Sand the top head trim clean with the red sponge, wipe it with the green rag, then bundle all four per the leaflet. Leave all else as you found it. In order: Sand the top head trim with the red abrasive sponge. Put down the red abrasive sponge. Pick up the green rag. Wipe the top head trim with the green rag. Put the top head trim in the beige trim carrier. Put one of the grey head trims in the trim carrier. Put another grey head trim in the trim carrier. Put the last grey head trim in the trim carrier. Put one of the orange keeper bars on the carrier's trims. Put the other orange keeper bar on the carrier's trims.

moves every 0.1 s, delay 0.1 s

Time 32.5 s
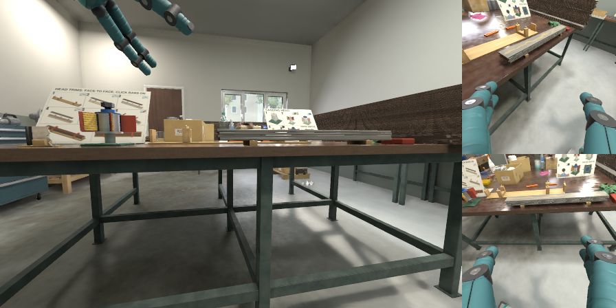C505 R583450291477557579597505525126t500425646i512574647m488574647e642473225 L471462326562555556570493429126t500575645i512426647m488426647e370451264 E507505

hold
R500498500 L500498500
R500495499e500495500 L500494499e500495499
R500490499e500490499 L500489499e500489498
R500485499e500485499 L500485499e500483497
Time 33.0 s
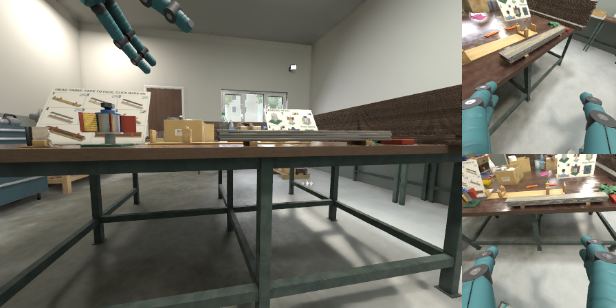C505 R583446287477557579597505525126t500425646i512574647m488574647e641470222 L470458323562555556570493429126t500575645i512426647m488426647e369447260 E507505

R500480500e500481499 L500481500e500479497
R500477500501500500500e499478499 L500477500501500500500e501477496
R500476500e499477498 L500475500e501476496
R500477499e499477498 L500477500e501476496
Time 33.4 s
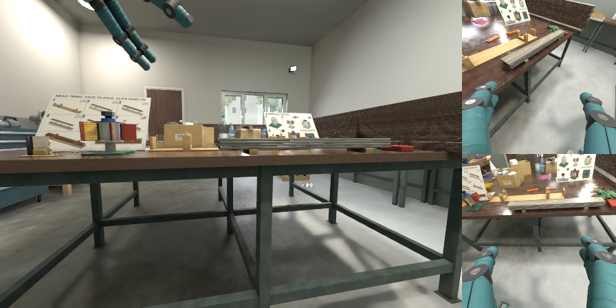C505 R582445293476556579596505526126t500425646i512574647m488574647e641469227 L469456327562554557571494430126t500575645i512426647m488426647e369447263 E507505

R500479500e499478498 L500479500e501476496
R500480500e500479497 L500480500e501476496
R500479500e500478497 L500479500e501475495
R500478500e500478497 L500479500e501475495
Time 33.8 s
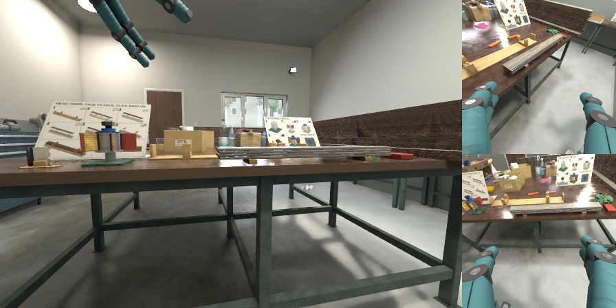C505 R584445290477556579597505524126t500425646i512574647m488574647e642469223 L472457326562554556570494429126t500575645i512426647m488426647e371446261 E507505

R500478500e499477497 L500477500e501474495
R500478499e499477497 L499477500e501474494
R500479499e500478497 L500479499e501473494
R500478499e500478496 L500478499e501472493
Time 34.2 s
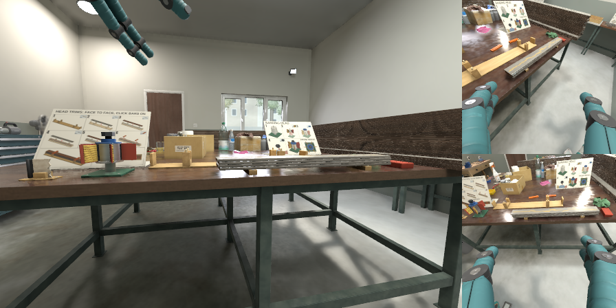C504 R581440290478556579597505524126t500425646i512574647m488574647e638464221 L469451327563554556569494428126t500575645i512426647m488426647e368439260 E507505

R500478500e499477495 L500478500e502470492
R500479500501500500500e499478495 L500478500501500500500e502471492
R500479499e500479494 L500479499e502471491
R500480499e499479494 L500480499e502469491
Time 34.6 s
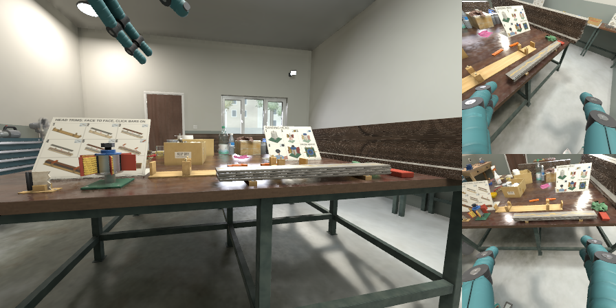C505 R579448285476556580597504526126t500425646i512574647m488574647e637472215 L466459320562554557570494429126t500575645i512426647m488426647e368444249 E507505

R500479499e499477493 L500479499e504466489
R500479499e499476492 L500479500e505464488
R500480499e499477491 L500479500e505464487
R500480499e499477490 L500480500e507462486
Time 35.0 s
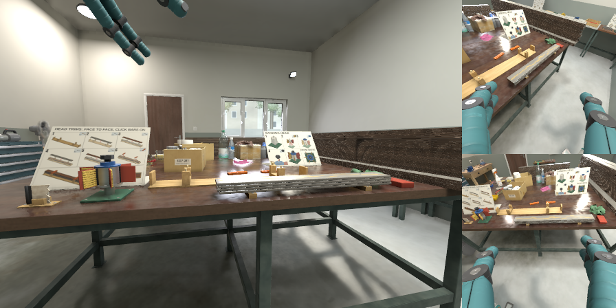C505 R582445284477556580597504525126t500425646i512574647m488574647e639468211 L470456321562554557570495428126t500575645i512426647m488426647e372436246 E507505

R500481500e499477489 L500482500e508462486
R500482501e499476488 L500483500e509461486
R500485501e499476485 L500485500e512458485
R500489501499500500500e498477482 L500489501499500500500e515458486
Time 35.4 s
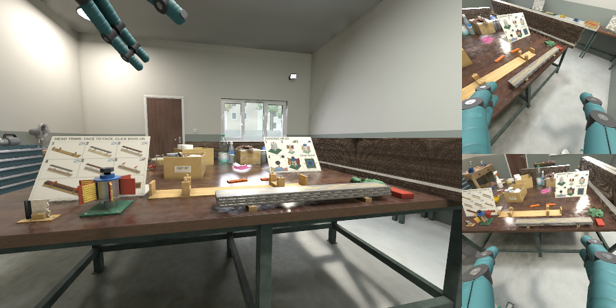C505 R582449285476556580596504526126t500425646i512574647m488574647e640470208 L470461320562554557570495429126t500575645i512426647m488426647e377432238 E507505

R501495502e499484487 L500496502e512472493
R501500504499500500500 L501502503499500500500
R501503504 L500504503
hold
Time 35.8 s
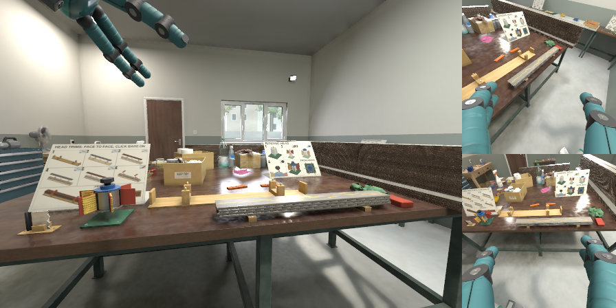C506 R578457284477557579597505525126t500425646i512574647m488574647e634471199 L465469319562555556570493429126t500575645i512426647m488426647e376427235 E507505

L500496499500500500500
R499497497
hold
R500498500
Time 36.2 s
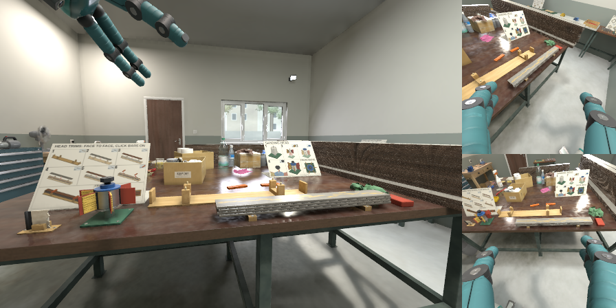C506 R578456283477557579597505525126t500425646i512574647m488574647e634471199 L465468319562555555570493429126t500575645i512426647m488426647e376427235 E507505

R501497503502500499500
R503495506504500498500
R504494508506499497500
R506491511508499495500
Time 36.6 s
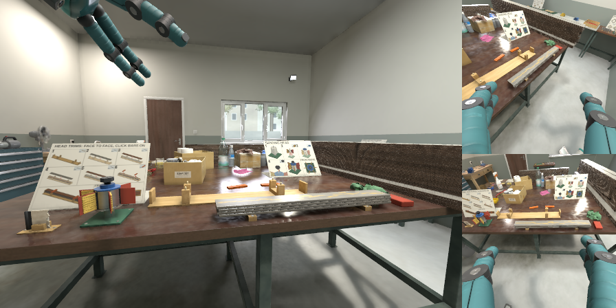C505 R578454286479554581597502525126t500425646i512574647m488574647e633470200 L465467321562555555569493428126t500575645i512426647m488426647e376427237 E507505

R508489514511498493500
R510486517513498491500
R512484518515499489500e500502498
R514482519516499487500e500502497
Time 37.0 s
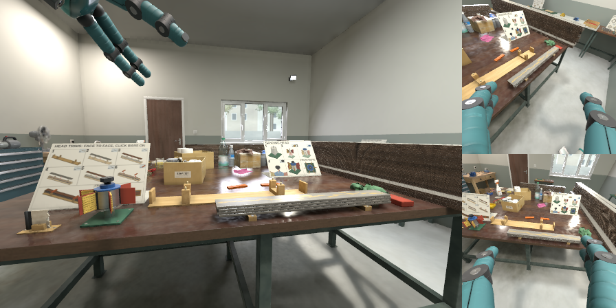C506 R582449292481543589595486527126t500425646i512574647m488574647e634473200 L465467319562555556570493429126t500575645i512426647m488426647e376427235 E507505

R515480520518499484500e500504499
R517477520520499481500e500505499
R518477518521500479500e500507499
R518476516522501476500e500508499
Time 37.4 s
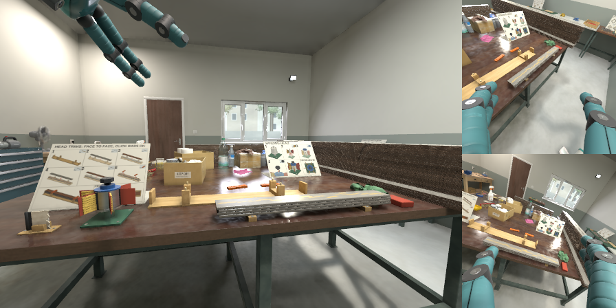C506 R590441301488521597587455520126t500425646i512574647m488574647e634474199 L465468319562555556570493429126t500575645i512426647m488426647e376427235 E507505

R517475515522502472500
R516474512522503468500
R514476509523504465500
R510478506523505462500
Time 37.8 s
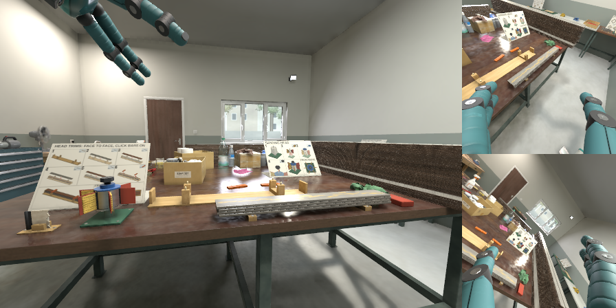C506 R597429307494492600558419497126t500425646i512574647m488574647e634476199 L465467319562555556570493429126t500575645i512426647m488426647e376427235 E507505

R506482504522506459500e500508497
R502485501521507456500e500505495
R497490499521508454500e500507496
R492496498521509452500
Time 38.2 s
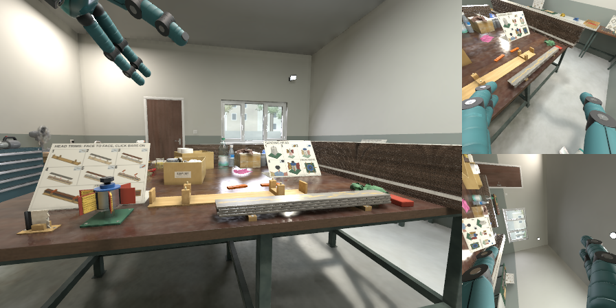C505 R599420310490466593497406465126t500425646i512574647m488574647e634479198 L465467321562555555569493428126t500575645i512426647m488426647e376427237 E507505

R487503498521509449500
R483512498520509447500
R480520498519509446500
R478529499518508444500
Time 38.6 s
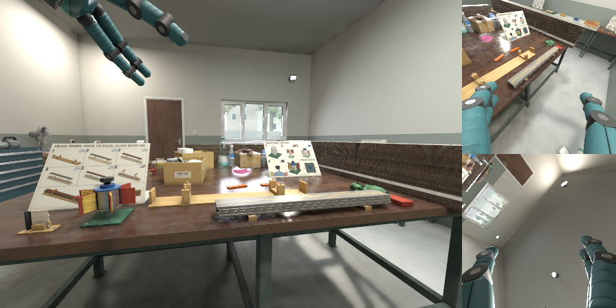C505 R593423309469455584430451448126t500425646i512574647m488574647e633483197 L465467321562555555569493428126t500575645i512426647m488426647e375427237 E507505

R479538501517506443500
R482548502516504443500
R487557502515502443500
R493563502513499444500e500504498
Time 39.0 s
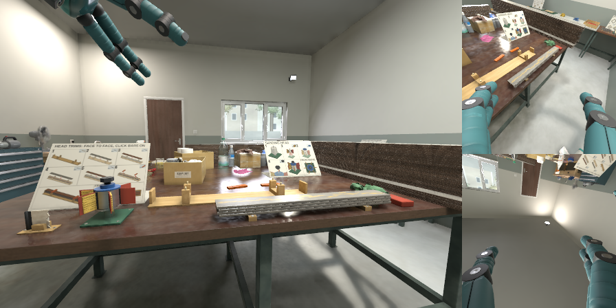C506 R583442308443474578419534452126t500425646i512574647m488574647e634484195 L465467319562555556570493429126t500575645i512426647m488426647e376427235 E507505

R500568501511497444500e500503499
R508573500508495446500e500501498
R516574497506493448500e500499497
R524573494503490450500e500499499
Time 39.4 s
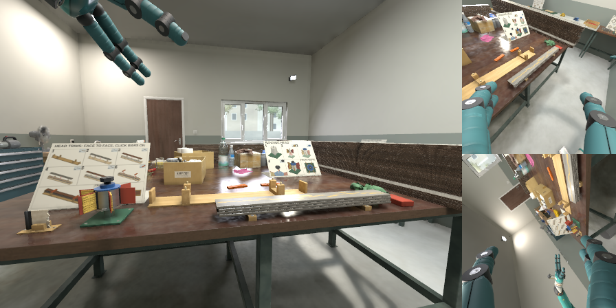C506 R584474308434516573475588459126t500425646i512574647m488574647e634486194 L465467319562555556570493429126t500575645i512426647m488426647e376427235 E507505

R530571490499489452500e500499500
R536567487497488455500e500499499
R540561483495487459500e500498499
R542555480492486463500e500498499
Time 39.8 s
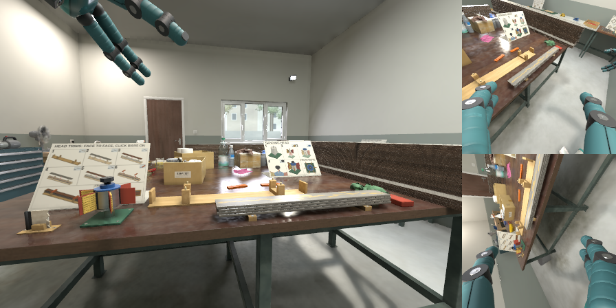C505 R598505304449559562544580460126t500425646i512574647m488574647e633487195 L465467321562555555569493428126t500575645i512426647m488426647e375427237 E507505

R542547478491487466500e500498500
R541540477490487470500e500499500
R540535477488488474500e500500500
R538527478489489477500e500498500
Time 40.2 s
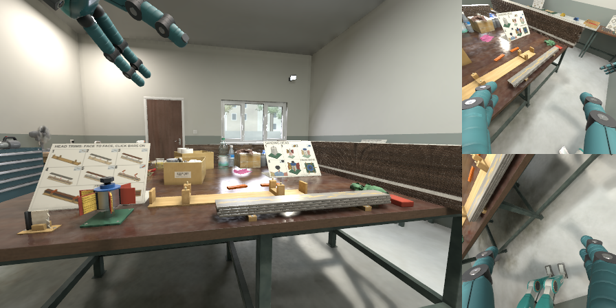C506 R617526292473586543583543465126t500425646i512574647m488574647e634487193 L465468319562555556570493429126t500575645i512426647m488426647e376427235 E507505

R534522478489491480500e500499500
R529517479489492483500e500500500
R525512482490493487500e500500500
R520509485492495490500e500500500
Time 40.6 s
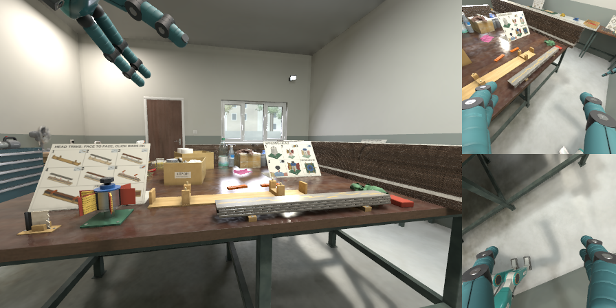C506 R632536282494596526596513474126t500425646i512574647m488574647e633488193 L465468319562555556570493429126t500575645i512426647m488426647e376427235 E507505

R516506488494496492500e500500500
R511504491495497494500e500498500
R506502495e500499501
hold
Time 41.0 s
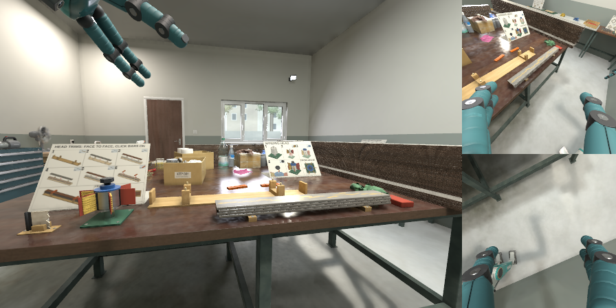C505 R638538278503598517598501478126t500425646i512574647m488574647e633488193 L465467321562555555569493428126t500575645i512426647m488426647e376427237 E507505

hold
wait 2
L498501500499499500500
L494504500497497500500e494506499
L487507500495495499500
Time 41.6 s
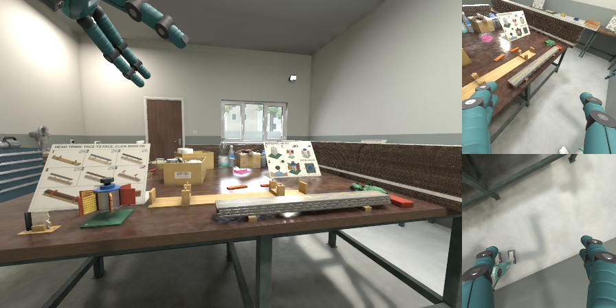C505 R638539278503598517597500478126t500425646i512574647m488574647e633488193 L465468321562556555570493429126t500575645i512426647m488426647e376427237 E507505

L480511500492492499500
L475514499489488499500e489511495
L469519498487485499500e486516496
L463523499485481499500e484520496
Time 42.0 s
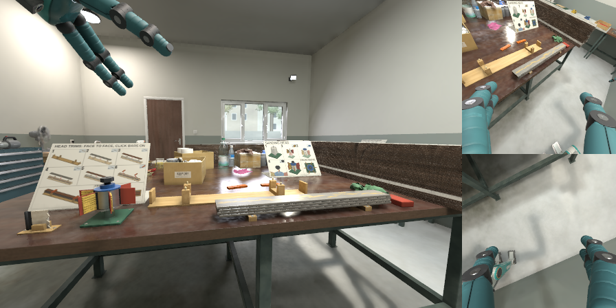C505 R638538278503598517597501478126t500425646i512574647m488574647e633487193 L457472321556561555578484439126t500575645i512426647m488426647e372431236 E507505

L459524499485478498500e484521495
L456528498484475498500e483525496
L454528497484472498500
R500501500 L453530496485470498500
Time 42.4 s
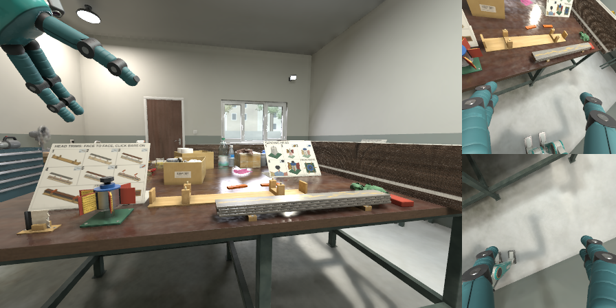C505 R638538278503598517597501478126t500425646i512574647m488574647e633487193 L439483320541572556591471472126t500575645i512426647m488426647e364441234 E507505

L454529496487468498500
L455528495488467498500
L458527494490467498500e491529501
L462525494492467498500e492529502
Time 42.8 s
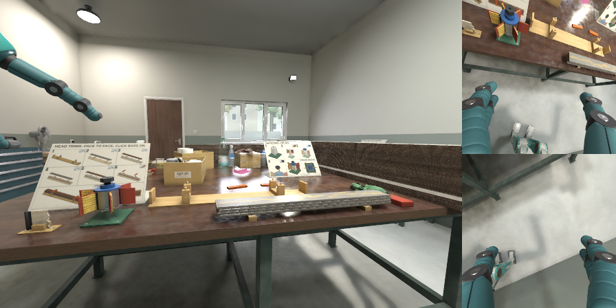C505 R638538278503598517597501478126t500425646i512574647m488574647e633487193 L419496319518583553591466522126t500575645i512426647m488426647e358454233 E507505

L466523494494469498500e495527503
L471520494496471499500e496522502
L475517494497474500500e497520504
L481512495499478500500e499517503
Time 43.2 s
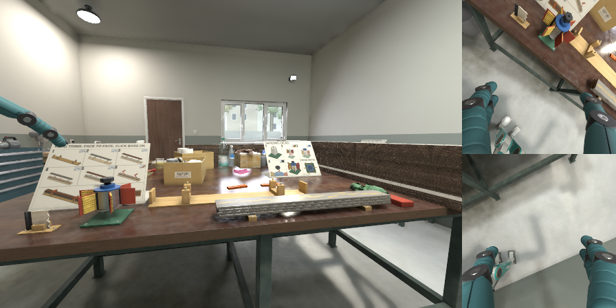C505 R638538278503598517597501478126t500425646i512574647m488574647e633487193 L403507316497588548570467564126t500575645i512426647m488426647e355467234 E507505

L486510496500482499500e499512501
L490508497500488500500e500510502
L494505498499493500500e500506502
L497502499
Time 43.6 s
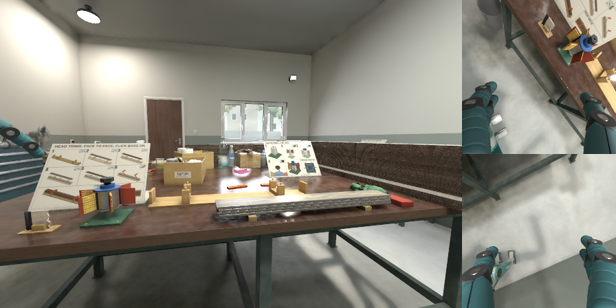C505 R638538278503598517597501478126t500425646i512574647m488574647e633487193 L396511314486588545550467580126t500575645i512426647m488426647e354474235 E507505

L499500500500499500500
hold
hold
hold
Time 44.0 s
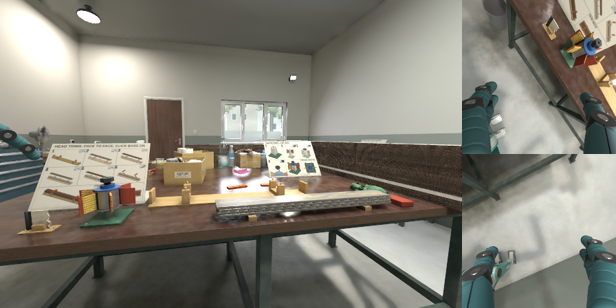C506 R638539277503598517598501478126t500425646i512574647m488574647e634488192 L395512312484588544547467582126t500575645i512426647m488426647e355475232 E507505

B502498501
B508495503
B515491505
L502500502 B521487508
B527482510
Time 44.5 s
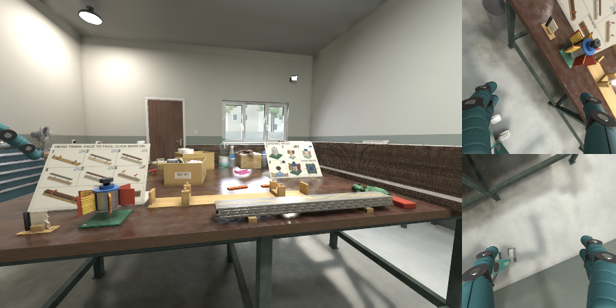C505 R642540277504598518597500477126t500425646i512574647m488574647e637489193 L399514314485588544547467582126t500575645i512426647m488426647e358476235 E507505

B533479512
B538476514
B543473516
B547470518
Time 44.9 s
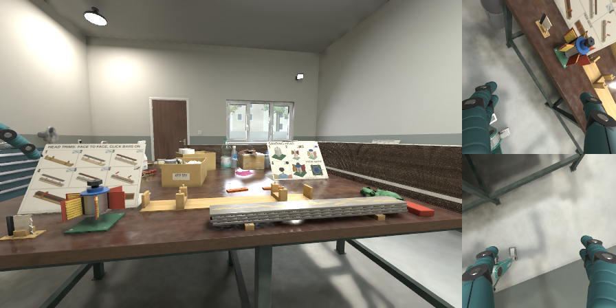C505 R640536279503598518598500480126t500425646i512574647m488574647e637486195 L397510310484588544546467583126t500575645i512426647m488426647e358473231 E507505

B550468519
B553466520
B556465521
B558464521
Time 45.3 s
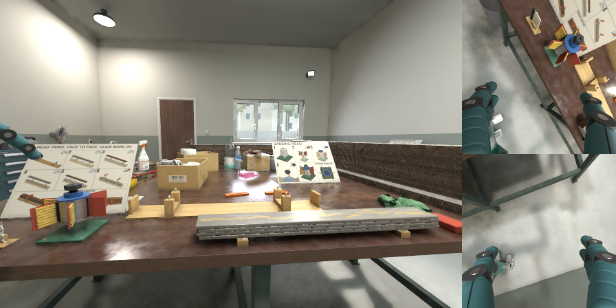C505 R645540286503598517598500480126t500425646i512574647m488574647e641490201 L401514316484588544545467583126t500575645i512426647m488426647e362477236 E507505

B558464521
B558464522
B558464522
B556465521
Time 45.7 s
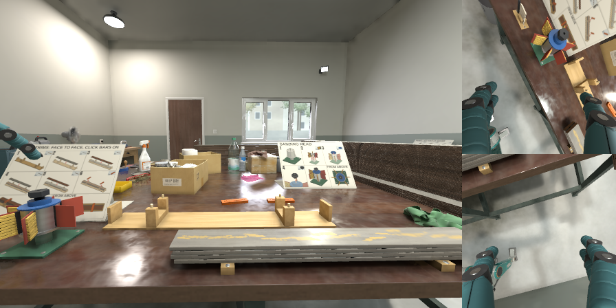C505 R644540283503598517598501480126t500425646i512574647m488574647e641489198 L401514314484588544545467583126t500575645i512426647m488426647e361477234 E507505

B553466520
B551468519
B548470518
B543472516
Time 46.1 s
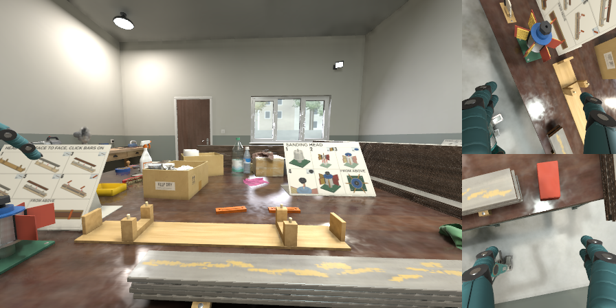C505 R642537278503598517598501479126t500425646i512574647m488574647e638486194 L399510310484588544546467583126t500575645i512426647m488426647e359473230 E507505

B538475514
B533479513
R499499499500500499500 B528483511
B522486508
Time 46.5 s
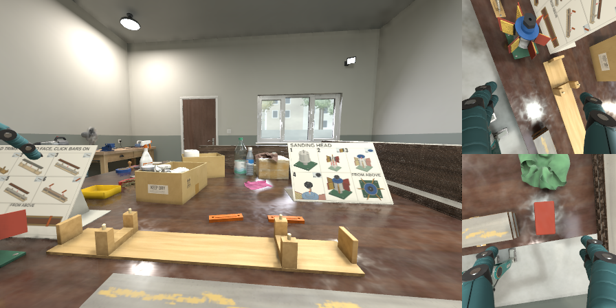C506 R642543279503598517598501478126t500425646i512574647m488574647e637492195 L399516313484588544547467582126t500575645i512426647m488426647e358479234 E507505

B516490505
B509494504
hold
hold
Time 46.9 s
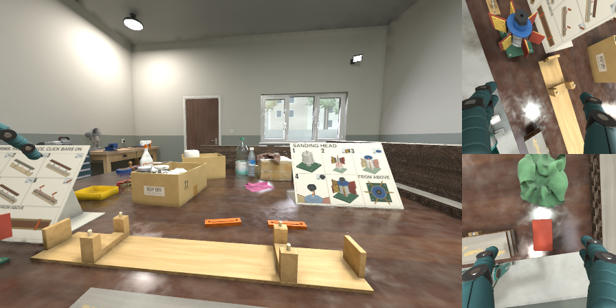C505 R642540279504599517598500480126t500425646i512574647m488574647e638489194 L399514311484588544546468583126t500575645i512426647m488426647e359476230 E507505

hold
R500500500
hold
hold
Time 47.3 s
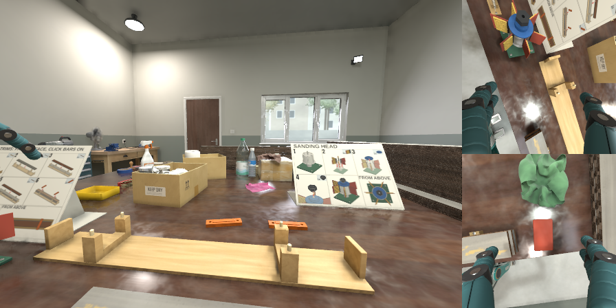C505 R643541279504598517598500479126t500425646i512574647m488574647e638490194 L400514313484588544546467582126t500575645i512426647m488426647e359477233 E507505

hold
hold
E493512
E477539
E457571
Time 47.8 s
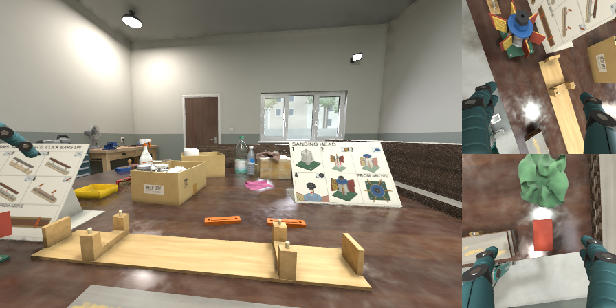C506 R641540280504598517598500480126t500425646i512574647m488574647e638489195 L398513310483588544545467583126t500575645i512426647m488426647e359476230 E506507

E443594
E441598
E452580
E471549
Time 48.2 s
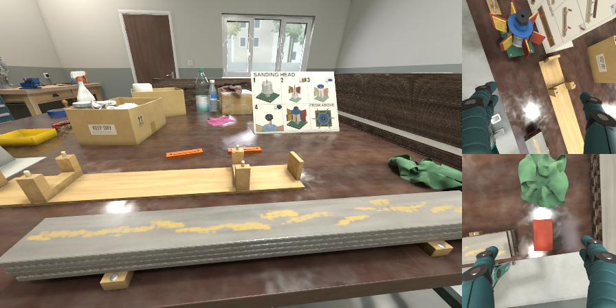C526 R628532308500598518600500500126t500425646i512574647m488574647e641481225 L383506291475588540528467590126t500575645i512426647m488426647e360468204 E493529

hold
hold
hold
hold
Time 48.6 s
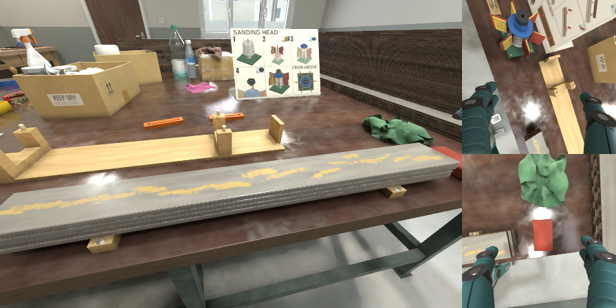C535 R619525320499598517600500510126t500425646i512574647m488574647e641474238 L377499277471588537519467593126t500575645i512426647m488426647e363461189 E489536

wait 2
R504506497t500506500i500494500m500494500 L500501500t500494500i500506500m500506500
R507512493t500512500i500488500m500488500 L500502501t500488500i500512500m500512500
R507513492t500511500i500489500m500489500 Lt500488500i500512500m500512500
R506511494500501500500t500510499i500489499m500489499 Lt500490500i500511500m500511500
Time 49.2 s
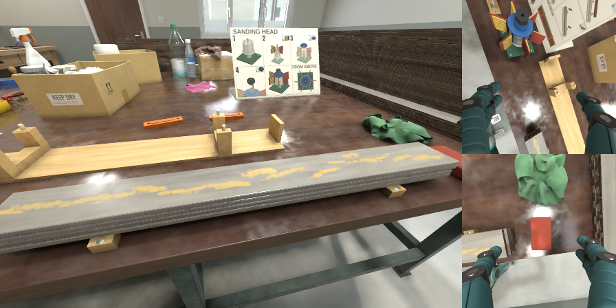C536 R621528318499598517600500510114t500433646i512565647m488565647e641475236 L377499278471588537519467593115t500567646i512435647m488435647e363461189 E489536

R504506497t500507500i500489500m500489500 Lt500493500i500511500m500511500
Rt500506500i500489500m500489500 Lt500495500i500510500m500510500
Rt500505500i500488500m500488500 Lt500495500i500504500m500504500
Rt500506500i500489500m500489500 Lt500494500i500503500m500503500
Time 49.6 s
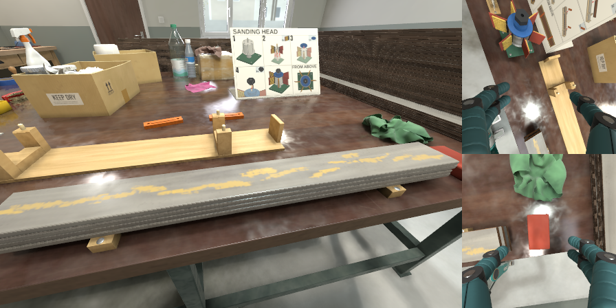C536 R622530317499598518600500509093t500442646i512552647m488552647e641476234 L377499278471588537519467593094t500558646i512447647m488447647e363461189 E489536

Rt500507500i500496500m500496500 Lt500496501i500506500m500506500
Rt500508500i500496500m500496500 Lt500500499i500502500m500502500
Rt500509500 Lt500499500
Rt500502500i500495500m500495500 Lt500487500i500509500m500509500
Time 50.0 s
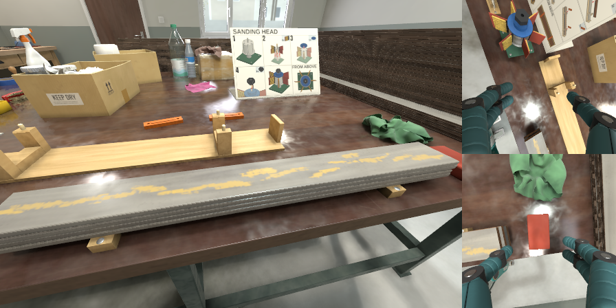C536 R622530317499598517600500509077t500450646i512545647m488545647e641476234 L377499278471588537519467593087t500554646i512451647m488451647e363461189 E489536

Rt500513500i500486499m500486499 Lt500498500i500499500m500499500
Rt500502500i500499500m500499500
Rt500507500i500497500m500497500 Lt500505499
Rt500497499i500507500m500507500
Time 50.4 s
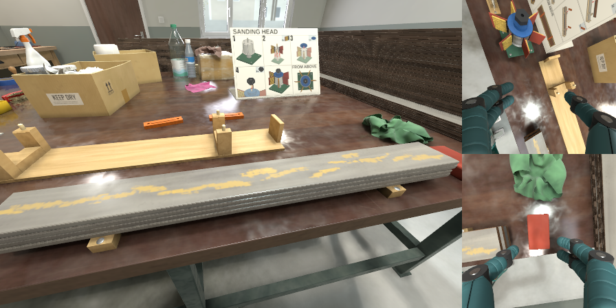C536 R622530317499598517600500509062t500458646i512537647m488537647e641476234 L377499278471588537519467593083t500551646i512451647m488451647e363461189 E489536

R500504502
R499511505
R499518508
R499523510
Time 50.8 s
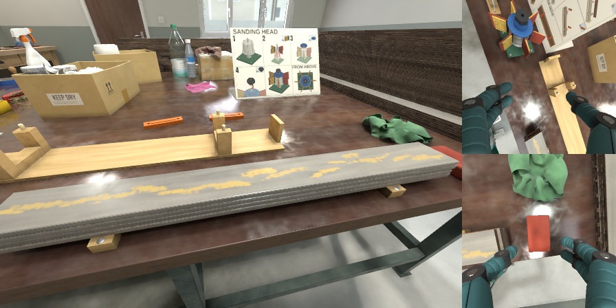C536 R622534318499599517600500509069t500456645i512542646m488542646e641477235 L377499278471588537519467593085t500552645i512450647m488450647e363461189 E489536

R499525508
R499524506
R500522503
R500519501
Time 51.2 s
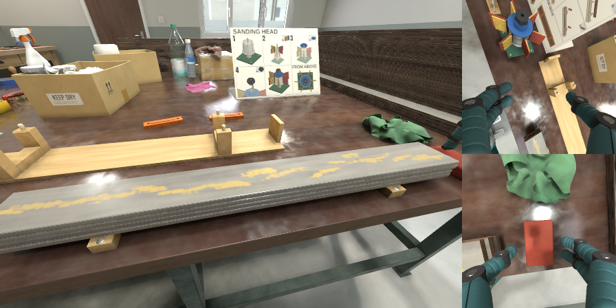C536 R621544322499599517600500509069t500456645i512543646m488543646e639482238 L377499278471588537519467593085t500552645i512450647m488450647e363461189 E489536

R500515501
R499512500
R500507500
hold
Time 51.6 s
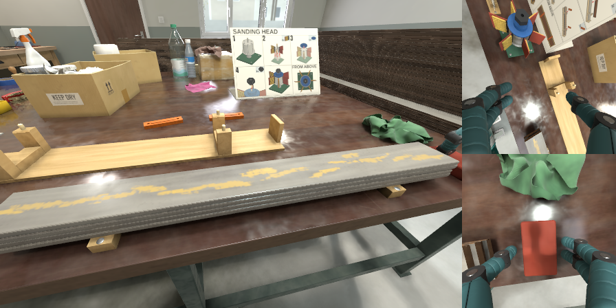C536 R621550322499598517600500509069t500456645i512543646m488543646e638486239 L377499278471588537519467593085t500552645i512450647m488450647e363461189 E489536

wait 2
R500501500
R500503500e499505499
R500504500
R500504500
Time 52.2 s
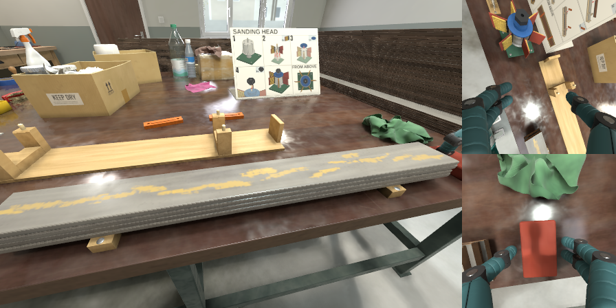C536 R621551322499598517600499509069t500456645i512543646m488543646e638487239 L377499278471588537519467593085t500552645i512450647m488450647e363461189 E489536

R500504500
R500504500
R500504500
R500504500
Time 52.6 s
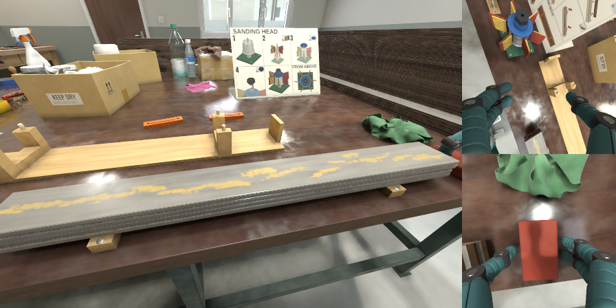C536 R621553322499598517600500509069t500456645i512543646m488543646e638488239 L377499278471588537519467593085t500552645i512450647m488450647e363461189 E489536

R500504500
R500504500
R500504500
R500500500
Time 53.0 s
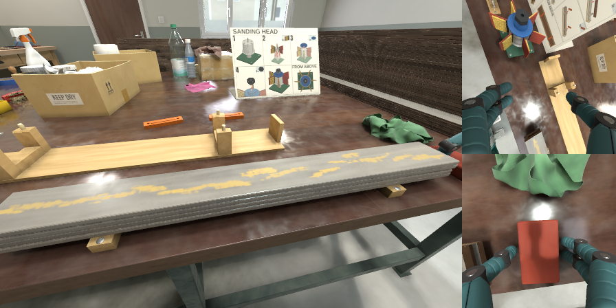C536 R621554322499598517600499509069t500456645i512543646m488543646e637489239 L377499278471588537519467593085t500552645i512450647m488450647e363461189 E489536

hold
hold
hold
hold
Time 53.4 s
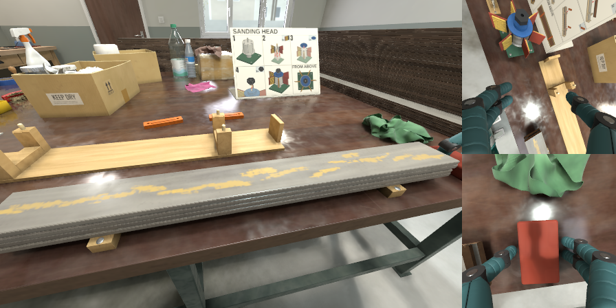C536 R621554322499598517600499509070t500456645i512543646m488543646e637489239 L377499278471588537519467593085t500552645i512450647m488450647e363461189 E489536

hold
R500496500500500501500t500506500i500495500m500495500
R500493499t500513500i500488500m500488500
R500495500i500488500m500488500
Rt500512500i500488500m500488500
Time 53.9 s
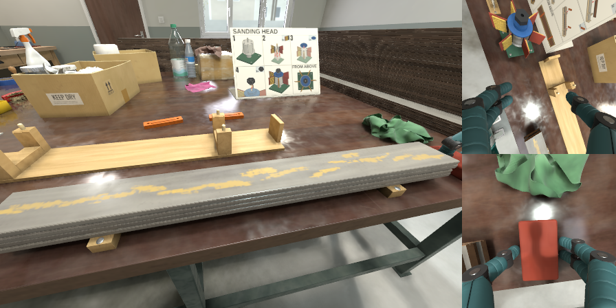C536 R621553322498598517600500509056t500464645i512536646m488537646e638488238 L377499278471588537519467593085t500552645i512450647m488450647e363461189 E489536

Rt500511500i500488500m500488500
Rt500503500i500498500m500498500
Rt500507498i500495499m500495499
Rt500512497i500491498m500491498
hold
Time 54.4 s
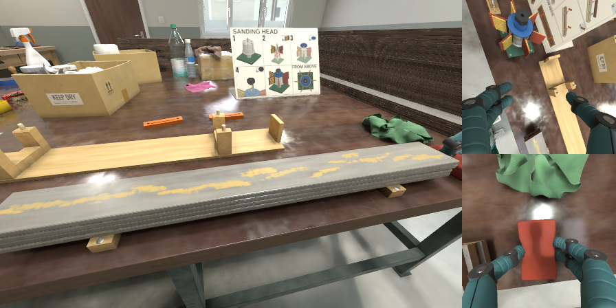C536 R621552322498598517600500509043t500470646i512530647m488531647e638488239 L377499278471588537519467593085t500552645i512450647m488450647e363461189 E489536

R500499500
R500495500t500509498i500493499m500492499
R500489499i500493499
R500481500t500508498m500492499
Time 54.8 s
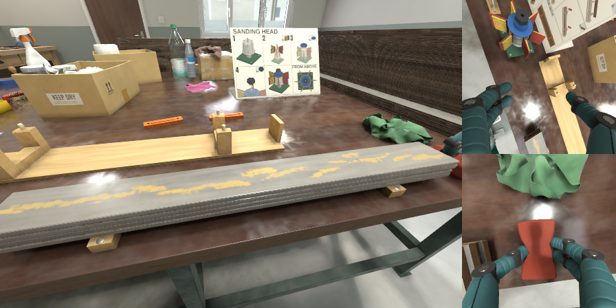C536 R621552322498598517600500509032t500476645i512525646m488526646e638487239 L377499278471588537519467593085t500552645i512450647m488450647e363461189 E489536

R499474500t500508498i500493498
R497466500t500508498m500493498
R493462498
R480467494499499500500t500506498i500495499e502486501
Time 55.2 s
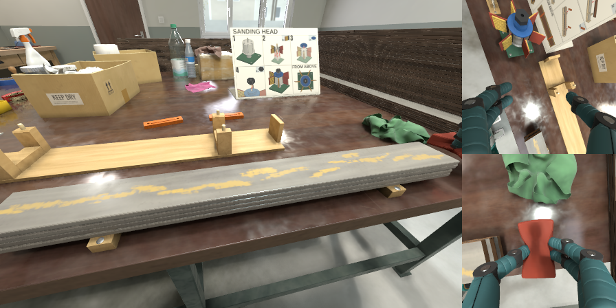C536 R621540322498598518600500509027t500478644i512522646m488523646e639481239 L377499278471588537519467593085t500552645i512450647m488450647e363461189 E489536

R467476491499498500500t500505499i500496500m500496499
R459487490500498500500t500504500i500497500
R457497488500498501500m500497500
R459500489500498501500t500503499i500497499m500497500
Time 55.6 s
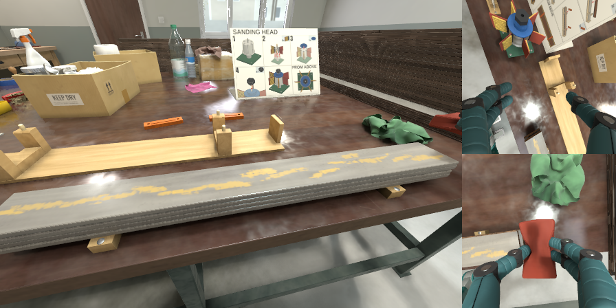C536 R608530318498598517599500511028t500477645i512522646m488523646e640477240 L377499278471588537519467593085t500552645i512450647m488450647e363461189 E489536

R462501490500498500500i500498500m500497500
R466501491500498500500t500503499
R470503492m500497499e494511511
R475506494500499501500t500503499i500498499
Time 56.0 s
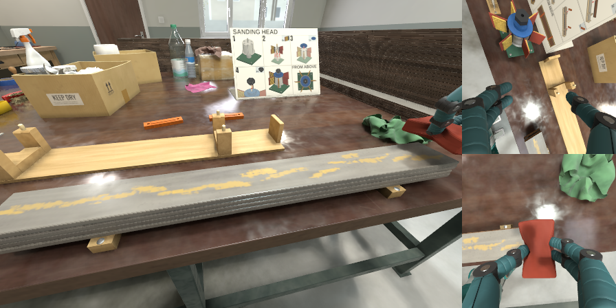C536 R591530314498598517599500514031t500475646i512523647m488525647e638478244 L377499278471588537519467593085t500552645i512450647m488450647e363461189 E489536

R479510495m500497499
R486513496499499501500
R492514497t500506499i500496499m500496499
R496512499t500509498i500494499m500493499
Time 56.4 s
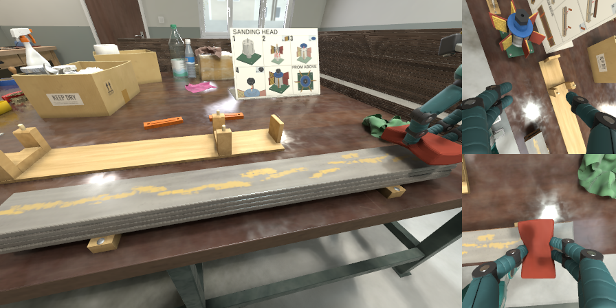C536 R582534311497599517599501515033t500474646i512524647m488525647e636483248 L377499278471588537519467593085t500552645i512450647m488450647e363461189 E489536

R498509500t500510497i500493498m500492498
R500505500t500509498m500493499
Rt500506499i500496499m500495499
Rt500504499m500497499
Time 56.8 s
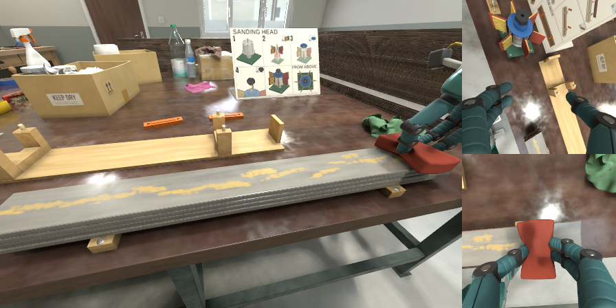C536 R581538311496599517599501516029t500477645i512522646m488523647e635486248 L377499278471588537519467593085t500552645i512450647m488450647e363461189 E489536

Rt500503499i500498500
R502501501t500505498i500496499m500496499
R509501502t500515495i500489497m500488497
R517501503500501500500t500526489i500481493m500480493
R524502505t500533484i500475490m500474490
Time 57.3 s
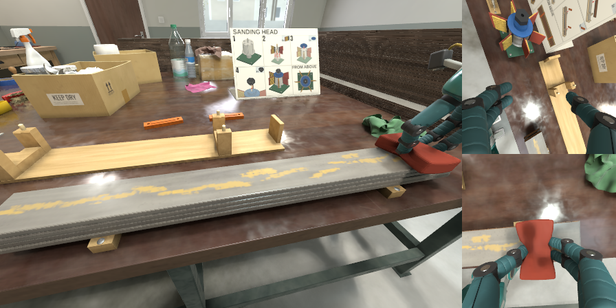C536 R583538312496599517599501516029t500477645i512522646m488523647e636485247 L377499278471588537519467593085t500552645i512450647m488450647e363461189 E489536

R527502506500501500500t500527486m500478491
R525501505501502499500t500519491i500484494m500483494
R517501503t500514495i500488497m500487496
R501502500500500500500t500510497i500491498m500490497
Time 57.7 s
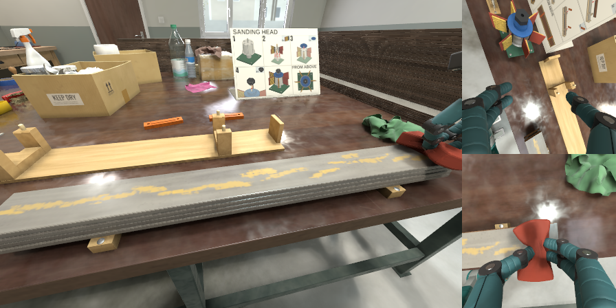C536 R593538314497598517599501513011t500488642i512515644m488516645e638481242 L377499278471588537519467593085t500552645i512450647m488450647e363461189 E489536

R487502498t500508498i500492498m500491498
R478502496500499500500t500507498i500494498m500493498
R474502495500498500500t500505499i500495499m500495499
R476502495t500504499i500497499m500496499
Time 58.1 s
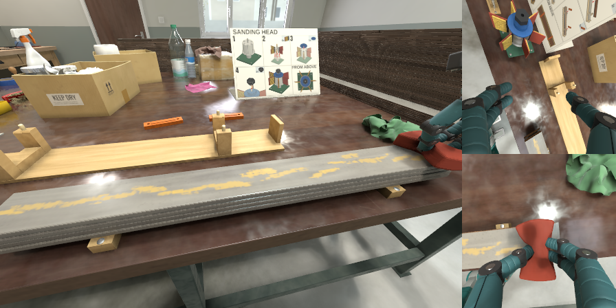C536 R590539313497598517599501514016t500484645i512516646m488518646e638482244 L377499278471588537519467593085t500552645i512450647m488450647e363461189 E489536

R482501496t500503499i500497499m500496499
R497501499t500503499i500497499m500496499
R512502502i500497499m500496499
R522502504499501500500
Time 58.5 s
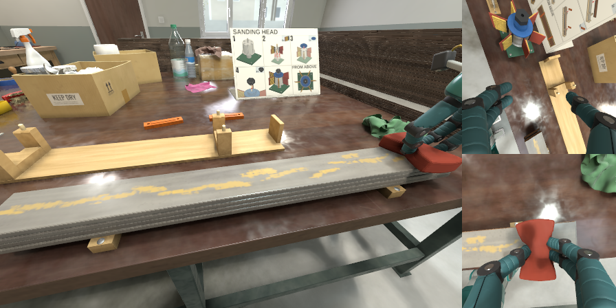C536 R584538312497598517599501515023t500480646i512519647m488520647e636484246 L377499278471588537519467593085t500552645i512450647m488450647e363461189 E489536

R525502505t500507498i500495499m500495499
R522502505500501500500t500509498i500494499m500494499
R517502503t500509497m500493498
R509502502500501500500
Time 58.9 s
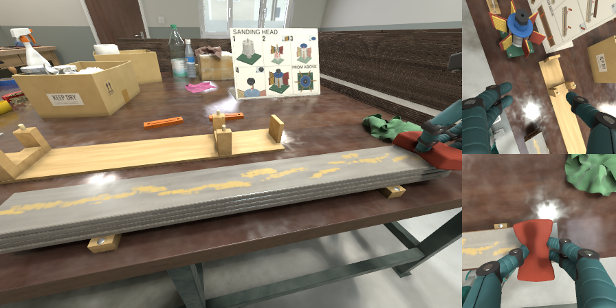C536 R593539314497598517599501514025t500478646i512520647m488521647e638480243 L377499278471588537519467593085t500552645i512450647m488450647e363461189 E489536

R503502501m500494498
Rt500507498i500495499m500495499
Rm500496499
R499501500
R490502498
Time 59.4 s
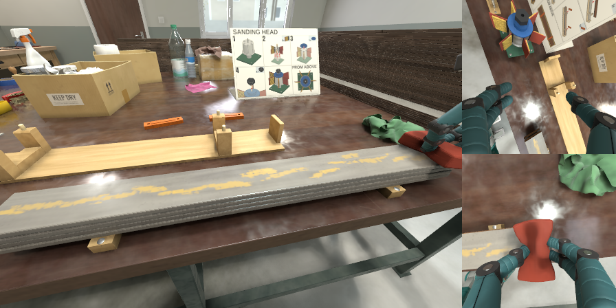C536 R596539314497598517599501513024t500479646i512520647m488520647e639480242 L377499278471588537519467593085t500552645i512450647m488450647e363461189 E489536

R479502496500499500500
R467502493500498500500
R458502491500497500500
R452502491500497500500m500494498
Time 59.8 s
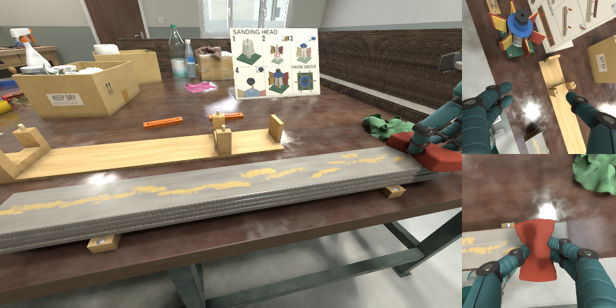C536 R586539312497598517599500515025t500479646i512520647m488521647e637482245 L377499278471588537519467593085t500552645i512450647m488450647e363461189 E489536

R449502490500497500500t500508498i500494498
R448501490500497501500
R447501490499497501500m500493499
R448502490499497501500
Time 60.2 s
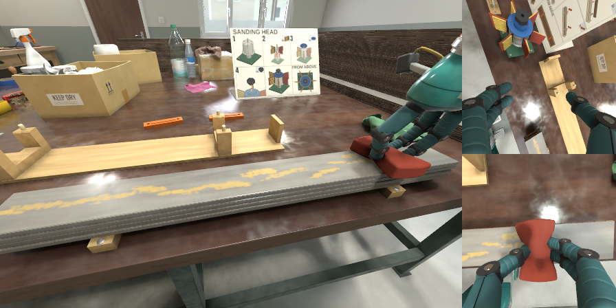C536 R564539308496598517598500519024t500479646i512520647m488521647e630490255 L377499278471588537519467593085t500552645i512450647m488450647e363461189 E489536

R448502489500497501500
R447501489500497500500
R447501489500497500500
R447501490500497501500t500506498m500494498
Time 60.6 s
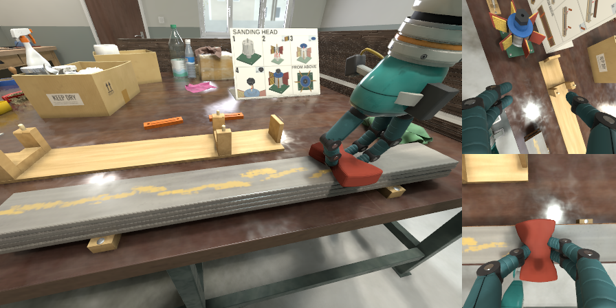C536 R542539304496598517597500523024t500480646i512520647m488522647e616499269 L377499278471588537519467593085t500552645i512450647m488450647e363461189 E489536

R448501490500497501500i500495498
R448501490499497501500i500495499
R448501490500497500500
R447501490500497500500t500509497i500492498m500492498
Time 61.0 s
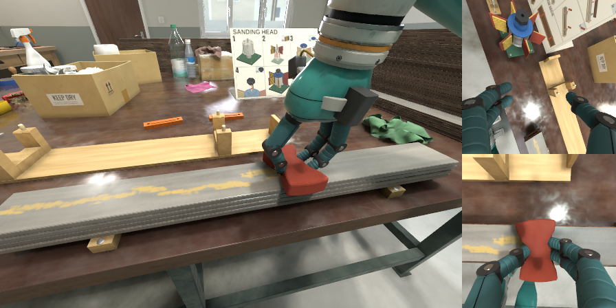C536 R521539300495599516596501527025t500479646i512521647m488522647e597506280 L377499278471588537519467593085t500552645i512450647m488450647e363461189 E489536

R447501489500497501500t500510497m500491498
R448501489500497501500
R447500490500497501500i500491498
R447501490500497501500t500508498i500492498
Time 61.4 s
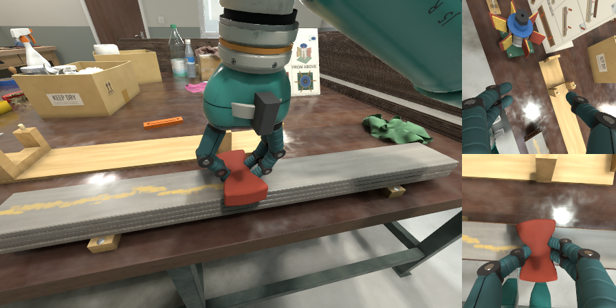C536 R499539295494598516595501531023t500481645i512521647m488521647e575508287 L377499278471588537519467593085t500552645i512450647m488450647e363461189 E489536

R448501489500497500500t500507498i500493498m500493498
R448500489500497500500t500506498
R447501489500497501500t500505499i500495499m500494499
R447501489500496501500t500504499m500495499
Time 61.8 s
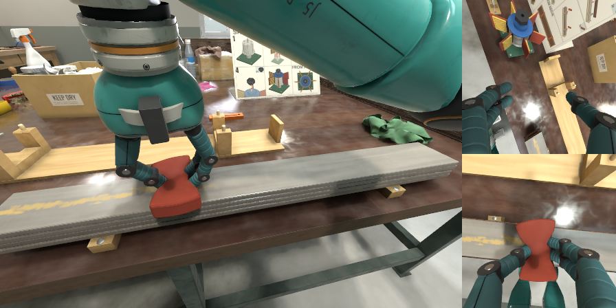C536 R477539291494599516594500535023t500481646i512520647m488521647e554505289 L377499278471588537519467593085t500552645i512450647m488450647e363461189 E489536

R448500489
R448501489500497501500i500496499m500495499
R448501489500497501500t500504499
R448500489501496501500m500495499
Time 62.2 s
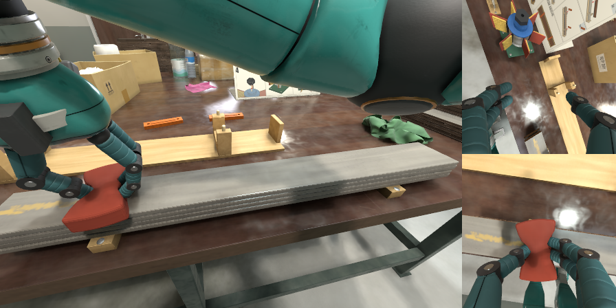C536 R455539287493599515592500539025t500479646i512521647m488522647e533501287 L377499278471588537519467593085t500552645i512450647m488450647e363461189 E489536

R448500489501496501500
R453501490500497501500t500506498i500494499
R459501491500498501500t500507498m500494499
R469500493501498501500
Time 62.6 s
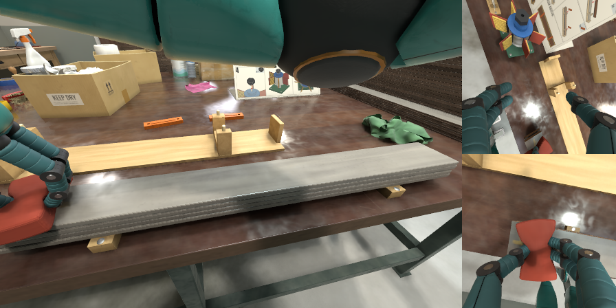C536 R434539283492599515590500543026t500478646i512521647m488522647e515493280 L377499278471588537519467593085t500552645i512450647m488450647e363461189 E489536

R479500495i500493498
R496501499
R511501502i500494498
R522501505500501501500
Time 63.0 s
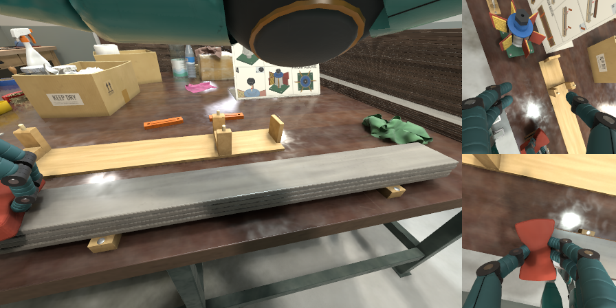C536 R429538282492598515590501544026t500478646i512521647m488522648e508489276 L377499278471588537519467593085t500552645i512450647m488450647e363461189 E489536

R526502505500502500500t500506498
R523502505
R516502503
R502502500t500508498i500495499m500494498
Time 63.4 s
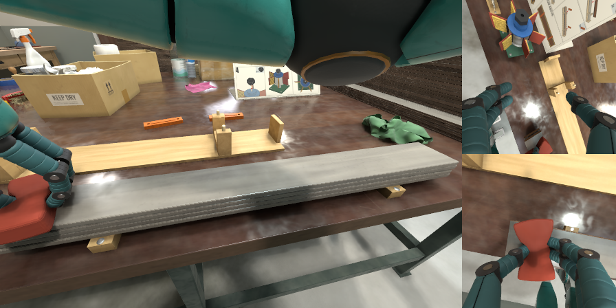C536 R438538284491598516590501543026t500477646i512520647m488521647e516493281 L377499278471588537519467593085t500552645i512450647m488450647e363461189 E489536

R488502497t500510498i500494499
R477501495500499499500t500510497i500493498m500493498
R473501494500498500500
R476501494t500507497i500494498m500494498
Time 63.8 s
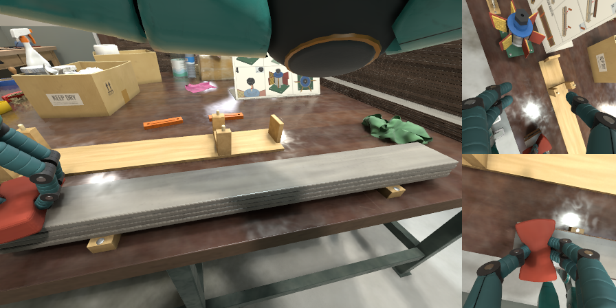C536 R432539283492599515590501543024t500480646i512521647m488521647e513491279 L377499278471588537519467593085t500552645i512450647m488450647e363461189 E489536

R483501496t500506499i500495499
R490501498t500505499
Rt500508498i500493498m500493498
hold
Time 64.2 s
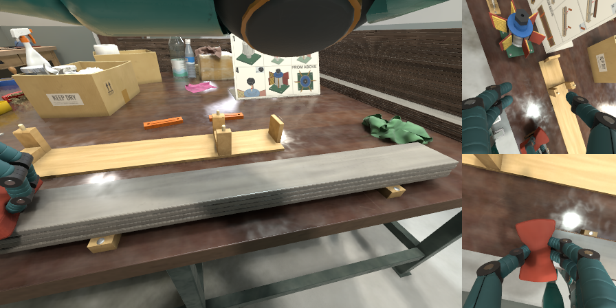C536 R427539281492599515590501544025t500479646i512521647m488521647e506488275 L377499278471588537519467593085t500552645i512450647m488450647e363461189 E489536

R499501499500499500500t500508497i500493498
Rt500507498
Ri500494499m500494499
R501501500t500507498m500493499
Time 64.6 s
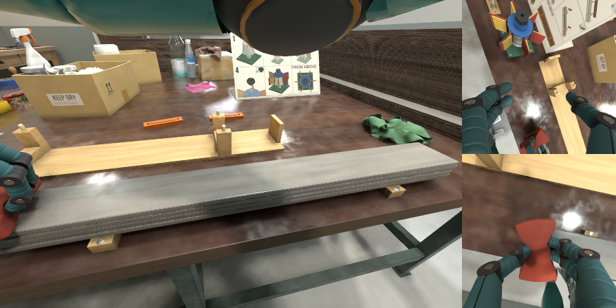C536 R427539281492599515589501545024t500480646i512520647m488521647e506488275 L377499278471588537519467593085t500552645i512450647m488450647e363461189 E489536

R509501501
R520502504501501500500t500507498
R532502507501502500500t500506498m500495498
R542502509500503500500t500505499i500496499m500496499
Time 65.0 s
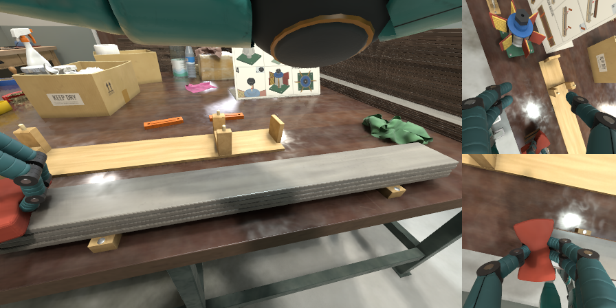C536 R432539282491598516590501544023t500479646i512520647m488520647e510490278 L377499278471588537519467593085t500552645i512450647m488450647e363461189 E489536

R548502510500503499500
R551502510500503499500
R552503510500503499500t500507498
R552503510500503499500
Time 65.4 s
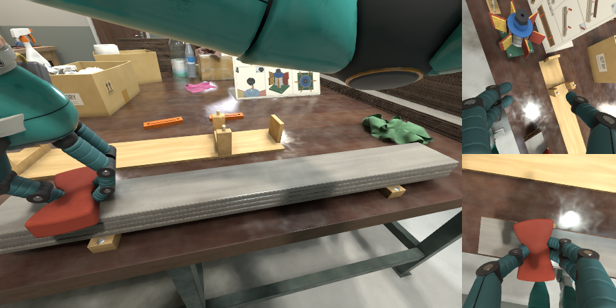C536 R453539286491598516592502540026t500477647i512520647m488521647e528495287 L377499278471588537519467593085t500552645i512450647m488450647e363461189 E489536

R553502510500503499500t500507498m500496499
R553502510500503498500
R552503510500503498500
R552503510500503499500t500508498i500495499m500495499
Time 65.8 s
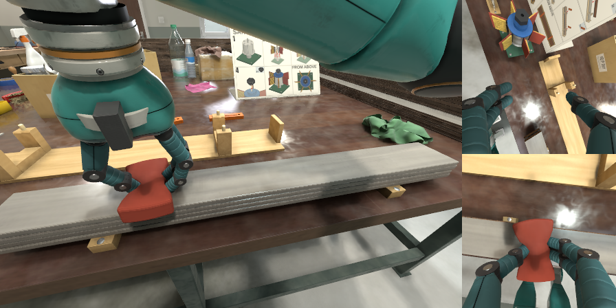C536 R474539291492598517593501536026t500477647i512520647m488521647e549498293 L377499278471588537519467593085t500552645i512450647m488450647e363461189 E489536

R552503510500503499500
R552502509499503499500
R552502509499503498500
R552503510500503498500
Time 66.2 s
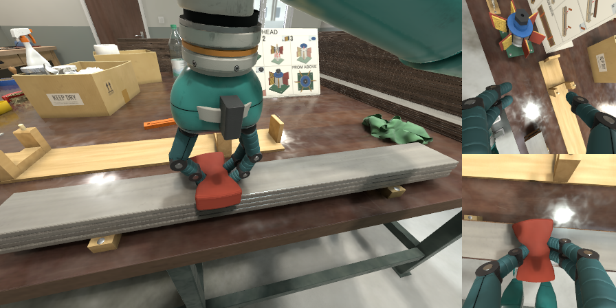C536 R496539295492598516595502532026t500477647i512520647m488520647e571499293 L377499278471588537519467593085t500552645i512450647m488450647e363462189 E489536

R552503510500503499500
R553502510500502499500i500496499m500496499
R552502510500503499500
R552503509500503499500
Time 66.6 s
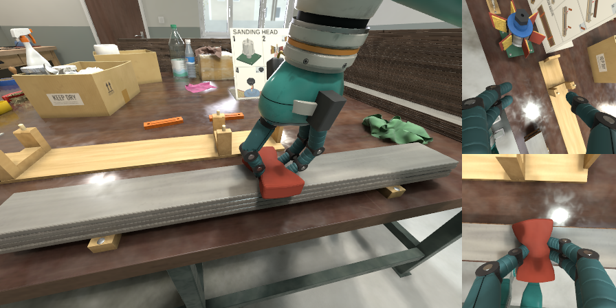C536 R518539299493598517596502528026t500477647i512520647m488520647e593495288 L377499278471588537519467593085t500552645i512450647m488450647e363461189 E489536

R552503509500503499500
R552502509500503499500
R552502510500503499500
R552503510499502499500
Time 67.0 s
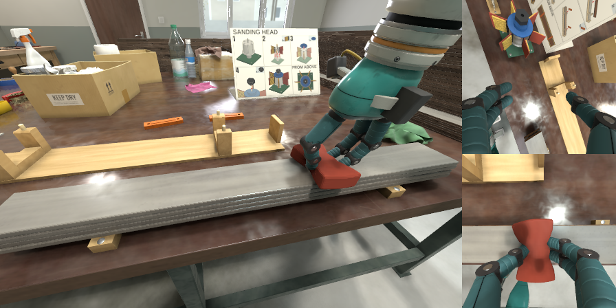C536 R540539303494598517597502523026t500477647i512520647m488520647e614488277 L377499278471588537519467593085t500552645i512450647m488450647e363461189 E489536

R552503509499502499500
R552503509500503499500
R552503510500503499500
R552502510500503499500
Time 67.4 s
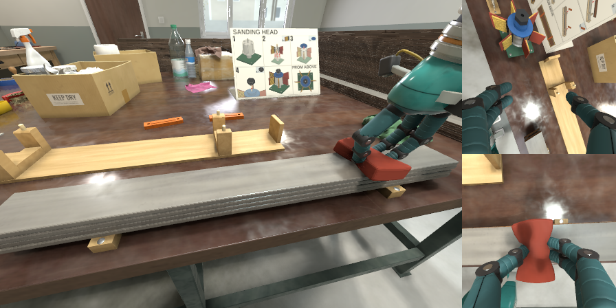C536 R562539308495598517598502520026t500477647i512520647m488520647e629476263 L377499278471588537519467593085t500552645i512450647m488450647e363461189 E489536

R552502510500503499500
R551503509499503499500
R546503508499503499500
R540503507
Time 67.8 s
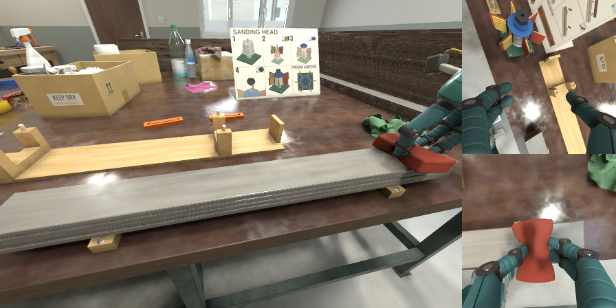C536 R584539312496598517599501515026t500477647i512520647m488520647e636462252 L377499278471588537519467593085t500552645i512450647m488450647e363461189 E489536

R531503506500501499500
R522503504500501499500
R513503502
R506503501500501500500
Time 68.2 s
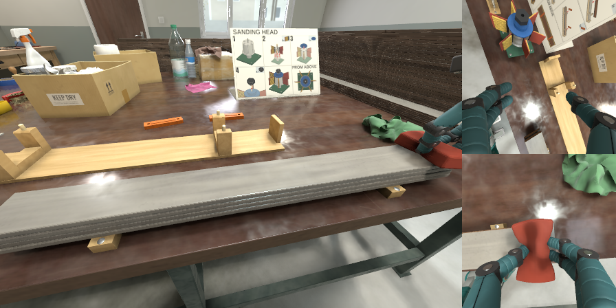C536 R595539314497598517599501513026t500477647i512520647m488520647e637454247 L377499278471588537519467593085t500552645i512450647m488450647e363461189 E489536

R502503500
hold
R501502499
R501495500
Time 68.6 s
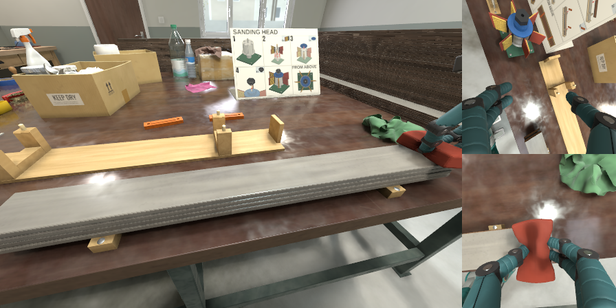C536 R596539314496598518599501513026t500477647i512520647m488520647e637453247 L377499278471588537519467593085t500552645i512450647m488450647e363461189 E489536

R504488501
R512484503500500499500
R521484506500501499500t500507498
R532490510499502499500
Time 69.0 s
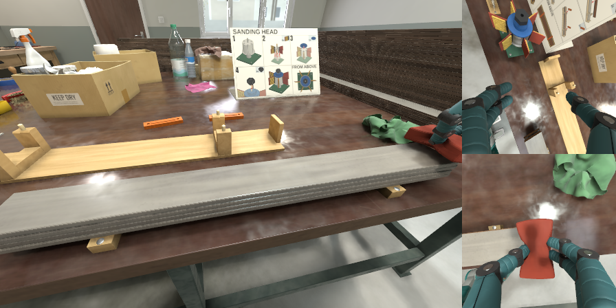C536 R600534315497598518599500512026t500478647i512520647m488521647e637449246 L377499278471588537519467593085t500552645i512450647m488450647e363461189 E489536

R539497512t500506498i500496499m500496499
R541503512500502499500
R538509511
R525519507
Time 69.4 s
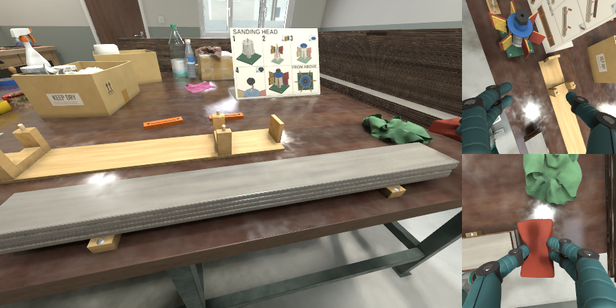C536 R616533320499599517600499509026t500477647i512520647m488522647e637446244 L377499278471588537519467593085t500552645i512450647m488450647e363461189 E489536

R513527504t500507498m500495499
R505528502i500495499
R502526500500501500500
R501522500m500494498
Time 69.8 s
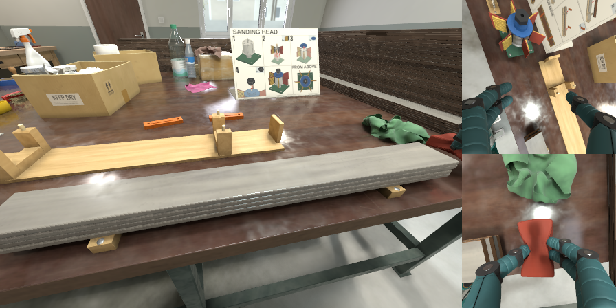C536 R622544322499599517600499509026t500478646i512520647m488522648e638453246 L377499278471588537519467593085t500552645i512450647m488450647e363461189 E489536

R500518500
R499514500
R500510500i500496499m500495499
R500506500
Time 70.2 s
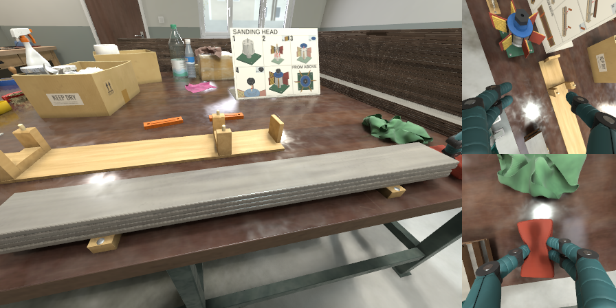C536 R622551322499599517600500509026t500478646i512520647m488521647e638459247 L377499278471588537519467593085t500552645i512450647m488450647e363461189 E489536

hold
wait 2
Rt500502499i500500499m500499499
Rt500486501i500515501m500514501
Rt500469500i500532500m500531500
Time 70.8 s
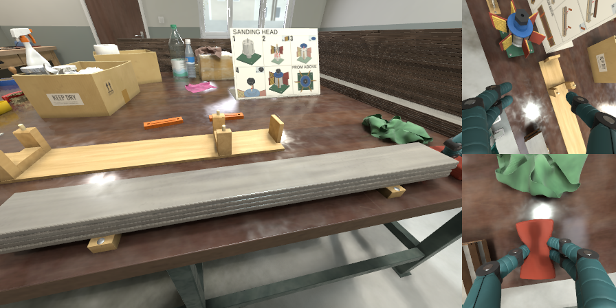C536 R622552322499599517600499509027t500477646i512521648m488522648e638460247 L377499278471588537519467593085t500552645i512450647m488450647e363461189 E489536

Rt500466499i500534499m500533499
R500500500t500472497i500527497m500526497
Rt500487498i500514498m500513498
Rt500496499i500505499
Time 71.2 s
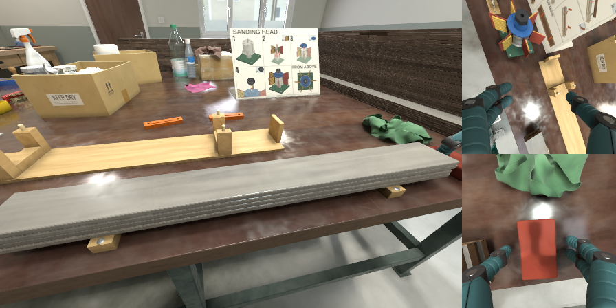C536 R622553322499599517600499509094t500443646i512554648m488554648e638460247 L377499278471588537519467593085t500552645i512450647m488450647e363461189 E489536

Rm500501500
hold
hold
R500496500
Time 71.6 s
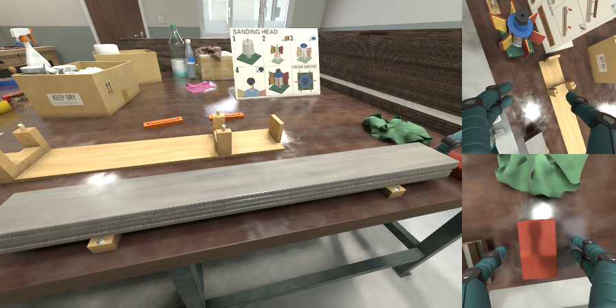C536 R622552322499599517600499509102t500440645i512559647m488559647e638460247 L377499278471588537519467593085t500552645i512450647m488450647e363461189 E489536

R500490500
R500482500
R500474500
R500468504
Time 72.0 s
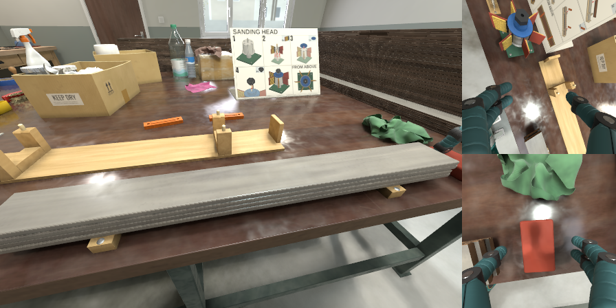C536 R622547322499599517600499509102t500440645i512559647m488559647e638457246 L377499278471588537519467593085t500552645i512450647m488450647e363461189 E489536

R500466511501499500500
R500473523503498500500
R500484537505497501500
R500493545506497501500
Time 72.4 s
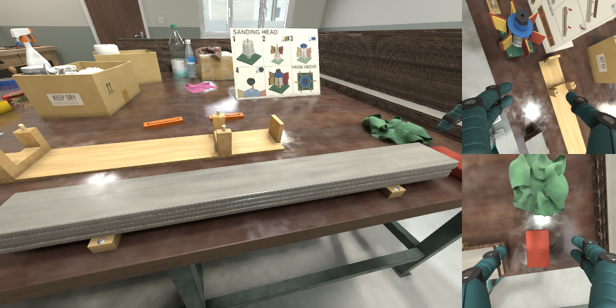C536 R622534329499598520599499511102t500440645i512559647m488559647e637452246 L377499278471588537519467593085t500552645i512450647m488450647e363461189 E489536

R499497546507497501500
R498498543507497501500
R498498537506497500500
R498498532505498500500
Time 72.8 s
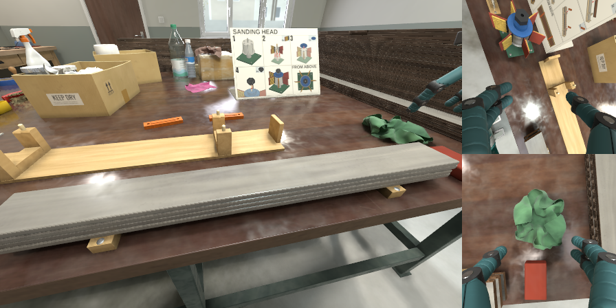C536 R621532348495596529599500516102t500440645i512559647m488559647e634466256 L377499278471588537519467593085t500552645i512450647m488450647e363461189 E489536

R498499527504498500500
R499500520503498500500
R499500515503499500500
R500499509
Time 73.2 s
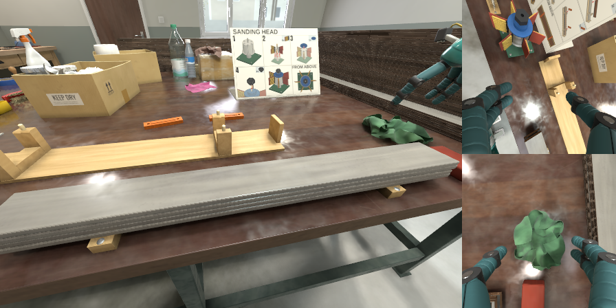C536 R620532359494594534598499519102t500440645i512559647m488559647e629472264 L377499278471588537519467593085t500552645i512450647m488450647e363461189 E489536

R500499504
R500500501
hold
hold
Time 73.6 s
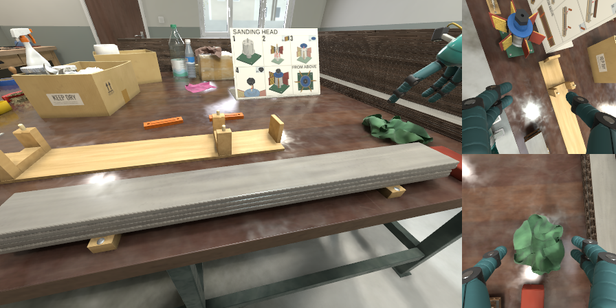C536 R620531361494594535598499519102t500440645i512559647m488559647e628473266 L377499278471588537519467593085t500552645i512450647m488450647e363461189 E489536

R500507501
R500515501
R500524501
R500527502
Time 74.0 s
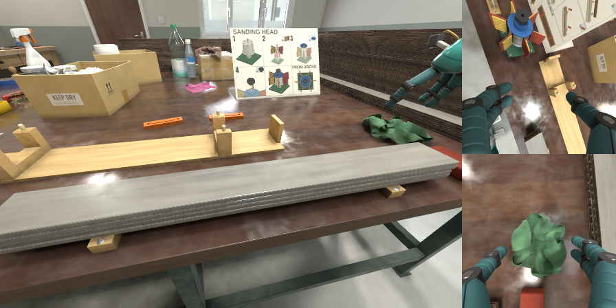C536 R620536361494594535598499519102t500440645i512559647m488559647e627474266 L377499278471588537519467593085t500552645i512450647m488450647e363461189 E489536

R499528501
R499527500
R500523500
R500519501
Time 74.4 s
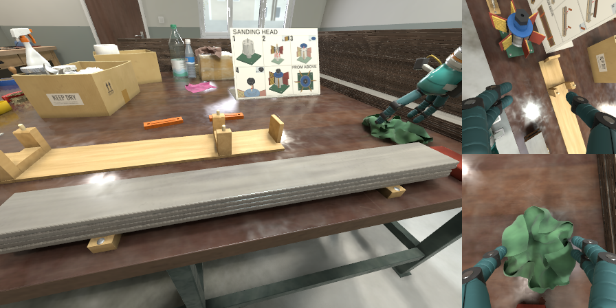C536 R620548362494594535598499519102t500440645i512559647m488559647e626480267 L377499278471588537519467593085t500552645i512450647m488450647e363461189 E489536

R501515500
R500512500
R500506500
hold
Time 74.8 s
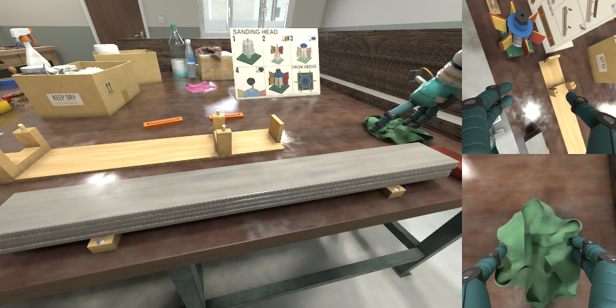C536 R620554362494594535598499519102t500440645i512559647m488559647e624483268 L377499278471588537519467593085t500552645i512450647m488450647e363461189 E489536

hold
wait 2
Rt500509500i500491500m500492500
Rt500513500i500488500m500488500
Ri500488500m500488500
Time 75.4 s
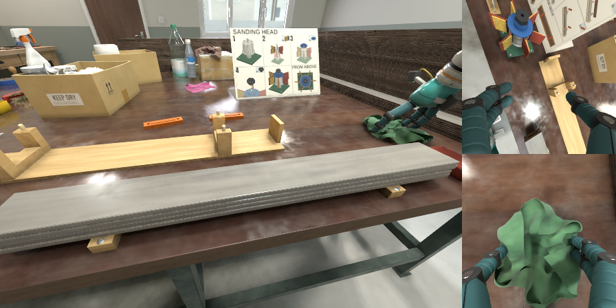C536 R620554362495594535598499519095t500443645i512555647m488556647e624484268 L377499278471588537519467593085t500552645i512450647m488450647e363461189 E489536

Rt500507500i500488500m500488500
Rt500504500i500488500m500488500
Rt500504500i500488500m500488500
Rt500506500i500488500m500488500
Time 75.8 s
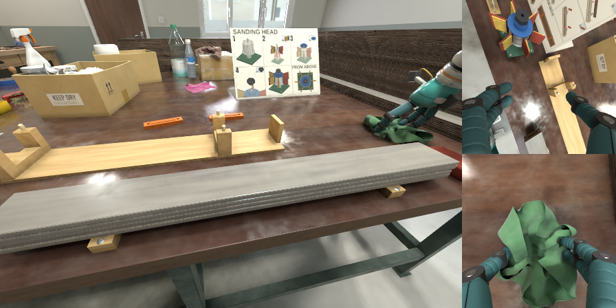C536 R620554362495594535598499519071t500453645i512541647m488543646e624484268 L377499278471588537519467593085t500552645i512450647m488450647e363461189 E489536

Rt500508500i500488500m500488500
R500501500t500509500i500488500m500488500
Rt500512500i500488500m500488500
Rt500512500i500488500m500488500
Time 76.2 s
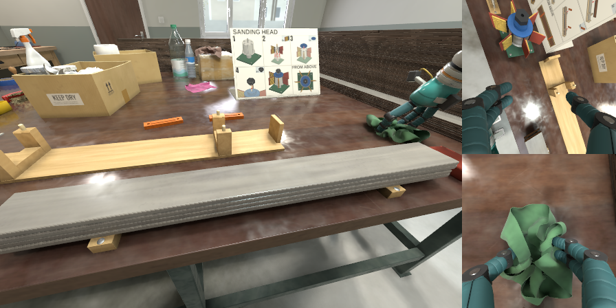C536 R620554362495594535598499519050t500462646i512527647m488531647e624484268 L377499278471588537519467593085t500552645i512450647m488450647e363461189 E489536

R500501500t500512500i500489500m500488500
Rt500512500i500495500m500488500
Rt500512500i500495500m500495500
Rt500511500m500495500
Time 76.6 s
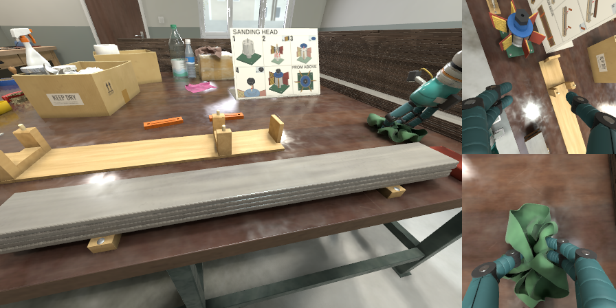C536 R620554362495594535598499519024t500476646i512517647m488518647e624484268 L377499278471588537519467593085t500552645i512450647m488450647e363461189 E489536

Rt500504499i500494499m500496499
Rt500511495i500488496m500488496
Rt500517492i500482494m500482494
Rt500511496i500489497m500489497
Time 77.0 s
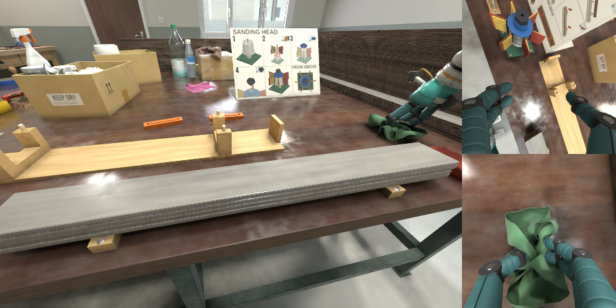C536 R620554362495594535598499519006t500486643i512509645m488511645e624484268 L377499278471588537519467593085t500552645i512450647m488450647e363461189 E489536

Rt500503499i500495499m500496500
R500496500t500501500i500497499m500499500
R500491500t500500501i500499500m500500501
R500482500t500499501m500501501
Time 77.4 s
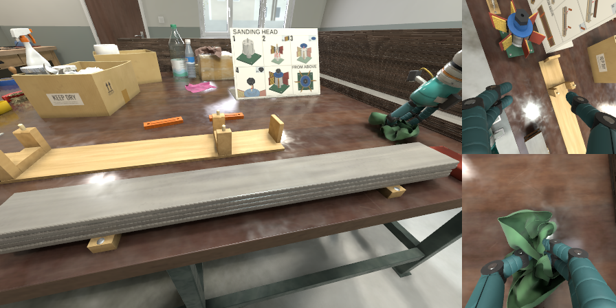C536 R620553362494594535598499519000t500489643i512505645m488507644e624483268 L377499278471588537519467593085t500552645i512450647m488450647e363461189 E489536

R500474500t500498501i500500501
R499465500
R499457500
R495455494m500501501
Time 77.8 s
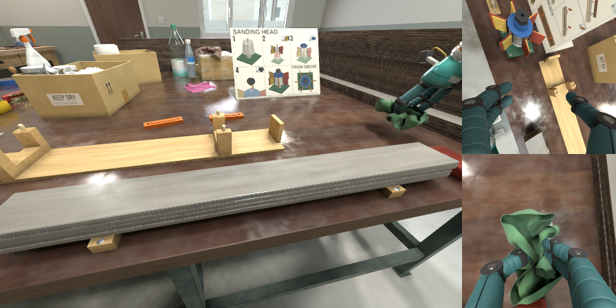C536 R620540362494594535598499519003t500486644i512506646m488508645e626478267 L377499278471588537519467593085t500552645i512450647m488450647e363461189 E489536

R487459483t500499501i500501500
R480471472500501500500
R474487464
R470499459499501501500
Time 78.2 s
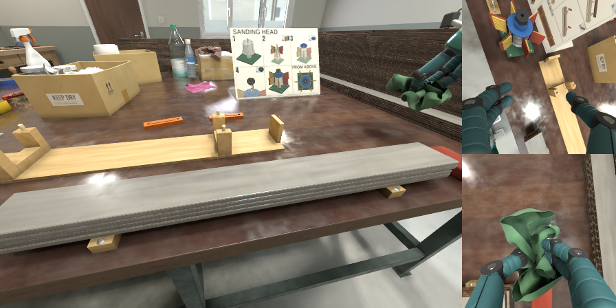C536 R613525353495593536598498518006t500485645i512507646m488509646e632467261 L377499278471588537519467593085t500552645i512450647m488450647e363461189 E489536

R468502458499501501500
R468503458
R470503459500501500500
R473504463
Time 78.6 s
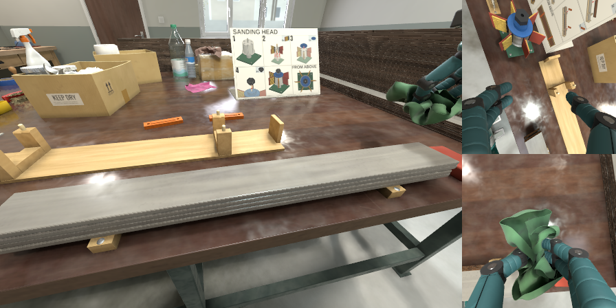C536 R600526335496593535599499516006t500485645i512507646m488509646e636456250 L377499278471588537519467593085t500552645i512450647m488450647e363461189 E489536

R475506467499501501500
R480511472499501501500
R485517479
R491521487
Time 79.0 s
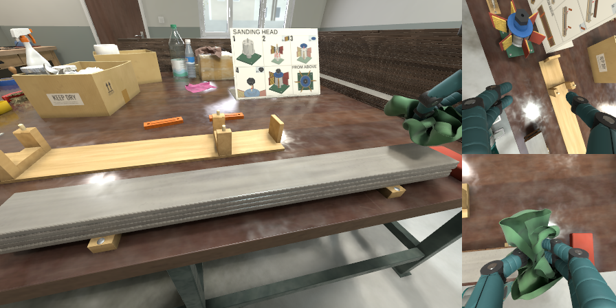C536 R590529321496594535599499514006t500485645i512507646m488509646e637449246 L377499278471588537519467593085t500552645i512450647m488450647e363461189 E489536

R495522493
R498519497
R499514499
R500509500
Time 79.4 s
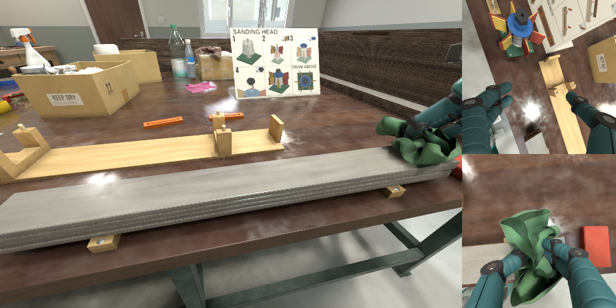C536 R588538318496594535599499515006t500485645i512507646m488509646e637454247 L377499278471588537519467593085t500552645i512450647m488450647e363461189 E489536

R501504500
hold
hold
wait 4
R505502501500501500500
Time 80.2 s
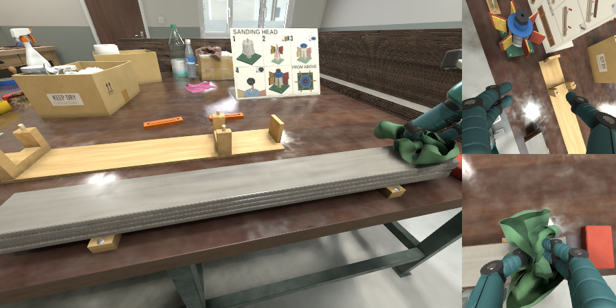C536 R588539318496594535599499515005t500485645i512507646m488508646e638456247 L377499278471588537519467593085t500552645i512450647m488450647e363461189 E489536

R510502502
R512501502
R508501501
R496501499
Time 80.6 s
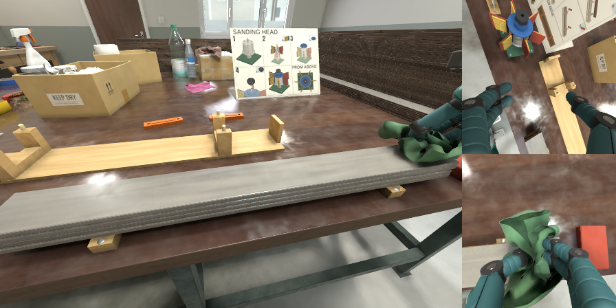C536 R591539319496594535599499514005t500485645i512507646m488507645e638454246 L377499278471588537519467593085t500552645i512450647m488450647e363461189 E489536

R483502497
R469502494500498500500
R459502492
R453502491500498500500
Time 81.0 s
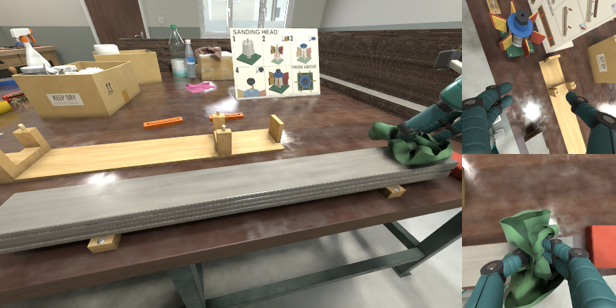C536 R582539317496594535599499515005t500485645i512507646m488508646e637458248 L377500278471588537519467593085t500552645i512450647m488450647e363461189 E489536

R451502490500497501500
R450502490500497501500
R449503490500497500500
R449502490500497500500
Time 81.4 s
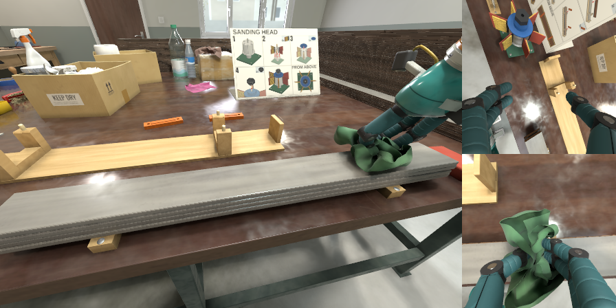C536 R561539313494593535598499519005t500485645i512507646m488508646e633474258 L377499278471588537519467593085t500552645i512450647m488450647e363461189 E489536

R449502490500497501500
R449503490500497501500
R449503490
R449502490499498500500
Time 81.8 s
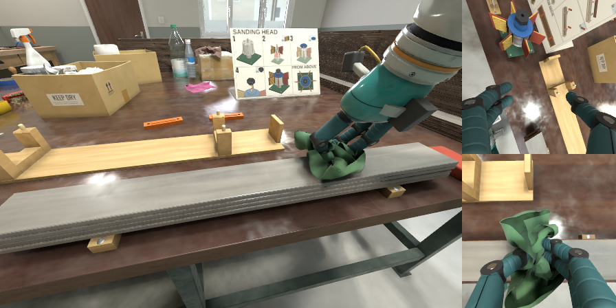C536 R539539309492593535597499524005t500485645i512507646m488508646e619489271 L377499278471588537519467593085t500552645i512450647m488450647e363461189 E489536

R449502491499497500500
R449502491500497501500
R448502490500497501500
R449502490500497500500
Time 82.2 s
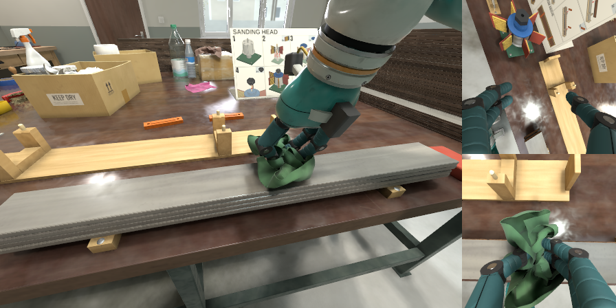C536 R518539305491594534596499527005t500485645i512507646m488508646e599499283 L377499278471588537519467593085t500552645i512450647m488450647e363461189 E489536

R449502490500497500500
R449502490500497501500
R449502490500497501500
R449502490500497500500
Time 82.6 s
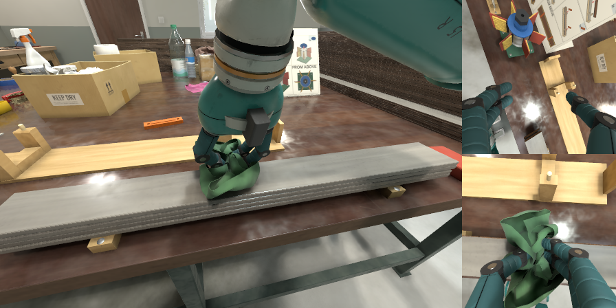C536 R496539301490594534595499532005t500485645i512507646m488508646e577502290 L377499278471588537519467593085t500552645i512450647m488450647e363461189 E489536

R449502490500497500500
R449502490500497501500
R449502490500497501500
R449503490499497501500
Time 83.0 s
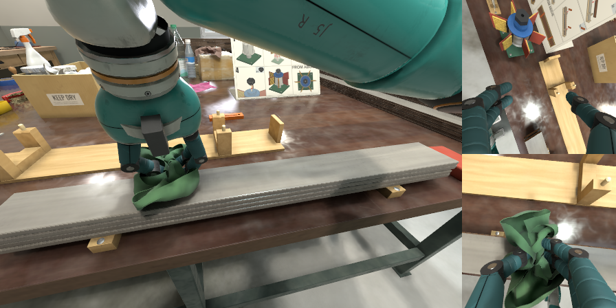C536 R474539296488594533593499536005t500485645i512507646m488508646e555502292 L377499278471588537519467593085t500552645i512450647m488450647e363461189 E489536

R449502490499497500500
R449502490500497500500
R449502490500497501500
R449502490500497501500
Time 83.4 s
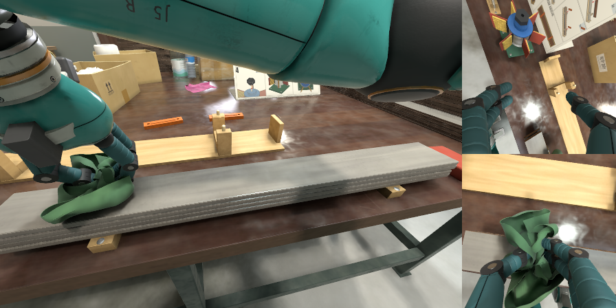C536 R453539292488594532592499539005t500485645i512507646m488508646e535498289 L377499278471588537519467593085t500552645i512450647m488450647e363461189 E489536

R450502490500497501500
R455502491500497501500
R461502492500497501500
R470502494
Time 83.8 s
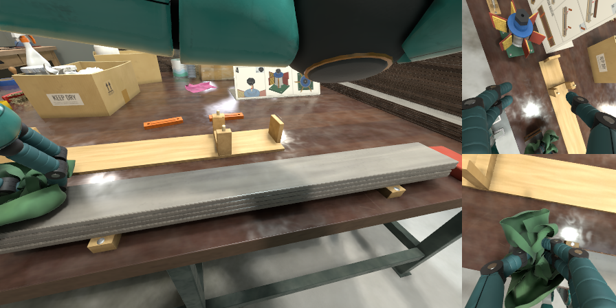C536 R433539288486594531590499543005t500485645i512507646m488508645e516493281 L377499278471588537519467593085t500552645i512450647m488450647e363461189 E489536

R479502495501499501500
R489501493
R497501489500499501500
R501502488
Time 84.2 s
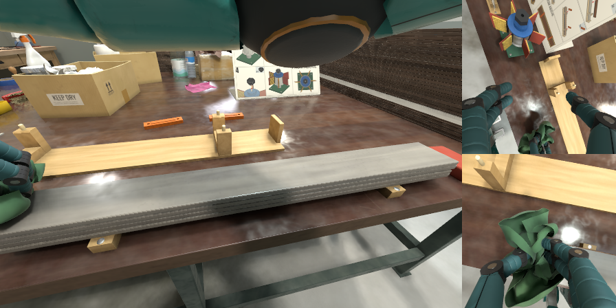C536 R425539285485594532590499544005t500485645i512507646m488508646e508489276 L377499278471588537519467593085t500552645i512450647m488450647e363461189 E489536

R502502489
R502501493
hold
hold
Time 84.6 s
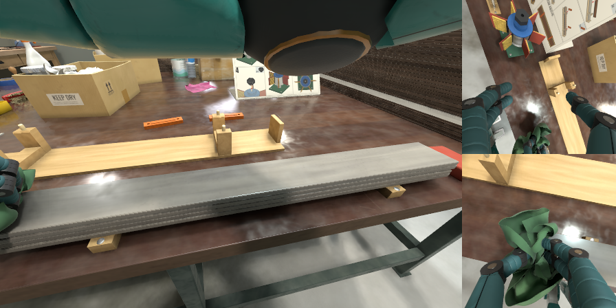C536 R426539282484594532589500545005t500485645i512507646m488508646e509490276 L377499278471588537519467593085t500552645i512450647m488450647e363461189 E489536

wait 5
R505502502
R515501503500501500500
R527501506500502500500
R537501508500502500500
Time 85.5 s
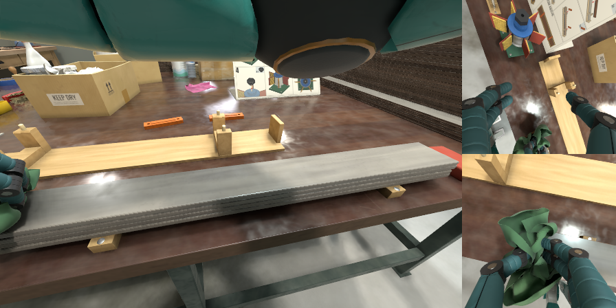C536 R429539282485594532590500544005t500485645i512507646m488507645e511491278 L377499278471588537519467593085t500552645i512450647m488450647e363461189 E489536

R544501509500503499500
R548501510500503499500
R550501510500503499500
R551501510500503499500
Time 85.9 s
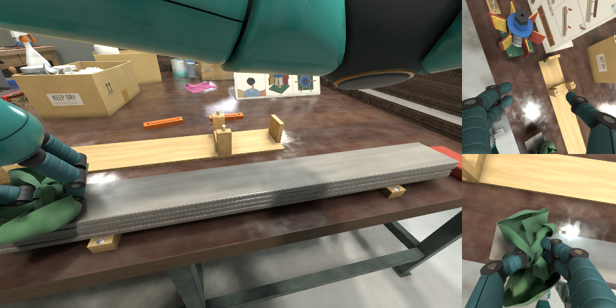C536 R446539286486593533591500541005t500485645i512507646m488507646e526495286 L377499278471588537519467593085t500552645i512450647m488450647e363461189 E489536

R551501510500503500500
R551501510500503500500
R550501510499503499500
R550501510499503499500
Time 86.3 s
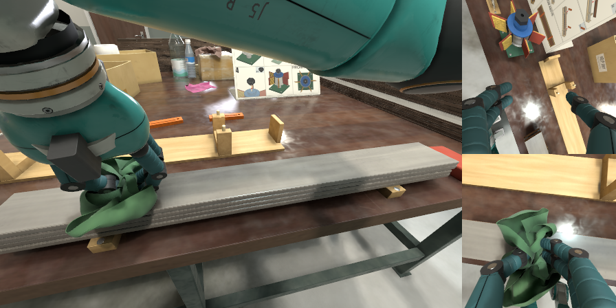C536 R468539290486593533593500537005t500485645i512507646m488507646e547498292 L377499278471588537519467593085t500552645i512450647m488450647e363461189 E489536

R550501510500503499500
R550501510500503499500
R550501510500503499500
R550501510500503499500
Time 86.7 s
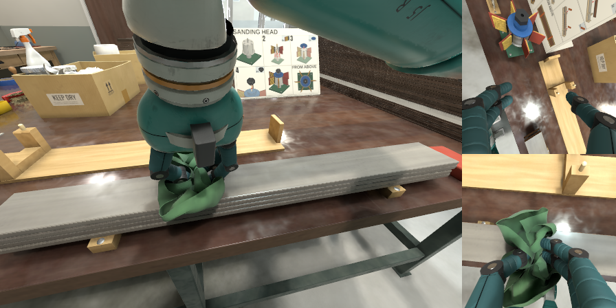C536 R490539294488594533594500533005t500485645i512507646m488507646e568497294 L377499278471588537519467593085t500552645i512450647m488450647e363461189 E489536

R549501510500503499500
R549501510500503500500
R550501510500503500500
R550501510500503499500
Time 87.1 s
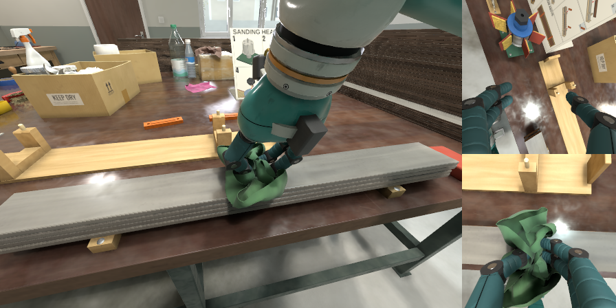C536 R512539298490593534596500529005t500485645i512507646m488507646e591494289 L377499278471588537519467593085t500552645i512450647m488450647e363461189 E489536

R550501510
R550501510500502500500
R550501510500503500500
R550501511500503500500
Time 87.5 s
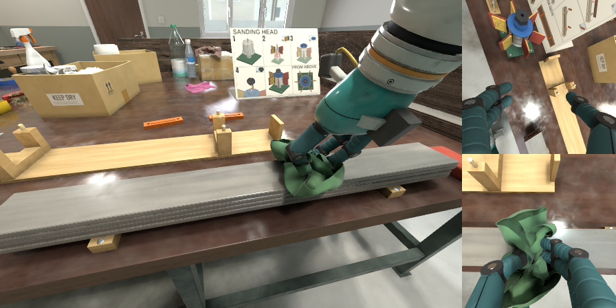C536 R533539302491594534597500525005t500485645i512507646m488507645e613485279 L377499278471588537519467593085t500552645i512450647m488450647e363461189 E489536

R550501510500503500500
R550501510500503499500
R549501510500503499500
R549501511500503500500
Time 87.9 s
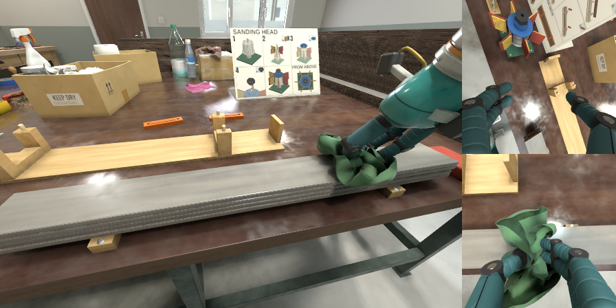C536 R555539306493594535598499521005t500485645i512507646m488507645e629471264 L377499278471588537519467593085t500552645i512450647m488450647e363461189 E489536

R550501511500503500500
R550501511500502500500
R546501510500502500500
R541501508500503500500
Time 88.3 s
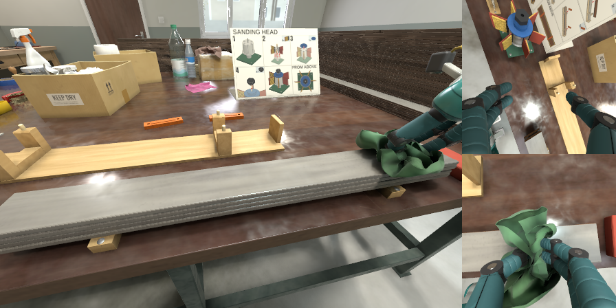C536 R577540311495594535599499517004t500485645i512507646m488506645e636455251 L377499278471588537519467593085t500552645i512450647m488450647e363461189 E489536

R534501507
R526501505500501500500
R515501503
R506501502
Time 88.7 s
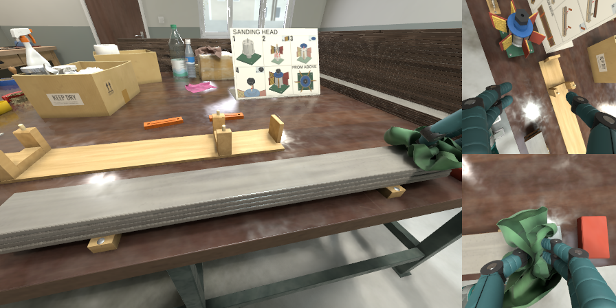C536 R592539313496594535599499514005t500485645i512507646m488507645e637446245 L377499278471588537519467593085t500552645i512450647m488450647e363461189 E489536

hold
hold
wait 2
R500493501
R501484503
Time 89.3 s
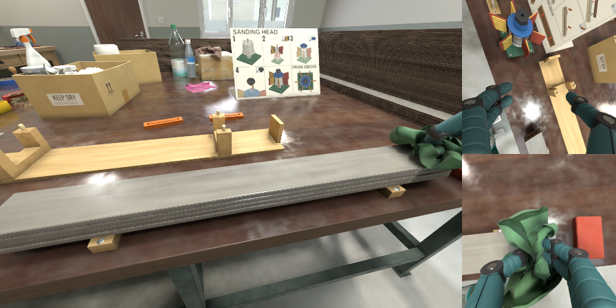C536 R594539314496594535599499514005t500485645i512507646m488507645e637445244 L377499278471588537519467593085t500552645i512450647m488450647e363461189 E489536

R505478512
R511479521
R517486533500499500500
R521494541
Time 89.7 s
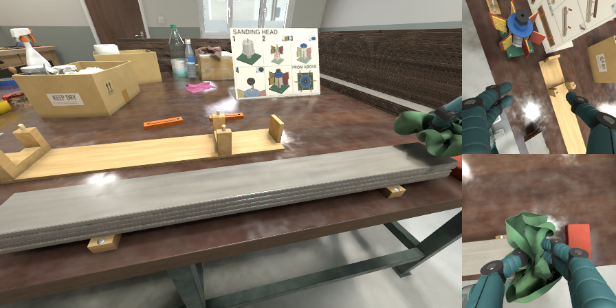C536 R596531319496594535599499514006t500485645i512507646m488509646e636442243 L377499278471588537519467593085t500552645i512450647m488450647e363461189 E489536

R524498545500499501500
R525499546501498501500
R525499546
R525501546501499499500
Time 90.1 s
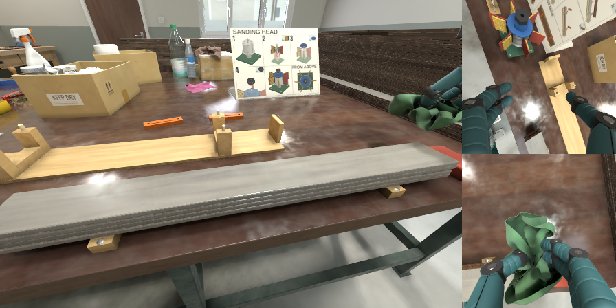C536 R606530338494593535599500516006t500485645i512507646m488509646e636452250 L377499278471588537519467593085t500552645i512450647m488450647e363461189 E489536

R524504545500499499500
R523508541500499500500
R517519531501499500500
R511529519
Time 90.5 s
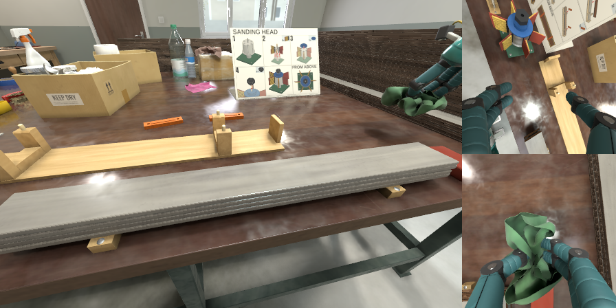C536 R617531357493594534598501518006t500485645i512507646m488509646e630466263 L377499278471588537519467593085t500552645i512450647m488450647e363461189 E489536

R506532509
R503530503
R501526501
R500522500
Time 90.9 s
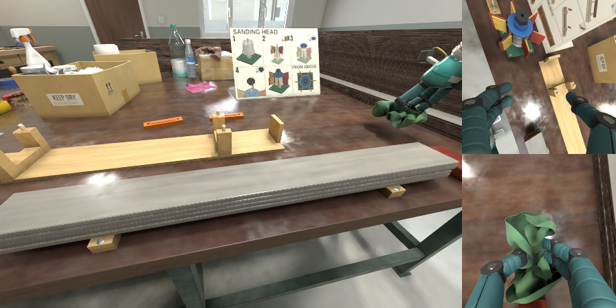C536 R620544362493593535598500519006t500485645i512507646m488509646e626475268 L377499278471588537519467593085t500552645i512450647m488450647e363461189 E489536

R500517500
R500512500
R500506500
hold
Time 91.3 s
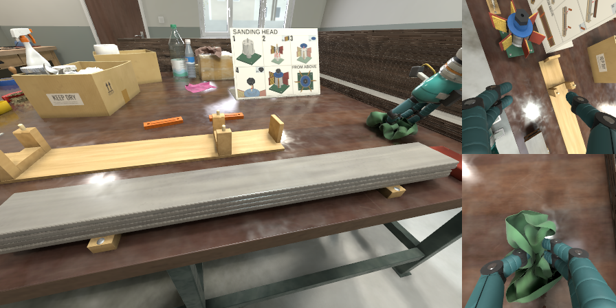C536 R620552362493593535598500518006t500485645i512507646m488509646e625479269 L377499278471588537519467593085t500552645i512450647m488450647e363461189 E489536

R500501500
hold
hold
hold
hold
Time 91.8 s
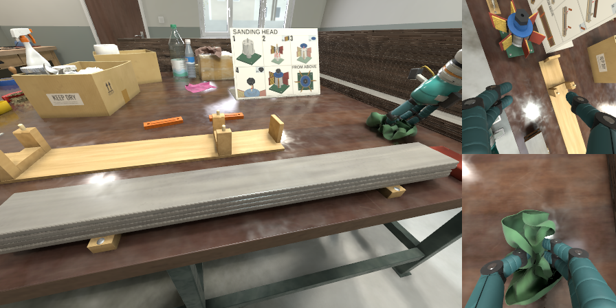C536 R620552362493593536598500518006t500485645i512507646m488509646e625479269 L377499278471588537519467593085t500552645i512450647m488450647e363461189 E489536

Rt500495502i500505502m500506502
Rt500473506i500530507m500529506
Rt500451504i500549505m500549504
Rt500449498i500551500m500551499
Rt500465495i500543494m500542494
Rt500482495m500527494
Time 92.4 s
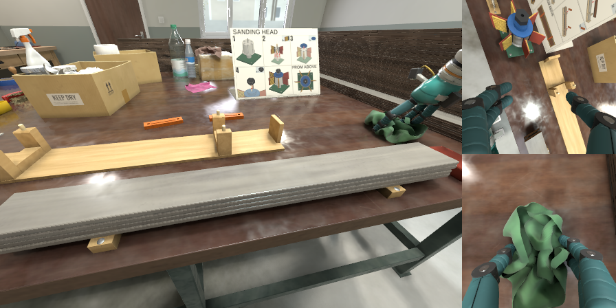C536 R620552362493593536598500518088t500443651i512548653m488549652e625479269 L377499278471588537519467593085t500552645i512450647m488450647e363461189 E489536

Rm500513496
Rm500504499
Rt500498499
Rt500499499
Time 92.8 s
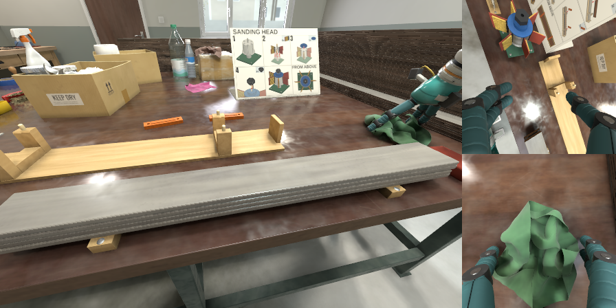C536 R620552362493593536598500518126t500426646i512573647m488574646e625479269 L377499278471588537519467593085t500552645i512450647m488450647e363461189 E489536

R500498500
R500493500
R500488500
R500485500
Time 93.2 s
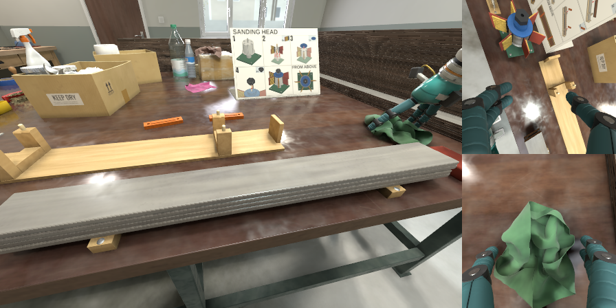C536 R620551362493593536598500518126t500425645i512573647m488574647e625478268 L377499278471588537519467593085t500552645i512450647m488450647e363461189 E489536

R500481499
R500476499
R500474497
R501474495
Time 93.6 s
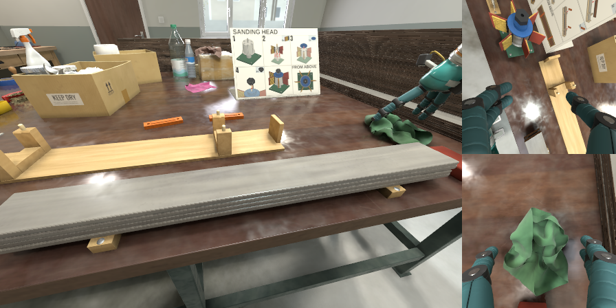C536 R620543362494593536598500518126t500425645i512574647m488574647e627474267 L377499278471588537519467593085t500552645i512450647m488450647e363461189 E489536

R501476494
R501480494
R501486496
hold
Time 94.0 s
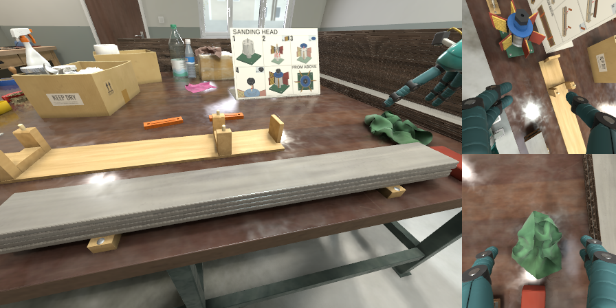C536 R620533360493593536598500518126t500425645i512574647m488574647e629468264 L377499278471588537519467593085t500552645i512450647m488450647e363461189 E489536

hold
hold
R497497497500503501500t500509500i500492500m500492500 L509501502499499499500
R495494492501506501500t500513500i500488500m500488500 L518503503
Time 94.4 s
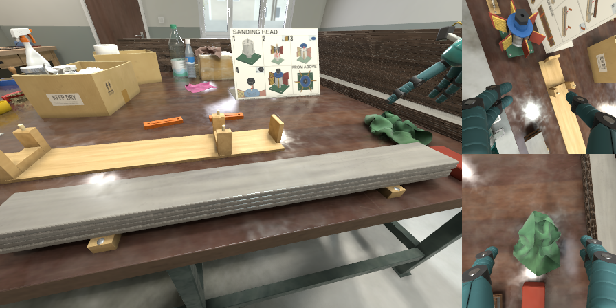C536 R620531359493593536598500518126t500425645i512574647m488574647e630467264 L377499278471588537519467593085t500552645i512450647m488450647e363461189 E489536

R493491488502509502500t500512500m500489500 L527504505498498498500e499498521
R490490485501512503500t500509500i500490499m500490499 L535507505497497497500e499513533
R487487483501515504500t500506500i500490500m500489500 L543508508497497496500e501524545
R486483481502517505500t500506500i500490500m500490500 L549507510497497496500e505519551
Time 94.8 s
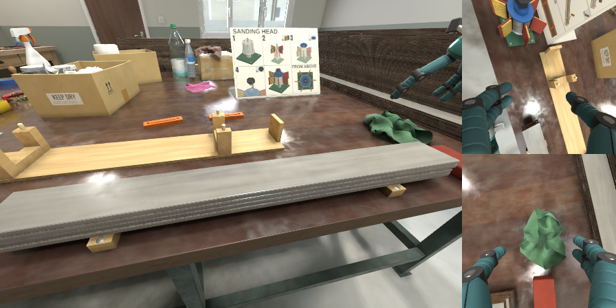C536 R617527354495592538600503505105t500439646i512561647m488561647e632462259 L389501279473590533515470594085t500552645i512450647m488450647e363461199 E489536

R485487478502517506500t500506500i500496500m500495500 L553510509497496496500e509510554
R486482479502517505500t500503500i500501500m500500499 L553507509499496497500e513500552
R485485478501518505500t500505501i500493500m500493500 L553510509500497496500e516498549
R485484479502518505500t500499500i500498500m500499500 L552509510502497496500e518495546
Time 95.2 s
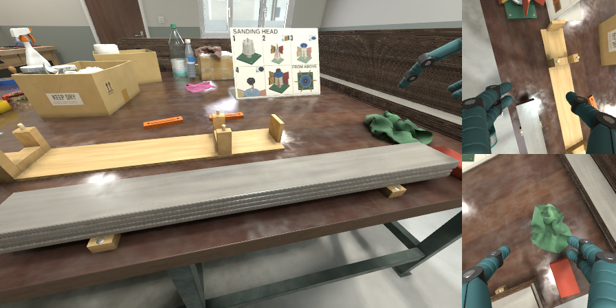C536 R611520345499591542597510480090t500445646i512553647m488552647e635452252 L412505283476593529508472596085t500552645i512450647m488450647e367466222 E489536

R485484479502518506500t500502500m500496501 L552509509503496496500e521492545
R485485479502518506500t500516499i500490500m500490500 L552509508504496495500e523492542
R486484479502518505500t500502500i500501500m500501500 L552509509504497493500e526498539
R486484479502517505500 L552509509504498492500e528499537
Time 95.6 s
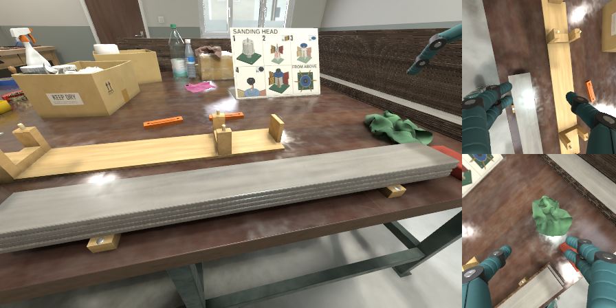C536 R604513336504590544587519455081t500450646i512549647m488547647e635443246 L435509287480593532502468595085t500552645i512450647m488450647e377463242 E489536

R485484480502517505500m500507500 L552509509502498492500e531503536
R485485480502517505500t500496499 L552509509500498492500
R487486482501516505500 L552509510498497492500
R489488484501514504500 L551509510495497492500
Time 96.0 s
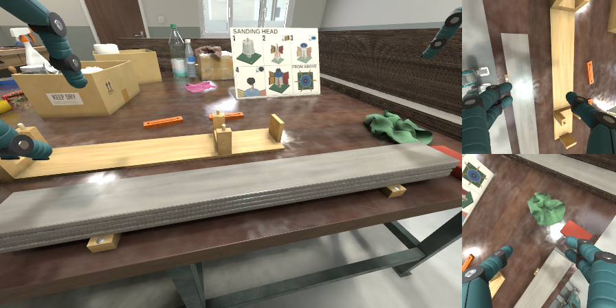C536 R598506327509588546571526435085t500448646i512550647m488550647e635436241 L458513291489594534494466594085t500552645i512450647m488450647e391465258 E489536

R491490487501511503500 L552508510493498493500
R493492489501509502500 L552508510491498494500
R494494492501507502500 L552508510490498495500
R496496494500505502500 L551508509489498496500
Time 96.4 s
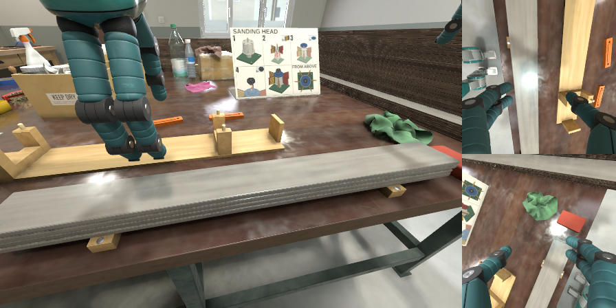C536 R594501321513588545557531424086t500447645i512550647m488551647e634433239 L481517295497597523488477596085t500552645i512450647m488450647e409471270 E489536

R498498497 L546508509489498498500
L541507508490498499500
R500500500500500500500 L534506506493498499500
L527504505495498499500
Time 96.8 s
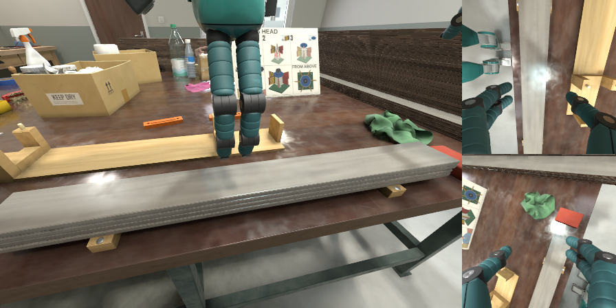C536 R593500320514588545553532421086t500447645i512550647m488551647e634433239 L501520298499600507484493598085t500552645i512450647m488450647e429473277 E489536

L520503504496498499500
L515502503
L508501501499500500500
hold
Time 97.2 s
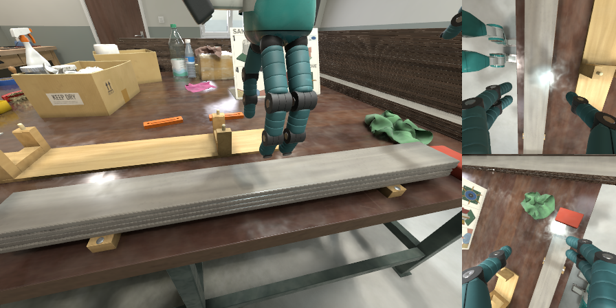C536 R593500320514588545553532421086t500447645i512550647m488551647e634433239 L511522300500600500481500598085t500552645i512450647m488450647e439473278 E489536

hold
E502498
E518484
E547461
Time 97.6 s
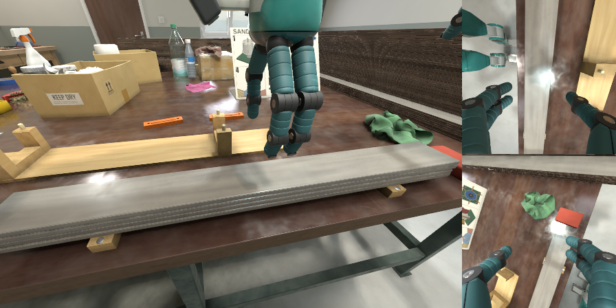C536 R593500320514588545553532421086t500447645i512550647m488551647e634433239 L511522300500600500481500598085t500552645i512450647m488450647e440473278 E489535

E577436
E595421
E591424
E567444
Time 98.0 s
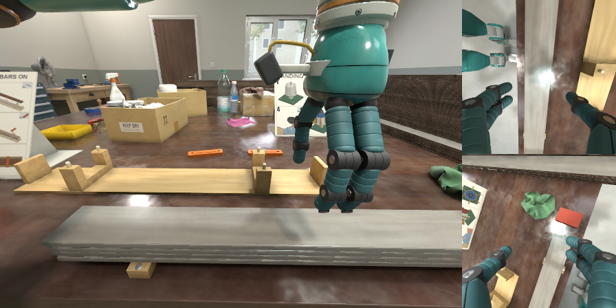C525 R614508298523588541535532412086t500447645i512550647m488551647e637440210 L530529295500600500503500600085t500552645i512450647m488450647e456481289 E504523

hold
hold
hold
hold
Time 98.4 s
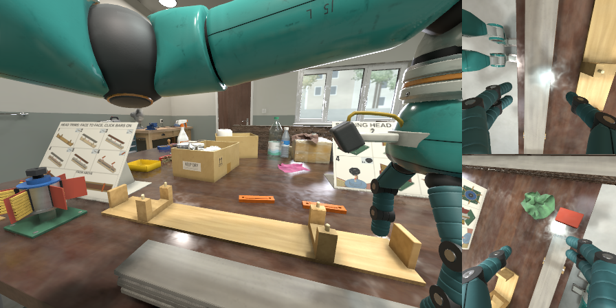C512 R624515265534588533509532406086t500447645i512550647m488551647e621448175 L542537286500600500530500595085t500552645i512450647m488450647e469488301 E517512

hold
hold
L500502500
L500507500t500502500i500498500m500498500
L501514500
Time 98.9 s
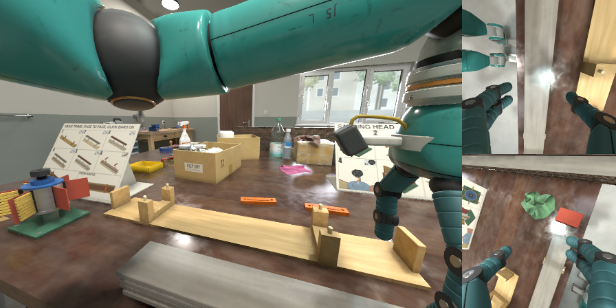C512 R624515264534588533508532406086t500447645i512550647m488551647e621448174 L543538286500600500531500595085t500552645i512450647m488450647e470488301 E517511

L501520499
L501525499
L500525499
L500523499
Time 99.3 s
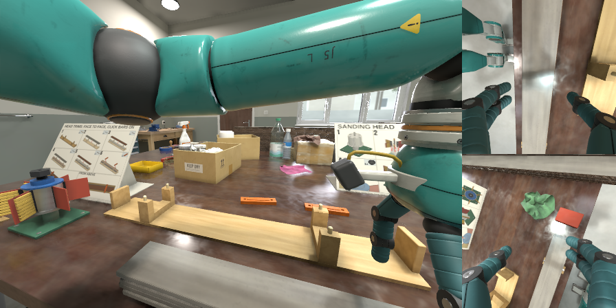C512 R624515264534588533508532406086t500447645i512550647m488551647e621448174 L543547286499600500531500595089t500554645i512448647m488448647e470493300 E517511

L500520499
L500517500
L500514500
L500512500
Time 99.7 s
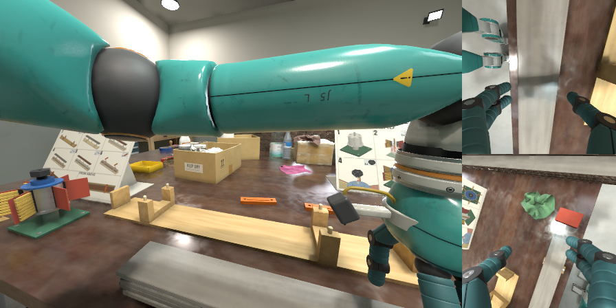C512 R624515264534588533508532406086t500447645i512550647m488551647e621448174 L543555285500600500531500595089t500554645i512448647m488448647e469497300 E517511

L500509500
L500506500
L500503500
hold
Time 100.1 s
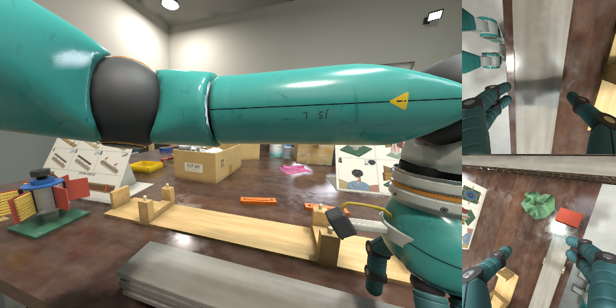C512 R624515264534588533508532406086t500447645i512550647m488551647e621448174 L543559285500600500531500595089t500554645i512448647m488448647e469499299 E517511

hold
Lt500494500i500503500m500503500
Lt500486500i500511500m500511500
Lt500487500
Li500511500m500511500
Li500501500m500501500
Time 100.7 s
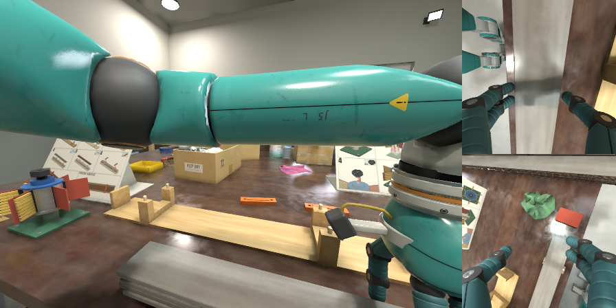C512 R624515264534588533508532406086t500447645i512550647m488551647e621448174 L543559285500600500531500595071t500543646i512456647m488455647e469499299 E517511

Lt500509500
Lt500504500i500503499m500503499
Lt500498500i500507499m500507499
Lt500492500i500509499m500509499
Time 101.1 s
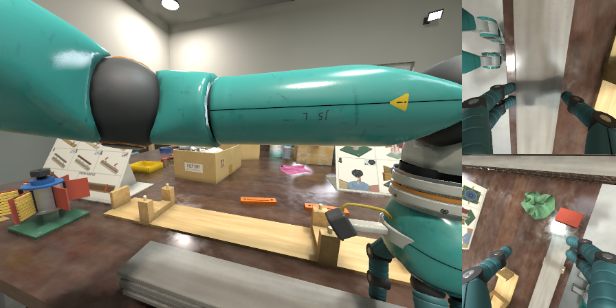C512 R624515264534588533508532406086t500447645i512550647m488551647e621448174 L543559285500600500531500595072t500546646i512457647m488457647e469499299 E517511

hold
Lt500490499i500512499m500512499
hold
L500500500t500489499i500512499m500513499
Lt500478496i500520497m500520497
L500500499t500466491i500528494m500529494
L500498499t500465490i500529493m500529493
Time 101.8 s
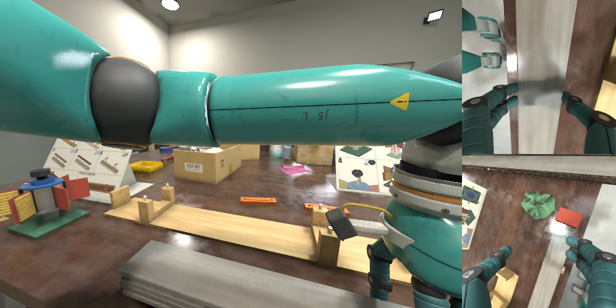C512 R624515264534588533508532406086t500447645i512550647m488551647e621448174 L543558285500600500531500595064t500542646i512461646m488461646e469499299 E517511

L500494499t500464489i500530493m500530493
L500488500
L500484500
L500483500
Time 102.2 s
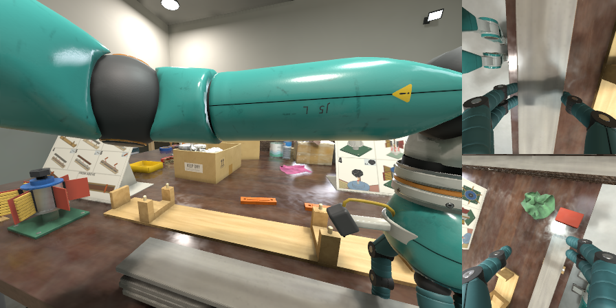C512 R624515264534588533508532406086t500447645i512550647m488551647e621448174 L543556285500600500531500595062t500541645i512462646m488462646e469498299 E517511

L500485500
L500490500
hold
hold
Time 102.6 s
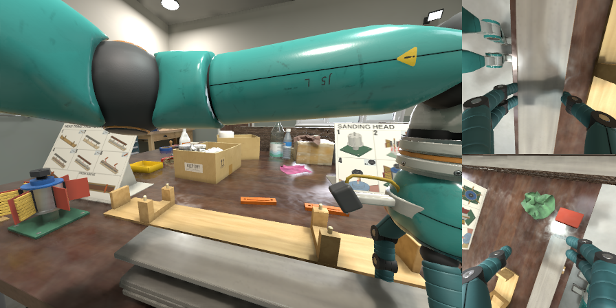C512 R624515264534588533508532406086t500447645i512550647m488551647e621448174 L543551285500600500531500595062t500541645i512462646m488462647e469495300 E517511

L496497504
L492495508502500499500
L487493514503500499500
L483491518504500499500
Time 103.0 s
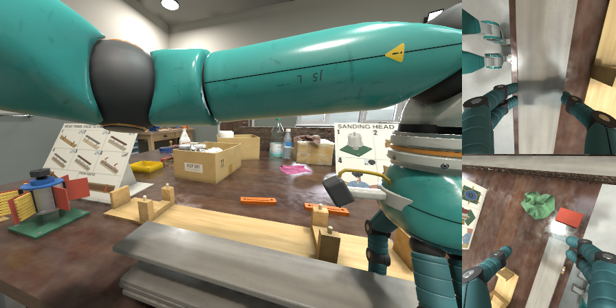C512 R624515264534588533508532406086t500447645i512550647m488551647e621448174 L541550287500600501531499595062t500541645i512462646m488462647e467495301 E517511

L478489524507500498500
L473489529509500497500
L468490534510500497500
L466491537510500497500
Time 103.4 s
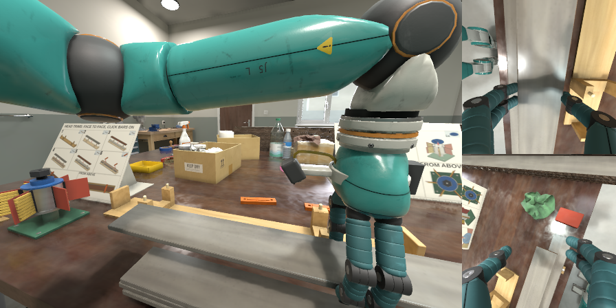C512 R624515264534588533508532406086t500447645i512550647m488551647e621448174 L532546297503599511531488594062t500541645i512462646m488462647e456492306 E517511

L464491538508500497500
L464491539505500498500
L465492539501500500500
L466493539497500502500
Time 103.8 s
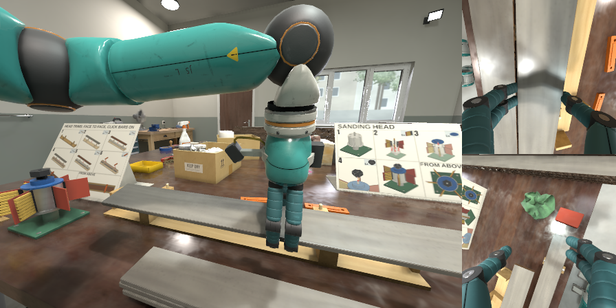C512 R624515264534588533508532406086t500447645i512550647m488551647e621448174 L517542314508597522530476592062t500541645i512462647m488462647e437488309 E517511

L468497537493500502500
L470499535491499503500
L474502531491499503500
L478504527491500503500
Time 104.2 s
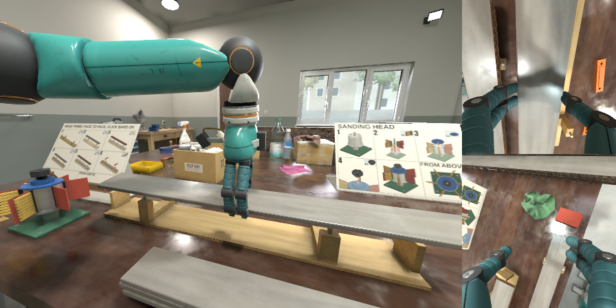C512 R624515264534588533508532406086t500447645i512550647m488551647e621448174 L502541330504599514530486594062t500541645i512462647m488462647e426486309 E517511

L481505522493500502500
L485505518495500501500
L489504513496500501500
L492503509
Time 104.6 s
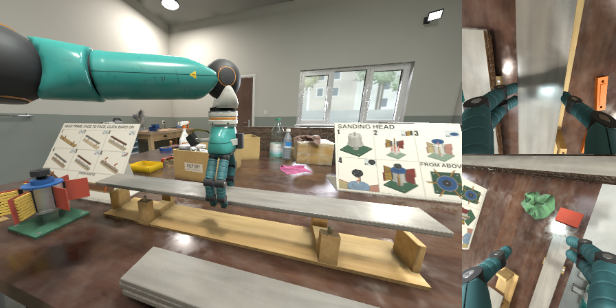C512 R624515264534588533508532406086t500447645i512550647m488551647e621448174 L494543340501600502531497595062t500541645i512462647m488462647e424486309 E517511

L496501505499500501500
hold
hold
hold
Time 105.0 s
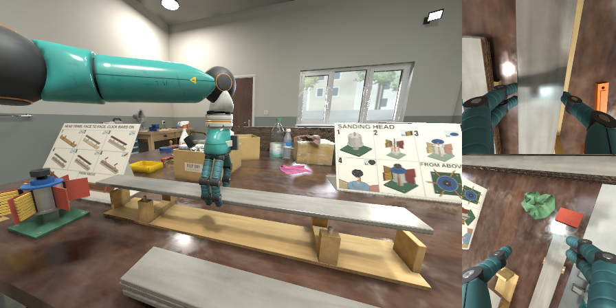C512 R624515264534588533508532406086t500447645i512550647m488551647e621448174 L492545343500600500531500595062t500541645i512462647m488462647e425486309 E517511

L502500504
L505502508
L508505512
L509507513
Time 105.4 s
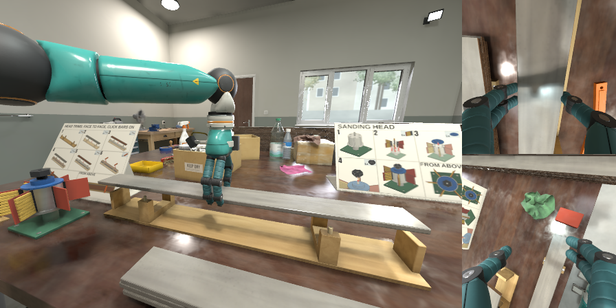C512 R624515264534588533508532406086t500447645i512550647m488551647e621448174 L493545345500600500531500595062t500541645i512462647m488462647e427487309 E517511

L508509511
L505510507
L502509503
L500508501
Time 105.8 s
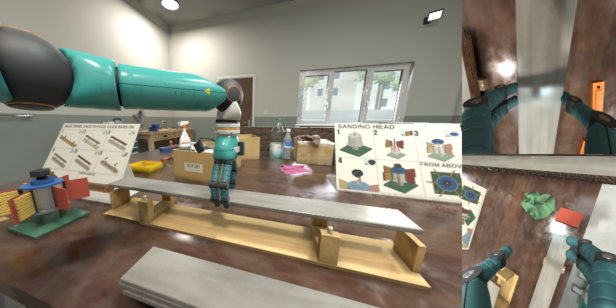C512 R624515264534588533508532406086t500447645i512550647m488551647e621448174 L496549349500600500531500595062t500541645i512462647m488462647e433488309 E517511

L500508501
L500509500
L500512499
L500514500
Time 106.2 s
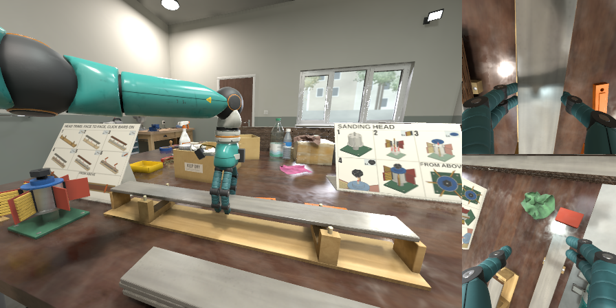C512 R624515264534588533508532406086t500447645i512550647m488551647e621448174 L496554350500600500531500595062t500541645i512462647m488462647e433490309 E517511

L501514500
L500513500
L500511500
L500509500
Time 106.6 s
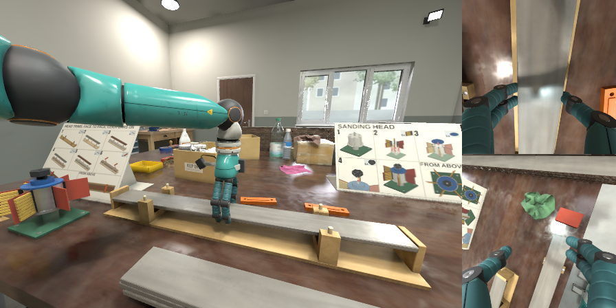C512 R624515264534588533508532406086t500447645i512550647m488551647e621448174 L496560350500600500531500595062t500541645i512462647m488462647e434494308 E517511

L500507500
L500505500
hold
hold
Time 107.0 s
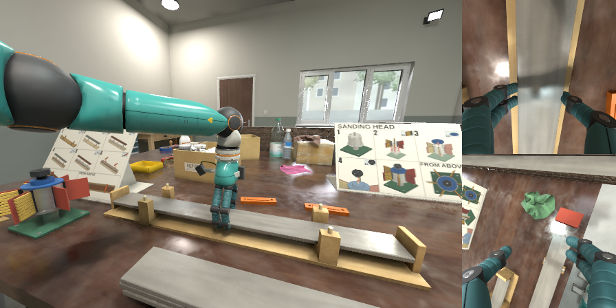C512 R624515264534588533508532406086t500447645i512550647m488551647e621448174 L496564350500600500531500595062t500541645i512462646m488462647e435495308 E517511

R493502502499501501500 L500502500t500473494i500523495m500523495
R484505504498502502500 Lt500491499i500508499m500508499
R475507507497503503500 Lt500501500i500499500m500499500
R469510510497505504500 Lt500502500i500498500m500498500
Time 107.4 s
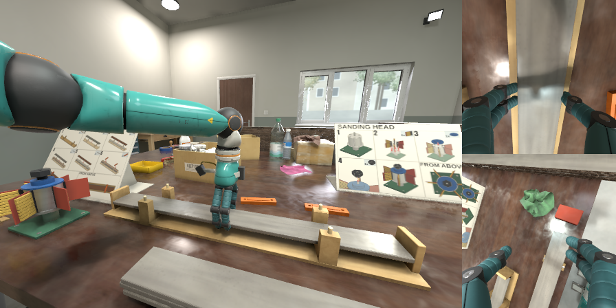C512 R620516265533589531506531405086t500447645i512551647m488551647e623452176 L496564350500600500531500595063t500542645i512462646m488462647e435496308 E517511

R462512513496506505500 Lt500503500i500497500m500497500
R456513515496506506500 Lt500503500i500496500m500496500
R454514516498506505500 Lt500510500i500489500m500489500
R453515516501506504500e496534552 L500498500t500507500
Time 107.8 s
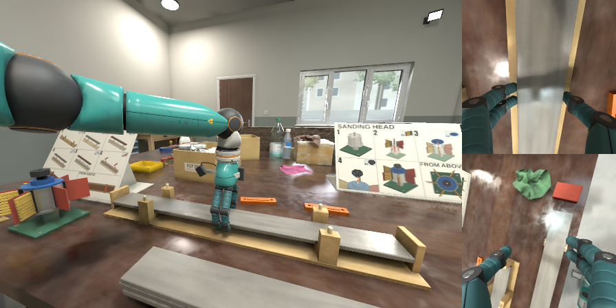C512 R604521270528593523497525403086t500447645i512551647m488551647e629471194 L496564350500600500531500595070t500545645i512458647m488458647e435496308 E517511

R453515516503506504500e492528548 L500493499i500493500m500493500
R453515515503506505500e489525544 L500486500
R453515513502505508500e487516539 L500476501
R453516511500505509500e485514536 L500471500
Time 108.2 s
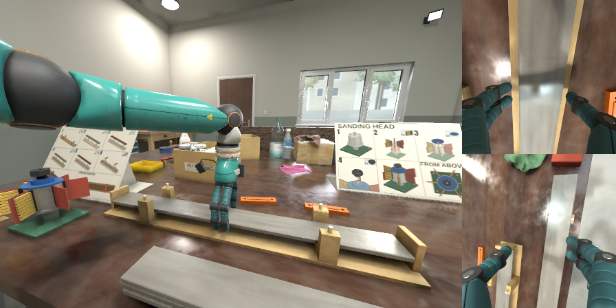C512 R583528277524594523486527405086t500447645i512551647m488551647e626484216 L496561350500600500531500595086t500552645i512449647m488449647e434494308 E517511

R454516510496505511500e483511535 L499469499
R456514509493504511500e483506533 L500467500
R461514508491504510500e482509530 L500473499
R467512507491503508500e482511527 L500476500
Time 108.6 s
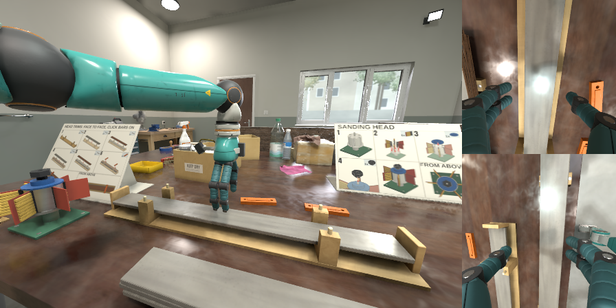C512 R563535281511598517476520405086t500447645i512551647m488551647e619489231 L496548350500600500531500595086t500552645i512449647m488449647e433488309 E517511

R474509506491503506500e485504521 L500481501
R478508504492502505500e488497518 L500488500
R483505503495502504500e491497513 L501493500
R487505502496502503500 L500499500
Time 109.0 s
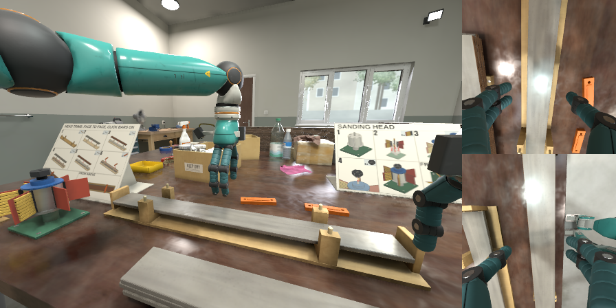C512 R550539283503600504470504405086t500447645i512551647m488551647e612491242 L496539350500600500531500595086t500552645i512449647m488449647e433483309 E517511

R493501502
L500499500
hold
hold
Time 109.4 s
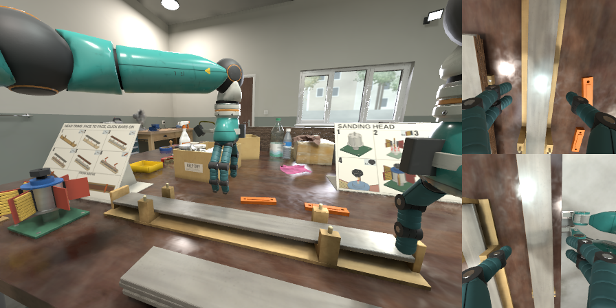C512 R546540284500600500468500405086t500447645i512551647m488551647e610491244 L496539350500600500531500595086t500552645i512449647m488449647e433483310 E517511

R501509500
R502518500500499500500
R502525499
R502526499
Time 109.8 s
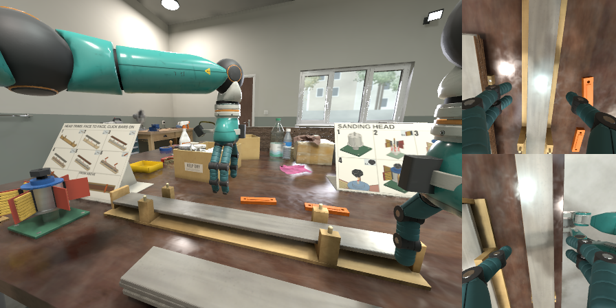C512 R547545284500600500469500405086t500447645i512551647m488551647e610493244 L496539350500600500531500595086t500552645i512449647m488449647e433483310 E517511

R502525500
R501523500
R500519500
R500516500
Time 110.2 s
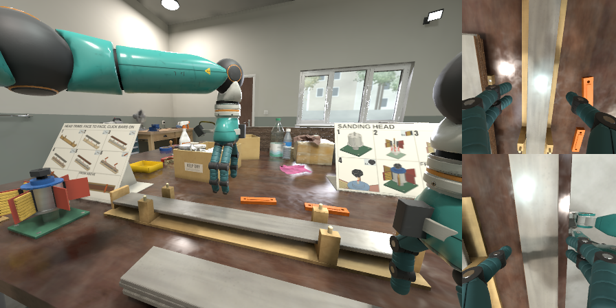C512 R548556284500600500469500405086t500447645i512551647m488551647e610499242 L496539350500600500531500595086t500552645i512449647m488449647e433483310 E517511

R500511500
R500507500
R500504500
hold
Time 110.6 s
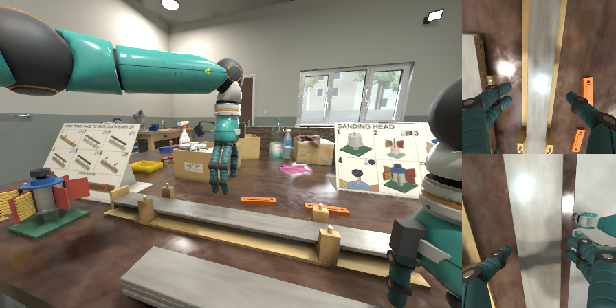C512 R548560284500600500469500405086t500447645i512551647m488551647e609502241 L496539350500600500531500595086t500552645i512449647m488449647e433483310 E517511

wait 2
R500500499t500511500i500493499m500492499
R500500498t500515500i500489499m500489499
Rt500513500i500489500m500488500
Rt500506500i500488500m500488500
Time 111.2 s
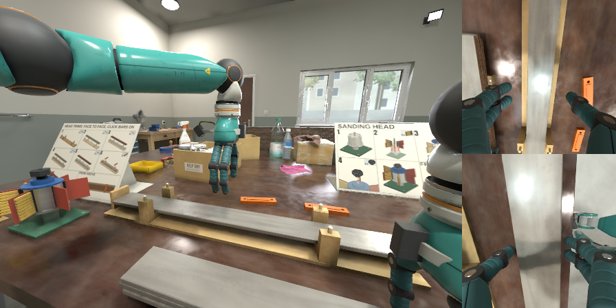C512 R548561283500600500469500405072t500456645i512545646m488545646e609502241 L496539350500600500531500595086t500552645i512449647m488449647e433483310 E517511

Rt500495500i500499500m500499500
Rt500501500i500498500m500497500
Rt500507500i500496500m500495500
Rt500507500i500494500m500494500
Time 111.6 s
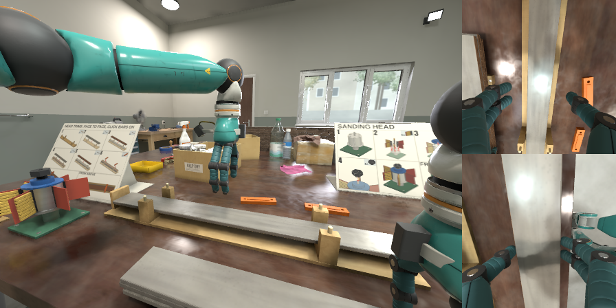C512 R548561283500600500469500405066t500457646i512541647m488541647e610502241 L496539350500600500531500595086t500552645i512449647m488449647e433483310 E517511

Rt500511499i500489499m500488499
Ri500488499
R500499500t500514498i500486498m500486498
R500496501500499501500t500526494i500478496m500477496
R500492501501499502500t500536489i500471493m500470493
R500487500501500503500m500471493
R500484499501500504500t500536489i500470493m500470493
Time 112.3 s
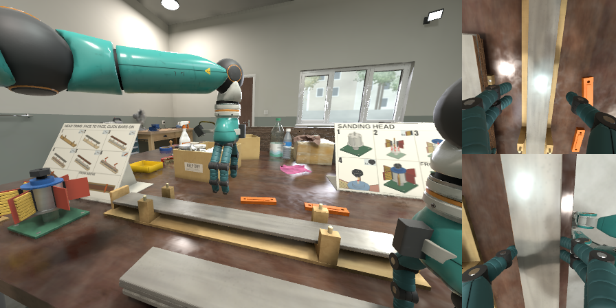C512 R548559283499600500470500405062t500459646i512538647m488538647e610501240 L496539350500600500531500595086t500552645i512449647m488449647e433483310 E517511

R500484500501500504500
R500486500501500503500
R500492500
hold
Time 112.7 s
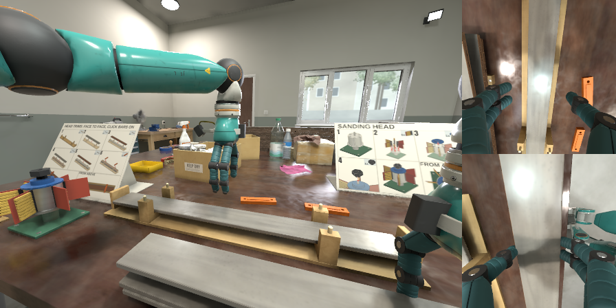C512 R547553283494600502470500405062t500459645i512538647m488539647e612499238 L496539350500600500531500595086t500552645i512449647m488449647e433483310 E517511

R500499500
hold
hold
R499497501502499500500
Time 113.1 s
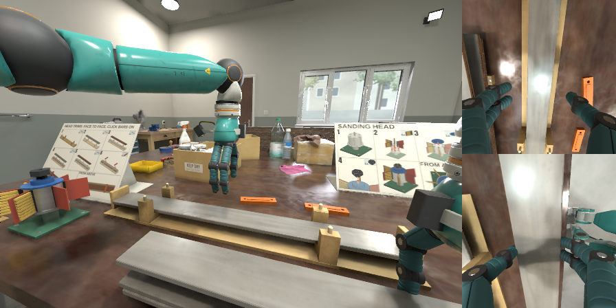C512 R548553283493600502470500405062t500459645i512538647m488539647e612498238 L496539350500600500531500595086t500552645i512449647m488449647e433483310 E517511

R498494503503497501500
R496491505505495501500
R495489506507493500500
R494486508509492500500
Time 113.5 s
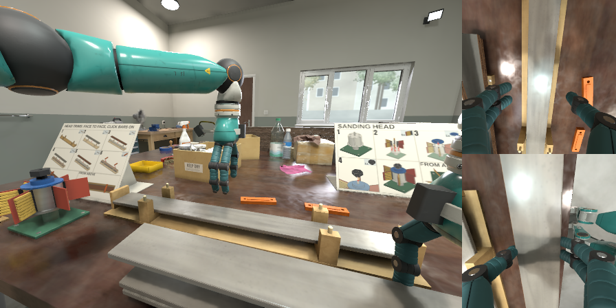C512 R547551285493600506474504404062t500459645i512538647m488539647e613498238 L496539350500600500531500595086t500552645i512449647m488449647e433483310 E517511

R492483510511490501500
R491481511513488501500
R491481512513487501500
R492481513513487501500
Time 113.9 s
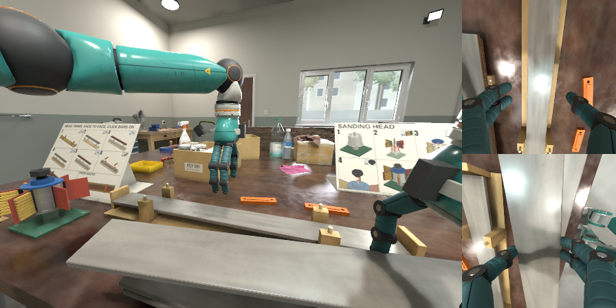C512 R543544289490597521489520403062t500459645i512538647m488539647e613495239 L496539350500600500531500595086t500552645i512449647m488449647e433483310 E517511

R492481512513487502500
R491481512514487502500
R491482512514487502500
R492484512513487502500 L499497499498499498500
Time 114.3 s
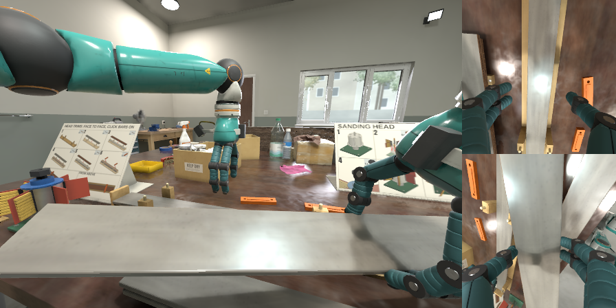C512 R539536295483591537507539408062t500459645i512539647m488539647e614493237 L496539350500600500531500595086t500552645i512449647m488449647e433483310 E517511

R492484513513487503500 L499494499497497496500
R492484513513487503500 L498491498495496493500
R492485512514487503500e505499491 L497489496494494491500
R492486512514488503500e505499491 L496486496493493489500
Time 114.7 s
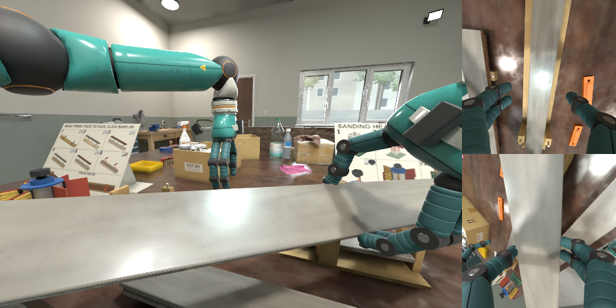C512 R535529301471582550523556421062t500459645i512539647m488539647e616493234 L496537349506600496527503596086t500552645i512449647m488449647e430483310 E517511

R492486512513488503500 L496484496491492488500
R492486513513488504500 L497484495490492487500
R492487514514487504500 L497484495491492487500
R492487514514487503500 L496483494491492487500
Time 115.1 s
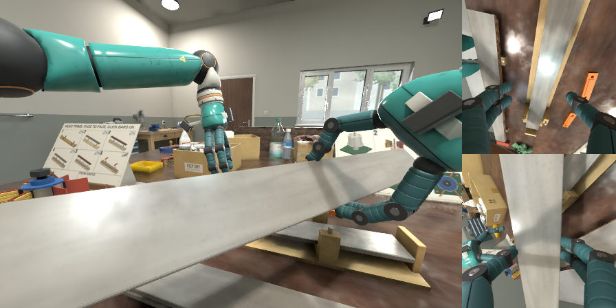C512 R531523307457569559533572439062t500459645i512539647m488539647e618494231 L495530347524596485517511598086t500552645i512449647m488449647e423484309 E517511

R492487513514488503500 L496484494490491487500
R492487513514488503500 L496484495490491487500
R491487514514488504500 L496484495491492487500
R491486514513488504500 L496484495491492487500
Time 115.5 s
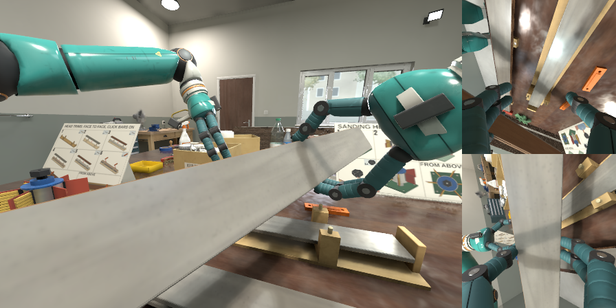C512 R528517313443554562539584463062t500460645i512539647m488539647e618496230 L494523344545586476507523597086t500552645i512449647m488449647e415486307 E517511

R491486513513487503500 L496484495491492486500
R491485514514487503500t500535490i500469492m500469492 L496484494491492486500
R492486514514487503500 L496484494490491487500
R492485514513487502500 L497484494490491487500
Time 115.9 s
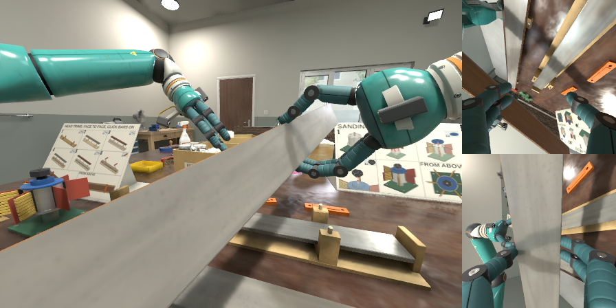C512 R523511319429538559540591489062t500460645i512539647m488539647e617496231 L492515342564572473501535594086t500552645i512449647m488449647e406490303 E517511

R493484514513487502500 L497485494491492487500
R492484514513487503500 L496485494491492487500
R493483513513487503500 L497485494491492487500
R493482512514486503500 L497484494490492487500
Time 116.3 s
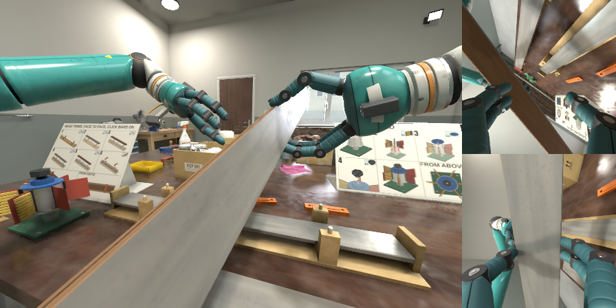C512 R520504326417525550536592514062t500460645i512539647m488539647e612503237 L491508339580554473497548588086t500552645i512449647m488449647e398494299 E517511

R493482512513486503500 L497484494490492486500
R493482513512486503500 L497485494491492486500
R493481513512486503500 L497485493491491487500
R494482511511487503500 L497485493491492487500
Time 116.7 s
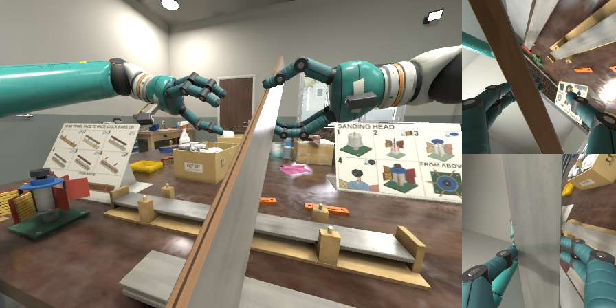C512 R516496331407513535526589538062t500460645i512539647m488539647e601511245 L491501337592533478497561579086t500552645i512449647m488449647e391500293 E517511

R495483510510488503500 L497486494491492487500
R496485509509489503500 L498487495492493489500
R496487508508491503500 L498489495493494490500
R496489507506493502500 L499491495494495491500
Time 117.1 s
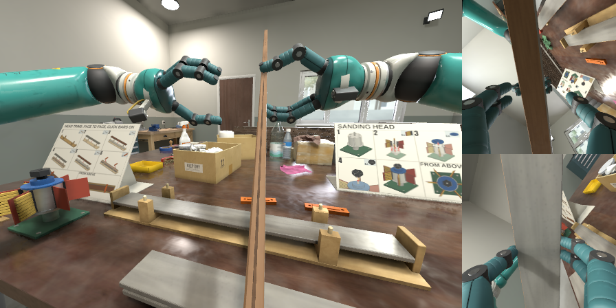C512 R514489335402504518513582555062t500460645i512539647m488539647e590509255 L489494335598513486500571570086t500552645i512449647m488449647e385505287 E517511

R497491505505494501500 L499493496495496493500
R498492503504495501500 L499494497497497495500
R498494502503496501500 L500496498498498496500
R499497501501498501500 L500497499
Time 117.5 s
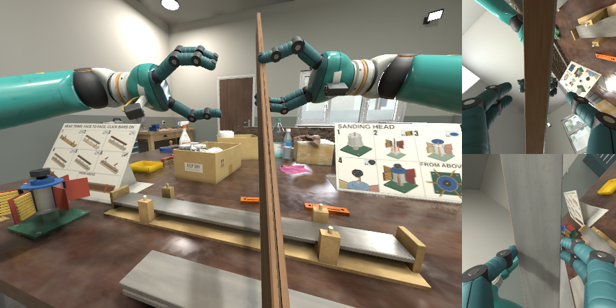C512 R513485337400501508506577563062t500460645i512539647m488539647e583504261 L489490333600502493503576565086t500552645i512449647m488449647e382508283 E517511

hold
hold
hold
L509500499
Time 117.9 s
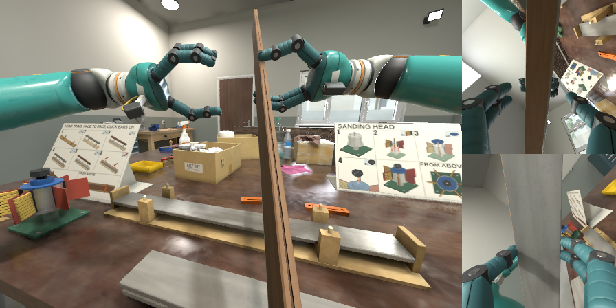C512 R512484337400500506504577564062t500460645i512539647m488539647e582503262 L489489333600500493505576564086t500552645i512449647m488449647e382509283 E517511

L519500499
L526499499
L528499499501499501500
L527499498
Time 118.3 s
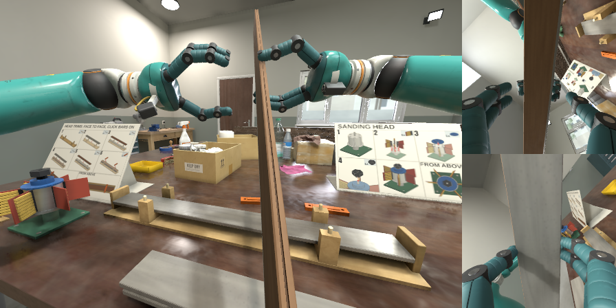C512 R512484337400500506504577564062t500460645i512539647m488539647e582504262 L496489333600500493505576564086t500552645i512449647m488449647e386509286 E517511

L524500498
L520500499e514503508
L516500499
L512500499
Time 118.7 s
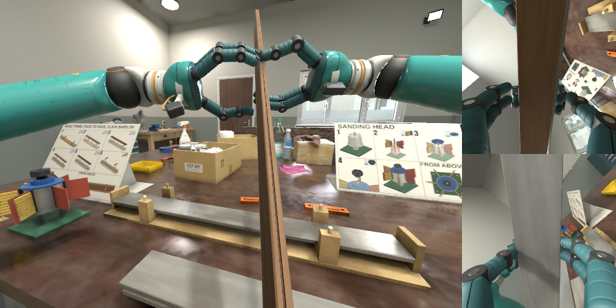C512 R512484337400500506504577564062t500460645i512539647m488539647e582503262 L507489332600501494504576565086t500552645i512449647m488449647e392509290 E517511

L508501499
L504500500
hold
hold
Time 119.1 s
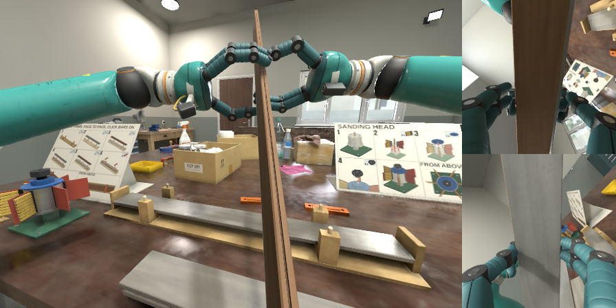C512 R512484337400500506504577564062t500460645i512539647m488539647e582504262 L510489332600501494504576565086t500552645i512449647m488449647e394509292 E517511

hold
L499499499t500489500i500508500m500508500
L499498498t500485500i500512500m500512500
L500498498i500512500m500512500
Lt500494500i500512500m500512500
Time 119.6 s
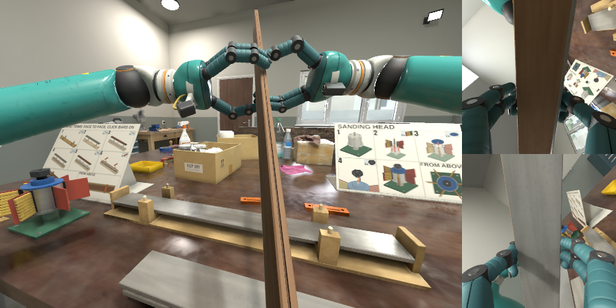C512 R512484337400500506504577564062t500460645i512539647m488539647e582504262 L510489332600501494503576565068t500542645i512457647m488457647e394509292 E517511

Lt500505500i500500499m500499500
Lt500499500i500502500m500502500
Lt500493499i500504499m500503499
Li500506499m500506499
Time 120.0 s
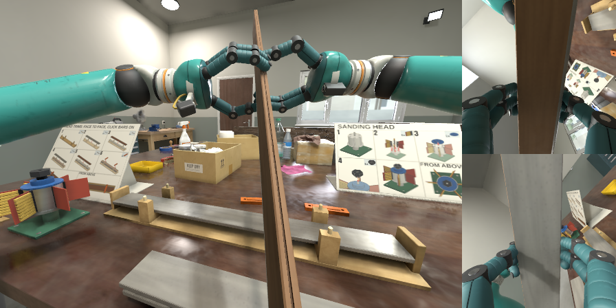C512 R512484337400500506504577564062t500460645i512539647m488539647e582504262 L510489331600501494503576565067t500544646i512460646m488460647e394509292 E517511

Lt500489499i500511499m500511499
Lt500489499i500511499
R500500500t500527494i500476495m500476495 Lt500485498i500513498m500513498
Rt500509499i500492499m500492499 Lt500473494i500521496m500521496
Rt500499500i500501500m500501500 Lt500464490i500528494m500528494
Rt500498500i500502500m500502500 Lt500464490
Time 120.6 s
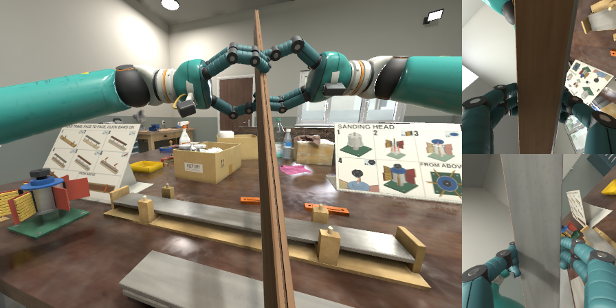C512 R512484337400500506504577564064t500458645i512540647m488540647e582504262 L510489331600501494503576565063t500542645i512462646m488462646e394509292 E517511

Rt500497500i500503500m500503500 Lt500463489i500529493m500529493
Rt500496500i500503500m500503500
Rt500490500i500510500m500510500
Rt500492500
Ri500506500m500506500
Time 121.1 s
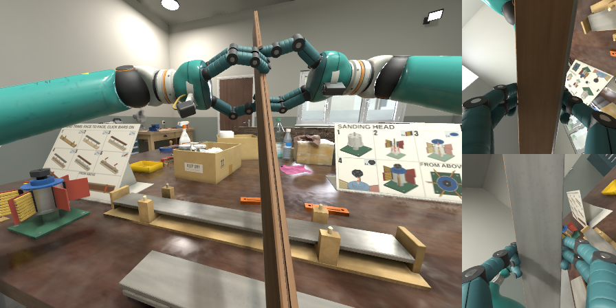C512 R512484337400500506504577564079t500451645i512547647m488547647e582504262 L510489331600501494503576565063t500542645i512462646m488462646e394509292 E517511

hold
R501500500 L499499500
R508500500 L495499500
R517500499 L491499500
R527500498 L486499501501501502500
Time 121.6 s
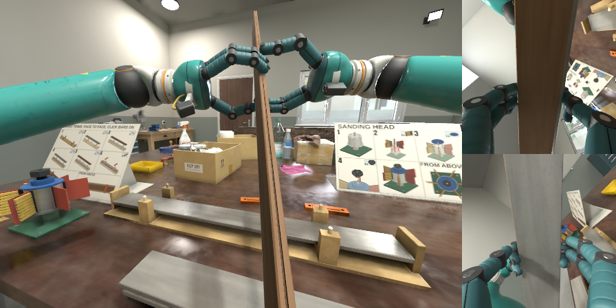C512 R514484338400500506504577564085t500448645i512551647m488551647e582503262 L509489332600501494503576565063t500542645i512462646m488462646e394509291 E517511

R535501496500501500500 L483501501502503504500
R538503492496505499500 L486502502503504507500
R537506489492508498500 L492503501504505510500
R531508486490511497500 L495504501505506512500
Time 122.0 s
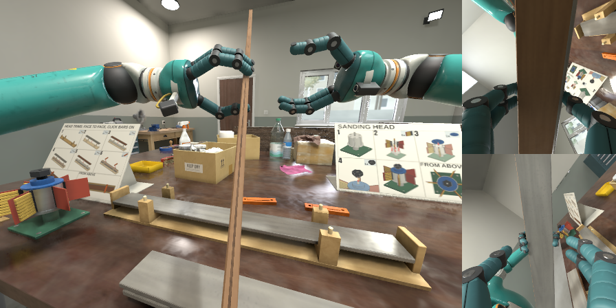C512 R527485336400500510506578562085t500448645i512551647m488551647e590504257 L503490332599507490501575567062t500542645i512462646m488462646e390506290 E517511

R524510485489513497500 L494506502506507513500
R520510484488514498500 L493508503507507514500
R519509484488514498500 L493508503507508515500
R520509485488514497500 L494509503507508515500
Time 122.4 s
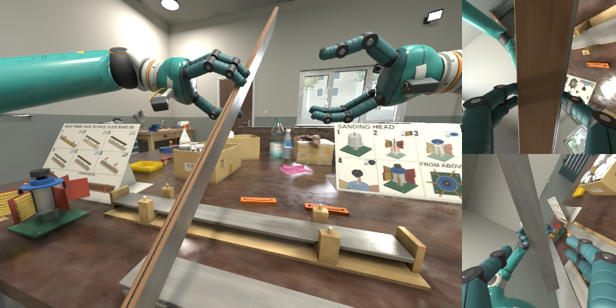C512 R539489330404507528520587546085t500448645i512551647m488551647e604508243 L500493333595527482494568573062t500542645i512462646m488462646e391497294 E517511

R520510485488514497500 L494511503507509514500
R519510485488514498500 L494513504507509514500
R519510485488514498500 L495514504508509514500
R520509485488514498500 L496515504509509514500
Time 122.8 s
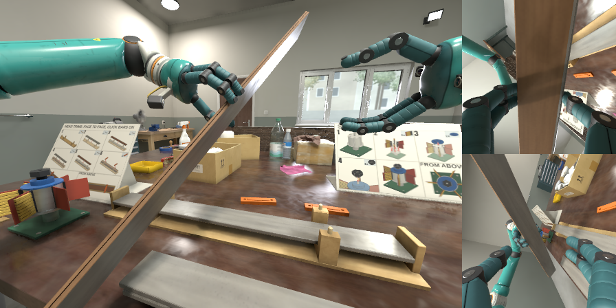C512 R548494324413518546531592523085t500448645i512551647m488551647e616506228 L497499334583549474491558581062t500542645i512462646m488462646e396490299 E517511

R520509485488514497500 L497515505509509513500
R519509485488513497500 L498515505509508513500
R519509486488514497500 L498516504509508513500
R519510486487514498500 L497516504509509513500
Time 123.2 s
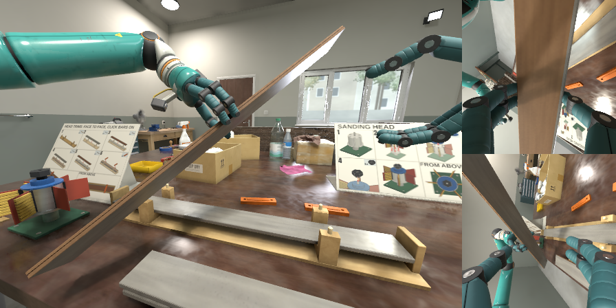C512 R557498318425530559537593499085t500448645i512551647m488551647e624497214 L496507336568568472492545589062t500542645i512462646m488462646e403485303 E517511

R520509486487514498500 L498516504509509513500
R520509486488514497500 L498517504510509513500
R519509486488514497500 L498517504510509513500
R519509486488514497500 L499518504510509512500
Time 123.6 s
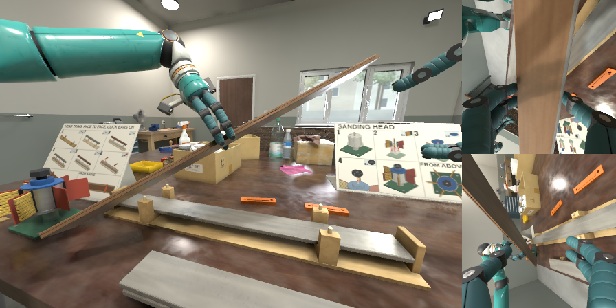C512 R566502312440544566537589474085t500448645i512551647m488551647e629483203 L494515338549583475497531595062t500542645i512462646m488462646e409482305 E517511

R520509486488514497500 L499519504510510512500
R520509486488514497500 L499522503509510511500
R520509487487514498500 L498524504509510511500
R519509487487514498500 L498526504509510510500
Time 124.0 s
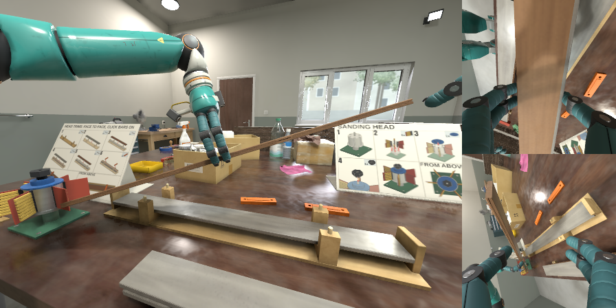C512 R575507306456559568533581451085t500448645i512551647m488551647e629472196 L493524340530594482507517598062t500542645i512462646m488462646e415481307 E517511

R520509487488514497500 L498525505508510508500
R520509486488514497500 L498524504507509507500
R520510486488515497500 L498523504507508506500
R519509487488515497500 L499520503506507504500
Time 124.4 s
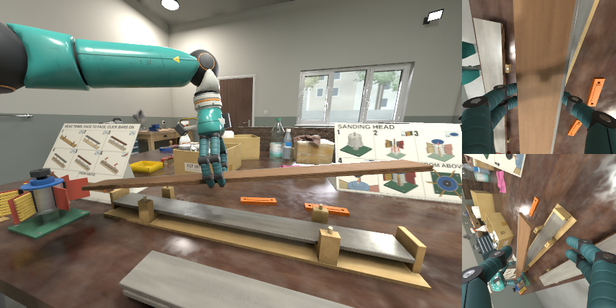C512 R585511300473572563522569431085t500448645i512551647m488551647e629467193 L492536342514598490521507598062t500542645i512462646m488462646e420483308 E517511

R519509488487514497500 L499517503504506503500
R520510488487514497500 L499512502503504503500
R520510487488514498500 L499508502503503502500
R520509487488514498500e499496505 L500503500
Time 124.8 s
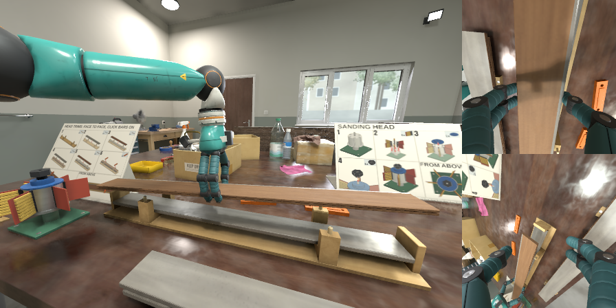C512 R594516294489584553508554416085t500448645i512551647m488551647e628466193 L491544344508600496529501596062t500542645i512462646m488462646e421485308 E517511

R520509487488514497500 L500500500
R519509488488514497500 L500499500500500500500
R519510488488514497500
R518509489489512497500
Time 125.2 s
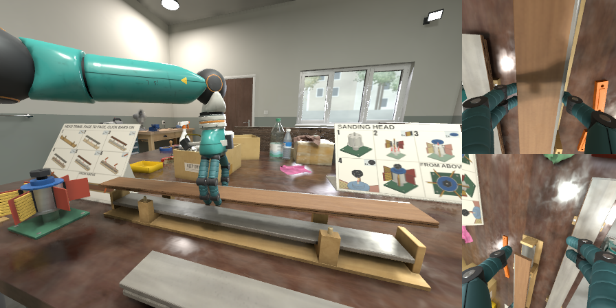C512 R602520288501593538491538408085t500448645i512551647m488551647e628465196 L491545344507600497531500595062t500542645i512462646m488462646e421486308 E517511

R515507490490510498500
R513506492492509498500
R511505494494508498500
R508504495495506499500
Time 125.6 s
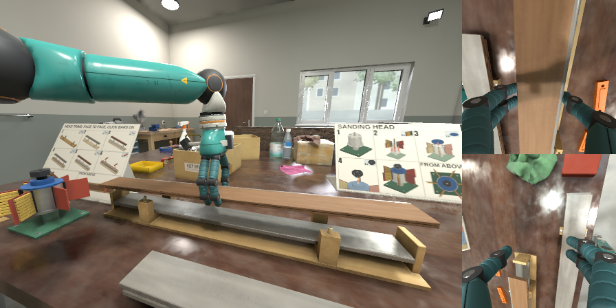C512 R610524283510597523476525406085t500448645i512551647m488551647e628467199 L491545344507600497531500595062t500542645i512462646m488462646e421486308 E517511

R505503497496504499500
R503502498
R501500499
hold
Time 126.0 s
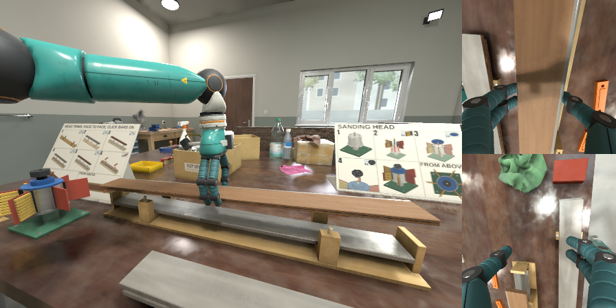C512 R612525282512598517471520406085t500448645i512551647m488551647e628467200 L491545344507600497531500595062t500542645i512462646m488462646e421486308 E517511

hold
hold
hold
L500498500
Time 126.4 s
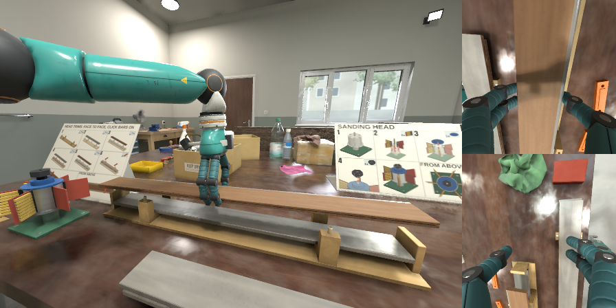C512 R612525282512598517471520406085t500448645i512551647m488551647e628467200 L491545344507600497531500595062t500542645i512462646m488462646e421486308 E517511

hold
hold
hold
L502501504500500501500
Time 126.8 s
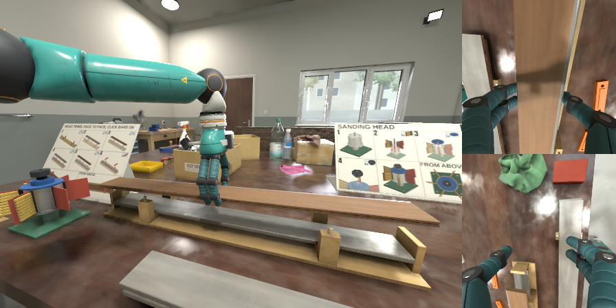C512 R612525282512598517471520406085t500448645i512551647m488551647e628467200 L491545344507600497531500595062t500542645i512462646m488462646e421486308 E517511

L503503509
L504506512501500502500
L504509513501500502500
L504511510501501501500
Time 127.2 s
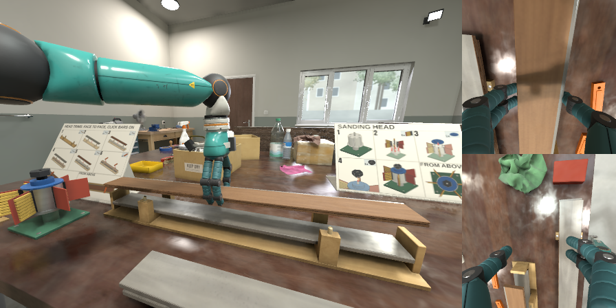C512 R612525282512598517471520406085t500448645i512551647m488551647e628467200 L492547348505600498531500595062t500542645i512462646m488462646e425486309 E517511

L503511507501501501500
L501509504
L501508501
L500508500
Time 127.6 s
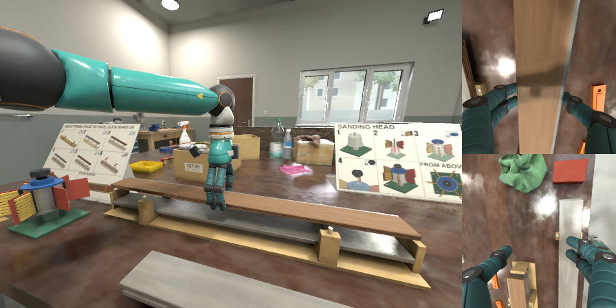C512 R612525282512598517471520406085t500448645i512551647m488551647e628467200 L493552351503600499532500595062t500542645i512462646m488462646e430488309 E517511

L500508500
L500508500
L500510500
L500511500
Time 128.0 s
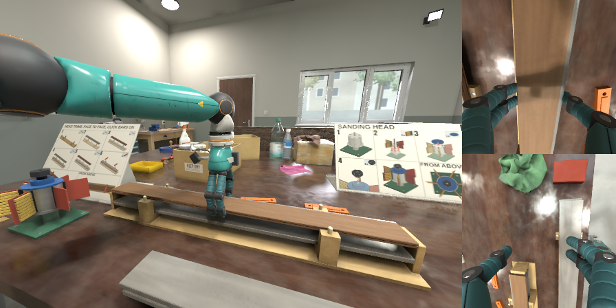C512 R612525282512598517471520406085t500448645i512551647m488551647e628467200 L493556351503600499532500595062t500542645i512462646m488462646e430490308 E517511

L500510500
L500508500
L500507500
L500505500
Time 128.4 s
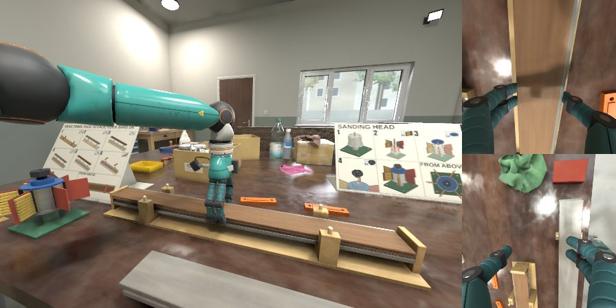C512 R612525282512598517471520406085t500448645i512551647m488551647e628467200 L493561351503600499532500595062t500542645i512462646m488462646e431493308 E517511

L500503500
L500502500
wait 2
Lt500481497i500515498m500515498
Lt500499500i500501500m500501500
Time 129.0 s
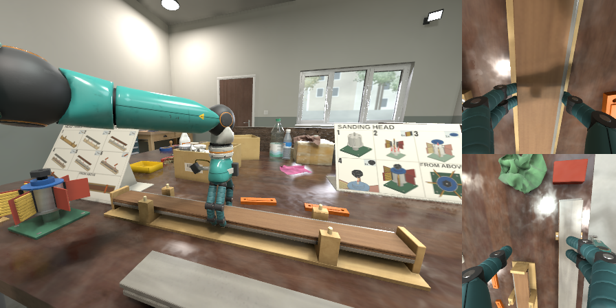C512 R612525282512598517471520406085t500448645i512551647m488551647e628467200 L493562351503600499532500595063t500542645i512462646m488462646e431494308 E517511

Lt500501500i500499500m500499500
Lt500503500i500498500m500498500
Lt500503500i500497500m500497500
Lt500507500i500491500m500491500
Lt500509500i500489500m500489500
R500500500 Lt500506500
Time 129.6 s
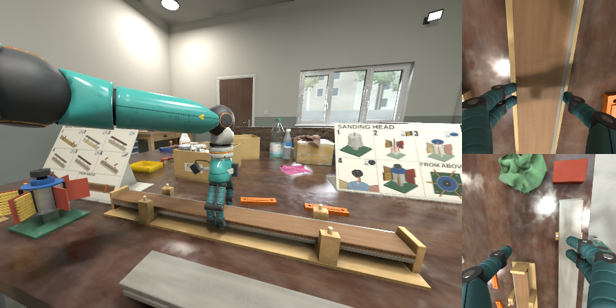C512 R612525282512598517471520406085t500448645i512551647m488551647e628467200 L493562351503600499532500595072t500546645i512457646m488457647e431494308 E517511

Li500496500m500496500
hold
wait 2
L500495500
L500488500
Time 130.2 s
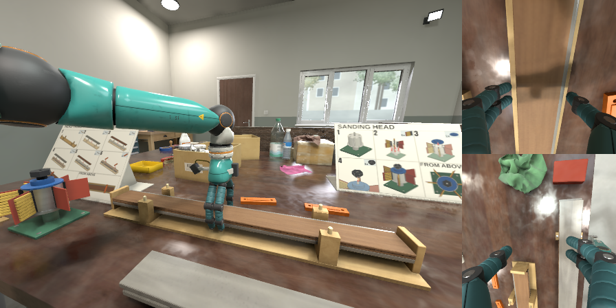C512 R612525282512598517471520406085t500448645i512551647m488551647e628467200 L493562351503600499532500595086t500552645i512449646m488449647e431494308 E517511

L500479500
L501471499
L506467492502500499500
L515470480506499497500
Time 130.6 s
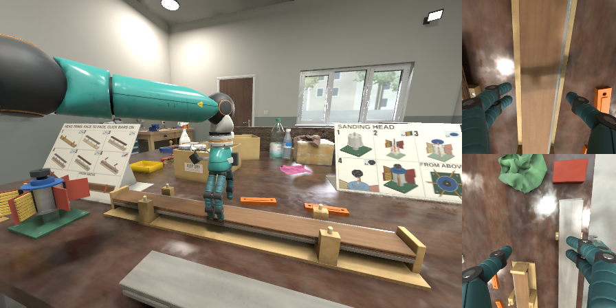C512 R612525282512598517471520406085t500448645i512551647m488551647e628467200 L494554351504600499532500595086t500552645i512449646m488449647e430490309 E517511

L523478469510499495500
L528486463513500492500
L531493459512500491500
L532497457510500491500
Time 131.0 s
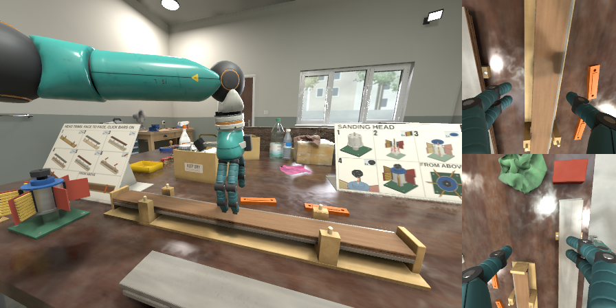C512 R612525282512598517471520406085t500448645i512551647m488551647e628467200 L503544339511598513530484594086t500552645i512449646m488449647e424486309 E517511

L532500457507500492500
L531501458503500493500
L532501459499500496500
L532500459495500500500
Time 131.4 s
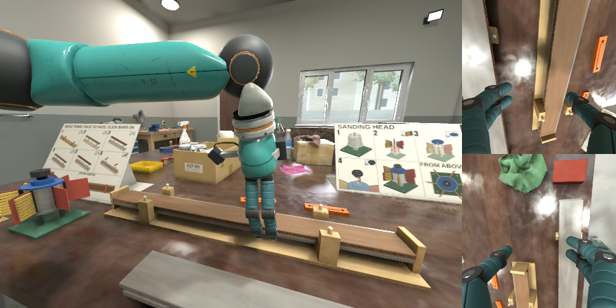C512 R612525282512598517471520406085t500448645i512551647m488551647e628467200 L517543320524594524527470591086t500552645i512449646m488449647e428489309 E517511

L533499459492500504500
L532498461489500508500
L530498464489501510500
L528498467491501510500
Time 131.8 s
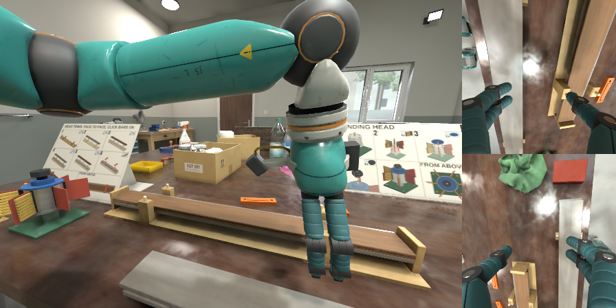C512 R612525282512598517471520406085t500448645i512551647m488551647e628467200 L531543302518597514528481594086t500552645i512449646m488449647e446490308 E517511

L524499471493500510500
L519499476494500508500
L515500481496500506500
L511501486497500504500
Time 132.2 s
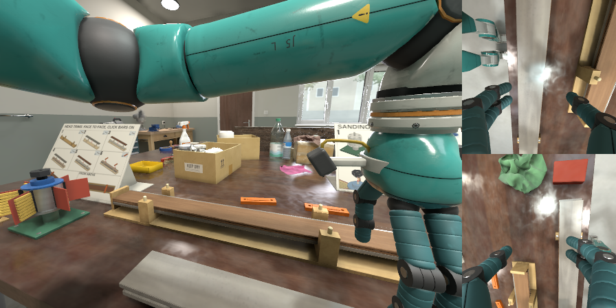C512 R612525282512598517471520406085t500448645i512551647m488551647e628467200 L541542289504600502530497595086t500552645i512449646m488449647e465489303 E517511

L506500492
L502500497
L501500500500500500500
hold
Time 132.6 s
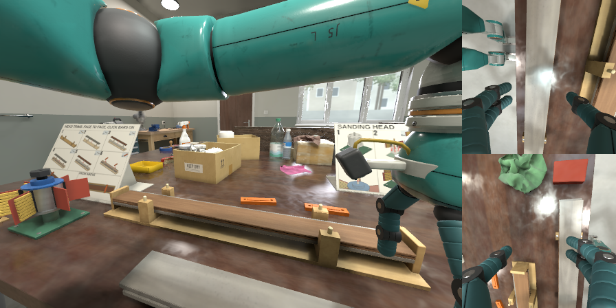C512 R612525282512598517471520406085t500448645i512551647m488551647e628467200 L544542285500600500530500595086t500552645i512449646m488449647e470488301 E517511

L500500500
hold
hold
L500501500
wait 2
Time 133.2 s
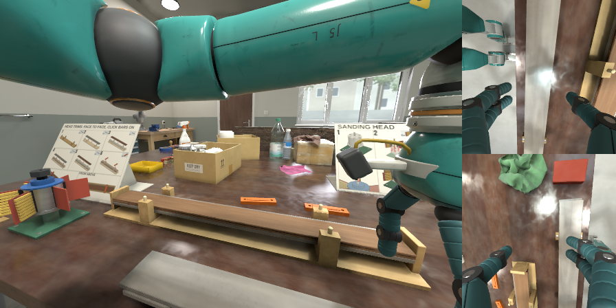C512 R612525282512598517471520406085t500448645i512551647m488551647e628467200 L544542285500600500530500595086t500552645i512449646m488449647e470488301 E517511

hold
L499509500
L499518499
L498526498
L498528499500501500500
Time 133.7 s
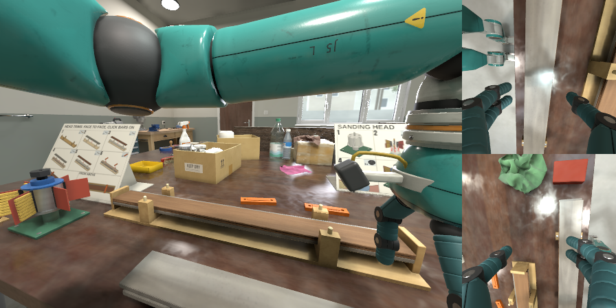C512 R612525282512598517471520406085t500448645i512551647m488551647e628467200 L544547285500600500530500595086t500552645i512449646m488449647e470491301 E517511

L498527499
L499523500
L500520500
L500516500
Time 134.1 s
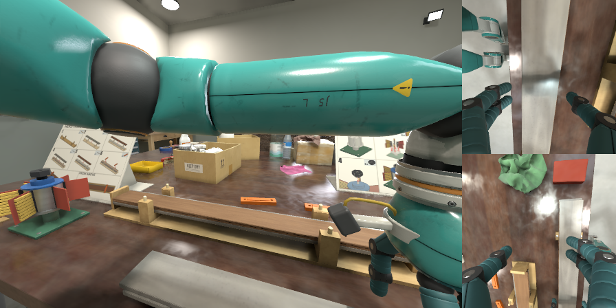C512 R612525282512598517471520406085t500448645i512551647m488551647e628467200 L543558284500600499531501595086t500552645i512449646m488449647e469497300 E517511

L500512499
L500508500
L500504500
hold
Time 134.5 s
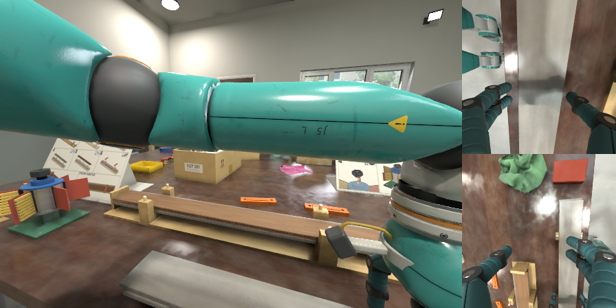C512 R612525282512598517471520406085t500448645i512551647m488551647e628467200 L543563284500600499531500595086t500552645i512449646m488449647e469500299 E517511

hold
hold
Lt500489500i500509500m500508500
Lt500485500i500513500m500512500
Li500513500m500512500
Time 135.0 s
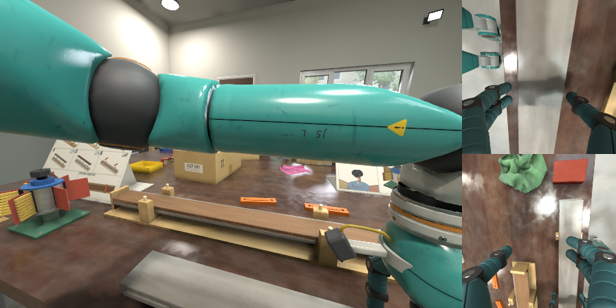C512 R612525282512598517471520406085t500448645i512551647m488551647e628467200 L543564284500600500531500595083t500551645i512451646m488450647e469500299 E517511

Lt500504500i500511500m500512500
Lt500504500i500501500m500499500
Lt500498500i500502500m500501500
Lt500491500i500505500m500504499
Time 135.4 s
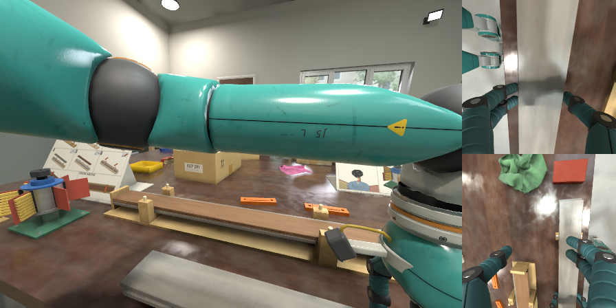C512 R612525282512598517471520406085t500448645i512551647m488551647e628467200 L543564284500600500531500595068t500546645i512461647m488461647e469500299 E517511

hold
Lt500488499i500511499m500510499
hold
Lt500488499
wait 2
L500495500t500479497i500517497m500516498
L500489501t500467492i500526494m500525495
L498480503501500500500t500463489i500529492m500528493
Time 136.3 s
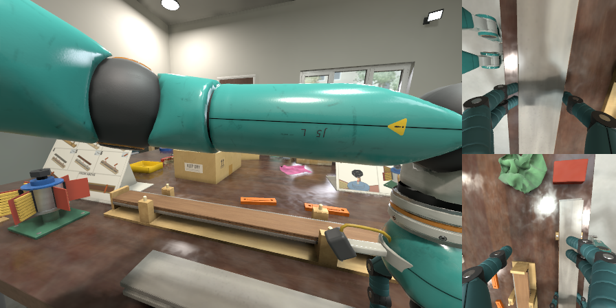C512 R612525282512598517471520406085t500448645i512551647m488551647e628467200 L543563284500600499531501595064t500543646i512462647m488462647e469499299 E517511

L495476505502500500500t500463489i500530492m500528493
L487477514504500499500
L478481523506500498500m500529493
L472483531509500497500
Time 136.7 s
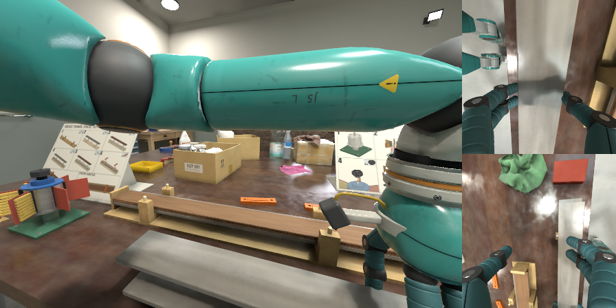C512 R612525282512598517471520406085t500448645i512551647m488551647e628467200 L540555287501600503531497595062t500542645i512463647m488462647e466494302 E517511

L469484534511500497500
L467484535511500497500
L467484536510500497500
L468485536506500498500
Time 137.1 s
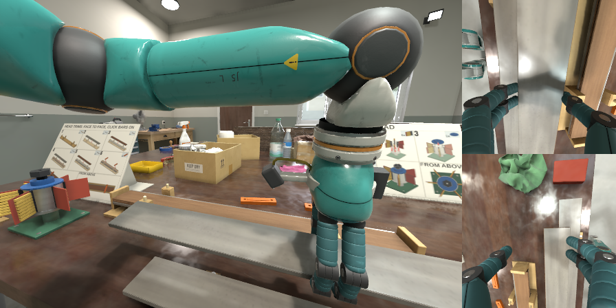C512 R612525282512598517471520406085t500448645i512551647m488551647e628467200 L527548302506598518531481593062t500542645i512463647m488462647e450489307 E517511

L468486536503500499500
L468488537499500501500
L469491538495500502500
L472495537492500502500
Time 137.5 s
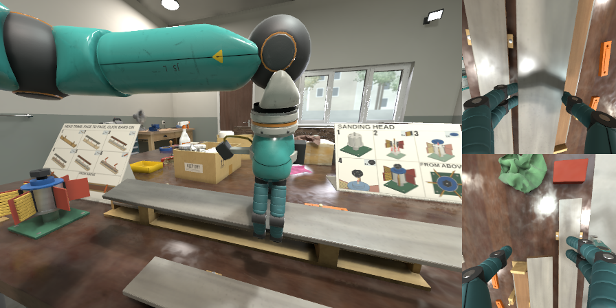C512 R612525282512598517471520406085t500448645i512551647m488551647e628467200 L513542318507597523531476592062t500542645i512463647m488462647e434484309 E517511

L475499534490500503500
L478502530491500503500
L481504526492499502500
L484505521493499502500
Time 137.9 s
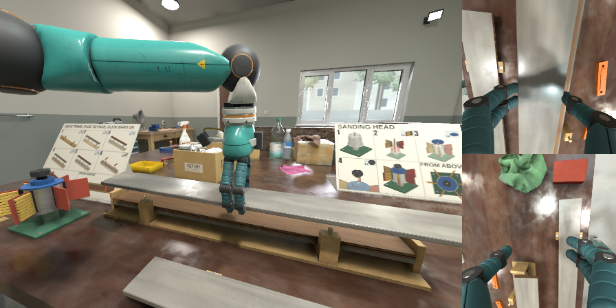C512 R612525282512598517471520406085t500448645i512551647m488551647e628467200 L502542333503600509531490594062t500542645i512463647m488462647e427483309 E517511

L487505517495500502500
L491503513497500501500
L493502509498500501500
L496501505
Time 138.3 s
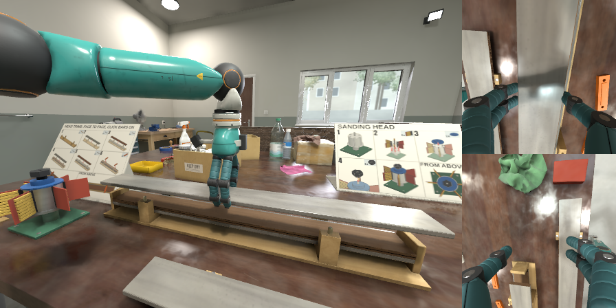C512 R612525282512598517471520406085t500448645i512551647m488551647e628467200 L496544341501600501531499595062t500542645i512463647m488462647e427484309 E517511

hold
hold
hold
hold
L501500505
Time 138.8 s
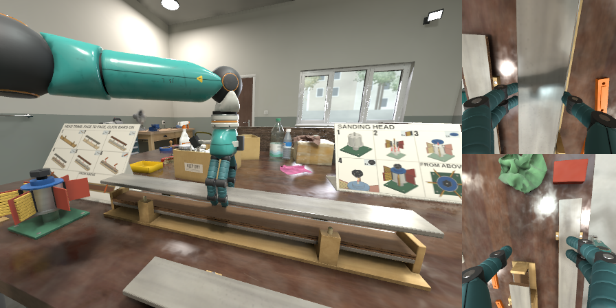C512 R612525282512598517471520406085t500448645i512551647m488551647e628467200 L495545342500600500531500595062t500542645i512463647m488462647e427484309 E517511

L502503510
L502505513
L502507514500499499500
L501509511
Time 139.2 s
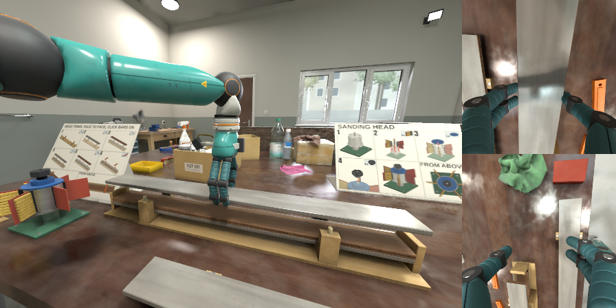C512 R612525282512598517471520406085t500448645i512551647m488551647e628467200 L495547347500600500531500595062t500542645i512463647m488462647e430485309 E517511

L500511507500500500500
L500509504
L501508501
L501508500
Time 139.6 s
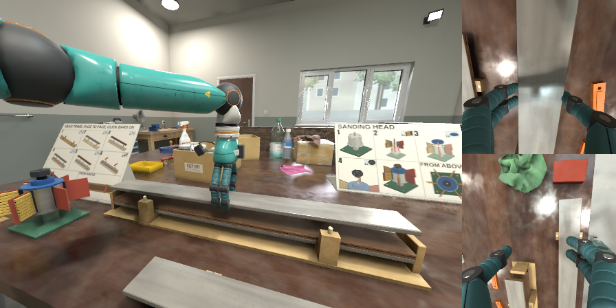C512 R612525282512598517471520406085t500448645i512551647m488551647e628467200 L496551350500600500531500595062t500542645i512463647m488462647e433487309 E517511

L500508500
L499508500
L500509500
L500509500
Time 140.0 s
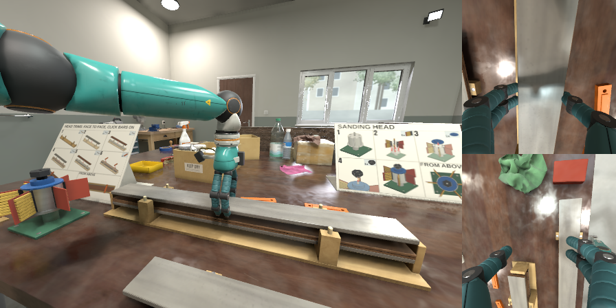C512 R612525282512598517471520406085t500448645i512551647m488551647e628467200 L496555350500600500531500595062t500542645i512463647m488462647e433489309 E517511

L500507500
L500505500
L500504500
hold
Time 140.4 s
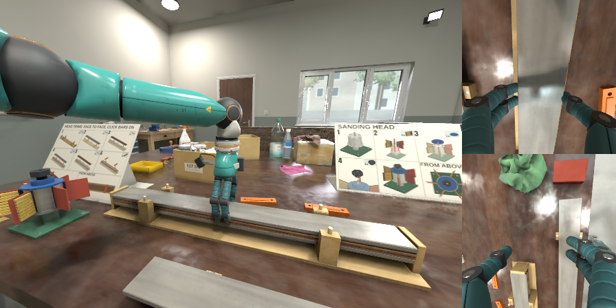C512 R612525282512598517471520406085t500448645i512551647m488551647e628467200 L496559350500600500531500595062t500542645i512463647m488462647e434491308 E517511

hold
hold
R492502500 L500502500t500481497i500516498m500515498
R483505501501501500500 Lt500499500i500500501m500500501
R475507501503500499500 L500501500t500502500i500499500m500499500
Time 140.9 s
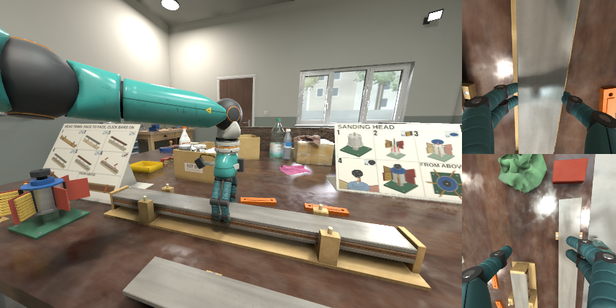C512 R611526282512598517471520406085t500448645i512551647m488551647e628468201 L496559350500600500531500595063t500542645i512462647m488462647e434491308 E517511

R468510501504500498500 Lt500502500i500497500m500497500
R461512501506500498500 Lt500503500i500497500m500497500
R455513501507500499500 Lt500507500i500491500m500491500
R453514500507500500500 Lt500510500i500489500m500489500
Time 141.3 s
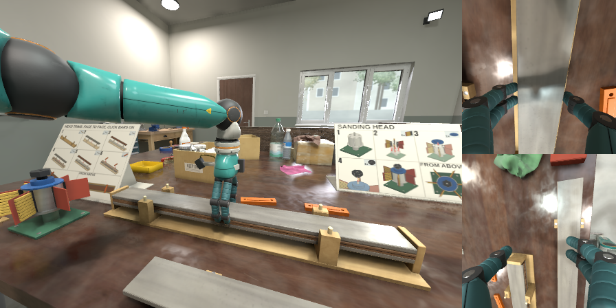C512 R597530282515596523471526408085t500448645i512551647m488551647e628471205 L496559350500600500531500595069t500545645i512459647m488459647e434491308 E517511

R452514501506500502500 L500499500t500506500m500492499
R452514502502500504500e492518531 L500493500t500502500
R453514502497499505500e489517536 L500486500
R454513502492499506500 L500477500m500499500
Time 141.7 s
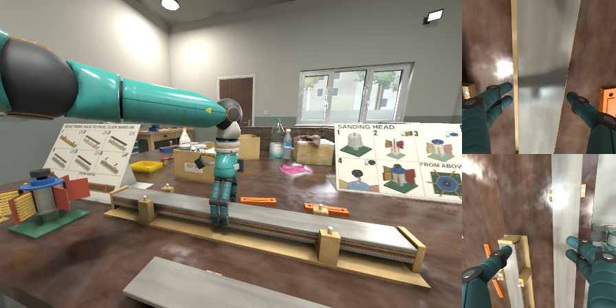C512 R576536283512595530470532410085t500448645i512551647m488551647e626479216 L496558350500600500531500595086t500553645i512449647m488450647e433491309 E517511

R458513501488500507500 L500472499
R464510502488500506500 L500467501
R471508502488500504500 L500469500
R476507502489500503500 L500471500
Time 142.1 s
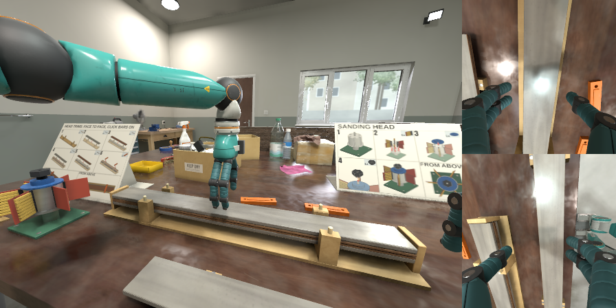C512 R558541283504599516469516406085t500448645i512551647m488551647e618486233 L496547350500600500530500595086t500552645i512449647m488449646e432485309 E517511

R480506501491500502500 L500476500
R484505501494500502500 L500482500
R488504501496500501500 L500487500
R494502500 L500493500
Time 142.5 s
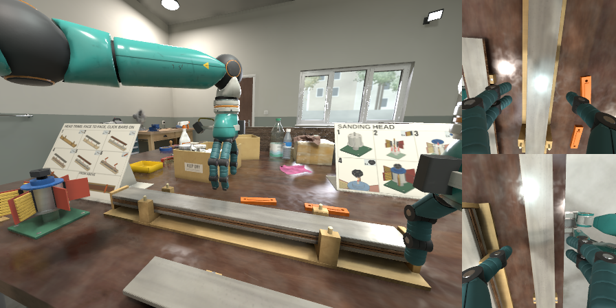C512 R549544284500600502468502405085t500448645i512551647m488551647e612490242 L496536350500600500530500595087t500552645i512449647m488449646e432480310 E517511

hold
R500500500
hold
R500501500
R501509500
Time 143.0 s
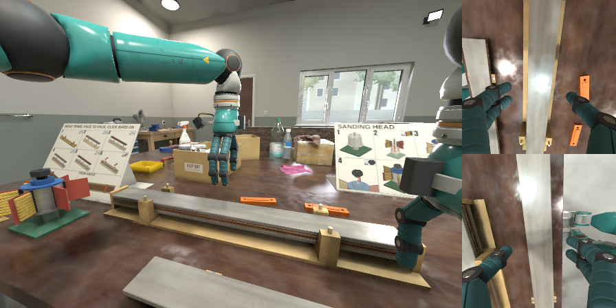C512 R547545284500600500468500405085t500448645i512551647m488551647e610490244 L496534350500600500530500595087t500552645i512449647m488449646e432479310 E517511

R502518500499499500500
R502525500
R502528500500499500500
R501527499
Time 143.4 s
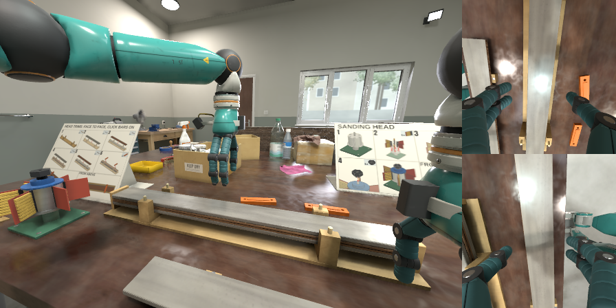C512 R548551284500600499469500405085t500448645i512551647m488551647e610494243 L496534350500600500530500595087t500552645i512449647m488449646e432479310 E517511

R501523500
R501520500
R501516500
R500512500
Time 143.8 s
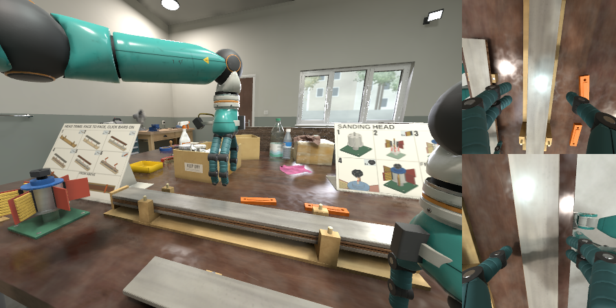C512 R548562284500600500470500405085t500448645i512551647m488551647e610499241 L496534350500600500530500595087t500552645i512449647m488449646e432479310 E517511

R500508500
hold
R500501500
hold
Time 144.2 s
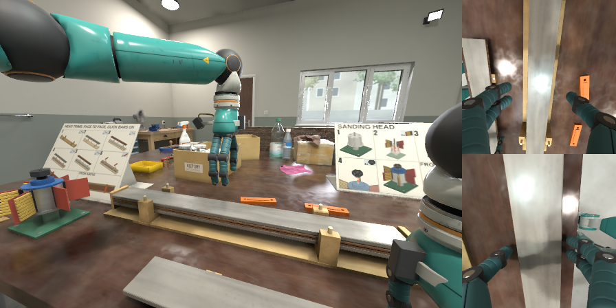C512 R548566283500600500470500405085t500448645i512551647m488551647e609501241 L496534350500600500530500595087t500552645i512449647m488449646e432479310 E517511

hold
Rt500507500i500497499m500497499
Rt500515500i500489499m500489499
Ri500488500m500489500
Rt500508500i500487500m500488500
Rt500493500i500500501m500500501
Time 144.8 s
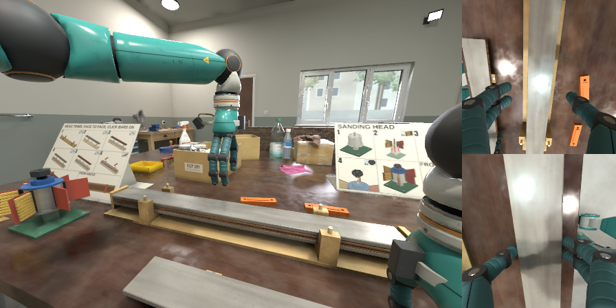C512 R548566284500600500470500405066t500459646i512542646m488543646e609501241 L496534350500600500530500595087t500552645i512449647m488449646e432479310 E517511

Rt500497500i500498500m500498500
Rt500504500i500496500m500496500
Rt500508499i500492499m500492499
R500500500
Rt500510499i500488499m500488499
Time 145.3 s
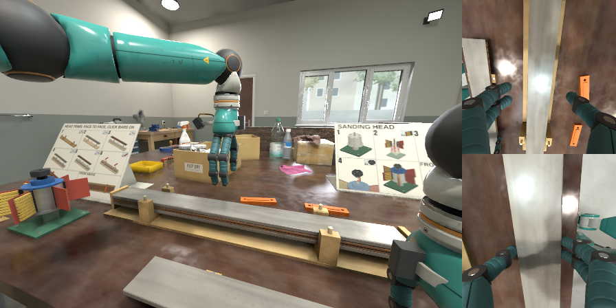C512 R548566283500600500470500405065t500458645i512541647m488541647e609501241 L496534350500600500530500595087t500552645i512449647m488449646e432479310 E517511

Ri500488499
hold
Rt500511499i500490499
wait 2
R500494501501500502500t500520496i500483497m500483497
R500488501502499503500t500532492i500474495m500474495
R499480501503498504500t500536489i500471493m500471493
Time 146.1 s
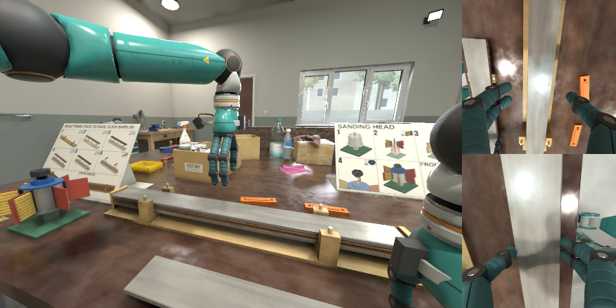C512 R548564284499600501470500405063t500458645i512539646m488539647e610501240 L496534350500600500530500595087t500552645i512449647m488449646e432479310 E517511

R498474503505497505500t500537489i500471493m500471493
R496475506507494504500i500471493m500471493
R494479509510491503500e505488498
R492480511512489502500e504489499
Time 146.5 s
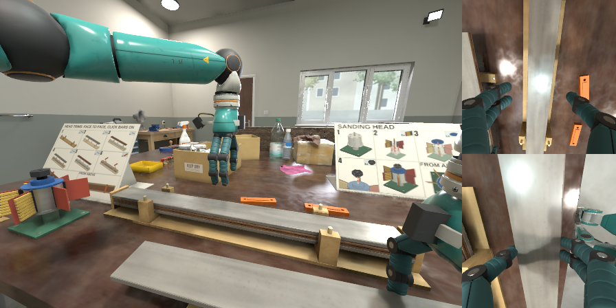C512 R547555286493599509476507403062t500459645i512538646m488538647e613497238 L496534350500600500530500595087t500552645i512449647m488449646e432479310 E517511

R491480512513488501500e503491498
R491480513513487502500e503493498
R492480513513487502500e504494496
R492482512513487502500e504496496
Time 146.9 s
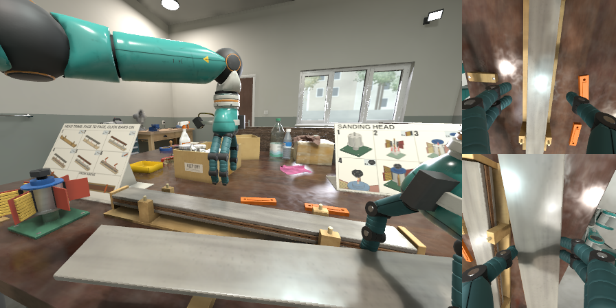C512 R543546292487596526494525403062t500459645i512538646m488538647e614493237 L496534350500600500530500595087t500552645i512449647m488449646e432479310 E517511

R492480513514487502500e504494495 L500498500500500499500
R492482512513488502500e504496494 L499498499498499498500
R492482512513488503500e504497493 L499495498497498496500
R492483512513487503500e505498492 L499492498496496494500
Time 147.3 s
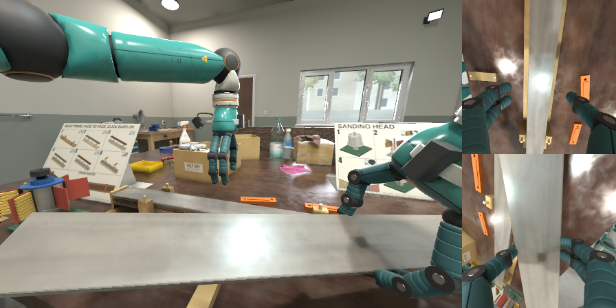C512 R539538298478588541511544411062t500459645i512538646m488538647e616491235 L496533350502600498529501596087t500552645i512449647m488449646e431479310 E517511

R492484511513488503500e504499493 L498492497494495492500
R492483512514488503500 L497488497493493490500
R492484512513488503500 L496487496492492489500
R492484513513488503500 L496486495492493488500
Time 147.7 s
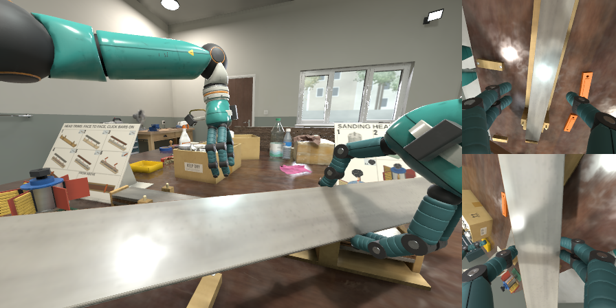C512 R535531303466578553525562425062t500459645i512538646m488539647e618490232 L495529348516598490521507598087t500552645i512449647m488449646e427479309 E517511

R492485513513488503500 L496486495491493488500
R492485513513488503500 L496486495491492488500
R492485513514488503500 L497486495491492488500
R492486512514488503500 L497486495491492487500
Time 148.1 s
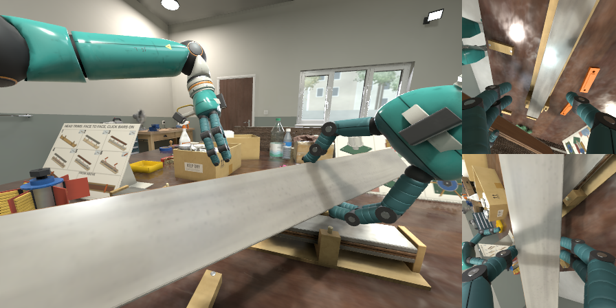C512 R531524309452565559534576444062t500459645i512538646m488539647e619491230 L494523346535592481512516598087t500552645i512449647m488449646e419481308 E517511

R492486512513487503500 L496486495491492487500
R491485513513487503500 L496487495491492488500
R491485514514488503500e499496503 L496487495491492488500
R491486513513488503500 L497487495491492488500
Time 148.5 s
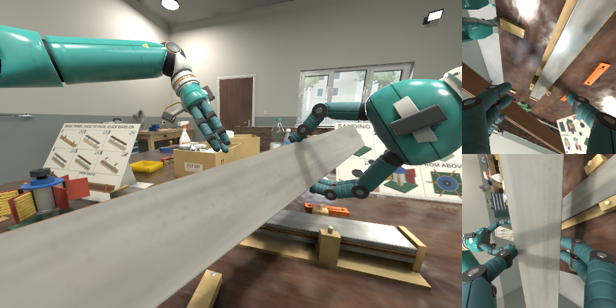C512 R527518315438550561539586468062t500459645i512538646m488539647e619492229 L493516343554580474504528596087t500552645i512449647m488449646e411483306 E517511

R492485513513488503500 L497486495491492488500
R492484513513488503500 L497487495492493487500
R492484514514488503500 L496487494492493487500
R492484514514487503500 L496487494491492488500
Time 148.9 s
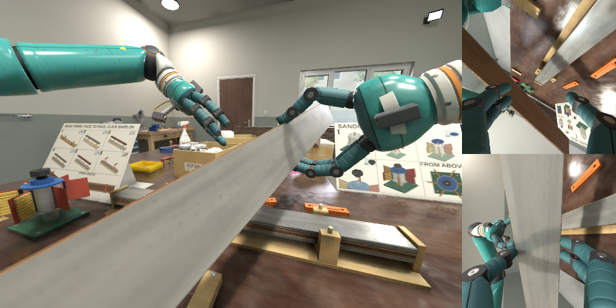C512 R523511321426536557539592493062t500459645i512538646m488539647e618490232 L492510341571565472499540592087t500552645i512449647m488449646e403487303 E517511

R492484513513487503500 L497487495491492488500
R493482513513487503500 L497487494491492487500
R493482513513487503500 L497487494491492487500
R493482512513487503500 L497487494491492488500
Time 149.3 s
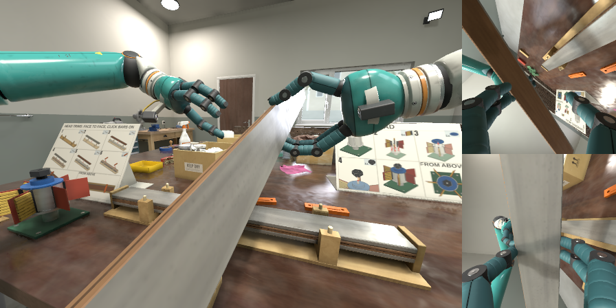C512 R520504327414522547534592519062t500459645i512538646m488539647e612502237 L491504339585547474497553585087t500552645i512449647m488449646e395492298 E517511

R493481512513487503500 L497487494491493488500
R493481512513487503500 L497487494491493488500
R493481512512487503500 L498488494492492488500
R493482511511487503500 L498488494492492488500
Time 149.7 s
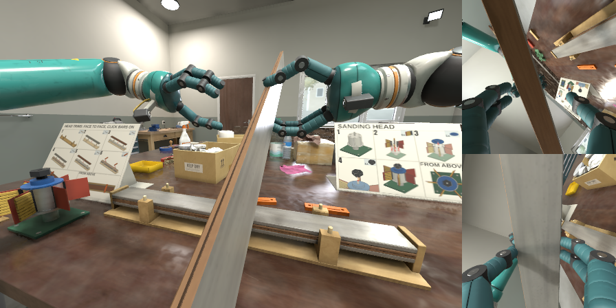C512 R516495332406510532524588542062t500459645i512538646m488539647e601510245 L490498336594528480498564577087t500552645i512449647m488449646e389496293 E517511

R494483509510488503500 L497488494492493488500
R495484508508490503500 L498490495493494489500
R496486507507492502500 L499491495494495491500
R496488506506493502500 L499492496495495493500
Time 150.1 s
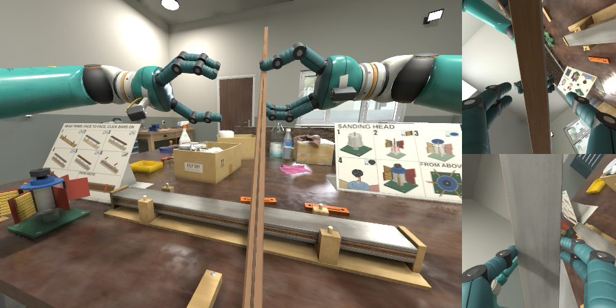C512 R514488335401503516511581557062t500459645i512538646m488539647e590508255 L489492334599510488501572569087t500552645i512449647m488449646e383501287 E517511

R497491505505494502500 L499494497496496494500
R497492504504495501500 L499496497496497495500
R498494503503497501500 L500497498497498496500
L500498499
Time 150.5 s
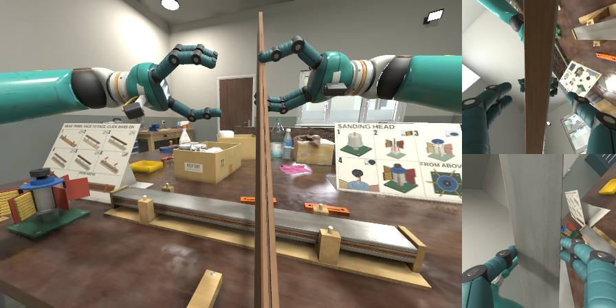C512 R512484337400500507505577564062t500459645i512538646m488539647e584504261 L489490333600501493504577564087t500552645i512449647m488449646e381504283 E517511

R500499500500500500500
hold
hold
L509499500
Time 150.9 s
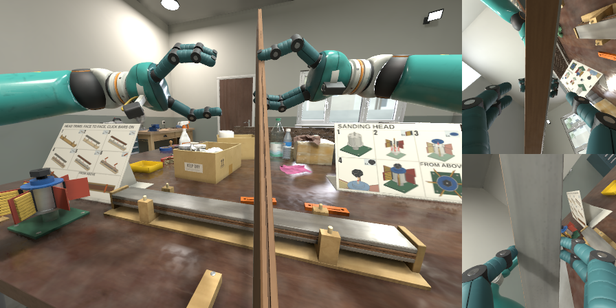C512 R512484337400500507504577564062t500459645i512538646m488539647e583503262 L489489333600500494504577564087t500552645i512449647m488449646e380505283 E517511

L518498499501501501500
L525497498501502502500
L528497499501502502500
L526499499
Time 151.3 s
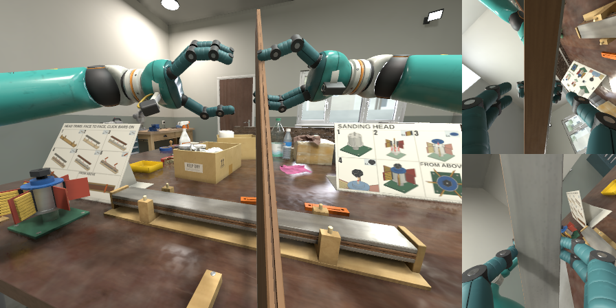C512 R512484337400500507504577564062t500459645i512538646m488539647e583503262 L497488333600502492504576565087t500552645i512449647m488449646e384504287 E517511

L523500498500501501500
L519500498
L515500499
L511500499
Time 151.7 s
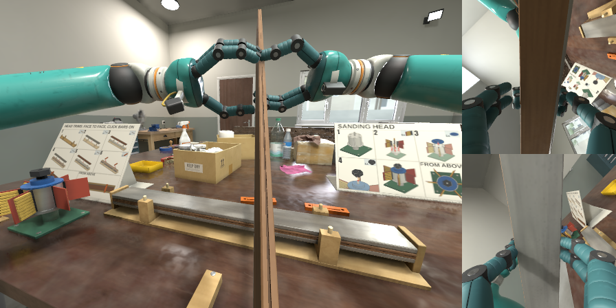C512 R512484337400500507504577564062t500459645i512538646m488539647e583503262 L507488332599503490504576565087t500552645i512449647m488449646e391503292 E517511

L508500499
L504500499
hold
hold
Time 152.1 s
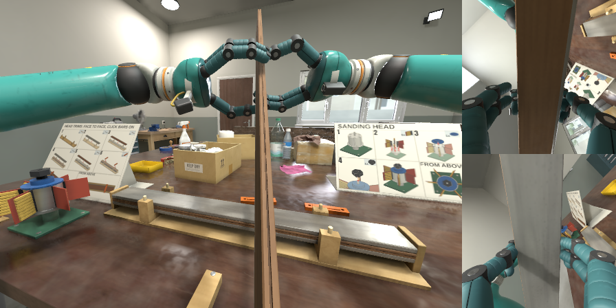C512 R512484337400500507504577564062t500459645i512538646m488539647e583503262 L510488331599503490504576565087t500552645i512449647m488449646e393503293 E517511

Lt500491500i500507500m500509500
Lt500488500i500511500m500512500
Lt500489500i500511500m500512500
Lt500493500i500511500m500512500
Lt500506500i500499500m500501500
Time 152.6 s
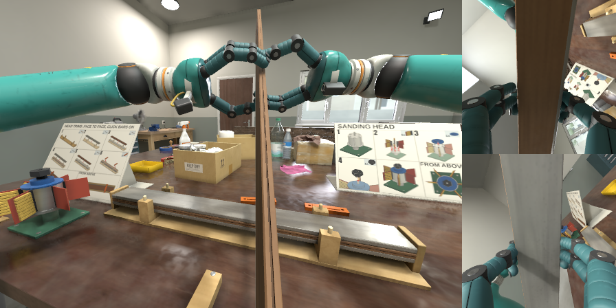C512 R512484337400500507504577564062t500459645i512538646m488539647e583503262 L510488332599503490504576565068t500543645i512457647m488459646e393503293 E517511

Lt500501500i500501500m500502500
R500499500500499500500 Lt500495500i500503500m500504500
Lt500492499i500506499m500507499
Lt500490499i500510499m500511499
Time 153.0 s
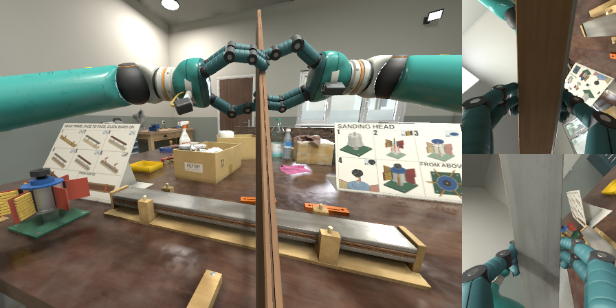C512 R512484338400500506504577564062t500459645i512538646m488539647e583503262 L510488331599503490504576565066t500544646i512460647m488461647e393503293 E517511

Lt500489499i500510499m500512499
Lt500489499i500510499m500512499
hold
L500500500
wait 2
R500500499t500519497i500484498m500484498 Lt500479497i500516497m500518497
Rt500499500i500499500m500499500 Lt500467492i500525494m500527493
Rt500498500i500501500m500501500 Lt500464490i500528493m500530492
Rt500497500i500502500m500502500 Lt500463489i500528493m500530492
Rt500497500i500503500m500503500
Rt500493500i500507500m500507500
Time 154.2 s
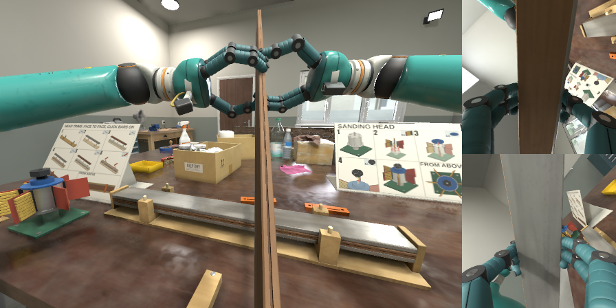C512 R512484337400500506504577564068t500457645i512542647m488542647e583503262 L510489331599503490504576565062t500542645i512463646m488463646e393503293 E517511

R500500500t500491500i500511499m500511499 Lt500464490
Ri500508500m500508500
Ri500504500m500504500
Rt500499500
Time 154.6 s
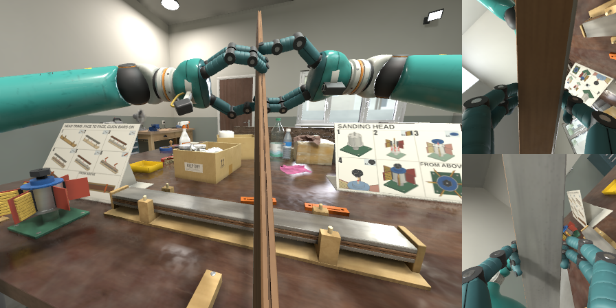C512 R512484337400500506504577564087t500448645i512552647m488552647e583502262 L510489332599503490504576565062t500542645i512463646m488463646e393503293 E517511

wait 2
R504500500 L498499500
R512500499 L494499500
R522500498 L489499501501500501500
R532500498 L484500502502501502500
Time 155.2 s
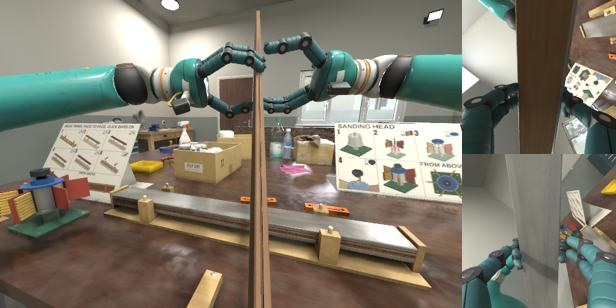C512 R516484337400500506504577564086t500448645i512551647m488552647e584502262 L508489332599503490504576565062t500542645i512463646m488463646e392503293 E517511

R537501495498503499500 L485502502503503505500
R538505491494507498500 L491504503504504507500
R534508487491510498500 L496505502506506509500
R528509485489513498500 L497507502507507512500
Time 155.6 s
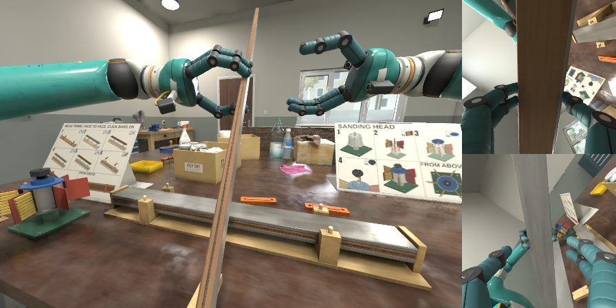C512 R532486335401502513510580559086t500448645i512551647m488552647e592503256 L503490333598512486501573568062t500542645i512463646m488463646e390500292 E517511

R522509484488514498500 L497509503508507513500
R519509484488514498500 L496510504508508513500
R519510485488514497500 L496512504508508513500
R520510485488513497500 L496512504508508513500
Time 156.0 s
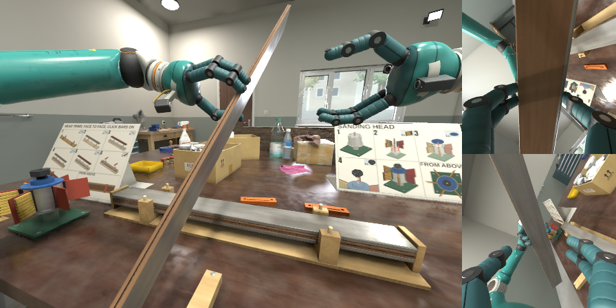C512 R541490329406509533523589540086t500448645i512551647m488552647e607507241 L501495334592532477496564577062t500542645i512463646m488463646e393493296 E517511

R520509485488513498500 L496513504509508514500
R519509485488514498500e525483465 L496514504509509514500
R519509485488514497500 L497515504509509513500
R520509485488514497500 L497515504509508513500
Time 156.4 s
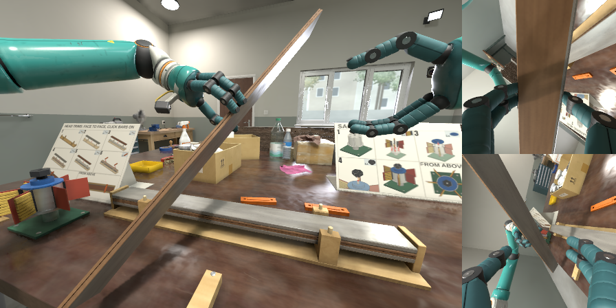C512 R550494322415520549533593517086t500448645i512551647m488552647e618503225 L499502336580553472495553585062t500542645i512463646m488463646e399487301 E517511

R520510485488514497500 L497515503509508513500
R519510485488514497500 L497514503509508513500
R519509486488514498500 L496514503509508513500
R519509486488514498500 L496514503509508513500
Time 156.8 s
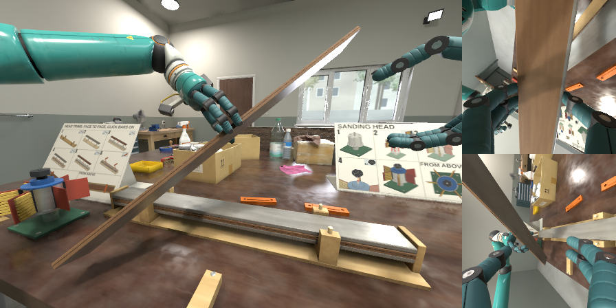C512 R560499316429534561537592493086t500448645i512551647m488552647e626491212 L497510337564572471497539592062t500542645i512463646m488463646e405483304 E517511

R520509486488514497500 L497515502509508513500
R520509486488514497500 L497515502509508513500
R520509486487514497500 L496515503510508513500
R519509486487514497500 L496517503510508512500
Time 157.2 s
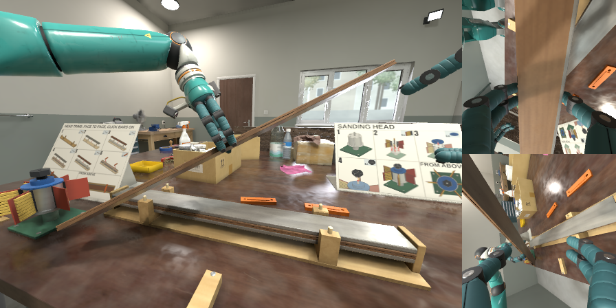C512 R569503310444548568536588468086t500448645i512551647m488552647e629478202 L495517338544586475502526596062t500542645i512463646m488463646e411480306 E517511

R519509487488514498500 L497519503509509512500
R520509487488514498500 L497522504509510512500
R520509486487514497500 L497524505509510511500
R520509486487514497500 L497525504509509509500
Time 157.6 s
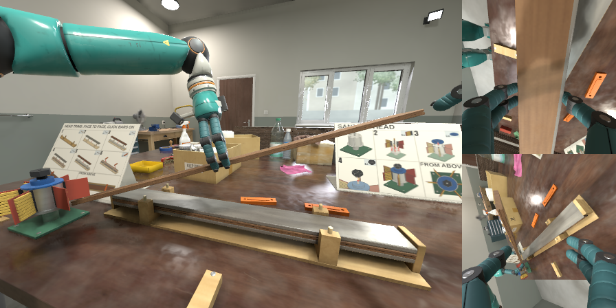C512 R578508304460562568530578446086t500448645i512551647m488552647e629468196 L493527341525595484513514598062t500542645i512463646m488463646e416478308 E517511

R519510487488514497500 L497525504508508508500
R520509487488515497500 L497524504507508507500
R520510487488514497500 L498521504506507505500
R520509487488514497500 L499518503505506504500
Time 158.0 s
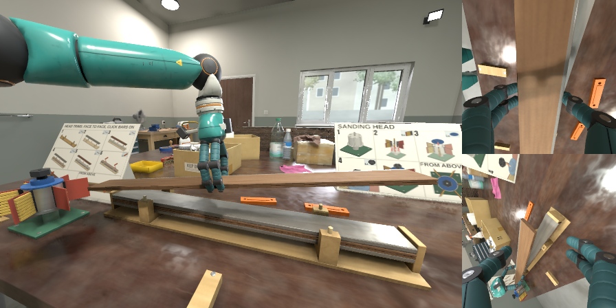C512 R587512298477575562519565427086t500448645i512551647m488552647e628464193 L492538343512599492524505597062t500542645i512463646m488463646e420481308 E517511

R520509487488514497500 L499515502504505503500
R519509487488514498500 L499511502503503502500
R519509488487514498500 L499506502502502501500
R520510488487514497500 L500502500
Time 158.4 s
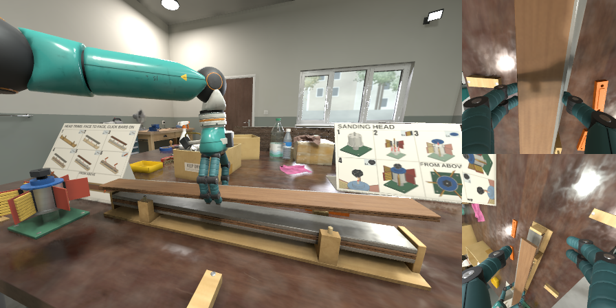C512 R596517292492586550504550414086t500448645i512551647m488552647e628463193 L491544344507600497530500595062t500542645i512463646m488463646e421483308 E517511

R520510488488514497500
R519509487488514497500
R518508488489513497500
R517508490490512498500
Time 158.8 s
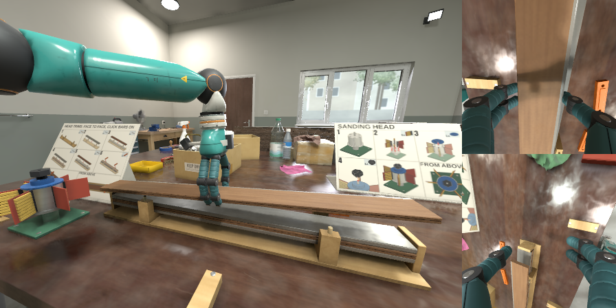C512 R605521287504594534487534407086t500448645i512551647m488552647e628464196 L491545344507600498531500595062t500542645i512463646m488463646e421483308 E517511

R514508492491510498500
R511506493493508498500
R509504494494507498500
R507503495495505499500
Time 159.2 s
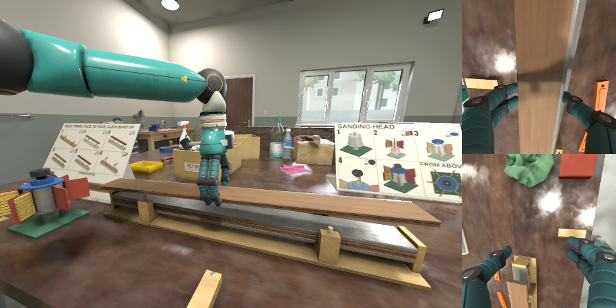C512 R611524283511597521474523406086t500448645i512551647m488552647e628465199 L491545344507600497531500595062t500542645i512463646m488463646e421483308 E517511

R505503497497503500500
hold
hold
hold
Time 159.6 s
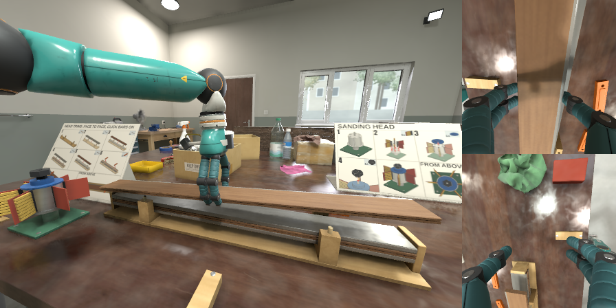C512 R612525282512598517470519406086t500448645i512551647m488552647e628466200 L491545344507600498531500595062t500542645i512463646m488463646e421483308 E517511

hold
hold
L500498500
hold
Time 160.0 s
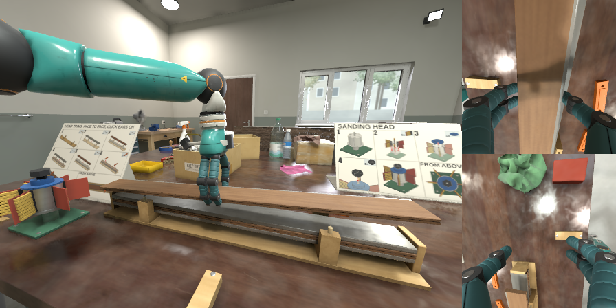C512 R612525282512598517471519406086t500448645i512551647m488552647e628466200 L491545344507600497531500595062t500542645i512463646m488463646e421483308 E517511

hold
hold
L501501504500500501500
L503503509501500502500
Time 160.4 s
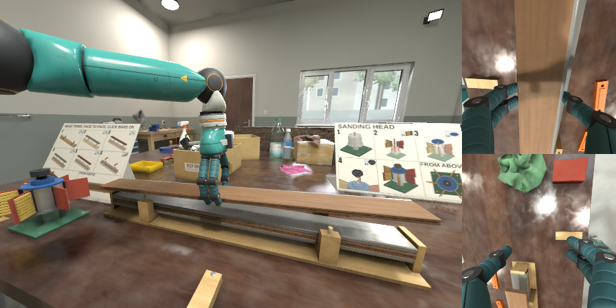C512 R612525282512598517471519406086t500448645i512551647m488552647e628466200 L491545344507600497531500595062t500542645i512463646m488463646e421483308 E517511

R500500500 L504506512501500503500
L505508513501501503500
L504509511
L502509507501500501500
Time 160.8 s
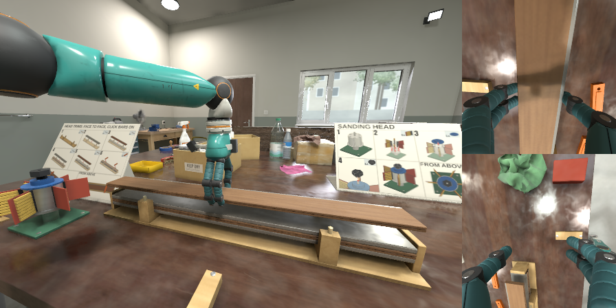C512 R612525282512598517471519406086t500448645i512551647m488552647e628466200 L493548349503600498531501595062t500542645i512463646m488463646e427484309 E517511

L501509503
L501508501
L500508500
L500508500
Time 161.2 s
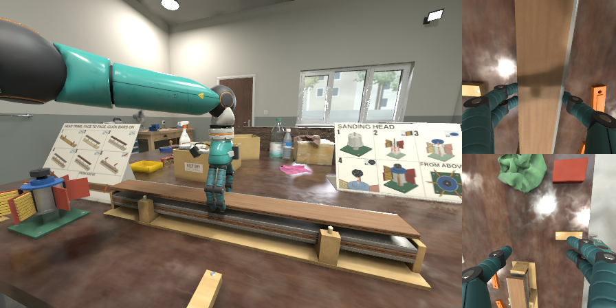C512 R612525282512598517471519406086t500448645i512551647m488552647e628466200 L493552351502600499531500595062t500542645i512463646m488463646e430486309 E517511

L500507500
L500507500
L500506500
L500504500
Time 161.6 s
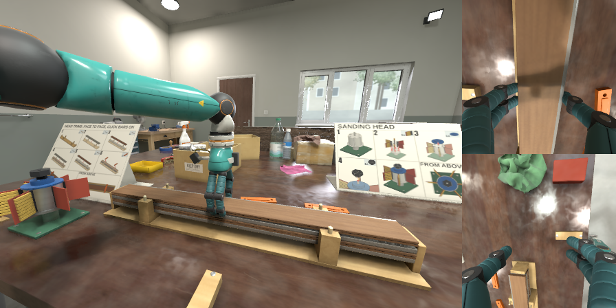C512 R612525282512598517471519406086t500448645i512551647m488552647e628466200 L493556351502600499531500595062t500542645i512463646m488463646e430488309 E517511

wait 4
Lt500472494i500521496m500524495
Lt500490499i500507499m500508499
Lt500501500i500499500m500499500
Lt500502500i500498500m500498500
Lt500503500i500497500m500497500
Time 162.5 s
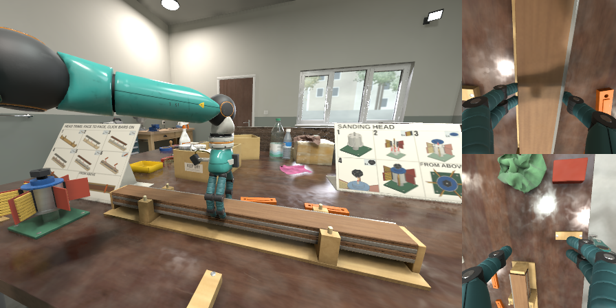C512 R612525282512598517471519406086t500448645i512551647m488552647e628466200 L493557351502600499531500595066t500544645i512461646m488461646e431489309 E517511

Lt500503500i500496500m500496500
Lt500506500i500492500m500492500
Lt500503500i500494500m500494500
Lt500501500
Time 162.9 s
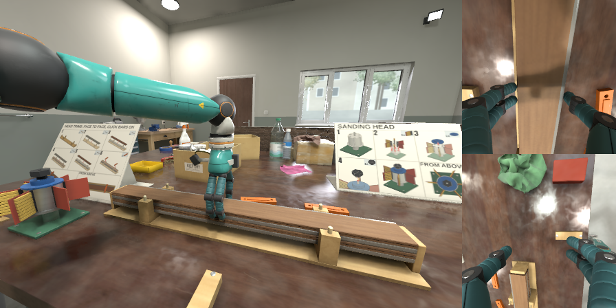C512 R612525282512598517471519406086t500448645i512551647m488552647e628466200 L493557351502600499531500595076t500549645i512456646m488456647e430489309 E517511

hold
R500499500 L500499500
R499495501501500499500 L500493500
R497490502502500498500 L500486500
R495486502503500498500e499492499 L500477500
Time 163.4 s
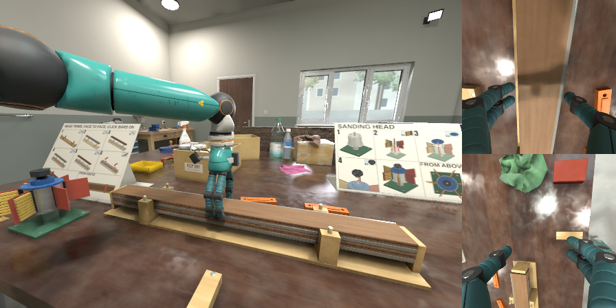C512 R612523282513598518471521407086t500448645i512551647m488552647e628466200 L493555351502600499531500595078t500549645i512454646m488454646e430488309 E517511

R494482503504500498500 L499472498501500499500
R494478504505500498500 L496470494505499498500
R492474505504500498500 L493471491510497496500
R491470506503500499500 L491475488512496494500
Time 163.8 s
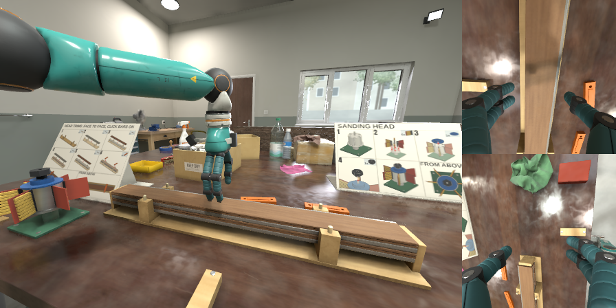C512 R609515284516596524471527408086t500448645i512551647m488552647e628462200 L492542349505600505530494595078t500549645i512454646m488454646e426482309 E517511

R490468507502499500500 L489476486513495493500
R491469507 L486472483512494494500
R492471506501500501500 L484466480509493495500
R493473505 L484464479504493497500
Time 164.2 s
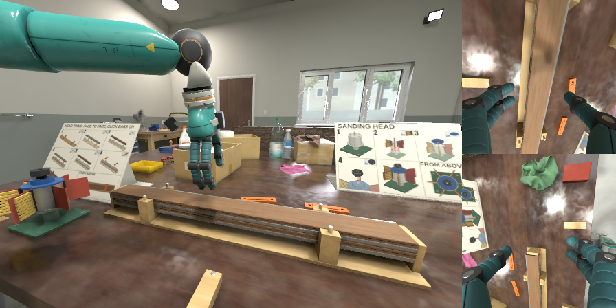C512 R605501287516595526472530409086t500448645i512551647m488552647e627460203 L487530343513596524520473594078t500549645i512454646m488454646e410476306 E517511

R493476505501500500500 L485465479500493499500
R494479505 L487469482498493499500
R495481504501500499500 L488472484499494499500
R495484503502500499500 L490477486501496499500
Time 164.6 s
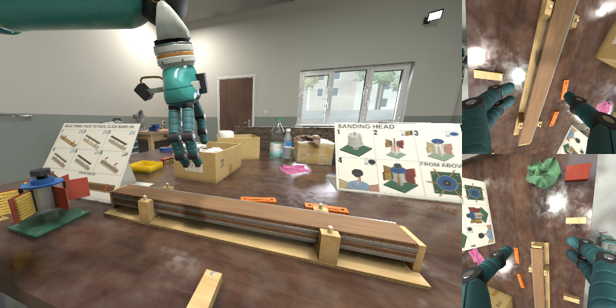C512 R602491289515595528472531409086t500448645i512551647m488552647e626458208 L481516335513595527509472595078t500549645i512454646m488454646e401468302 E517511

R496486502 L492481488502497499500
R497490502501500500500 L494486492502497499500
R498493502 L495490495502497500500
R499496501 L497495497501499500500
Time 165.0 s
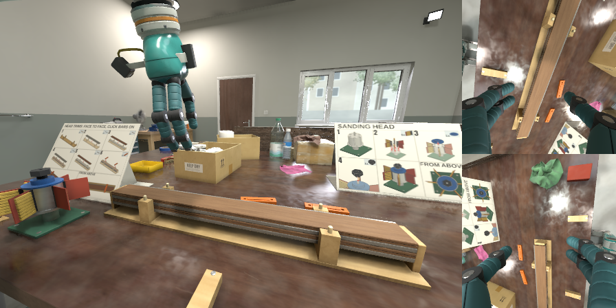C512 R601485290516594530472533410086t500448645i512551647m488552647e625457210 L477508330513594531504468595078t500549645i512454646m488454646e396464299 E517511

hold
hold
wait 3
L501500500
hold
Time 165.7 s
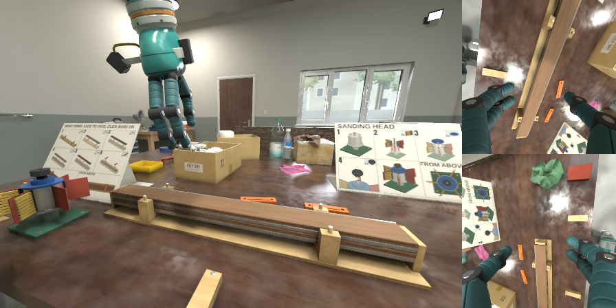C512 R601485290516594530472533410086t500448645i512551647m488552647e625456211 L477507330513594531504468595078t500549645i512454646m488454646e396463298 E517511

hold
hold
B501499498
B503495493
B506489485
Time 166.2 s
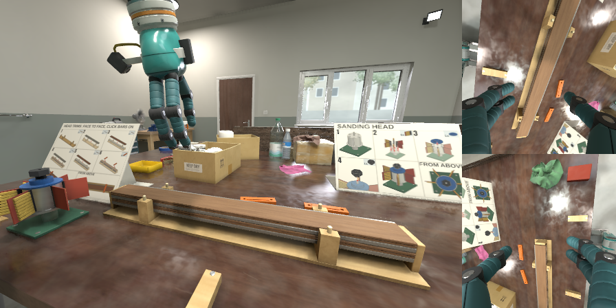C512 R601484290516594530472533410086t500448645i512551647m488552647e625456211 L477507330513594531504468595078t500549645i512454646m488454646e396463299 E517511

B510482476
B513477469
B515472463
B517468458
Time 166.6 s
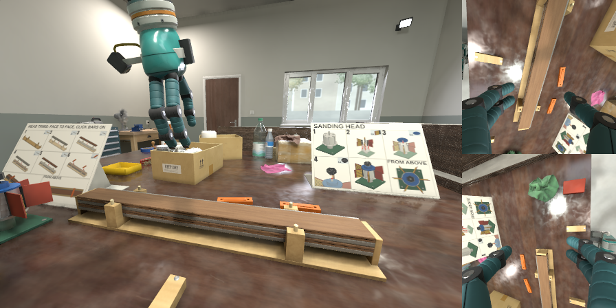C511 R607483288517594529471533410086t500448645i512551647m488552647e628455210 L484506330514594531505468595078t500549645i512454646m488454646e399462298 E517511

L500500500 B518466454
B519465451
B519464451
B519464452
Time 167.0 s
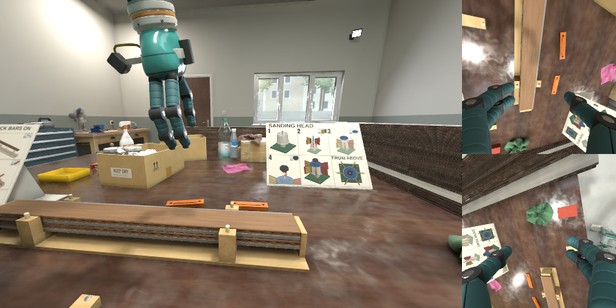C511 R609479286517594530471533410086t500448645i512551647m488552647e629451208 L486502327514594531505468595078t500549645i512454646m488454646e400458295 E517511

B518466454
B517469457
B515472462
B513476468
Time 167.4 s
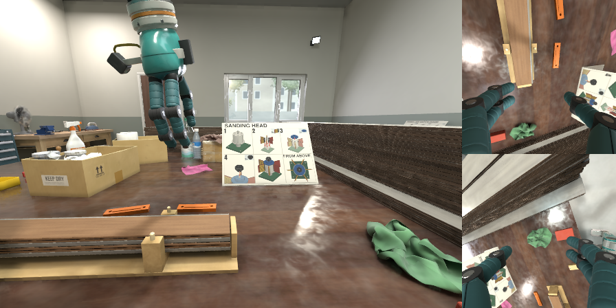C512 R606484287516594530471533410086t500448645i512551647m488552647e626456209 L483506330514594531505468595078t500549645i512454646m488454646e398463298 E517511

B510482475
B507488483
B503494491
hold
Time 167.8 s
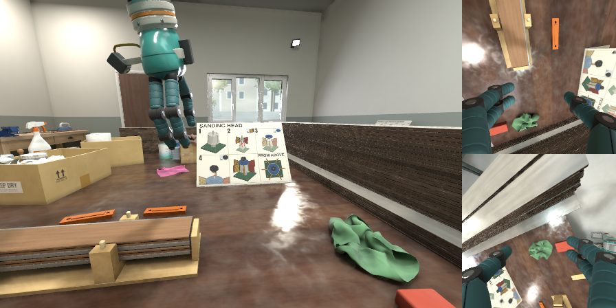C511 R605482287516594530471533410086t500448645i512551647m488552647e627454207 L481505328513594531505468595078t500549645i512454646m488454646e399461297 E517511

hold
hold
hold
hold
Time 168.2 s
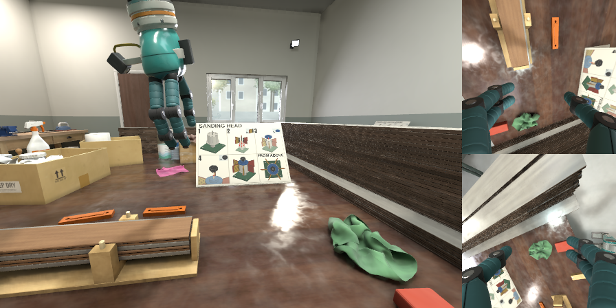C511 R604482290516594530473533410086t500448645i512551647m488552647e628454211 L480504330513594532503468595078t500549645i512454646m488454646e399461298 E517511

hold
hold
E503501
E519504
E548510
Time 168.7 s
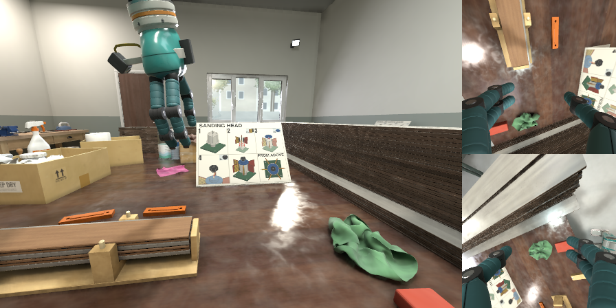C511 R604482290516594530473533410086t500448645i512551647m488552647e628453211 L480504330513594531503468595078t500549645i512454646m488454646e399461298 E518512

E578515
E595519
E590518
E564513
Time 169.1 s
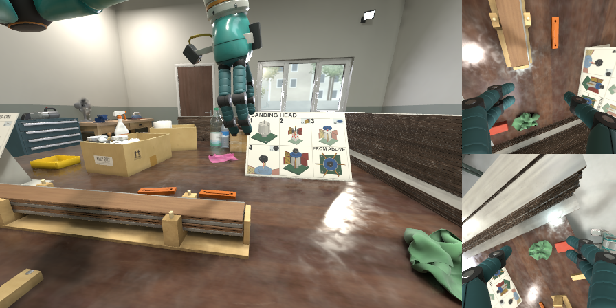C515 R616480259523594524449533420086t500448645i512551647m488552647e618452176 L507503330521594527529468590078t500549645i512454646m488454646e420459321 E536515

hold
hold
hold
hold
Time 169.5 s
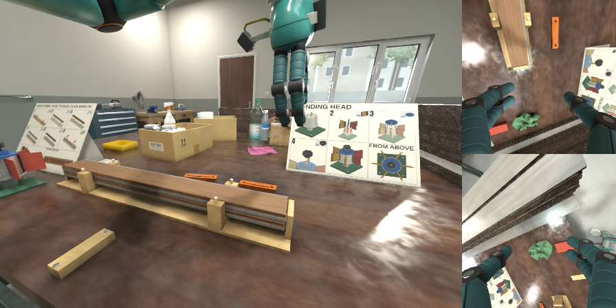C517 R620480232528594519433533434086t500448645i512551647m488552647e604452151 L530503326526594521548468582078t500549645i512454646m488454646e444459337 E546517

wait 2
L499505506499499501500
L498511512498499502500
L497517519498498502500
L497521525498497502500
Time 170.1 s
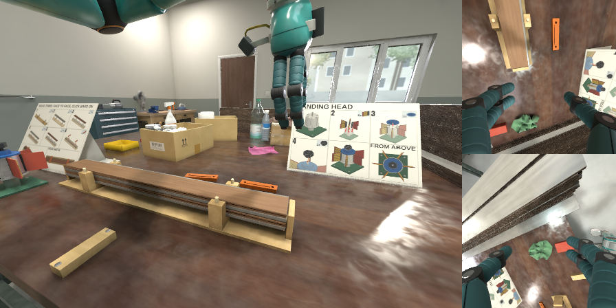C517 R620480232528594518433533434086t500448645i512551647m488552647e603452151 L530505328525595520548470582078t500549645i512454646m488454646e444460337 E546517

L496526530499497501500
L495530534500496500500
L494532536501496500500
L494532537501496500500
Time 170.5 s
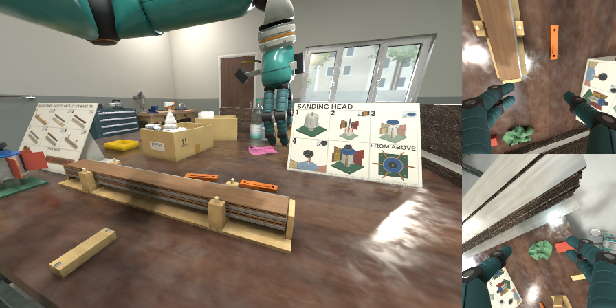C517 R620480232528594518433533434086t500448645i512551647m488552647e603452151 L528516341522596520544472585078t500549645i512454646m488454646e440465338 E546517

L495532537500496501500
L495532536498496503500
L495530535495496505500
L496528533492496507500
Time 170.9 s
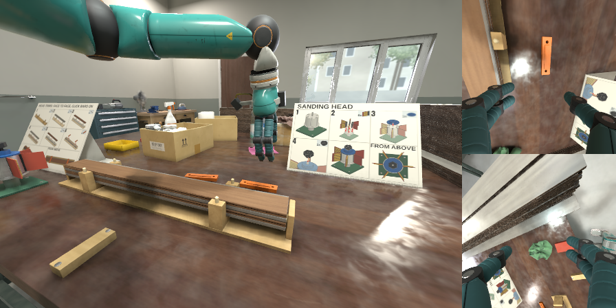C517 R620480232528594518433533434086t500448645i512551647m488552647e603452151 L526530357518596520540474588078t500549645i512454646m488454646e440471338 E546517

L497524528491497508500
L498519522492498507500
L498514518493498506500
L498512515494498505500
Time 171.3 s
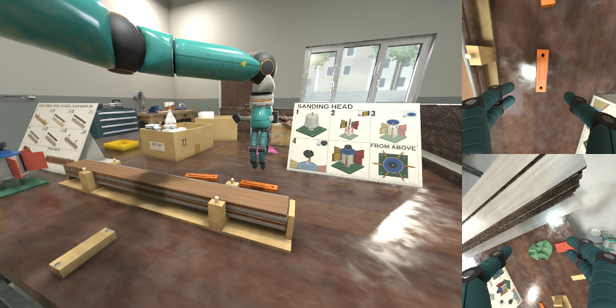C517 R620480232528594518433533434086t500448645i512551647m488552647e603452151 L524541369507599508538490592078t500549645i512454646m488454646e450477338 E546517

L500509511495499504500
L500507508497499503500
L500504504
hold
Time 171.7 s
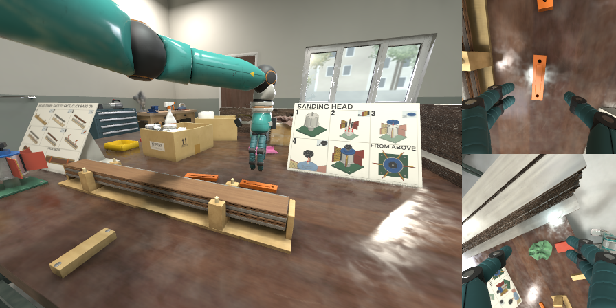C517 R620480232528594518433533434086t500448645i512551647m488552647e603452151 L523545375500600500536500593078t500549645i512454646m488454646e459479337 E546517

L500500500
hold
L500502500t500494500i500505500m500504500
L499509500t500487500i500512500m500512500
L499517499500501500500i500512500m500512500
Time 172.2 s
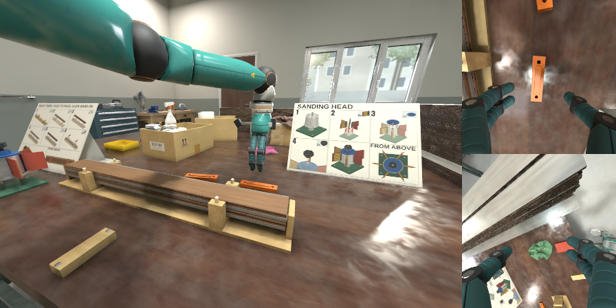C517 R620480232528594518433533434086t500448645i512551647m488552647e603452151 L523546375500600500536500593077t500548645i512454646m488454646e459480337 E546517

L500523498t500488500i500511500m500512500
L500524499500501500500t500492499m500506499
L499523500t500498500i500502500m500503500
L500520500t500493499i500506499m500506499
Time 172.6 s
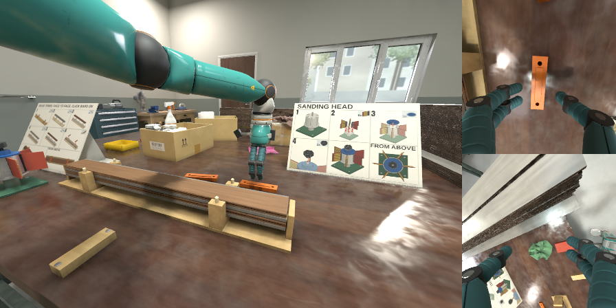C517 R620480232528594518433533434086t500448645i512551647m488552647e603452151 L523555374500600500537500593049t500533645i512467646m488467646e460484336 E546517

L500517499t500483496i500514497m500514497
L500514500t500497500i500503500m500503500
L500510500t500505501i500497501m500497501
L500507500
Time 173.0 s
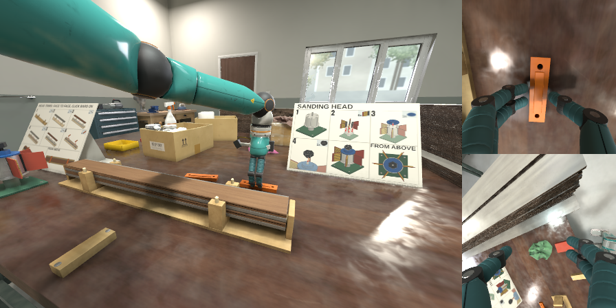C517 R620480232528594518433533434086t500448645i512551647m488552647e603452151 L523562374500600500537500593029t500522643i512476645m488476645e461488335 E546517

L500504500
hold
Lm500499500
hold
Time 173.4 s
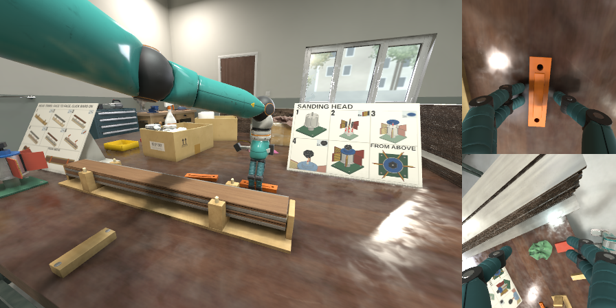C517 R620480232528594518433533434086t500448645i512551647m488552647e603452151 L523564374500600500537500593045t500531645i512470646m488470646e461489335 E546517

Lt500497500i500504500m500504500
Lt500489500i500512500m500511500
Lm500512500
Lt500489500i500512500m500512500
Lt500499500i500501500m500501500
Lt500496498i500503498m500502498
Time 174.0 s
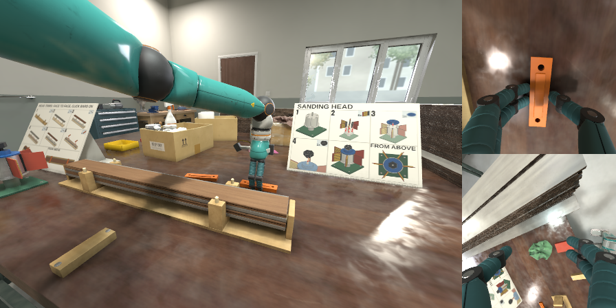C517 R620480232528594518433533434086t500448645i512551647m488552647e603452151 L523564374500600500537500593027t500523645i512479647m488479647e461489335 E546517

Lt500491496i500506497m500505497
Lt500490496i500507497m500507497
Lt500490497i500508498m500508498
hold
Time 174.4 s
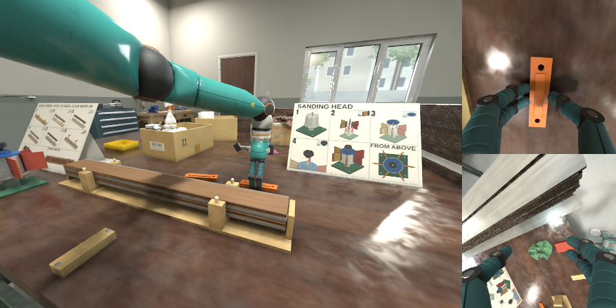C517 R620480232528594518433533434086t500448645i512551647m488552647e603452151 L523564374500600500537500593026t500522645i512479646m488479646e461489335 E546517

hold
L500492500t500486496i500511497m500511497
L500484500500501500500t500485494i500512496m500512496
L498478498501504499500t500484494i500513496
L496477496502508499500m500513496
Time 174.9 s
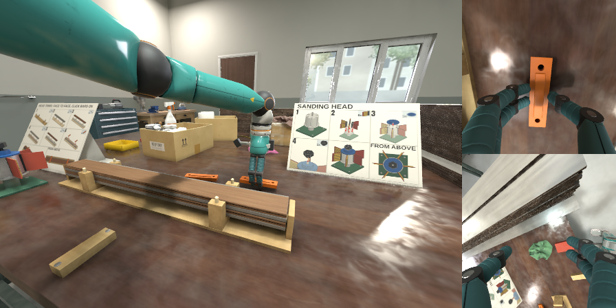C517 R620480232528594518433533434086t500448645i512551647m488552647e603452151 L523560374500600500539500592025t500521645i512480646m488479646e460487336 E546517

L494479495504512498500
L493483493505515497500
L492484492506516497500
L492483492506517497500
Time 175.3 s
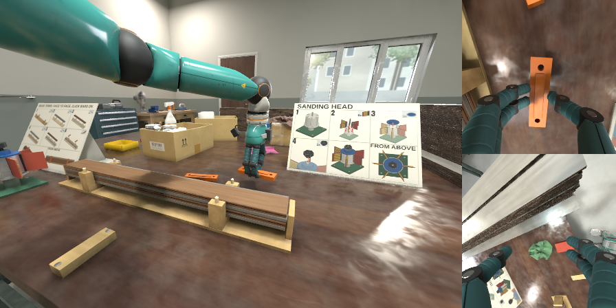C517 R620480232528594518433533434086t500448645i512551647m488552647e603452151 L520551372504600506555492583025t500521645i512480646m488479646e451482338 E546517

L492483492506517498500
L491483492507517499500
L492482490507517499500
L491482489506517500500
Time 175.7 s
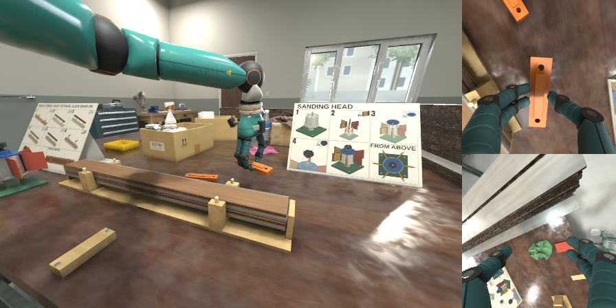C517 R620480232528594518433533434086t500448645i512551647m488552647e603452151 L517544368510598515574483565025t500521645i512480646m488479646e441477338 E546517

L490483489505517501500e483484498
L490484488504517502500
L489486486503517503500
L488488485502517504500
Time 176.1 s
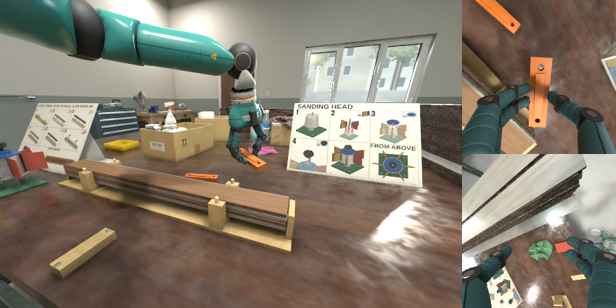C517 R620480232528594518433533434086t500448645i512551647m488552647e603452151 L513536363513597520589480542025t500521645i512480646m488479646e433470337 E546517

L488491485500517504500
L487494484499517505500
L486497484498517506500
L486500484497517506500
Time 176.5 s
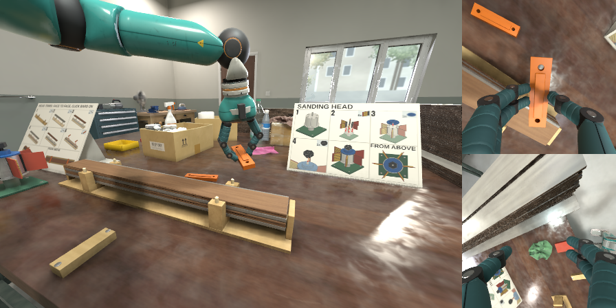C517 R620480232528594518433533434086t500448645i512551647m488552647e603452151 L507533356511598517598486517025t500521645i512480646m488479646e427467336 E546517

L485503483496517506500
L484505484496517505500
L485506485495516505500
L486507485495516505500
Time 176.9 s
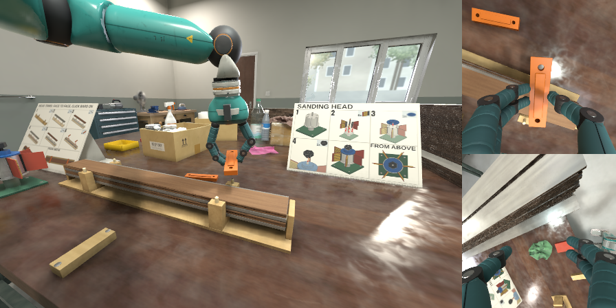C517 R620480232528594518433533434086t500448645i512551647m488552647e603452151 L500535349506599510600495492025t500521645i512480646m488479646e423465335 E546517

L487508487495514504500
L488508489496512503500
L490507490496511502500
L491505492497509502500
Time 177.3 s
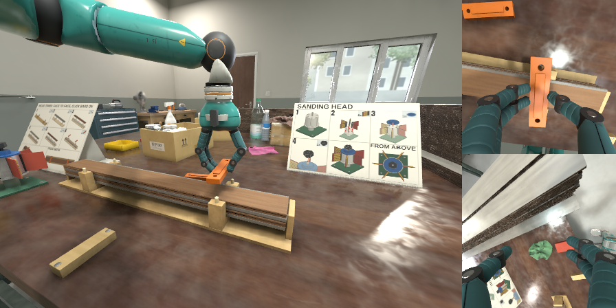C517 R620480232528594518433533434086t500448645i512551647m488552647e603452151 L494538343502600502596499472025t500521645i512480646m488479646e420465334 E546517

L493504494498507501500
L495503495499505501500
hold
hold
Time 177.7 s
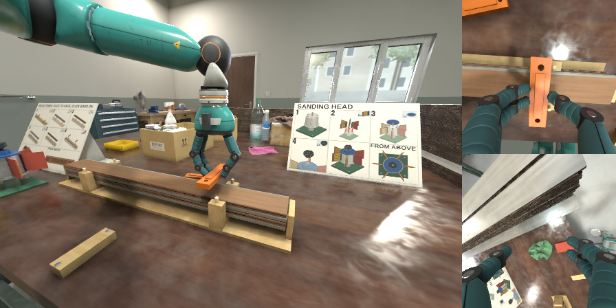C517 R620480232528594518433533434086t500448645i512551647m488552647e603452151 L491540341500600500593500463025t500521645i512480646m488479646e418465333 E546517

hold
L505503498
L510505495
L513506494
L512507495
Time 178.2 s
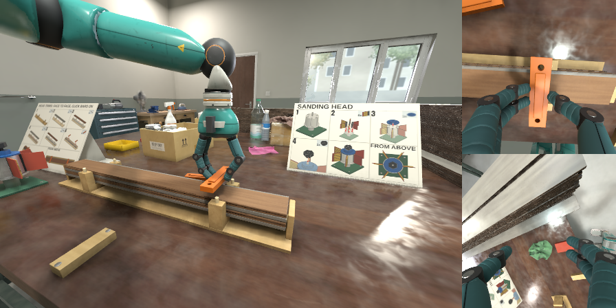C517 R620480232528594518433533434086t500448645i512551647m488552647e603452151 L494541339500600500593500463025t500521645i512480646m488479646e420467334 E546517

L508508496500501500500
L504507498
L501504499
hold
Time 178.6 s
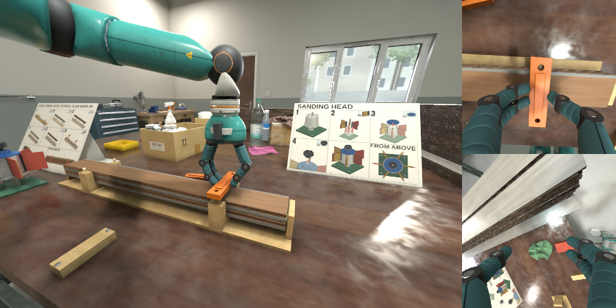C517 R620480232528594518433533434086t500448645i512551647m488552647e603452151 L497544338500600500593500462025t500521645i512480646m488479646e424469335 E546517

hold
hold
L500501500t500476489i500520492m500519493
L500504501t500470485i500525490m500524491
L500506500t500469484i500525489m500525490
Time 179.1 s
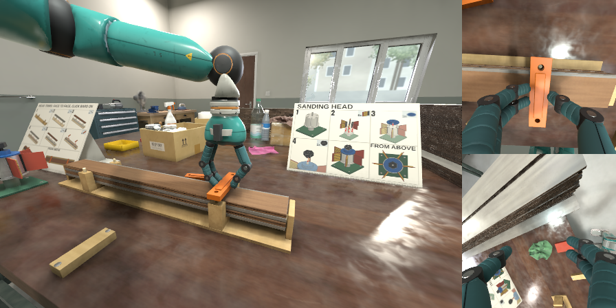C517 R620480232528594518433533434086t500448645i512551647m488552647e603452151 L497545338500600500593500462024t500521644i512480646m488480646e424469335 E546517

L500506500
L500505500
L500505500
L500505500e501499500
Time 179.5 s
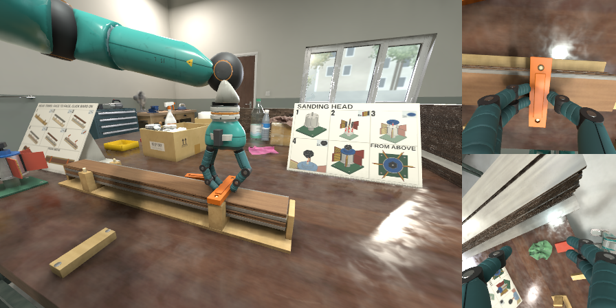C517 R620480232528594518433533434086t500448645i512551647m488552647e603452151 L497547338500600500593500462024t500521644i512480646m488480646e424471335 E546517

L500505500e501498500
L500506500
L500507500
L499508500
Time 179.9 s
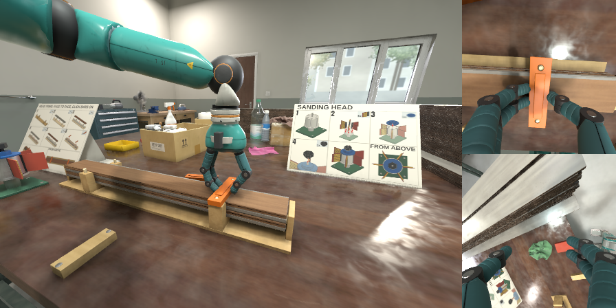C517 R620481232528594518433533434086t500448645i512551647m488552647e603452151 L498548338500600500593500462023t500520644i512480646m488480646e425471336 E546517

L499509500
L499510500
L499511501
R500500502 L500501501500500500500
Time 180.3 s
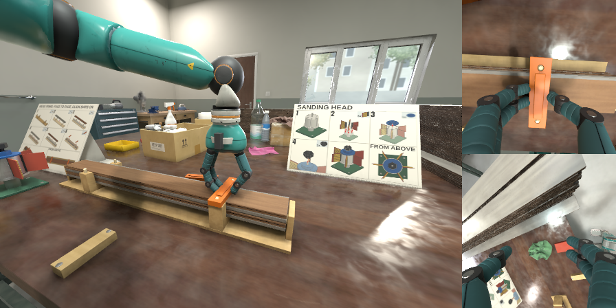C517 R620481232528594518433533434086t500448645i512551647m488552647e603452151 L498548338500600500593500462023t500520644i512480645m488480646e425471336 E546517

hold
R500499501
hold
hold
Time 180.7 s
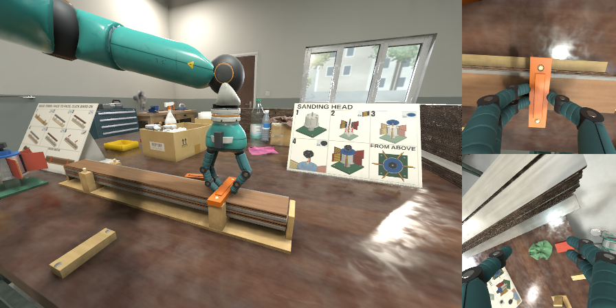C517 R620480232528594518433533434086t500448645i512551647m488552647e603452151 L497548338499600500593501462023t500520644i512480646m488480646e425471336 E546517

hold
L499501501
L499500501
L499499501
L499498501
R500500500 L499497501
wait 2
L500500500
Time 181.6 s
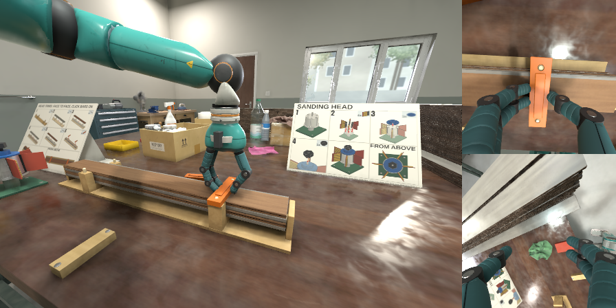C517 R620480232528594518433533434086t500448645i512551647m488552647e603452151 L497548338500600500593500462024t500521644i512480646m488480646e425470335 E546517

hold
hold
hold
L500500500
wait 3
Lt500478491i500518494m500518494
Lt500493498i500505499m500505499
Lt500501500i500499500m500499500
Lt500502500i500498500m500498500
Lt500503500i500497500m500497500
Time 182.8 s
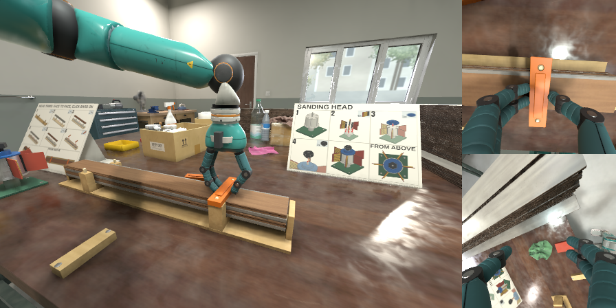C517 R620480232528594518433533434086t500448645i512551647m488552647e603452151 L497548338500600500593500462027t500523645i512478646m488478646e425470335 E546517

Lt500504500i500496500m500495500
Lt500512500i500489500m500489500
Lt500510500
hold
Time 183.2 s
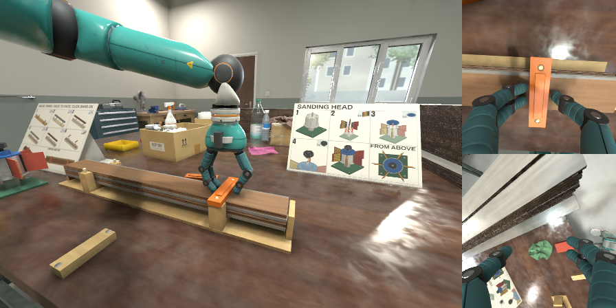C517 R620480232528594518433533434086t500448645i512551647m488552647e603452151 L497548338500600500593500462042t500530645i512472646m488471646e425470335 E546517

hold
L500498500
L499490500
L499480501
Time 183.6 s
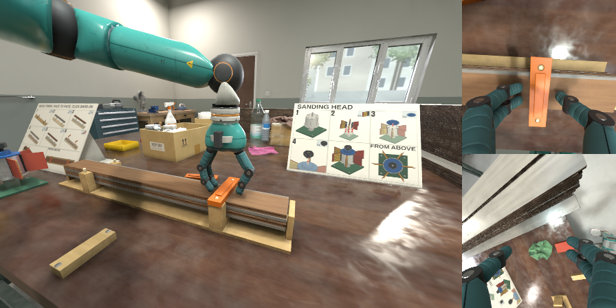C517 R620480232528594518433533434086t500448645i512551647m488552647e603452151 L497547338500600500593500462051t500535645i512467646m488467646e425470335 E546517

L499471502500501500500
L497469505501503499500
L492478512504509498500
L488490520506514497500
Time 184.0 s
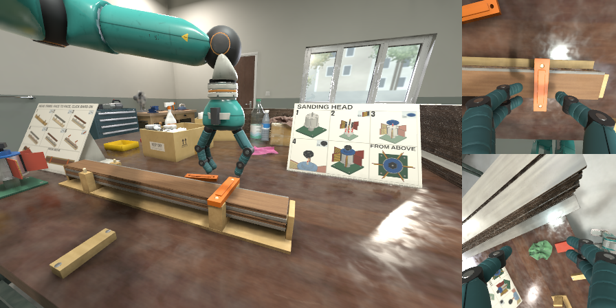C517 R620480232528594518433533434086t500448645i512551647m488552647e603452151 L496535340501600502591500459051t500535645i512466646m488466646e422465334 E546517

L487497522508515496500
L487498523509515497500
L487499522510515498500
L488501522510515499500
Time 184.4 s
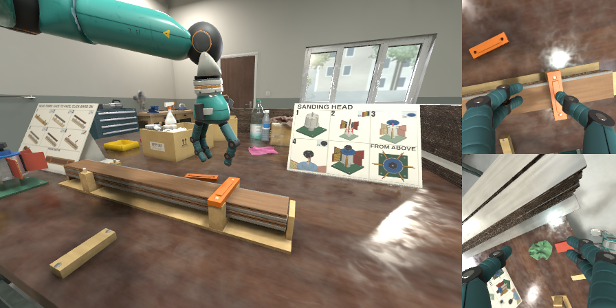C517 R620480232528594518433533434086t500448645i512551647m488552647e603452151 L491534350507599513579502439051t500535645i512466646m488466646e414462331 E546517

L488502522510516500500
L488503523509516501500
L488505524508516503500
L489506525506517504500
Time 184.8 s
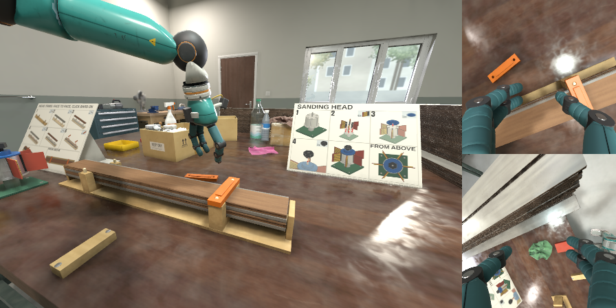C517 R620480232528594518433533434086t500448645i512551647m488552647e603452151 L486535360512596525563512423051t500535645i512466646m488466646e409459328 E546517

L490507525503517505500
L490509525501517507500
L491510524499517507500
L491510524497516507500
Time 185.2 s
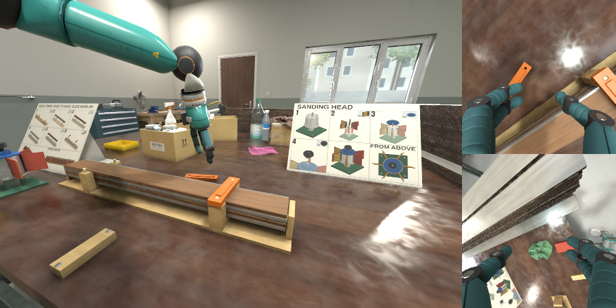C517 R620480232528594518433533434086t500448645i512551647m488552647e603452151 L481538371510596525539520410051t500535645i512466646m488466646e408461328 E546517

L491509523495516507500
L492509522493516506500
L493508522492515505500e518509509
L493508522492515505500
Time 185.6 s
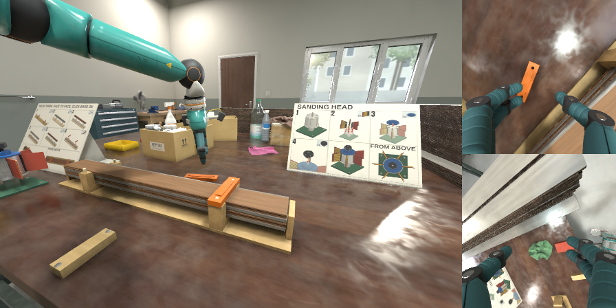C517 R620480232528594518433533434086t500448645i512551647m488552647e603452151 L477542381505599515515514402051t500535645i512466646m488466646e413465331 E546517

L493506520493514504500
L493506516493512503500
L495505514495510502500
L496505512496509501500
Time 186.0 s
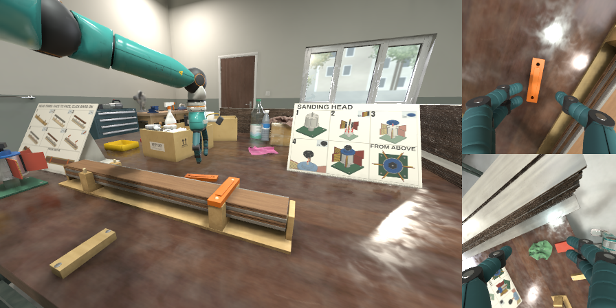C517 R620481232528594518433533434086t500448645i512551647m488552647e603452151 L474545389501600503495503400051t500535645i512466646m488466646e421469334 E546517

L496503509498507501500
L498502506499504500500
L499501503499502500500
hold
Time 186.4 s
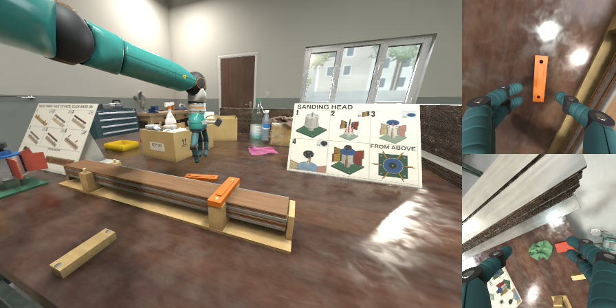C517 R620481232528594518433533434086t500448645i512551647m488552647e603452151 L473546392501600499486499401051t500535645i512466646m488466646e425472336 E546517

hold
L500501500
L500508500t500498500i500502500m500502500
L500517500t500490499i500507499m500508499
L500523500t500497500i500502500m500502500
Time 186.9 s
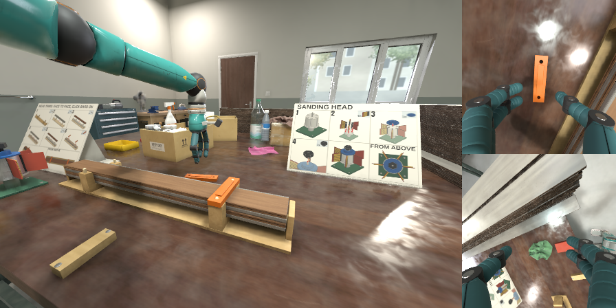C517 R620481232528594518433533434086t500448645i512551647m488552647e603452151 L473548392501600499486499401051t500534645i512467646m488467646e426473336 E546517

L500525500t500489498i500509499m500509499
L500524499500501500500t500503501i500499501m500498501
L500521500
L500517500i500496501
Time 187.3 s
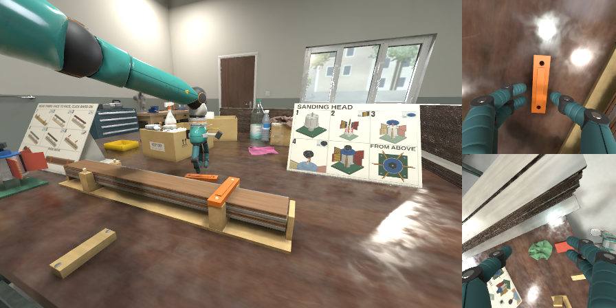C517 R620481232528594518433533434086t500448645i512551647m488552647e603452151 L473558392500600499485499401036t500526644i512473646m488473646e428478336 E546517

L499514500m500498500
L500510500
L501507500
L500504500
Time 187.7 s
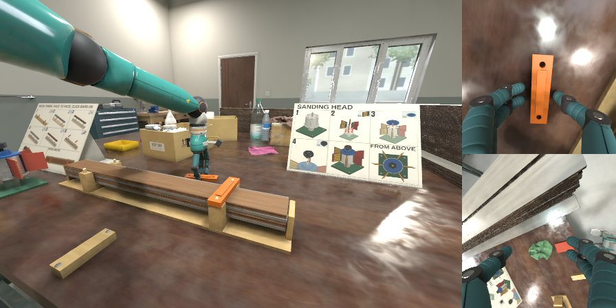C517 R620481232528594518433533434086t500448645i512551647m488552647e603452151 L473564392501600499485499401045t500531645i512470647m488469647e429482336 E546517

hold
hold
Lt500496500i500504500m500504500
Lt500488500i500512500m500511500
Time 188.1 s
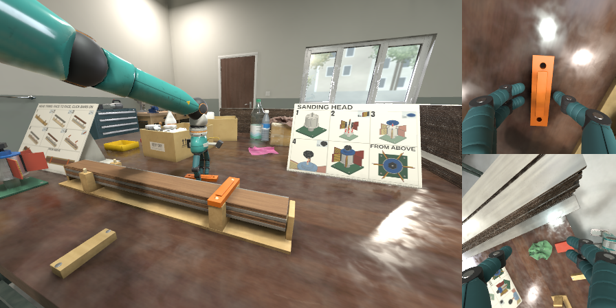C517 R620481232528594518433533434086t500448645i512551647m488552647e603452151 L473565392501600499485500401045t500531645i512470647m488470646e430482336 E546517

Lm500511500
Lt500488500i500512500m500512500
Lt500498500i500502500m500504500
Lt500496498i500503499m500502499
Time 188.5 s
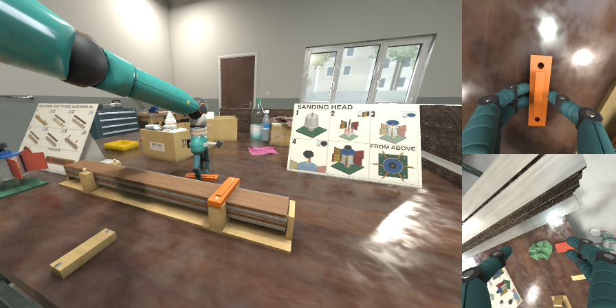C517 R620481232528594518433533434086t500448645i512551647m488552647e603452151 L473565392501600500485500401027t500522646i512478647m488478647e429482336 E546517

Lt500492497i500506498m500505498
Lt500488495i500509497m500507497
Lt500489496m500508498
Li500510497
Lm500509498
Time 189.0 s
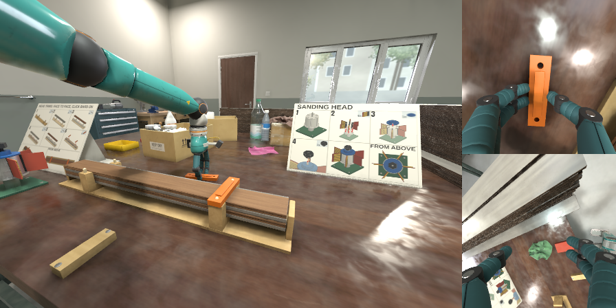C517 R620481232528594518433533434086t500448645i512551647m488552647e603452151 L473565392501600500485500401025t500520645i512478647m488478646e429482336 E546517

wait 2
L499494499t500485495i500513496m500512497
L498487499500499500500t500484494i500514496m500513496
L494479499502496500500m500513496
L489477498502493500500
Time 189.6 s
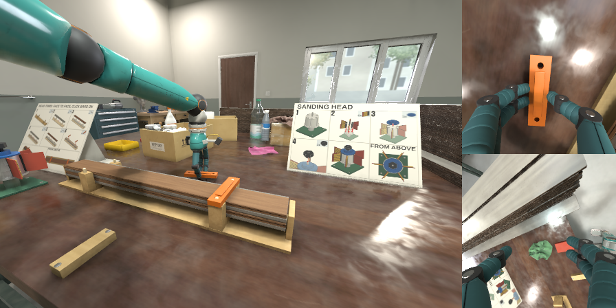C517 R620480232528594518433533434086t500448645i512551647m488552647e603452151 L473561392501600500486500401025t500520645i512479647m488478646e428480336 E546517

L482480498504490500500
L476484497506487499500
L473486497507485499500
L473485497507484499500
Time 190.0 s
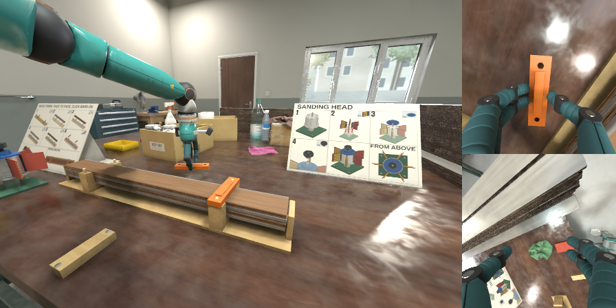C517 R620481232528594518433533434086t500448645i512551647m488552647e603452151 L464553391501600508503508400025t500520645i512479647m488478646e418472333 E546517

L474484497507484499500
L473483498507484498500
L472482498507484498500
L471483497505484499500
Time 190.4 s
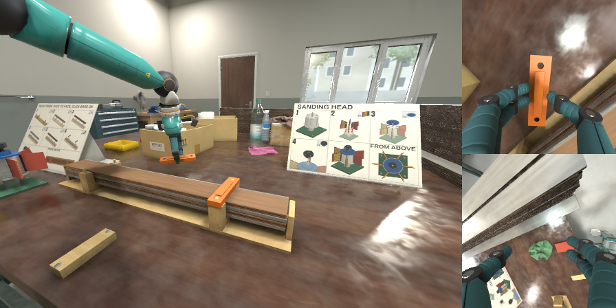C517 R620481232528594518433533434086t500448645i512551647m488552647e603452151 L452546390500598519528518406025t500520645i512479647m488478646e406463328 E546517

L471484495503484499500
L470485494502483498500
L469486493500483498500
L469489492498483498500
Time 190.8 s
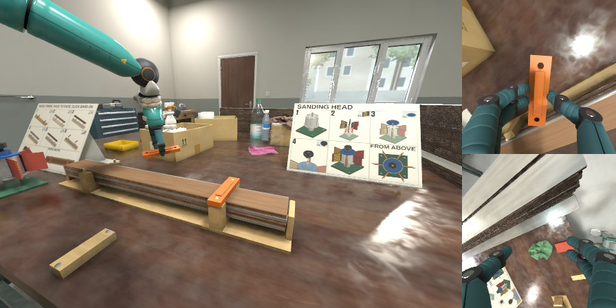C517 R620481232528594518433533434086t500448645i512551647m488552647e603452151 L439539388497597523551522417025t500520645i512479647m488478646e399454321 E546517

L469493490496483498500
L470496490495483497500
L470499490494484497500
L470501489493485497500
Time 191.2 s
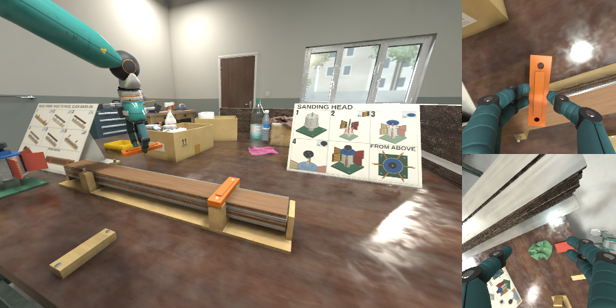C517 R620481232528594518433533434086t500448645i512551647m488552647e603452151 L425536384496599517571515431025t500520645i512479647m488478646e394448315 E546517

L471503489493485497500
L473505490493485497500
L476506491494487498500
L478506492495489498500
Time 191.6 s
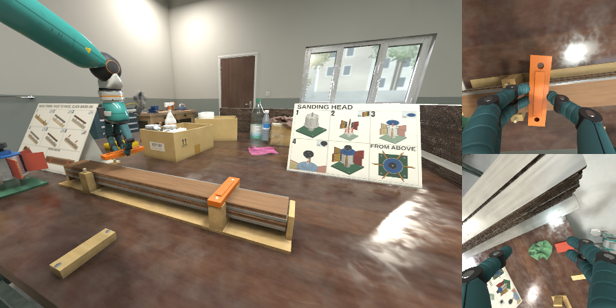C517 R620481232528594518433533434086t500448645i512551647m488552647e603452151 L413538379498600505585505448025t500520645i512479647m488478646e393446312 E546517

L481506493496490498500
L485505495498492498500
L489504496498494499500
L492502497499495500500
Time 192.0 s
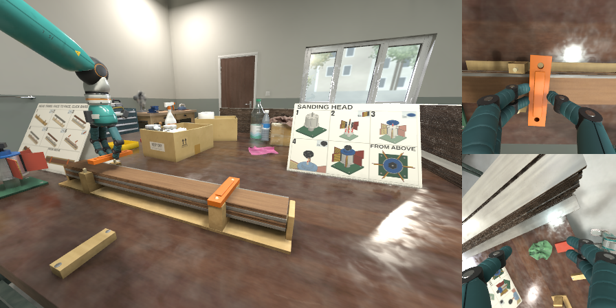C517 R620481232528594518433533434086t500448645i512551647m488552647e603452151 L405540376500600500592500460025t500520645i512479647m488478646e392446312 E546517

L496501498
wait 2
L500500500
L499500500
L495501501
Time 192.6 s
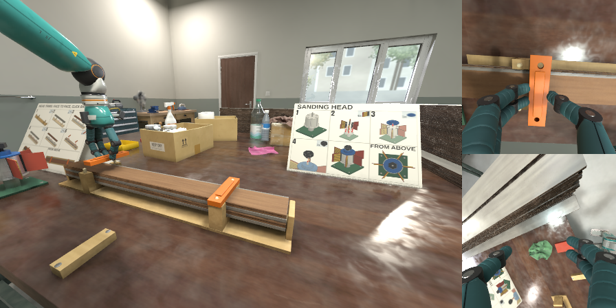C517 R620481232528594518433533434086t500448645i512551647m488552647e603452151 L404541376500600500593500463025t500520645i512479647m488478646e392445311 E546517

L490502503
L486503504
L484504504
L485505503
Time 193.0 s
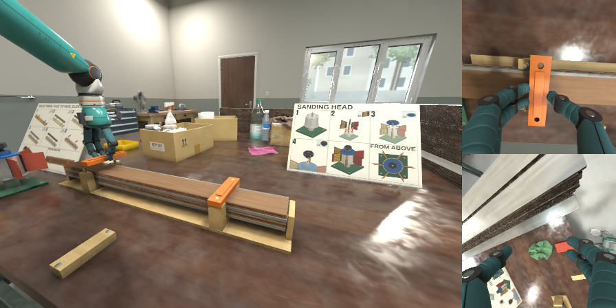C517 R620481232528594518433533434086t500448645i512551647m488552647e603452151 L400542377500600500593500463025t500520645i512479647m488478646e392446312 E546517

L488505502
L493506501
L497506501500500500500
L499504501
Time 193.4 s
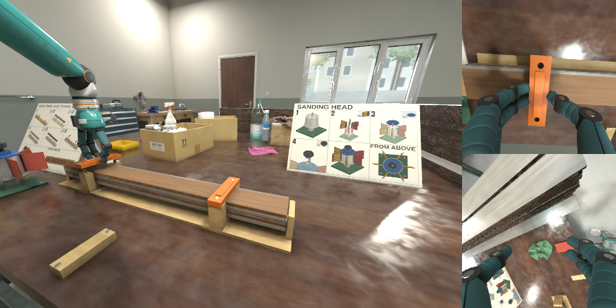C517 R620481232528594518433533434086t500448645i512551647m488552647e603452151 L395544378500600500593500463025t500520645i512479647m488478646e392448313 E546517

hold
L500500500
hold
L500500500t500480492i500517494m500516494
L500502500t500471485i500525489m500524490
L500505500t500469484i500526489m500525489
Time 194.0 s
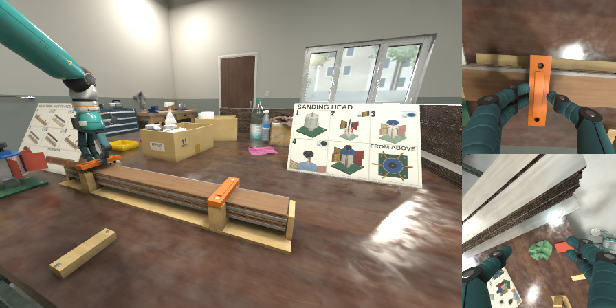C517 R620481232528594518433533434086t500448645i512551647m488552647e603452151 L394545378500600500593500463025t500520645i512479647m488479646e392448313 E546517

L500506500i500526489
L500506500m500525489
L500505500
L500505500
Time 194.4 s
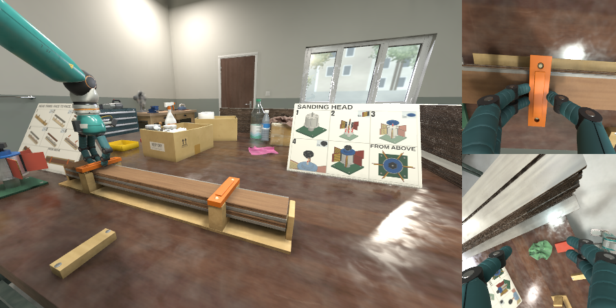C517 R620481232528594518433533434086t500448645i512551647m488552647e603452151 L394547378500600500593500463024t500520645i512479646m488479646e393449314 E546517

L500505500
L500506500
L500507500
L500508500
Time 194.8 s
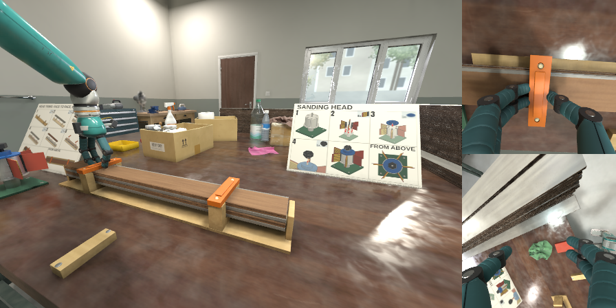C517 R620481232528594519433533434086t500448645i512551647m488552647e603452151 L394548378500600500593500463023t500520645i512480646m488479646e393450315 E546517

L500509500
L500511500
L500512500
L500512500t500468483m500524491
L499502502500500500500
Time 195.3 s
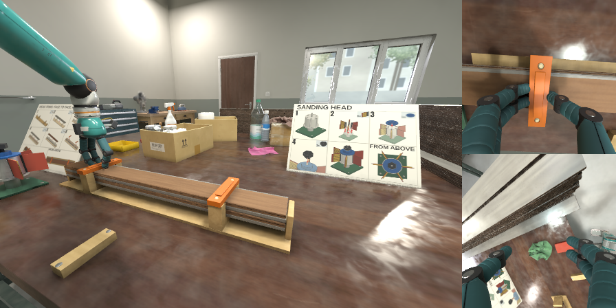C517 R620481232528594519433533434086t500448645i512551647m488552647e603452151 L394549378500600501593500464023t500520645i512480646m488479645e393450315 E546517

L500502501499500500500
L500502501
hold
hold
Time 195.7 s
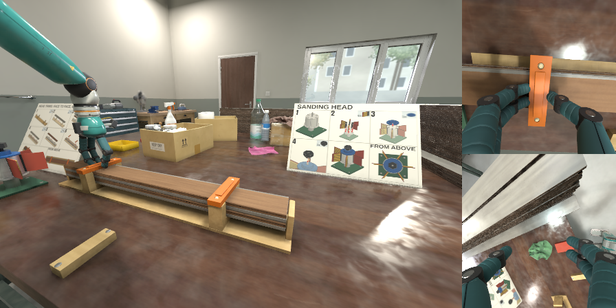C517 R620481232528594518433533434086t500448645i512551647m488552647e603452151 L394548378500600500593500464023t500520645i512480646m488479646e393450314 E546517

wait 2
R500501501 L500501500
L500500500
L500499501
L500498501
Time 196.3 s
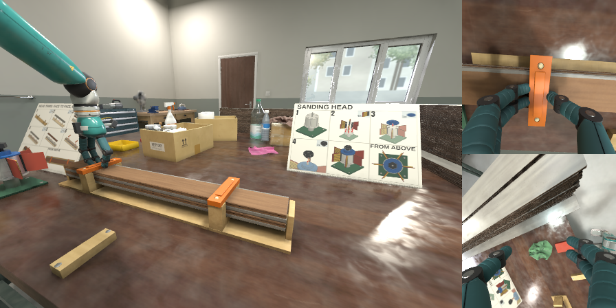C517 R620481232528594518433533434086t500448645i512551647m488552647e603452151 L394548378500600500593500464024t500520645i512480646m488479646e393450314 E546517

hold
hold
L500500500
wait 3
Lt500480492i500516495m500516495
Lt500496499i500503499m500503499
Lt500501500i500499500m500499500
R500500500 Lt500502500i500498500m500498500
Lt500503500i500497500m500497500
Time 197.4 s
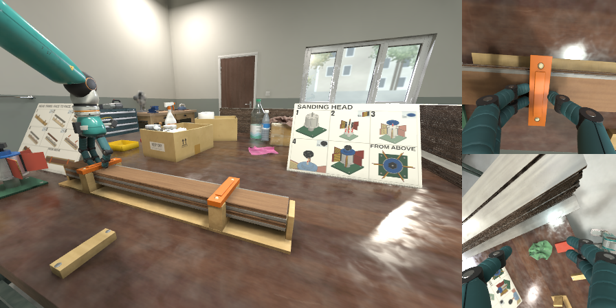C517 R620481232528594518433533434086t500448645i512551647m488552647e603452151 L394548378500600500593500464028t500522645i512477646m488477646e393450314 E546517

Lt500506500i500494500m500494500
Lt500512500i500489500m500489500
Lm500491500
hold
hold
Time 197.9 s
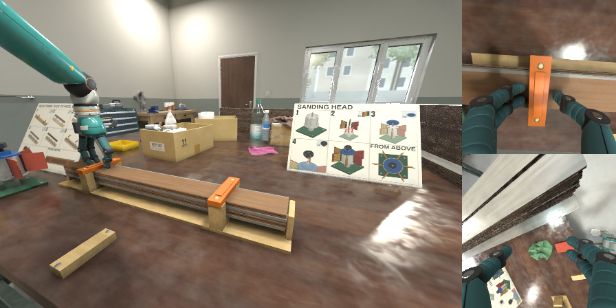C517 R620481232528594518433533434086t500448645i512551647m488552647e603452151 L394548378500600500593500464047t500532645i512469647m488468646e393450314 E546517

L500497500
L500490500
L500482500
L500474500
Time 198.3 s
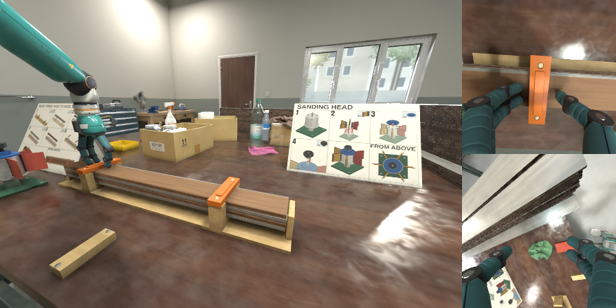C517 R620481232528594518433533434086t500448645i512551647m488552647e603452151 L394546378500600500593500464052t500535645i512466646m488466646e393449314 E546517

L500469500501500500500
L500466499505500502500
L501467499508500503500
L501471499510500504500
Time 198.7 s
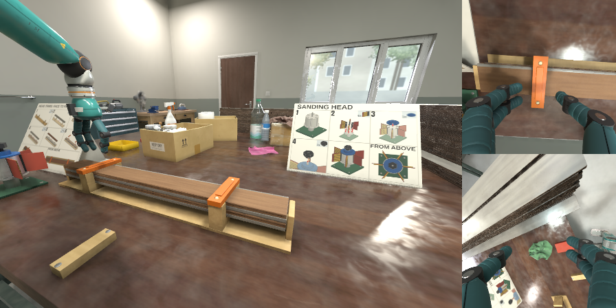C517 R620481232528594518433533434086t500448645i512551647m488552647e603452151 L394534378499600503593502464052t500535645i512466646m488466646e391442308 E546517

L500477499510500504500
L500481499509500504500
L500485499507500503500
L500489499506500502500
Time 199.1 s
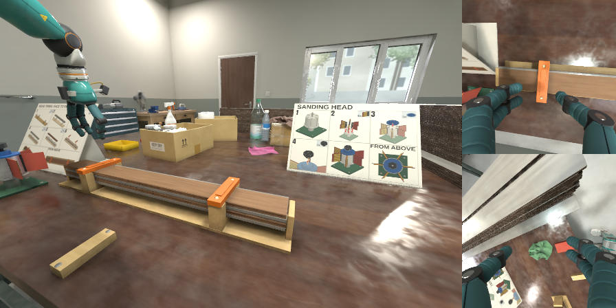C517 R620481232528594518433533434086t500448645i512551647m488552647e603452151 L394523378493598518593513465052t500535645i512466646m488466646e390433300 E546517

L500493500504500501500
L500496500
hold
L500500500
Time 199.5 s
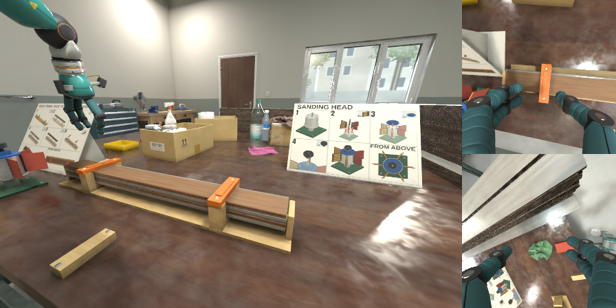C517 R620481232528594518433533434086t500448645i512551647m488552647e603452151 L394519378491597524592517466052t500535645i512466646m488466646e390430297 E546517

hold
hold
hold
hold
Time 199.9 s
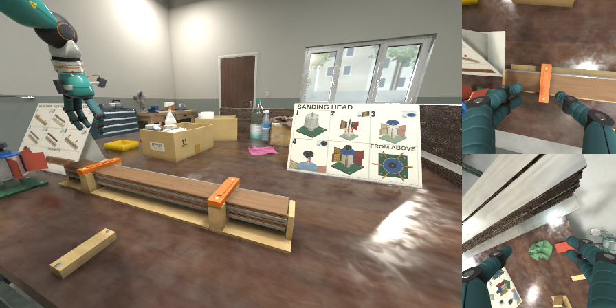C517 R620481232528594518433533434086t500448645i512551647m488552647e603452151 L394519378491597524592517466052t500535645i512466646m488466646e390430297 E546517

hold
hold
hold
hold
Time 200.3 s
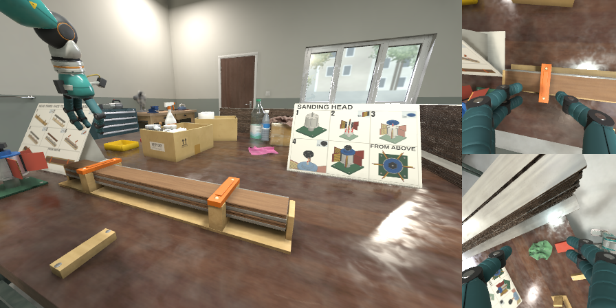C517 R620481232528594518433533434086t500448645i512551647m488552647e603452151 L394519378491597524592517466052t500535645i512466646m488466646e390430297 E546517

done
